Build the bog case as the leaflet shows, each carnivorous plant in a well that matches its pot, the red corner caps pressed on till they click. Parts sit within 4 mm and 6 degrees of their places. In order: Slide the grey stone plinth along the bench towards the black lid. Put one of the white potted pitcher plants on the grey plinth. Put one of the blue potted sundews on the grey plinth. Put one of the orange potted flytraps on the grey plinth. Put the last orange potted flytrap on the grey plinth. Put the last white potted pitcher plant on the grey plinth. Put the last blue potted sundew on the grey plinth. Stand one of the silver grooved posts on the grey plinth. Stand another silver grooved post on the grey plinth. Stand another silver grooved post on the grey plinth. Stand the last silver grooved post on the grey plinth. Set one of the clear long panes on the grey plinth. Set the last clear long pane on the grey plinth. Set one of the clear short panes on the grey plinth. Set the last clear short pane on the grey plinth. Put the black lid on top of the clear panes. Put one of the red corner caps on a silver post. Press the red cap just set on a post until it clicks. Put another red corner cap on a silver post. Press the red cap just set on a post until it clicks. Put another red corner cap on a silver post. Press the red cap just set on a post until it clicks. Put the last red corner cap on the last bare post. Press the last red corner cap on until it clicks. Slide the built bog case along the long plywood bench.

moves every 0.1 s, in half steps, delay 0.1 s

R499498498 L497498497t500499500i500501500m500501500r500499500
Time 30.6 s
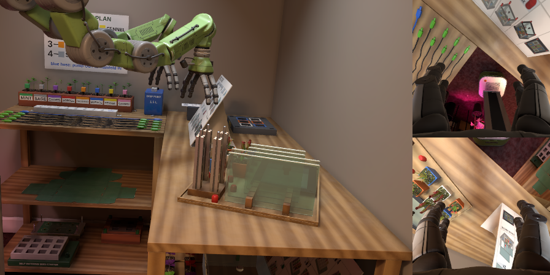C514 R497557629500600500434500575126t518426647i518574647m482574647r482426647e448520574 L456557704500600500566500425126t518574647i518426647m482426647r482574647e400513654

L479496508502490499500t500494500i500506500m500506500r500494500
L453492525506472495500t500488500i500512500m500512500r500488500
L426490542506456494500t500489500i500511500m500511500r500488500
L411488552508446494500t500491500i500511500m500511500r500489500
L403486558510442495500t500494500i500511500m500511500r500489500
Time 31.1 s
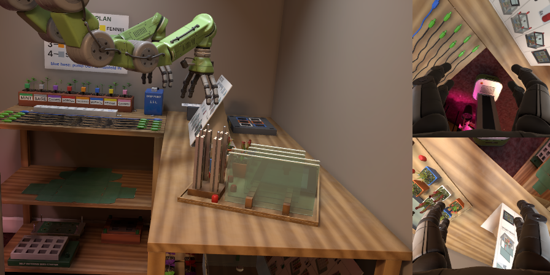C514 R497557629500600500434500575126t518426647i518574647m482574647r482426647e448520574 L446556711503600504581500441107t518562647i518438647m482438647r482561647e394518655

R497498497 L403486558510442495500t500495500i500511500m500511500r500489500
L405486557511442497500t500495500i500511500m500511500r500489500
L407488557511440499500t500493500i500511500m500511500r500489500
L415488553511446499500t500492500i500511500m500511500r500489500
L426490544510454501500t500491500i500511500m500511500r500488500
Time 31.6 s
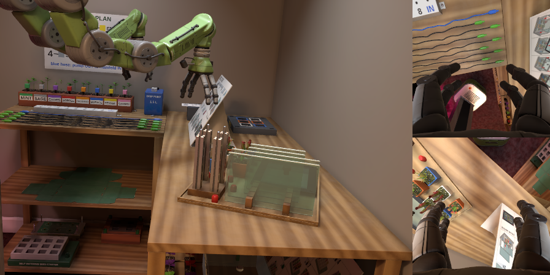C514 R497557629500600500434500575126t518426647i518574647m482574647r482426647e448520574 L421553727502599515600499490080t518552647i518455647m482455647r482545647e382524659

L449492529508468502500t500491500i500512500m500512500r500488500
L476494509t500491500i500512500m500512500r500488500
Lt500492500i500511500m500511500r500489500
Lt500489500i500506500m500506500r500494500
L502498494500500500500t500488500i500504500m500504500r500496500
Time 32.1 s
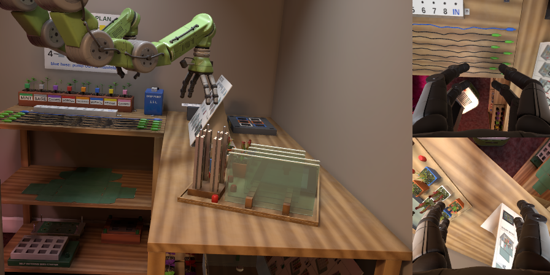C514 R497557629500600500434500575126t518426647i518574647m482574647r482426647e448520574 L413552733498598519600500509050t518538647i518472647m482472647r482527647e378525661

Lt500498499i500503499m500503499r500497499
Lt500489497i500519494m500519494r500482494
R497496497 L499496498t500496500i500501500m500501500r500499500
R499486496e503488503 L499486498t500490498i500510497m500510497r500490497e503490503
R499470496e503474503 L499470496t500500501i500491502m500491502r500509502e503476503
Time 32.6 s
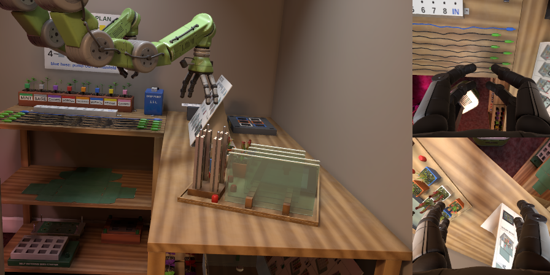C514 R496557629500600500434500575126t518426647i518574647m482574647r482426647e448520574 L413552733498598518600500509027t518525646i518482645m482482645r482518645e378525661

R499454496e503458503 L499452496r500507502e503460503
R497450495e503454503 L497446495i500492502m500492502e503454503
R497454495e503456503 L497452495e501456502
R499460496e503460503 L497458495e502460501
R499462498e503462503 L499462496e502460501
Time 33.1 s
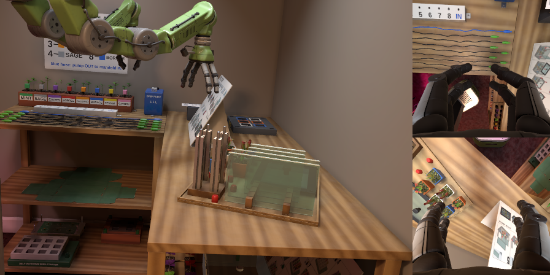C514 R497546629500600500434500575126t518426647i518574647m482574647r482426647e448511574 L413542732499598519600500509033t518524646i518475646m482475646r482524647e378516662

R499472498e501470502 L501470496e501466498
Re502484501 Le501480498
hold
hold
hold
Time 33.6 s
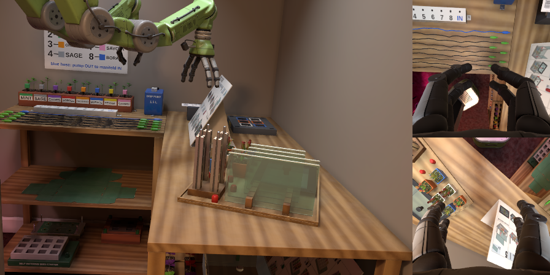C514 R497542629500600500434500575126t518426647i518574647m482574647r482426647e448505574 L413537732498598518600500509033t518524646i518475646m482475646r482525647e378510661

hold
B500500499
B501502495
B502506487
B504510479
L498500499 B506514471
B507517464
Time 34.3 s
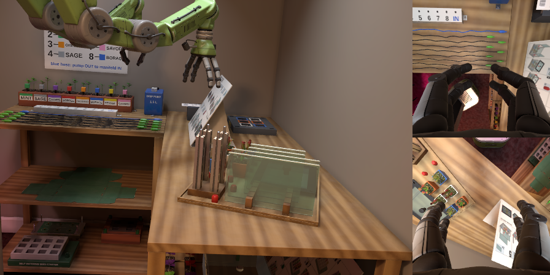C514 R498542626500600500435500576126t518426647i518574647m482574647r482426647e448505573 L417537732499598519600500506033t518524646i518475646m482475646r482525647e381510663

B509520456
B510522449
B512525443
B513528437
L498496496 B514531431
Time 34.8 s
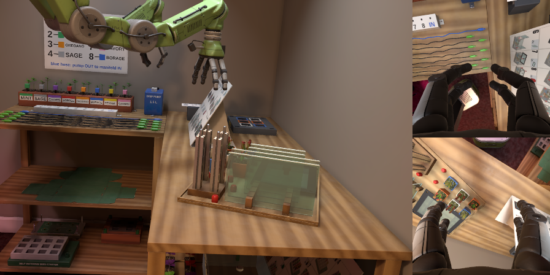C514 R506542614500600500449500586126t518426647i518574647m482574647r482426647e448505569 L444537732502598518599500489033t518524646i518475646m482475646r482525647e396510669

B515533426
B516534422
R498498498 B517536419
B518537416
B519539413
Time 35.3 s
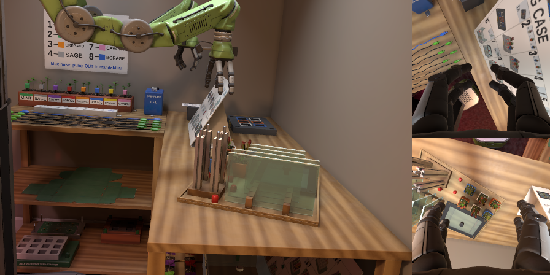C514 R514542591500600500474500596126t518426647i518574647m482574647r482426647e446505564 L485537722507598517593500464033t518524646i518475646m482475646r482525647e422510673

B519539412
B519539412
B519539411
B519538412
B519538413
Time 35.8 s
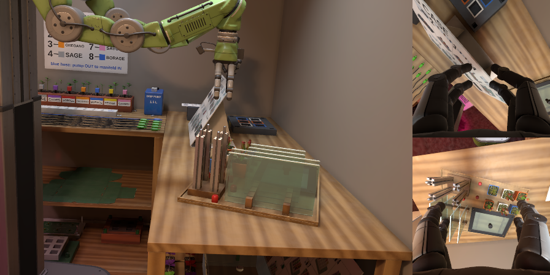C514 R515542563500600500505500600126t518426647i518574647m482574647r482426647e442505558 L528537696512598514577500437033t518524646i518475646m482475646r482525647e454510669

B518537416
B517536419
B516535422
B515533426
B514530432
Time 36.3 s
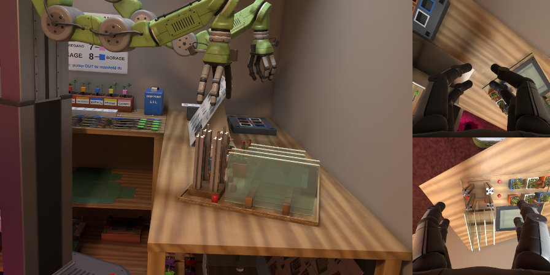C514 R509542537500600500534500594126t518426647i518574647m482574647r482426647e437505553 L560537660515598510555500417033t518524646i518475646m482475646r482525647e481510656

B513528437
B512526443
B510523449
B509520456
B507517463
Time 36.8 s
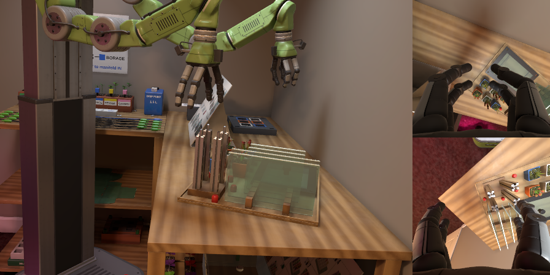C514 R499542520500600500554500584126t518426647i518574647m482574647r482426647e432505551 L576537629517598507536500407033t518524646i518475646m482475646r482525647e498510642

B506513470
B504509478
B503506486
hold
hold
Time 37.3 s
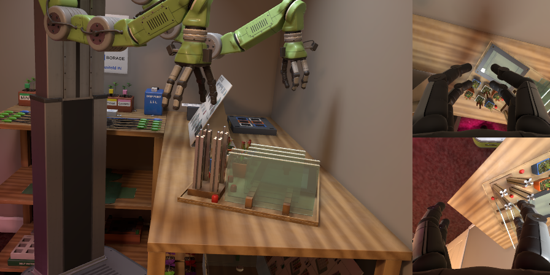C514 R493542513500600500562500579126t518426647i518574647m482574647r482426647e430505551 L581537613518598505526500404033t518524646i518475646m482475646r482525647e504510635

hold
hold
hold
hold
E502500
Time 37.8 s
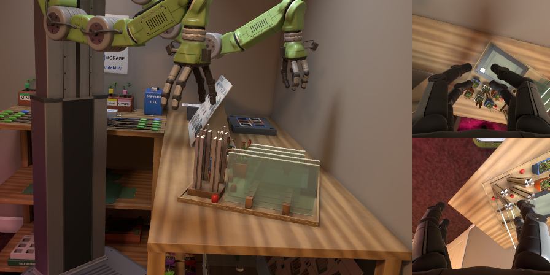C514 R493542513500600500562500579126t518426647i518574647m482574647r482426647e430505551 L580537613518598505526500404033t518524646i518475646m482475646r482525647e504510635

E515500
E539500
E572500
E605500
E633500
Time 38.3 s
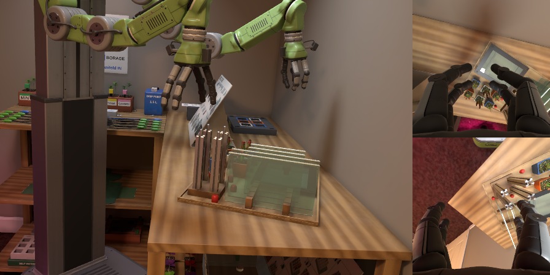C514 R493542512500600500562500578126t518426647i518574647m482574647r482426647e430505551 L580537613518598505526500403033t518524646i518475646m482475646r482525647e504510635

E652500
E661500
E659500
E647500
E624500
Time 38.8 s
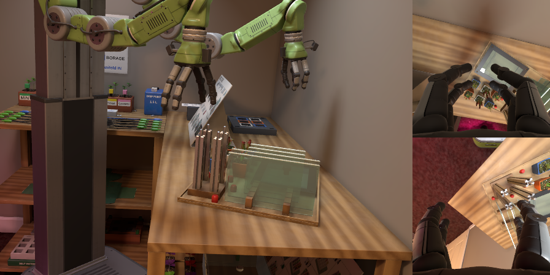C514 R493542512500600500562500578126t518426647i518574647m482574647r482426647e430505551 L581537613518598505526500403033t518524646i518475646m482475646r482525647e504510635

E594500
E558500
hold
hold
hold
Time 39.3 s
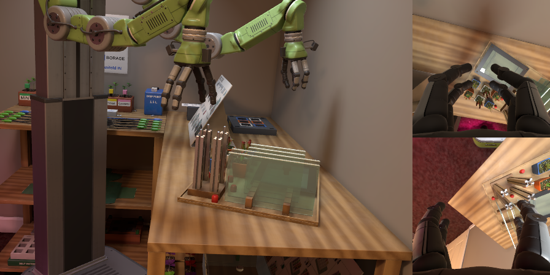C514 R493542513500600500562500578126t518426647i518574647m482574647r482426647e430505551 L581537613518598505526500404033t518524646i518475646m482475646r482525647e504510635

hold
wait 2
L490510535501490498500
L487524571501480496500
L484536597502474494500
L483538607502472494500
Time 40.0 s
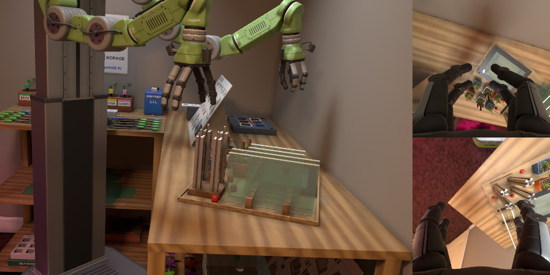C514 R493542512500600500562500578126t518426647i518574647m482574647r482426647e430505551 L580540620519598506533500405033t518524646i518475646m482475646r482525647e502514638

L481542613504470495500
L482542611505468495500
L482544611505468495500
L484542610505470495500
L484542610505470495500
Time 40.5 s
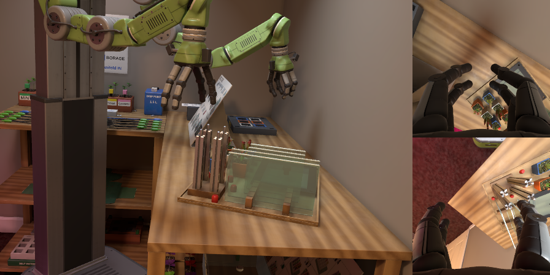C514 R493542513500600500562500578126t518426647i518574647m482574647r482426647e430505551 L576551648521597514556500417033t518524646i518475646m482475646r482525647e495525650

L482540609505468495500
L482542609505468495500
L484542612505470495500
L484542610505470495500
L482540609505470495500
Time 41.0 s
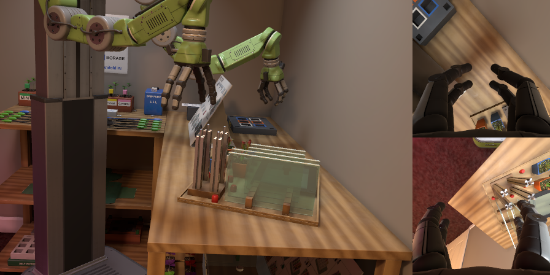C514 R493542513500600500562500578126t518426647i518574647m482574647r482426647e430505551 L572562677519595523577500436033t518524646i518475646m482475646r482525647e489532661

L482540609507470496500
L484542610507468496500
L484542610507468496500
L484540610507470496500
L484540612507470498500
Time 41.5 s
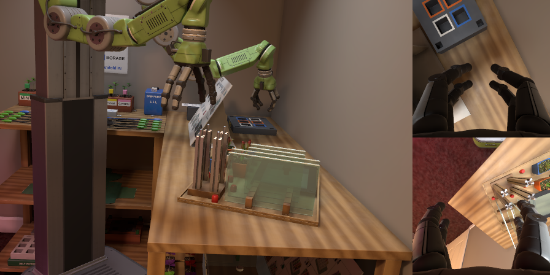C514 R493542513500600500562500578126t518426647i518574647m482574647r482426647e430505551 L569574705515593532591500459033t518524646i518475646m482475646r482525647e486534669

L484540610507470498500
L484540610507470498500
L484540610507470498500
L486540610509470498500
L487540608509470498500
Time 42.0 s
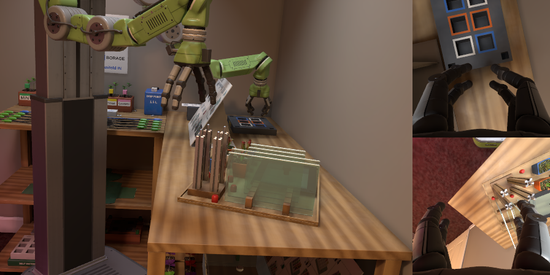C514 R493542513500600500562500578126t518426647i518574647m482574647r482426647e430505551 L565585734506591540599500485033t518524646i518475646m482475646r482525647e490530680

L488534598507472498500
L488526580506478500500
L492512545504488499500
L496502513
hold
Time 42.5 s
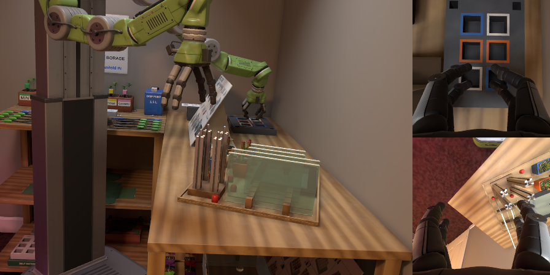C514 R493542513500600500562500578126t518426647i518574647m482574647r482426647e430505550 L562593757497589545600500506033t518524646i518475646m482475646r482525647e499515692

hold
hold
hold
L494496500
L494494500
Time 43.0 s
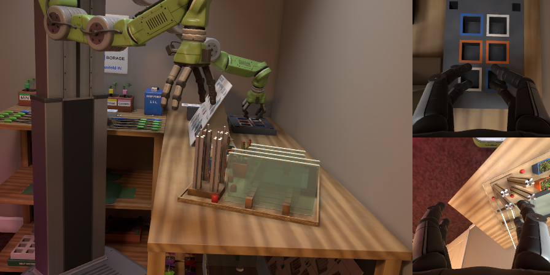C514 R493542512500600500562500578126t518426647i518574647m482574647r482426647e430505550 L563593757497589545600500506033t518524646i518475646m482475646r482525647e499515692

L492494498
hold
hold
hold
L506492500
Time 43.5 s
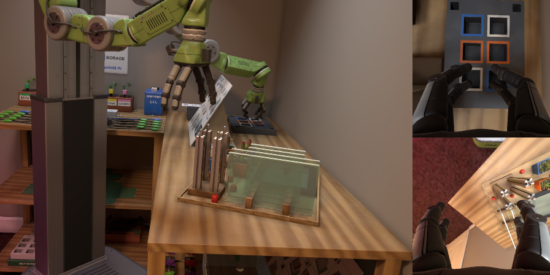C514 R493542513500600500562500578126t518426647i518574647m482574647r482426647e430505550 L562593757497589545600500506033t518524646i518475646m482475646r482525647e498517692

L513486499
L511486499
hold
hold
hold
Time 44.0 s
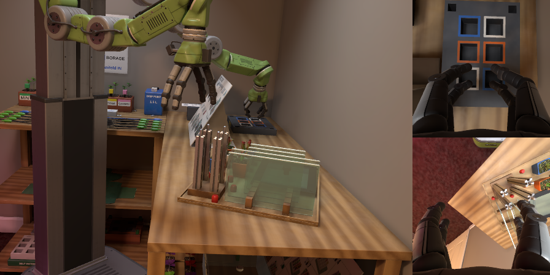C514 R493542513500600500562500578126t518426647i518574647m482574647r482426647e430505550 L564592757497589545600500506033t518524646i518475646m482475646r482525647e501513693

hold
hold
hold
Le507484504
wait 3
Le525430513
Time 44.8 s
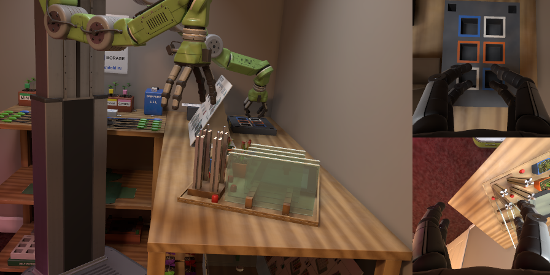C514 R493542513500600500562500578126t518426647i518574647m482574647r482426647e430505550 L564592757497589545600500506033t518524646i518475646m482475646r482525647e501512693

hold
hold
hold
hold
L494498498
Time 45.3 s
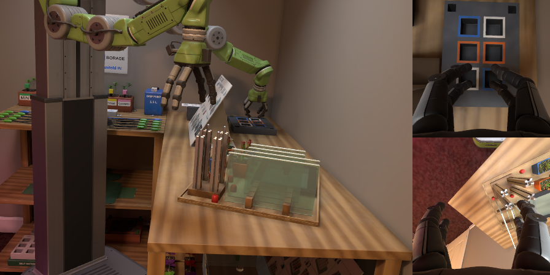C514 R493542513500600500562500578126t518426647i518574647m482574647r482426647e430505550 L564592757497589545600500506033t518524646i518475646m482475646r482525647e504503695

R496508501e502510499 L494508498e502510501
R496526501e502526499 L494524498e502526501
R496542501e502542501 L496540499e504538501
R498550499e502548499 L498546499e504544501
R498546499e504546499 L498544499e502546501
R496536499e504538499 L496534499e498542499
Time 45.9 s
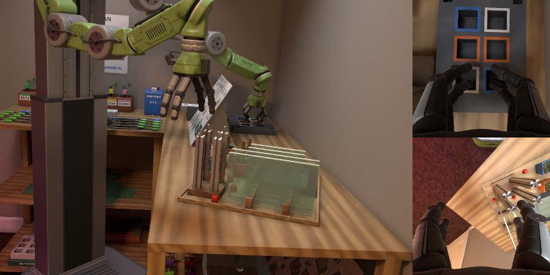C514 R493550513500600500562500578126t518426647i518574647m482574647r482426647e430512551 L564599757497589545600500506033t518524646i518475646m482475646r482525647e504510695

R496516501 L496514499e500526500
Le502508501
R496498501
hold
L494498498
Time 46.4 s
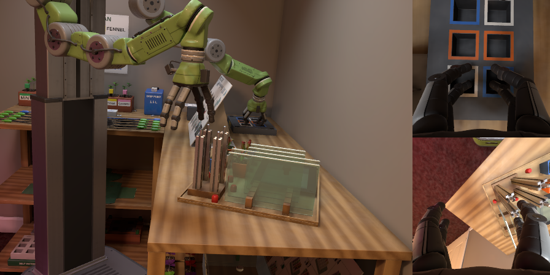C514 R493555513500600500562500579126t518426647i518574647m482574647r482426647e430517551 L565604757497589545600500506033t518524646i518475646m482475646r482525647e504516695

Lm500505500r500495500
Lm500514497r500485496
Lm500515497r500485496
Lm500514496r500485496
Lm500516495r500485495
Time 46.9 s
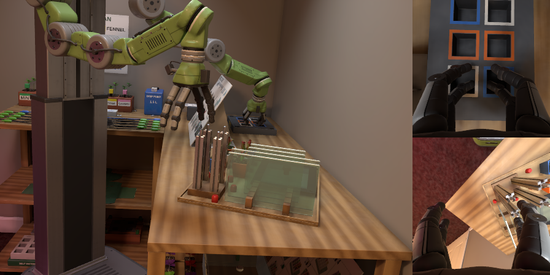C514 R493555513500600500562500578126t518426647i518574647m482574647r482426647e430517550 L564604757497589545600500506033t518524646i518475646m482482646r482517646e504516695

Lm500516494r500484494
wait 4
B502498500
B510490500
B521479500
B531469499
B536465498
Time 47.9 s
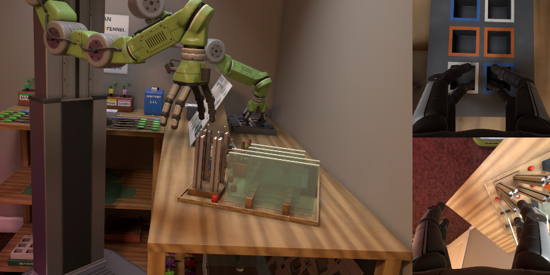C514 R494553508500600499562501579126t518426647i518574647m482574647r482426647e431517545 L564604754498589546600499506033t518524646i518475646m482482646r482517646e504516690

Lm500510497r500487495 B535466497
B527474497
L498504470496500501500 B513487498
hold
hold
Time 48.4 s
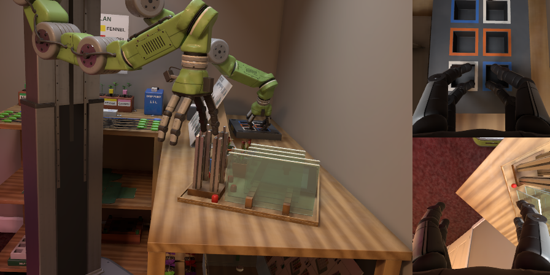C514 R495556484500600501562499578126t518426647i518574647m482574647r482426647e433517525 L567603730497588547600500506033t518524646i518475646m482480647r482516646e506516669

hold
hold
hold
Lm500511497
hold
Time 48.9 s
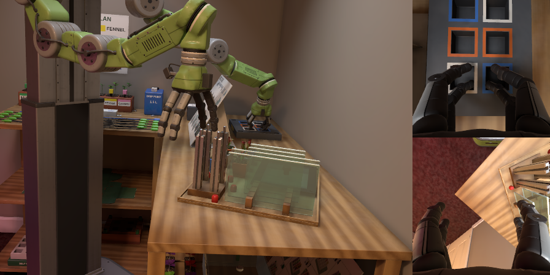C514 R495555488500600500562500578126t518426647i518574647m482574647r482426647e433517526 L567604732497589545600500506033t518524646i518475646m482480647r482515645e507515670

hold
Lm500511497r500490496
Lm500510497
L496498499 B501499500
B506494500
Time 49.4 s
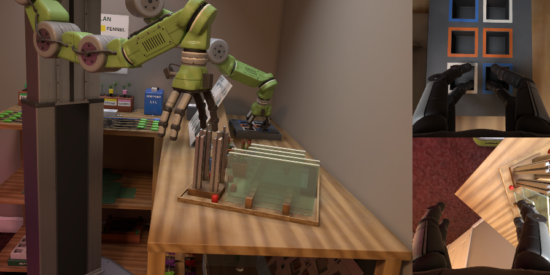C514 R495555488500600500562500578126t518426647i518574647m482574647r482426647e433517526 L567604732498589545600500506033t518524646i518475646m482480647r482515645e507515670

B514486500
B523477499
B531469498
Lr500493498 B537462497
Lm500506498 B542456496
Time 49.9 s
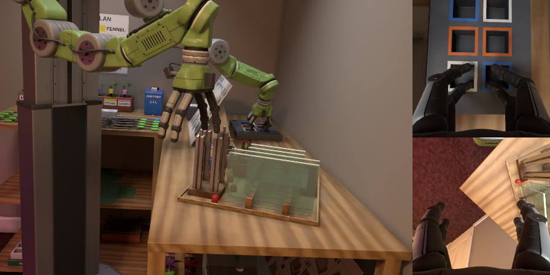C514 R496553476500600499562501579126t518426647i518574647m482574647r482426647e434518514 L568603724498589546600499506033t518524646i518475646m482479647r482515645e507515660

B546452496
Lr500494497 B549450497
B550450498
B548451498
B546454498
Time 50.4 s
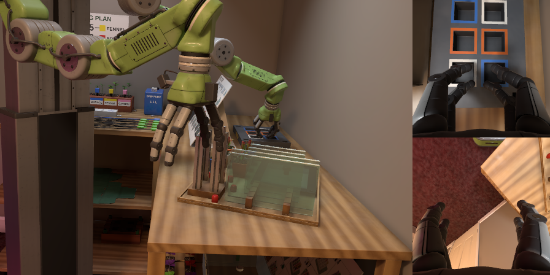C514 R497554439500600500562500578126t518426647i518574647m482574647r482426647e435518480 L571600688499587549600498505033t518524646i518475646m482480647r482511644e510514626

Lm500503499 B541458498
B536463499
B530470501
B522479502
B513487502
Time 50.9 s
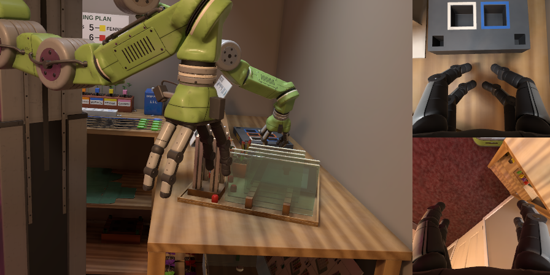C514 R499556409500600501563500578126t518426647i518574647m482574647r482426647e436517451 L574603652498589546600500505033t518524646i518475646m482483646r482509643e513515594

hold
hold
hold
hold
hold
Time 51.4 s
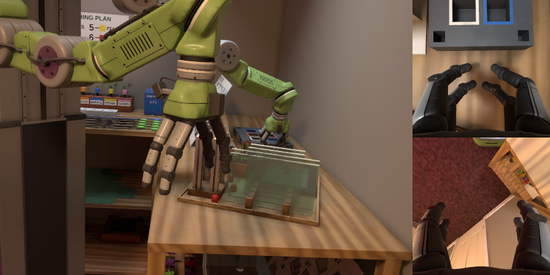C514 R499554409500600500563500578126t518426647i518574647m482574647r482426647e437517447 L573604652498589545600500505033t518524646i518475646m482483646r482509643e512515590

hold
hold
hold
hold
hold
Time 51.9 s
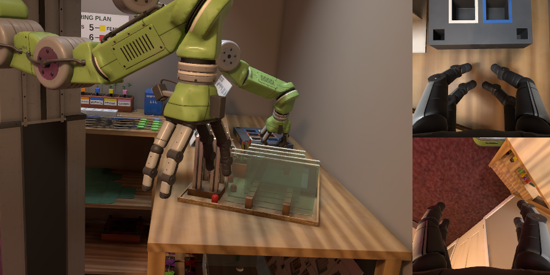C514 R499555407500600500563500578126t518426647i518574647m482574647r482426647e437517446 L573604651498589545600500505033t518524646i518475646m482483646r482509643e512515590

L496494499t500498500i500502500m500496500r500504501
L492476498t500501500i500500501m500492500r500516503e487516493
L486456498502496501500t500501500i500499500m500492500
L466450503502490499500i500499500r500511502
L446456509504484501500
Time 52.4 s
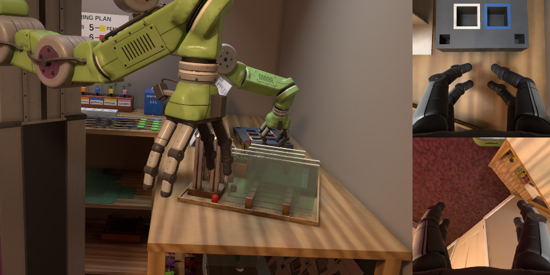C514 R499555408500600500563500578126t518426647i518574647m482574647r482426647e437517446 L572598651497589545600500507034t518525646i518475647m482476646r482523646e510518589

L428468514506476502500
L421476517508472502500
L424486515506474502500
L439490513506480502500
L465494507503488503500
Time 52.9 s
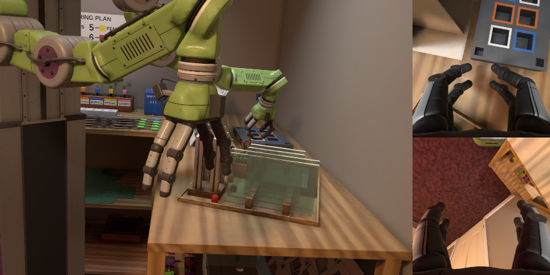C514 R499555408500600500563500578126t518426647i518574647m482574647r482426647e437517446 L555592655488587548597499526034t518525646i518475647m482475646r482525646e498525585

hold
L496498499
hold
hold
B495503497
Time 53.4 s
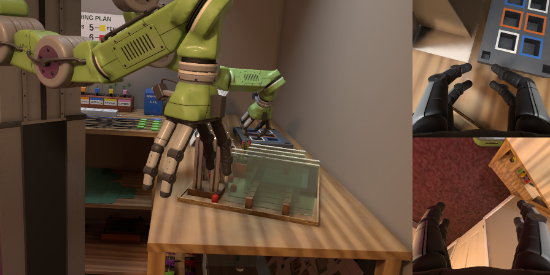C514 R499555408500600500563500578126t518426647i518574647m482574647r482426647e437517446 L552592655485586548596500530034t518525646i518475647m482475646r482525646e496526585

B487510491
B477518483
B468525477
B460531473
B454536469
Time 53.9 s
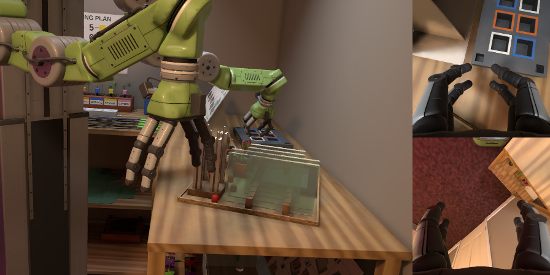C514 R492555413500600500566500575126t518426647i518574647m482574647r482426647e431517455 L555591658487586549597500525034t518525646i518475647m482475646r482525646e496526591

B449540465
B447542462
B446544461
B447543462
B449541464
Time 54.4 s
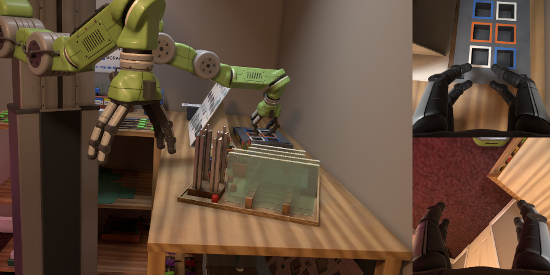C514 R469555438500600500576500565126t518426647i518574647m482574647r482426647e417517484 L566592672494586550599500512034t518525646i518475647m482475646r482525646e498525611

B453537467
B459533470
B466527475
B474520482
B483512489
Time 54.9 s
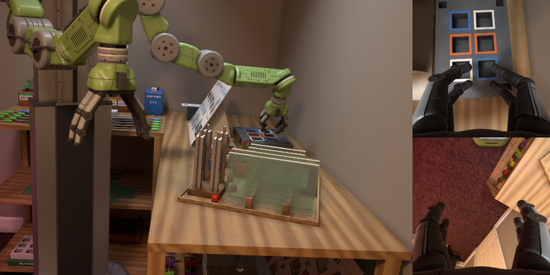C514 R455554459500600500582500557126t518426647i518574647m482574647r482426647e407517511 L576592681499586550600500501034t518525646i518475647m482475646r482525646e502526628

B493505495
hold
hold
hold
hold
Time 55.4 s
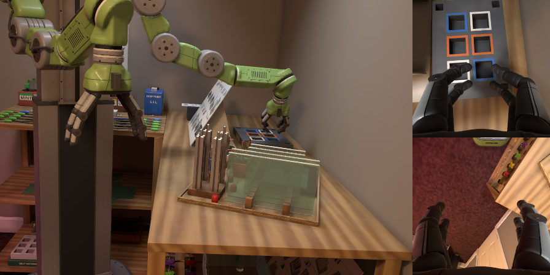C514 R453555460500600500583500556126t518426647i518574647m482574647r482426647e405517516 L577591681500586551600500500034t518525646i518475647m482475646r482525646e503526631

hold
hold
hold
hold
hold
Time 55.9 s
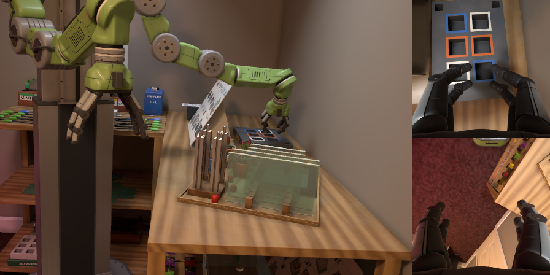C514 R453554462500600500583500556126t518426647i518574647m482574647r482426647e405517517 L577592682500586550600500500034t518525646i518475647m482475646r482525646e503526632

L482500511502494500500
L469504525502488500500
L463506532502486500500
L467504529502488500500
L479500517
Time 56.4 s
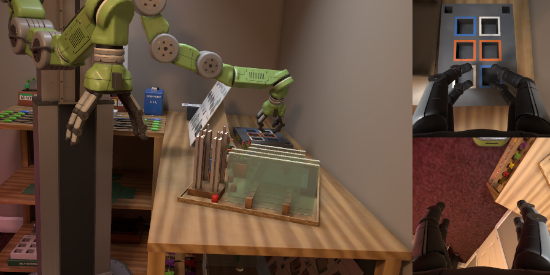C514 R453555461500600500583500556126t518426647i518574647m482574647r482426647e405517517 L572593686496586552600500507034t518525646i518475647m482475646r482525646e501527633

hold
L496498500
hold
hold
hold
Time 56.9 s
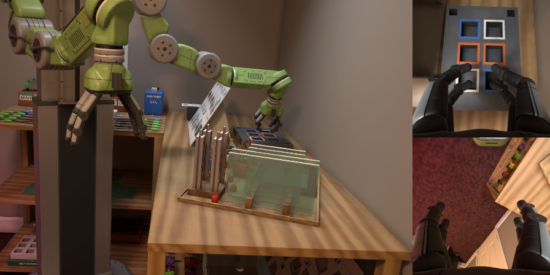C514 R453555461500600500583500556126t518426647i518574647m482574647r482426647e405517517 L570593688495585552600500509034t518525646i518475647m482475646r482525646e500527633

hold
L496500502
hold
L498498500
hold
hold
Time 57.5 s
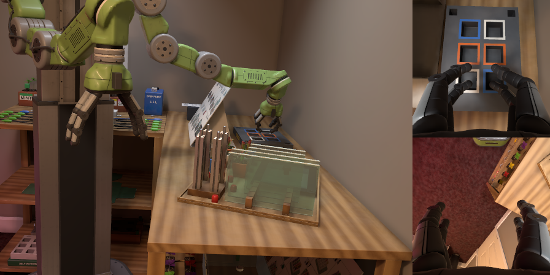C514 R453555461500600500583500556126t518426647i518574647m482574647r482426647e405517517 L570593688495585552600500509034t518525646i518475647m482475646r482525646e500527633

L498520500
L498540500500498498500
L498546500
R498498502 L498540500
L498532500
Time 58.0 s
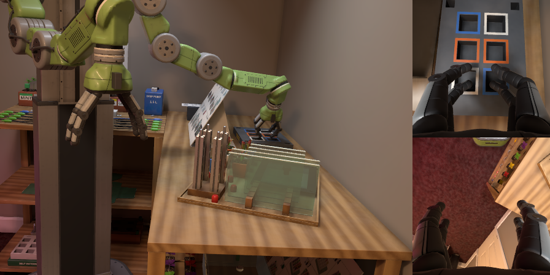C514 R453555461500600500583500556126t518426647i518574647m482574647r482426647e405517517 L571598688495585552600500510034t518525646i518475647m482475646r482525646e501529634

L496522500
L496510500
hold
hold
hold
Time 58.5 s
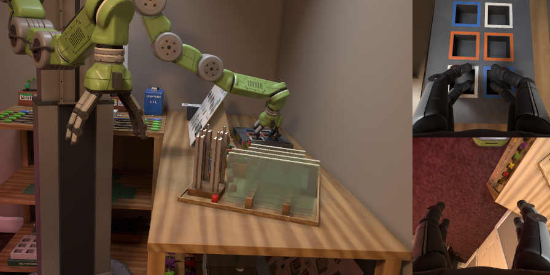C514 R453555461500600500583500556126t518426647i518574647m482574647r482426647e405517517 L571605688495585552600500510034t518525646i518475646m482475646r482525646e502530634

Lt500498500i500502500m500503500r500498500
Lt500492500i500508500m500508500r500492500
Lt500496500i500502500m500502500r500498500
Lt500491497i500515496m500513496r500487496
Lt500481492i500530487m500529487r500472488
Lt500471485i500542476m500541476r500460477
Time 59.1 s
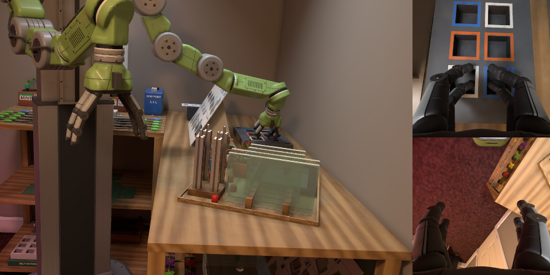C514 R453555461500600500583500556126t518426647i518574647m482574647r482426647e405517517 L570605688495585552600500510022t518518646i518480646m482481646r482519646e502530634

Lt500477487i500532479m500542474r500459475
Lt500485491i500521487m500539477r500463478
Lt500491495i500512493m500531484r500470485
Lt500498498i500504498m500522490r500479491
Lt500505501i500495503m500513496r500488496
Lt500511504i500485506m500503500r500498500
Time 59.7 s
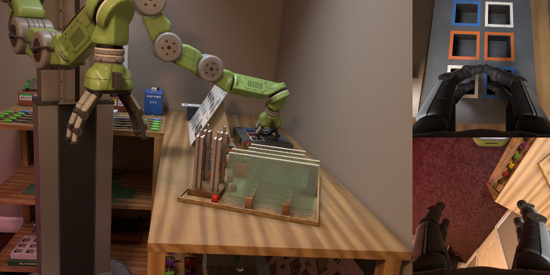C514 R453555461500600500583500556126t518426647i518574647m482574647r482426647e405517517 L570605688495585552600500510000t518509642i518497640m482483645r482517645e502530634

Lm500502500r500499500
Lt500495498i500505497m500519492r500482493
Lt500478489i500528483m500536480r500466481
Lt500473484i500535476m500543472r500459473
Lt500482489i500524484m500542473
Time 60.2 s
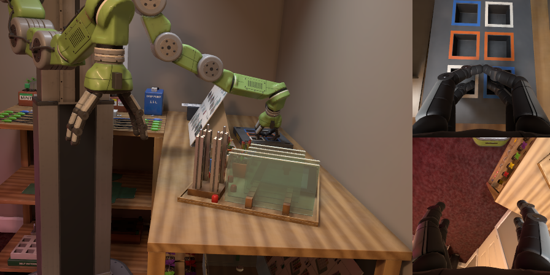C514 R453555461500600500583500556126t518426647i518574647m482574647r482426647e405517517 L570605688495585552600500510000t518507641i518497639m482483645r482516645e502530634

Li500523486r500460475
Lt500483490m500541474
hold
Lt500482490i500523485
Lt500488493i500516490m500535480r500466481
Lt500495497i500508496m500527487r500474488
Lt500501500i500499501m500518493r500483494
Lt500508503i500489505m500508498r500493498
Lt500511504i500484506m500502500r500499500
Lt500504501i500494502m500510496r500491497
Lt500487494i500517491m500528487r500473488
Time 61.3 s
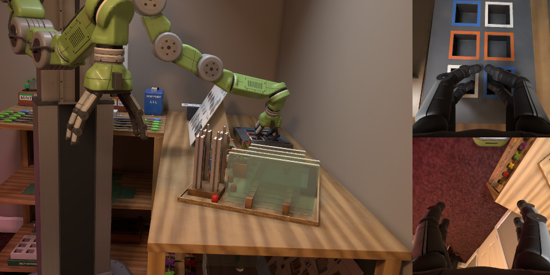C514 R453555461500600500583500556126t518426647i518574647m482574647r482426647e405517517 L570605688495585552600500510010t518515644i518489643m482482646r482518646e502530634

Lt500473485i500535477m500542474r500460475
Li500530480m500542473r500459474
Lt500486492i500519488m500539476r500462477
Lt500492496i500511494m500531484r500470484
Lt500499499i500502499m500523490r500479490
Lt500505502i500493503m500513495r500488495
Lt500512504i500484506m500503499r500498499
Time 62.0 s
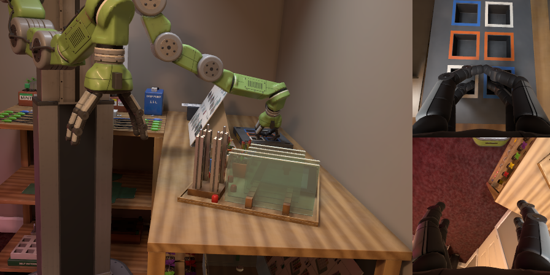C514 R453555461500600500583500556126t518426647i518574647m482574647r482426647e405517517 L570605688495585552600500510000t518508641i518497639m482483646r482516645e502530634

Lt500511504i500485506m500502500r500499500
Lt500495498i500506497m500519492r500482492
Lt500478490i500529484m500535481r500466482
Lt500473485i500536476m500543472r500459473
Lt500483490i500524484m500542473r500460474
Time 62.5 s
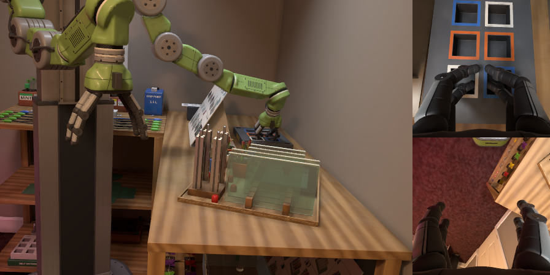C514 R453555461500600500583500556126t518426647i518574647m482574647r482426647e405517517 L570605688495585552600500510000t518508641i518496639m482483645r482517645e502530634

Lt500490494i500514491m500535480r500466481
Lt500496498i500506497m500527487r500474488
Lt500503501i500497502m500518493r500483494
Lt500509503i500488505m500508497r500493498
Lt500512505i500483507m500502500r500499500
Lt500504502i500494503m500510497r500491497
Lt500486494i500518491m500528487r500474487
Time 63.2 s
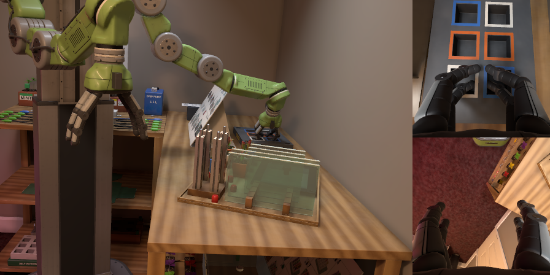C514 R453555461500600500583500556126t518426647i518574647m482574647r482426647e405517517 L571605688495585552600500510013t518516644i518488643m482482646r482518646e502530634

Lt500473485i500536477m500542474r500460475
Lt500477487i500531479m500542473r500459474
Lt500486492i500519488m500539476r500462477
L498498498t500493496i500510495m500531484r500470485
L499498488t500499499i500502500m500523490r500479491
L501498476t500506502i500493504m500513495r500488496
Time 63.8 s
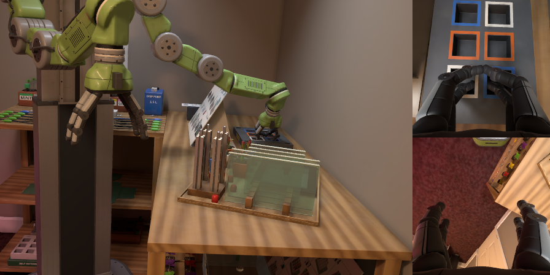C514 R453555461500600500583500556126t518426647i518574647m482574647r482426647e405517517 L570605688495585552600500510000t518508640i518497638m482483646r482516645e502530634

L502498458t500512504i500484506m500503499r500498499
L503500440t500511504i500484506m500503499r500499500
L505500426498500500500t500495498i500506497m500520491r500482492
L503504414t500478490i500528484m500536480r500466481
L504510408t500473485i500536476m500544471r500459473
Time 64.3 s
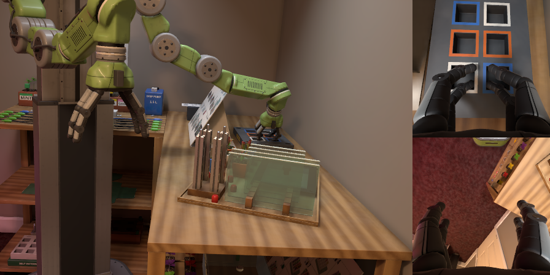C514 R453554463500600499583500556126t518426647i518574647m482574647r482426647e406517517 L571604683496584553600499510016t518518644i518485644m482481647r482517646e501530631

L504510406t500483490i500523484m500543472
L504510408t500490495i500514492m500536479r500466481
L504510408t500496498i500506498m500528486r500474487
L504510408t500503501i500497502m500519492r500483493
L502512408t500509503i500488505m500509496r500493497
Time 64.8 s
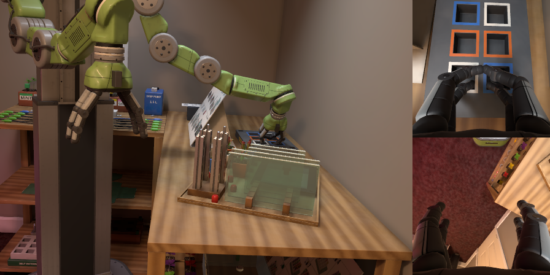C514 R453554462500600500583500556126t518426647i518574647m482574647r482426647e405517517 L573604668496584554600499509000t518508640i518497639m482482646r482516645e502531624

L502512410t500512505i500483507m500503499r500499500
L500512412t500504502i500494503m500511496r500491497
L499512428t500486494i500518491m500528486r500474487
Lt500473485i500536476m500542473r500460474
L496512464t500477487i500531479m500542472r500459473
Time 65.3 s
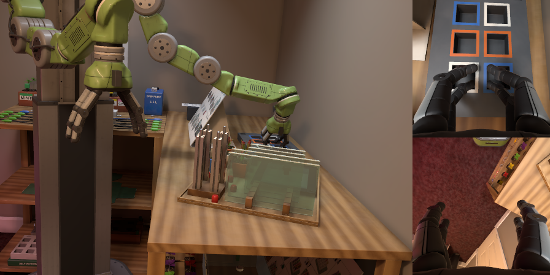C514 R453554463500600500583500556126t518426647i518574647m482574647r482426647e405517517 L574603655496584553600499509007t518513643i518490642m482482646r482517646e503531619

Lt500487492i500519488m500539475r500462476
Lt500493497i500510495m500532483r500470484
Lt500499500i500502500m500523489r500478490
Lt500506503i500493504m500513495r500488496
Lt500511504i500486506m500505498r500496499
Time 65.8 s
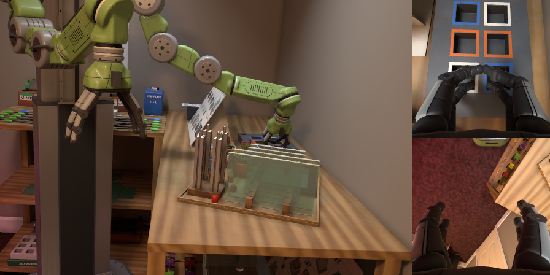C514 R453554462500600500583500556126t518426647i518574647m482574647r482426647e405517516 L575604653496585553600499509000t518508641i518497639m482483646r482517646e503531618

L496508492t500513504i500484506m500502499r500499500
L497504512t500517503i500479504m500492500r500509500
L497494518t500520502i500476503m500483501r500518501
L497480514t500517501i500480501m500481501r500520501
L496458508i500488500m500487500
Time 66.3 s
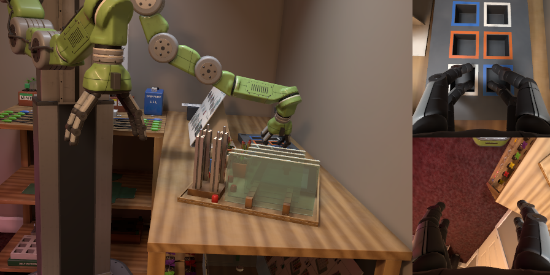C514 R453555461500600500583500555126t518426647i518574647m482574647r482426647e405517516 L575604654495585552600500509042t518530646i518472647m482475646r482524646e503530619

L494442504t500503500
L496450502i500499500
L496474500
Li500501500
Lt500499500
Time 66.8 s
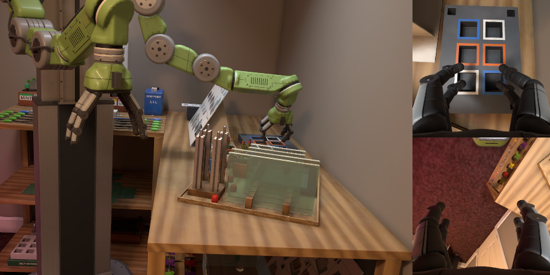C514 R453554462500600500583500556126t518426647i518574647m482574647r482426647e405517517 L574594655496585552600499509063t518539646i518461647m482462647r482538647e501529620

hold
Li500501500
L492494494498502500500
L477482469494504498500
L461472442490508498500
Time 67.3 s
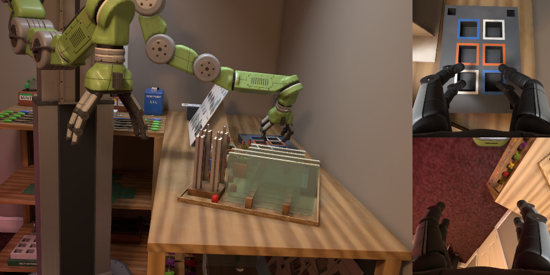C514 R453555461500600500583500556126t518426647i518574647m482574647r482426647e405517517 L574594655495585552600500509061t518539646i518462647m482462647r482538647e501529620

L450462420488512499500
L446458410486512501500
L444456408486512501500
Re502502498 L444460408484512503500e447488480
L442468406484514503500
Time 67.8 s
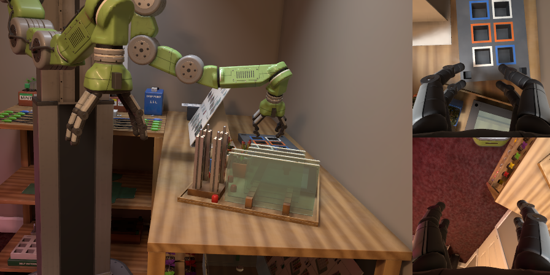C514 R453555461500600500583500556126t518426647i518574647m482574647r482426647e405517517 L563585635501590543600499500061t518539646i518462647m482462647r482538647e485531615

L442476405484514503500
L442484405484514503500
L442484402482514503500
L440486401482514505500
L440488403482512505500
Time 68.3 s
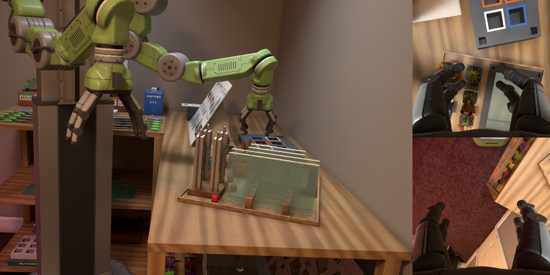C514 R453555461500600500583500556126t518426647i518574647m482574647r482426647e405517517 L549579611505595530599499487061t518539646i518462647m482462647r482538647e472529611

L442494400484512505500
L444498406484514505500
L450500418486512505500
L459500436488510505500
L476500463
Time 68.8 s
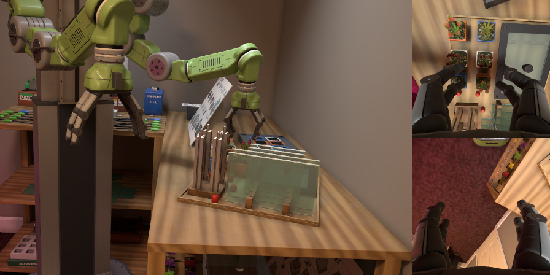C514 R453555461500600500583500556126t518426647i518574647m482574647r482426647e405517517 L536578586505598517597500476061t518539646i518462647m482462647r482538647e464530609

hold
L496500500498500500500
hold
hold
R496496502 L498496502
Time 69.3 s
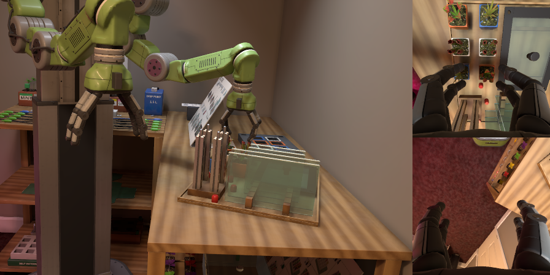C514 R453555461500600500583500556126t518426647i518574647m482574647r482426647e405517517 L533578582504599514596500473061t518539646i518462647m482462647r482538647e463530609

R496486502 L498484500e502480498
R496470502 L498468500e502464498
R498454500e502454498 L498456500e504454498
R496454502e502454498 L498456502e502456498
R496460502e502472498 L498460502e502462498
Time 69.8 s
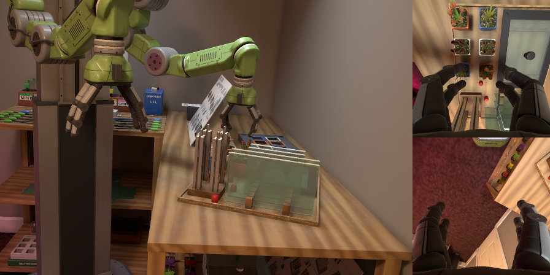C514 R453549461500600500583500556126t518426647i518574647m482574647r482426647e405512517 L533573581504599514596500473061t518539646i518462647m482462647r482538647e463524609

R496478502 L498476502e502478498
hold
hold
hold
hold
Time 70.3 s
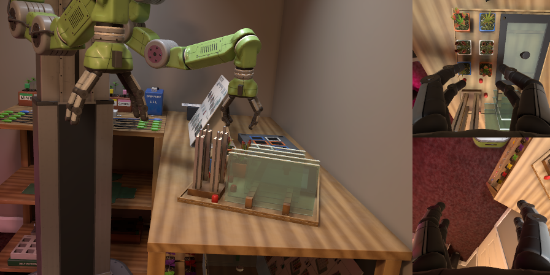C514 R453544461500600500583500556126t518426647i518574647m482574647r482426647e406508516 L533568581504599514596500473061t518539646i518462647m482462647r482538647e463519609

hold
B495503504
B483510511
B469519521
B458525527
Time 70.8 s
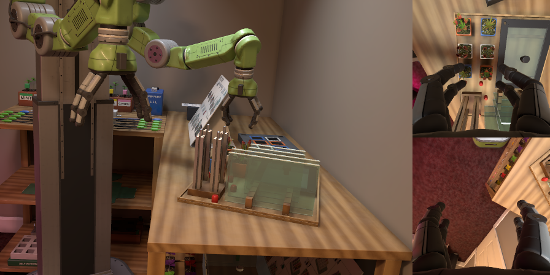C514 R456546465500600501582499557126t518426647i518574647m482574647r482426647e407508520 L533568587504599515597500475061t518539646i518462647m482462647r482538647e463519613

B454527530
B458525527
B468519522
B483510511
L497500476
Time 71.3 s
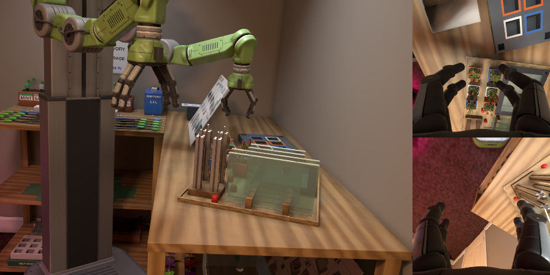C514 R468543500500600499576501565126t518426647i518574647m482574647r482426647e414508545 L534568628502599512599500484061t518539646i518462647m482462647r482538647e462519643

hold
hold
hold
hold
hold
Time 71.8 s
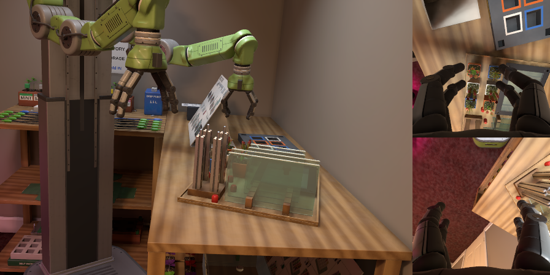C514 R468545494500600501577499564126t518426647i518574647m482574647r482426647e414508546 L534568623502599515599500484061t518539646i518462647m482462647r482538647e462519644

hold
hold
hold
hold
L487506479496502500500
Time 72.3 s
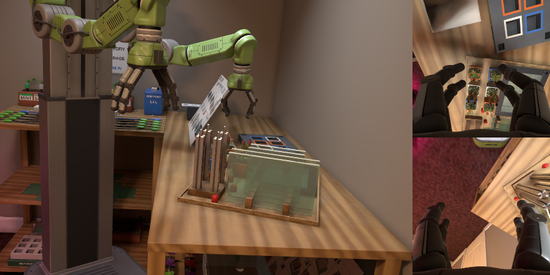C514 R468544497500600500576500564126t518426647i518574647m482574647r482426647e414508546 L534568625502599514599500484061t518539646i518462647m482462647r482538647e462519644

R498496506 L477514460492506501500
L468524442490508501500
L466526432490510501500
L465528426488510503500
L465528424488510503500
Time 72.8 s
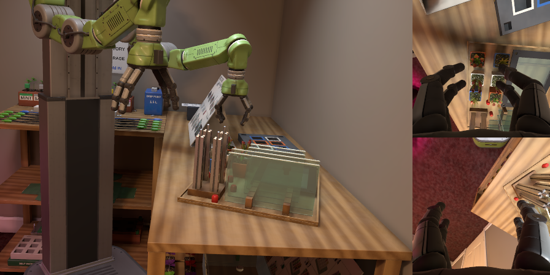C514 R468544497500600500576500564126t518426647i518574647m482574647r482426647e414508546 L528573612502600507598500478061t518539646i518462647m482462647r482538647e459522643

L470524434488508503500
L475518448490506501500
L486508473494504502500
hold
L496498502
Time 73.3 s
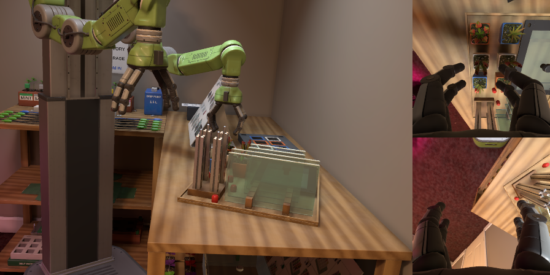C514 R468544496500600500576500564126t518426647i518574647m482574647r482426647e414508546 L522578598500600500596500473061t518539646i518462647m482462647r482538647e459526641

L498498502
hold
hold
hold
L500500502
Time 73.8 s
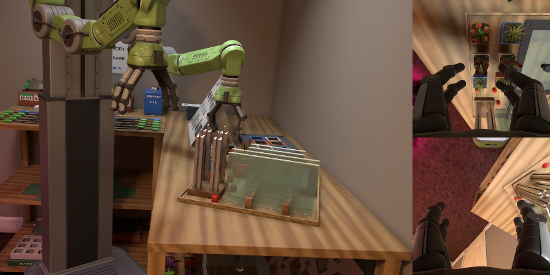C514 R468544497500600500576500564126t518426647i518574647m482574647r482426647e414508546 L522578598500600500596500473061t518539646i518462647m482462647r482538647e459526641

hold
hold
hold
L496520502497498488500t500498500i500502500m500502500r500498500
L496544502495496480500t500494499i500508499m500508499r500492499
L494568502495498484500t500499500i500502500m500502500r500498500
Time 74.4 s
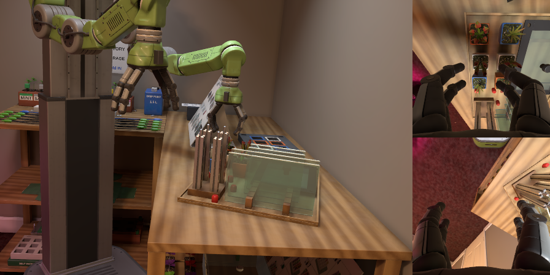C514 R468544497500600500576500564126t518426647i518574647m482574647r482426647e414508546 L523579598502600499596497473060t518538647i518462647m482462647r482538647e458527642

L496576502t500494500i500509499m500508499r500491499
L498570502t500501500i500498500m500498500r500502500
L500552500t500501500
L498538500
L498530500
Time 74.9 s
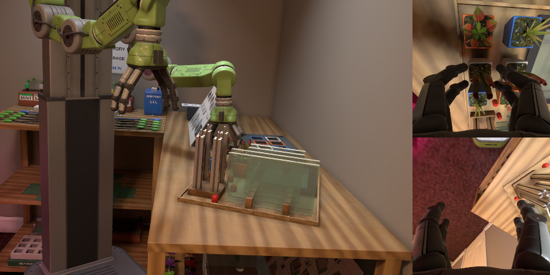C514 R468544497500600500576500564126t518426647i518574647m482574647r482426647e414508546 L522596598509600498596491474052t518535646i518466646m482466646r482533646e454534645

L496518502
hold
hold
hold
Lt500498500i500503500m500502500r500498500
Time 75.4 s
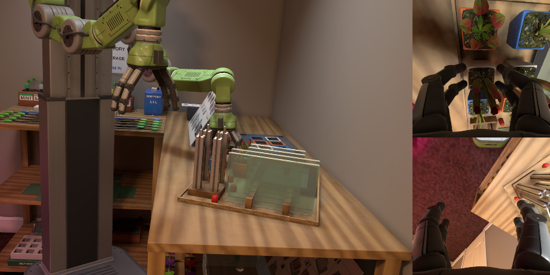C514 R468544497500600500576500564126t518426647i518574647m482574647r482426647e414508546 L522601598509600497596490474055t518535646i518465646m482465646r482535646e453536645

Lt500496500i500505500m500504500r500495500
Lt500495500
Lt500495500i500505500m500504500r500495500
Lt500495500i500505500m500504500r500495500
Lt500499500i500503500m500502500r500498500
Lt500495499i500509498m500509499r500492498
Lt500490497i500516496m500515497r500485496
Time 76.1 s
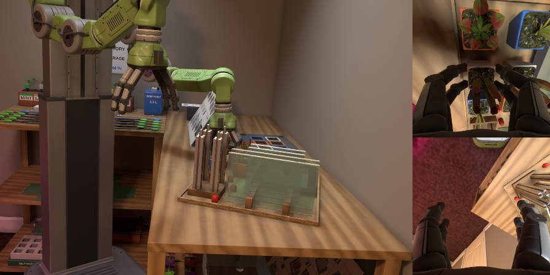C514 R468544497500600500576500564126t518426647i518574647m482574647r482426647e414508546 L522600598509600497596490474046t518531647i518469647m482468646r482531647e453535645

L498492502t500488497i500518495m500517496r500483496
L498462502
L500430502500498498500
L500406502
L502402506500496500500
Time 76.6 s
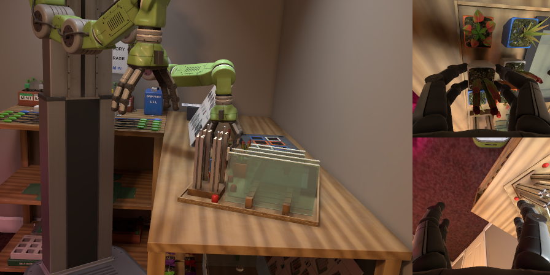C514 R468544497500600500576500564126t518426647i518574647m482574647r482426647e414508546 L523591599510599497596489475044t518530646i518470646m482470646r482529646e453534645

L514414527500484502500
L531434552500468502500
L547458575500454500500
L556476590502446500500
L560486598502440500500e530490502
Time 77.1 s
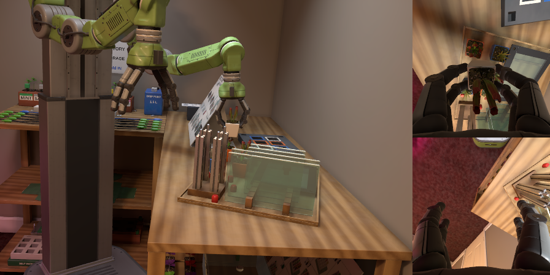C514 R468544497500600500576500564126t518426647i518574647m482574647r482426647e414508546 L530575610511599499599489499044t518530646i518470646m482470646r482529646e455529645

L562488598500440500500e536490504
L560490598500440500500e542492505
L560490598502440500500e548492507
L560488598502440500500
L560490598502440498500
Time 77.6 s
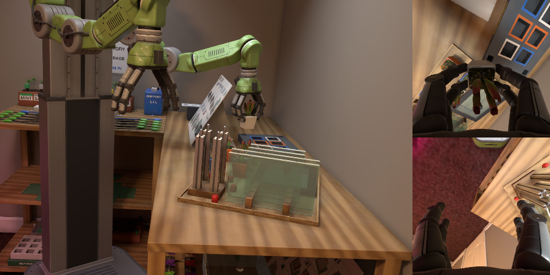C514 R468544497500600500576500564126t518426647i518574647m482574647r482426647e414508546 L546572635508600504586490550044t518530646i518470646m482470646r482529646e465526647

L560498598502440498500
L558508596502440498500
L558522592500442500500
L556536592500444498500
L556542590500446498500
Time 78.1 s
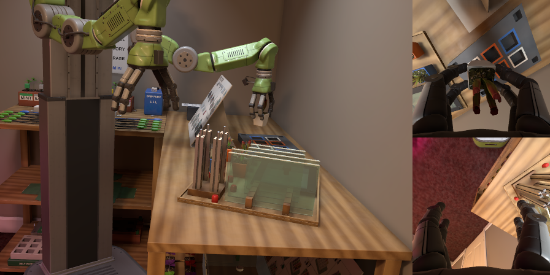C514 R468544497500600500576500564126t518426647i518574647m482574647r482426647e414508546 L561575660504600508549491586044t518530646i518470646m482470646r482529646e480525652

L554544590502446498500
L556542588502446498500
L554542586502446498500
L547536577500452498500
L538530563500460498500
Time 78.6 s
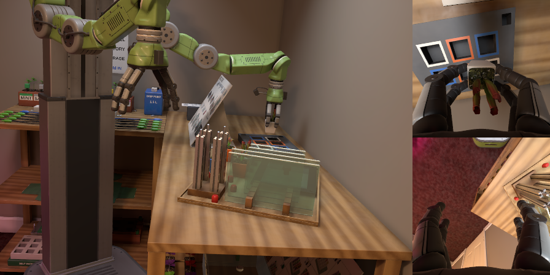C514 R468544497500600500576500564126t518426647i518574647m482574647r482426647e414508546 L576586683499600510504490599044t518530646i518470646m482470646r482529646e498521661

L522516536500476496500
L507504513
hold
hold
hold
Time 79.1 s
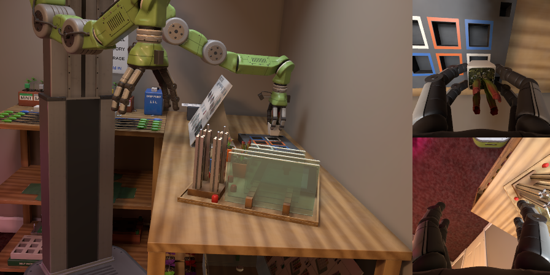C514 R468544497500600500576500564126t518426647i518574647m482574647r482426647e414508546 L580590689499600510489490599044t518530646i518470646m482470646r482529646e505517666

hold
L496498500
hold
hold
hold
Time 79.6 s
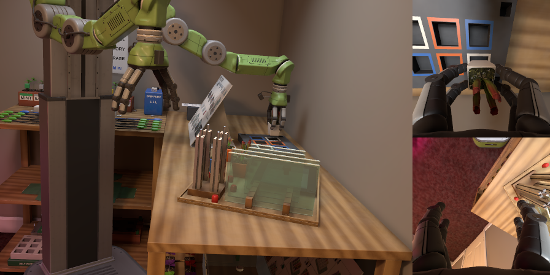C514 R468544497500600500576500564126t518426647i518574647m482574647r482426647e414508546 L580590689500600510490490599044t518530646i518470646m482470646r482529646e505517666

L496522498
L496546500
L496550500
L498536502
L498518500
hold
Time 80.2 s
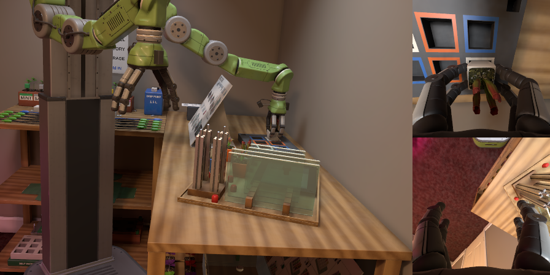C514 R468544497500600500576500564126t518426647i518574647m482574647r482426647e414508546 L580599689499600510490490599044t518530646i518470646m482470646r482529646e507517666

hold
hold
hold
hold
L496496502
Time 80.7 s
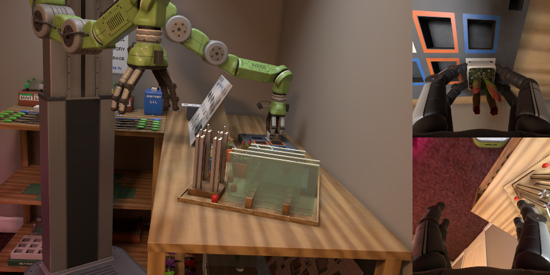C514 R468544497500600500576500564126t518426647i518574647m482574647r482426647e414508546 L580600689500600510490490599044t518530646i518470646m482470646r482529646e507517666

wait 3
Lt500495499i500508498m500508498r500492498
Lt500501500i500501500m500501500r500499500
Li500499500m500499500r500501500
Lt500501500i500499500m500499500r500501500
Lt500502500i500498500m500498500r500502500
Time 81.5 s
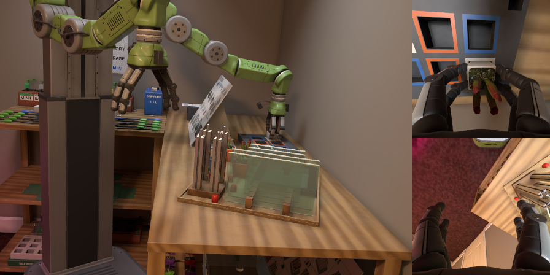C514 R468544497500600500576500564126t518426647i518574647m482574647r482426647e414508546 L580600689500600510490490599047t518531646i518469647m482468646r482531647e507517666

hold
hold
Li500499500r500501500
L496480500r500501500
L496448500
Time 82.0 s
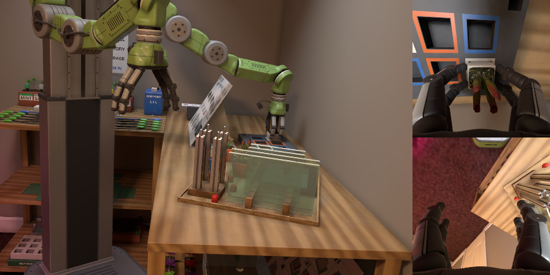C514 R468544497500600500576500564126t518426647i518574647m482574647r482426647e414508546 L580599689500600510490490599050t518533646i518467647m482467646r482533646e507517666

L498416502t500501500r500501500
L496396502
L492394495
L485406481
L473430460498504502500
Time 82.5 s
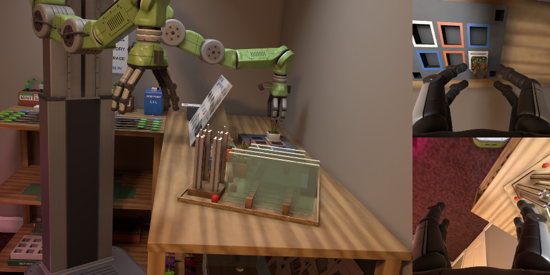C514 R468544497500600500576500564126t518426647i518574647m482574647r482426647e414508546 L579580689500600510490490599051t518534646i518467646m482467646r482534646e504516665

L458452433498508502500
Re502502498 L448474414498508502500e452514461
L442492404498508502500
L440504402498510502500
L438510402496510502500
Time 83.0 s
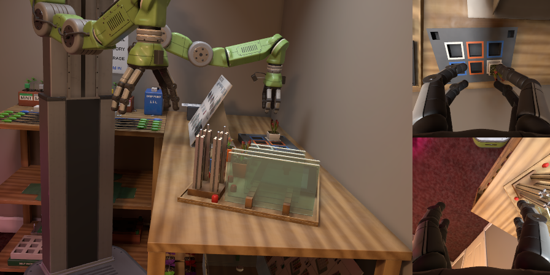C514 R468544497500600500577500564126t518426647i518574647m482574647r482426647e414508546 L568569670501600509496491600051t518534646i518467646m482467646r482534646e493519657

L440510404496510502500
L440510402496510502500
L440510402496510502500
L438508402496508502500
L438508402496508502500
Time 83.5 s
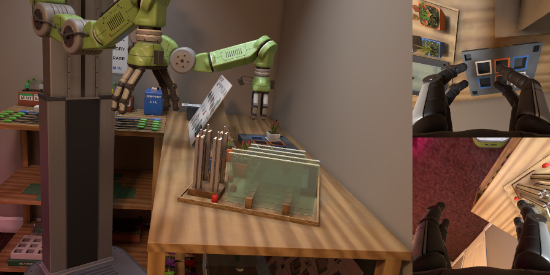C514 R468544497500600500576500564126t518426647i518574647m482574647r482426647e414508546 L554572645501600506504494600051t518534646i518467646m482467646r482534646e479525649

L438508402498510502500
L440508404498510500500
L440510404496510502500
L440510404496510502500
L442508402496510502500
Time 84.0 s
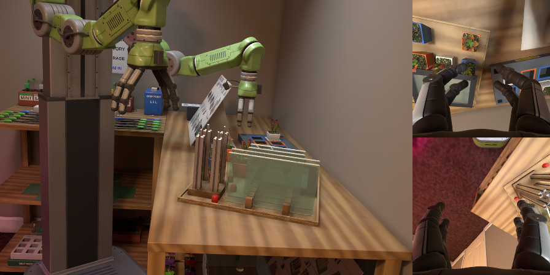C514 R468544497500600500576500564126t518426647i518574647m482574647r482426647e414508546 L539575619501600504513496599051t518534646i518467646m482467646r482534646e468529643

L442508404496508502500
L440508404496508502500
L440508404496510500500
L442508404496510500500
L446506410496508502500
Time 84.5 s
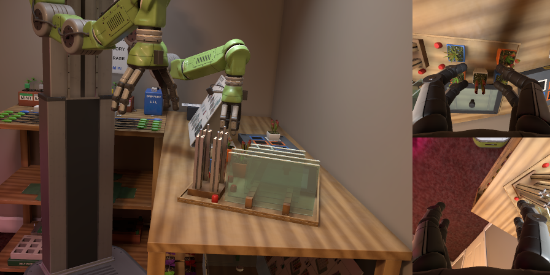C514 R468544497500600500576500564126t518426647i518574647m482574647r482426647e414508546 L524577594501600502521498598051t518534646i518467646m482467646r482534646e463532638

L453506423496506502500
L466504446496506502500
L484500475
hold
hold
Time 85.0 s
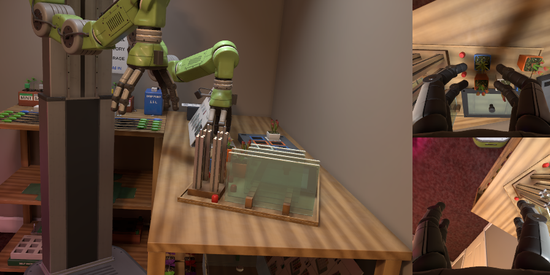C514 R468544496500600500576500564126t518426647i518574647m482574647r482426647e414508546 L516578580500600500525500597051t518534646i518467646m482467646r482534646e463533633

hold
hold
hold
L500500500
hold
hold
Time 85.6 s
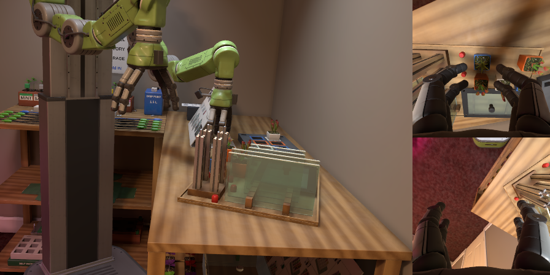C514 R468544497500600500576500564126t518426647i518574647m482574647r482426647e414508546 L516578580500600500525500597051t518534646i518467646m482467646r482534646e463533633

hold
L500530504t500504500i500495500m500495500r500504500
L502562506
L502582506
L500582504r500502500
L498568502
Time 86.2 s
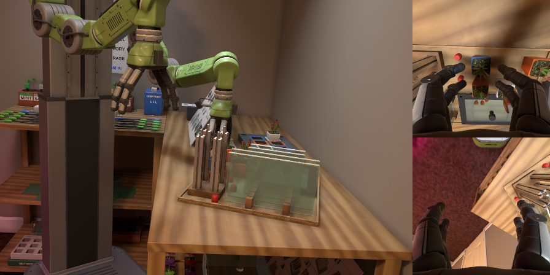C514 R468544497500600500576500564126t518426647i518574647m482574647r482426647e414508546 L517589581500600500525500597059t518538646i518462646m482462646r482537646e462537634

L498546502
L498522502
hold
hold
hold
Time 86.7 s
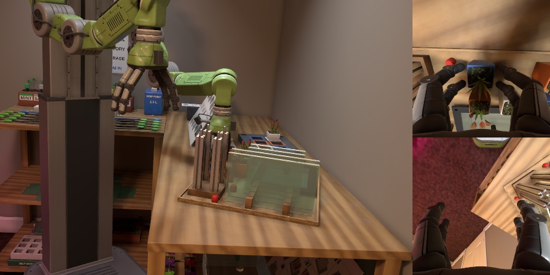C514 R468544497500600500576500564126t518426647i518574647m482574647r482426647e414508546 L517600581500600500525500597060t518538646i518462646m482462646r482538646e461539635

Lt500495500i500505500m500505500r500495500
hold
Lt500495500i500505500m500505500r500495500
L498498500t500495500i500505500m500505500r500495500
Lt500495500i500505500m500505500r500495500
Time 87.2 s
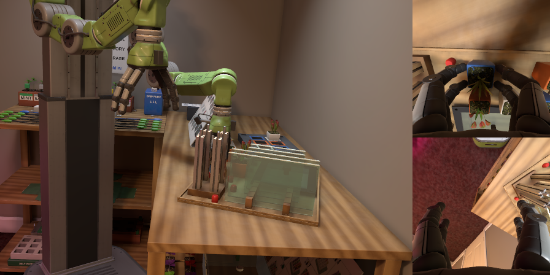C514 R468544497500600500576500564126t518426647i518574647m482574647r482426647e414508546 L517600581500600500525500597050t518533646i518467647m482467646r482533647e461539635

Lt500495500i500505500m500505500r500495500
Lt500498500i500503500m500503500r500497500
Lt500494499i500510498m500510498r500491498
Lt500489497i500517496m500516496r500484496
Lt500488496i500518495m500518495r500483495
L500482504
L500452506t500489497
L503426518
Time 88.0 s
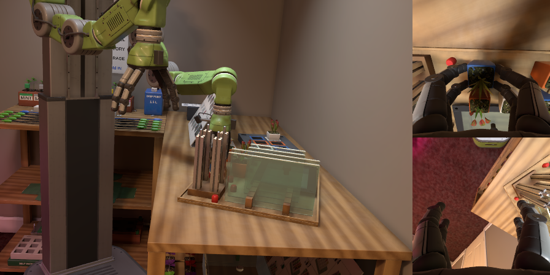C514 R468544496500600500576500564126t518426647i518574647m482574647r482426647e414508546 L517598581500600500525500597044t518529646i518470646m482470646r482530646e461539635

L509412539500498500500
L516408555500494500500
L522410562502492500500
L531424570502492500500
L545444581502492500500
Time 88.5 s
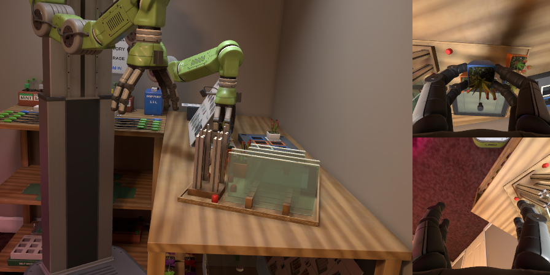C514 R468544497500600500576500564126t518426647i518574647m482574647r482426647e414508546 L521576592501600499522500598044t518529646i518470646m482470646r482530646e461534638

L556470590502490502500
L566490591502488502500
L574502587502486500500
L579510583502488498500
L581512580500488498500
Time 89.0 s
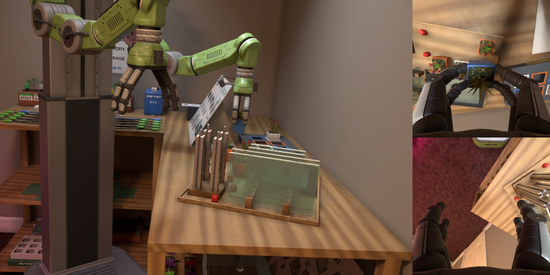C514 R468544497500600500576500564126t518426647i518574647m482574647r482426647e414508546 L537571614500600500512500599044t518529646i518470646m482470646r482530646e467530641

L583512576500488498500
L585516572500488498500
L586526568502488498500
L584534566502488498500
L582538566500490498500
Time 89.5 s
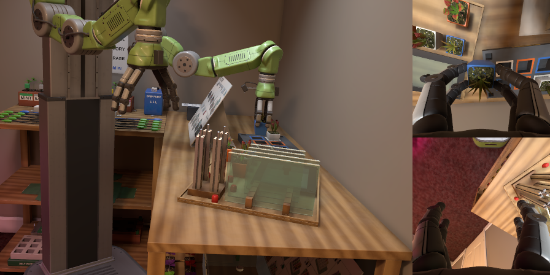C514 R468544497500600500576500564126t518426647i518574647m482574647r482426647e414508546 L559577632499600500502500600044t518529646i518470646m482470646r482530646e483528644

L580538567500490498500
L580536569500488496500
L572534565500488496500
L560528558500490496500
L539520543500494498500
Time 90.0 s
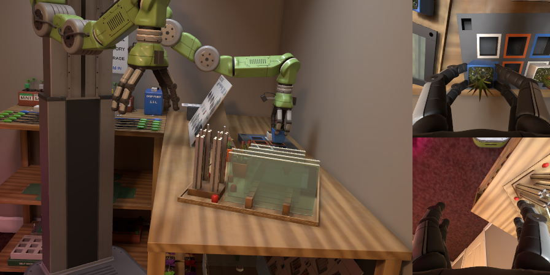C514 R468544497500600500576500564126t518426647i518574647m482574647r482426647e414508546 L580587650499600500492500600044t518529646i518470646m482470646r482530646e501522650

L517508521
L502500502
L496496498
hold
L496498500500500498500
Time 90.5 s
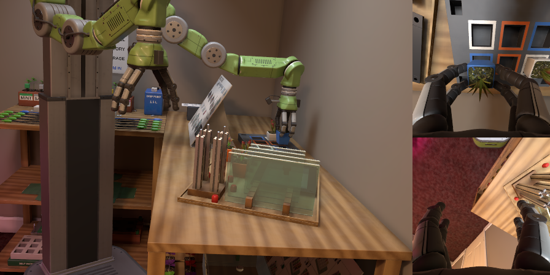C514 R468544497500600500576500564126t518426647i518574647m482574647r482426647e414508546 L584589654500600500490500600044t518529646i518470646m482470646r482530646e506518652

L498502500
L498524500
R496498502 L500544500
L498548502
L498532500
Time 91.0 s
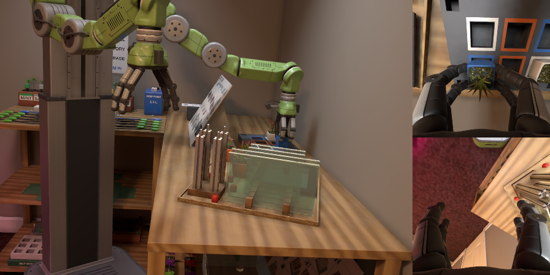C514 R468544497500600500576500564126t518426647i518574647m482574647r482426647e414508546 L584594654500600500490500600044t518529646i518470646m482470646r482530646e507519652

L496516500
hold
hold
hold
hold
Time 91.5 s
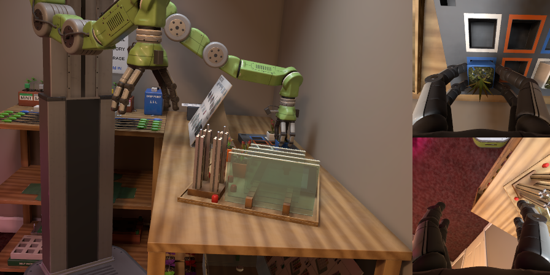C514 R468544497500600500576500564126t518426647i518574647m482574647r482426647e414508546 L584599654500600500490500600044t518529646i518470646m482470646r482530646e508518652

hold
L496496500
L494496500
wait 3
Lt500492498i500513497m500513497r500488497
Lt500497499i500504499m500504499r500496499
Lt500501500i500499500m500499500r500501500
Lt500501500i500499500m500499500r500501500
Lt500502500i500498500m500498500r500501500
Lt500502500i500498500m500498500r500502500
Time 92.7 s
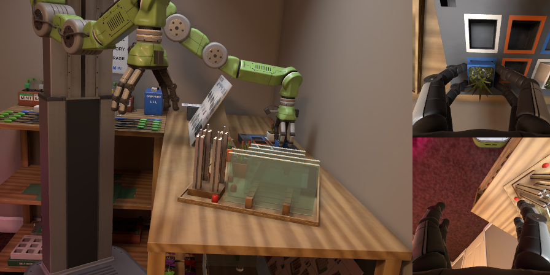C514 R468544497500600500576500564126t518426647i518574647m482574647r482426647e414508546 L584599653500600500490500600048t518531646i518468647m482468646r482532646e508519652

L496490500
L496464500
L496434502
L496410500t500501500r500501500
L492404495500504502500
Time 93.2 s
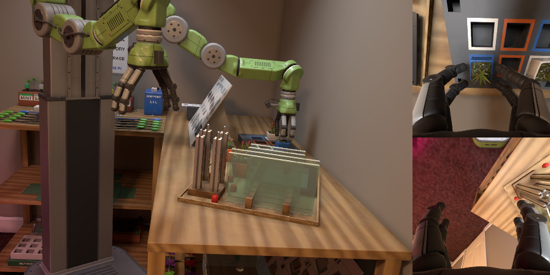C514 R468544497500600500576500564126t518426647i518574647m482574647r482426647e414508546 L584591654501600500490500600051t518533646i518466646m482466646r482533646e506519652

L482416475500518502500
L469436454500534502500
L452462431500548502500
L445480416500560500500
L440496408500566500500
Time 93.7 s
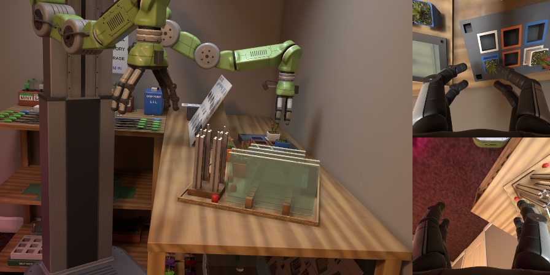C514 R468544497500600500576500564126t518426647i518574647m482574647r482426647e414508546 L577574643501600500516500599051t518534646i518466646m482466646r482534646e501520649

L440502406502566502500
L440506408502564502500
L442504410500564502500
L442506412498564502500
L442504408498566500500
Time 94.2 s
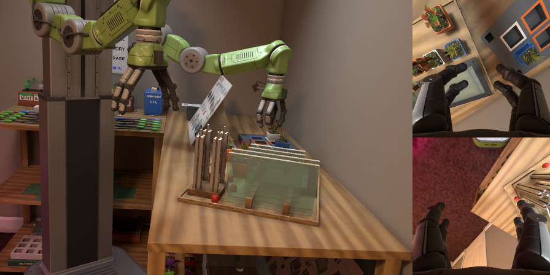C514 R468544497500600500576500564126t518426647i518574647m482574647r482426647e414508546 L563575619500600501568499574051t518534646i518466646m482466646r482534646e490524640

L442504408500566500500
L440504410500564500500
L442504410500564500500
L440506410498564502500
L442504410498564502500
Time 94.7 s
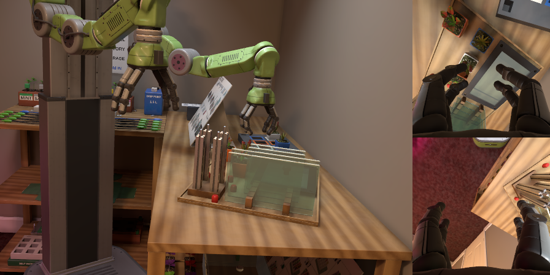C514 R468544497500600500576500564126t518426647i518574647m482574647r482426647e414508546 L549577596501600501597499524051t518534646i518466646m482466646r482534646e481526632

L442504412500564500500
L449504422500556500500
L458502437498544500500
L474500464498526500500
hold
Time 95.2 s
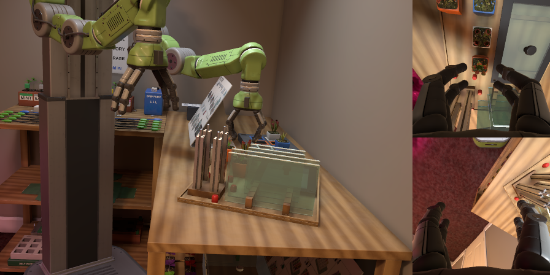C514 R468544497500600500576500564126t518426647i518574647m482574647r482426647e414508546 L536578576501600500597500476051t518534646i518466646m482466646r482534646e477525625

L498498502
hold
hold
hold
hold
L500500502
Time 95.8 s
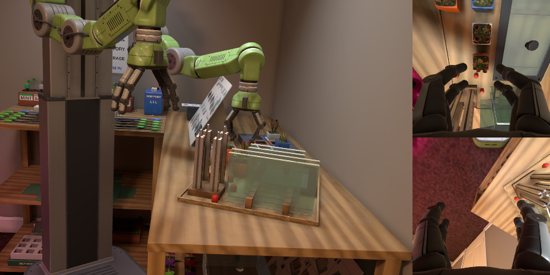C514 R468544497500600500576500564126t518426647i518574647m482574647r482426647e414508546 L536578575500600500597499475051t518534646i518466646m482466646r482534646e476525625

hold
hold
hold
L496528500500502500500t500504500i500496500m500496500r500504500
L496562498
L496582500m500496500
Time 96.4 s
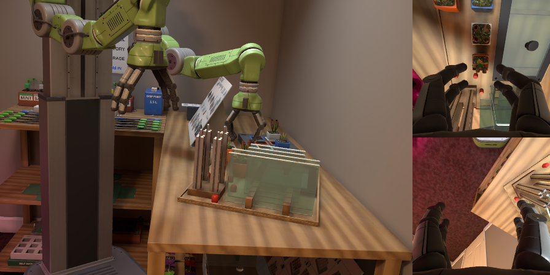C514 R468544497500600500576500564126t518426647i518574647m482574647r482426647e414508546 L536580575501600500597499474053t518535646i518466646m482466646r482534646e476526625

L498582500
L498566502i500499500
L496546502
L498522502
hold
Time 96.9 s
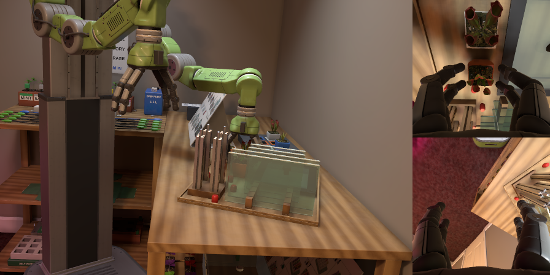C514 R468544497500600500576500564126t518426647i518574647m482574647r482426647e414508546 L536599575500600500597500474059t518538646i518462646m482462646r482537646e476531625

hold
hold
Lt500495500i500505500m500505500r500495500
hold
Lt500495500i500505500m500505500r500495500
Lt500495500i500505500m500505500r500495500
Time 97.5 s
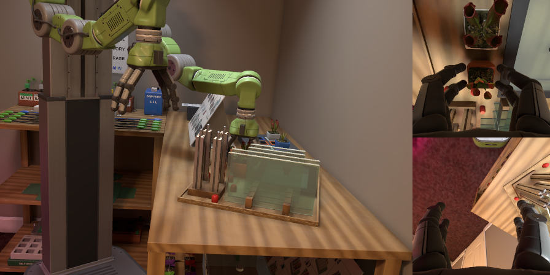C514 R468544497500600500576500564126t518426647i518574647m482574647r482426647e414508546 L536600575500600500597500474053t518534646i518465646m482465646r482534646e476531625

Li500505500m500505500r500495500
Lt500495500i500505500m500505500r500495500
Lt500498499i500504499
Lt500493499i500511498m500510498r500490498
Lt500489497i500517495m500517495r500484495
Lt500488497i500517495m500517495r500483495
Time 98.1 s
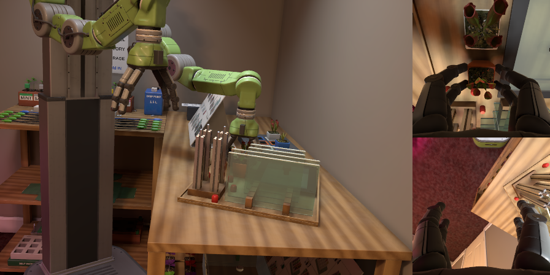C514 R468544497500600500576500564126t518426647i518574647m482574647r482426647e414508546 L536600575500600500597500474046t518531646i518469647m482469647r482531647e476531625

L498478500
L498444500i500516496m500516496
L496410500
L496390502
L501390508
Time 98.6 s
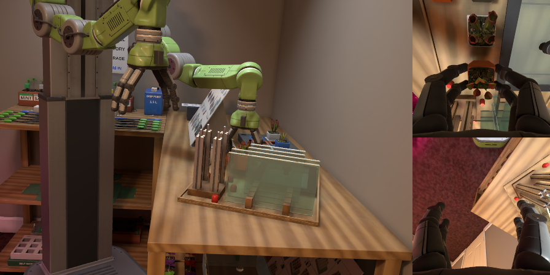C514 R468544497500600500576500564126t518426647i518574647m482574647r482426647e414508546 L536590575501600500597499474044t518530646i518470646m482470646r482530646e476529625

L509402523
L521428547502496502500
L533454574502492502500
L544476597500488502500
L549492605500488500500
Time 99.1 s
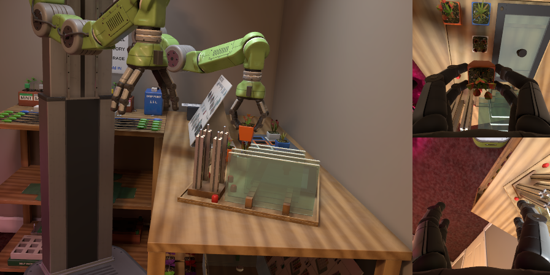C514 R467544496500600500576500564126t518426647i518574647m482574647r482426647e414508546 L540570584500600500597500477044t518530646i518470646m482470646r482530646e478523628

L549500607500488500500
L549504607502488500500
L549506607502488500500
L549506607502490498500
L547504607502490498500
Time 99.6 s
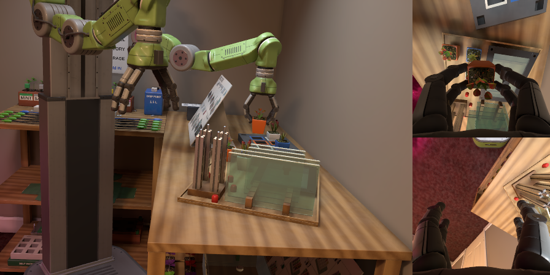C514 R468544497500600500576500564126t518426647i518574647m482574647r482426647e414508546 L553570611500600499599500487044t518530646i518470646m482470646r482530646e482522638

L547504605500488498500
L549504605500488498500
L547504607502488500500
L547502607502488500500
L549502607502488498500
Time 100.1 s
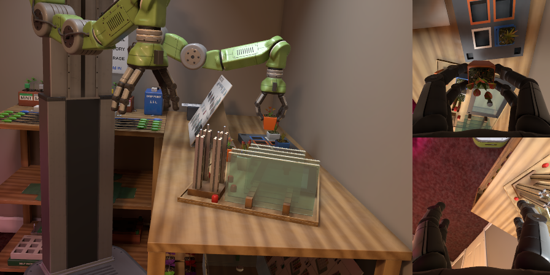C514 R468544497500600500576500564126t518426647i518574647m482574647r482426647e414508546 L566572639500600499600500497044t518530646i518470646m482470646r482530646e490521647

L547506605500488498500
L547510603500488498500
L542524593500490498500
L533542574502492498500
L519560547
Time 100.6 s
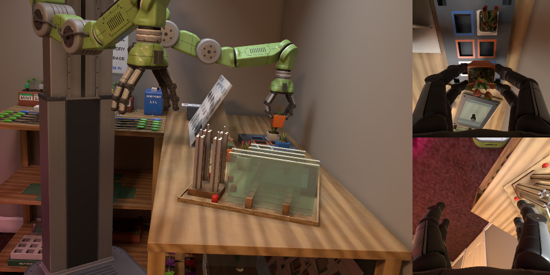C514 R468544497500600500576500564126t518426647i518574647m482574647r482426647e414508546 L579575665499600499600501507044t518530646i518470646m482470646r482530646e502515657

L507570518
L500558502
L496530496
hold
hold
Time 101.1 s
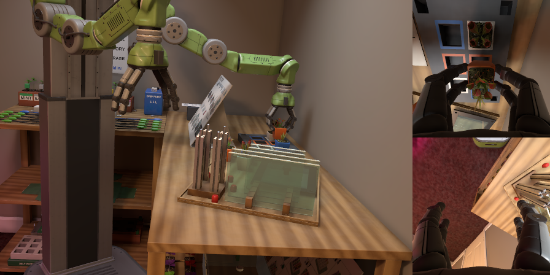C514 R468544497500600500576500564126t518426647i518574647m482574647r482426647e414508546 L582589672499600500600501509044t518530646i518470646m482470646r482530646e506516660

hold
hold
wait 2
L496496500
hold
hold
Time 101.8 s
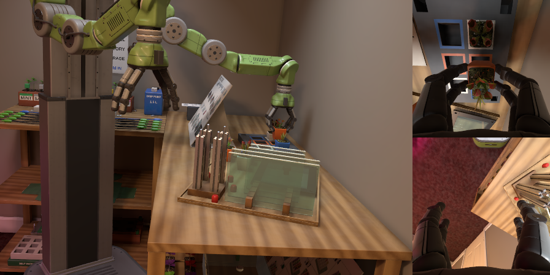C514 R468544497500600500576500564126t518426647i518574647m482574647r482426647e414508546 L582589671500600500600500509044t518530646i518470646m482470646r482530646e506516660

hold
L494524500
L494548500
L494552500
L496532500
L496516500
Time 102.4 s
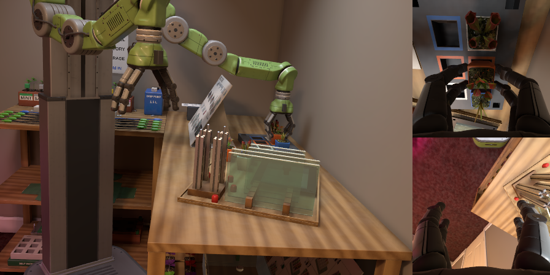C514 R468544497500600500576500564126t518426647i518574647m482574647r482426647e414508546 L582597671500600500600500509044t518530646i518470646m482470646r482530646e507517660

hold
hold
hold
hold
L496498500
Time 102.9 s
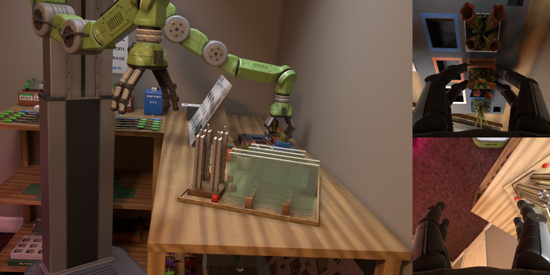C514 R468544497500600500576500564126t518426647i518574647m482574647r482426647e414508546 L581599671500600500600500509044t518530646i518470646m482470646r482530646e507517660

hold
L494498500
hold
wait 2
L496498500t500494499i500508499m500508499r500492499
Lt500499500i500501500m500501500r500499500
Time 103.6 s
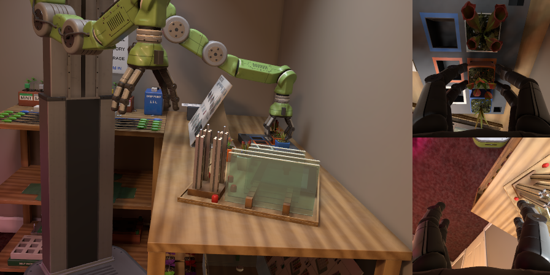C514 R468544497500600500576500564126t518426647i518574647m482574647r482426647e414508546 L581599671500600500600500509044t518530646i518470646m482470646r482530646e507518660

Lt500501500i500499500m500499500r500501500
Lt500502500i500499500m500499500r500501500
Lt500502500i500498500m500498500r500502500
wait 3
L496478500t500501500m500499500r500501500
L496446500i500499500
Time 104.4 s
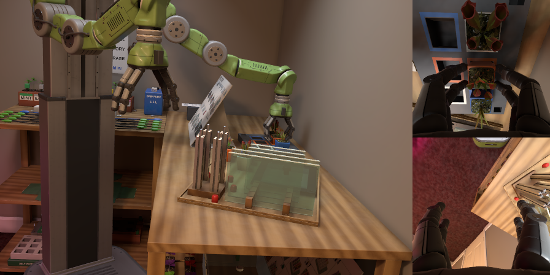C514 R468544497500600500576500564126t518426647i518574647m482574647r482426647e414508546 L581600671500600500600500509050t518533647i518467647m482467647r482533647e507518660

L496416500
L492404497500496500500
L481410485500490500500
L462430467500478502500
L447456450500470502500
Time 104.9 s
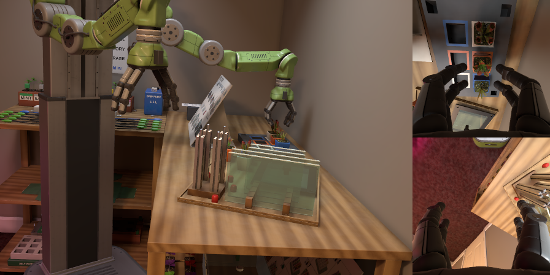C514 R468544497500600500576500564126t518426647i518574647m482574647r482426647e414508546 L580581670501600500599499512051t518534647i518466647m482466647r482534647e502517659

L440480442500464502500
L434496439500460502500
L434504438498460502500e444526474
L434504438498460502500e445524476
L434504438500460502500e445524478
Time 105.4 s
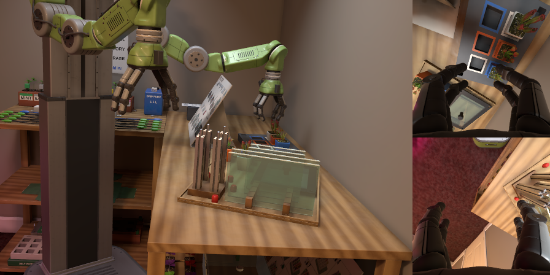C514 R468544497500600500576500564126t518426647i518574647m482574647r482426647e414508546 L566576656501600500591499542051t518534647i518466647m482466647r482534647e489524653

L434504440500460502500e445524478
L436504440500460500500e447522482
L434504438498460502500e449520485
L434504437498460502500e451520487
L436502440498460502500e453518489
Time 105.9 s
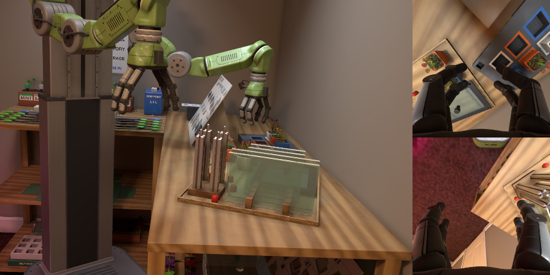C514 R468544497500600500576500564126t518426647i518574647m482574647r482426647e414508546 L550577640501600500570499571051t518534647i518466647m482466647r482534647e474530648

L436504440500460500500e454516491
L436502440500462500500
L434504440500462502500
L440502444498464502500
L447502450498468502500
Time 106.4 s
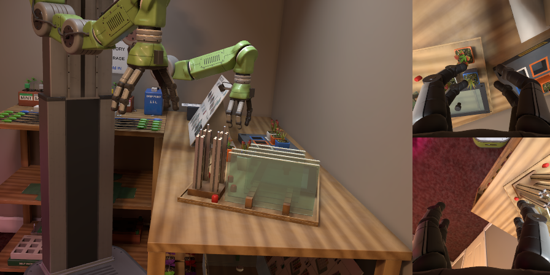C514 R468544497500600500576500564126t518426647i518574647m482574647r482426647e414508546 L534578624501600501542499591051t518534647i518466647m482466647r482534647e462534646

L464502468498478500500
L481502485500488500500
hold
L498498500
hold
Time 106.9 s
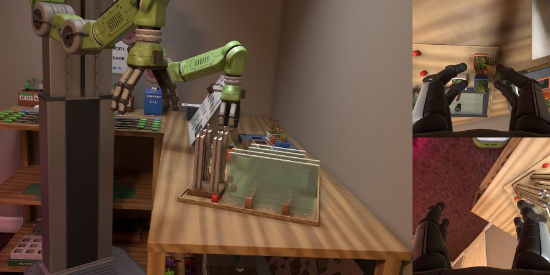C514 R468544497500600500576500564126t518426647i518574647m482574647r482426647e414508546 L526579617501600501525499597051t518534647i518466647m482466647r482534647e457536646

L500516502498502500500t500504500i500496500m500496500r500504500
L500546502498504500500
L500572502
L500582500m500498500r500502500
L498576500500500500500
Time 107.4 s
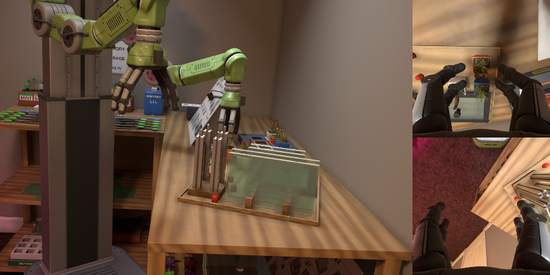C514 R467544497500600500576500564126t518426647i518574647m482574647r482426647e414508546 L526587617500600500527500596058t518537647i518463647m482463647r482537647e456539646

L498556500
L498534502
hold
L496502502
hold
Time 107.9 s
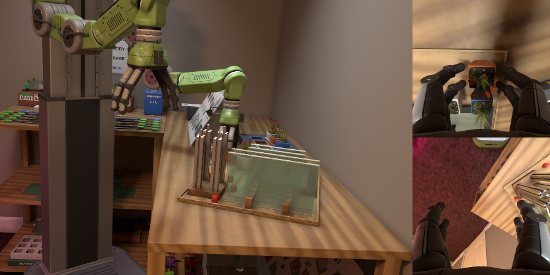C514 R468544497500600500576500564126t518426647i518574647m482574647r482426647e414508546 L526600617500600500527500596059t518538647i518463647m482462647r482538646e455542647

hold
hold
hold
L500498502
hold
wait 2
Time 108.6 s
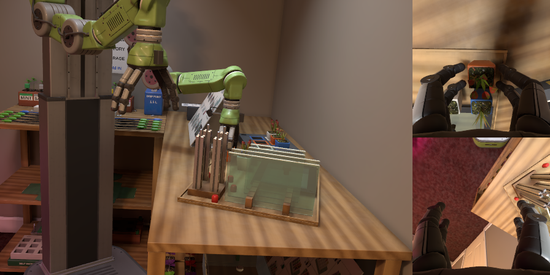C514 R468544497500600500576500564126t518426647i518574647m482574647r482426647e414508546 L527600617500600500527500596059t518538647i518463647m482462647r482538646e455542647

Lt500495500i500505500m500505500r500495500
hold
Lt500495500i500505500m500505500r500495500
Lt500495500i500505500m500505500r500495500
Lt500495500i500505500m500505500r500495500
Lt500498500i500501500m500505500r500495500
Lt500498499i500504499m500504499
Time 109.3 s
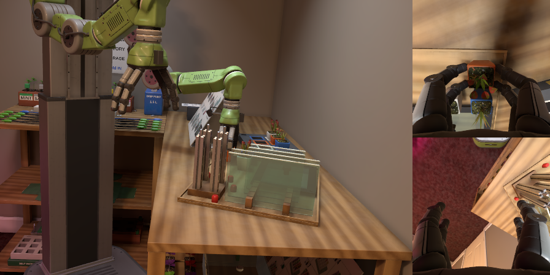C514 R468544497500600500576500564126t518426647i518574647m482574647r482426647e414508546 L527600617500600500527500596046t518531647i518468647m482469647r482531647e455542647

Lt500493498i500511498m500510498r500490498
Lt500488497i500517496m500516496r500484496
Lt500488497i500518495m500517495r500483495
L500482502
L500454504
L507434518500498500500m500516496
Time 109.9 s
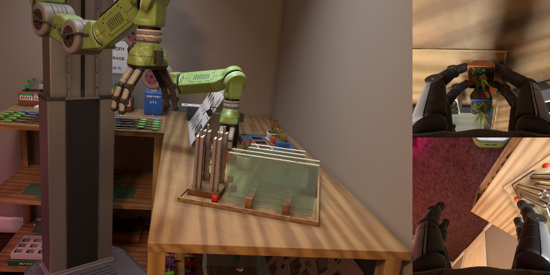C514 R468544497500600500576500564126t518426647i518574647m482574647r482426647e414508546 L527599617500600500527500596044t518530646i518470646m482470646r482530646e455542647

L517430543500496500500
L528434566500492500500
L537438579500490500500
L545440583502490500500
L549440583502490500500
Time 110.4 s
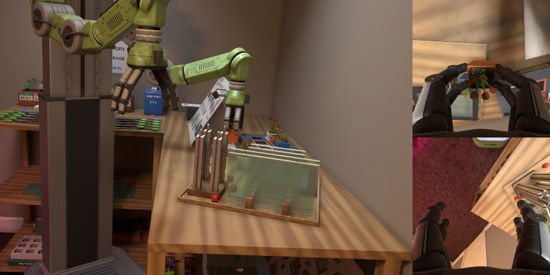C514 R467544497500600500576500564126t518426647i518574647m482574647r482426647e414508546 L532583628500600499522501597044t518530646i518470646m482470646r482530646e459538647

L549440583502490500500
L548442585500490500500
L548452589500490500500
L548466593502490500500
L543478601502490500500
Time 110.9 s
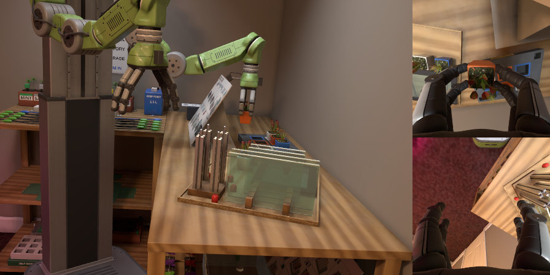C514 R468544497500600500576500564126t518426647i518574647m482574647r482426647e414508546 L545569650500600499514501599044t518530646i518470646m482470646r482530646e471530651

L537488605502488498500
L525494608502488498500
L513494611502488498500
L501494604500490500500
L490494590500492498500
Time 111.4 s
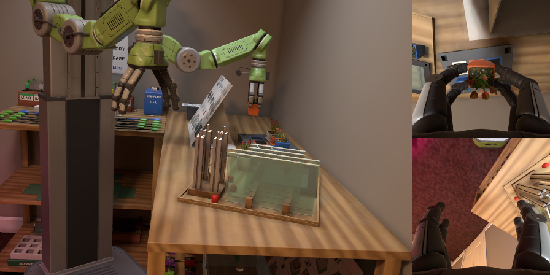C514 R468544497500600500576500564126t518426647i518574647m482574647r482426647e414508546 L554566677500600500504500600044t518530646i518470646m482470646r482530646e482525660

L488496563502494498500
L490498529
hold
hold
hold
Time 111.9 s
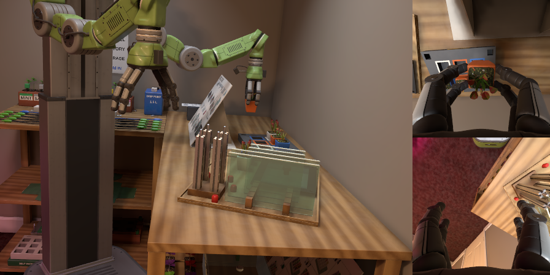C514 R468544497500600500576500564126t518426647i518574647m482574647r482426647e414508546 L553566691500600500499500600044t518530646i518470646m482470646r482530646e483524665

hold
hold
B506496500
B516489500
B528481500
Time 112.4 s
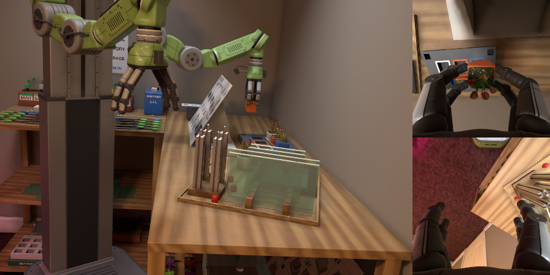C514 R468544497500600500576500564126t518426647i518574647m482574647r482426647e414508545 L553566690500600500499500600044t518530646i518470646m482470646r482530646e483525664

B538474500
B545470500
B549467500
B549467499
B546469499
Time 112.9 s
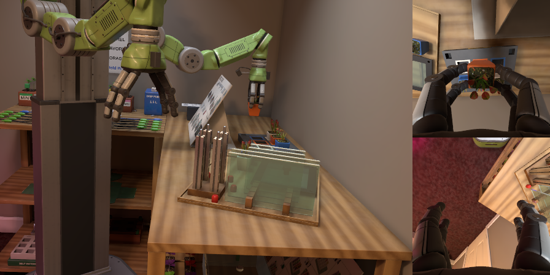C514 R469545472500600500577500564126t518426647i518574647m482574647r482426647e416508522 L554566666500600500499500600044t518530646i518470646m482470646r482530646e484525641

B539474500
B530480500
B518488500
L497498508
hold
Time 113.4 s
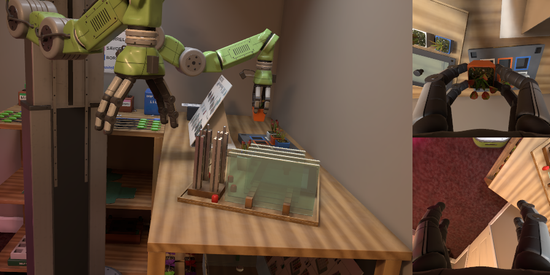C514 R471545450500600500577500564126t518426647i518574647m482574647r482426647e417508501 L556566644500600501500499600044t518530646i518470646m482470646r482530646e486525619

hold
hold
hold
hold
hold
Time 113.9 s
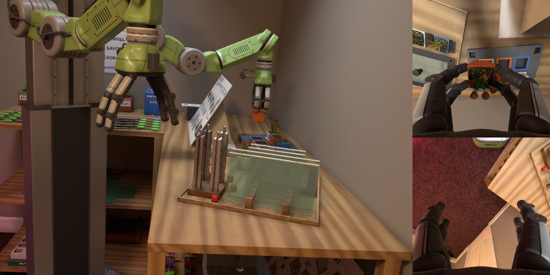C514 R471544452500600500577500564126t518426647i518574647m482574647r482426647e417508500 L556566646500600500499500600044t518530646i518470646m482470646r482530646e486524619

hold
hold
hold
L504518524500498500500
L511538543500496500500
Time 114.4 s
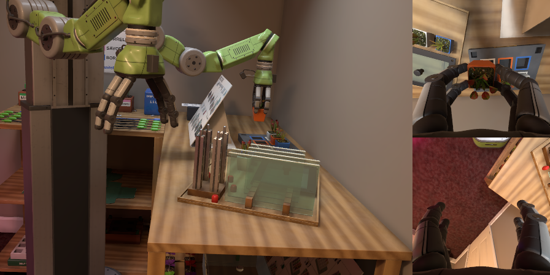C514 R471544451500600500577500564126t518426647i518574647m482574647r482426647e417508500 L556566645500600500500500600044t518530646i518470646m482470646r482530646e486524619

L518554557500494500500
L520562567500492500500
L521566574500492498500
L519564571500492498500
L516556563500492498500
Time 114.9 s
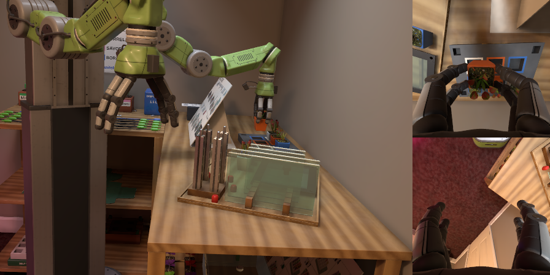C514 R471544451500600500577500564126t518426647i518574647m482574647r482426647e417508500 L561580659499600500495500600044t518530646i518470646m482470646r482530646e492526626

L513544551502494498500
L506524530502496498500
hold
hold
hold
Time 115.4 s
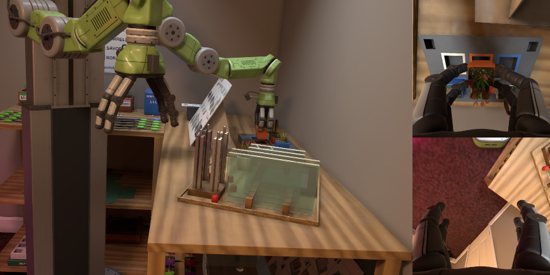C514 R471544451500600500577500564126t518426647i518574647m482574647r482426647e417508500 L564589670499600500490500600044t518530646i518470646m482470646r482530646e497523632

hold
hold
L498498500
hold
L496498498
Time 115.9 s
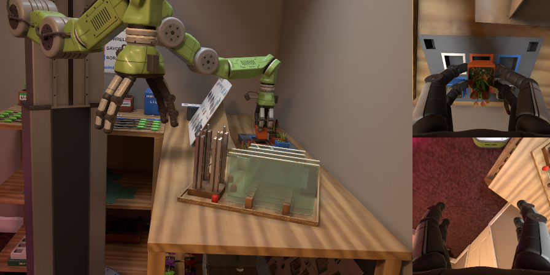C514 R471544451500600500577500564126t518426647i518574647m482574647r482426647e417508500 L564589670500600500490500600044t518530646i518470646m482470646r482530646e497524632

hold
hold
hold
L498522502
L500546502
L498550500
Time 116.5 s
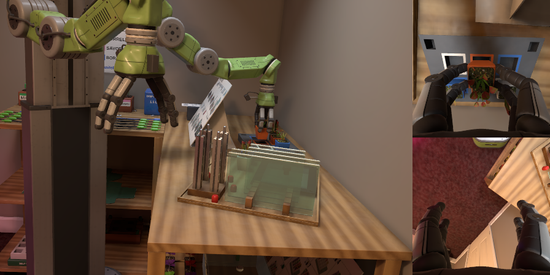C514 R471544451500600500577500564126t518426647i518574647m482574647r482426647e417508500 L564591669500600500490500600044t518530646i518470646m482470646r482530646e497524632

L500534500
L498516500
L496504500
hold
hold
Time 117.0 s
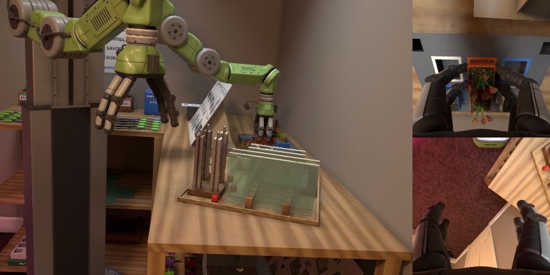C514 R471544451500600500577500564126t518426647i518574647m482574647r482426647e417508500 L565599670500600500490500600044t518530646i518470646m482470646r482530646e498524633

Lt500491498i500512498m500512498r500487497
Lt500497499i500504499m500504499r500495499
Lt500501500i500499500m500499500r500501500
Lt500501500i500499500r500501500
Lt500502500i500499500m500499500r500502500
Lt500502500i500498500m500498500r500502500
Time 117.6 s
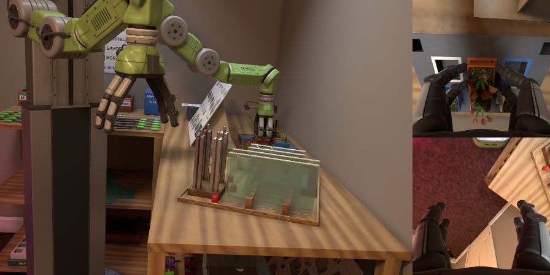C514 R471544451500600500577500564126t518426647i518574647m482574647r482426647e417508500 L564599669500600500490500600048t518532646i518468647m482468647r482532647e497524633

hold
Li500499500
L498492500
L498464500t500501500
L496432500
L496408498500498500500
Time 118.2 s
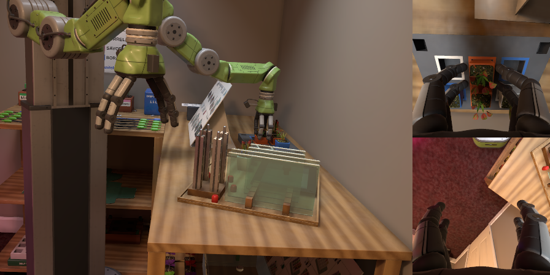C514 R471544451500600500577500564126t518426647i518574647m482574647r482426647e417508500 L565595669500600500490500600051t518534646i518467646m482467646r482533647e497524632

L493406490500494500500
L486420467500484500500
L478444442500474502500
L473470424498466502500m500499500
L471488416498462500500
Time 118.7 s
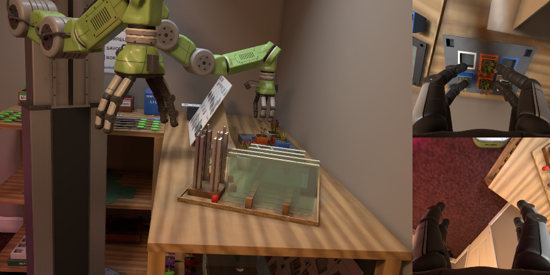C514 R471544451500600500577500564126t518426647i518574647m482574647r482426647e417508500 L562576661500600501477499597051t518534646i518467646m482467646r482533647e493525628

L472500414498460500500
L470502414498460502500
L470502414498460502500
L469504416500460502500
L471504416500460500500
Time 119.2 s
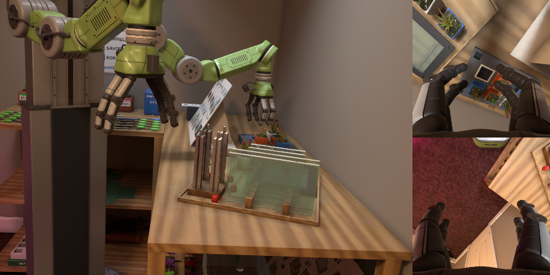C514 R471544451500600500577500564126t518426647i518574647m482574647r482426647e417508500 L555576639500600500445500584051t518534646i518467646m482466646r482533647e484531617

L472502414498460500500
L470502414498462500500
L469502416498462500500
L469504416498460502500
L472502414498460502500
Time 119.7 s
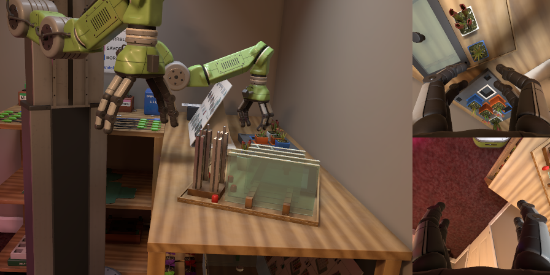C514 R471544451500600500577500564126t518426647i518574647m482574647r482426647e417508500 L548577617501600500420500559051t518534646i518467646m482466646r482533647e475537609

L472504414500462500500
L471502418500462500500
L473502426498466500500
L478500440498472500500
L486500465498484500500
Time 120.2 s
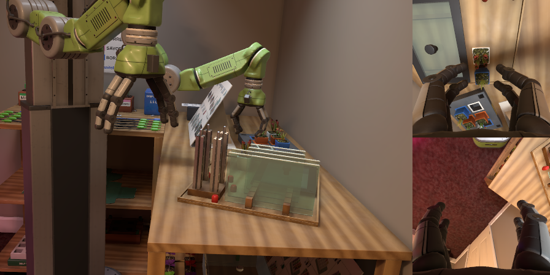C514 R471544451500600500577500564126t518426647i518574647m482574647r482426647e417508500 L542578597500600501405500530051t518534646i518467646m482466646r482533647e469540603

hold
L498498500
hold
L498504502t500503500i500497500m500497500r500503500
L500530502t500504500i500495500m500496500r500505500
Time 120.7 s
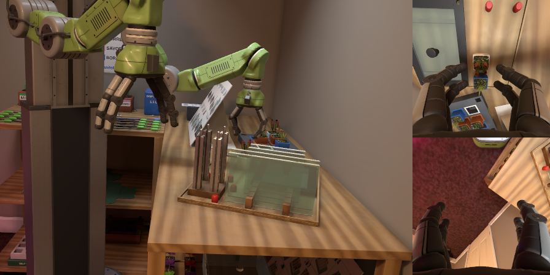C514 R471544451500600500577500564126t518426647i518574647m482574647r482426647e417508500 L541579594500600500403500526051t518534646i518467646m482466646r482534647e468540603

L500558504i500496500r500504500
L498578502
L498582502
L498566502
L498546502
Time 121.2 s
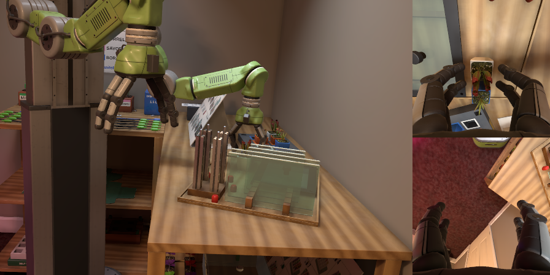C514 R471544451500600500577500564126t518426647i518574647m482574647r482426647e417508500 L541595594499600500403499526059t518538646i518463646m482462646r482538647e466544603

L498522500
hold
hold
hold
Lt500497500i500503500m500503500r500497500
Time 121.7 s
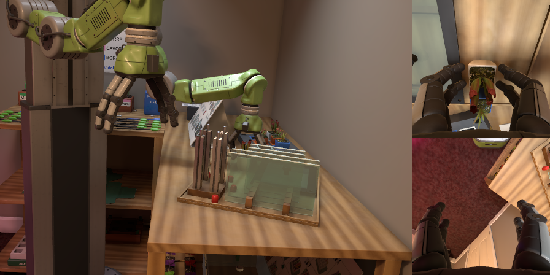C514 R471544451500600500577500564126t518426647i518574647m482574647r482426647e417508500 L541600594500600500403500526059t518538646i518462646m482462646r482538647e465545603

Lt500495500i500505500m500505500r500495500
hold
Lt500495500i500505500m500505500r500495500
Lt500495500i500505500m500505500r500495500
Lt500495500i500505500m500505500r500495500
Lt500499500i500501500m500501500r500499500
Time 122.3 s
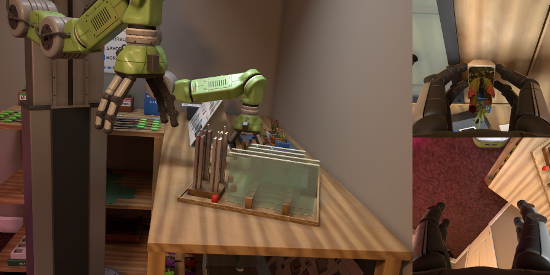C514 R471544451500600500577500564126t518426647i518574647m482574647r482426647e417508500 L541600594500600500403500526046t518531647i518468647m482469647r482531647e465545603

Lt500496499i500508499m500507499r500493499
Lt500491498i500514497m500514497r500486497
Lt500488497i500518495m500518495r500482495
L498494502
L496466502
L496434500m500516496
L498410500
L500400504500502500500
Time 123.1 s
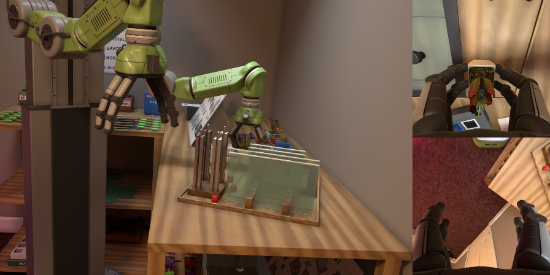C514 R471544451500600500577500564126t518426647i518574647m482574647r482426647e417508500 L541594594500600500403500526044t518530646i518470646m482470646r482530647e465544603

L507408518500510500500
L514428535500522500500
L526452562500536502500
L535470584500550502500
L540486597500556500500
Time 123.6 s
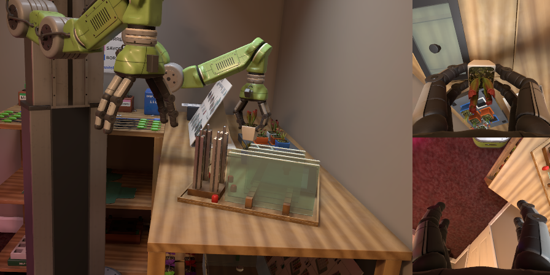C514 R471544451500600500577500564126t518426647i518574647m482574647r482426647e417508500 L544574601500600500408500540044t518530646i518470646m482470646r482530647e471538604

L540498599502560498500
L540506599502560498500
L540512599502560498500
L538524595500558498500
L536538589500554498500
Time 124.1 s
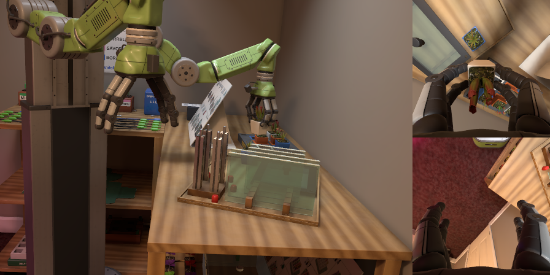C514 R471544451500600500577500564126t518426647i518574647m482574647r482426647e417508500 L556575628500600499444500583044t518530646i518470646m482470646r482530647e482533612

L536548587502552498500
L535552582502550498500
L529548572502544498500
L522538558502536498500
L512522533502522496500
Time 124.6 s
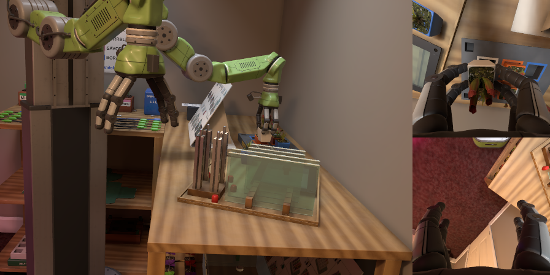C514 R471544451500600500577500564126t518426647i518574647m482574647r482426647e417508500 L565587649499600499484501599044t518530646i518470646m482470646r482530647e492529622

Le506482504
Le502484500
Le504484500
Le504486500
L498498500e506484502
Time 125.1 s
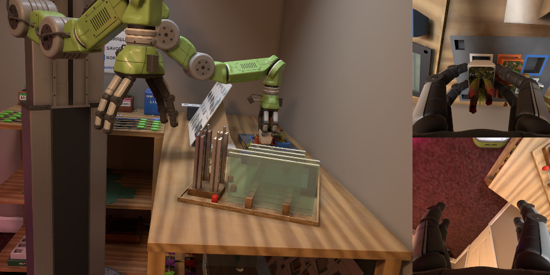C514 R470544451500600500577500564126t518426647i518574647m482574647r482426647e417508500 L566589652500600500491500600044t518530646i518470646m482470646r482530647e494528623

L498502502
L498524500
L498544498
L498546496
L498534498
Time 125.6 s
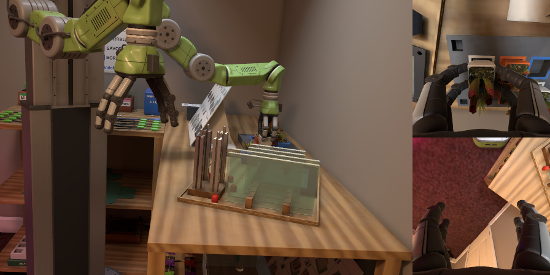C514 R471544451500600500577500564126t518426647i518574647m482574647r482426647e417508500 L566596652500600500490500600044t518530646i518470646m482470646r482530647e494529623

L496518500
hold
hold
hold
Lt500489497i500514496m500514496r500485496
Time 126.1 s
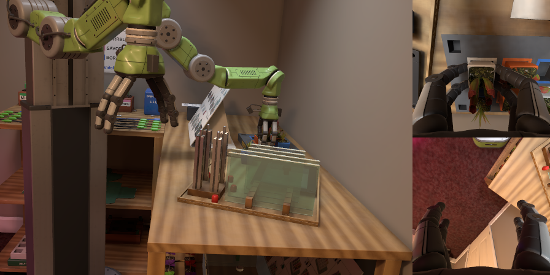C514 R471544451500600500577500564126t518426647i518574647m482574647r482426647e417508500 L566599651501600500490500600044t518530646i518470646m482470646r482530646e494529623

Lt500495499i500507499m500506499r500493499
Lt500501500i500500501m500500501r500501500
Li500499500m500499500
Lt500502500i500499500m500499500r500501500
Lt500502500i500498500m500498500r500502500
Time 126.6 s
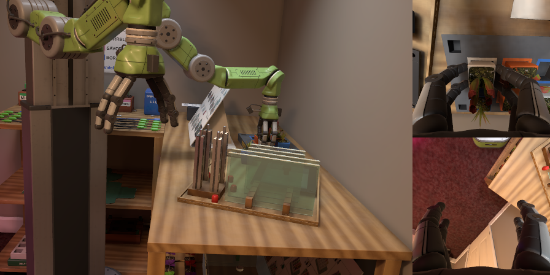C514 R471544451500600500577500564126t518426647i518574647m482574647r482426647e417508500 L566599651501600500490500600047t518532647i518469647m482469647r482532647e494529623

Li500498500m500498500
hold
Lr500501500
L498474500
L498442500
L498412502
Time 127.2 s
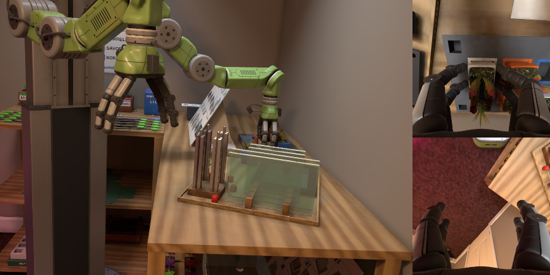C514 R471544451500600500577500564126t518426647i518574647m482574647r482426647e417508500 L566598651500600500490500600051t518534647i518467647m482467647r482534647e494529623

L496398500
L493402491500504502500
L485416477500508502500
L471440452498514502500m500499500
L459460427498520502500
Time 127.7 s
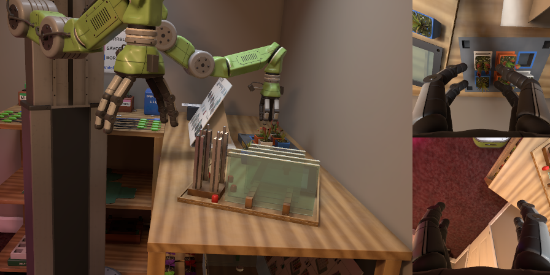C514 R471544451500600500577500564126t518426647i518574647m482574647r482426647e417508500 L565575649501600500493500600051t518534647i518467647m482467647r482534647e493526622

L450486411500526502500
L446508404500528502500
L446524404500528502500
L448532406498526502500
L453530419498524500500
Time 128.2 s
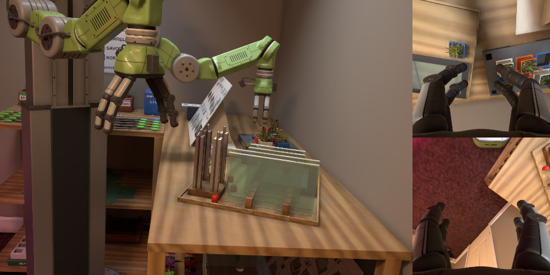C514 R470544451500600500577500564126t518426647i518574647m482574647r482426647e417508500 L554573628500600501514499599051t518534647i518467647m482466647r482534647e481531612

L458526431498520500500
L473516454500514500500
hold
hold
L498498502
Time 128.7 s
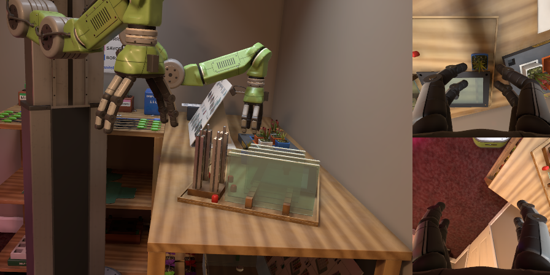C514 R471544451500600500577500564126t518426647i518574647m482574647r482426647e417508500 L546579613501600501529499596051t518534647i518467647m482466647r482534647e471535607

Lt500501500i500499500m500499500r500501500
L496520498498498500500t500504500i500495500m500496500r500504500
L496552494498494500500t500504500
L496576496500494500500
L498582498i500499500
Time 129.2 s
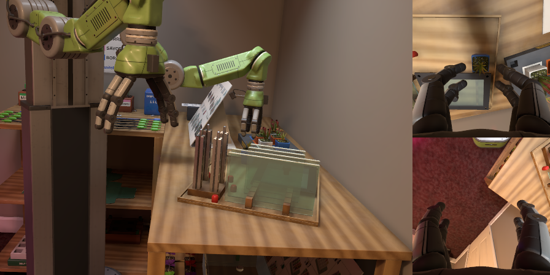C514 R471544451500600500577500564126t518426647i518574647m482574647r482426647e417508500 L546584612500600499527500596057t518537647i518463647m482463647r482537647e470537607

L498572500
L498554500
L498528500
L496510500
hold
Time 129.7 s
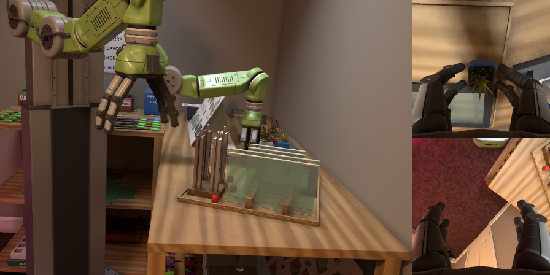C514 R471544451500600500577500564126t518426647i518574647m482574647r482426647e417508500 L546600612500600500526500597059t518538647i518462647m482462647r482538647e469541607

hold
Lt500499500i500501500m500501500r500499500
Lt500495500i500505500m500505500r500495500
hold
Lt500495500i500505500m500505500r500495500
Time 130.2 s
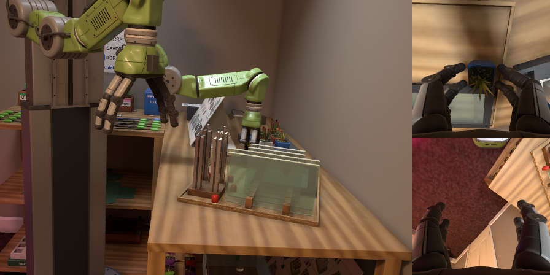C514 R471544451500600500577500564126t518426647i518574647m482574647r482426647e417508500 L546600612500600500526500597054t518535647i518465647m482465647r482535647e469541607

Lt500495500i500505500m500505500r500495500
Lt500495500i500505500m500505500r500495500
Lt500499500i500502500m500501500r500495500
Lt500497499i500506499m500505499r500495499
Lt500492498i500513497m500512497r500489497
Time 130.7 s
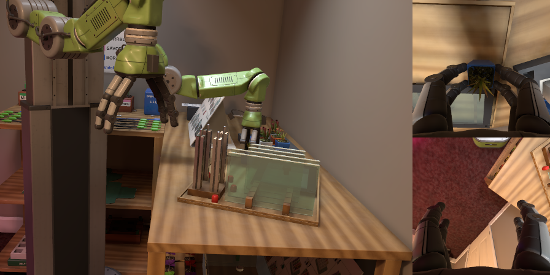C514 R471544451500600500577500564126t518426647i518574647m482574647r482426647e417508500 L546600612500600500526500597046t518531647i518468647m482468647r482531647e469541607

Lt500487497i500519495m500519495r500483495
hold
L498476502
L498448506500498500500
L502426524500496500500
L507422549500494500500
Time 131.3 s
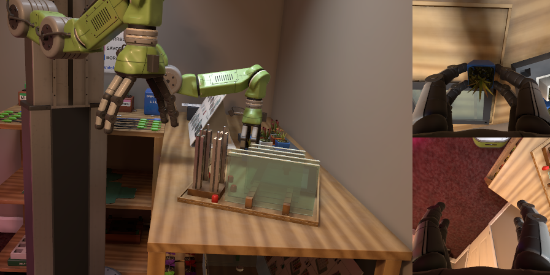C514 R471544451500600500577500564126t518426647i518574647m482574647r482426647e417508500 L546597612500600500526500597044t518529647i518470647m482470646r482530646e469540607

L514422569500492500500
L515422579500490502500
L517426585500488502500
L518432589500488500500
L520450595500486500500
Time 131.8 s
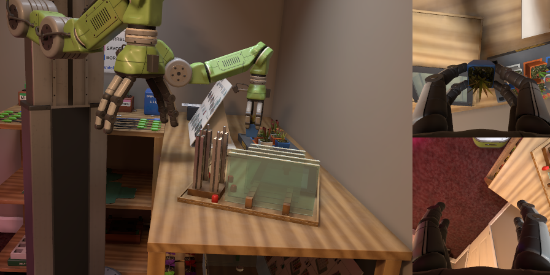C514 R471544451500600500577500564126t518426647i518574647m482574647r482426647e417508500 L550576629500600499518501598044t518529647i518470647m482470646r482530646e477533612

L521468604502486500500
L521486608502486500500
L521494610502486500500
L521502612500484500500
L521508610502484498500
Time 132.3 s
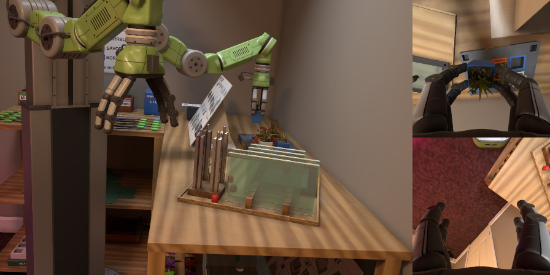C514 R471544451500600500577500564126t518426647i518574647m482574647r482426647e417508500 L556569655499600499506501600044t518529647i518470647m482470646r482530646e488525624

L521522606502486498500
L520536599502486498500
L516550587502488498500
L513558571502490498500
L507562543
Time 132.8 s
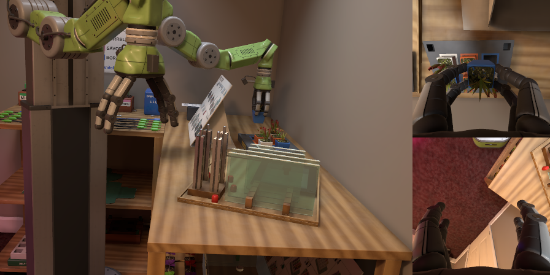C514 R471544451500600500577500564126t518426647i518574647m482574647r482426647e417508500 L561576682499600499493501600044t518529647i518470647m482470646r482530646e498518639

L503566518
L500550502502498496500
L498522498
hold
L498498498
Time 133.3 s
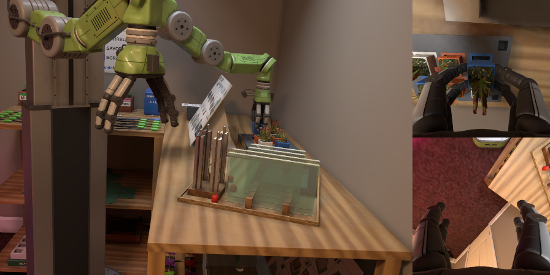C514 R471544451500600500577500564126t518426647i518574647m482574647r482426647e417508500 L563590688500600500490500599044t518529647i518470647m482470646r482530646e500516643

L498500498
L498518500
L498542500
L498548500
L498538500
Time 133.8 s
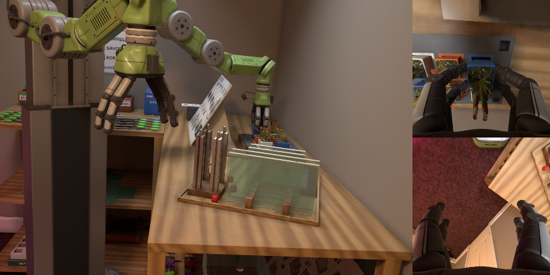C514 R471544451500600500577500564126t518426647i518574647m482574647r482426647e417508500 L563594688500600500490500600044t518529647i518470647m482470646r482530646e501516644

L496520500
hold
L496498500
hold
Lt500490497i500516496m500516496r500485496
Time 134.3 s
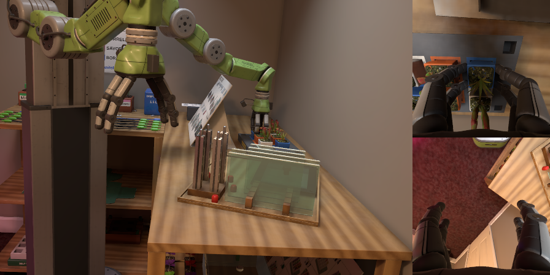C514 R471544451500600500577500564126t518426647i518574647m482574647r482426647e417508500 L563599688500600500490500600044t518529647i518470647m482470646r482530646e502515644

Lt500495499i500507499m500507499r500493499
Lt500501500i500499500m500499500r500501500
hold
Lt500502500i500498500m500499500r500501500
Lt500502500i500498500m500498500r500502500
Lt500502500i500498500m500498500r500502500
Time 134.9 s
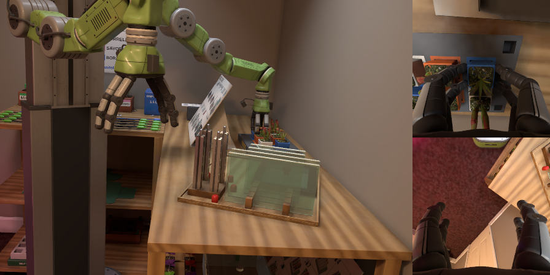C514 R471544451500600500577500564126t518426647i518574647m482574647r482426647e417508500 L563599688500600500490500600048t518531647i518468647m482468647r482532647e502515644

Li500498500m500498500
Li500498500m500498500
L496472500i500498500m500498500
L496438500i500498500
L498412498500500500500i500499500m500499500
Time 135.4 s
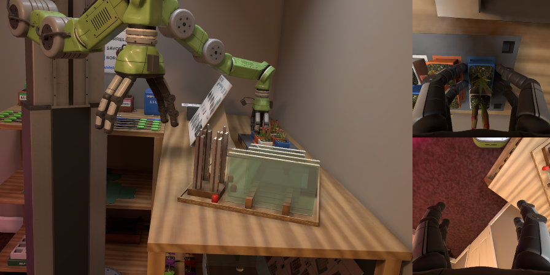C514 R471544451500600500577500564126t518426647i518574647m482574647r482426647e417508500 L563596688500600500490500600052t518533647i518466647m482466647r482533647e502516644

L496402494i500501500m500501500
L498410472i500501500m500501500
L498428444498504502500t500501500r500501500
L498454414498506502500
L497470396500506500500
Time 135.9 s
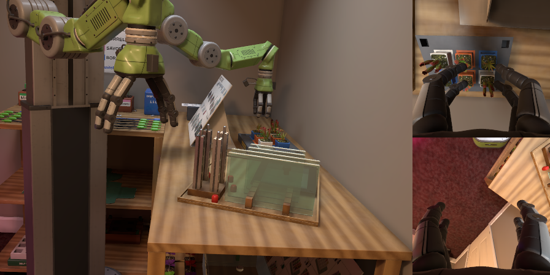C514 R470544451500600500577500564126t518426647i518574647m482574647r482426647e417508500 L563576680500600500492500600052t518534647i518466647m482466647r482534647e498518639

L494480383500506500500
L492482381498506502500
L488482383498506502500
L483482385498506502500
L479482386498506502500
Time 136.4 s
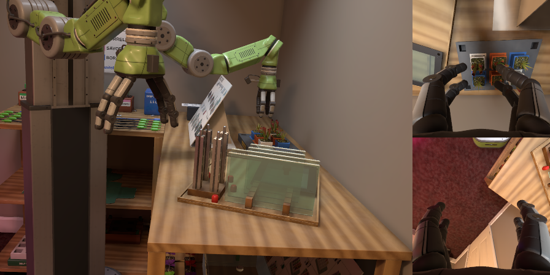C514 R471544451500600500577500564126t518426647i518574647m482574647r482426647e417508500 L562571651501600500496500600052t518534647i518466647m482466647r482534647e492525624

L477482384498506500500
L475482384498508500500
L471484386498508502500
L467484388500506502500
L463484387500506502500
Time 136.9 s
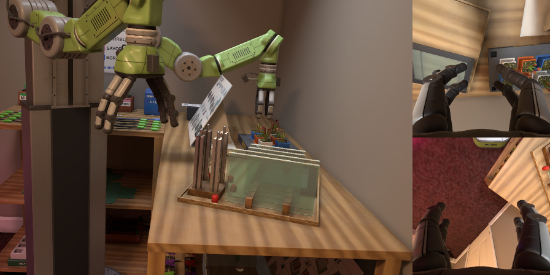C514 R471544451500600500577500564126t518426647i518574647m482574647r482426647e417508500 L556566622500600500502500600052t518534647i518466647m482466647r482534647e484528612

L461482389498506500500
L457482391498506500500
L455482393498506500500
L451482393498508502500
L449482396498506502500
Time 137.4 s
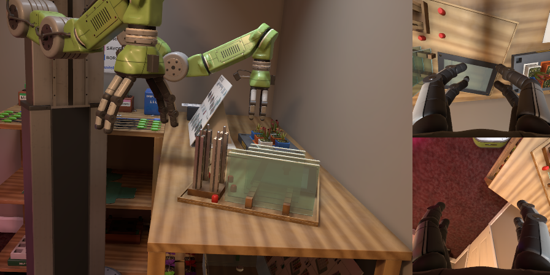C514 R471544451500600500577500564126t518426647i518574647m482574647r482426647e417508500 L547563597501600500507500600052t518534647i518466647m482466647r482534647e475528603

L444482398498506502500
L442484400500506500500
L440484400500506500500
L436482402498506502500
L434482404498506502500
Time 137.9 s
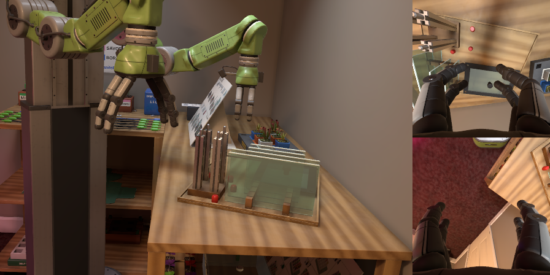C514 R471544451500600500577500564126t518426647i518574647m482574647r482426647e417508500 L532558568501600501513499599052t518534647i518466647m482466647r482534647e467524597

L439484414498506502500
L447486428498506500500
L463490453
L481496481
hold
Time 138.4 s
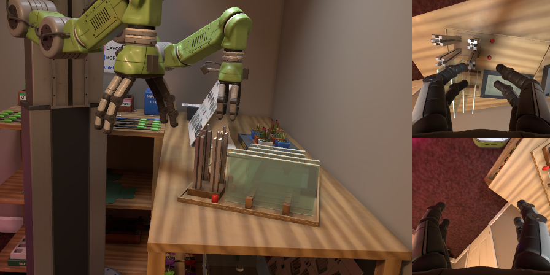C514 R470544451500600500577500564126t518426647i518574647m482574647r482426647e417508500 L520555550501600500517500599052t518534647i518466647m482466647r482534647e463521594

Le498472504
Le498470502
Le498470502
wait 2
B499501500
B491506500
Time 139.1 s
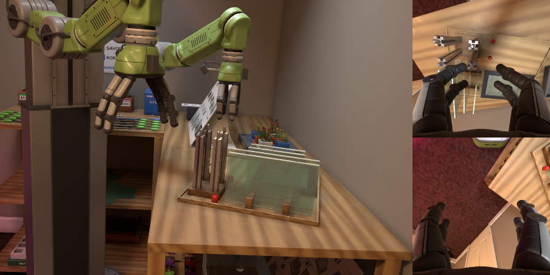C514 R471544451500600500577500564126t518426647i518574647m482574647r482426647e417508500 L520555550500600500517500599052t518534647i518466647m482466647r482534647e462521594

B479514500
B466522500
B457529500
B451533500
B448535500
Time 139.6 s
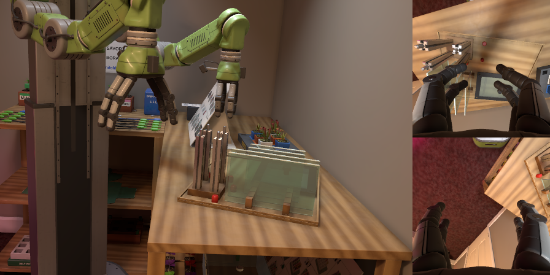C514 R469545463500600501577500564126t518426647i518574647m482574647r482426647e416508515 L519555563500600500517500599052t518534647i518466647m482466647r482534647e461521609

B450533501
B456529501
B467522500
B479514499
B491506500
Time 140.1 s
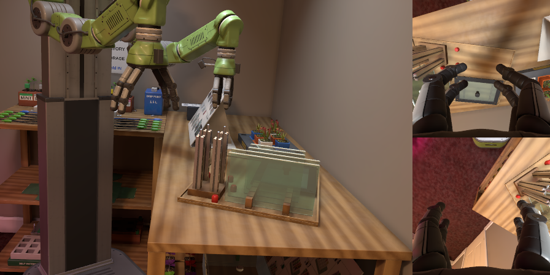C514 R468544495500600499576500564126t518426647i518574647m482574647r482426647e415508543 L517555594500600499517501599052t518534647i518466647m482466647r482534647e460521636

hold
hold
hold
L500498506
hold
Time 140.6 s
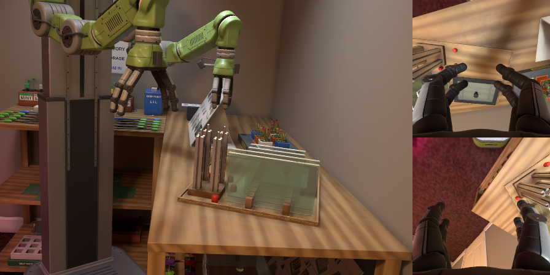C514 R467545495500600500577500564126t518426647i518574647m482574647r482426647e414508545 L517555594500600500517500599052t518534647i518466647m482466647r482534647e459521639

hold
hold
hold
hold
hold
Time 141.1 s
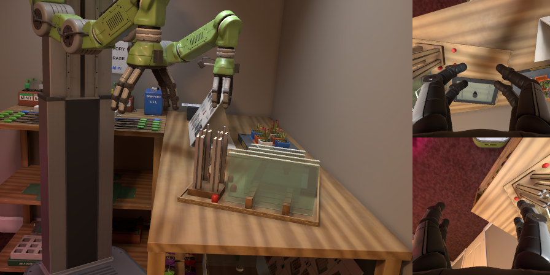C514 R467544497500600500576500564126t518426647i518574647m482574647r482426647e414508546 L517555596500600499517500599052t518534647i518466647m482466647r482534647e459521639

R496504502 L498504502
R496516504e500518500 L496516504e502518498
R498528506e502532498 L498530504e502532498
R498532504e502536498 L498534502e502536498
R498522500e502524498 L500522500e502524498
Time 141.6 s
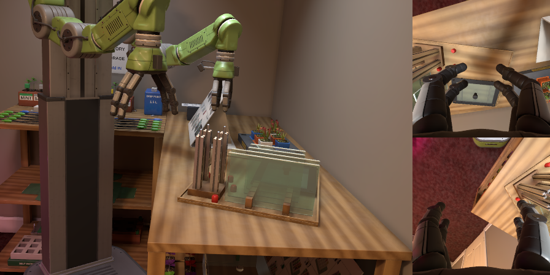C514 R467548496500600500576500564126t518426647i518574647m482574647r482426647e414512546 L517559596500600500517500599052t518534647i518466647m482466647r482534647e459524639

L498508500
hold
hold
hold
hold
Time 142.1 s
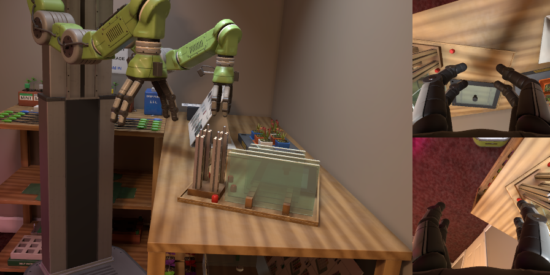C514 R467551496500600500576500564126t518426647i518574647m482574647r482426647e414515546 L517562596500600500517500599052t518534647i518466647m482466647r482534647e459527639

L488496471500502500500
Re502502498 L480492439500504500500e512484473
L472488412500504500500
L466486402500504500500
L465486397500506500500
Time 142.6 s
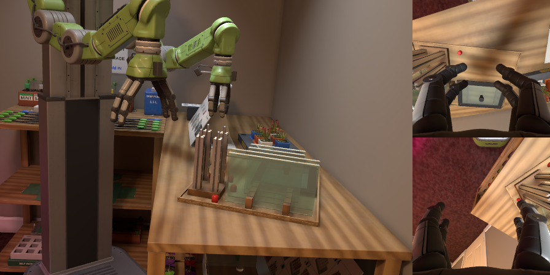C514 R467551496500600500576500565126t518426647i518574647m482574647r482426647e414515545 L514561585500600500519500598052t518534647i518466647m482466647r482534647e461525635

L465484397498506500500
L465484397498506500500
L465484399498506500500
L470486412498506500500
L477488430
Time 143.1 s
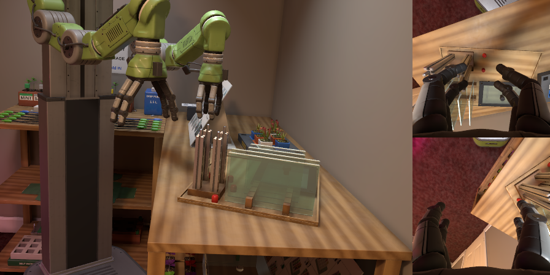C514 R467551496500600500576500564126t518426647i518574647m482574647r482426647e414515546 L506558561500600501523499597052t518534647i518466647m482466647r482534647e465522619

L485494459498502500500
R498498504
hold
hold
hold
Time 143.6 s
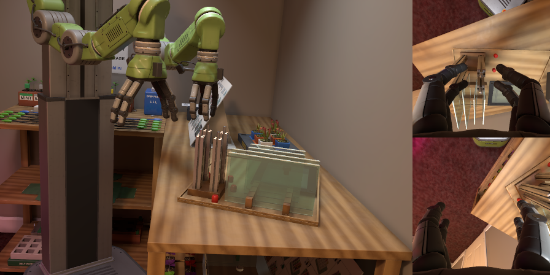C514 R467551496500600500576500564126t518426647i518574647m482574647r482426647e414515546 L502556548500600501526499597052t518534647i518466647m482466647r482534647e466521612

hold
L500498502
hold
L500498504
hold
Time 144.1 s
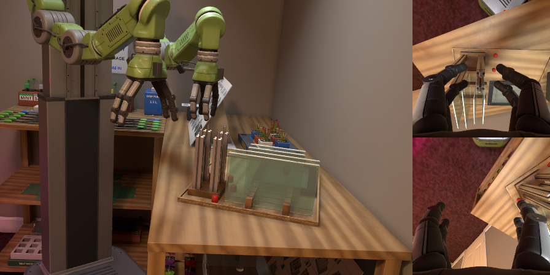C514 R467551496500600500576500564126t518426647i518574647m482574647r482426647e414515546 L502556549500600500526500597052t518534647i518466647m482466647r482534647e466521612

hold
hold
L498530502t500494500i500505500m500506500r500494500
L496562500t500490500m500510500r500490500e498534506
L496584500t500495500i500505500m500505500r500495500e495538512
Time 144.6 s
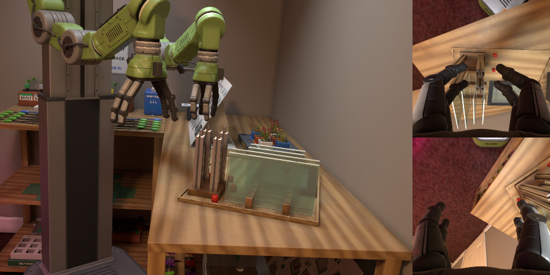C514 R467551496500600500576500564126t518426647i518574647m482574647r482426647e414515546 L503558549500600500526500597050t518533647i518467647m482467647r482533647e466522612

L498580500498498500500t500495500i500505500m500505500r500495500
L498566502i500506500m500503500r500497500
L498542502t500495499i500506499m500507499r500493499
L498522502t500487496i500518494m500519494r500481494
Lt500501500i500501500m500499500r500501500
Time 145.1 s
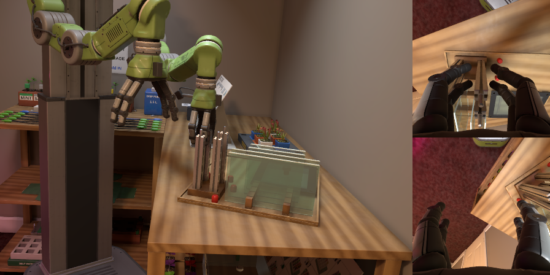C514 R467551496500600500576500564126t518426647i518574647m482574647r482426647e414515546 L502576549500600500525500597032t518524646i518475647m482476646r482524646e465531614

Lt500504501
Lm500492502r500508502
Lm500508502r500492502
Lm500514497r500486497
Lm500516495r500484495
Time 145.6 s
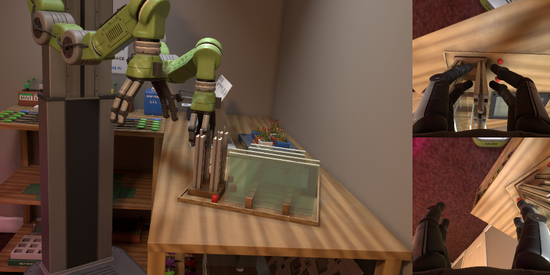C514 R467551496500600500576500564126t518426647i518574647m482574647r482426647e414515546 L502577549500600500525500597030t518523646i518477647m482477647r482523647e465531614

Lm500517493r500483493
Lm500517493r500483493
Lm500517493r500483493
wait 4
L498472502
L500446504
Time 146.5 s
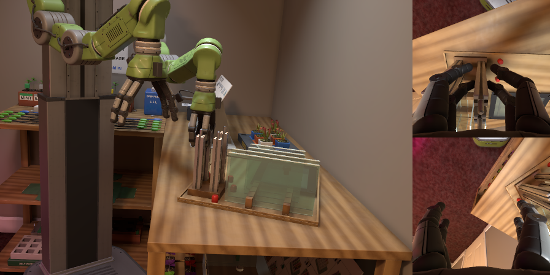C514 R467551496500600500576500564126t518426647i518574647m482574647r482426647e414515546 L502577549500600500525500597031t518523646i518477647m482484646r482516646e465532614

L503426510500502500500
L512426525500506500500
L531434550498512500500
L549454579498518500500
Re502502498 L560472598498522498500e502464558
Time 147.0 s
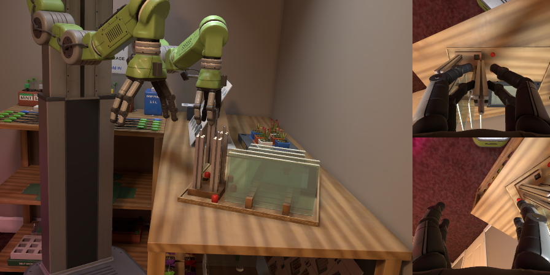C514 R467551496500600500576500564126t518426647i518574647m482574647r482426647e414515546 L507560555500600498530502595031t518523646i518477647m482484646r482516646e466524616

Re502504498 L561484604498524498500e500470560
L559490606496526498500
L557492608496526498500
L555490608498524498500
L551490608498524498500
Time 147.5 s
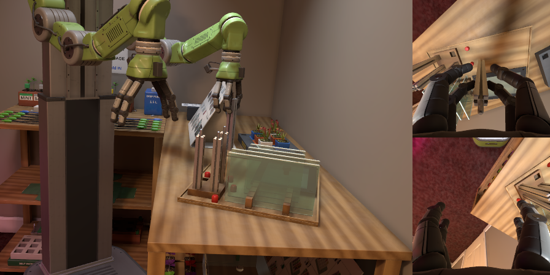C514 R468551496500600500576500564126t518426647i518574647m482574647r482426647e414516545 L522557582501600494551504586031t518523646i518477647m482484646r482516646e466519632

L549490609498524498500
L547488611496524500500e508500533
L545488613496524500500e514502529
L543490613498526500500e516500527
L539490613498526498500
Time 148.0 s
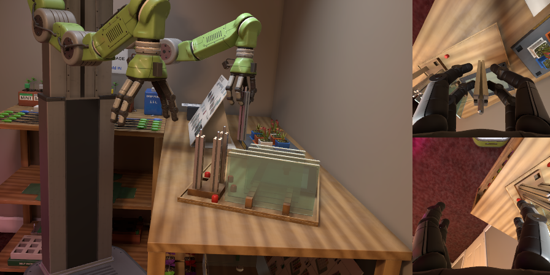C514 R467551496500600500576500564126t518426647i518574647m482574647r482426647e414516545 L534555607500600490566507575031t518523646i518477647m482484646r482516646e466518641

L536490615498526500500
L533488614498524500500e524484528
L530488616498524500500e530488528
L528488618496526500500
L526488618496526500500
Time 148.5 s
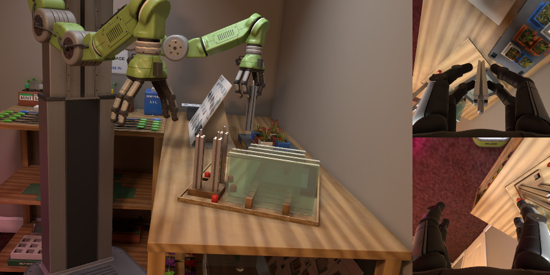C514 R468551496500600500576500564126t518426647i518574647m482574647r482426647e414516545 L544552639497599487582510556031t518523646i518477647m482484646r482516646e472515649

L522490616498526500500
L520494616498524500500e538480539
L518510615498524500500e537490543
L515528613498524500500e535496544
L511542611498524500500e533500544
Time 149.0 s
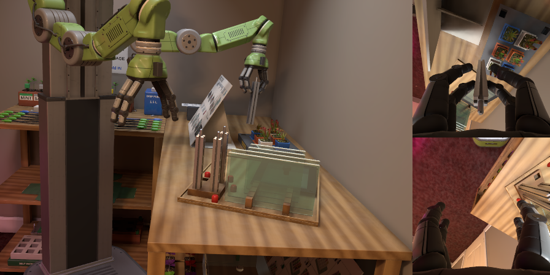C514 R468551496500600500576500564126t518426647i518574647m482574647r482426647e414516545 L550553669493599484592513536031t518523646i518477647m482484646r482516646e481508659

L509546607498522500500e533504546
L507550607498522500500e535504548
Re500494498 L505548607498522500500
L503546598498520500500
L502540586500518500500
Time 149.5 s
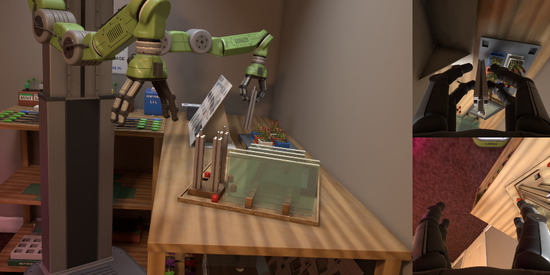C514 R468551496500600500576500564126t518426647i518574647m482574647r482426647e414516545 L552565697488598483597515517031t518523646i518477647m482484646r482516646e490508672

L500530562500514500500e522508534
L499518540
L499506518502504498500
hold
hold
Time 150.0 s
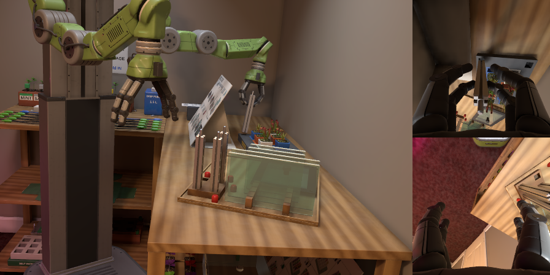C514 R468551496500600500576500564126t518426647i518574647m482574647r482426647e414516545 L553571709486598483598515508031t518523646i518477647m482484646r482516646e495508680

hold
hold
hold
L496498500
hold
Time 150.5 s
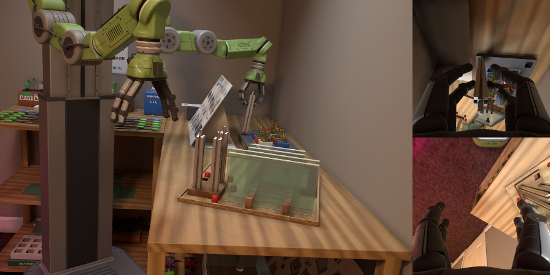C514 R468551496500600500576500564126t518426647i518574647m482574647r482426647e414516545 L553571709486598484598515508031t518523646i518477647m482484646r482516646e495508680

hold
hold
L492500499496498500500
L490504499494498500500
L492506499494498500500
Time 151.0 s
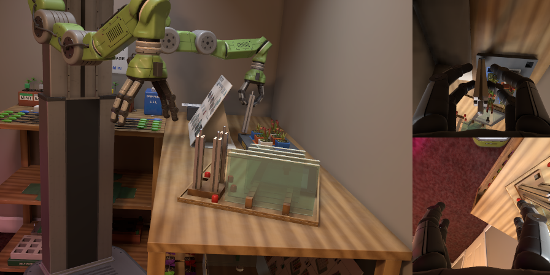C514 R468551496500600500576500564126t518426647i518574647m482574647r482426647e414516545 L552572709486597482598515509031t518523646i518477647m482484646r482516646e494508680

L496504500
L496504500
L496504500
L498504502
L502500506
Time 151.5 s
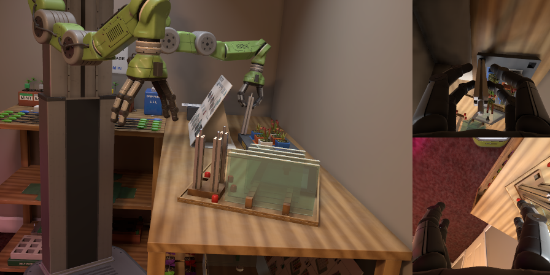C514 R468551496500600500576500564126t518426647i518574647m482574647r482426647e414516545 L552574709487597480598515509031t518523646i518477647m482484646r482516646e494509681

L503498510
L503498512
L500500506502500498500
L494504498504500496500
L483506483511500491500
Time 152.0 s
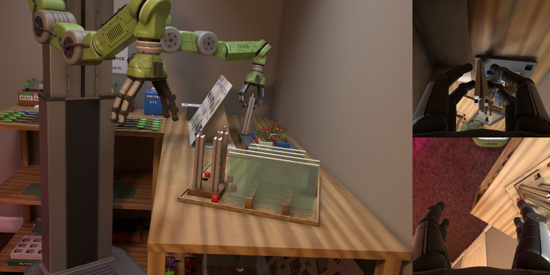C514 R468551496500600500576500564126t518426647i518574647m482574647r482426647e414516545 L553574710487597481598515509031t518523646i518477647m482484646r482516646e495509682

L476504470517500485500
L472508466521500483500
L472516470519500485500
L483520483513500491500
L492518493
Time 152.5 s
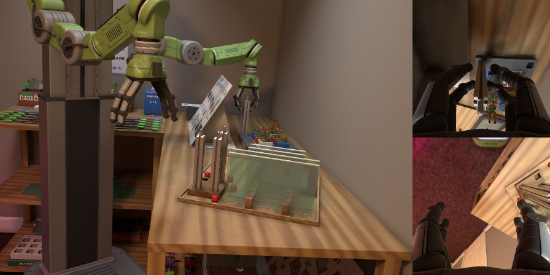C514 R467551496500600500576500564126t518426647i518574647m482574647r482426647e414516545 L548577704499600496599501511031t518523646i518477647m482484646r482516646e482519671

hold
L498504502
hold
hold
Lm500513495r500487495
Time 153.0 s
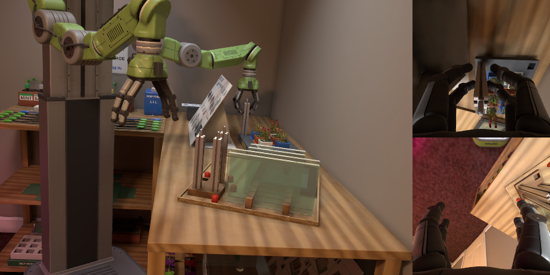C514 R468551496500600500576500564126t518426647i518574647m482574647r482426647e414516545 L548579704499600497599501511031t518523646i518477647m482484646r482516646e480522670

Lm500504499r500496499
L498494500m500499500r500501500
L498464500
L498428500t500499500
L498400500500500498500
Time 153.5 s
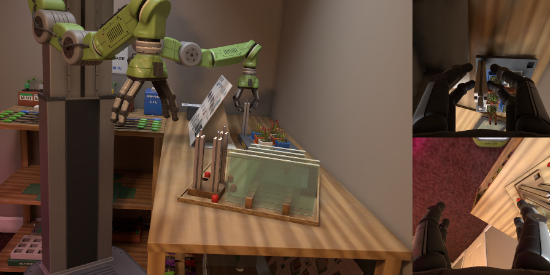C514 R468551496500600500576500564126t518426647i518574647m482574647r482426647e414516545 L548575704499600497599501511031t518523646i518477647m482482646r482518646e480521670

L496394494
L502406474500496500500m500499500r500501500
L509428449500490502500m500495500r500505500
L516458417500486502500
L515478397500482500500
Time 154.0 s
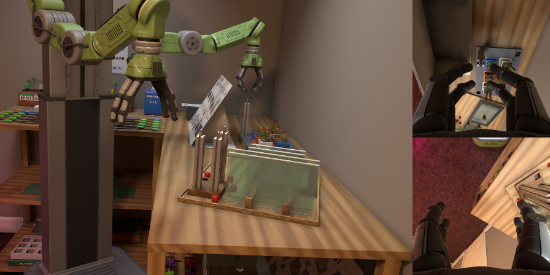C514 R467551496500600500576500564126t518426647i518574647m482574647r482426647e414516545 L549554699500600497599500514030t518523646i518477647m482481646r482519646e481510668

L510492384500480500500
L504498384498480500500
L496502383498478500500
L490502385498478500500
L484502385500478500500
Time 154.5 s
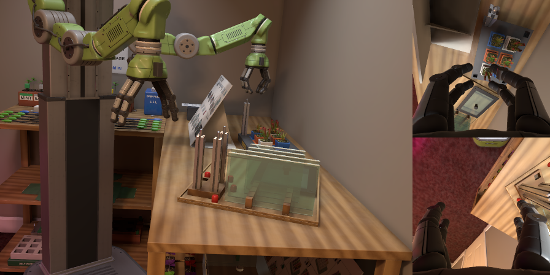C514 R468551496500600500576500564126t518426647i518574647m482574647r482426647e414516545 L552552667501600498594500533030t518523646i518477647m482478646r482522646e479512657

L478502384500478500500
L472502384498478502500
L467502388498478502500
L463500389500478500500
L457502391500478500500
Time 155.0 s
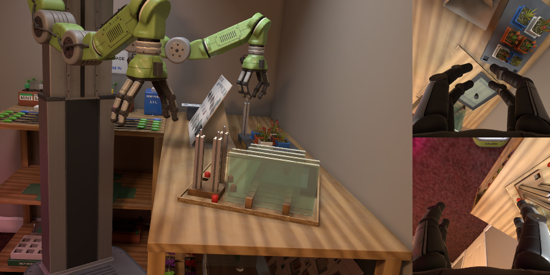C514 R468551496500600500576500564126t518426647i518574647m482574647r482426647e414516545 L546553637501600499586500551030t518523646i518477647m482478646r482522646e474517648

L453500391498478500500e480506473
L451502393498478502500e482502473
L449500394498478500500e484500473
L447502396500478500500e486502471
L445500396500478500500e490500471
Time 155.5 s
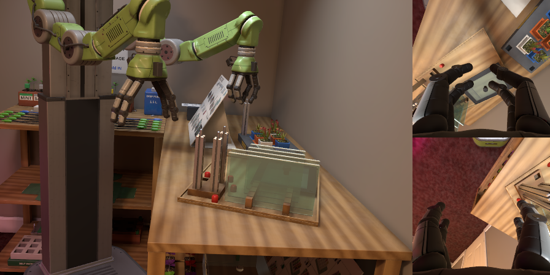C514 R468551496500600500576500564126t518426647i518574647m482574647r482426647e414516545 L534553609501600499574500567030t518523646i518477647m482478646r482522646e468518641

L445502396498478502500e494500468
L443502396498478502500e496498466
L443502398498478502500e499496462
L443500398498478500500e499494460
L443500396498478500500e501492454
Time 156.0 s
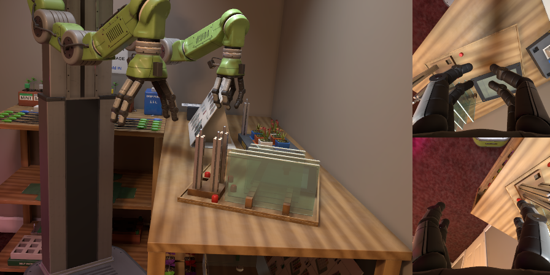C514 R468551496500600500576500564126t518426647i518574647m482574647r482426647e414516545 L520554583501600500560500580030t518523646i518477647m482478646r482522646e466518632

L443500396498478500500e503490448
L445502396498478502500e504486444
L447500396498476502500e506488436
L451500395498476500500e507492430
L453500393498478500500
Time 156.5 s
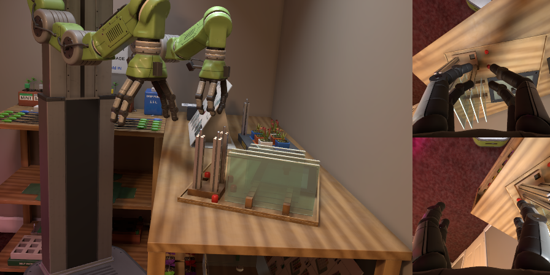C514 R467551496500600500576500564126t518426647i518574647m482574647r482426647e414516546 L506555555500600501542499591030t518523646i518477647m482478646r482522646e466515619

L457500395498478500500
L464500403498480500500
L471500422498484500500
L483498455
L495496486496496500500
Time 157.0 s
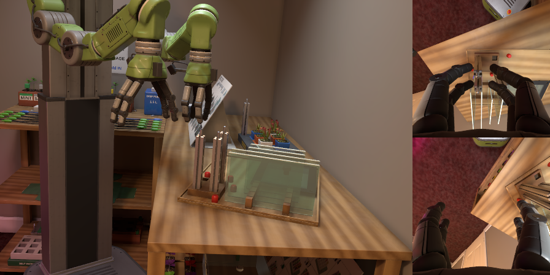C514 R467551496500600500576500564126t518426647i518574647m482574647r482426647e414516546 L497556531500600501527499596030t518522646i518477647m482478646r482522646e467513601

hold
hold
hold
hold
L502500502
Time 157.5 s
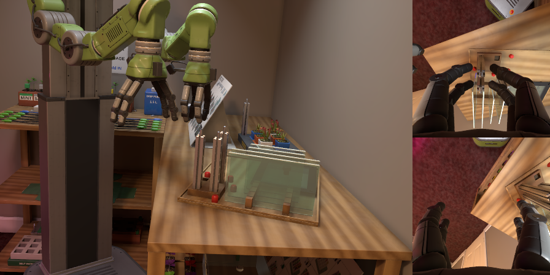C514 R467551496500600500576500564126t518426647i518574647m482574647r482426647e414516546 L497555531500600500526500597030t518523646i518477647m482478646r482522646e467513599

hold
L502500504
L500498504
hold
hold
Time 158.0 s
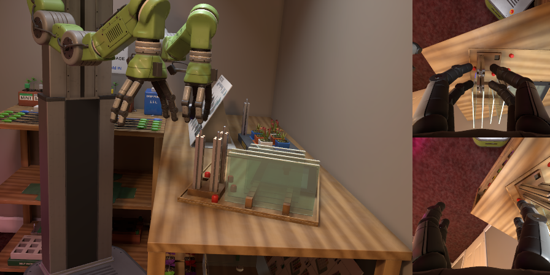C514 R467551496500600500576500564126t518426647i518574647m482574647r482426647e414516546 L498556531500600500526500597030t518523646i518477647m482478646r482522646e467513599

L498530502t500501500m500498500r500502500
L500562500
L500584502
L500582502500500500500
L498568504
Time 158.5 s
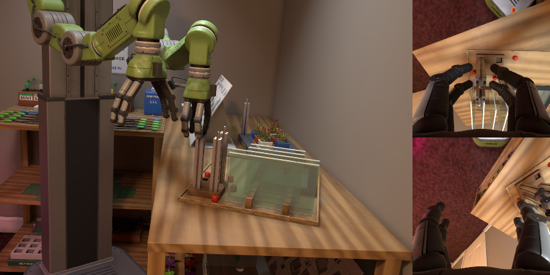C514 R467551496500600500576500564126t518426647i518574647m482574647r482426647e414516546 L498568530500600500526500597031t518523646i518477647m482476646r482524646e467519600

L498544502
L498520502
L498506502
hold
hold
hold
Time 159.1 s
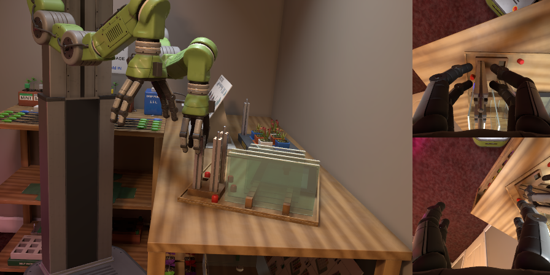C514 R467551496500600500576500564126t518426647i518574647m482574647r482426647e414516546 L498577530500600500526500597031t518523646i518477647m482476646r482524646e466524601

hold
hold
L498498504
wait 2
L498498502
hold
Lm500510500r500490500
Lm500514497r500486497
Lm500514497r500486497
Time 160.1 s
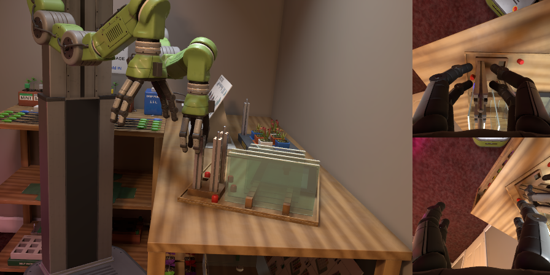C514 R467551496500600500576500564126t518426647i518574647m482574647r482426647e414516546 L497577531500600500526500597031t518523646i518477647m482477646r482522646e466524601

Lm500515495r500485495
Lm500516494r500484494
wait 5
L498472502
L498446504
L501426512
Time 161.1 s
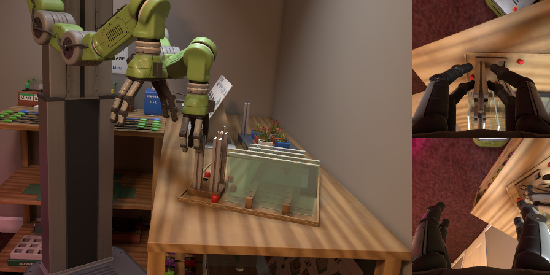C514 R467551496500600500576500564126t518426647i518574647m482574647r482426647e414516546 L497576531500600500526500597031t518523646i518477647m482484646r482516646e466523601

L504424528500498500500
L514434559502496498500
L522452590502494498500
Re502502498 L533472608504494498500e495490570
Re502504496 L538482615504494496500e493484574
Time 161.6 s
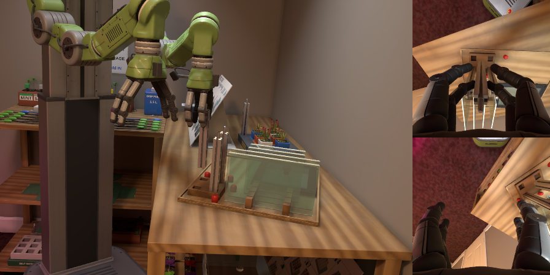C514 R467551496500600500576500564126t518426647i518574647m482574647r482426647e414516546 L500559541501600500524500597031t518523646i518477647m482484646r482516646e466519608

L544488615504494496500
L547488613504492496500
L551488610504492498500
L555488608504494496500
L559490608504494496500
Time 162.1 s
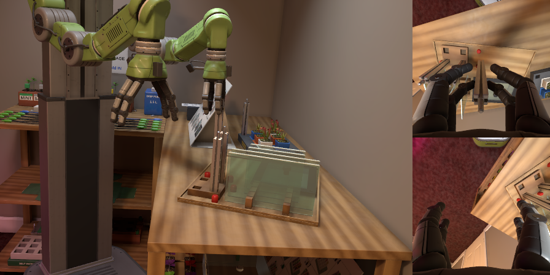C514 R467551496500600500576500564126t518426647i518574647m482574647r482426647e415516545 L511555569504600501518498598031t518523646i518477647m482484646r482516646e464517626

L561488606504494496500
L561488604506492496500e510498529
L563488604506492496500e515502523
L565488605504494496500
L567486603504494496500
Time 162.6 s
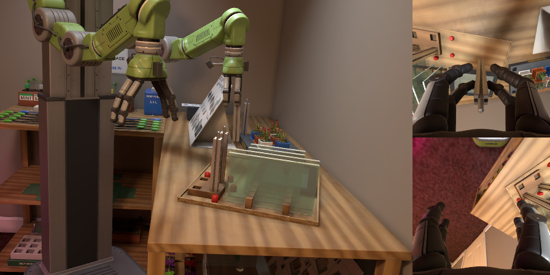C514 R467551496500600500576500564126t518426647i518574647m482574647r482426647e415516545 L527553595506600504512495599031t518523646i518477647m482484646r482516646e465516636

L567486601504494496500
L567486601504492496500
L565488601504492496500
L565488601504494494500
L565486601504494494500
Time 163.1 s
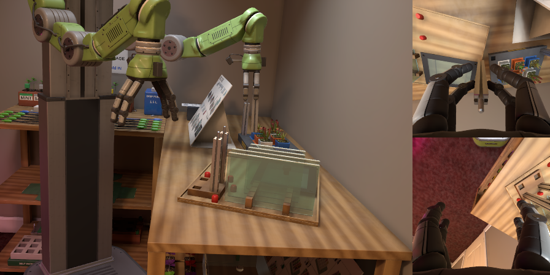C514 R468551496500600500576500564126t518426647i518574647m482574647r482426647e415516545 L545550621507599507506493600031t518523646i518477647m482484646r482516646e472515641

L563486600504494494500
L561488602504494496500
L559490602504494496500
L559494604504492496500
L557496606504492494500
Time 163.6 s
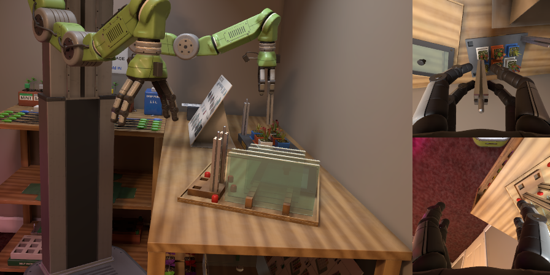C514 R468551496500600500576500564126t518426647i518574647m482574647r482426647e415516545 L561548647509599510501490599031t518523646i518477647m482484646r482516646e483512647

L553498608504494494500
L549498607502494494500
L545498609502494494500
L541498613504494494500
L535506613504494496500
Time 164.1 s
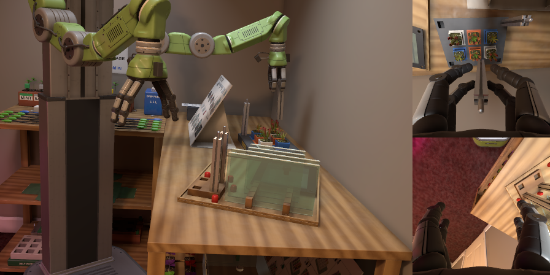C514 R468551496500600500576500564126t518426647i518574647m482574647r482426647e414516545 L575548674511599513494488599031t518523646i518477647m482484646r482516646e495510657

L529520606504494496500
L521542584504494496500
L512562555
L504578524
L497584508
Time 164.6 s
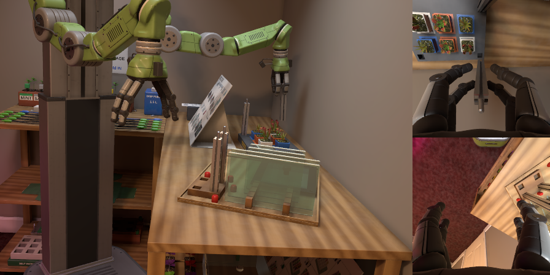C514 R468551496500600500576500564126t518426647i518574647m482574647r482426647e414516545 L583556698512598516490485598031t518523646i518477647m482484646r482516646e502511667

L496568498
L496546498
L498520498
L496506500
L496498500500500498500
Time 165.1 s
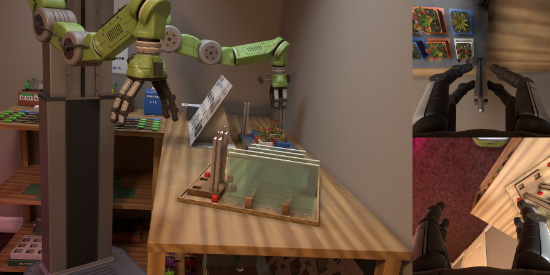C514 R468551496500600500576500564126t518426647i518574647m482574647r482426647e414516545 L583571699512598516489485598031t518523646i518477647m482484646r482516646e501517667

L496496500
L496498500500500498500
L498500500502500496500
L496506500502500494500
L496508500502500494500
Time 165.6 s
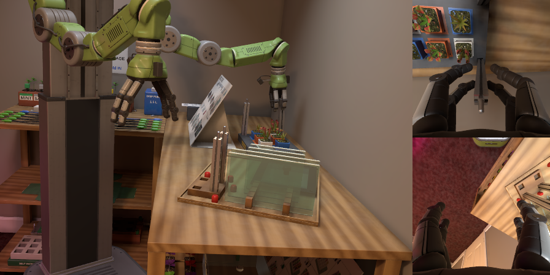C514 R468551496500600500576500564126t518426647i518574647m482574647r482426647e415516545 L583571699514598517489485598031t518523646i518477647m482484646r482516646e500518667

L496508500
L494504498
L492498495
L488496493
L486498493
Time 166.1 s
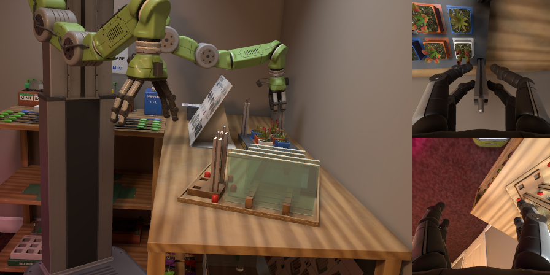C514 R468551496500600500576500564126t518426647i518574647m482574647r482426647e415516545 L582573698516597518489484598031t518523646i518477647m482484646r482516646e498521666

L490502497498500502500
L500504504496500504500
Re500490502 L513504517489500509500e514492507
L522506526483500513500
L528508532479500517500
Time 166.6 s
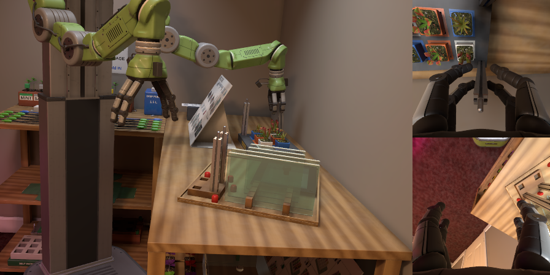C514 R467551496500600500576500564126t518426647i518574647m482574647r482426647e414516545 L582575698513598515489487599031t518523646i518477647m482484646r482516646e500520667

Re502502498 L522514530479500517500e571406547
L509516517485500509500
L500512506
hold
hold
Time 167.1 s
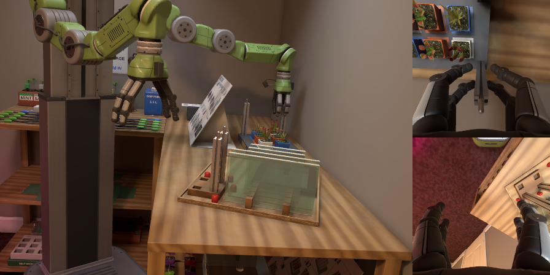C514 R468551497500600500576500564126t518426647i518574647m482574647r482426647e414516545 L587579704503600501490500600031t518523646i518477647m482484646r482516646e512506676

L496498500
hold
hold
hold
hold
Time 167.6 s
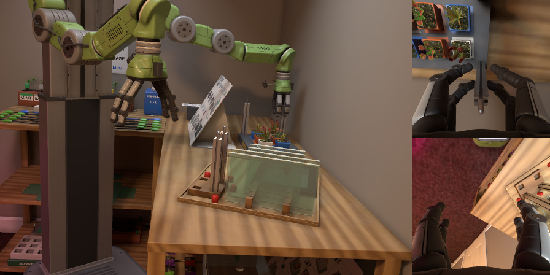C514 R468551496500600500576500564126t518426647i518574647m482574647r482426647e414516545 L587579703503600501490499600031t518523646i518477647m482484646r482516646e512506676

Lm500508497r500492497
Lm500501500r500499500
L496480500m500499500r500501500
L498446500t500499500
L498412500
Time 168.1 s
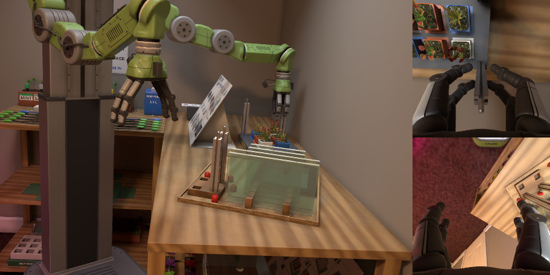C514 R468551496500600500576500564126t518426647i518574647m482574647r482426647e414516545 L586578703503600501490499600031t518523646i518477647m482482646r482518646e512506676

L494396500t500499500
L487400485500502502500m500502500r500498500
L477416460m500496500r500504500
L466444432500504502500
L456470409500506502500m500495500r500505500
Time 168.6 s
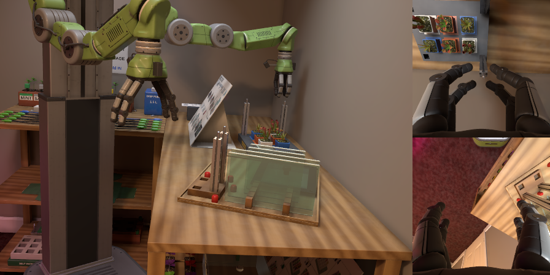C514 R467551496500600500576500564126t518426647i518574647m482574647r482426647e414516545 L585555700504600501491499600030t518522646i518477647m482482646r482518646e510501674

L449488396500508502500m500497501r500503501
L445498392500508502500
L445502390498508504500t500501500
L445504390498506504500
L447504392498506502500
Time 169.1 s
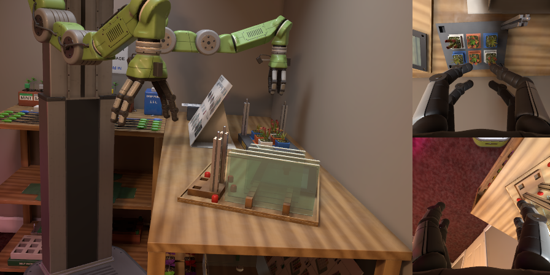C514 R468551496500600500576500564126t518426647i518574647m482574647r482426647e414516545 L574552675503600501497499600030t518523646i518477647m482477647r482523647e498508660

L447504392500508502500
L447502392500508502500
L447502390498508504500
L447504390498508504500
L447504392498506502500
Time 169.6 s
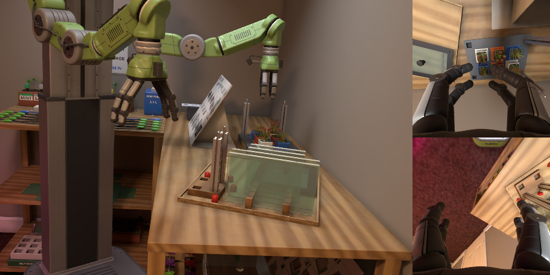C514 R468551496500600500576500564126t518426647i518574647m482574647r482426647e414516545 L561552647503600501503499600031t518523646i518477647m482477647r482523647e486513649

L445504392498506502500
L445502392500508502500
L447502392500508502500
L447502392498508502500
L447502392498506502500
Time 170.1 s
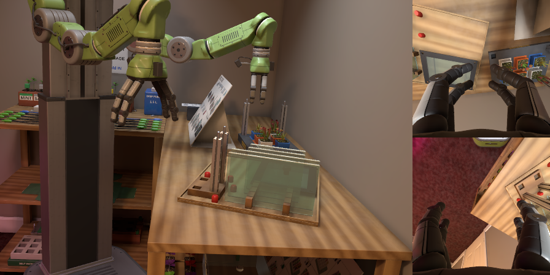C514 R468551496500600500576500564126t518426647i518574647m482574647r482426647e414516546 L548553619502600501509499600031t518523646i518477647m482477647r482523647e477516640

L449502394498506500500
L449502394498508502500
L447500392498508502500
L447500392500506502500
L447502394498506500500
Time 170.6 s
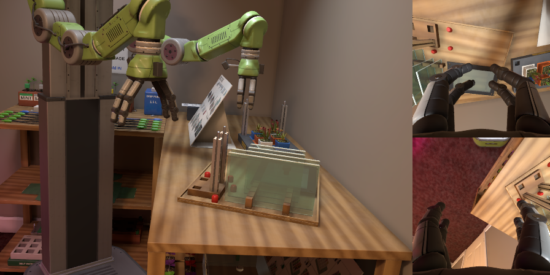C514 R468551496500600500576500564126t518426647i518574647m482574647r482426647e414516546 L536554592501600501516499599031t518523646i518477647m482477647r482523647e474517631

L449502394498508500500
L449500394498508500500
L449500394498508502500
L449500394498506502500
L452500403498506500500
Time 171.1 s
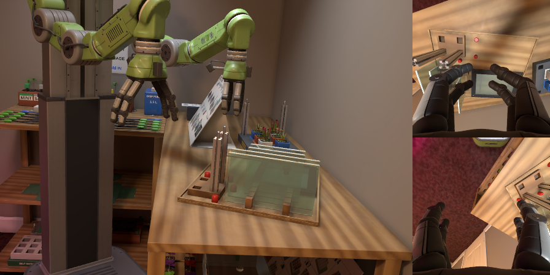C514 R468551496500600500576500564126t518426647i518574647m482574647r482426647e414516546 L523555564500600501522499598031t518523646i518477647m482477647r482523647e474518618

L458500415498506500500
L470500442
L486498473
hold
hold
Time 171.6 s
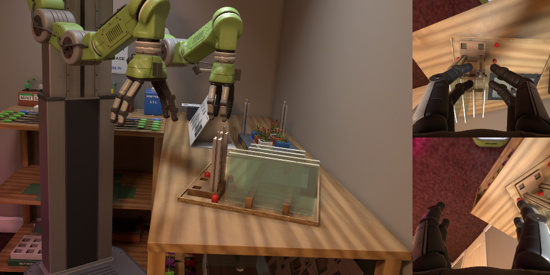C514 R467551496500600500576500564126t518426647i518574647m482574647r482426647e414516546 L514556545500600501525499597031t518523646i518477647m482477647r482523647e474517606

hold
hold
L498530502t500501500m500499500r500501500e500512504
L498562502
L498584502
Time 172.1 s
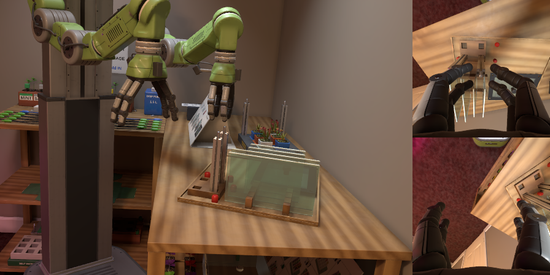C514 R467551496500600500576500564126t518426647i518574647m482574647r482426647e414516546 L515557545500600500525500597031t518524646i518477647m482477647r482523647e473518607

L500580500
L498566502
L498546504
L498522502
L498506502
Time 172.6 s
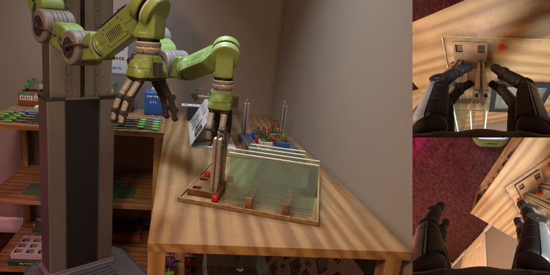C514 R468551496500600500576500564126t518426647i518574647m482574647r482426647e414516546 L514576545500600500525500597032t518524646i518477647m482476647r482524647e472527609

hold
hold
Lm500509500r500491500
Lm500515496r500485496
Lm500516496r500484496
Lm500516494r500484494
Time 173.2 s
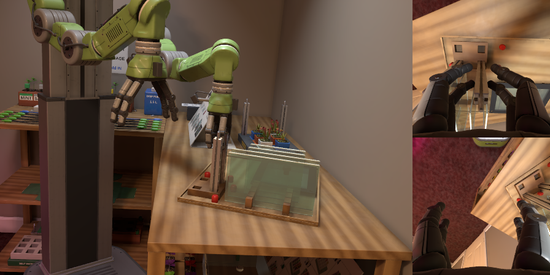C514 R467551496500600500576500564126t518426647i518574647m482574647r482426647e414516546 L514577545500600500525500597032t518524646i518477647m482482646r482517646e472528609

Lm500517493r500483493
hold
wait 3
L498476502
L500452504
L501430510
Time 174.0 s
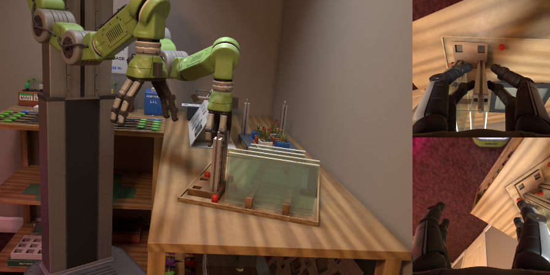C514 R468551496500600500576500564126t518426647i518574647m482574647r482426647e414516546 L514574545500600500525500597032t518524646i518477647m482484646r482516646e472527609

L505424522
L515432547502494496500
Re502502498 L525452574504490496500e497470538
L532478596504488494500
L537498607504488494500
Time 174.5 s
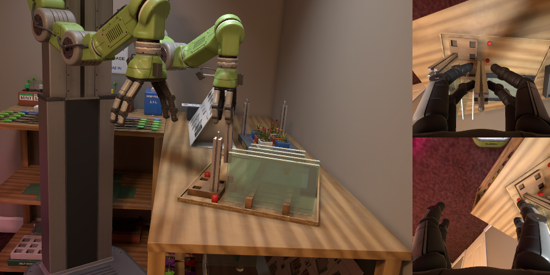C514 R467551496500600500576500565126t518426647i518574647m482574647r482426647e414516546 L518559556502600501521499598032t518524646i518477647m482484646r482516646e472521613

L539512609506488494500
L539514607506488494500
L537516607506488494500
L537516607506488494500
L537514607507486492500
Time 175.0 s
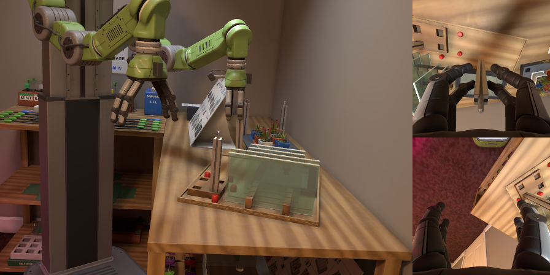C514 R468551496500600500576500564126t518426647i518574647m482574647r482426647e414516545 L528562583507600505510495599032t518524646i518477647m482484646r482516646e469524628

L537514609507486492500
L537516607506488494500
L537516605508488495500
L537516605508488495500
L535514603506488494500
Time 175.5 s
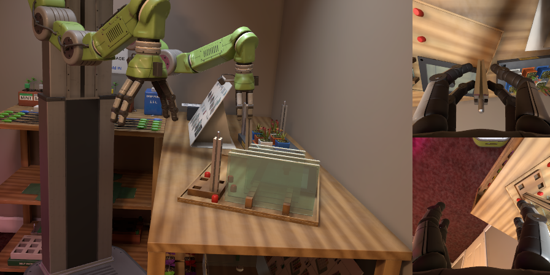C514 R467551496500600500576500564126t518426647i518574647m482574647r482426647e414516545 L538566608510599510500490600032t518524646i518477647m482484646r482516646e467528638

L532514594506488494500
L527514580506490494500
L518512559504492496500
L512508537
L505502518502498498500
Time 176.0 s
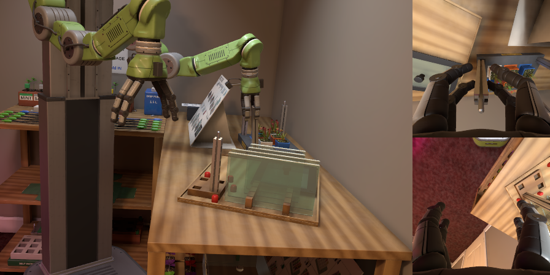C514 R468551496500600500576500564126t518426647i518574647m482574647r482426647e414516545 L546570631513598515490486598032t518524646i518477647m482484646r482516646e467531643

hold
hold
hold
hold
hold
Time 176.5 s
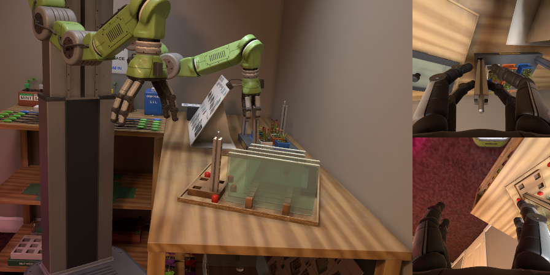C514 R468551496500600500576500564126t518426647i518574647m482574647r482426647e414516545 L547571632513598516489485598032t518524646i518477647m482484646r482516646e468531644

L496498500
hold
hold
L496496500
hold
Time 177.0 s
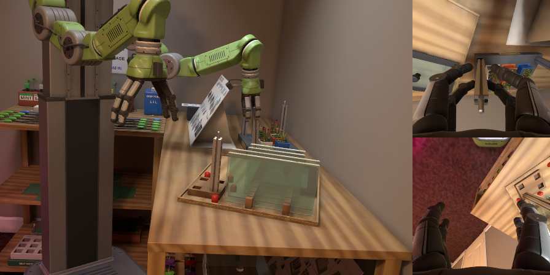C514 R468551496500600500576500564126t518426647i518574647m482574647r482426647e414516545 L547571632513598516489485598032t518524646i518477647m482484646r482516646e467532644

L496498500500500498500
L498504500500500496500
L498508500502498494500
L498508500
L496508500
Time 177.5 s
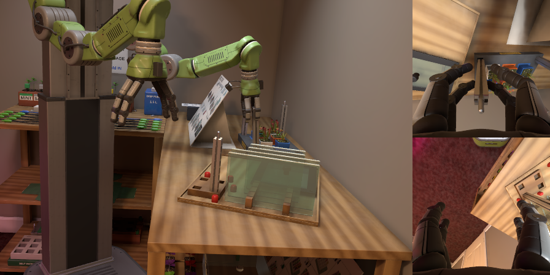C514 R468551496500600500576500564126t518426647i518574647m482574647r482426647e414516545 L547572632515597517488484598032t518524646i518477647m482484646r482516646e466533644

L494504498
L492500495
L490498493
L489498491
L492500495498500502500
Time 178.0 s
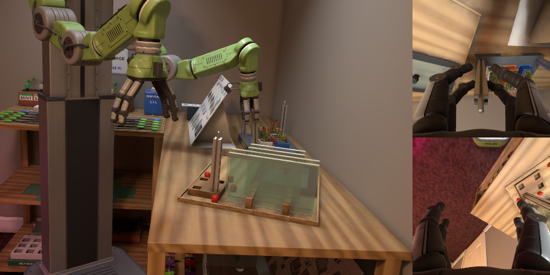C514 R468551496500600500576500564126t518426647i518574647m482574647r482426647e414516545 L546573631515597517488484598032t518524646i518477647m482484646r482516646e465534644

L500504504496500504500
L511504517489500509500
L520506527483500513500
L526508532479500517500
L522516530479500517500
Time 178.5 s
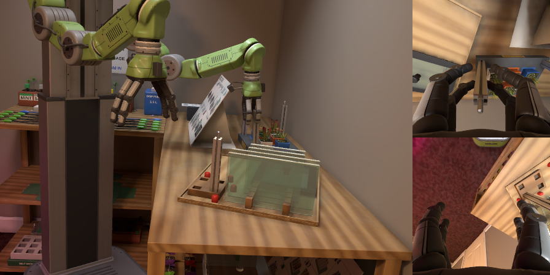C514 R467551496500600500576500564126t518426647i518574647m482574647r482426647e414516545 L548575634508599509489492599032t518524646i518477647m482484646r482516646e469533644

L513520519
L503516508496500502500
hold
hold
L496500500
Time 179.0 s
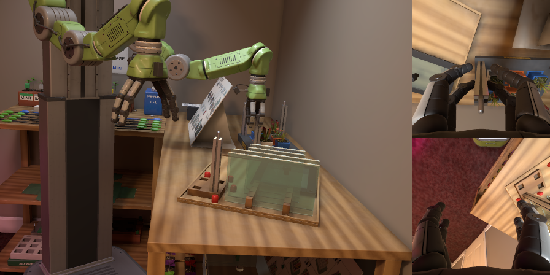C514 R468551496500600500576500564126t518426647i518574647m482574647r482426647e414516545 L551579637502600501489499599032t518524646i518477647m482484646r482516646e474532646

hold
hold
Lm500512495r500488495
Lm500504499r500496499
L496494500m500499500r500501500
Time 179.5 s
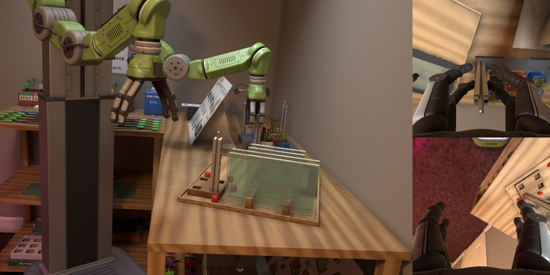C514 R468551496500600500576500564126t518426647i518574647m482574647r482426647e414516545 L551579637502600501489499599032t518524646i518477647m482484646r482516646e474532646

L496466500t500499500
L496432500t500498500m500501500r500499500
L498404500500500500500
Re502502498 L496398498e514434497
L489410479500502500500m500500499r500500499
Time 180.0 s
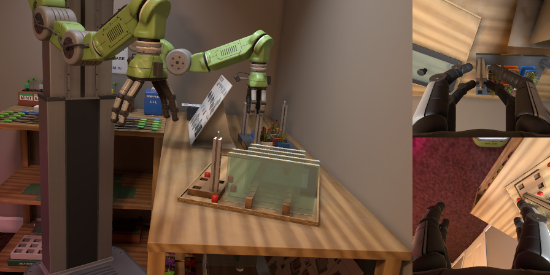C514 R468551496500600500576500564126t518426647i518574647m482574647r482426647e414516545 L550568637502600501489499599030t518523646i518477647m482482646r482518646e475527646

L481428459500504502500m500495500r500505500
L471454430500508502500
L464472409500510500500m500495501r500505501
L459492397500510500500t500501500
L457498395498510502500
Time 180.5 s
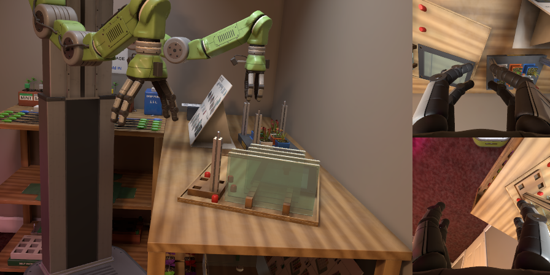C514 R468551496500600500576500564126t518426647i518574647m482574647r482426647e415516545 L545552621502600501495499600030t518522646i518477647m482478646r482522646e474516642

Re500502498 L457502395498510502500e490490469
L457502397498510502500
L457504397498512500500
L459504397498512500500
L459502397498510500500
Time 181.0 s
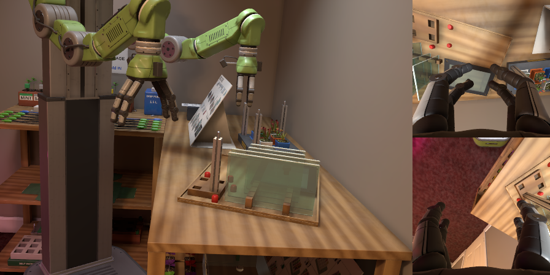C514 R468551496500600500576500564126t518426647i518574647m482574647r482426647e415516545 L534553594502600501505499600031t518523646i518477647m482477647r482523647e472515634

L459502397498510502500
L459504397498512502500
L459502397498512500500
L457502397498510500500
L457502397498510500500
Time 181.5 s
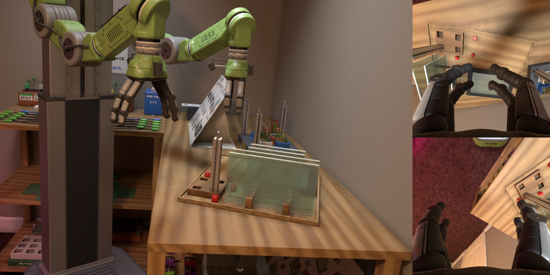C514 R468551496500600500576500564126t518426647i518574647m482574647r482426647e415516545 L524554567501600501514499599031t518523646i518477647m482477647r482523647e473516621

L459502397498510502500
L459502397498512500500
L459502397498512500500
L461502399498510500500
L464500411498508500500
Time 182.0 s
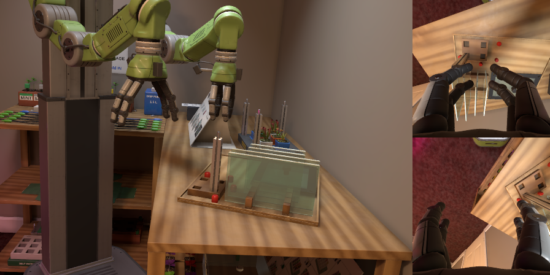C514 R468551496500600500576500564126t518426647i518574647m482574647r482426647e415516545 L514555540500600501523499597031t518523646i518477647m482477647r482523647e474514604

L471500428498508500500
L483500461
L495498488
hold
hold
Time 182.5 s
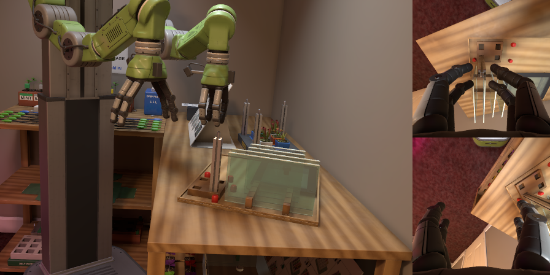C514 R467551496500600500576500564126t518426647i518574647m482574647r482426647e415516545 L509556527500600501528499596031t518523646i518477647m482477647r482523647e474510593

L500498506498500500500
hold
L500516502t500501500m500499500r500501500
L500546502500498500500
L498572504m500499500r500501500
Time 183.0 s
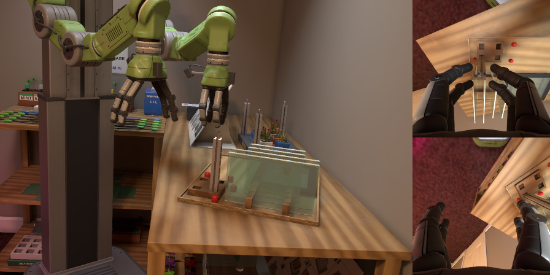C514 R467551496500600500576500564126t518426647i518574647m482574647r482426647e415516545 L509558527500600500527500596031t518524646i518477647m482477647r482523647e474511594

L498584504
L500574502
L498558502
L498532502
L498514504
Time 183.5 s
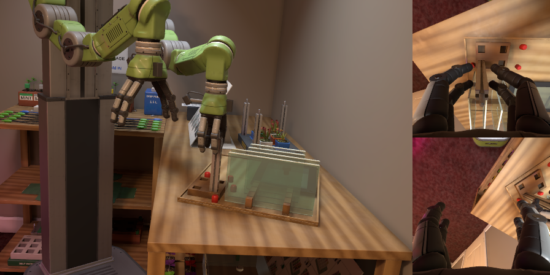C514 R468551496500600500576500564126t518426647i518574647m482574647r482426647e415516545 L509576527500600500527500596031t518524646i518477647m482476647r482524647e473519595

hold
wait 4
L500498504
hold
hold
hold
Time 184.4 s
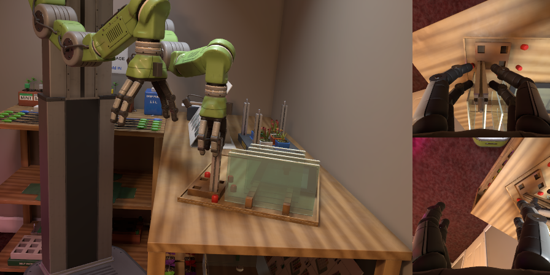C514 R467551496500600500576500564126t518426647i518574647m482574647r482426647e415516545 L510577527500600500527500596031t518524646i518477647m482476647r482524647e473520596

Lm500511499r500489499
Lm500515496r500485496
Lm500515496r500485496
Lm500516494r500484494
Lm500517493r500483493
hold
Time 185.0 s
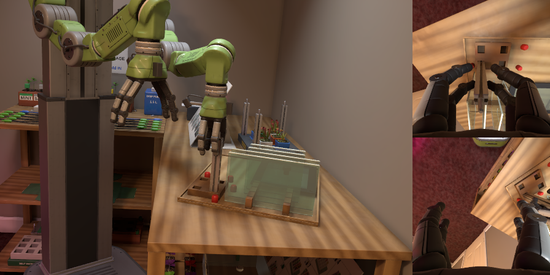C514 R468551496500600500576500564126t518426647i518574647m482574647r482426647e415516545 L510577527500600500527500596031t518524646i518477647m482484646r482516646e473520596

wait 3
L498474502
L498450504
L501428510
L504424524500498500500
L513432553498496500500
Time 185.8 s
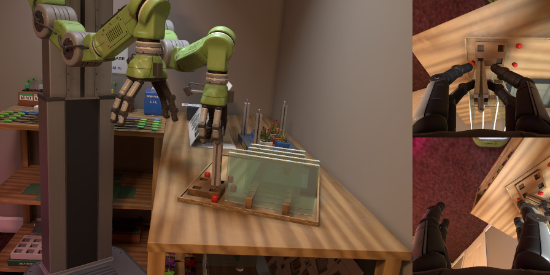C514 R468551496500600500576500564126t518426647i518574647m482574647r482426647e415516545 L510567528500600500527500596032t518524646i518477647m482484646r482516646e473518596

L523452582498494498500
L533478602498492498500
L543496609498490498500
L547508609498490498500
L551510608498492498500
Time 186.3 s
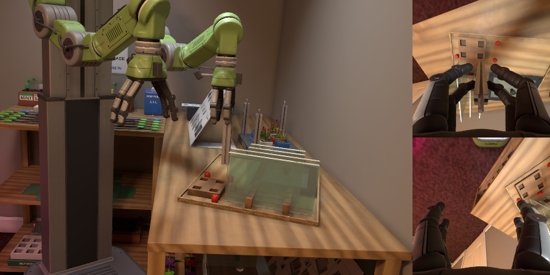C514 R467551496500600500576500564126t518426647i518574647m482574647r482426647e415516545 L517559550502600496521503598032t518524646i518477647m482484646r482516646e473521610

L555510604498492498500
L559510602496492498500
L561510600496490496500
L564510596498490496500
L566510595498492496500e516504537
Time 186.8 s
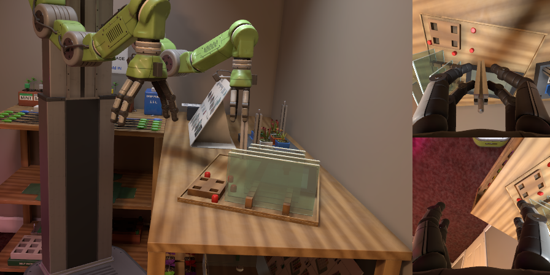C514 R468551496500600500576500564126t518426647i518574647m482574647r482426647e415516545 L533562576505600493513507599032t518524646i518477647m482484646r482516646e474527625

L568508593498492496500e520502533
L570508591498492496500e522502530
L570508589498490496500e528502528
L570508589496490496500e530500528
L570508589496492496500
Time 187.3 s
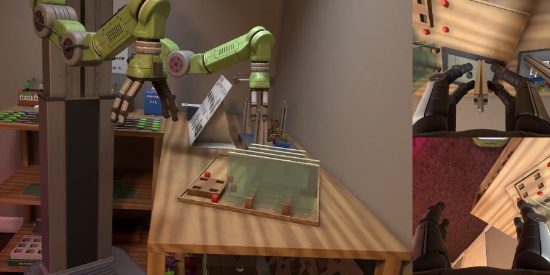C514 R468551496500600500576500564126t518426647i518574647m482574647r482426647e415516545 L551565599507599491506509599032t518524646i518477647m482484646r482516646e479528634

L572508589496492496500
L572508589498492494500
L570506589498490494500
L568508589498490494500
L568506589496492494500
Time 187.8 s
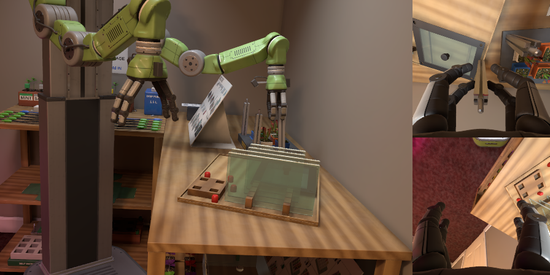C514 R468551496500600500576500564126t518426647i518574647m482574647r482426647e415516545 L570568622511599488498512599032t518524646i518477647m482484646r482516646e488527642

L566506587496492496500
L559506582498492496500
L549508571498492496500
L535506552
L520502533500496496500
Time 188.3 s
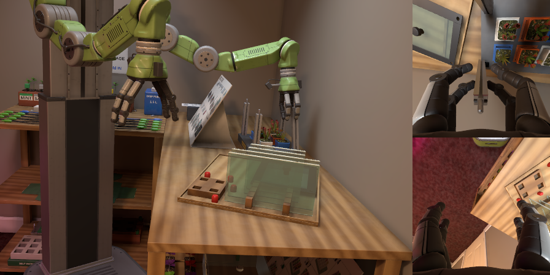C514 R468551496500600500576500564126t518426647i518574647m482574647r482426647e414516545 L586571642514598486492515599032t518524646i518477647m482484646r482516646e500523650

L507498514
hold
L496496500500500498500
hold
hold
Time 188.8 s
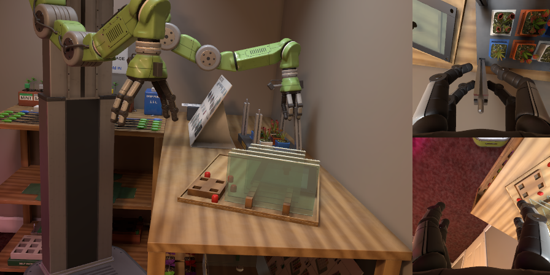C514 R468551496500600500576500564126t518426647i518574647m482574647r482426647e414516545 L588571645516598487491515598032t518524646i518477647m482484646r482516646e502522652

L498506500
L496512500500500498500
L494510502
L492502503
L487498507
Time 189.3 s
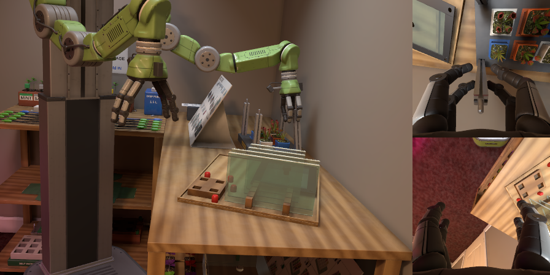C514 R468551496500600500576500564126t518426647i518574647m482574647r482426647e415516545 L588573645517598487491515598032t518524646i518477647m482484646r482516646e501523652

L484498507
L490500503500500502500
L500504498502500504500
L515504489509500511500
L525506480515500517500
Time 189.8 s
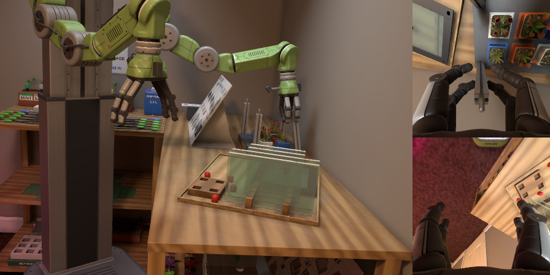C514 R467551496500600500576500564126t518426647i518574647m482574647r482426647e414516545 L587574646515598488491514599032t518524646i518477647m482484646r482516646e500523652

L532510476517500521500
L526516478517500519500
L513516485511500511500
L502512494
L496504500
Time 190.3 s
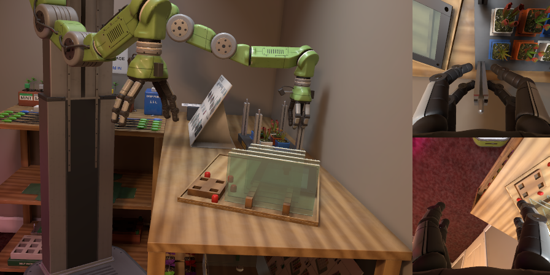C514 R468551496500600500576500564126t518426647i518574647m482574647r482426647e415516545 L593578641500600500490500599032t518524646i518477647m482484645r482516646e515509646

hold
hold
hold
L498500500m500512495r500488495
Lm500504499r500496499
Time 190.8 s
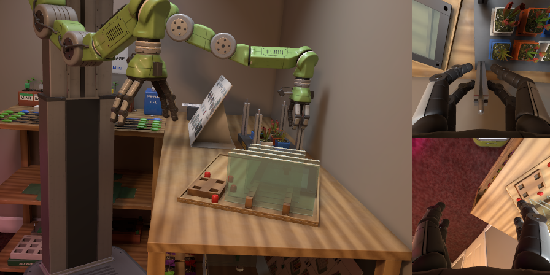C514 R467551496500600500576500564126t518426647i518574647m482574647r482426647e414516545 L593579641501600500490500599032t518524646i518477647m482484645r482516645e515509646

L494494502m500499500r500501500
L494466502t500499500m500501500
L494432502t500498500m500501500r500499500
L498402500
L494396496
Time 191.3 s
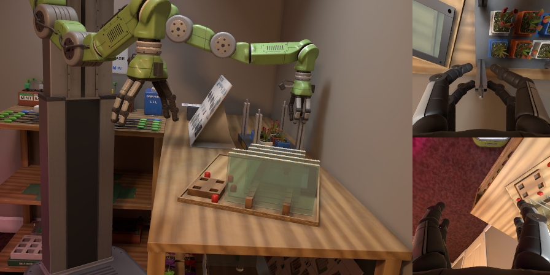C514 R468551496500600500576500564126t518426647i518574647m482574647r482426647e414516545 L593570641501600500490500599030t518523646i518477647m482482646r482518646e515509646

L487404479500502502500m500500499r500499500
L477428456502504502500m500495500r500505500
L469454428504506502500
L462478405506508502500t500501500m500495501r500505500
L457500397506508502500r500503501
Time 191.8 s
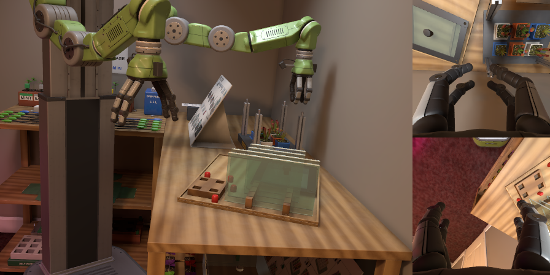C514 R468551496500600500576500564126t518426647i518574647m482574647r482426647e415516545 L589552631501600501493499600030t518522646i518477647m482479646r482521646e513503642

L457518397504508500500e477512446
L457526399504508500500e477512448
L458528403504508500500
L462524413504506500500
L469520428502504500500
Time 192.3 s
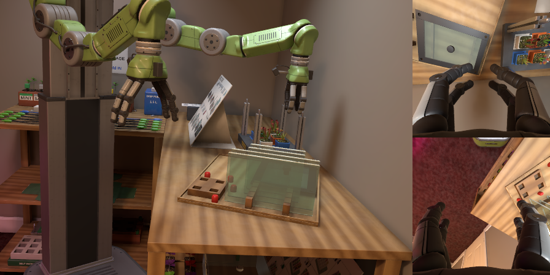C514 R468551496500600500576500564126t518426647i518574647m482574647r482426647e414516545 L579558605500600506500494600031t518523646i518477647m482477646r482523647e507506629

L481510459502504500500
L489502485500502500500
hold
hold
hold
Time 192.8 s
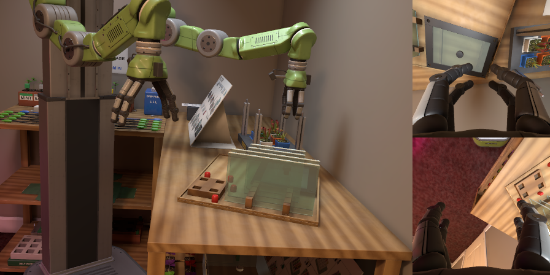C514 R468551496500600500576500564126t518426647i518574647m482574647r482426647e415516545 L576560597500600507502493600031t518523646i518477647m482477646r482523647e505507624

hold
L496498500
hold
L494498500
hold
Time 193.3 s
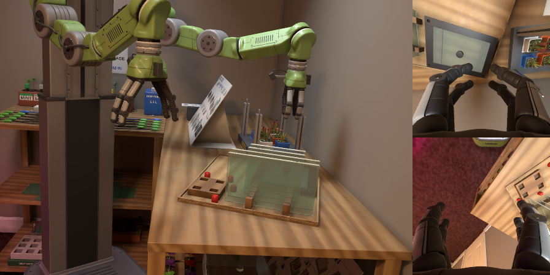C514 R468551496500600500576500564126t518426647i518574647m482574647r482426647e414516545 L576560597500600507502493600031t518523646i518477647m482477646r482523647e505507624

hold
hold
B502498498
B510491490
B521482478
B532473468
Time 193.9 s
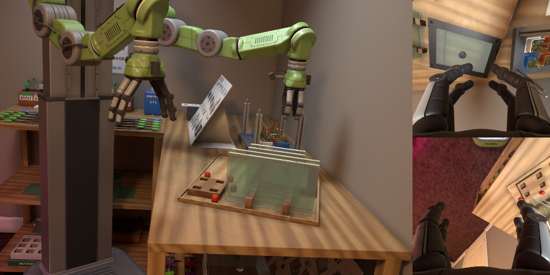C514 R466551495500600500577500564126t518426647i518574647m482574647r482426647e414516543 L576560595500600506503494600031t518523646i518477647m482477646r482523647e505508621

B539467461
B542462457
L496498494 B541463458
B537467462
B529475470
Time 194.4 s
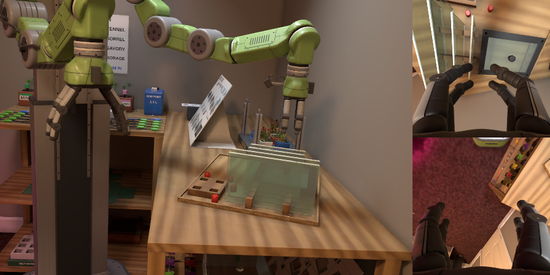C514 R441552455500600501586500552126t518426647i518574647m482574647r482426647e398516516 L564560537501600508518492598031t518523646i518477647m482477646r482523647e499508581

B518484480
hold
hold
hold
hold
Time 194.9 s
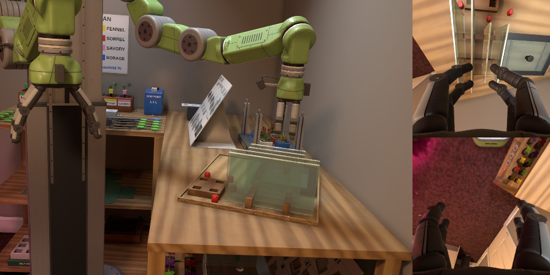C514 R432551447500600500588500548126t518426647i518574647m482574647r482426647e390517506 L559560523502600507522493597031t518523646i518477647m482477646r482523647e495508564

L497500494
hold
hold
hold
hold
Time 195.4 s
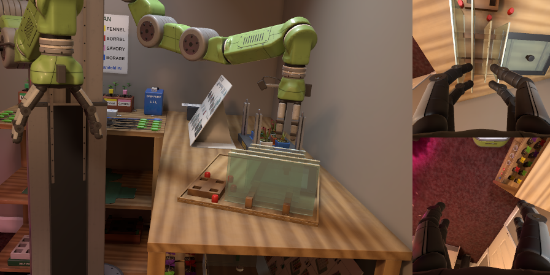C514 R432551446500600500588500547126t518426647i518574647m482574647r482426647e391516505 L559560522502600507522493597031t518523646i518477647m482477646r482523647e495507563

hold
hold
R496502503 L496502501
R496514499e501514496 L496512499e503512495
R494522499e501522496 L496520499e501522496
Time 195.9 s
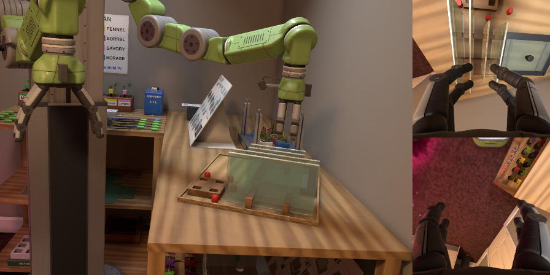C514 R433551447500600500588500548126t518426647i518574647m482574647r482426647e391517505 L559560523502600507522493597031t518523646i518477647m482477646r482523647e496508564

R494518501e502520498 L496518501e504520497
hold
hold
R497496505
hold
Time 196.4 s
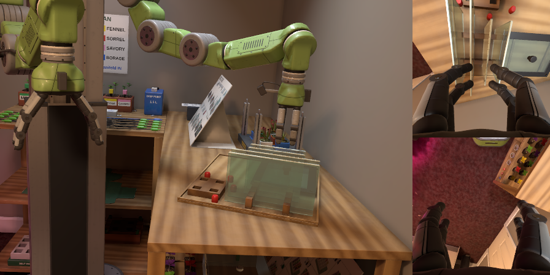C514 R433555446500600500588500547126t518426647i518574647m482574647r482426647e391520505 L559564523502600507522493597031t518523646i518477647m482477646r482523647e496511564

hold
L478496471502502500500
L462492443504504499500
L454490430504506499500
L457490437502506498500
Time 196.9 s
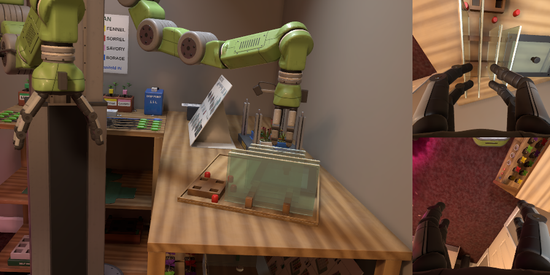C514 R433555446500600500588500547126t518426647i518574647m482574647r482426647e391520505 L555563516502600509524491597031t518523646i518477647m482477646r482523647e494510560

L470492462
hold
L498496502500500500500
L499498504
hold
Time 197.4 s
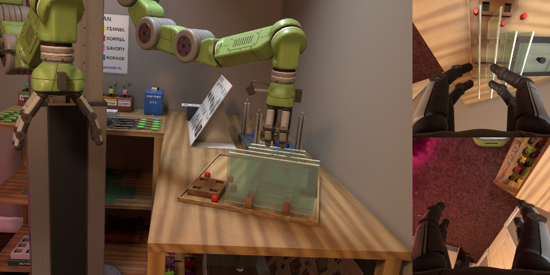C514 R433555446500600500588500548126t518426647i518574647m482574647r482426647e391520505 L551562509503600509526490596031t518523646i518477647m482477646r482523647e492509555

hold
hold
hold
L496496501
hold
hold
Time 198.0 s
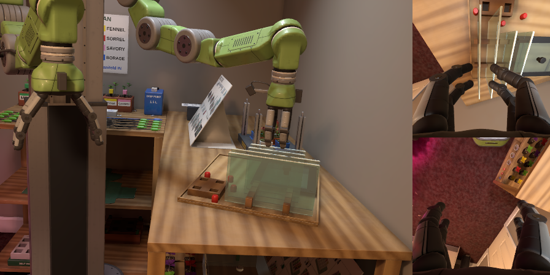C514 R433555446500600500588500547126t518426647i518574647m482574647r482426647e391520505 L551562508503600509526490596031t518523646i518477647m482477646r482523647e492509555

hold
L492532503t500496500i500505500m500504500r500494500
L491562505
L491570507t500496500i500505500m500505500r500494500
L496552503t500496500i500505500m500505500r500496500
L496530503t500496500
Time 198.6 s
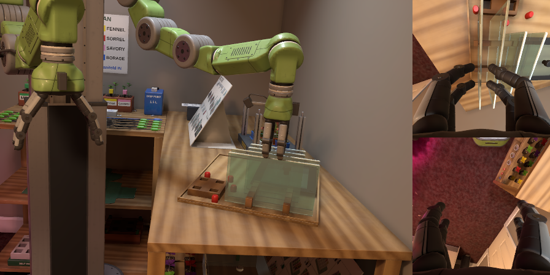C514 R433555446500600500588500547126t518426647i518574647m482574647r482426647e391520505 L550572509503600510526490596022t518519646i518481647m482481646r482518647e491513556

Lt500497499i500506498m500505498r500493498
Lt500488495i500519492m500518492r500480491
Lt500498500i500504499m500504499r500495499
Lt500493498i500510496m500510497r500490496
Lt500506503i500492503m500492504r500508503
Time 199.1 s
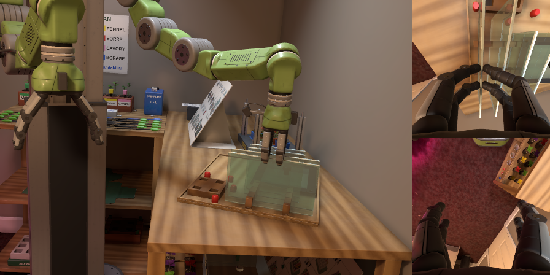C514 R433555446500600500588500548126t518426647i518574647m482574647r482426647e391520505 L550576509503600509526490596002t518510644i518492644m482492643r482508644e491515556

Lt500500502i500494503m500493503r500505502
Lt500498500i500504499m500504499r500494498
Lt500483492i500526487m500526487r500473486
Lt500474484i500540473m500540473r500460473
Lt500498500i500504499m500504499r500495498
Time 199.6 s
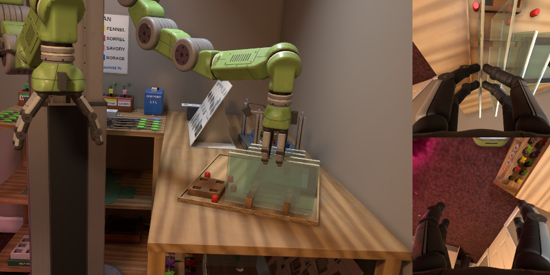C514 R433555446500600500588500548126t518426647i518574647m482574647r482426647e391520505 L550576509503600509526490596000t518508645i518492644m482492644r482507645e491515556

Lt500487494i500519490m500519490r500479489
L496496503500500500500t500476485i500533477m500533477r500465475
Lt500473482i500537472m500537472r500461470
L496484501r500462471
L496462501
L496432503
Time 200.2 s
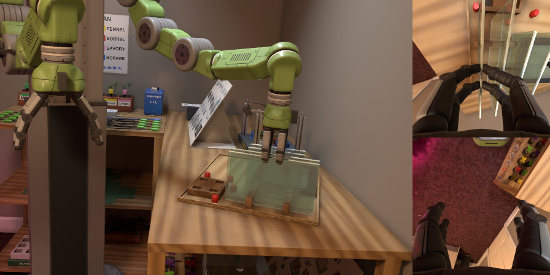C514 R433555446500600500588500547126t518426647i518574647m482574647r482426647e391520505 L550574509503600509526490596000t518506644i518493644m482493644r482506644e491515556

L496408503t500475483
L496390503
L496380503
L499388506
L502400516500502502500
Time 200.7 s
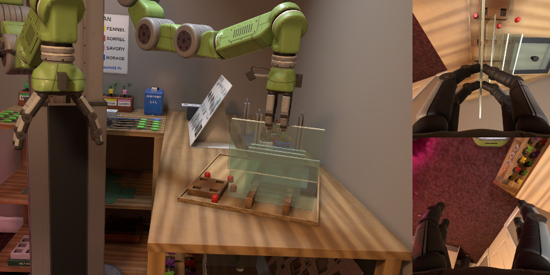C514 R433555446500600500588500547126t518426647i518574647m482574647r482426647e391520505 L550553509503600509526491596000t518506644i518493644m482493644r482506644e492505556

Re502500498 L510420539500508502500e506438515
Re502502498 L518440568500516500500e501448536
Re502502498 L523462596500520500500e499468553
L525478610500522500500
L524486614500524502500
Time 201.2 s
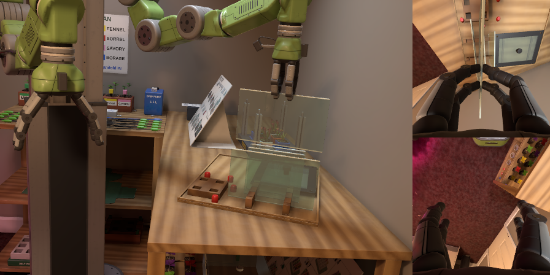C514 R433555446500600500588500548126t518426647i518574647m482574647r482426647e391520505 L555535524504600508537492593000t518506644i518493644m482493644r482506644e492493563

L524490614500524502500
L522490612500524500500
L518490613502526500500
L514488613502526500500
L512488615500524502500e499504551
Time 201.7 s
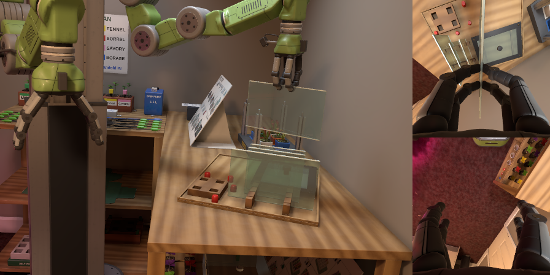C514 R433555446500600500588500547126t518426647i518574647m482574647r482426647e391520505 L561532553505600506556492582000t518506644i518493644m482493644r482506644e490493579

L510488616500524502500e501508548
L508488616500524500500e500508546
L506488614500524500500e498504547
L502488615500526502500e500504544
L500488615500526502500
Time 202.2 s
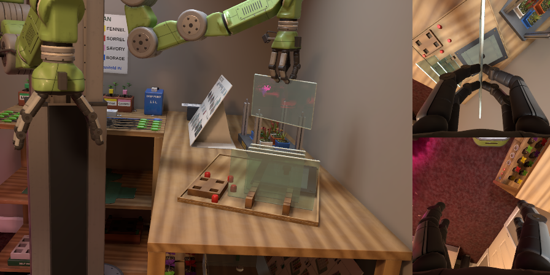C514 R433555446500600500588500548126t518426647i518574647m482574647r482426647e391520505 L564530582505600504573494568000t518506644i518493644m482493644r482506644e489494592

L496488616502526500500e498500545
L494488616502524500500e498500545
L490488615500524500500e500500544
L488488615500524500500e500496544
L486492615500526502500e502498544
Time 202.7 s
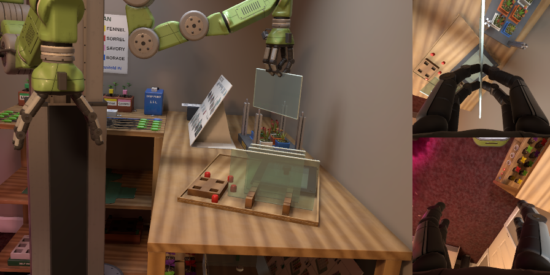C514 R433555446500600500588500547126t518426647i518574647m482574647r482426647e391520505 L563528612505600502586494551000t518506644i518493644m482493644r482506644e488494604

L484494613500526502500
L482496614500524500500
L477498612502524500500
L474498615502524500500e500498546
L471498613500524500500
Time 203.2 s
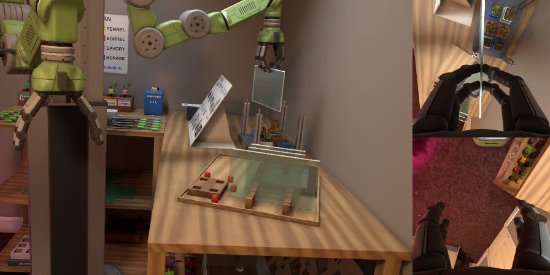C514 R433555446500600500588500548126t518426647i518574647m482574647r482426647e391520505 L559527641505600501595495530000t518506644i518493644m482493644r482506644e487493616

L469502611500524502500
L470504603502522502500
L472506589502520500500
L479504564500514500500
L488502530
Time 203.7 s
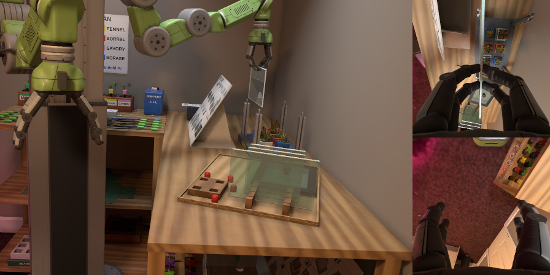C514 R433555447500600500588500548126t518426647i518574647m482574647r482426647e391520505 L552529667504600500599496511000t518506644i518493644m482493644r482506644e487491628

L495498507
hold
hold
hold
Lt500475484m500536473r500462470
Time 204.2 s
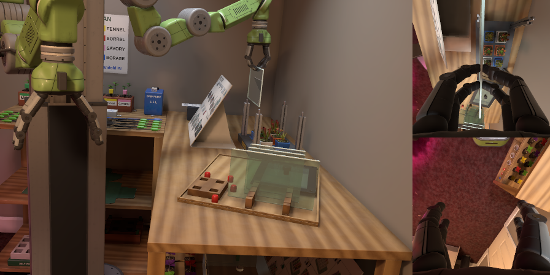C514 R433555446500600500588500547126t518426647i518574647m482574647r482426647e391520505 L552529668504600500599496510000t518506644i518493644m482493644r482506644e487491630

L498498502
hold
hold
hold
L494500499
L494504497
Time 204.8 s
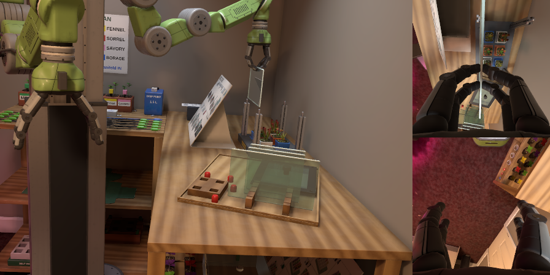C514 R433555446500600500588500548126t518426647i518574647m482574647r482426647e391520505 L552529669504600500599496510000t518506644i518493644m482493644r482506644e487491630

L494518497
L496530499
L496532501
L496524503
L496512503
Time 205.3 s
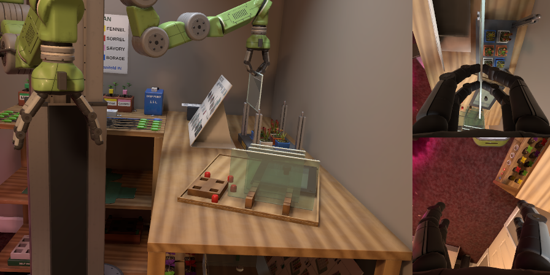C514 R433555446500600500588500547126t518426647i518574647m482574647r482426647e391520505 L552535668504600500599496510000t518506644i518493644m482493644r482506644e486495630

hold
hold
hold
L496530501
L498564500
L498590500
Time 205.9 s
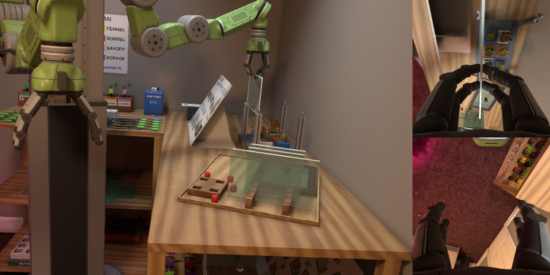C514 R433555446500600500588500547126t518426647i518574647m482574647r482426647e391520505 L551539668504600500599496510000t518506644i518493644m482493644r482506644e486498630

L498596500
L496602501
L496596501
L496578501
L496554501
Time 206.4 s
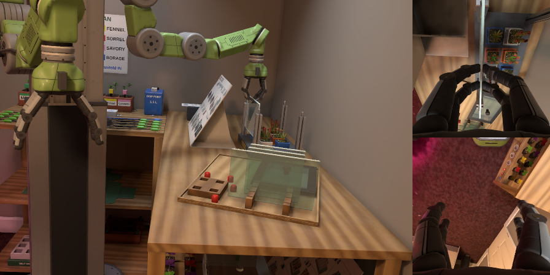C514 R433555446500600500588500548126t518426647i518574647m482574647r482426647e391520505 L552564668503600500599497510000t518506644i518493644m482493644r482506644e484513629

L496526501
L496508501
hold
hold
Lt500481489i500529481m500529481r500469479
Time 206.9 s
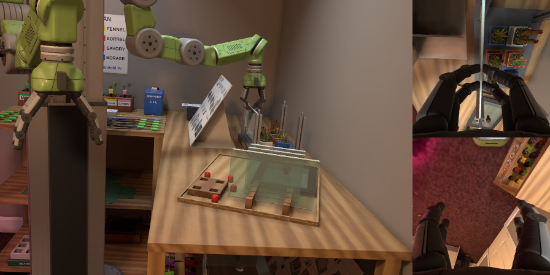C514 R433555446500600500588500547126t518426647i518574647m482574647r482426647e391520505 L551571668504600500599496510000t518506644i518493644m482493644r482506644e484517628

Lt500493497i500511495m500511495r500488495
Lt500501500i500500501m500500501r500500501
Lt500501500i500499500m500499500r500501500
Lt500501499i500499499m500499499r500501499
Lt500501499i500499499m500499499r500501499
hold
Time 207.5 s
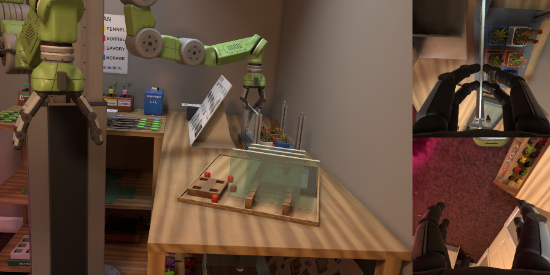C514 R433555446500600500588500548126t518426647i518574647m482574647r482426647e391520505 L551571668504600500599496510002t518509645i518491645m482491645r482509645e484517628

hold
L498494500
L498464500
L497432496
L497420476500494500500
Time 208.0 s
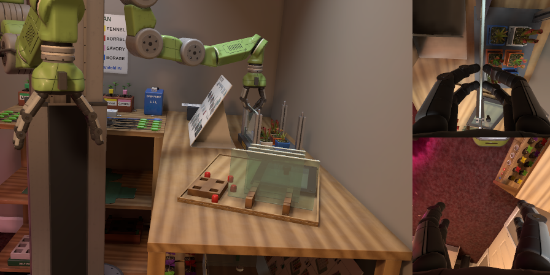C514 R433555446500600500588500548126t518426647i518574647m482574647r482426647e391520505 L552569668504600500599496510003t518510644i518490644m482490644r482510645e484516628

L495434448500488500500t500502501i500497501m500498501r500503501
L497456418500480500500t500504502i500496502m500496502r500504502
L499476395500476500500t500504502i500496502m500496502r500504502
L499494381500474500500m500497501r500503501
L499502379500472498500t500502501i500498501
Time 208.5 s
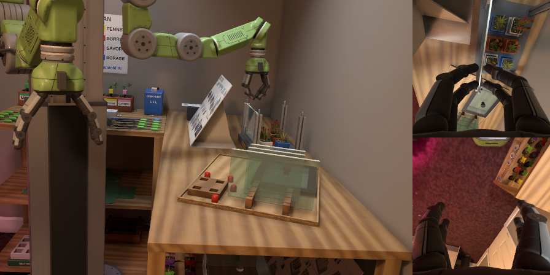C514 R433555446500600500588500547126t518426647i518574647m482574647r482426647e391520505 L552555653504600501597495522010t518513645i518487646m482487646r482513646e481513621

L498506381498472498500
L498506383498472498500r500501500
L498506381498472500500
L498506381500472500500
L498504383500472500500
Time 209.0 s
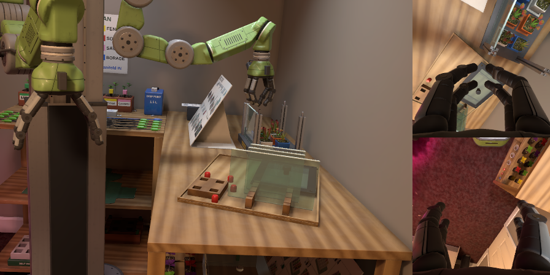C514 R433555446500600500588500548126t518426647i518574647m482574647r482426647e391520505 L552557622505600503589494546013t518515646i518485647m482486646r482515646e476518608

L499504381500472498500
L499504381500474498500
L498506381498474498500
L498504383498472498500e512502458
L498504383500472500500e516494455
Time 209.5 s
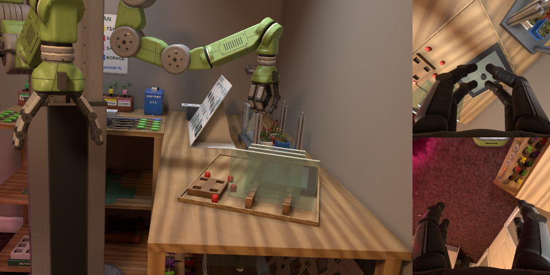C514 R433555446500600500588500548126t518426647i518574647m482574647r482426647e391520505 L552558591505600505575492566013t518515646i518485647m482486646r482515646e477522598

L498504381500472500500e520492453
L498504381500472498500e523496450
L498504383500472498500e525496446
L498502383500472498500
L500502383500472498500
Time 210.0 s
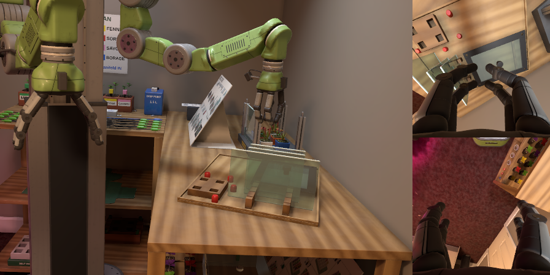C514 R433555446500600500588500548126t518426647i518574647m482574647r482426647e391520505 L553560561504600508557491582013t518515646i518485647m482486646r482515646e482520585

L500502383498472498500
L498504381498472498500
L498504385500474498500
L498502397500476498500
L499500417498480498500
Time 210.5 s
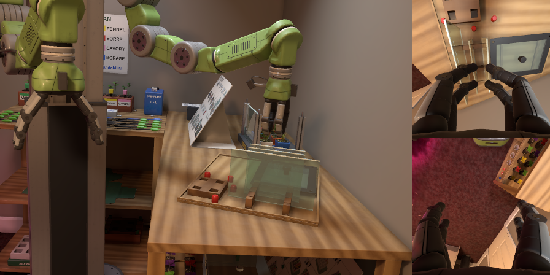C514 R433555446500600500588500548126t518426647i518574647m482574647r482426647e391520505 L553562530503599510535490593013t518515646i518485647m482486646r482515646e490517568

L497498452498488498500
L498498484
hold
hold
hold
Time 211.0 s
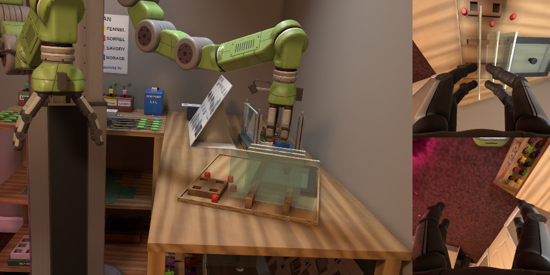C514 R433555446500600500588500548126t518426647i518574647m482574647r482426647e391520505 L553562518502599510526490596013t518515646i518485647m482486646r482515646e492514561

hold
L496530501
L494562503
L492570503
L494550503
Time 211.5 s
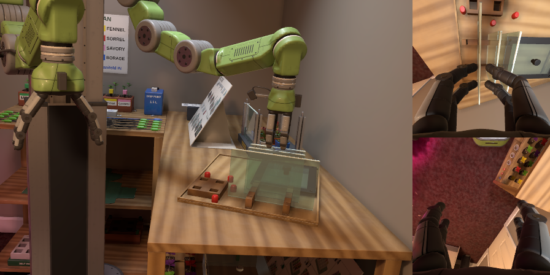C514 R433555446500600500588500547126t518426647i518574647m482574647r482426647e391520505 L553569519502599510526490596013t518515646i518485647m482486646r482515646e492517561

L496528503
hold
hold
hold
hold
hold
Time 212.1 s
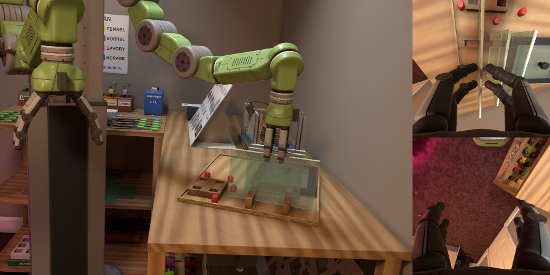C514 R433555446500600500588500547126t518426647i518574647m482574647r482426647e391520505 L553576519503600509526490596013t518515646i518485647m482486646r482515646e491521562

Lt500495500i500505500m500504500r500495500
hold
Lt500495500i500506500m500504500r500495500
Lt500495500i500506500m500504500r500495500
Lt500495500i500506500m500504500r500495500
Lt500501500i500501499m500504500r500495500
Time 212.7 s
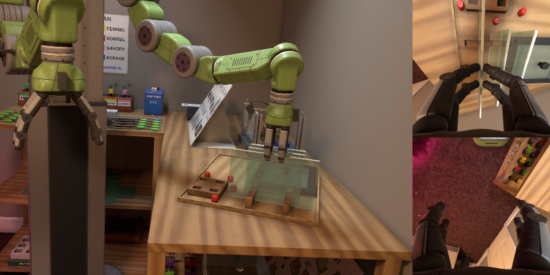C514 R433555446500600500588500548126t518426647i518574647m482574647r482426647e391520505 L553576519503600509526490596002t518509647i518491647m482490646r482510647e491521562

Lt500494497i500510495m500508497r500492496
Lt500481490i500528484m500524486r500475485
Lt500471481i500540471m500537472r500462471
Lt500469479i500543466m500541468r500459467
L496484503m500540469r500459468
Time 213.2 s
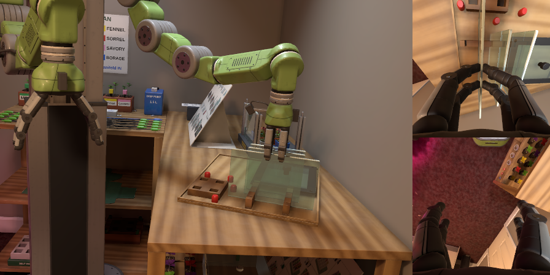C514 R433555446500600500588500548126t518426647i518574647m482574647r482426647e391520505 L553576519502600510526490596000t518507646i518493646m482493645r482507646e491521562

L496462503m500539470r500460469
L496434501
L496410501
L496392503
L498384502
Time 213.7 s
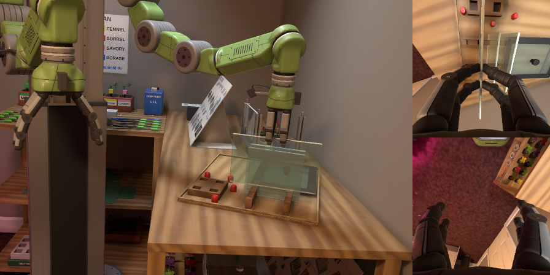C514 R433555446500600500588500547126t518426647i518574647m482574647r482426647e391520505 L552562519503600509526490596000t518506646i518493646m482493645r482506646e491517561

L499388504
L500400512500504502500
L507418533500510502500
L515438563500516500500
L522460588500522500500
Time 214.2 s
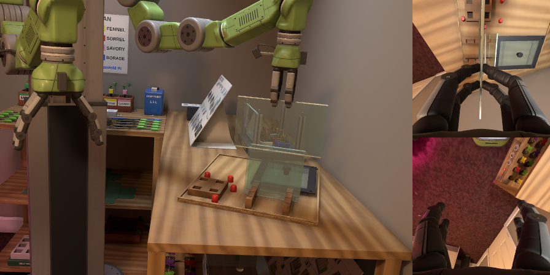C514 R433555446500600500588500548126t518426647i518574647m482574647r482426647e391520505 L554538523503600509530491595000t518506646i518493646m482493645r482506646e494501562

L527482603500526500500
L529494609500530500500
L530500611500530502500
Re502500498 L529500609500530502500e498470555
Re502502498 L529500607500528500500e497470553
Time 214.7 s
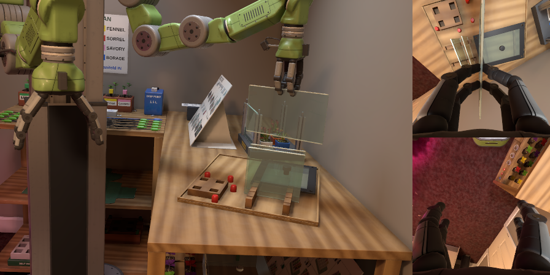C514 R433555446500600500588500548126t518426647i518574647m482574647r482426647e391520505 L562535549504600507552492585000t518506646i518493646m482493645r482506646e493499576

L529500607500528500500
L529500609500528500500
L529498607500530500500
L529500607500530500500
L529500609500528500500
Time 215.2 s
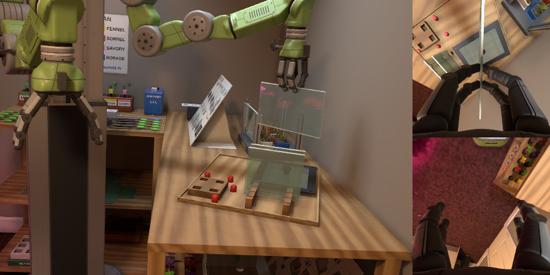C514 R433555446500600500588500547126t518426647i518574647m482574647r482426647e391520505 L570536577505600505573493568000t518506646i518493646m482493645r482506646e494495589

L529500609500528500500e524500545
L529498607500528500500e528500544
L529500607500530500500e533502546
L528498601500528500500
L522498588500524500500
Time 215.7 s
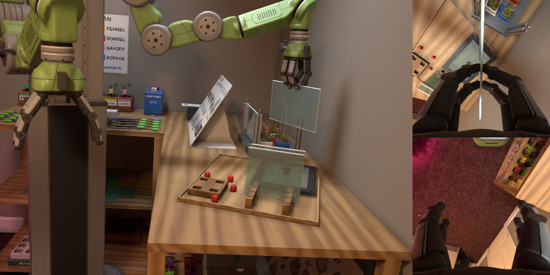C514 R433555446500600500588500547126t518426647i518574647m482574647r482426647e391520505 L579537604505600503588495548000t518506646i518493646m482493645r482506646e500494601

L515496561500516500500
L504496530
L497496506502502498500
hold
hold
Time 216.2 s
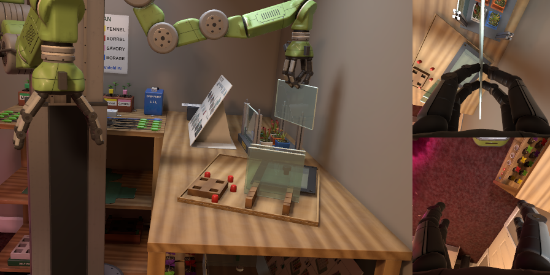C514 R433555446500600500588500547126t518426647i518574647m482574647r482426647e391520505 L582537615505600502592495539000t518506646i518493646m482493645r482506645e504492607

hold
B497502500
B486509500
B472517500
B460525500
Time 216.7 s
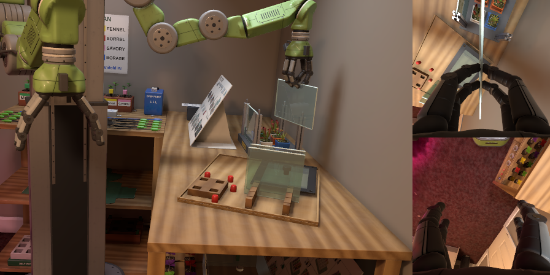C514 R433556449500600501588500547126t518426647i518574647m482574647r482426647e391520507 L582537616505600503592494539000t518506646i518493646m482493645r482506645e504492609

B456527500
L498500516 B459525501
B470518501
B486509500
hold
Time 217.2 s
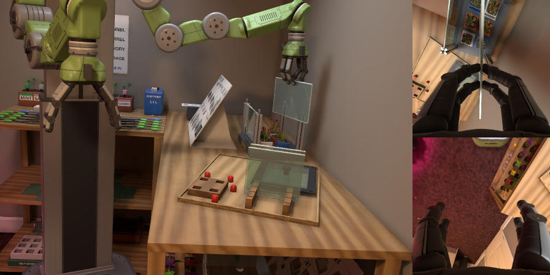C514 R436553475500600499588500548126t518426647i518574647m482574647r482426647e393520530 L584538643505600501592495539000t518506646i518493646m482493645r482506646e506492633

hold
hold
hold
hold
hold
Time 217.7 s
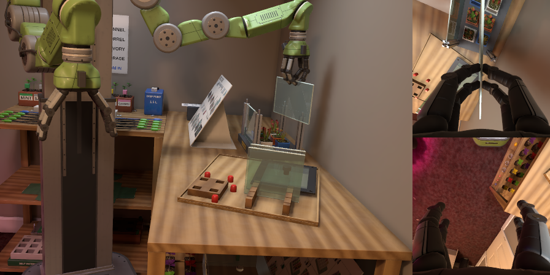C514 R435556470500600501588500547126t518426647i518574647m482574647r482426647e393520530 L584537638505600503592494539000t518506646i518493646m482493645r482506645e506492632

hold
hold
hold
hold
L497482510500502500500
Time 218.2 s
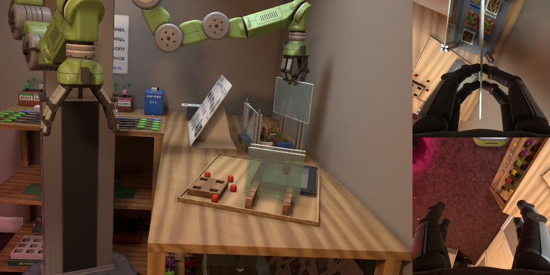C514 R435555472500600500588500548126t518426647i518574647m482574647r482426647e393520531 L584537640505600502592494539000t518506646i518493646m482493645r482506645e506492633

L502466532500506500500e516486514
L513454563498514500500e526472529
L522454588498522500500e536464541
L529466603500528500500e542460553
L529484607500530500500e542472557
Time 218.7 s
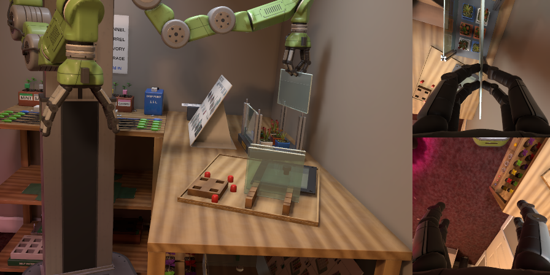C514 R435555472500600500588500548126t518426647i518574647m482574647r482426647e393520531 L588529653505600501596495528000t518506646i518493646m482493645r482506645e510487638

L525498595500526500500
L522504582500522498500
L511502549502514498500
hold
hold
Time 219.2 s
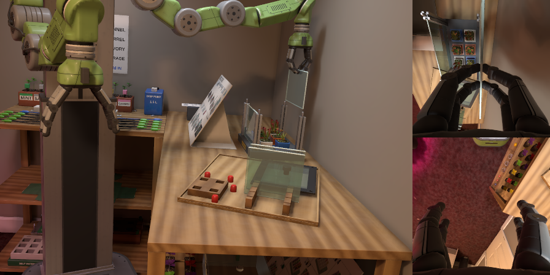C514 R435555472500600500588500548126t518426647i518574647m482574647r482426647e393520531 L594529673504600500599496510000t518506646i518493646m482493645r482506645e518480650

hold
L496518499
L498536498500500500500
L496540501
L496526501
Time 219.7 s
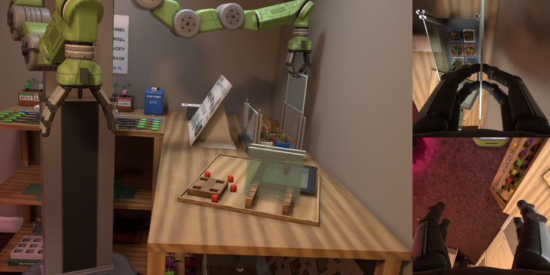C514 R435555472500600500588500548126t518426647i518574647m482574647r482426647e393520531 L594534672504600501599496510000t518506646i518493646m482493645r482506645e518483650

L496514501
hold
hold
hold
hold
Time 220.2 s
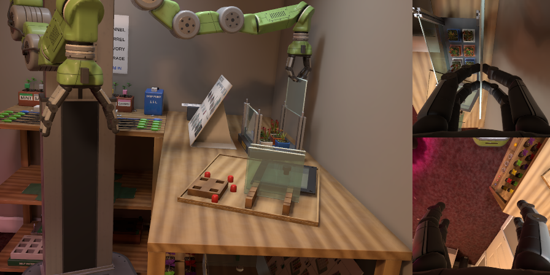C514 R435555472500600500588500548126t518426647i518574647m482574647r482426647e393520531 L594537672504600501599496510000t518506646i518493646m482493645r482506645e518486650

hold
L494496503
L495496505
hold
hold
hold
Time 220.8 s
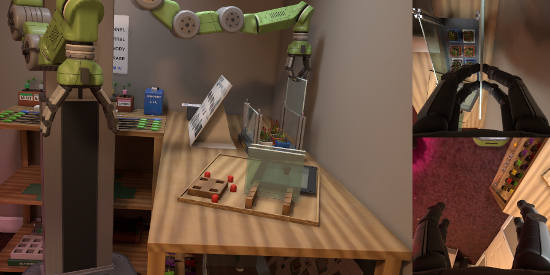C514 R435555472500600500588500548126t518426647i518574647m482574647r482426647e393520531 L594537673504600501599496510000t518506646i518493646m482493645r482506645e518486650

L496528501
L496562501
L494592501
L498594500500500500500
L496602501
L498594500
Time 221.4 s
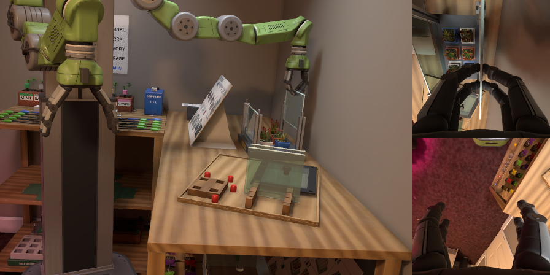C514 R435555472500600500588500548126t518426647i518574647m482574647r482426647e393520531 L594554673503600500599497510000t518506646i518493646m482493645r482506645e517495650

L496578501
L496554501
L496526501
hold
R496498503 L494500501
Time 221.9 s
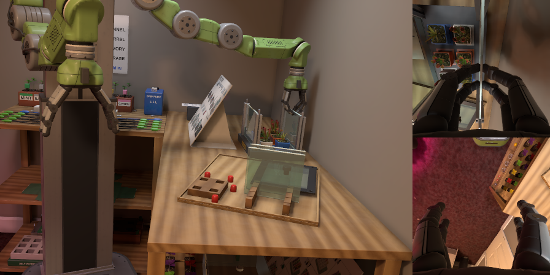C514 R435555472500600500588500548126t518426647i518574647m482574647r482426647e393520531 L594571673504600501599496510000t518506646i518493646m482493645r482506646e518500650

hold
Lt500477486i500534478m500532479r500468479
Lt500492496i500513494m500512494r500488494
Lt500501500i500500501m500499500r500501500
Lt500501500i500499500
Lt500501500i500499500m500499500r500501500
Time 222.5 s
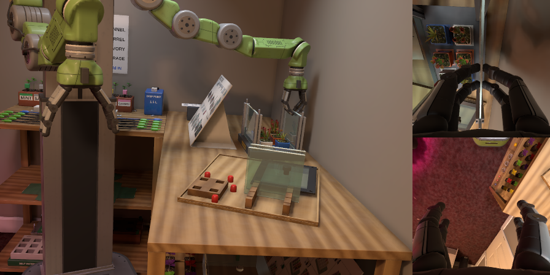C514 R435555472500600500588500548126t518426647i518574647m482574647r482426647e393520531 L594571673504600501599496510001t518508646i518491647m482491646r482509646e518501650

Lt500501499i500498499m500498499r500501499
Lt500505500i500495500m500495500r500505500
Lt500506500i500494499m500494500r500506500
Li500495500m500496501r500505501
Lt500502501i500498500
L496492499
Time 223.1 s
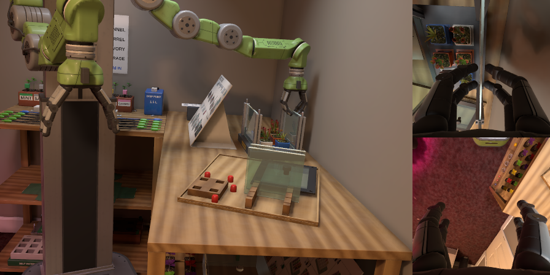C514 R435555472500600500588500548126t518426647i518574647m482574647r482426647e393520531 L594572673504600501599496510013t518514646i518485646m482486646r482514646e518501650

L496464499
L494432497
L489420477500494498500
L481432452500488500500
L475454421500480500500
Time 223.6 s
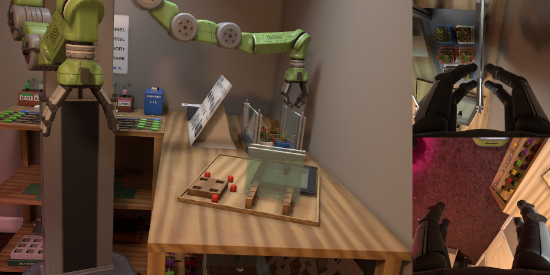C514 R435555472500600500588500548126t518426647i518574647m482574647r482426647e393520531 L594561671505600501599495511014t518515647i518485646m482485646r482515647e516500649

L469474397500476500500
L466496384500472500500
L466502384500472500500
L466506384498472500500
L466506386498472500500
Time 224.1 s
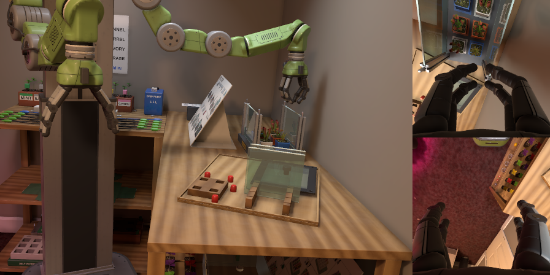C514 R435555472500600500588500548126t518426647i518574647m482574647r482426647e393520531 L587555646506600502595494531014t518515647i518485646m482485646r482515647e508509636

L466506386500472500500
L466504386500472500500
L466504386500472500500
L466506386500472500500
L466506386500472500500
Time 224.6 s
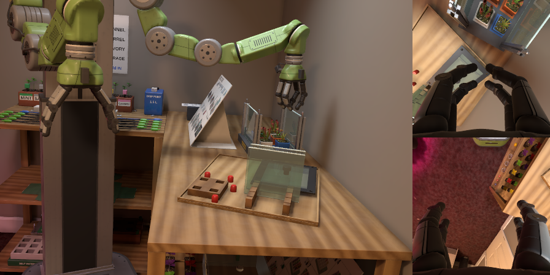C514 R435555472500600500588500548126t518426647i518574647m482574647r482426647e393520531 L579557616506600504584493554014t518515647i518485646m482485646r482515647e501516622

L466504386500472500500
L466504386500472500500
L466504386500472498500
L466504386498472498500
L466504388500472498500
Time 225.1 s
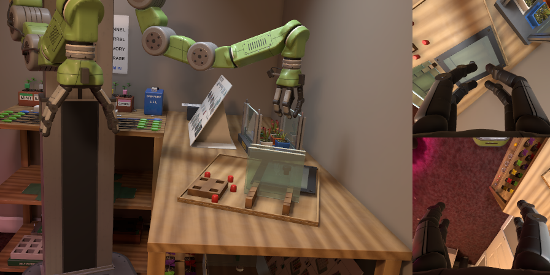C514 R435555472500600500588500548126t518426647i518574647m482574647r482426647e393520531 L572559590505600506569492571014t518515647i518485646m482485646r482515647e498518608

L466502388500474500500
L466504388500474500500
L466504386500472498500
L466504386500472498500
L466502386500472498500
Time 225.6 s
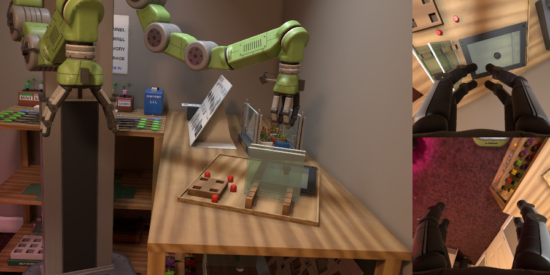C514 R435555472500600500588500548126t518426647i518574647m482574647r482426647e393520531 L563561557504600508548491587014t518515647i518485646m482485646r482515647e498517593

L466502390498472500500
L470502401498476498500
L475502421498480498500
L484498456498488498500
L492496485
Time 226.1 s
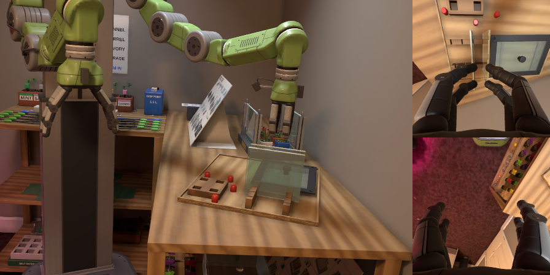C514 R435555472500600500588500548126t518426647i518574647m482574647r482426647e393520531 L556562530503599510527490596014t518515647i518485646m482485646r482515647e498508577

hold
L497498505500500500500
hold
hold
L492530503
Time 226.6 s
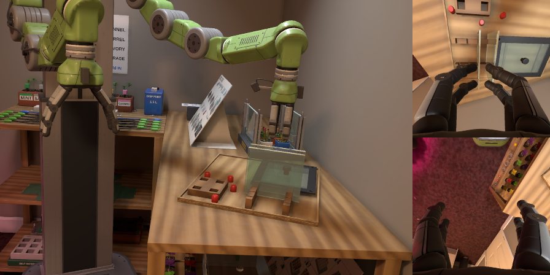C514 R435555472500600500588500548126t518426647i518574647m482574647r482426647e393520531 L556562528503600510525490596014t518515647i518485646m482485646r482515647e498507576

L490560503500502500500
L491570505
L496550503
L496526503
L496508503
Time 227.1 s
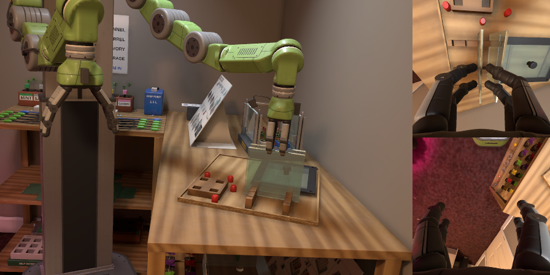C514 R435555472500600500588500548126t518426647i518574647m482574647r482426647e393520531 L555574528502599510526490596014t518515647i518485646m482485646r482515647e497510576

hold
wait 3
L497496505
hold
hold
hold
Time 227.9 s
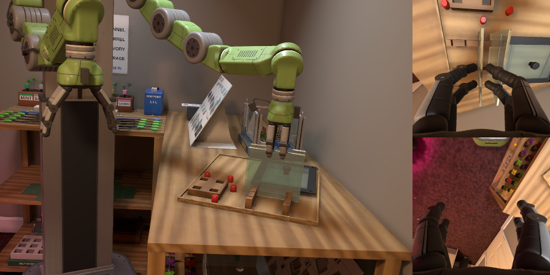C514 R435555472500600500588500548126t518426647i518574647m482574647r482426647e393520531 L555576528503600510526490596014t518515647i518485646m482485646r482515647e497510576

Lt500494499i500504500m500504500r500495500
hold
Lt500495500i500505500m500504500r500495500
Lt500496500i500505500m500504500r500495500
Lt500496500i500505500m500504500r500495500
Lt500500501i500502500m500504500r500495500
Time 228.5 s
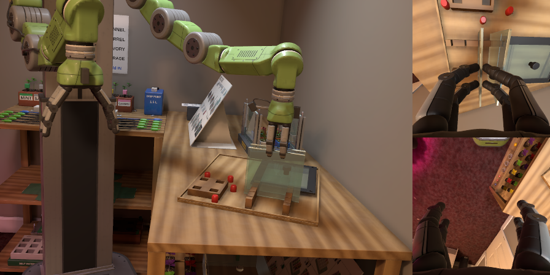C514 R435555472500600500588500548126t518426647i518574647m482574647r482426647e393520531 L555576528503600510526490596003t518508646i518490647m482489646r482509647e497510576

Lt500495498i500509496m500507497r500492496
Lt500482490i500526485m500524486r500475485
Lt500472481i500539472m500538473r500462471
Lt500470479i500542468m500541469r500459467
L496484503m500540470r500460468
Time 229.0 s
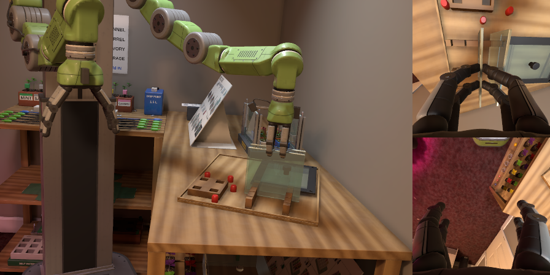C514 R435555472500600500588500548126t518426647i518574647m482574647r482426647e393520531 L555576528503600510526490596000t518506645i518492646m482492645r482506646e497510576

L494460503i500541469r500460469
L497432505
L497406505
L496390503
L496380501
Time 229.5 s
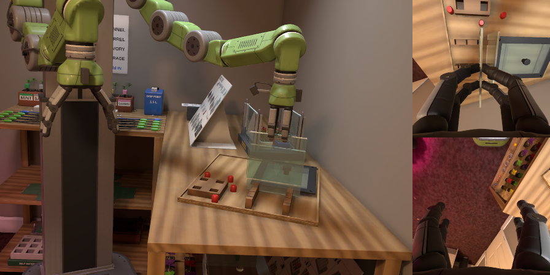C514 R435555472500600500588500548126t518426647i518574647m482574647r482426647e393520531 L555562529503600509526490596000t518505645i518492646m482493645r482506646e497509577

L495386509
Re502500498 L497400519e506440501
Re502502498 L500422544500498502500e503446520
L505444576500496502500
L508466602500494500500
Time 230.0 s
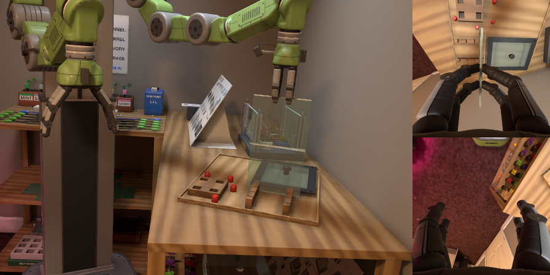C514 R435555472500600500588500548126t518426647i518574647m482574647r482426647e393520531 L556538534503600509525491596000t518505645i518492646m482493645r482506646e499497578

L512478613500492500500
L512486617500492502500
L514488617500494502500
L516488617502494502500
L518488617502492500500
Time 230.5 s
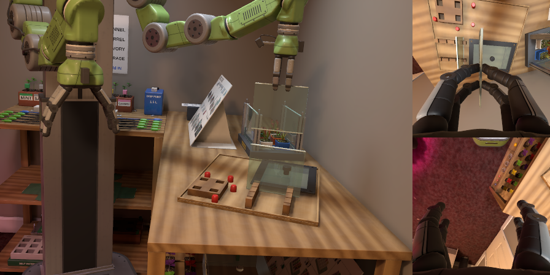C514 R435555472500600500588500548126t518426647i518574647m482574647r482426647e393520531 L560533562502600507520493598000t518505645i518492646m482493645r482506646e496497594

L518488617500492500500
L518490617500492500500
Re502500498 L518488617500494502500e495468553
Re502502498 L518488615500494502500e499466551
Re502502498 L518486613500492500500e503478548
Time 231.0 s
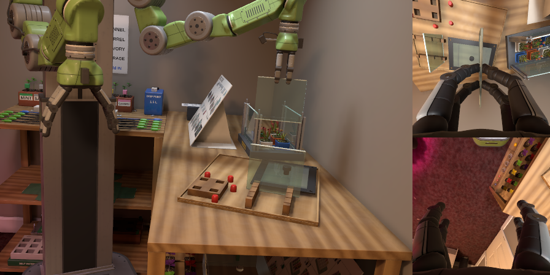C514 R435555472500600500588500548126t518426647i518574647m482574647r482426647e393520531 L565531592501600507514493599000t518505645i518492646m482493645r482506646e495494609

L516490613502492500500
L516488615502494500500
L516488615500494500500
L514486615500492500500
L512488613500492500500
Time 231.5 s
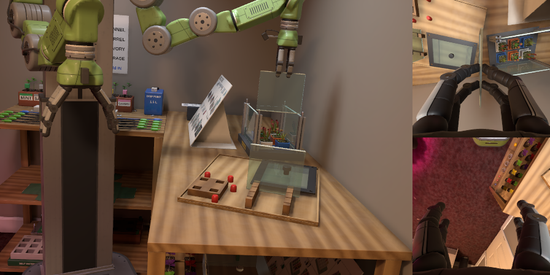C514 R435555472500600500588500548126t518426647i518574647m482574647r482426647e393520531 L569529618500600506508494599000t518505645i518492646m482493645r482506646e496490622

L510490614500494498500
L510494616500494498500
L508498614500494500500
L504500615500492500500
L502500615500492500500
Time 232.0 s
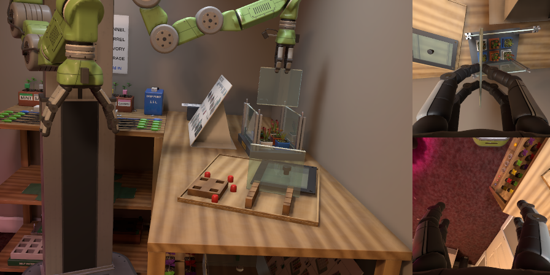C514 R435555472500600500588500548126t518426647i518574647m482574647r482426647e393520531 L573528650499600505501495600000t518505645i518492646m482493645r482506646e500488635

L498500615500492498500
L494500616500494498500
L492500616500494498500
L490500617502494500500
L486500615502492500500
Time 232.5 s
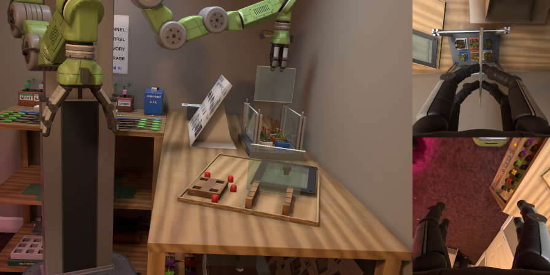C514 R435555472500600500588500548126t518426647i518574647m482574647r482426647e393520531 L573528679500600504495496600000t518505645i518492646m482493645r482506646e503487649

L482500605500494498500
L482498591500494498500
L485498565
L490498530
hold
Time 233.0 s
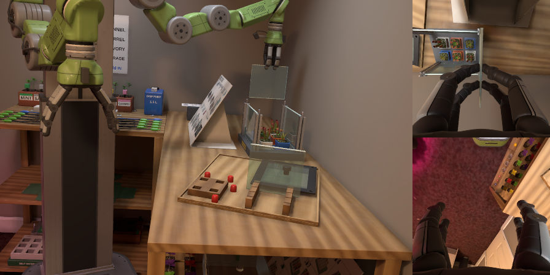C514 R435554472500600500588500548126t518426647i518574647m482574647r482426647e393520531 L570529702499600504490496599000t518505645i518492646m482493645r482506646e505484662

hold
hold
hold
L496498503
hold
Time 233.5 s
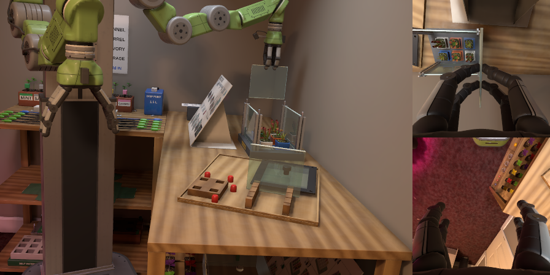C514 R435555472500600500588500548126t518426647i518574647m482574647r482426647e393520531 L570529702500600504490496599000t518505645i518492646m482493645r482506646e505485662

L496498501
hold
L496498499
hold
hold
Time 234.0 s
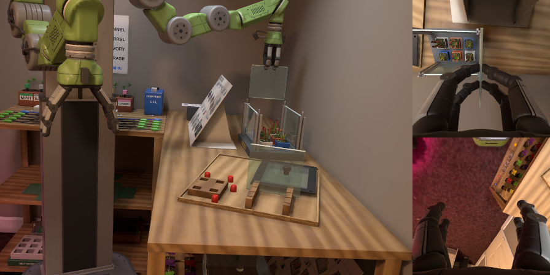C514 R435555472500600500588500548126t518426647i518574647m482574647r482426647e393520531 L570529702500600504490496599000t518505645i518492646m482493645r482506646e505485662

L498500502498500500500
L500504502
L498518502
L498532500
L496534501
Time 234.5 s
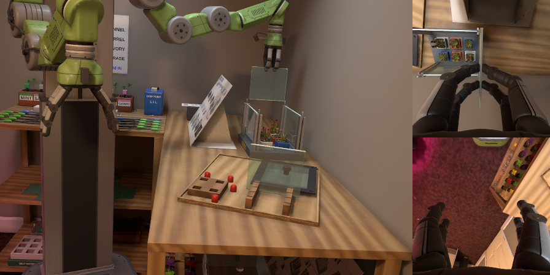C514 R435555472500600500588500548126t518426647i518574647m482574647r482426647e393520531 L570532702499600503490497599000t518505645i518492646m482493645r482506646e505486663

L496524501
L496512501
hold
hold
hold
L496530501
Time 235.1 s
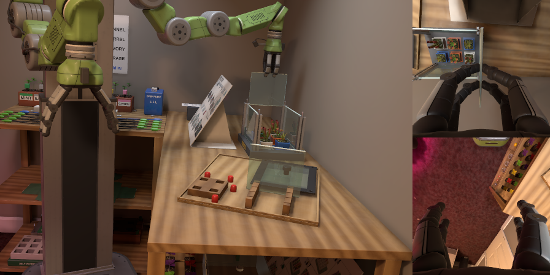C514 R435555472500600500588500548126t518426647i518574647m482574647r482426647e393520531 L570537702499600504490496599000t518505645i518492646m482493645r482506646e505490662

L496564501
L496592501
L498594502500500498500
L496602501
L496596501
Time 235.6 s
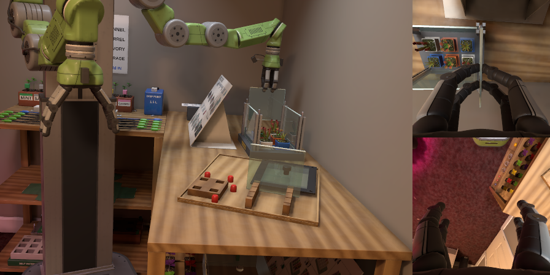C514 R435555472500600500588500548126t518426647i518574647m482574647r482426647e393520531 L570556702499600503490497599000t518505645i518492646m482493645r482506646e504500662

L496580501
L498556500
L496528501
L496508501
hold
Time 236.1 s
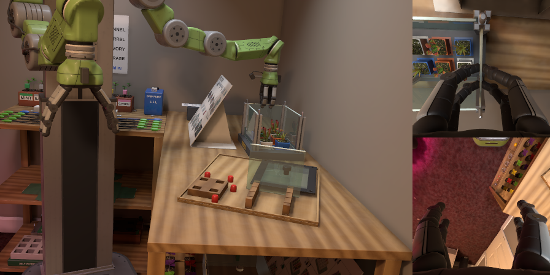C514 R435555472500600500588500548126t518426647i518574647m482574647r482426647e393520531 L570571702500600503490497599000t518505645i518492646m482493645r482506645e503509662

hold
Lt500478486i500533478m500532479r500468479
Lt500492496i500513494m500512494r500488494
Lt500501500i500500501m500500501r500501500
Lt500501500i500499500m500499500
Lt500501500i500498500m500498500r500501500
Lt500501499i500498499m500498499r500501499
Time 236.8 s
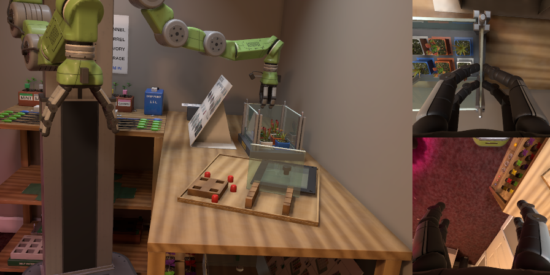C514 R435555472500600500588500548126t518426647i518574647m482574647r482426647e393520531 L570571702500600503490497599001t518508646i518490646m482491646r482508646e503509662

Lt500505500i500496500m500495500r500505500
Lt500506500i500495500m500494500r500507500
Lt500505501i500496501m500496501r500505501
Lm500499501
L496492501
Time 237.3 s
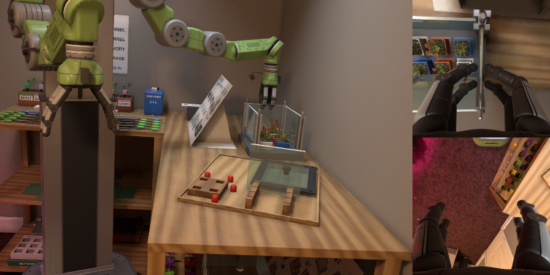C514 R435555472500600500588500548126t518426647i518574647m482574647r482426647e393520531 L570572702500600503490497599013t518514646i518485646m482485646r482514646e503509662

L496464501
L497432496
L496420474500502500500
L493432447500504500500
L490456415500506502500
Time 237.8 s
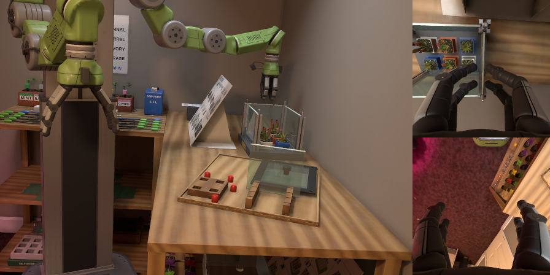C514 R435554472500600500588500548126t518426647i518574647m482574647r482426647e393520531 L570559698500600504491497600014t518515646i518485647m482485647r482515647e503506660

L489478392500506502500
L487496379500506502500
L487502379500508500500
L487506379500508500500
L487506381500508502500
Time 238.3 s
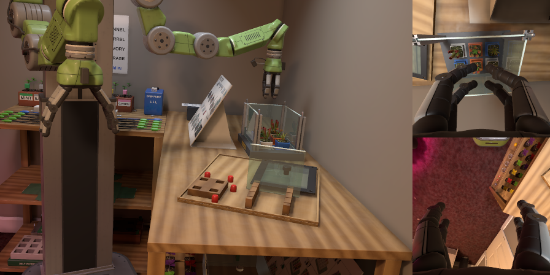C514 R435555472500600500588500548126t518426647i518574647m482574647r482426647e393520531 L568555671501600505497495600014t518515646i518485647m482485647r482515647e497511646

L487506379500508502500
L487504381500508500500
L487506381500508500500
L487504381500508500500
L487504381500508502500
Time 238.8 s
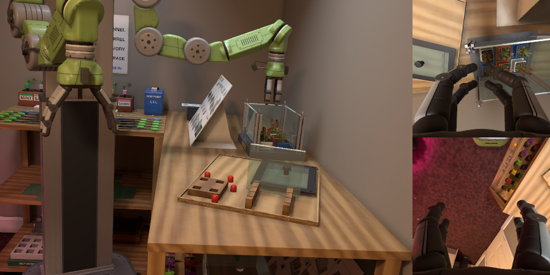C514 R435555472500600500588500548126t518426647i518574647m482574647r482426647e393520531 L566557640501600506504494600014t518515646i518485647m482485647r482515647e491515632

L487504381500508502500
L489504380500506500500
L489504380500506498500
L487504381500508500500
L485504381500508500500
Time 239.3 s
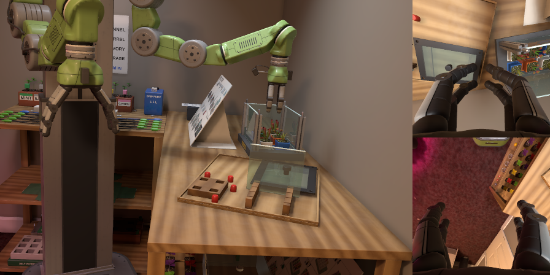C514 R435555472500600500588500548126t518426647i518574647m482574647r482426647e393520531 L563559609501600508510492599014t518515646i518485647m482485647r482515647e490517620

L487504381498508500500
L488502383498508500500
L487502381500508500500
L488504383500508498500
L488502383500508498500
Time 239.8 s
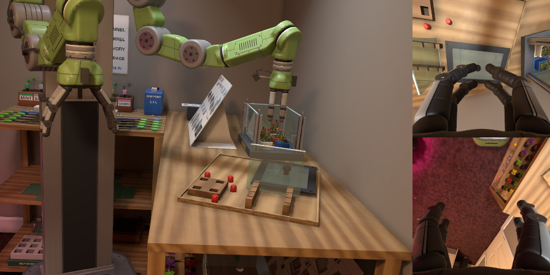C514 R435555472500600500588500548126t518426647i518574647m482574647r482426647e393520531 L561560577501600509517491598014t518515646i518485647m482485647r482515647e492517606

L488502383500508498500
L487502381500508498500
L488502385500506498500
L490500396498506498500
L490500417498506498500
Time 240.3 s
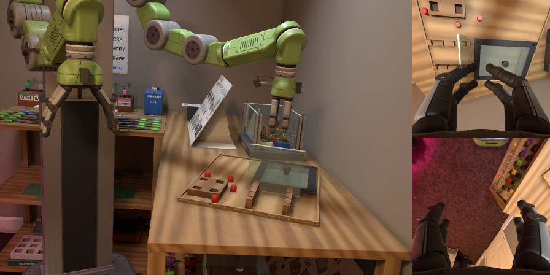C514 R435555472500600500588500548126t518426647i518574647m482574647r482426647e393520531 L559562547502599510523490597014t518515646i518485647m482485647r482515647e496512589

L493500450
L496498484
hold
hold
hold
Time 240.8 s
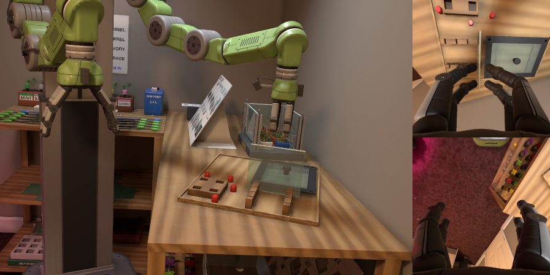C514 R435555472500600500588500548126t518426647i518574647m482574647r482426647e393520531 L558562538503600509525490596014t518515646i518485647m482485647r482515647e497509582

hold
hold
L498498502
hold
hold
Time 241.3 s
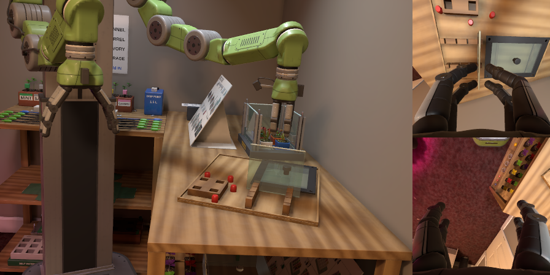C514 R435555472500600500588500548126t518426647i518574647m482574647r482426647e393520531 L558562538503600509525491596014t518515646i518485647m482485647r482515647e497509582

L496496503
hold
L496514501
L494548501500502500500
L492566503
L492560503
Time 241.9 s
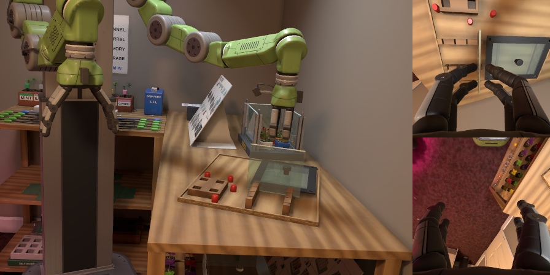C514 R435555472500600500588500548126t518426647i518574647m482574647r482426647e393520531 L558569538502600509526490596014t518515646i518485647m482485647r482515647e497510583

L496538503
L496516501
hold
L496496503500500500500
hold
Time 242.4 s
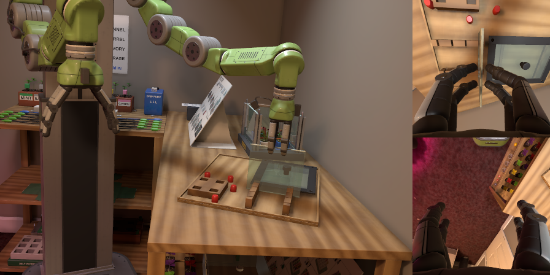C514 R435555472500600500588500548126t518426647i518574647m482574647r482426647e393520531 L558576538503600509526491596014t518515646i518485647m482485647r482515647e497513583

L496498503
Lt500496500i500505500m500505500r500495500
hold
Lt500496500i500506500m500505500r500495500
Lt500496500i500506500m500505500r500495500
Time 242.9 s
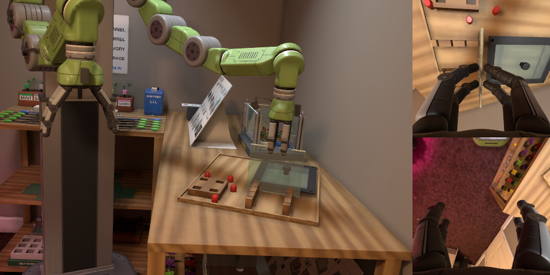C514 R435555472500600500588500548126t518426647i518574647m482574647r482426647e393520531 L558576538502600509526491596006t518511646i518489647m482489647r482511647e497513583

Lt500496500i500506500m500505500r500495500
Lt500496501i500501500m500505500r500499500
Lt500494497i500511495m500510495r500489495
Lt500482489i500528483m500527483r500472483
Lt500472481i500541470m500539470r500459470
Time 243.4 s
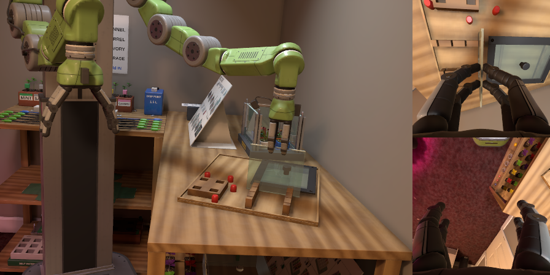C514 R435555472500600500588500548126t518426647i518574647m482574647r482426647e393520531 L558576538502600509526491596000t518508647i518492647m482492647r482509647e497513583

Lt500470479i500542466m500541467r500457466
L496482503t500471480i500541467m500540468r500458467
L496458503
L497436510i500541468
L500426526500498500500
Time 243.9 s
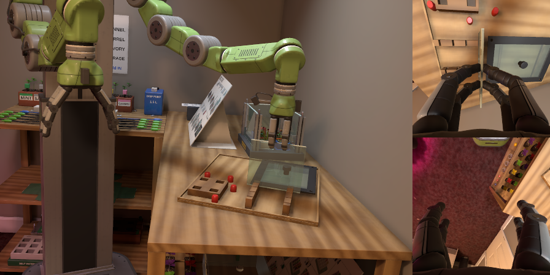C514 R435555472500600500588500548126t518426647i518574647m482574647r482426647e393520531 L558571538503600509526491596000t518507645i518494646m482494646r482507646e497513583

L505428552500494500500
L511434581500490500500
L516442603500490500500
L517448611500490502500
L518448613500488502500
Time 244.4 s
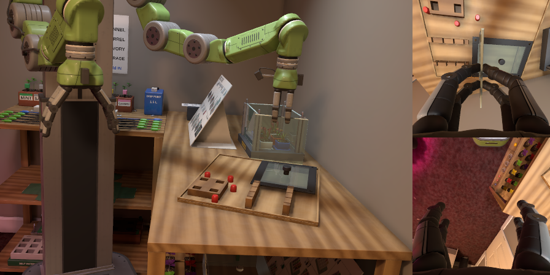C514 R435555472500600500588500548126t518426647i518574647m482574647r482426647e393520531 L561555555503600508520492598000t518507645i518494646m482494646r482507646e497511591

L518448613500488502500
L517448611500488502500
L517448611500488502500
L517448611500488500500
L517448611500490500500
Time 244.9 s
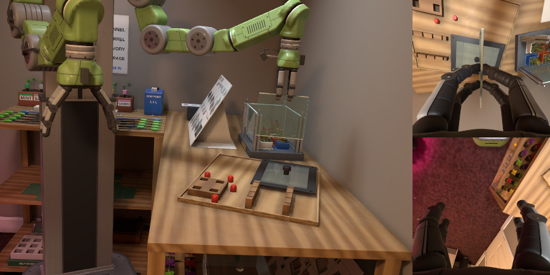C514 R435555472500600500588500548126t518426647i518574647m482574647r482426647e393520531 L566542583501600507510493599000t518507645i518494646m482494646r482507646e497506605

L516448611500490500500
L518448611500488500500
L517448611500488500500
L517448611498488500500
L515458611498488500500
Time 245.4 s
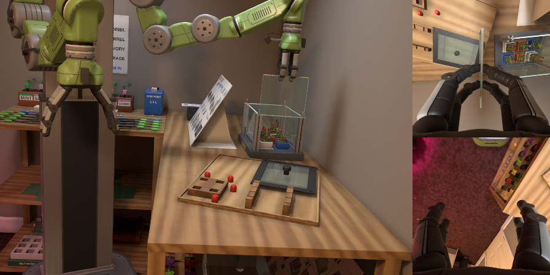C514 R435555472500600500588500548126t518426647i518574647m482574647r482426647e393520531 L571530611500600505500495600000t518507645i518494646m482494646r482507646e499496618

L516476615500488500500
L515498609500490500500
L515516593500492500500
L509518563500494500500
L502508532
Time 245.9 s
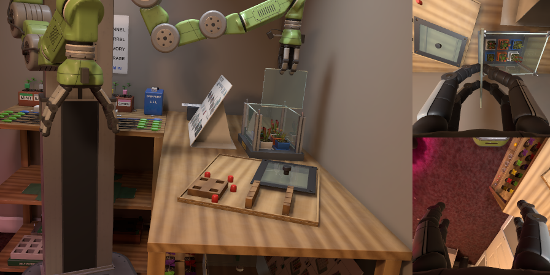C514 R435555472500600500588500548126t518426647i518574647m482574647r482426647e393520531 L576528638499600504491496600000t518507645i518494646m482494646r482507646e503492630

L497500506
hold
hold
hold
L498500502
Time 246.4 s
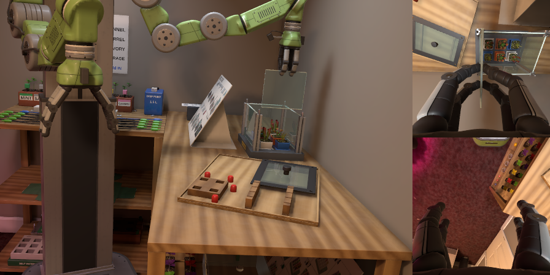C514 R435555472500600500588500547126t518426647i518574647m482574647r482426647e393520531 L576529639499600504491496599000t518507645i518494646m482494646r482507646e504493632

L500504502498500500500
L498518500e500510500
L498530500e496516499
L496534499e496520499
L496524499500500498500e498516498
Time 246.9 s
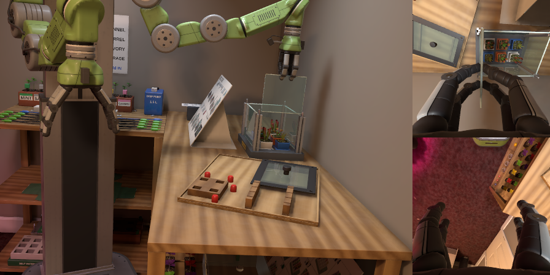C514 R435555472500600500588500548126t518426647i518574647m482574647r482426647e393520531 L577534640499600503491496600000t518507645i518494646m482494646r482507646e504495632

L496512501
hold
hold
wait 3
L494496499
hold
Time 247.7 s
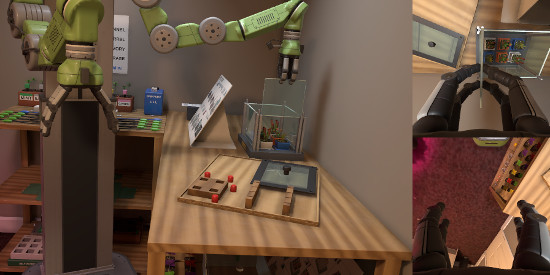C514 R435555472500600500588500548126t518426647i518574647m482574647r482426647e393520531 L577537639500600503491497600000t518507645i518494646m482494646r482507646e503497632

hold
hold
L496530503e498514498
L496564501e496536499
L496590501e494556499
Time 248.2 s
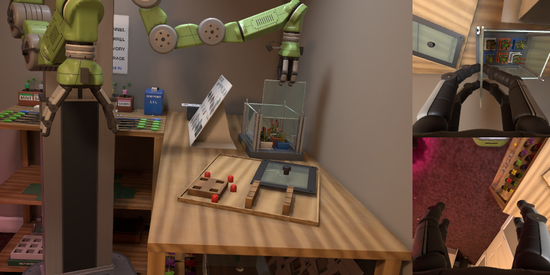C514 R435555472500600500588500548126t518426647i518574647m482574647r482426647e393520531 L576541639499600503491497600000t518507645i518494646m482494646r482507646e503498632

L498594500e494562499
Re502496500 L496600503e494562499
Re502494500 L496598501e494556499
L496578501
L496556501
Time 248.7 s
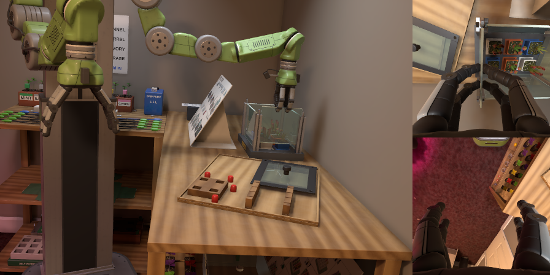C514 R435555472500600500588500548126t518426647i518574647m482574647r482426647e393520531 L576566639499600503491497600000t518507645i518494646m482494646r482507646e501512632

L498526502
hold
hold
L496498501
hold
Lt500478486i500533478m500533478r500467478
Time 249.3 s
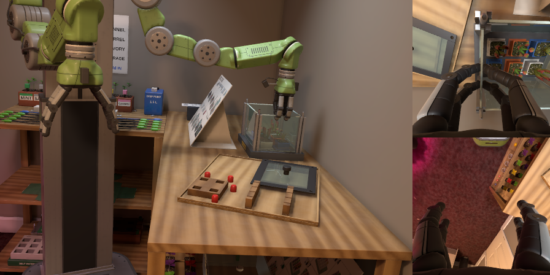C514 R435555472500600500588500548126t518426647i518574647m482574647r482426647e393520531 L576571639500600503491497600000t518506645i518494646m482494646r482507646e500516632

Lt500492496i500513494m500512494r500487494
Lt500501500i500500501m500499500r500500501
Lt500501500i500499500r500501500
Lt500501500i500499500m500499500r500501500
Lt500501499i500498499m500499499r500502499
Lt500504499i500494499m500495499r500505499
Lt500506500i500493500m500493500r500506500
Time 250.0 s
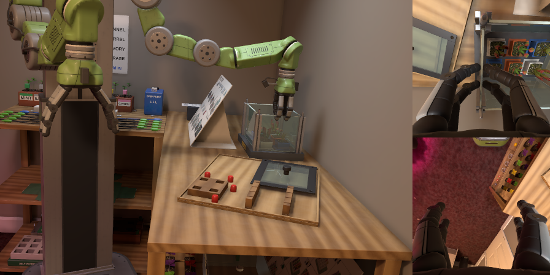C514 R435555472500600500588500548126t518426647i518574647m482574647r482426647e393520531 L576571639500600503491497600003t518510646i518491647m482491646r482510647e500516632

Lt500504501i500495500m500495501r500504500
hold
L498492500
L498466500
L498438498500498500500
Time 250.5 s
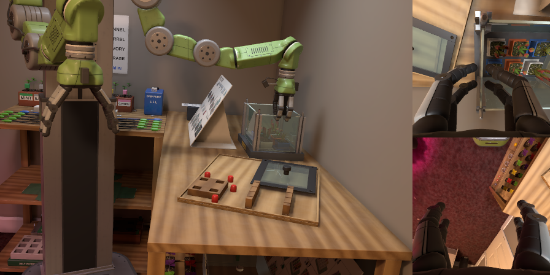C514 R435555472500600500588500548126t518426647i518574647m482574647r482426647e393520531 L576571639499600503491497600014t518515646i518485646m482485647r482515646e500516632

L496426482500488500500
L494434458500476500500
L494452428498458500500
L495474406498446500500
L496504398498442500500
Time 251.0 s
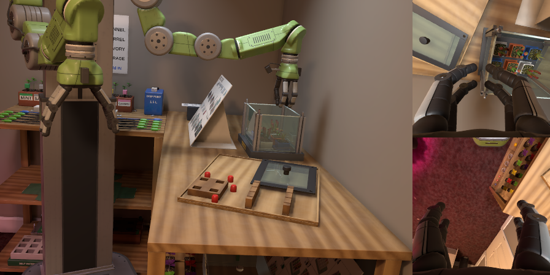C514 R435555472500600500588500548126t518426647i518574647m482574647r482426647e393520531 L576556631499600503474497597014t518515646i518485646m482485647r482515646e501510628

L496532398498442500500
L495550404498444498500
L493558408498446498500
L491562410498446498500
L494562412498448498500
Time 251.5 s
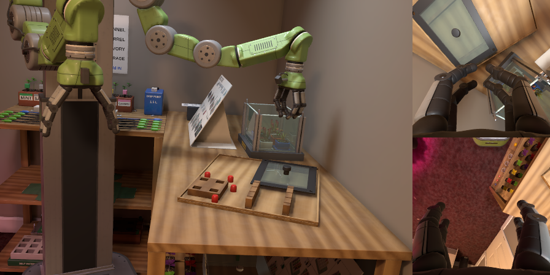C514 R435555472500600500588500548126t518426647i518574647m482574647r482426647e393520531 L576565605498600502431498572014t518515646i518485646m482485647r482515646e502517618

L493562410497448496500e498516460
Re502496498 L494562412497448496500e500510460
L495554422497454496500
L495544436499462496500
L497522464500478498500
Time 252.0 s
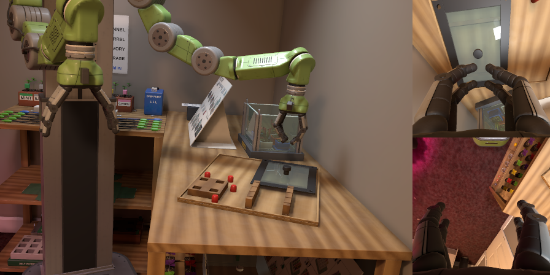C514 R435555472500600500588500547126t518426647i518574647m482574647r482426647e393519531 L575581583499600500406499535014t518515646i518485646m482485647r482515646e502522608

L496506488498492498500
hold
hold
hold
hold
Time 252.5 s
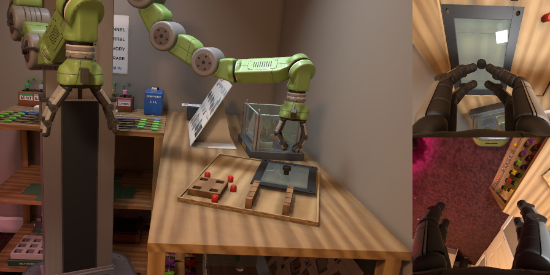C514 R435555472500600500588500548126t518426647i518574647m482574647r482426647e393519531 L575584578500600500403500526014t518515646i518485646m482485647r482515646e502522606

L497524505t500505500i500495500m500495500r500505500
L497550506
L497566506
L498562502
L496550501
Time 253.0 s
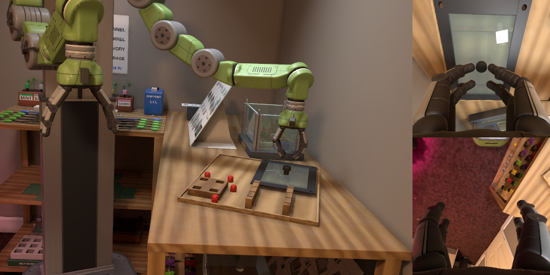C514 R435555472500600500588500548126t518426647i518574647m482574647r482426647e393519531 L575593579500600500403500526023t518519646i518480646m482481647r482519646e503524606

L494534501
L496516501
hold
hold
hold
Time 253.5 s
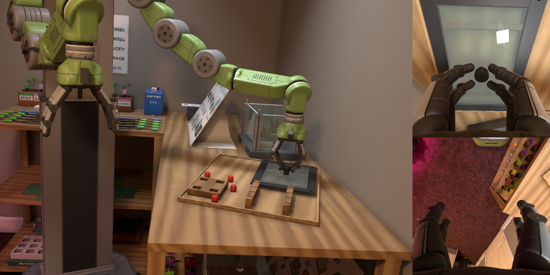C514 R435555472500600500588500548126t518426647i518574647m482574647r482426647e393519531 L575601579500600500403500526024t518520646i518480646m482480647r482520646e503524606

Lt500496500i500504500m500505500r500496500
hold
Lt500496501m500505500
Lt500496501i500504501m500505500r500496501
Lt500495500i500504500m500505500r500496500
Lt500494500i500505500m500505500r500495500
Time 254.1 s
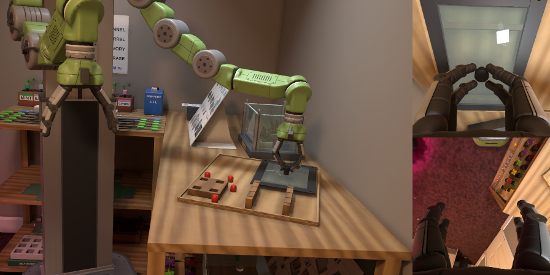C514 R435555472500600500588500548126t518426647i518574647m482574647r482426647e393519531 L575601579500600500403500526016t518515647i518483646m482485647r482516646e503524606

Lt500494500i500505500m500505500r500495500
Lt500500499i500505500m500505500r500495500
Lt500502499i500505500m500506500r500495500
Li500506500r500495500
Li500506499r500495500
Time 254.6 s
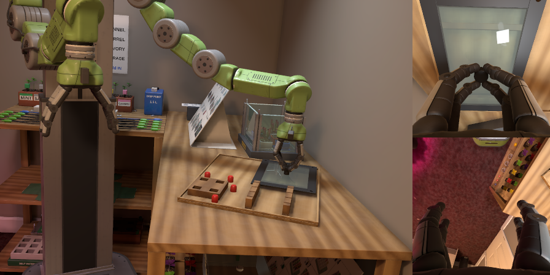C514 R435555472500600500588500548126t518426647i518574647m482574647r482426647e393519531 L575601579500600500403500526005t519511646i518490647m482492647r482509647e503524606

Lt500487495i500517491m500518490r500483491
Lt500475487i500532478m500533477r500467478
Lt500473484i500536473m500538471r500462471
L496476503t500481489i500529481m500532479r500468479
L499442506m500531479
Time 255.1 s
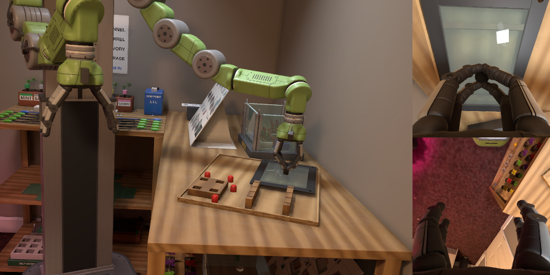C514 R435555472500600500588500548126t518426647i518574647m482574647r482426647e393519531 L575601579500600500403500526000t519506644i518496645m482496646r482506646e503524606

L503408510t499480488i500531479m500533477r500467477
L504384512t499479487i500532477m500535475r500465475
L504376514500498500500t499476485i500536473m500538471r500462471
L504374516t499473482i500539469m500541466r500459467
L508388525500496502500
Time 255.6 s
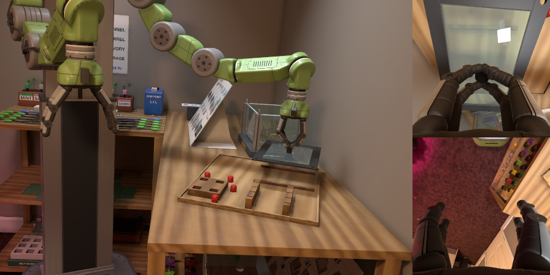C514 R435555472500600500588500548126t518426647i518574647m482574647r482426647e393519531 L576580581501600499403501526000t519505644i518496645m482496646r482506646e502522607

L516406542500494502500m500541467
L521424566502492502500
L523434590502492500500
L517448605500490500500
L508464614500488500500
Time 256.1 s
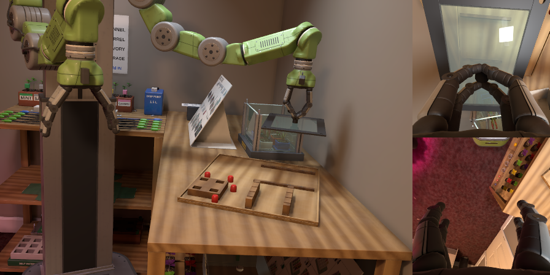C514 R435555472500600500588500548126t518426647i518574647m482574647r482426647e393519531 L581558594500600500402500520000t519505644i518496645m482497646r482506646e507513612

L498480617500486500500
L490488618500486500500
L484494617500486502500
L480494618502486500500
L476496618502486500500
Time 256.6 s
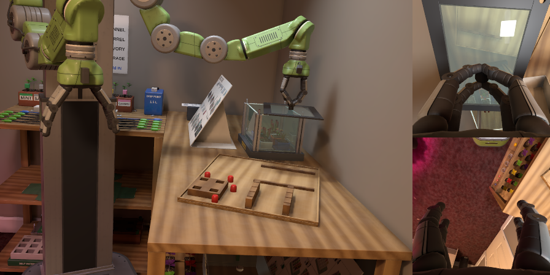C514 R435555472500600500588500548126t518426647i518574647m482574647r482426647e393519531 L581554623500600499400500509000t519505644i518496645m482497646r482506646e506512626

L474496617502488500500
L474496619500488502500
L476498616500486500500
L480500604500488500500e494492545
L485504583502490500500
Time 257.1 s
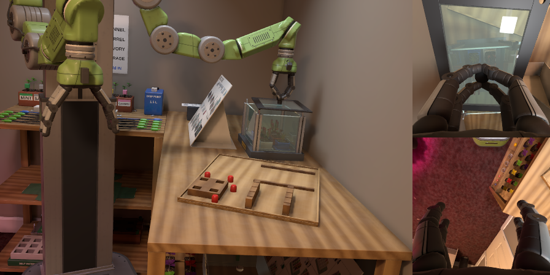C514 R435555472500600500588500548126t518426647i518574647m482574647r482426647e393519531 L575554654500600499400500497000t519505644i518496645m482497646r482506646e503514640

L489504566502492500500
L491506554502494500500
L495500537500496500500
L496498517
hold
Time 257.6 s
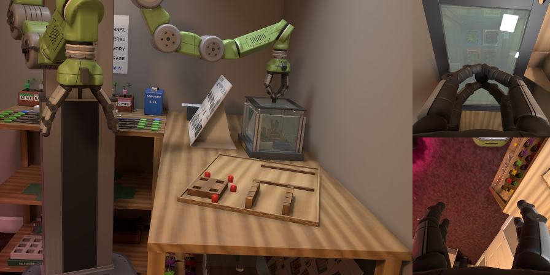C514 R435555472500600500588500548126t518426647i518574647m482574647r482426647e393519531 L573556669500600500400500491000t519505644i518496645m482497646r482506646e502513647

hold
hold
L496498501500498500500
L498500502500496500500
L498508502500496500500
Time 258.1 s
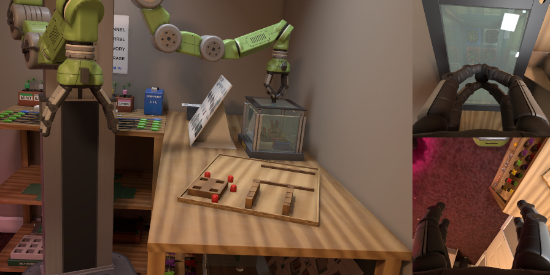C514 R435555472500600500588500548126t518426647i518574647m482574647r482426647e393519531 L573556670500600500401500490000t519505644i518496645m482497646r482506646e502513647

L496512501
L496510501
L496502501
L496496501
hold
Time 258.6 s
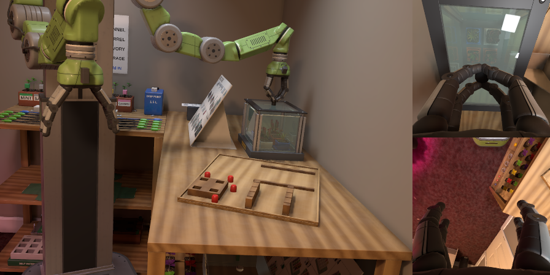C514 R435555472500600500588500548126t518426647i518574647m482574647r482426647e393519531 L574559671500600500401500488000t519505644i518496645m482497646r482506646e502514647

hold
L496508501
L498516500
L496514501
hold
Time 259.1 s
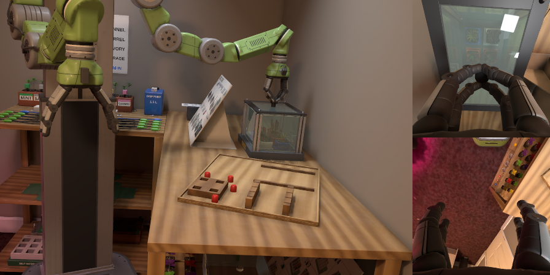C514 R435555472500600500588500548126t518426647i518574647m482574647r482426647e393519531 L573561670499600500401499488000t519505644i518496645m482497646r482506646e502515647

hold
L496496501
L496498501t500475483i500538470m500540468r500459468
Lt500483490i500528481m500529479r500469479
Lt499500498i500505495m500505494r500493494
Lt499513502i500487501m500486500r500512500
Lt499514503i500485502m500484502r500514501
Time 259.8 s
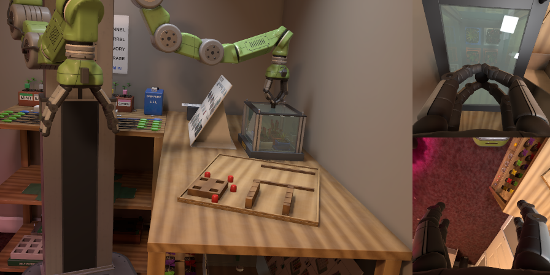C514 R435555472500600500588500548126t518426647i518574647m482574647r482426647e393519531 L573561670500600500401500488000t519506644i518495645m482496645r482506646e502516647

Lt500513503m500486503r500513502
Lt499510502r500510501
Lt500504500r500504500
L498496500t499500500m500499500r500501500
L498490502t500498500r500498500
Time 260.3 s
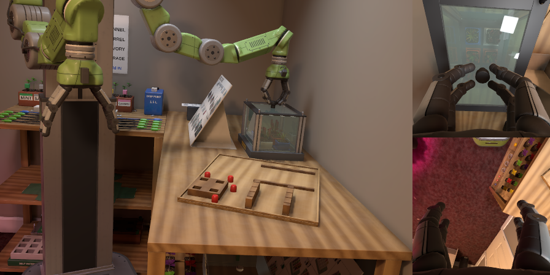C514 R435555472500600500588500548126t518426647i518574647m482574647r482426647e393519531 L573561670500600500401500488025t518522647i518481647m482480647r482522647e502516647

L498478500
L493454495
L490432483502502500500
Re502500500 L478432457504510499500e486464474
Re502502500 L468448430504516499500e468464458
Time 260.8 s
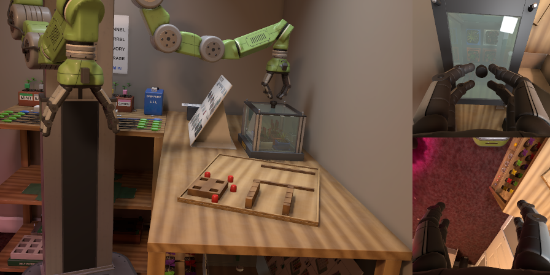C514 R435555472500600500588500548126t518426647i518574647m482574647r482426647e393519531 L573553669500600500401500488023t518520647i518481647m482480647r482520647e502512646

L459480407506520501500
Re502502500 L456506399506520501500e450498444
L455528397506520501500
L458536401506520501500
L458542403506522501500
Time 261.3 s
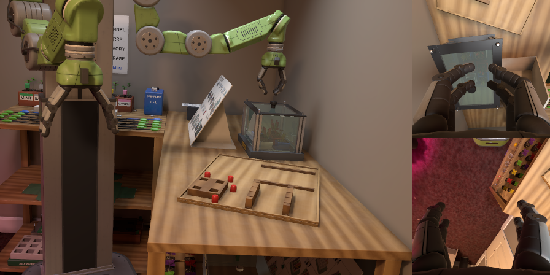C514 R435555472500600500588500548126t518426647i518574647m482574647r482426647e393520531 L564549647501600506400501505023t518520647i518481647m482480647r482520647e490510634

L456544403506522501500
L456544401504520499500
L458544403504520499500
L458546403504520499500
L456548403506520499500
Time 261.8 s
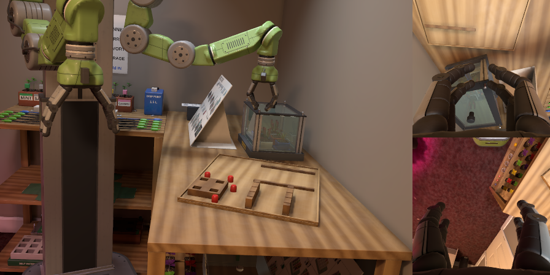C514 R435555472500600500588500548126t518426647i518574647m482574647r482426647e393520531 L554561622503599511403500523023t518520647i518481647m482480647r482520647e478520624

L456548405506520497500
L459550407506520497500
Re500500498 L458550405504520497500e476522475
L458548405504520497500
L456548405504520497500
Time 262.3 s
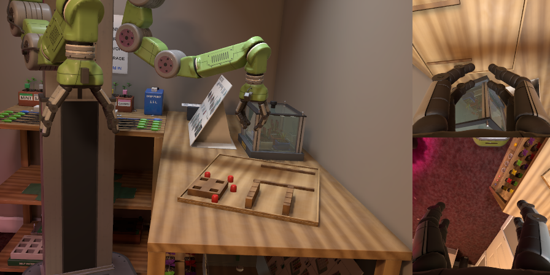C514 R435555472500600500588500548126t518426647i518574647m482574647r482426647e393520531 L544574597507598516408500540023t518520647i518481647m482480647r482520647e470528617

L458548405504520497500
L458548405504520497500
L459546409503520495500
L462542418503518495500
L471534433502514498500
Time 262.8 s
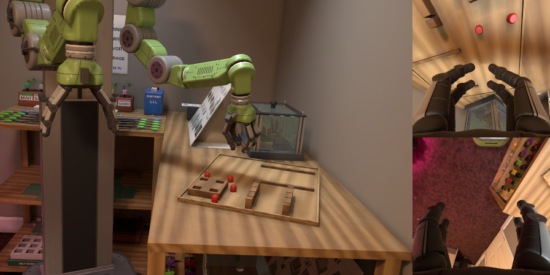C514 R435555472500600500588500548126t518426647i518574647m482574647r482426647e393520531 L534587572512597520417499556023t518520647i518481647m482480647r482520647e466533609

L483518462500508498500
L492506487
hold
hold
hold
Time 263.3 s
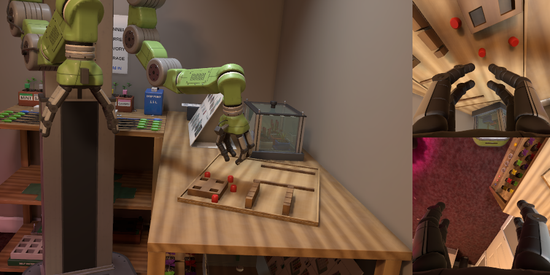C514 R435555472500600500588500548126t518426647i518574647m482574647r482426647e393520531 L530592563515597520421500561023t518520647i518481647m482480647r482520647e466534606

hold
L500498502
hold
L500498502
hold
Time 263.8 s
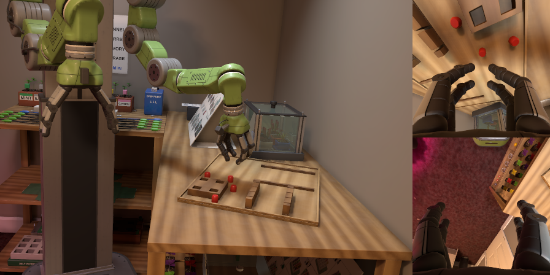C514 R435555472500600500588500548126t518426647i518574647m482574647r482426647e393520531 L530592563515597519421500561023t518520647i518481647m482480647r482520647e466534606

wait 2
L496522503t500501500i500498500m500499500r500501500
L494546503
L495560505i500499500
L498554502
L498544502
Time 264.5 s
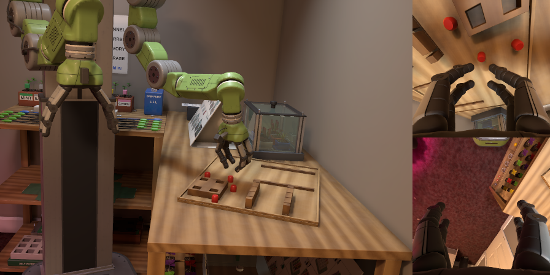C514 R435555472500600500588500548126t518426647i518574647m482574647r482426647e393520531 L530599564515597520421500561026t518521647i518479647m482479647r482521647e466536606

L498530500
L498514500
hold
hold
Lt500497500i500503500m500504500r500497500
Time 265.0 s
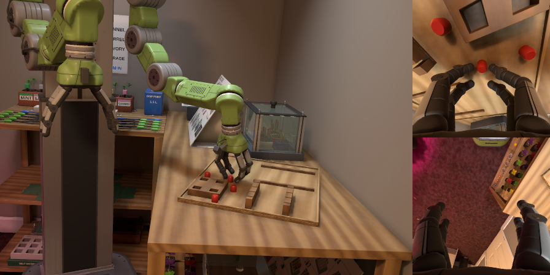C514 R435555472500600500588500548126t518426647i518574647m482574647r482426647e393520531 L530607563515597520421500561026t518521647i518479647m482479647r482521647e466538606

Lt500495500i500505500m500506500r500495500
L498500502t500495500i500505500r500495500
Lt500499499i500502499m500502499r500498499
Lt500495499i500507498m500507498r500493498
Lt500492497i500512496m500512496r500489496
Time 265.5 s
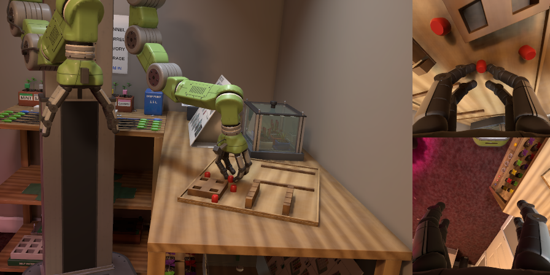C514 R435555472500600500588500548126t518426647i518574647m482574647r482426647e393520531 L530607563515597519421500561017t518517646i518483646m482485646r482516646e466538606

L498492502t500490497i500514495m500513495r500488496
L499466504
L502440512t500490496i500513495r500495498
L511428535500498500500r500495498
L519432564502494500500
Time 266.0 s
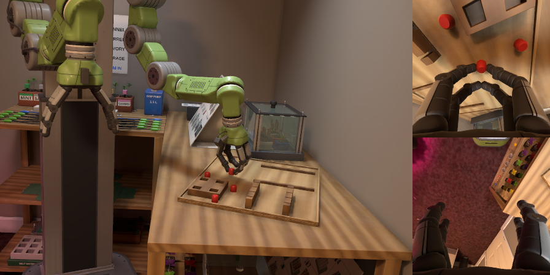C514 R435555472500600500588500548126t518426647i518574647m482574647r482426647e393520531 L531599565515597519421501561013t518515646i518485646m482494643r482507643e465537607

L528436585502492500500
L531438595500492500500
L534438598500492502500
L534438598502492502500
L534436598502490500500
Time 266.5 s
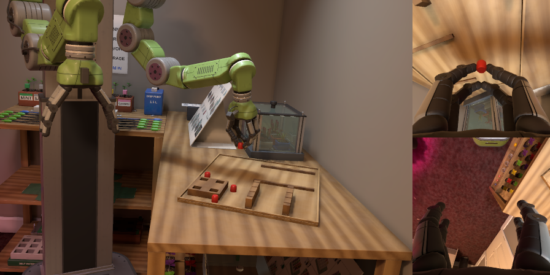C514 R435555472500600500588500548126t518426647i518574647m482574647r482426647e393520531 L538583587514597520417501556013t518515646i518485646m482494643r482507643e464534614

L532438599502490500500
L532438601502492500500
Re500502498 L532438599502492500500e521464517
L532438599502492500500
L534442600502490500500
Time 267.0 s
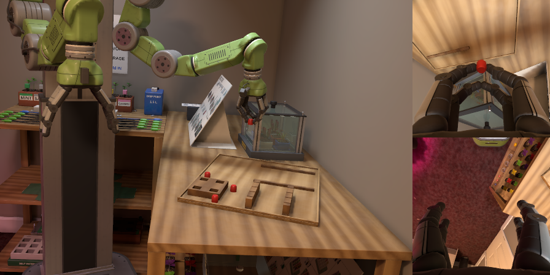C514 R435555472500600500588500547126t518426647i518574647m482574647r482426647e393520531 L547567612512597521413501549013t518515646i518485646m482494643r482507643e467528620

L535456604502490500500
L535468606502490500500
L532478597502492500500
L525484581502494500500
L513490547
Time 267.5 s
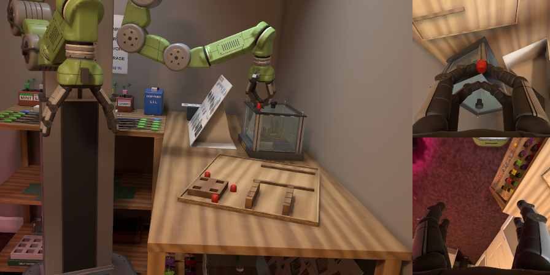C514 R435555472500600500588500548126t518426647i518574647m482574647r482426647e393520531 L556558637510597522409500542013t518515646i518485646m482494643r482507643e475522626

L502494518
hold
hold
hold
hold
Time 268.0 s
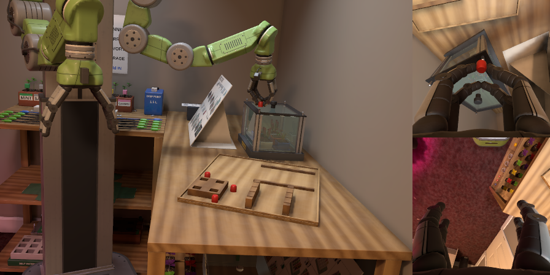C514 R435555472500600500588500548126t518426647i518574647m482574647r482426647e393520531 L557558641510597523409500542013t518515646i518485646m482494643r482507643e477521628

hold
L496500501
hold
hold
hold
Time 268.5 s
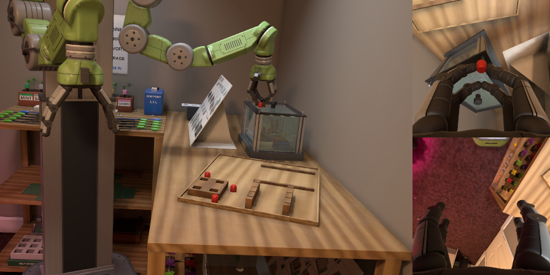C514 R435555472500600500588500548126t518426647i518574647m482574647r482426647e393520531 L557558641510597523409500542013t518515646i518485646m482494643r482507643e477521627

L494508503
L493518505
L493524505
L496520503
L496512501
hold
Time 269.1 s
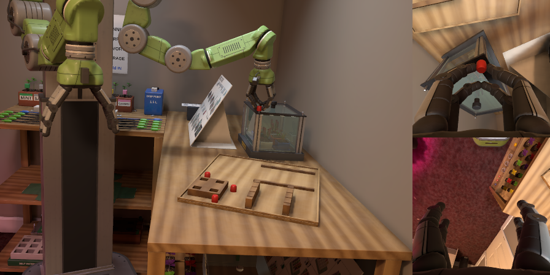C514 R435555472500600500588500548126t518426647i518574647m482574647r482426647e393520531 L556562641510597523409500542013t518515646i518485646m482494643r482507643e476524628

hold
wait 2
Lt500493498i500510497m500504499r500496499
Lt500498499i500503499m500501499r500499499
Lt500501500i500499500m500499500r500501500
Lt500501500m500499500
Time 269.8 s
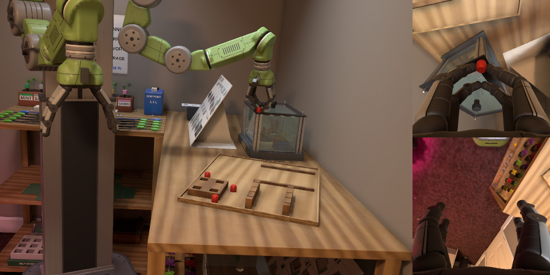C514 R435555472500600500588500548126t518426647i518574647m482574647r482426647e393520531 L556563641510597523409500542014t518515646i518485646m482494644r482507644e476524628

Lt500502500i500499500m500498500r500502500
Lt500502500i500498500m500497500r500503500
Lt500504500i500496500m500493501r500507501
Li500496500m500491502r500509502
Li500498500m500491502r500508502
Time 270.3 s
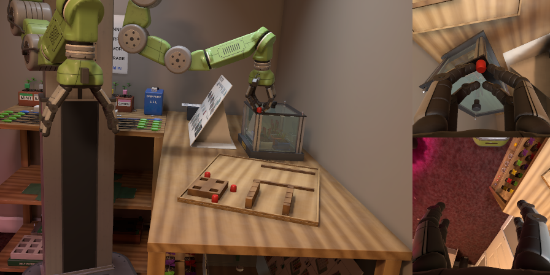C514 R435555472500600500588500548126t518426647i518574647m482574647r482426647e393520531 L556563641510597523409500542021t518519647i518481647m482490644r482511644e476524628

Li500499500m500493502r500506502
L498494500r500504501
L498478500m500497501
L500460500
L517464492
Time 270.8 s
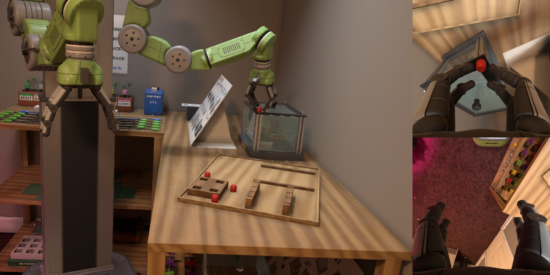C514 R435555472500600500588500548126t518426647i518574647m482574647r482426647e393520531 L556561641510597523409500542025t518521647i518479647m482480646r482520646e476523628

L532480483
L524498486
L508512497
L496524503
L494530503
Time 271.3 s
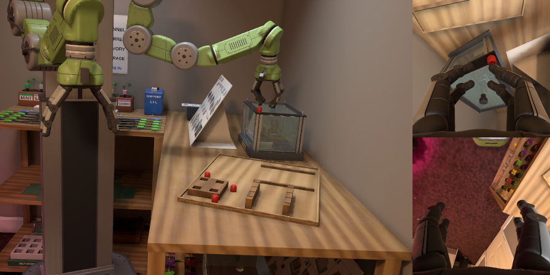C514 R436555472500600500588500548126t518426647i518574647m482574647r482426647e393520531 L561558639510597523409499542025t518521647i518479647m482479647r482520646e481520627

L492538501
L494544503t501504502
L498544502t501507504
Lt501509505
Lt501512507
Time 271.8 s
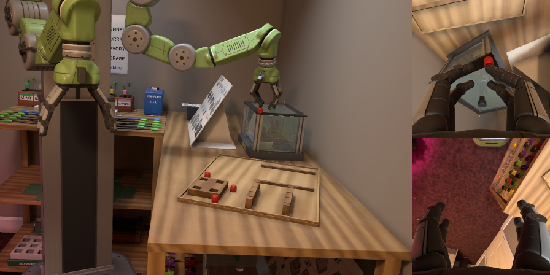C514 R434554472501600500588499548126t518426647i518574647m482574647r482426647e393520531 L560560639511597523409501542019t518514642i518479647m482479647r482520646e481522627

Lt502513507
L500536502t502514507
Re500502500 L498508502t502514507e490498499
L498476500t502515507
L497450490502504498500t501513505
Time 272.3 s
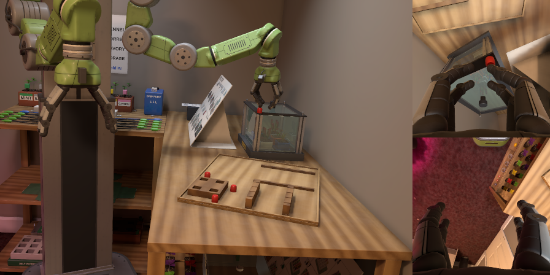C514 R434555472500600500588500548126t518426647i518574647m482574647r482426647e393520531 L561559639510597522409499542024t519519646i518479647m482479647r482520646e482521627

L488430473501512496500t500502501
L474440445500524498500t499493497
L467462420500532498500t499491496
L467496408500538500500
L471524405500538500500
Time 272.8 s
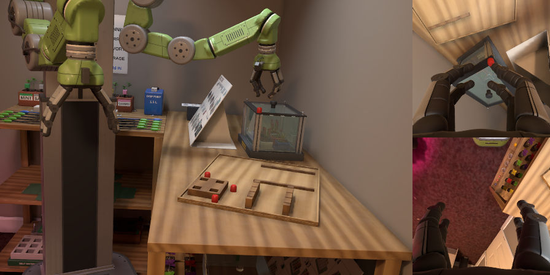C514 R435555472500600500588500548126t518426647i518574647m482574647r482426647e393520531 L558547628514597521417500555029t519524648i518479647m482479647r482520646e478515624

L473544405500538500500t500499500
Re502500500 L471552405500540500500e467526482
L469552405498540502500
L469550405498540500500
L469548405498538500500
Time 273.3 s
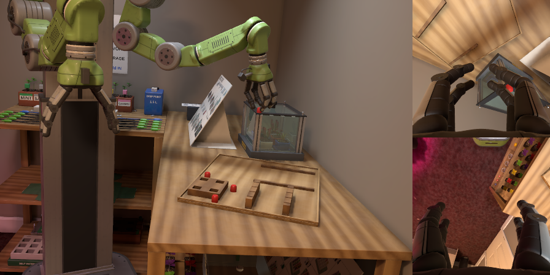C514 R436555472500600500588500548126t518426647i518574647m482574647r482426647e394520531 L551558603520597516441499580026t519521647i518479647m482479647r482520646e469521619

L466550404498540500500
L469550405498540500500
L471552405498540498500
L471550405498540498500
L471550405498540500500
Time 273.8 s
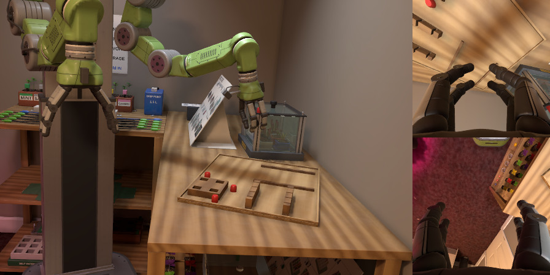C514 R435555472500600500588500548126t518426647i518574647m482574647r482426647e393520531 L544569581523597509468499595026t519521647i518479647m482479647r482520646e465528614

L471550405498540500500
L471550405498538500500
L471550405498538500500
L471548407498538500500
L475542419498536498500
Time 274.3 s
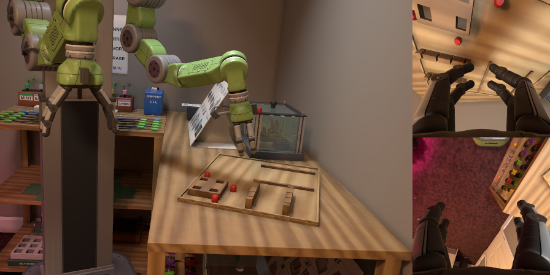C514 R435555472500600500588500548126t518426647i518574647m482574647r482426647e393520531 L536584553524597499506499600026t519521647i518479647m482479647r482520646e466532607

L479534434498530498500
L487520461
L494504487498506500500
hold
hold
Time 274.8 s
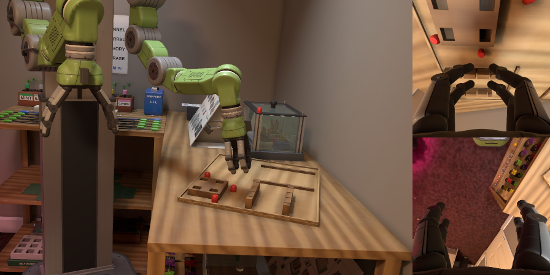C514 R435555472500600500588500548126t518426647i518574647m482574647r482426647e393520531 L532592539524597494526499597026t519521647i518479647m482479647r482520646e467533601

hold
hold
L500500502
hold
L500498502
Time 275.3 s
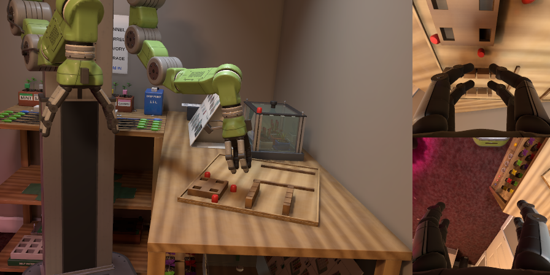C514 R435555472500600500588500548126t518426647i518574647m482574647r482426647e393520531 L532592539524597494526500596026t519521647i518479647m482479647r482520646e467533602

hold
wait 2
L498520500
L498542500
L498558500
L498556500
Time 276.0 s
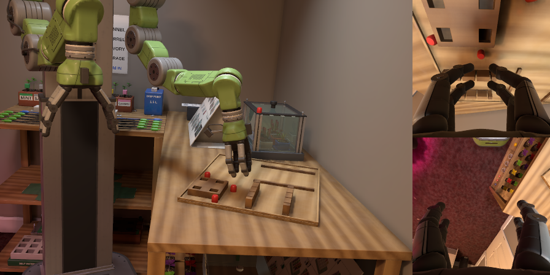C514 R435555472500600500588500548126t518426647i518574647m482574647r482426647e393520531 L533596539524597494526500597026t519521647i518479647m482479647r482520646e467534601

L498546502
L498532502
L498516502
hold
hold
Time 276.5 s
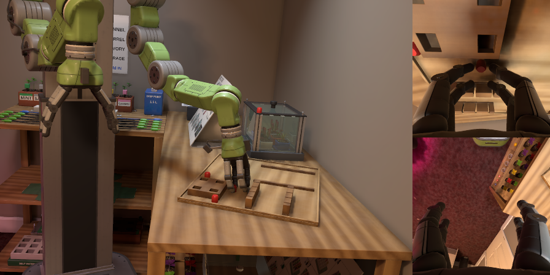C514 R435555472500600500588500548126t518426647i518574647m482574647r482426647e393520531 L533607539524597494526500597026t519521647i518479647m482479647r482520646e467536601

hold
Lt500495500i500505500m500505500r500496501
hold
Lt500495500i500505500m500505500r500496500
Lt500498499i500503499m500503499r500497499
Lt500494498i500508497m500507497r500492497
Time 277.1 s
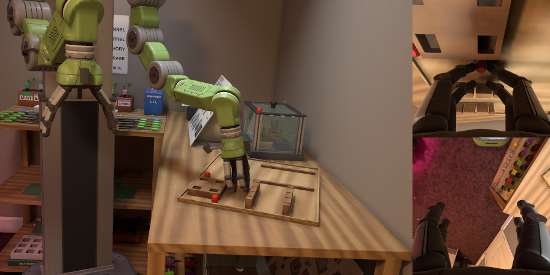C514 R435555472500600500588500548126t518426647i518574647m482574647r482426647e393520531 L533607539524597494526500597017t519517647i518483647m482484647r482517647e467536601

Lt500491496i500513495m500511495r500488495
L498480500t500491497i500513495m500511496r500488496
L498450500t500491497
L505428509r500496499
L516426528500498500500
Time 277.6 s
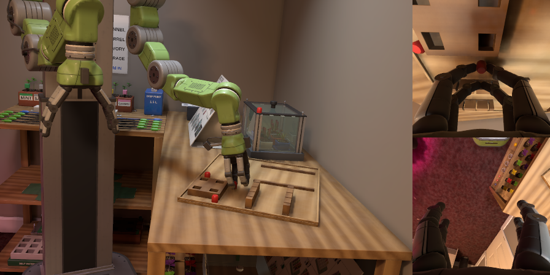C514 R435555472500600500588500548126t518426647i518574647m482574647r482426647e393520531 L533604539524597493526500597014t519515646i518485646m482493643r482506643e467535601

L532438552500494500500
L547450574500492500500
L556458585502492500500
L559462589502490500500
L559462591502490500500
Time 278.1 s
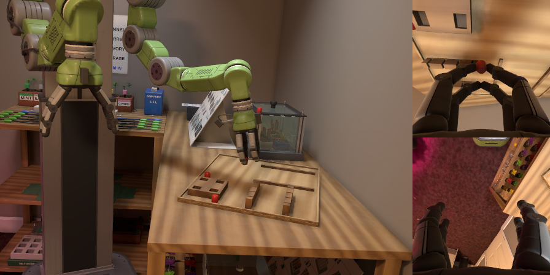C514 R435555472500600500588500548126t518426647i518574647m482574647r482426647e393520531 L542588553524597494522501598014t519515646i518485646m482493643r482506643e468533607

L559460591500490500500
L557460589500490500500
L557460589502490500500
L557460589502492500500
L559458589502492500500
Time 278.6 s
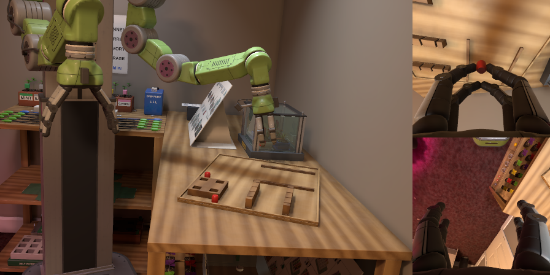C514 R435555472500600500588500548126t518426647i518574647m482574647r482426647e393520531 L557578575524597496514501599014t519515646i518485646m482493643r482506643e474530613

L557460591502490500500
L557460589500490500500
L557460589500490500500
L557460589502490498500
L557460589502490498500
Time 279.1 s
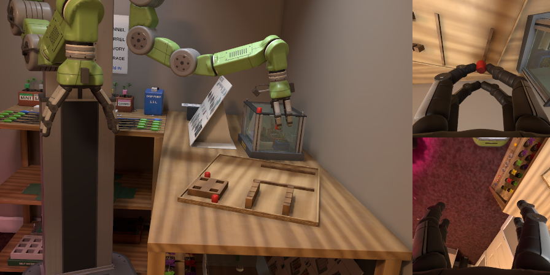C514 R435555472500600500588500548126t518426647i518574647m482574647r482426647e393520531 L573568598524597498506501600014t519515646i518485646m482493643r482506643e484524618

L555460589502492500500
L555458589500492500500
L557458589500490498500
L557468589500490498500
L557482591502490500500
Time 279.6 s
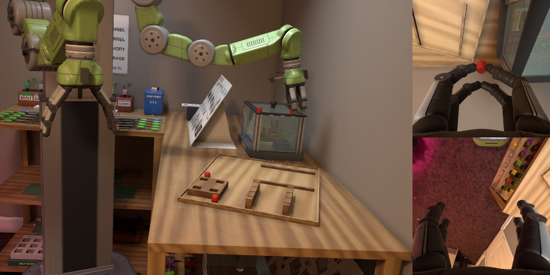C514 R435555472500600500588500548126t518426647i518574647m482574647r482426647e393520531 L588559621524597500498501600014t519515646i518485646m482493643r482506643e498516625

L555496587502492500500
L547504576500492498500
L532506554500494498500
L514502524
hold
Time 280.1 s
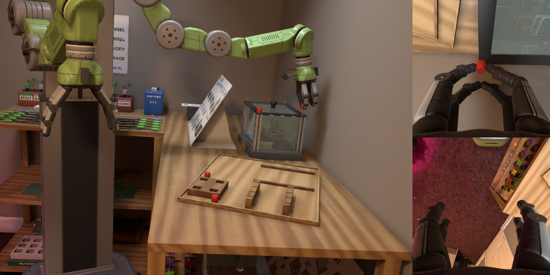C514 R435555472500600500588500548126t518426647i518574647m482574647r482426647e393520531 L601558641524597502491500600014t519515646i518485646m482493643r482506643e510507634

hold
hold
L496498501
hold
L494500503
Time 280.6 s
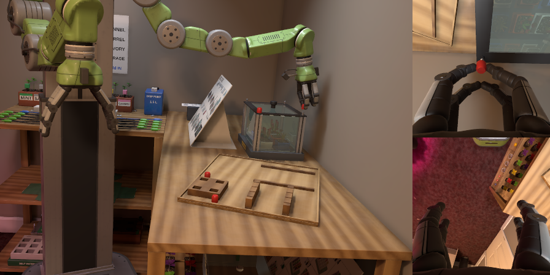C514 R435555472500600500588500548126t518426647i518574647m482574647r482426647e393520531 L602558642524597502490500600014t519515646i518485646m482493643r482506643e510507634

hold
hold
hold
L496508501
L496520503
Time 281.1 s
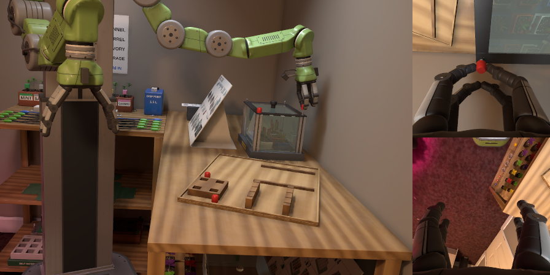C514 R435555472500600500588500548126t518426647i518574647m482574647r482426647e393520531 L601558642524597502490500600014t519515646i518485646m482493643r482506643e510508634

L496524503
L498520502
L498510500
hold
hold
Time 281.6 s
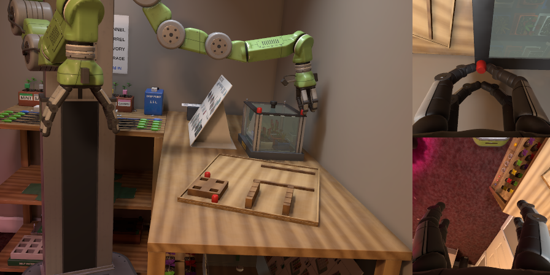C514 R435555472500600500588500548126t518426647i518574647m482574647r482426647e393520531 L602563642524597502490500600014t519515646i518485646m482493643r482506643e509509634

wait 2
Lt500495498i500506498m500502499r500498499
Lt500499500i500501500m500501500r500499500
Lt500501500i500499500m500499500r500501500
Lt500502500i500499500m500498500r500502500
Lt500502500i500498500m500497500r500503500
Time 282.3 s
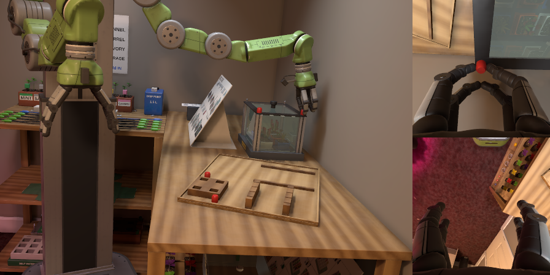C514 R435555472500600500588500548126t518426647i518574647m482574647r482426647e393520531 L602563642524597502490500600016t519516647i518483646m482493643r482507644e509509634

Lt500503500i500497500m500497500r500503500
Lt500504500i500496500m500492502r500508502
Li500498500m500491502r500509502
Li500499500m500492502r500509502
Lm500495502
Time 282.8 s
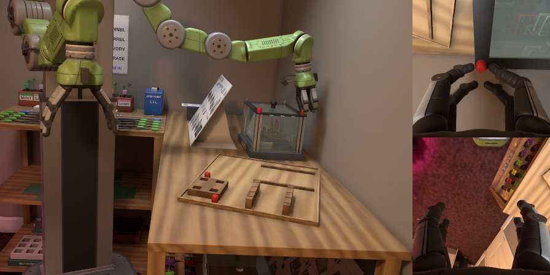C514 R435555472500600500588500548126t518426647i518574647m482574647r482426647e393520531 L602563642524597502490500600025t519520647i518480646m482485645r482515645e509509634

L496486501m500497501
L496466501i500499500m500498501r500502501
L497458490
L500468470
L499488464m500499500
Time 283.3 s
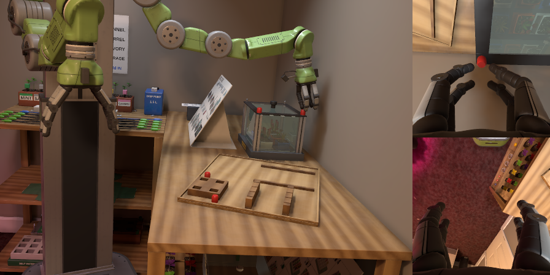C514 R435555472500600500588500548126t518426647i518574647m482574647r482426647e393520531 L602558641525597502490500600026t519521647i518479646m482480646r482521646e509508634

L499504480
L498520498
L497528505
L496532503
L494542501
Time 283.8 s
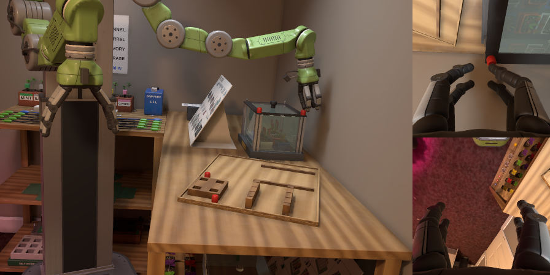C514 R435555472500600500588500548126t518426647i518574647m482574647r482426647e393520531 L602559637525597503490500600024t519519646i518479646m482479646r482521647e510508632

L496546499t500504502
hold
Lt500507504
Lt500508505
Lt501509506
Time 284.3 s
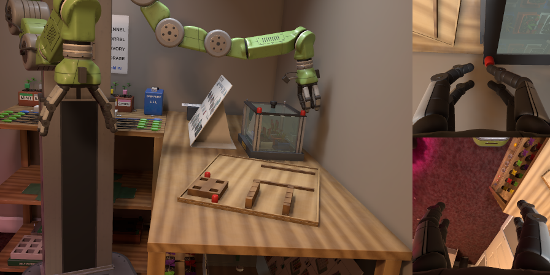C514 R434554472500600500588500548126t518426647i518574647m482574647r482426647e393520531 L602560638525597504490498600022t518517643i518479646m482479646r482521647e511508631

L496540499t501510506
L496512499t501510506
L495480497t501511505
L490452489496504499500
L478430475498510498500t500501500
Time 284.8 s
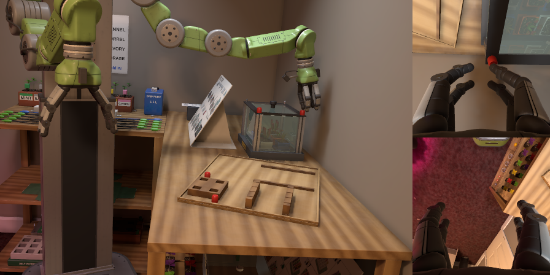C514 R435555472500600500588500547126t518426647i518574647m482574647r482426647e393520531 L601558636523597503490499600030t518525649i518479646m482479646r482521647e511507631

L454438448498520498500t500495498
L435458424500528498500t500494497
L427492409500532500500
L430518407500534502500
L434534406498534502500
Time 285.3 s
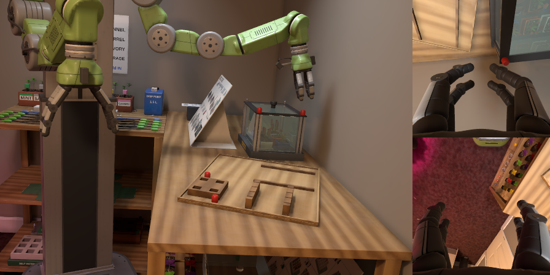C514 R435555472500600500588500547126t518426647i518574647m482574647r482426647e393520531 L591547622525597498508499600027t519522647i518479646m482479646r482521647e502510626

L435540410498534502500
L435538410498534500500
L431536411500534500500
L431534411500534500500
L431536411500532502500
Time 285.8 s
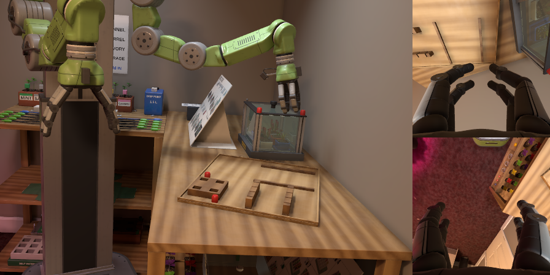C514 R436555472500600500588500548126t518426647i518574647m482574647r482426647e393520531 L577556600524597491535500594026t519521647i518479646m482479646r482521647e488520619

L433536410498532500500
L435538410498534500500
L435538410498534500500
L433536410500534500500
L431536411500532500500
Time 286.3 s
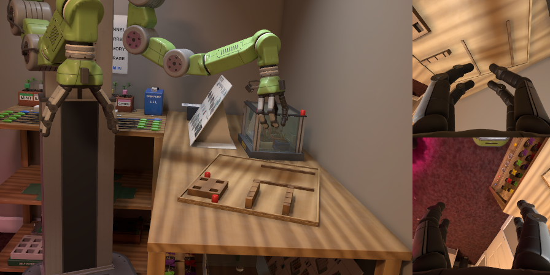C514 R435555472500600500588500548126t518426647i518574647m482574647r482426647e393520531 L560565577520597485561500579026t519521647i518479646m482479646r482521647e477526614

L433536410498532500500
L433534410498532500500
L433534410498534500500
L435534410500534500500
L435536410500534500500
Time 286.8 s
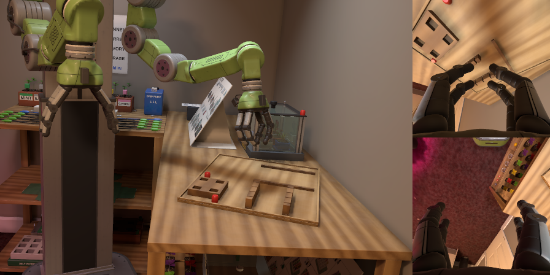C514 R435555472500600500588500548126t518426647i518574647m482574647r482426647e393520531 L541576551514597480583499556026t519521647i518479646m482479646r482521647e471530608

L433538410498532500500
L433536410498532500500
L435534410498532500500
L435534412498532500500
L441532421498530500500
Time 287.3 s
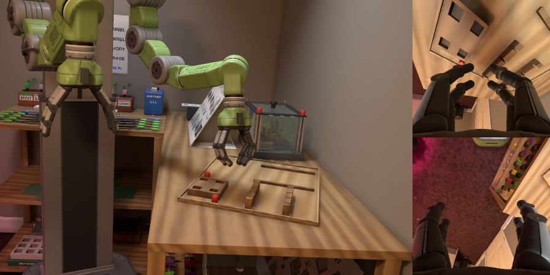C514 R435555472500600500588500548126t518426647i518574647m482574647r482426647e393520531 L525586527508597477595499530027t519521647i518479646m482479646r482521647e469532600

L451526436498524500500
L470514460498514500500
hold
hold
hold
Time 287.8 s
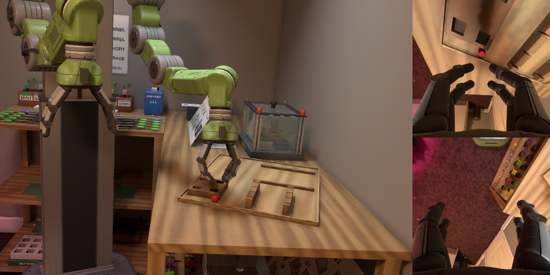C514 R435555472500600500588500548126t518426647i518574647m482574647r482426647e393520531 L515592513504597476599500513027t519521647i518479646m482479646r482521647e469531592

L498498502500500500500
L498500502
L498520502
L498542502
L496556503
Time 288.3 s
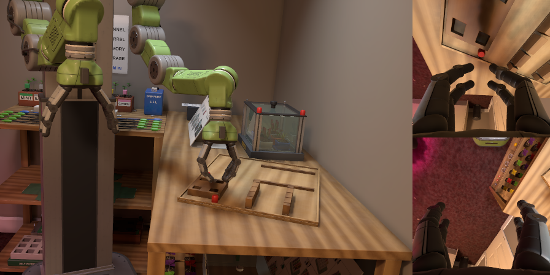C514 R435555472500600500588500548126t518426647i518574647m482574647r482426647e393520531 L515593513504597476599500513027t519521647i518479646m482479646r482521647e469531592

L498556502
L498546502
L498532502
L496516503
hold
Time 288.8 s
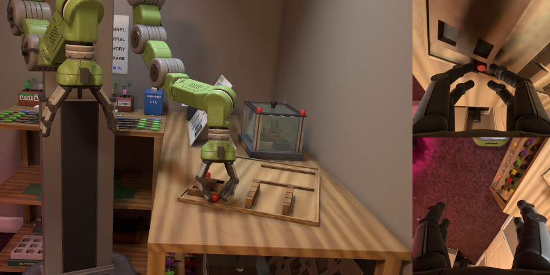C514 R435555472500600500588500548126t518426647i518574647m482574647r482426647e393520531 L515606513503597476599500513027t519521647i518479646m482479646r482521647e469533592

L498498500
hold
Lt500498500i500502500m500502500r500498500
Lt500495500i500505500m500505500r500495500
L498498502t500495500r500495500
Lt500495500i500505500m500505500r500495500
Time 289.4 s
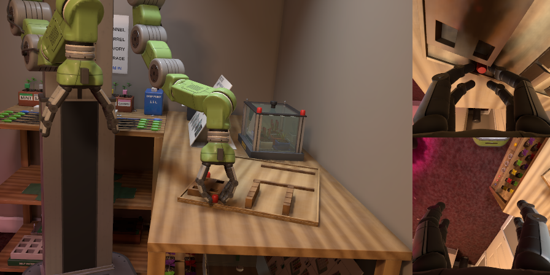C514 R435555472500600500588500548126t518426647i518574647m482574647r482426647e393520531 L515607513503597476599500513023t519519647i518481647m482481647r482519647e469533592

Lt500498499i500503499m500503499r500497499
Lt500494498i500508497m500508497r500492497
Lt500491496i500513495m500511495r500488495
Lm500510496
L498494502t500491497i500513496m500507498r500493498
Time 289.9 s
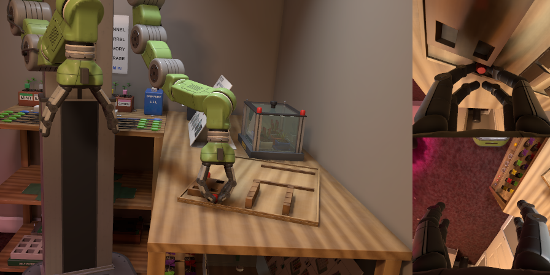C514 R435555472500600500588500548126t518426647i518574647m482574647r482426647e393520531 L515607513503597476599500513014t519515646i518485646m482491644r482509644e469533592

L498468502
L501436504
L506420517i500513495r500496498
L515426536t500492497i500512496m500503499r500497499
L527442565t500493497i500510496m500501499r500499499
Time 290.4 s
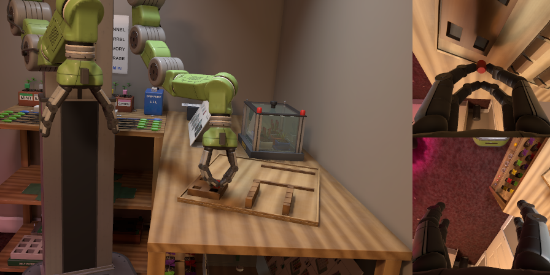C514 R435555472500600500588500548126t518426647i518574647m482574647r482426647e393520531 L516595515504597475599500513013t519515646i518485646m482493643r482506644e468532593

L538454588500502502500t500494498i500509497
L545462603i500508497m500499500r500500499
L545464605i500510496m500502499r500498499
L543464605t500492497i500511496m500503499
L539464606i500512496m500504499r500496499
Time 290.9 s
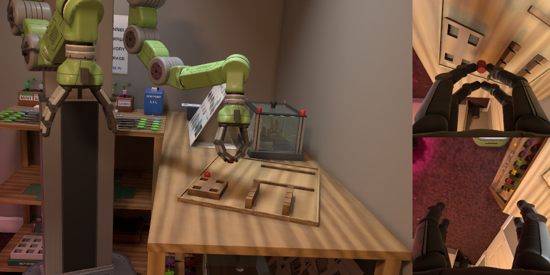C514 R435555472500600500588500548126t518426647i518574647m482574647r482426647e393520531 L526584538503597475599500512014t519515647i518485646m482493643r482507643e468533605

L537464608
L535466608
L535466608502502500500t500493497i500510496m500502499r500498499
L533464608t500494498i500509497m500501500r500499500
L532464611i500507497m500499500r500501500
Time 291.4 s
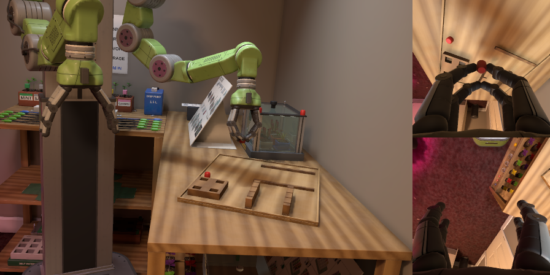C514 R435555472500600500588500548126t518426647i518574647m482574647r482426647e393520531 L536575565503597475599500512014t519515646i518485646m482493644r482506644e467531615

L530464611t500495498
L526466612i500506497m500499500r500501500
L526464612i500508497e510472525
Re500498500 L522464612t500492497i500511496m500504499r500496499e512468525
Re500500500 L522464612t500491497i500513496m500505498r500495498e514466526
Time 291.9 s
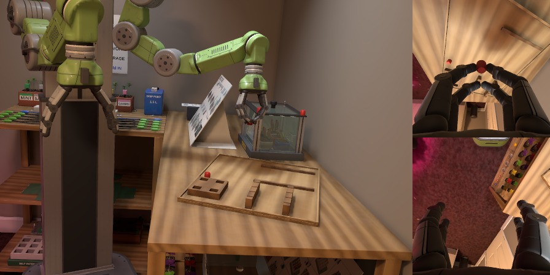C514 R435555472500600500588500547126t518426647i518574647m482574647r482426647e393520531 L543566593503597475599500512014t519515646i518485646m482492644r482508644e468527622

L518466613502502500500t500490497i500514495m500506498r500494498
L518464613i500513495m500504498r500496498
L516464611t500493497i500511496m500502499r500498499
L512468611t500495497i500508497m500499500r500501500
L510478614t500496498i500506498m500498501r500502501
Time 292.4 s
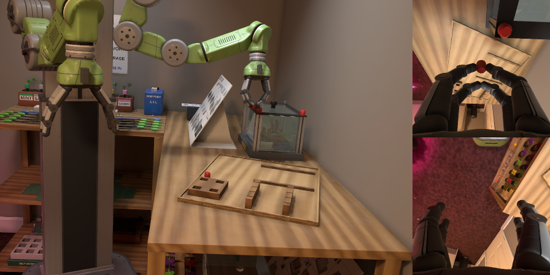C514 R435555472500600500588500548126t518426647i518574647m482574647r482426647e393520531 L548557621503597475599500511014t519515647i518485646m482493644r482506644e472518630

L508488618m500498501r500502501
L508498618t500493498i500509497m500502500r500498500
L506502616t500490496i500513495m500506497r500494497
L502504615t500491497m500506498
L500504617t500492497i500511496m500503499r500497499
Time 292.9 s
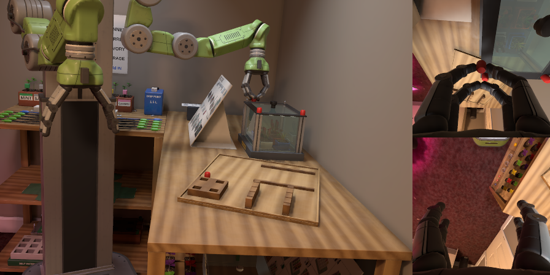C514 R435555472500600500588500548126t518426647i518574647m482574647r482426647e393520531 L551555651503597475599500511013t519514646i518485646m482493644r482506644e478512639

L498504617502502500500t499494498i500510497m500501500r500499500
L496504618i500509497m500499500r500500501
L494504618t500495499i500507498r500501501
L492504616t500496499i500506498m500498501r500502501
L492504604t500497499i500505499m500497501r500503501
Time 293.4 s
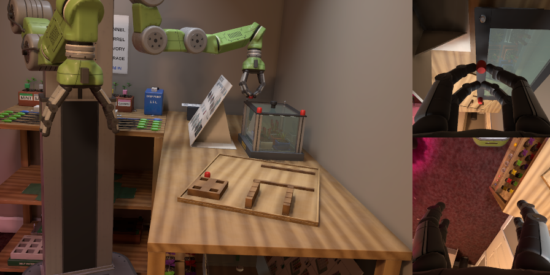C514 R435555472500600500588500548126t518426647i518574647m482574647r482426647e393520531 L551557681502597475600501510014t518515647i518485647m482492644r482507645e485507653

L492502586i500504499r500503501
L493500551t500497499m500497501r500503501
Lt500498499i500504499
Li500503499m500498501r500502500
L498498498
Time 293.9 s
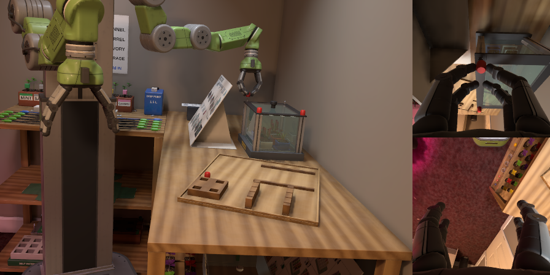C514 R435554472500600500588500548126t518426647i518574647m482574647r482426647e393520531 L550558696502597475600500510015t518515647i518484647m482488646r482511646e488503663

L498500500t500497499i500505499m500501500r500500499
L496510501t500495499i500507498m500503499r500497499
L496520499t500494498i500509497m500505498r500495499
L494524497r500496499
L496520499t500496498i500507497m500501500r500499500
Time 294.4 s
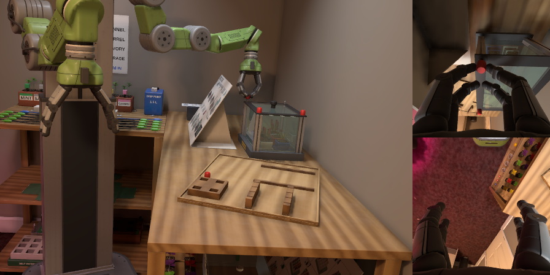C514 R435555472500600500588500548126t518426647i518574647m482574647r482426647e393520531 L549560695502597476600500510014t518515647i518484647m482490645r482509645e488505663

L496512501t500497499i499505498m500498501r500502501
L498504500i499504498m500497501r500503501
Lt500497499i499504499m500497501r500503501
Li499503499m500497501r500503501
Lt500498499i499503499
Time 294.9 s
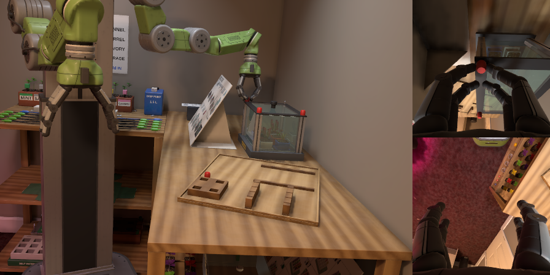C514 R435555472500600500588500548126t518426647i518574647m482574647r482426647e393520531 L549563695502597476600500510015t518515647i518484647m482489645r482510646e487507662

Lt500499500i500501500m500501500r500499500
Lt500501500i500500499
Lt500501500i500499500m500500499r500500499
Lt500502500i500498500m500498500r500502500
Lt500503500i500498500m500497500r500503500
Lt500505500i500495500m500493500r500507500
Li500497500m500493501r500508501
Lm500494501
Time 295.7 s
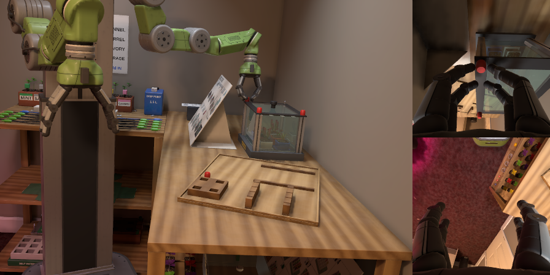C514 R435555472500600500588500548126t518426647i518574647m482574647r482426647e393520531 L549563695502597476600500510022t518519647i518481647m482486645r482514645e487507662

Lm500496501r500504501
L496496501
L496478501
L494460501r500501500
L478462501
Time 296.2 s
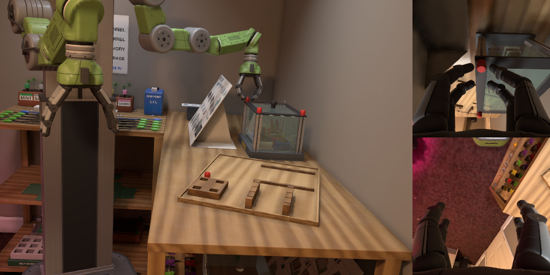C514 R435555472500600500588500548126t518426647i518574647m482574647r482426647e393520531 L549562695502597476600500510026t518521647i518479647m482480646r482520647e487506662

L459478498
L465498499
L486510500
L500524502
L502532502
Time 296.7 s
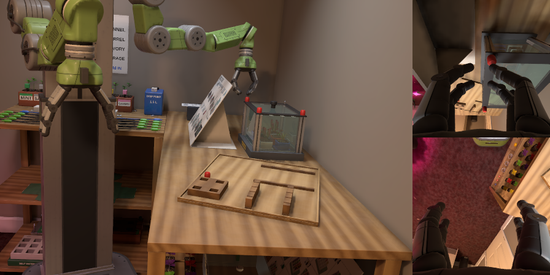C514 R435555472500600500588500548126t518426647i518574647m482574647r482426647e393520531 L544558695503597476600500510026t518522647i518479647m482480646r482521647e483505661

L498538500
L494544499
L492544499
Lt501507504
Lt502509505
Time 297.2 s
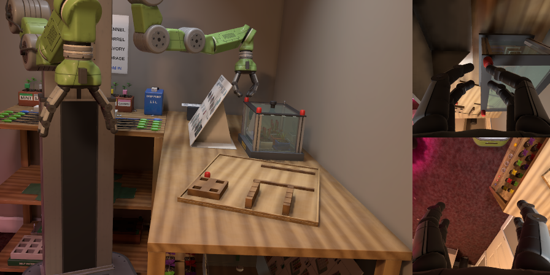C514 R434555472500600500588500548126t518426647i518574647m482574647r482426647e393520531 L545560695505597478599497509020t518516643i518479647m482480646r482521647e484508661

Lt502510505
Lt502511506
Lt502512506
L492538497t502512507
L494510497t502513506
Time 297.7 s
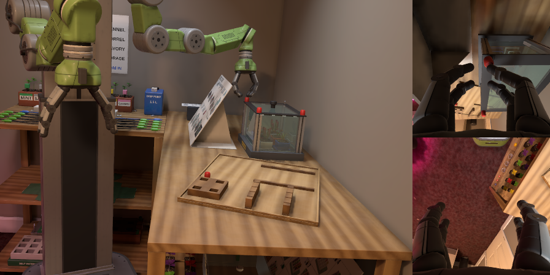C514 R434555472500600500588500548126t518426647i518574647m482574647r482426647e393520531 L545560695506598479599496509022t518517644i518479647m482480646r482521647e483508660

L494476499t502512506
L500438498t501510504
L501404496t500501500
L500406472496494503500t498493497
L500424443498486500500t498492496
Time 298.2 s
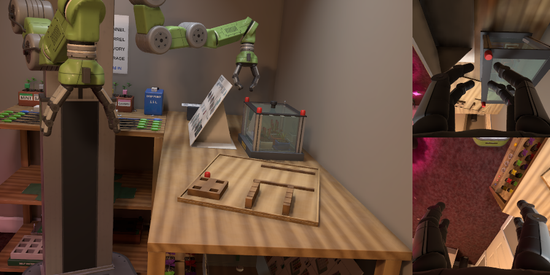C514 R436554473500600500588500548126t518426647i518574647m482574647r482426647e394520531 L545549695503597476600500510035t520530650i518479647m482480646r482521647e484500661

L506456414498480500500
L516484395498476500500
L521512390498474502500t500499500
L523528392498474500500
L521536392498474500500
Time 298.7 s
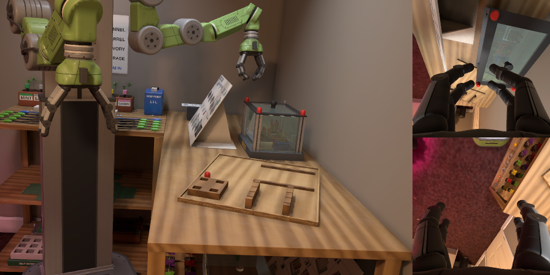C514 R435555472500600500588500547126t518426647i518574647m482574647r482426647e393520531 L548540673507597477596500527027t518522647i518479647m482480646r482521647e481501650

L519536392498474500500
L517534391500474500500e488556455
L515534389500474498500e488552455
L511534389498472498500
L509534390498472498500
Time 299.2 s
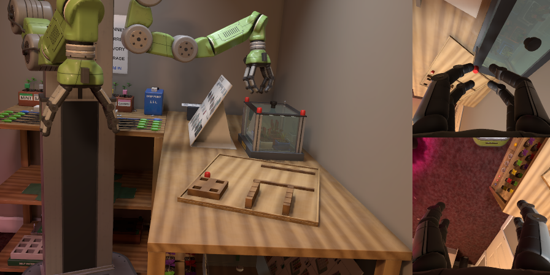C514 R435554472500600500588500548126t518426647i518574647m482574647r482426647e393520531 L554548648511597479588500547026t518521647i518479647m482480646r482521647e477516638

L505536390498472500500
L499536391498472500500
L491540392498472500500
L483544393498472498500
L474546399500472498500
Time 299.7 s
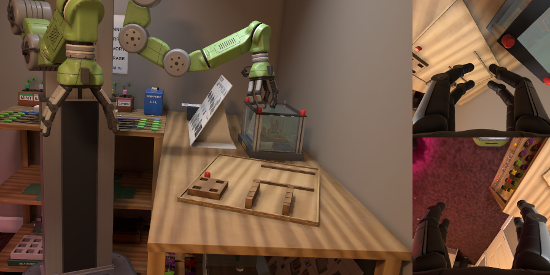C514 R435555472500600500588500548126t518426647i518574647m482574647r482426647e393520531 L556558619516597482574500567026t518521647i518479647m482480646r482521647e474528628

L466548400500472500500
L456546403498472500500
L447548407498472500500
L435548414498474498500
L428548421498476500500
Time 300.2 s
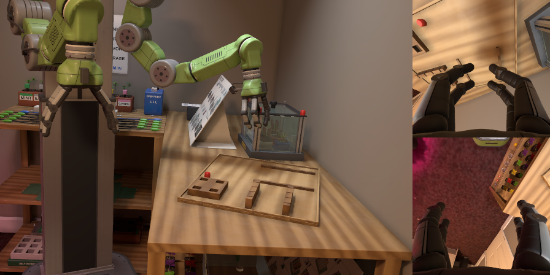C514 R435555472500600500588500548126t518426647i518574647m482574647r482426647e393520531 L547571591521597487554499584026t518521647i518479647m482480646r482521647e465537621

L421548428498476500500
L416548433498478500500
L411548438498480500500
L409546444498480500500
L417542455498482500500
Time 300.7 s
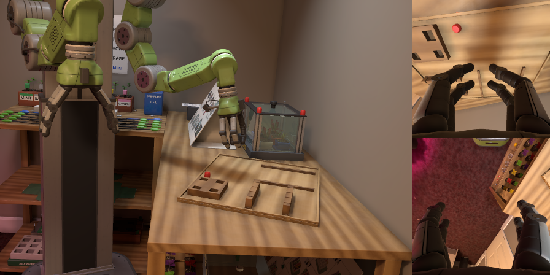C514 R435555472500600500588500548126t518426647i518574647m482574647r482426647e393520531 L527584572523597492536499593026t518521647i518479647m482480646r482521647e452543622

L429536466498486500500
L457522480
L483508492
L496500501
hold
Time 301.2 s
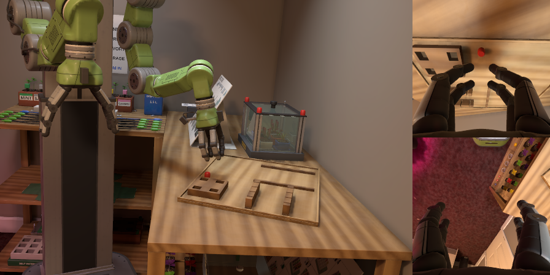C514 R435555472500600500588500548126t518426647i518574647m482574647r482426647e393520531 L513592564525597494526500596026t518521647i518479647m482480646r482521647e447545625

hold
hold
hold
L500498502
hold
hold
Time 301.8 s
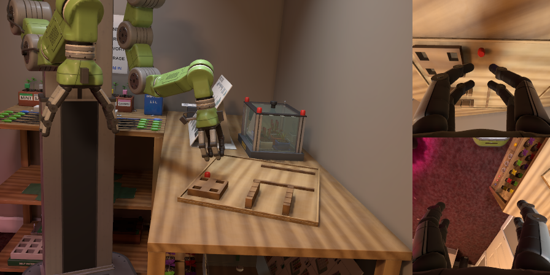C514 R435555472500600500588500548126t518426647i518574647m482574647r482426647e393520531 L513592564524597493527500596026t518521647i518479647m482480646r482521647e447545625

L498500500
hold
L498510500
L498530500
L498550500
L500558502
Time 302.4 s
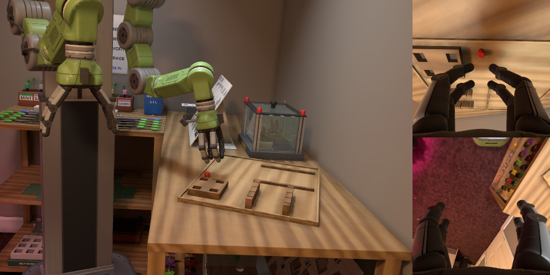C514 R435555472500600500588500548126t518426647i518574647m482574647r482426647e393520531 L513594564524597493527500596026t518521647i518479647m482480646r482521647e447545625

L498552502
L498540502
L498524500
hold
hold
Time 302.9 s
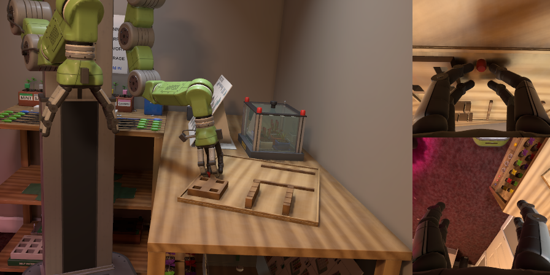C514 R435555472500600500588500548126t518426647i518574647m482574647r482426647e393520531 L513606564524597493527500596026t518521647i518479647m482480646r482521647e446547625

L498498502
hold
Lt500495500i500505500m500505500r500495500
hold
Lt500494500i500506500m500505500r500495500
Lt500497499i500504499m500503499r500497499
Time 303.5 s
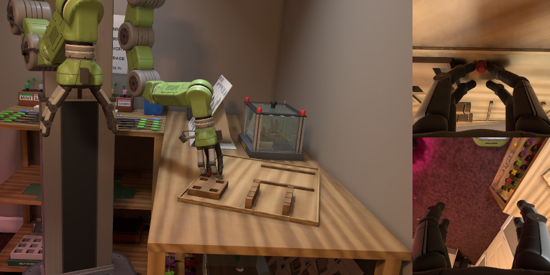C514 R435555472500600500588500548126t518426647i518574647m482574647r482426647e393520531 L513607564524597493527500596018t518517647i518483647m482483647r482517647e446547626

Lt500494498i500509497m500507498r500492498
Lt500492497i500512495m500511496r500489496
L500484502500498500500t500492497i500512495
L503456504t500491496i500513495m500507497r500493497
L518434510500498500500t500491497i500512496
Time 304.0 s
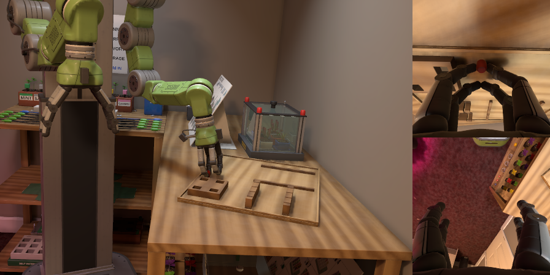C514 R435555472500600500588500548126t518426647i518574647m482574647r482426647e393520531 L513605564524597493526500597014t518515646i518485646m482493643r482507643e446547625

L542432524500494500500t500491497i500513496
L566438539500490500500t500490496i500514495m500505498r500495498
L582444551502486500500t500491497i500513496m500504499r500496499
L587448561502484500500t500492497i500511496m500502499r500498499
L584448567502484500500t500493498i500510497m500501500r500499500
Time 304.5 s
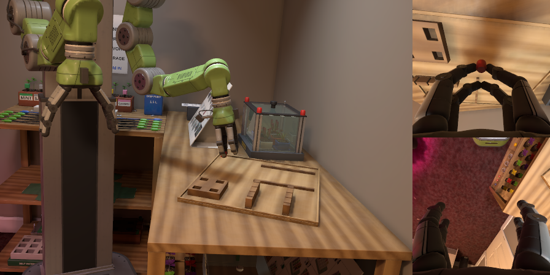C514 R435555472500600500588500548126t518426647i518574647m482574647r482426647e393520531 L528589573524597495518500598013t518514646i518485647m482494643r482506644e451545622

L579448572500484500500t500495498i500508497m500499500r500501500
L573446577500484500500t500496499i500506498m500497501r500503501
L568448583502484500500i500505498m500496501r500504501
L563446586502482498500t500497499i500504499
L559448589502482498500m500497501r500503501
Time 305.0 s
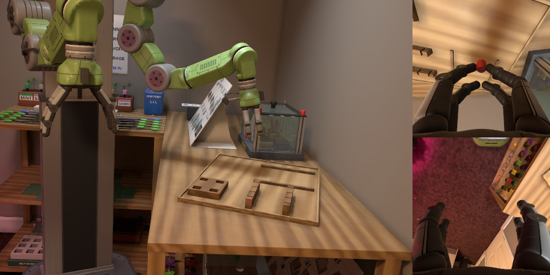C514 R435555472500600500588500548126t518426647i518574647m482574647r482426647e393520531 L548576592524597499505500600015t518515647i518484647m482490644r482510644e463540620

L555446591500482500500i500505498m500500501r500501500
L551446594502484500500t500495498i500508497m500502500r500498500
L546448595502484500500t500494498m500503499r500497499
L542452599502482500500m500503499e543468522
L541460603500482500500t500495498i500507498m500501500r500499500e542470526
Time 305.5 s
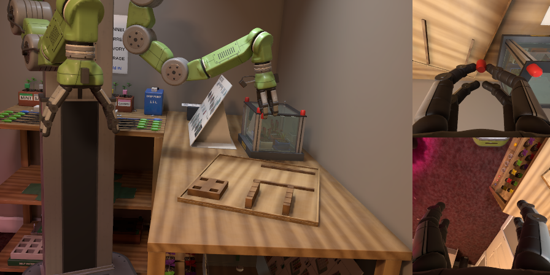C514 R435555472500600500588500548126t518426647i518574647m482574647r482426647e393520531 L561563616524597502489500599014t518515647i518484647m482491645r482509644e475534623

L537470608500482500500t500496498i500506498m500499500r500501500e543474530
L536476610502482498500t500497499i500505499m500498501r500502501e541478533
L536478612502482498500i500504499m500497501r500503501e541478535
L534478612502482500500t500495498i500507498m500501500r500499500e544476538
L532478613502482500500m500501500r500499500e544474540
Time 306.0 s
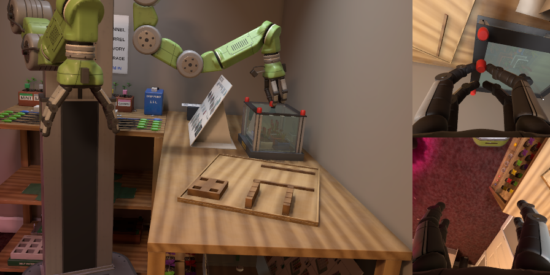C514 R435555472500600500588500548126t518426647i518574647m482574647r482426647e393520531 L572556644524597506474500597015t518515647i518484647m482490645r482511645e486527631

L532478611502482498500m500501500r500499500e542470543
L532482613500482498500t500496499i500506498m500499500
L534488612500482498500t500497499r500501500
L534498612502482500500i500505498
L536508612502480500500m500498501r500502501
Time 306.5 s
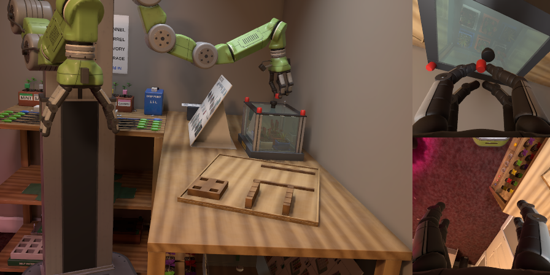C514 R435555472500600500588500548126t518426647i518574647m482574647r482426647e393520531 L581553673522597510459500591015t518515647i518484647m482490645r482510645e497519644

L540514610502482498500m500499500r500501500
L543516607502482498500t500495499i500507498m500502500r500499500
L544514599502482498500t500495498m500502499r500498499
L540512585502484498500i500508497m500503499
L531508562502490498500t500496498i500506498m500500499
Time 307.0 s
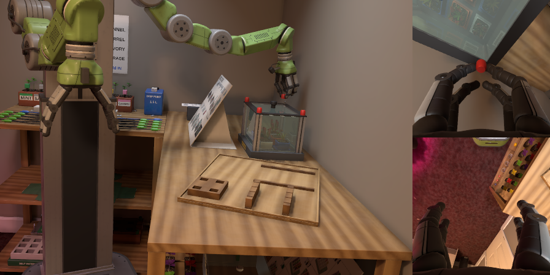C514 R435555472500600500588500548126t518426647i518574647m482574647r482426647e393520531 L592557700519597513445499583014t518515647i518484647m482491645r482510645e509507658

L514504530502494498500t500497499m500498501r500501501
L503500506t500496499i500507498m500499500r500500501
Lt500493498i500509497m500503499r500497499
Lt500494498m500503499r500497499
L498498498500500498500t500495498i500507498m500501500r500500499
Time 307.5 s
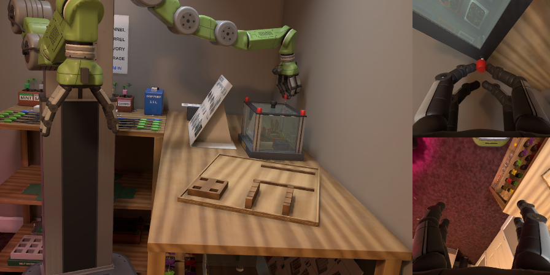C514 R435555472500600500588500548126t518426647i518574647m482574647r482426647e393520531 L595558706519597515442499581014t518515647i518485647m482492644r482508645e513498662

Lt500497499i500505499m500497501r500503501
L494508503i500504499m500496501r500504501
L495520505m500496501
L494524503t500498499i500504499r500502501
L496520503
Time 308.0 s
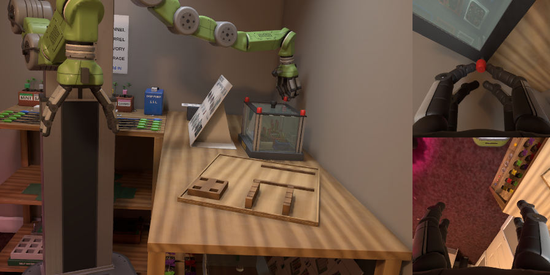C514 R435555472500600500588500548126t518426647i518574647m482574647r482426647e393520531 L595561707520597515441500581015t518515647i518484647m482489645r482511645e513499663

L496512501t500496499i500506498m500501500r500499500
Lt500494498i500508497m500504499r500496499
Li500509497r500496498
Lt500495498i500507497m500502499r500498499
Lt500496498i500506498m500499500r500501500
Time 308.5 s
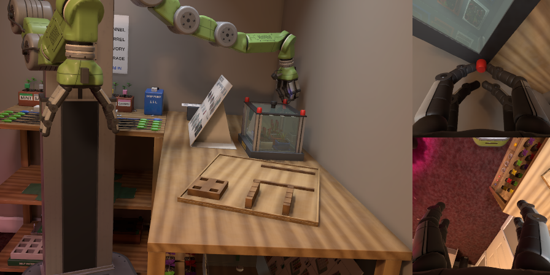C514 R435555472500600500588500548126t518426647i518574647m482574647r482426647e393520531 L595563707520597515442500581014t518515647i518485647m482491645r482509645e513499663

Lt500497499i500505499m500498501r500503501
L494498499i500504499m500497501
Lt500494498i500508497m500501499r500499499
L494498499m500502499r500498499
Lt500495498
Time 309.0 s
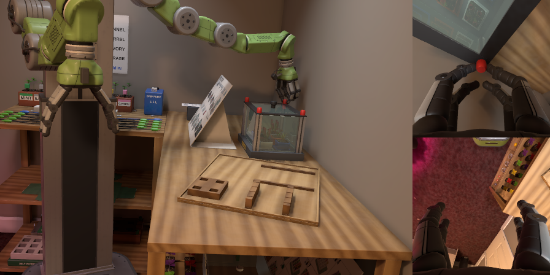C514 R435555472500600500588500548126t518426647i518574647m482574647r482426647e393520531 L595563706520597515441500581014t518515647i518485647m482490644r482510645e513500663

Lt500494498i500508497m500502500r500498500
hold
Lt500497499i500505499
Lt500499500i500501500m500499500r500501500
Lt500501500i500499500m500498500r500502500
Lt500502500i500498500m500497500r500503500
Lt500502499m500497500r500504500
Lt500503500i500497500m500496500r500504500
Lt500504500i500496500m500493501r500507501
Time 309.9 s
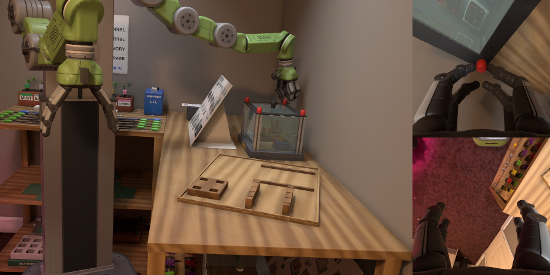C514 R435555472500600500588500548126t518426647i518574647m482574647r482426647e393520531 L595563706520597515442500581018t518517647i518483647m482490644r482511644e513500662

Lm500492502r500507502
Lm500493502r500506502
Lr500504501
L496488501
L496468501m500498500r500502500
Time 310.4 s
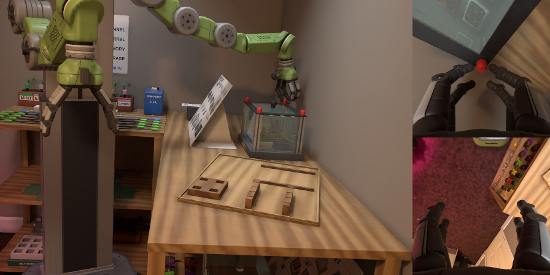C514 R435555472500600500588500548126t518426647i518574647m482574647r482426647e393520531 L595563706520597515441500581026t518521647i518479647m482481646r482519646e513500662

L501458494
L511468474
L514488468
L507504481
L499518496
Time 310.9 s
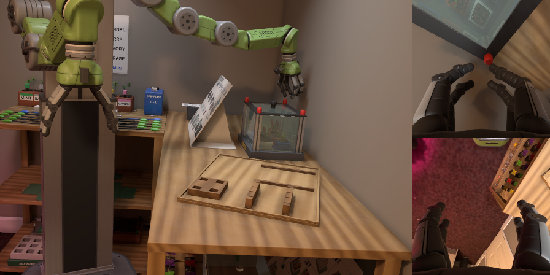C514 R435555472500600500588500547126t518426647i518574647m482574647r482426647e393520531 L597557702520597515442500581026t518521647i518479647m482479646r482521646e514498661

L496526503
L494532503
L492542501
L494548497
L497546496t501505502
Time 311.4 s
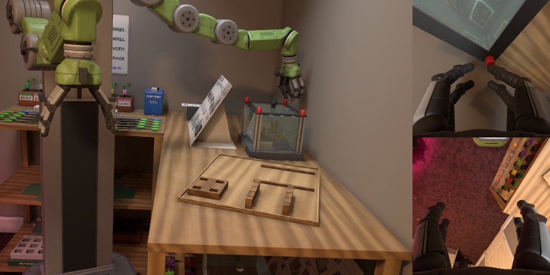C514 R434555472500600500588500548126t518426647i518574647m482574647r482426647e393520531 L597559703521597516441499581022t518517644i518479647m482479646r482521646e515497661

Lt501507504
Lt502508504
Lt501509505
L495528497496500501500t501510506
L495496497t501511506
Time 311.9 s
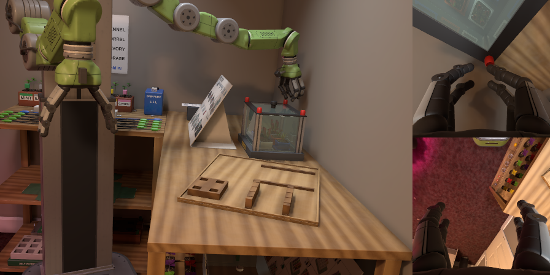C514 R434555472500600500588500548126t518426647i518574647m482574647r482426647e393520531 L597560703520597516442498581022t518517643i518479647m482479646r482521646e516496661

L495464493496498499500t501510505
L496436482498492498500t501507503
L489428463500482498500t500498499
L477446439502470498500t499494497
L473472423500464498500
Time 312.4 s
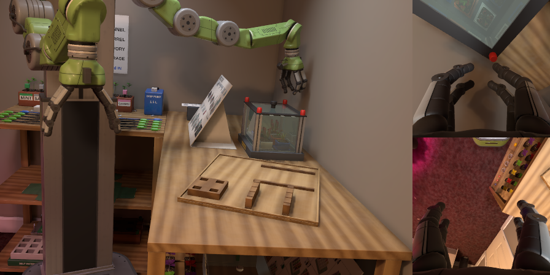C514 R436555472500600500588500548126t518426647i518574647m482574647r482426647e393520531 L597550699518597516437499578032t519527649i518479647m482479646r482521646e514498658

L476492415500460498500
L480506416500460500500
L480512418500460502500t500499500
L481510420500460500500
L478506418500460500500
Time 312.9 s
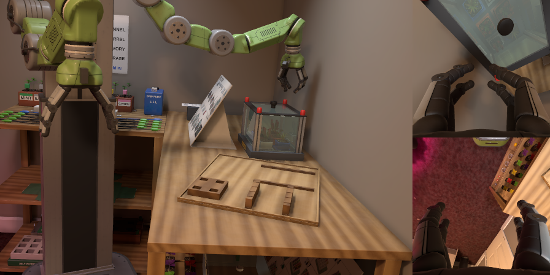C514 R435555472500600500588500548126t518426647i518574647m482574647r482426647e393520531 L592548678513597522415500552027t518522647i518479647m482479646r482521646e511508645

L479506422498462500500
L480504432500468500500
L485504452500476500500
L492500475
hold
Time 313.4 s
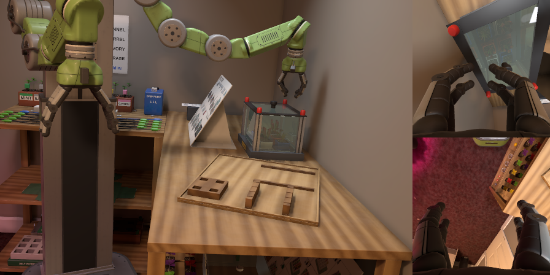C514 R435555472500600500588500547126t518426647i518574647m482574647r482426647e393520531 L587550660507596526403500525026t518521647i518479647m482479646r482521646e509511636

hold
hold
hold
Lt500494500i500507499m500492500r500508500
Lt500475493i500520492m500483501r500517501
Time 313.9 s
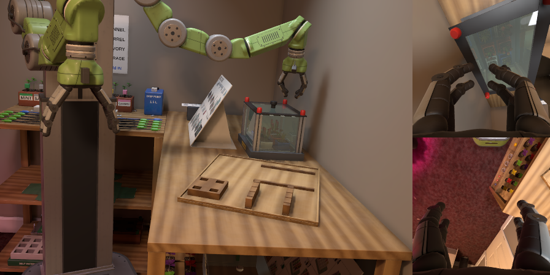C514 R435555472500600500588500548126t518426647i518574647m482574647r482426647e393520531 L588550659506597525403500523026t518521647i518479647m482479646r482521646e510511635

L496498501i500520492m500483501r500517501
Li500518492m500484500r500516500
hold
hold
hold
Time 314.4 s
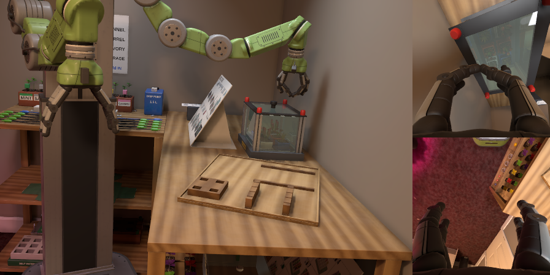C514 R435555472500600500588500548126t518426647i518574647m482574647r482426647e393520531 L587550659506597525403500523000t518503643i518492643m482458647r482542647e510511635

hold
hold
B501499501
B506497504
B514492508
B523488513
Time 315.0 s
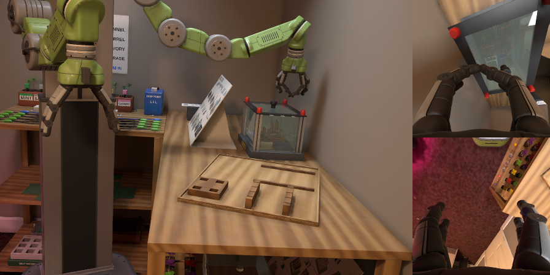C514 R436554471500600500588500548126t518426647i518574647m482574647r482426647e394520530 L587550660506597525403500523000t518503643i518492643m482456647r482544647e509511635

B530483516
B537480520
B543477523
B548474526
B552472528
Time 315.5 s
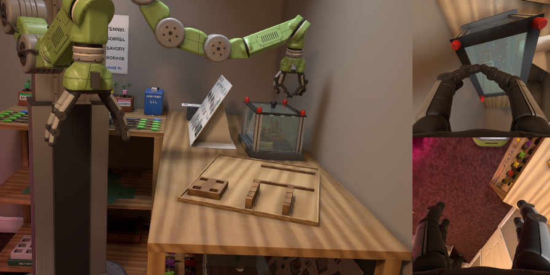C514 R446555454500600500584500554126t518426647i518574647m482574647r482426647e399520512 L584550651504597526401500516000t518503643i518492643m482456647r482544647e508511624

B555471530
B557470531
B557470531
B557470531
B556471530
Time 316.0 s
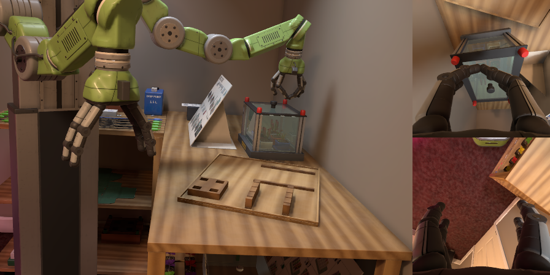C514 R464555428500600500578500563126t518426647i518574647m482574647r482426647e410520482 L579550640502597526400500505000t518503643i518492643m482456647r482544647e507511604

B552472528
B548474526
B543476524
B538479521
B532483518
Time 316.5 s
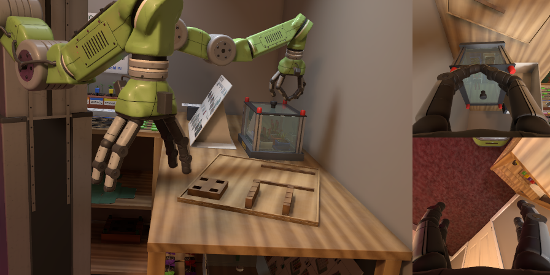C514 R482555407500600500572500570126t518426647i518574647m482574647r482426647e424520455 L577550629499597526400500496000t518503643i518492643m482456647r482544647e508511587

B525487514
B516491509
B508495504
hold
hold
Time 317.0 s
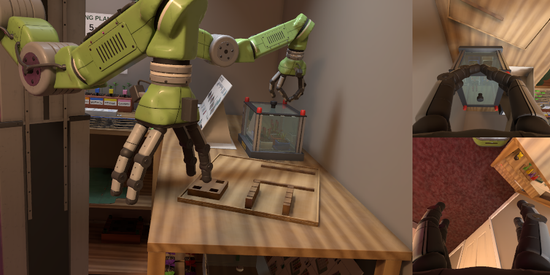C514 R490555400500600500569500572126t518426647i518574647m482574647r482426647e431520444 L576550625498596526400500492000t518503643i518492643m482456647r482544647e509511579

hold
hold
hold
hold
hold
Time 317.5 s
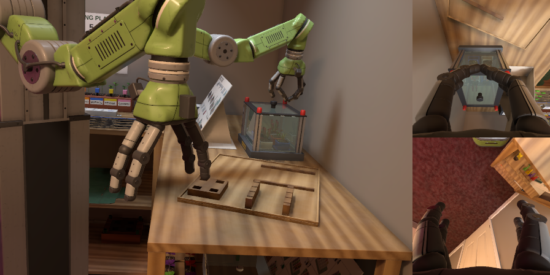C514 R489555401500600500569500572126t518426647i518574647m482574647r482426647e431520443 L576550625498597526400500492000t518503643i518492643m482456647r482544647e509511579

hold
hold
R495498503 L496500501
R496508501e502510498 L496510499e502510498
R496524499e502524498 L498524498e502524498
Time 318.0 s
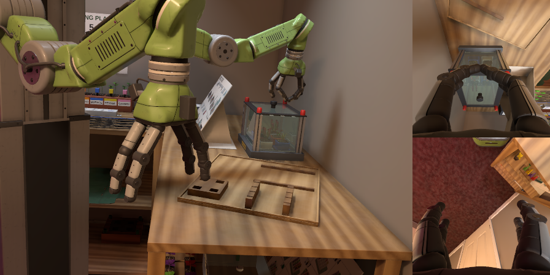C514 R489555401500600500569500572126t518426647i518574647m482574647r482426647e431520443 L576550625498597526400500492000t518503643i518492643m482456647r482544647e509511579

R496536499e502534498 L496534497e504536501
R496530499e502530498 L498528498e504532501
R496516501 L496514499
R496502501 L496502501
hold
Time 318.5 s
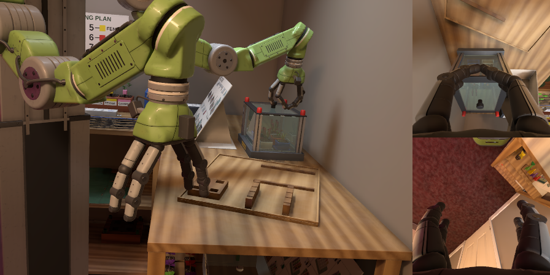C514 R489562400500600500569500572126t518426647i518574647m482574647r482426647e431527443 L576557625498597526400500492000t518503643i518492643m482456647r482544647e509518579

hold
hold
L504530503
L509564506
L507590505
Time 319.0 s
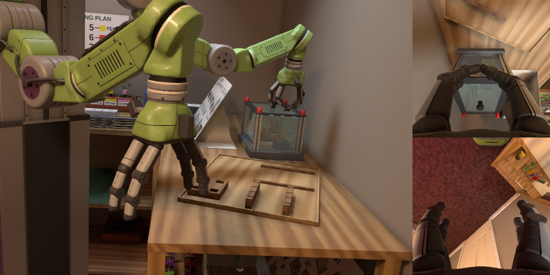C514 R489561400500600500569500572126t518426647i518574647m482574647r482426647e431526443 L577561626498597526400500492000t518503643i518492643m482456647r482544647e510519579

L501598504
L498602502
L496602499
L496600499
L494602497
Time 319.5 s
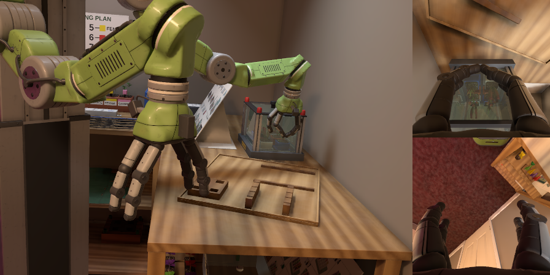C514 R489561401500600500569500572126t518426647i518574647m482574647r482426647e431527443 L578586626497597526400499492000t518503643i518492643m482456647r482544647e509525578

L496592497
L496580499
L498558500
L496540499
L496518499
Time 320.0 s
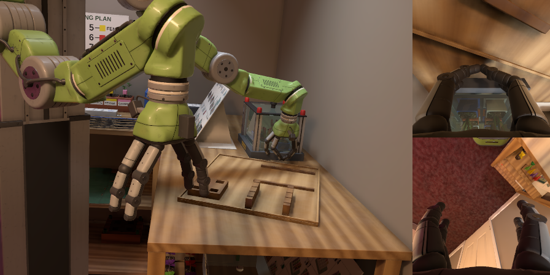C514 R489561401500600500569500572126t518426647i518574647m482574647r482426647e431527443 L578607626498597526400500492000t518503643i518492643m482456647r482544647e511524579

L496504499
hold
hold
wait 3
L498496498
hold
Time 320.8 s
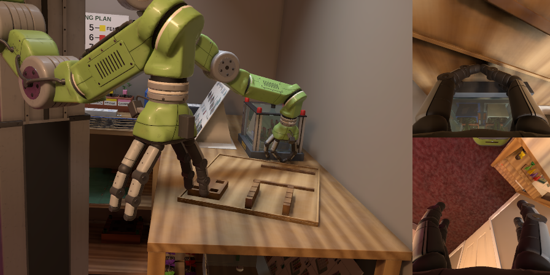C514 R489561400500600500569500572126t518426647i518574647m482574647r482426647e431527443 L578609626498597526400500492000t518503643i518492643m482456647r482544647e512523580

hold
hold
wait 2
Re502500500 Le510482504
Re502502500 Le513470506
Re502502498 Le515462507
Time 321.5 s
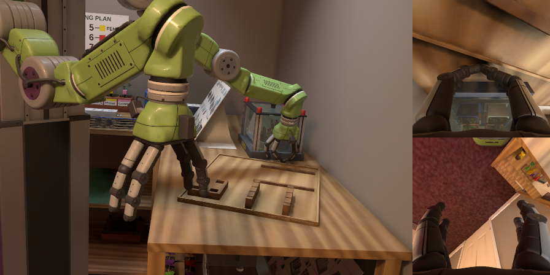C514 R489562401500600500569500572126t518426647i518574647m482574647r482426647e431527443 L578608626498597526400500492000t518503643i518492643m482456647r482544647e513522580

Re502502500 Le517460507
Re502500500 Le521454510
Le519460509
hold
hold
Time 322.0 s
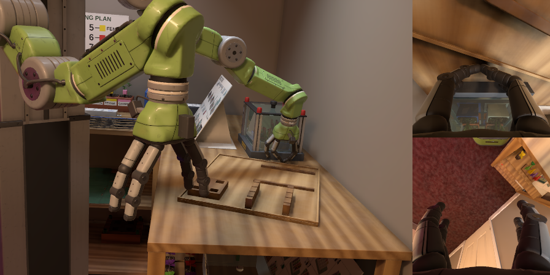C514 R489561400500600500569500572126t518426647i518574647m482574647r482426647e431527443 L578608626498597526400500492000t518503643i518492643m482456647r482544647e517512582

hold
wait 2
B499501500
B498502500
B496503500
B495504500
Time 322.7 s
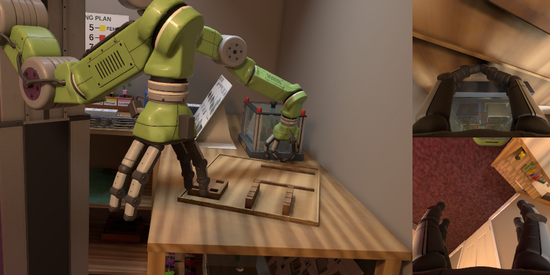C514 R489562401500600500569500572126t518426647i518574647m482574647r482426647e431527444 L578608627498597526400500492000t518503643i518492643m482456647r482544647e517511582

B494505500
Lr500501500 B494506500
B493506500
Lr500501500 B492506501
B491507501
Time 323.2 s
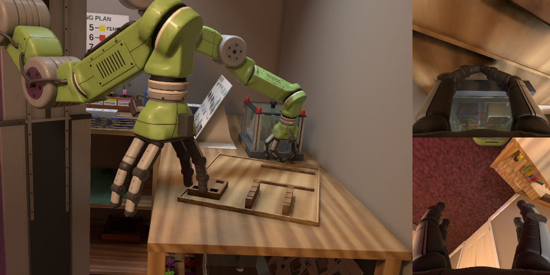C514 R489562405500600500569500572126t518426647i518574647m482574647r482426647e431527448 L578609629497597525400500491000t518503643i518492643m482456647r482545646e517511586

Lm500499500 B491507501
Lm500498500r500500501 B491508501
B492507502
Lm500497500r500499502 B492507502
Lm500497501r500498502 B492506502
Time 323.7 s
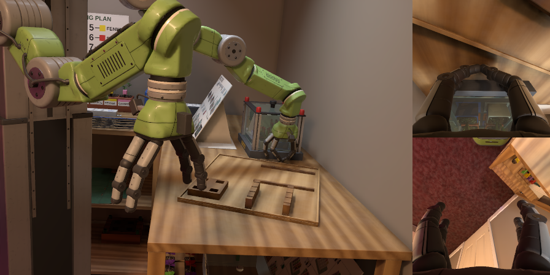C514 R488562409500600500569500572126t518426647i518574647m482574647r482426647e430527453 L578609631497597524400499491000t518503643i518492643m482456646r482545646e517511590

L495496540504504499500 B493506502
L494496544m500500501r500499500 B494505502
Lr500500499 B495504502
B496503501
B498502501
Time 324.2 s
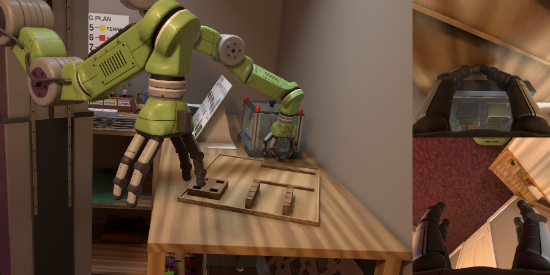C514 R488562413500600500569500572126t518426647i518574647m482574647r482426647e430527458 L578609635497597523400499491000t518503643i518492643m482456646r482545646e516511595

Lm500498501 B499501501
Lr500498501
hold
B500501501
hold
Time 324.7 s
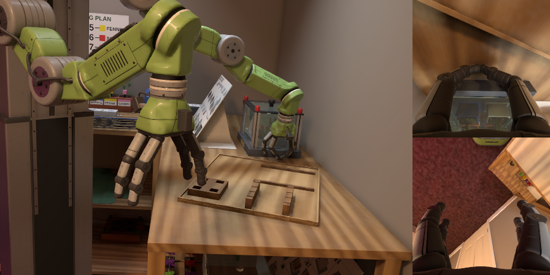C514 R488562414500600500569500572126t518426647i518574647m482574647r482426647e430527458 L577609637498597524400500491000t518503643i518492643m482456647r482545646e516511596

hold
B499500500
B498501500
hold
Lm500500499 B498502500
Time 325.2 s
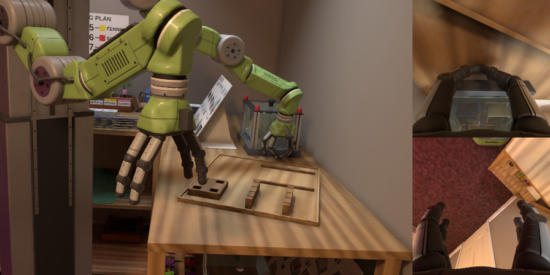C514 R488562415500600500569500572126t518426647i518574647m482574647r482426647e430527459 L577609639498597524400500491000t518503643i518492643m482456647r482544646e516511597

Lr500500501 B498502500
Lr500501501 B497502500
B497502500
Lr500501501 B497502500
Lm500500501 B497503500
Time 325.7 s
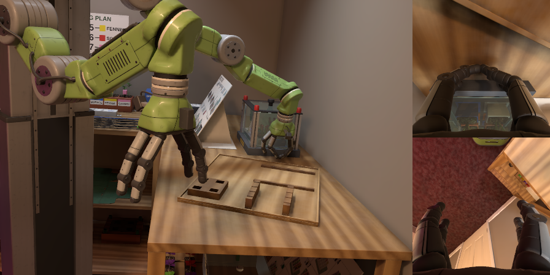C514 R488562417500600500569500572126t518426647i518574647m482574647r482426647e430527461 L577609640497597524400499491000t518503643i518492643m482456646r482544647e516511599

B497503500
B496503500
B496503500
Lr500500499 B496503500
Lm500499500 B496504500
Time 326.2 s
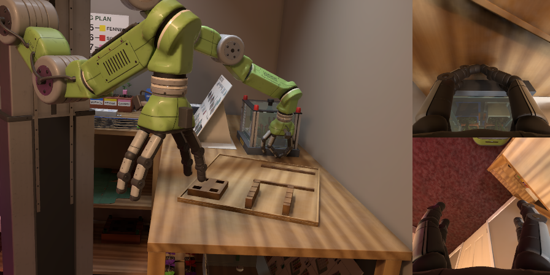C514 R488562419500600500569500572126t518426647i518574647m482574647r482426647e429527463 L577609642497597524400499491000t518503643i518492643m482456647r482544647e516511601

Lm500498500r500499499 B496504500
B496504501
Lm500497501r500498501 B496503501
B495504501
B495504500
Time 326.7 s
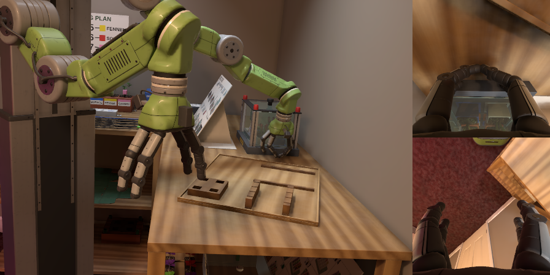C514 R487562421500600500569500572126t518426647i518574647m482574647r482426647e429527465 L577609644498597524400500491000t518503643i518492643m482456646r482545646e516511603

Lm500499500r500499501 B495504500
B496504501
Lm500498501r500498502 B495504501
B496504501
B495503501
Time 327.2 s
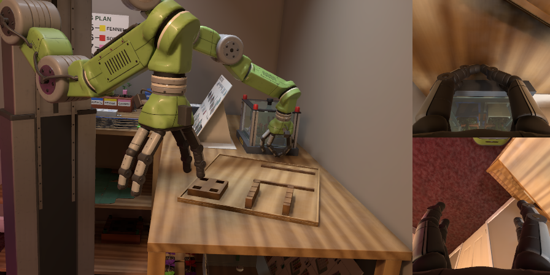C514 R487562424500600500569500572126t518426647i518574647m482574647r482426647e429527469 L577609646497597524400499491000t518503643i518492643m482456646r482545647e516511606

Lm500497501 B496503501
B496503501
B496504501
B496504501
Lm500500499r500501499 B496503501
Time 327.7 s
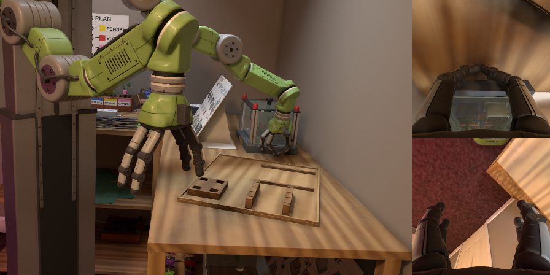C514 R487562427500600500569500572126t518426647i518574647m482574647r482426647e429527471 L576608648497597523400499491000t518503643i518492643m482455647r482544647e515511608

Lm500500499r500501498 B497502501
Lr500501498 B497502502
B497503502
Lm500499502r500500501
Lm500499503r500499503 B498502501
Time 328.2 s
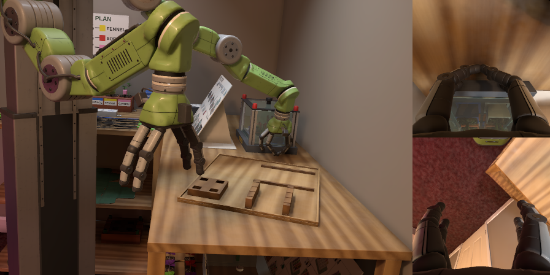C514 R487562429500600500569500572126t518426647i518574647m482574647r482426647e429527473 L576609651498597523400500492000t518503643i518492643m482456645r482545645e515511611

B498502501
Lm500498500r500498501
Lm500497499r500498500 B499501500
Lm500496499r500497500
Lm500497499 B499501501
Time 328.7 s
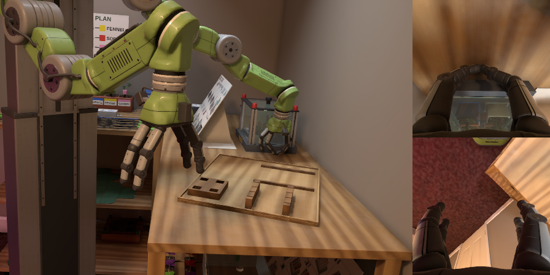C514 R487562430500600500569500572126t518426647i518574647m482574647r482426647e429527475 L576609653497597524400499491000t518503643i518492643m482456646r482544646e515511612

Lm500497500
hold
hold
hold
hold
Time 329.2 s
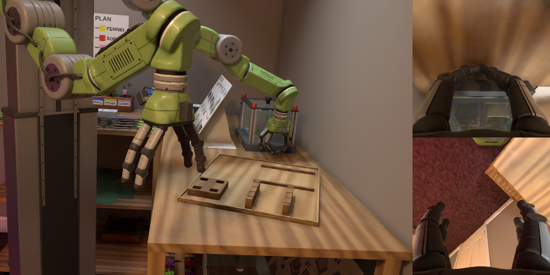C514 R487562431500600500569500572126t518426647i518574647m482574647r482426647e429527475 L576609655497597524400499491000t518503643i518492643m482454646r482543646e515511613

Lm500502501r500502500
Lm500503502r500503501
Lm500504502r500504501
Lm500504502r500504501
Lm500502500
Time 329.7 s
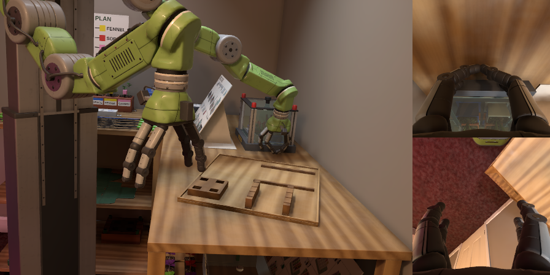C514 R487562432500600500569500572126t518426647i518574647m482574647r482426647e429527475 L576609656498597525400500492000t518503643i518492643m482457647r482545647e515511613

Lm500500499r500501500
L496498499500500500500
hold
Lm500497499r500497499 B499501500
B496503500
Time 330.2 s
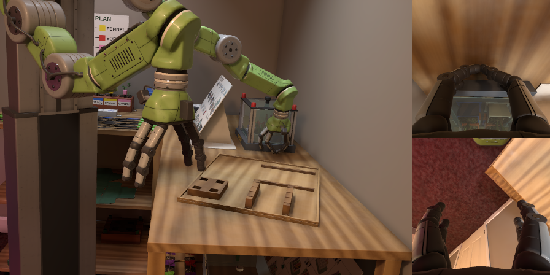C514 R487561432500600500569500572126t518426647i518574647m482574647r482426647e429527475 L576609657498597525400500492000t518503643i518492643m482458647r482546647e515511613

Lm500495500r500496499 B494505499
Lm500495500r500496499 B493506499
Lm500495501r500496500 B493506500
Lm500495501 B493505501
Lr500496501 B494505501
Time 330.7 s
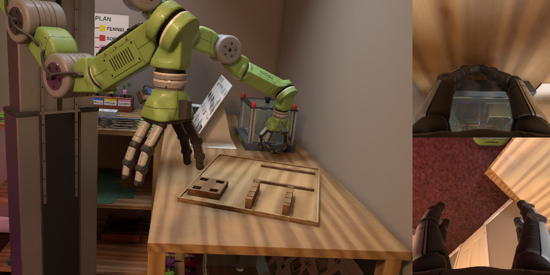C514 R486562435500600500569500572126t518426647i518574647m482574647r482426647e429527478 L576609658498597524400500491000t518503643i518492643m482455646r482544646e515511616

Lm500496501r500497502 B496504502
hold
hold
hold
B499500500
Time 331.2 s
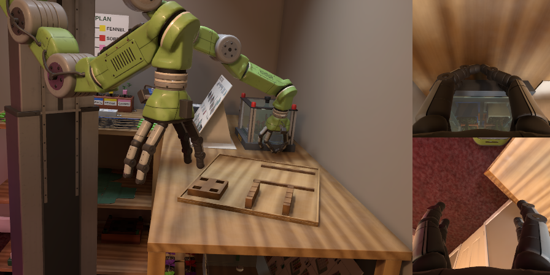C514 R487562437500600500569500572126t518426647i518574647m482574647r482426647e429527481 L576609659497597524400499491000t518503643i518492643m482455647r482543647e515511618

B498501500
hold
B498501500
B498501500
B498502500
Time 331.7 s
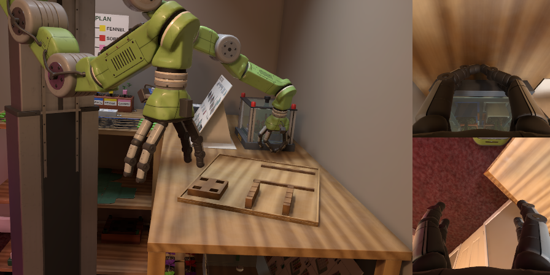C514 R487562438500600500569500573126t518426647i518574647m482574647r482426647e428527481 L575608661497597524400499491000t518503643i518492643m482453647r482541647e515511619

B498502500
B497502499
B497502499
Lm500503499r500503499 B497503500
Lm500505498r500506498 B497503500
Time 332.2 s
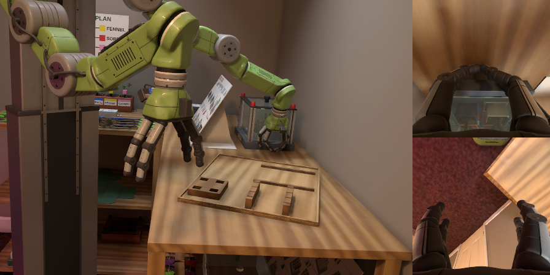C514 R486562440500600500569500572126t518426647i518574647m482574647r482426647e428527483 L575608663497597524400499491000t518503643i518492643m482453647r482541647e514511621

Lm500508498r500508498 B496503500
Lm500509498r500509498 B496503500
Lm500508499r500508499 B496503501
Lm500506501r500505501 B496503501
Lm500504503r500502503 B496503501
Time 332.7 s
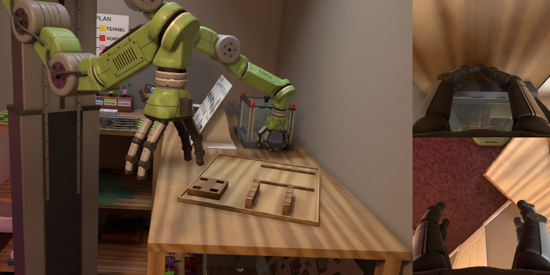C514 R486562442500600500569500572126t518426647i518574647m482574647r482426647e428527485 L576609665498597524400500492000t518503643i518492643m482458645r482547645e514511623

B496504501
B495504501
Lm500498499r500498499 B495504501
Lm500496499r500497499 B495504500
Lm500494498r500495498 B496504501
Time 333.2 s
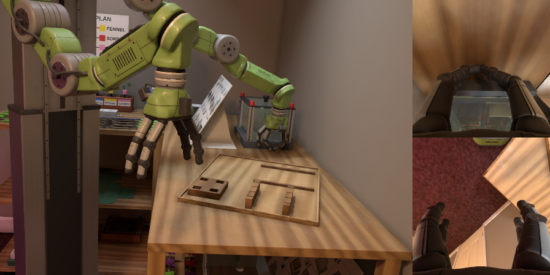C514 R486562445500600500569500572126t518426647i518574647m482574647r482426647e428527488 L575609666498597523400499492000t518503643i518492643m482457647r482546646e514511626

Lm500494499r500495499 B495504501
Lr500495500 B495504501
Lm500496502r500496502 B495504500
Lm500500503r500496503 B496503500
Lm500502502r500501502 B496503501
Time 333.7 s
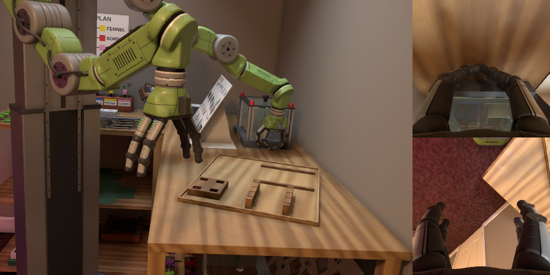C514 R485562447500600500569500572126t518426647i518574647m482574647r482426647e427527491 L575609668497597523400499491000t518503643i518492643m482454646r482543646e514511629

Lm500503501r500503501 B496504501
Lm500504501r500504501 B496504501
Lm500505501r500505501 B496503501
Lm500505501r500504501 B496503501
Lm500503501 B496503501
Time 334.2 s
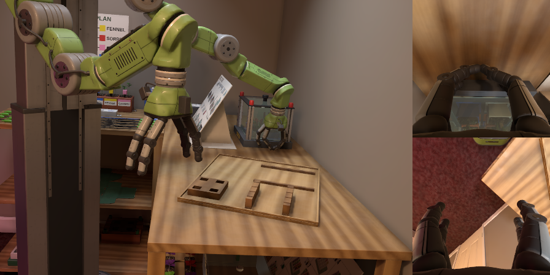C514 R485562450500600500569500572126t518426647i518574647m482574647r482426647e427527494 L575609671497597523400499491000t518503643i518492643m482457647r482545647e514511631

Lm500501501r500502500 B496503502
B496502502
Lm500498500r500499500 B497502502
Lm500497499r500498500 B497502501
Lm500496499r500497500 B497503501
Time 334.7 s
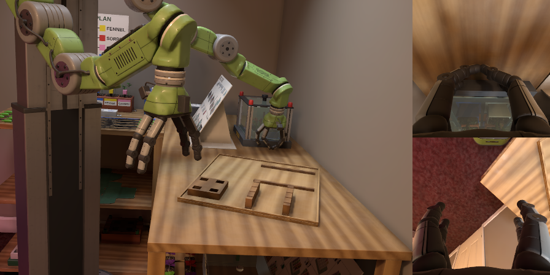C514 R485562452500600500569500572126t518426647i518574647m482574647r482426647e427527496 L575609673498597523400500492000t518503643i518492643m482457647r482545646e513511633

hold
Lr500499501 B498502501
Lm500500501r500500502
Lm500502503r500501503 B498501501
hold
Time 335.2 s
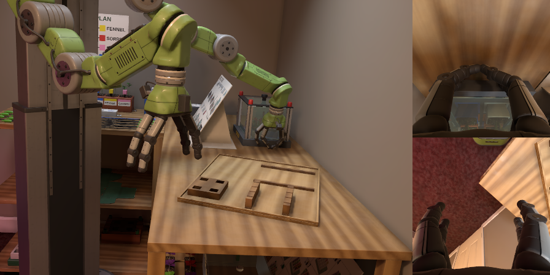C514 R485562454500600500569500572126t518426647i518574647m482574647r482426647e427527498 L574609675497597523400499491000t518503643i518492643m482454646r482543646e513511635

hold
B500501501
hold
B498502500
B497502500
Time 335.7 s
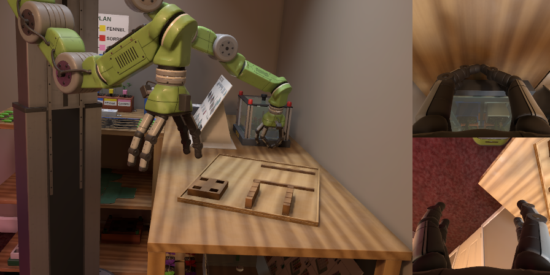C514 R485562454500600500569500573126t518426647i518574647m482574647r482426647e427527498 L574608677497597524400499491000t518503643i518492643m482456648r482543648e513511636

B496503500
hold
hold
hold
B499500500
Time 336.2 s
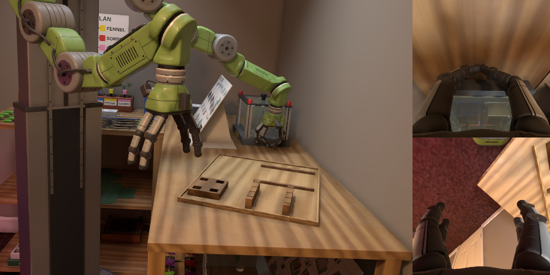C514 R485562456500600500569500572126t518426647i518574647m482574647r482426647e427527500 L574608678497597524400499491000t518503643i518492643m482456648r482543648e513511637

hold
B499501500
Lm500500498r500501498 B499502500
Lm500500497r500502497 B498502499
L495498517m500499497r500505496 B497502499
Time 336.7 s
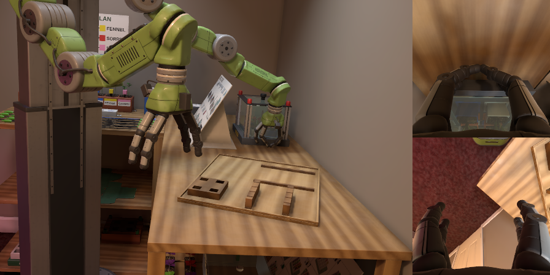C514 R485562457500600500569500573126t518426647i518574647m482574647r482426647e427527500 L574609680497597524400499491000t518503643i518492643m482455647r482543647e513511638

Lm500500497r500504496 B497502500
Lm500500499r500503498 B497502500
Lm500501501r500502501 B497502500
Lm500503504r500498504 B497503500
B497503500
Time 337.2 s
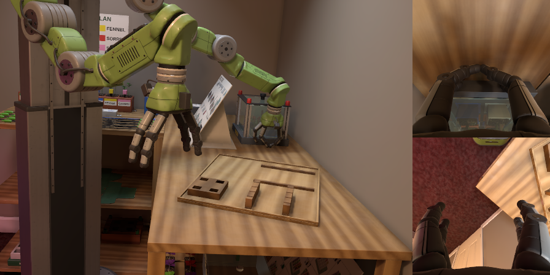C514 R485562459500600500569500573126t518426647i518574647m482574647r482426647e426527502 L574609682498597524400500492000t518503643i518492643m482455645r482545644e512511640

B497503500
B496503500
B496503500
B496503500
Lm500499499r500499499 B496504501
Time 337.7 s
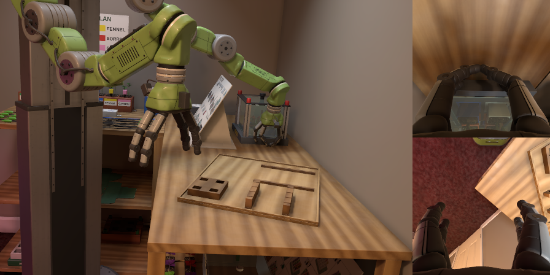C514 R484562461500600500569500572126t518426647i518574647m482574647r482426647e426527504 L574609684498597524400500492000t518503643i518492643m482457647r482545647e512511642

Lm500497498r500498499 B495504501
Lm500497498 B495504501
Lm500497499r500498500 B495503501
Lm500497501r500497502 B496504501
Lm500498502r500498503 B496504501
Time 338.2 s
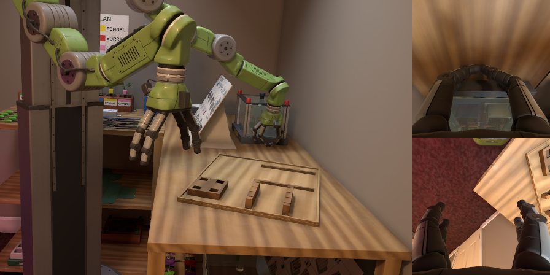C514 R484562464500600500569500572126t518426647i518574647m482574647r482426647e426527507 L573609685497597523400499491000t518503643i518492643m482455645r482544645e512511645

Lm500501503 B495504501
B495503501
B495504501
B496504501
B495504501
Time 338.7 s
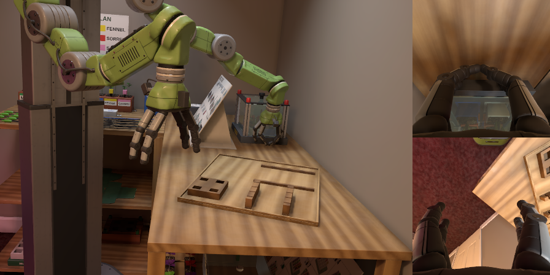C514 R484562466500600500569500573126t518426647i518574647m482574647r482426647e426527510 L573608687497597523400499491000t518503643i518492643m482455647r482543647e512511647

B496503501
B496503501
B496503501
B496503501
B496503501
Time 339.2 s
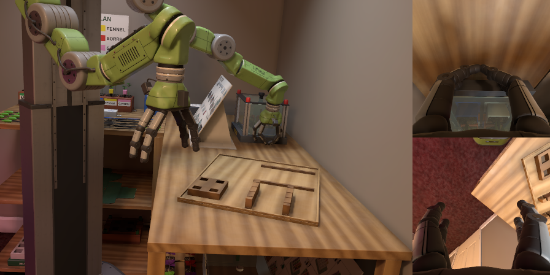C514 R483562469500600500569500572126t518426647i518574647m482574647r482426647e425527513 L573608690497597523400499491000t518503643i518492643m482455648r482543648e512511650

B496503502
B496503502
B497503502
B498502501
B498502501
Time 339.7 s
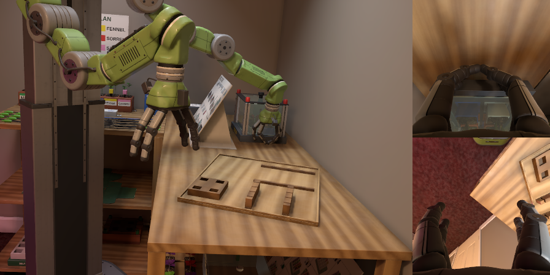C514 R483562471500600500569500573126t518426647i518574647m482574647r482426647e425527515 L573608692497597523400499491000t518503643i518492643m482455648r482543648e511511652

B498502501
B498502501
B498501501
B498501501
hold
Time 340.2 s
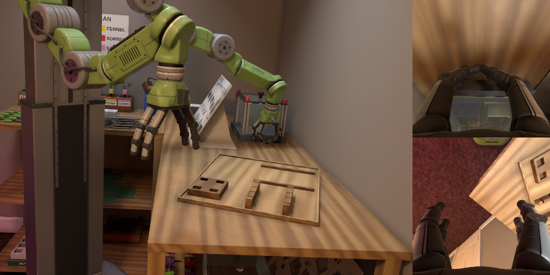C514 R483562472500600500569500573126t518426647i518574647m482574647r482426647e425527517 L573608694497597523400499491000t518503643i518492643m482455648r482543648e511511654

hold
Lm500501499r500502499
Lm500502498r500503498 B499501501
Lm500502497r500504497 B498502501
Lm500504498r500505498 B496503500
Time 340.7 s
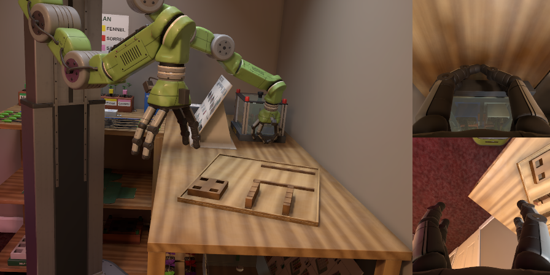C514 R484562474500600500569500573126t518426647i518574647m482574647r482426647e425527517 L572609696497597523400499491000t518503643i518492643m482454646r482543646e511511655

Lm500505499r500506499
Lm500506501r500505502
Lm500506503r500501503 B500500501
Lm500500502r500499502 B499501500
Lm500500502r500499502
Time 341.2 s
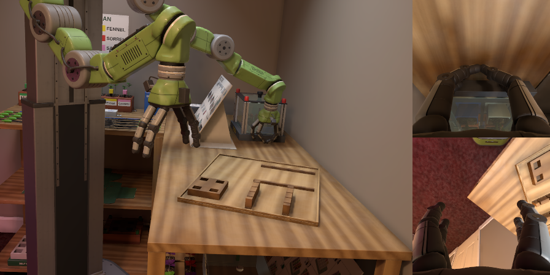C514 R484562475500600500569500573126t518426647i518574647m482574647r482426647e425527519 L572609698497597524400499491000t518503643i518492643m482456646r482545646e511511656

Lm500500502r500499502 B499501500
B499501500
B498501500
Lm500499499 B498502500
Lr500501499 B498502500
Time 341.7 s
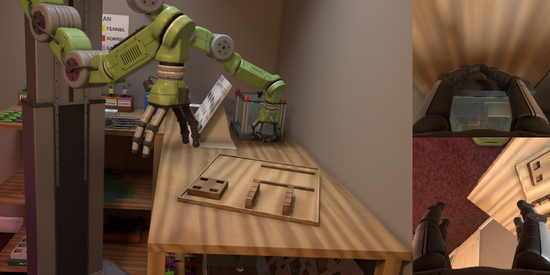C514 R483562476500600500569500573126t518426647i518574647m482574647r482426647e425527519 L572608698497597524400499491000t518503643i518492643m482456648r482544648e511511657

B497502500
B497502500
B497503500
B497503501
B496503501
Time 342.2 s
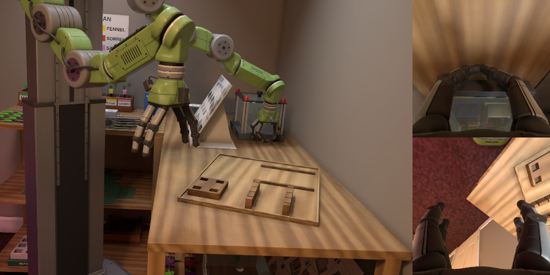C514 R483562477500600500569500573126t518426647i518574647m482574647r482426647e425527521 L572609700497597523400499491000t518503643i518492643m482455646r482544646e511511659

Lm500501500 B496503501
Lm500501501 B496503500
Lr500501501 B496503500
B496503500
Lm500501501 B496504501
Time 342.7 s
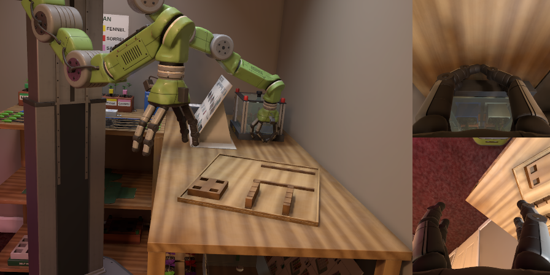C514 R483562480500600500569500573126t518426647i518574647m482574647r482426647e425527523 L572609701497597523400499491000t518503643i518492643m482456647r482544646e511511661

Lr500501501 B495504501
Lr500501502 B495504501
B495503501
B496504501
Lm500500499r500500499 B495504501
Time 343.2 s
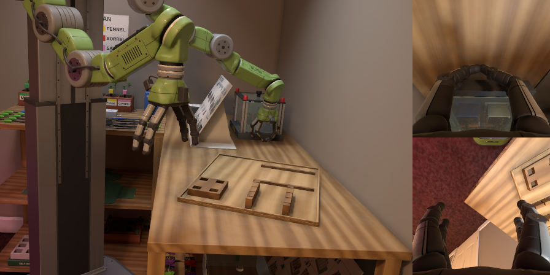C514 R482562482500600500569500573126t518426647i518574647m482574647r482426647e424527526 L572608703497597523400499491000t518503643i518492643m482456647r482544647e510511664

Lr500501498 B495504501
Lr500502498 B495503501
Lm500501500 B496504501
Lm500501501 B496504502
Lm500501503r500501502 B496504502
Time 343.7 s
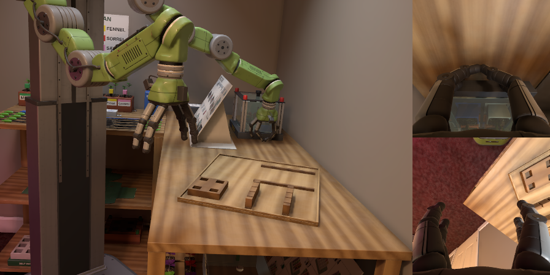C514 R482562485500600500569500573126t518426647i518574647m482574647r482426647e424527529 L571609706498597523400499491000t518503643i518492643m482455645r482545645e510511666

Lm500500502r500499502 B496503501
Lm500499502r500498503 B496503501
Lm500497501r500496503 B496503501
Lm500497501r500496503 B496503502
B496503501
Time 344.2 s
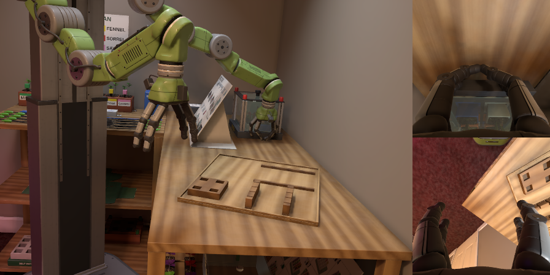C514 R482562488500600500569500573126t518426647i518574647m482574647r482426647e424527532 L571608709497597523400499491000t518503643i518492643m482455647r482543647e510511669

Lm500499500r500499501 B496503501
Lm500501499r500501499 B497503501
B497502502
B497502502
B497502501
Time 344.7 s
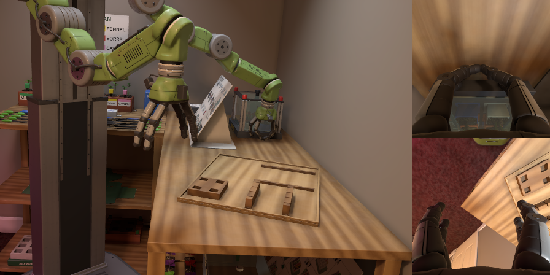C514 R482562490500600500569500573126t518426647i518574647m482574647r482426647e424527534 L571609711497597523400499491000t518503643i518492643m482454646r482543647e510511671

B498502501
B498501501
hold
B499501501
hold
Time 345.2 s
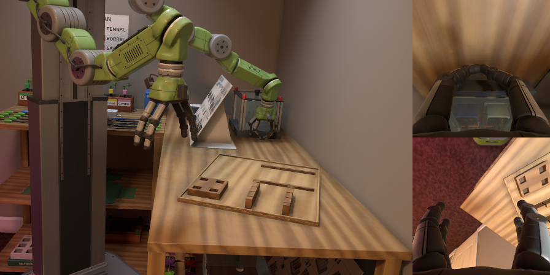C514 R482562492500600500569500573126t518426647i518574647m482574647r482426647e423527536 L570609713497597523400499491000t518503643i518492643m482454646r482543646e509511673

Lm500503501r500502500 B499501501
Lm500504501r500503500
Lm500505502r500504500 B499501500
Lm500505502r500504500 B498502500
Lm500505502r500504501 B496503500
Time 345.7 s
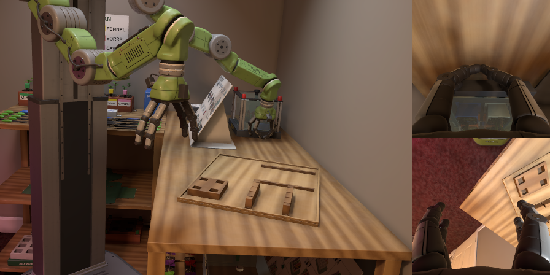C514 R482562493500600500569500573126t518426647i518574647m482574647r482426647e424527536 L570609715498597523400500491000t518503643i518492643m482456646r482544646e509511674

B496503500
hold
hold
B499501501
B498501500
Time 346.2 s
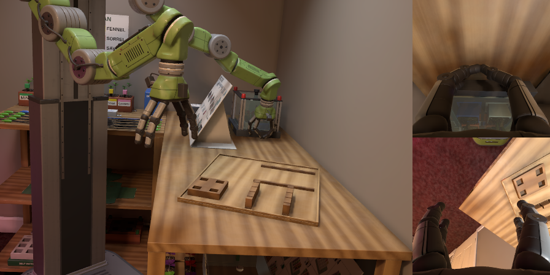C514 R482562494500600500569500573126t518426647i518574647m482574647r482426647e423527538 L571609717498597523400500492000t518503643i518492643m482458648r482546647e509511675

B498502500
Lm500498498r500498499 B497502500
Lm500496497r500496499 B497503500
Lm500494496r500495498 B496503500
B496503500
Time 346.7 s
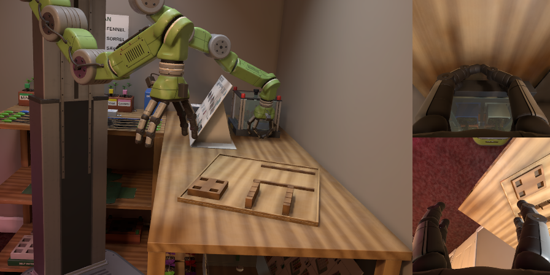C514 R482562496500600500569500573126t518426647i518574647m482574647r482426647e423527539 L570609719497597524400499491000t518503643i518492643m482455646r482544646e509511677

Lm500498500r500497501 B496503500
Lm500501503r500499503 B496504500
Lm500506504r500498503 B496504500
B496503500
B496503501
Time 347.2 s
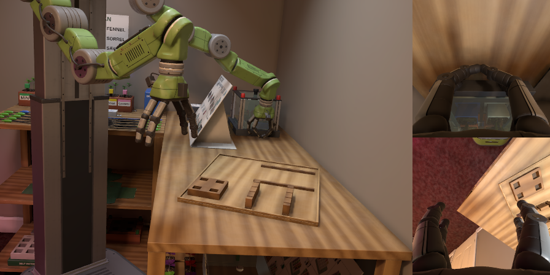C514 R481562498500600500569500573126t518426647i518574647m482574647r482426647e423527542 L570609720497597523400499491000t518503643i518492643m482455647r482544647e509511680

B496503501
B496503501
Lm500500499r500501499 B497502500
Lm500500498r500501498 B497502501
Lr500502498 B498502501
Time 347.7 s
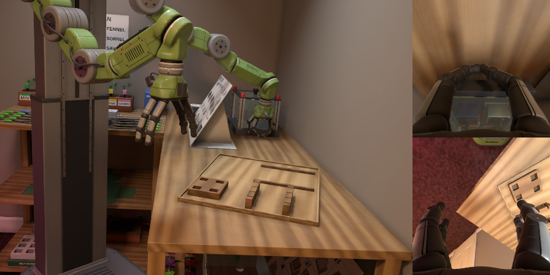C514 R481562500500600500569500573126t518426647i518574647m482574647r482426647e423527544 L570609722497597523400499491000t518503643i518492643m482455647r482544647e508511682

Lm500501499
Lm500503500r500503500
Lm500503502r500502502
hold
hold
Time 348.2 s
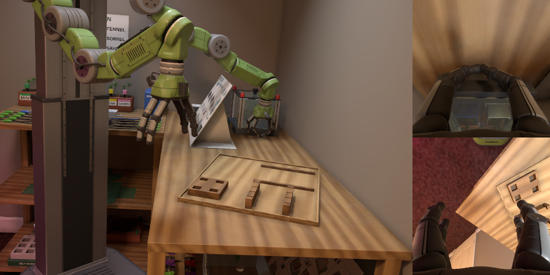C514 R481562502500600500569500573126t518426647i518574647m482574647r482426647e423527545 L570609724497597523400499491000t518503643i518492643m482456646r482545646e508511683

hold
hold
Lm500499500r500499500
hold
hold
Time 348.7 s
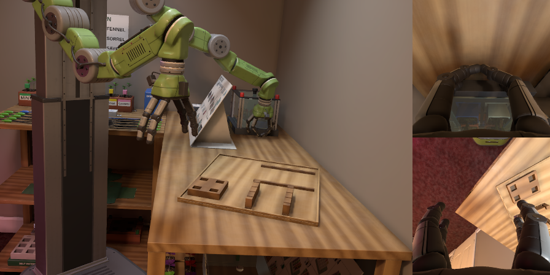C514 R482562502500600500569500573126t518426647i518574647m482574647r482426647e423527545 L569609726497597524400499491000t518503643i518492643m482456647r482544646e508511683

hold
Lr500500501
L496498499500500500500m500501501 B500500500
Lr500501501
hold
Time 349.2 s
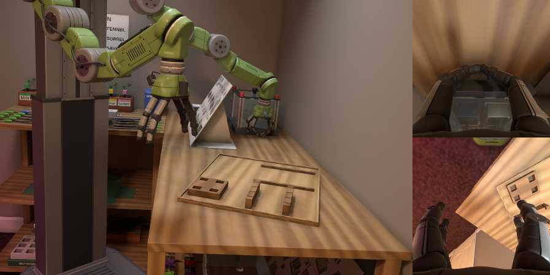C514 R481562502500600500568500573126t518426647i518574647m482574647r482426647e423527545 L569609727497597524400499491000t518503643i518492643m482455647r482544647e508511684

L495496495m500501499r500500499
L494492487r500500498e492514488
L496488479m500500499e485520483
Re500498500 L497482475r500501500e485518481
L497484481m500499500r500500501
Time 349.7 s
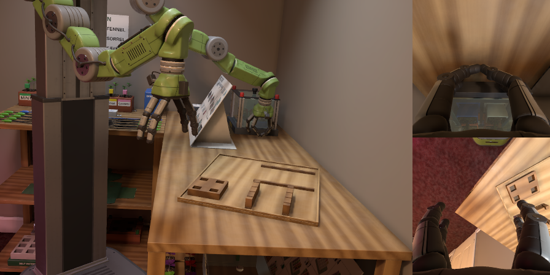C514 R481561502500600500568500573126t518426647i518574647m482574647r482426647e423527545 L569608724497597524400499491000t518503643i518492643m482456646r482544646e506513682

L496492491
hold
L496498499
hold
R496490501 L496490499
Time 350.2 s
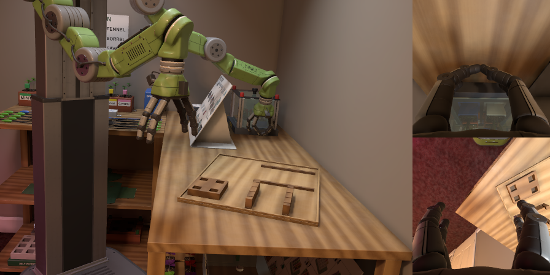C514 R481561502500600500569500573126t518426647i518574647m482574647r482426647e423527545 L569606722497597524400499491000t518503643i518492643m482456646r482544647e505515680

R496476501e502480498 L496476499e502480500
R494462501e502464500 L494462499e502464500
R494456501e502456500 L496456499e504454501
R494466501e500464500 L494466499e504464501
R496480501 L496480499e504480501
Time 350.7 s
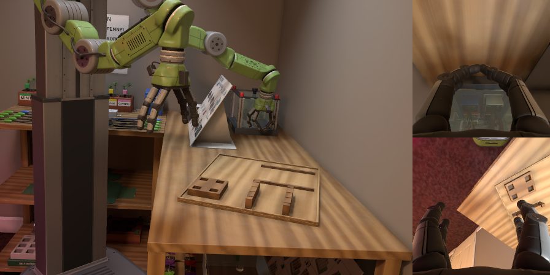C514 R481554502500600500568500573126t518426647i518574647m482574647r482426647e423521545 L569599722497597524400499491000t518503643i518492643m482456646r482544647e505509680

L496492499
hold
hold
hold
L495464493t500506501i500494502m500517501r500483501e486512489
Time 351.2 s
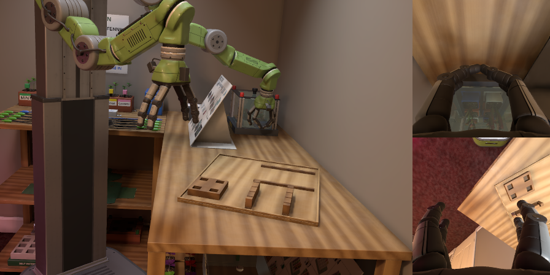C514 R481553502500600500568500573126t518426647i518574647m482574647r482426647e423518545 L569598722497597524400499491000t518503643i518492643m482456646r482544647e505507680

L497428485t500528503i500477504m500514500r500486500e473522481
Re502498500 L498400477t500531503i500472504m500505500r500495500e472510477
L497390473t500529502i500472502m500492500r500508500
L499384471t500521500i500478500m500485500r500515500
L499384471t500518500i500481500m500483500r500517500
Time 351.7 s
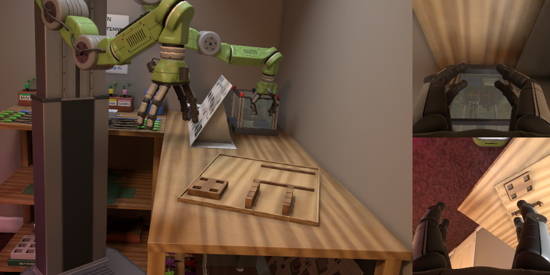C514 R481553502500600500569500573126t518426647i518574647m482574647r482426647e423518545 L569578717498597524400500491058t518538647i518463647m482462647r482538647e499509675

L499386471t500517499i500482499m500482499r500518499
L499384473
L499382473t500506500m500493500e508442489
Re500498500 L499386473i500497500e510436490
L498398475e512452492
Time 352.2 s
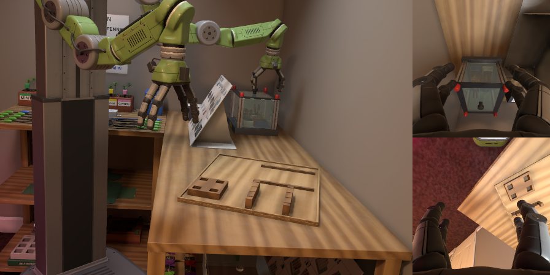C514 R481553502500600500568500573126t518426647i518574647m482574647r482426647e423518545 L570549710498597524400500491099t518558647i518443646m482442647r482557647e498499672

L498416479
L498450487
L499480496
hold
hold
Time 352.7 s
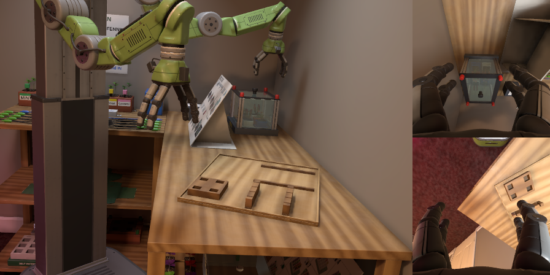C514 R481553502500600500569500573126t518426647i518574647m482574647r482426647e423518545 L570536707497597524400500491100t518558647i518442647m482442647r482558646e499491670

hold
hold
hold
hold
hold
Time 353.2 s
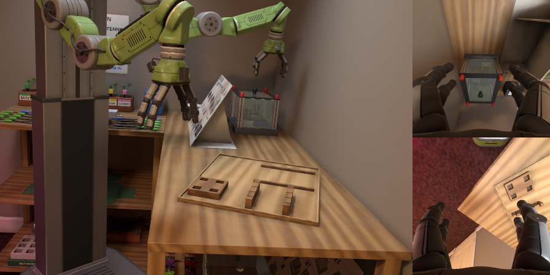C514 R481553502500600500568500573126t518426647i518574647m482574647r482426647e423518545 L570536707497597524400499491100t518558647i518442647m482442647r482558646e499491670

hold
hold
hold
hold
hold
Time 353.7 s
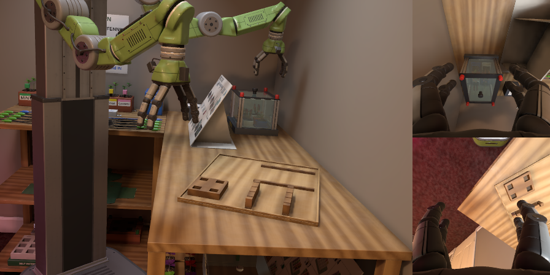C514 R481553502500600500568500573126t518426647i518574647m482574647r482426647e423518545 L570536707497597524400499491100t518558647i518442647m482442647r482558646e499491670

done
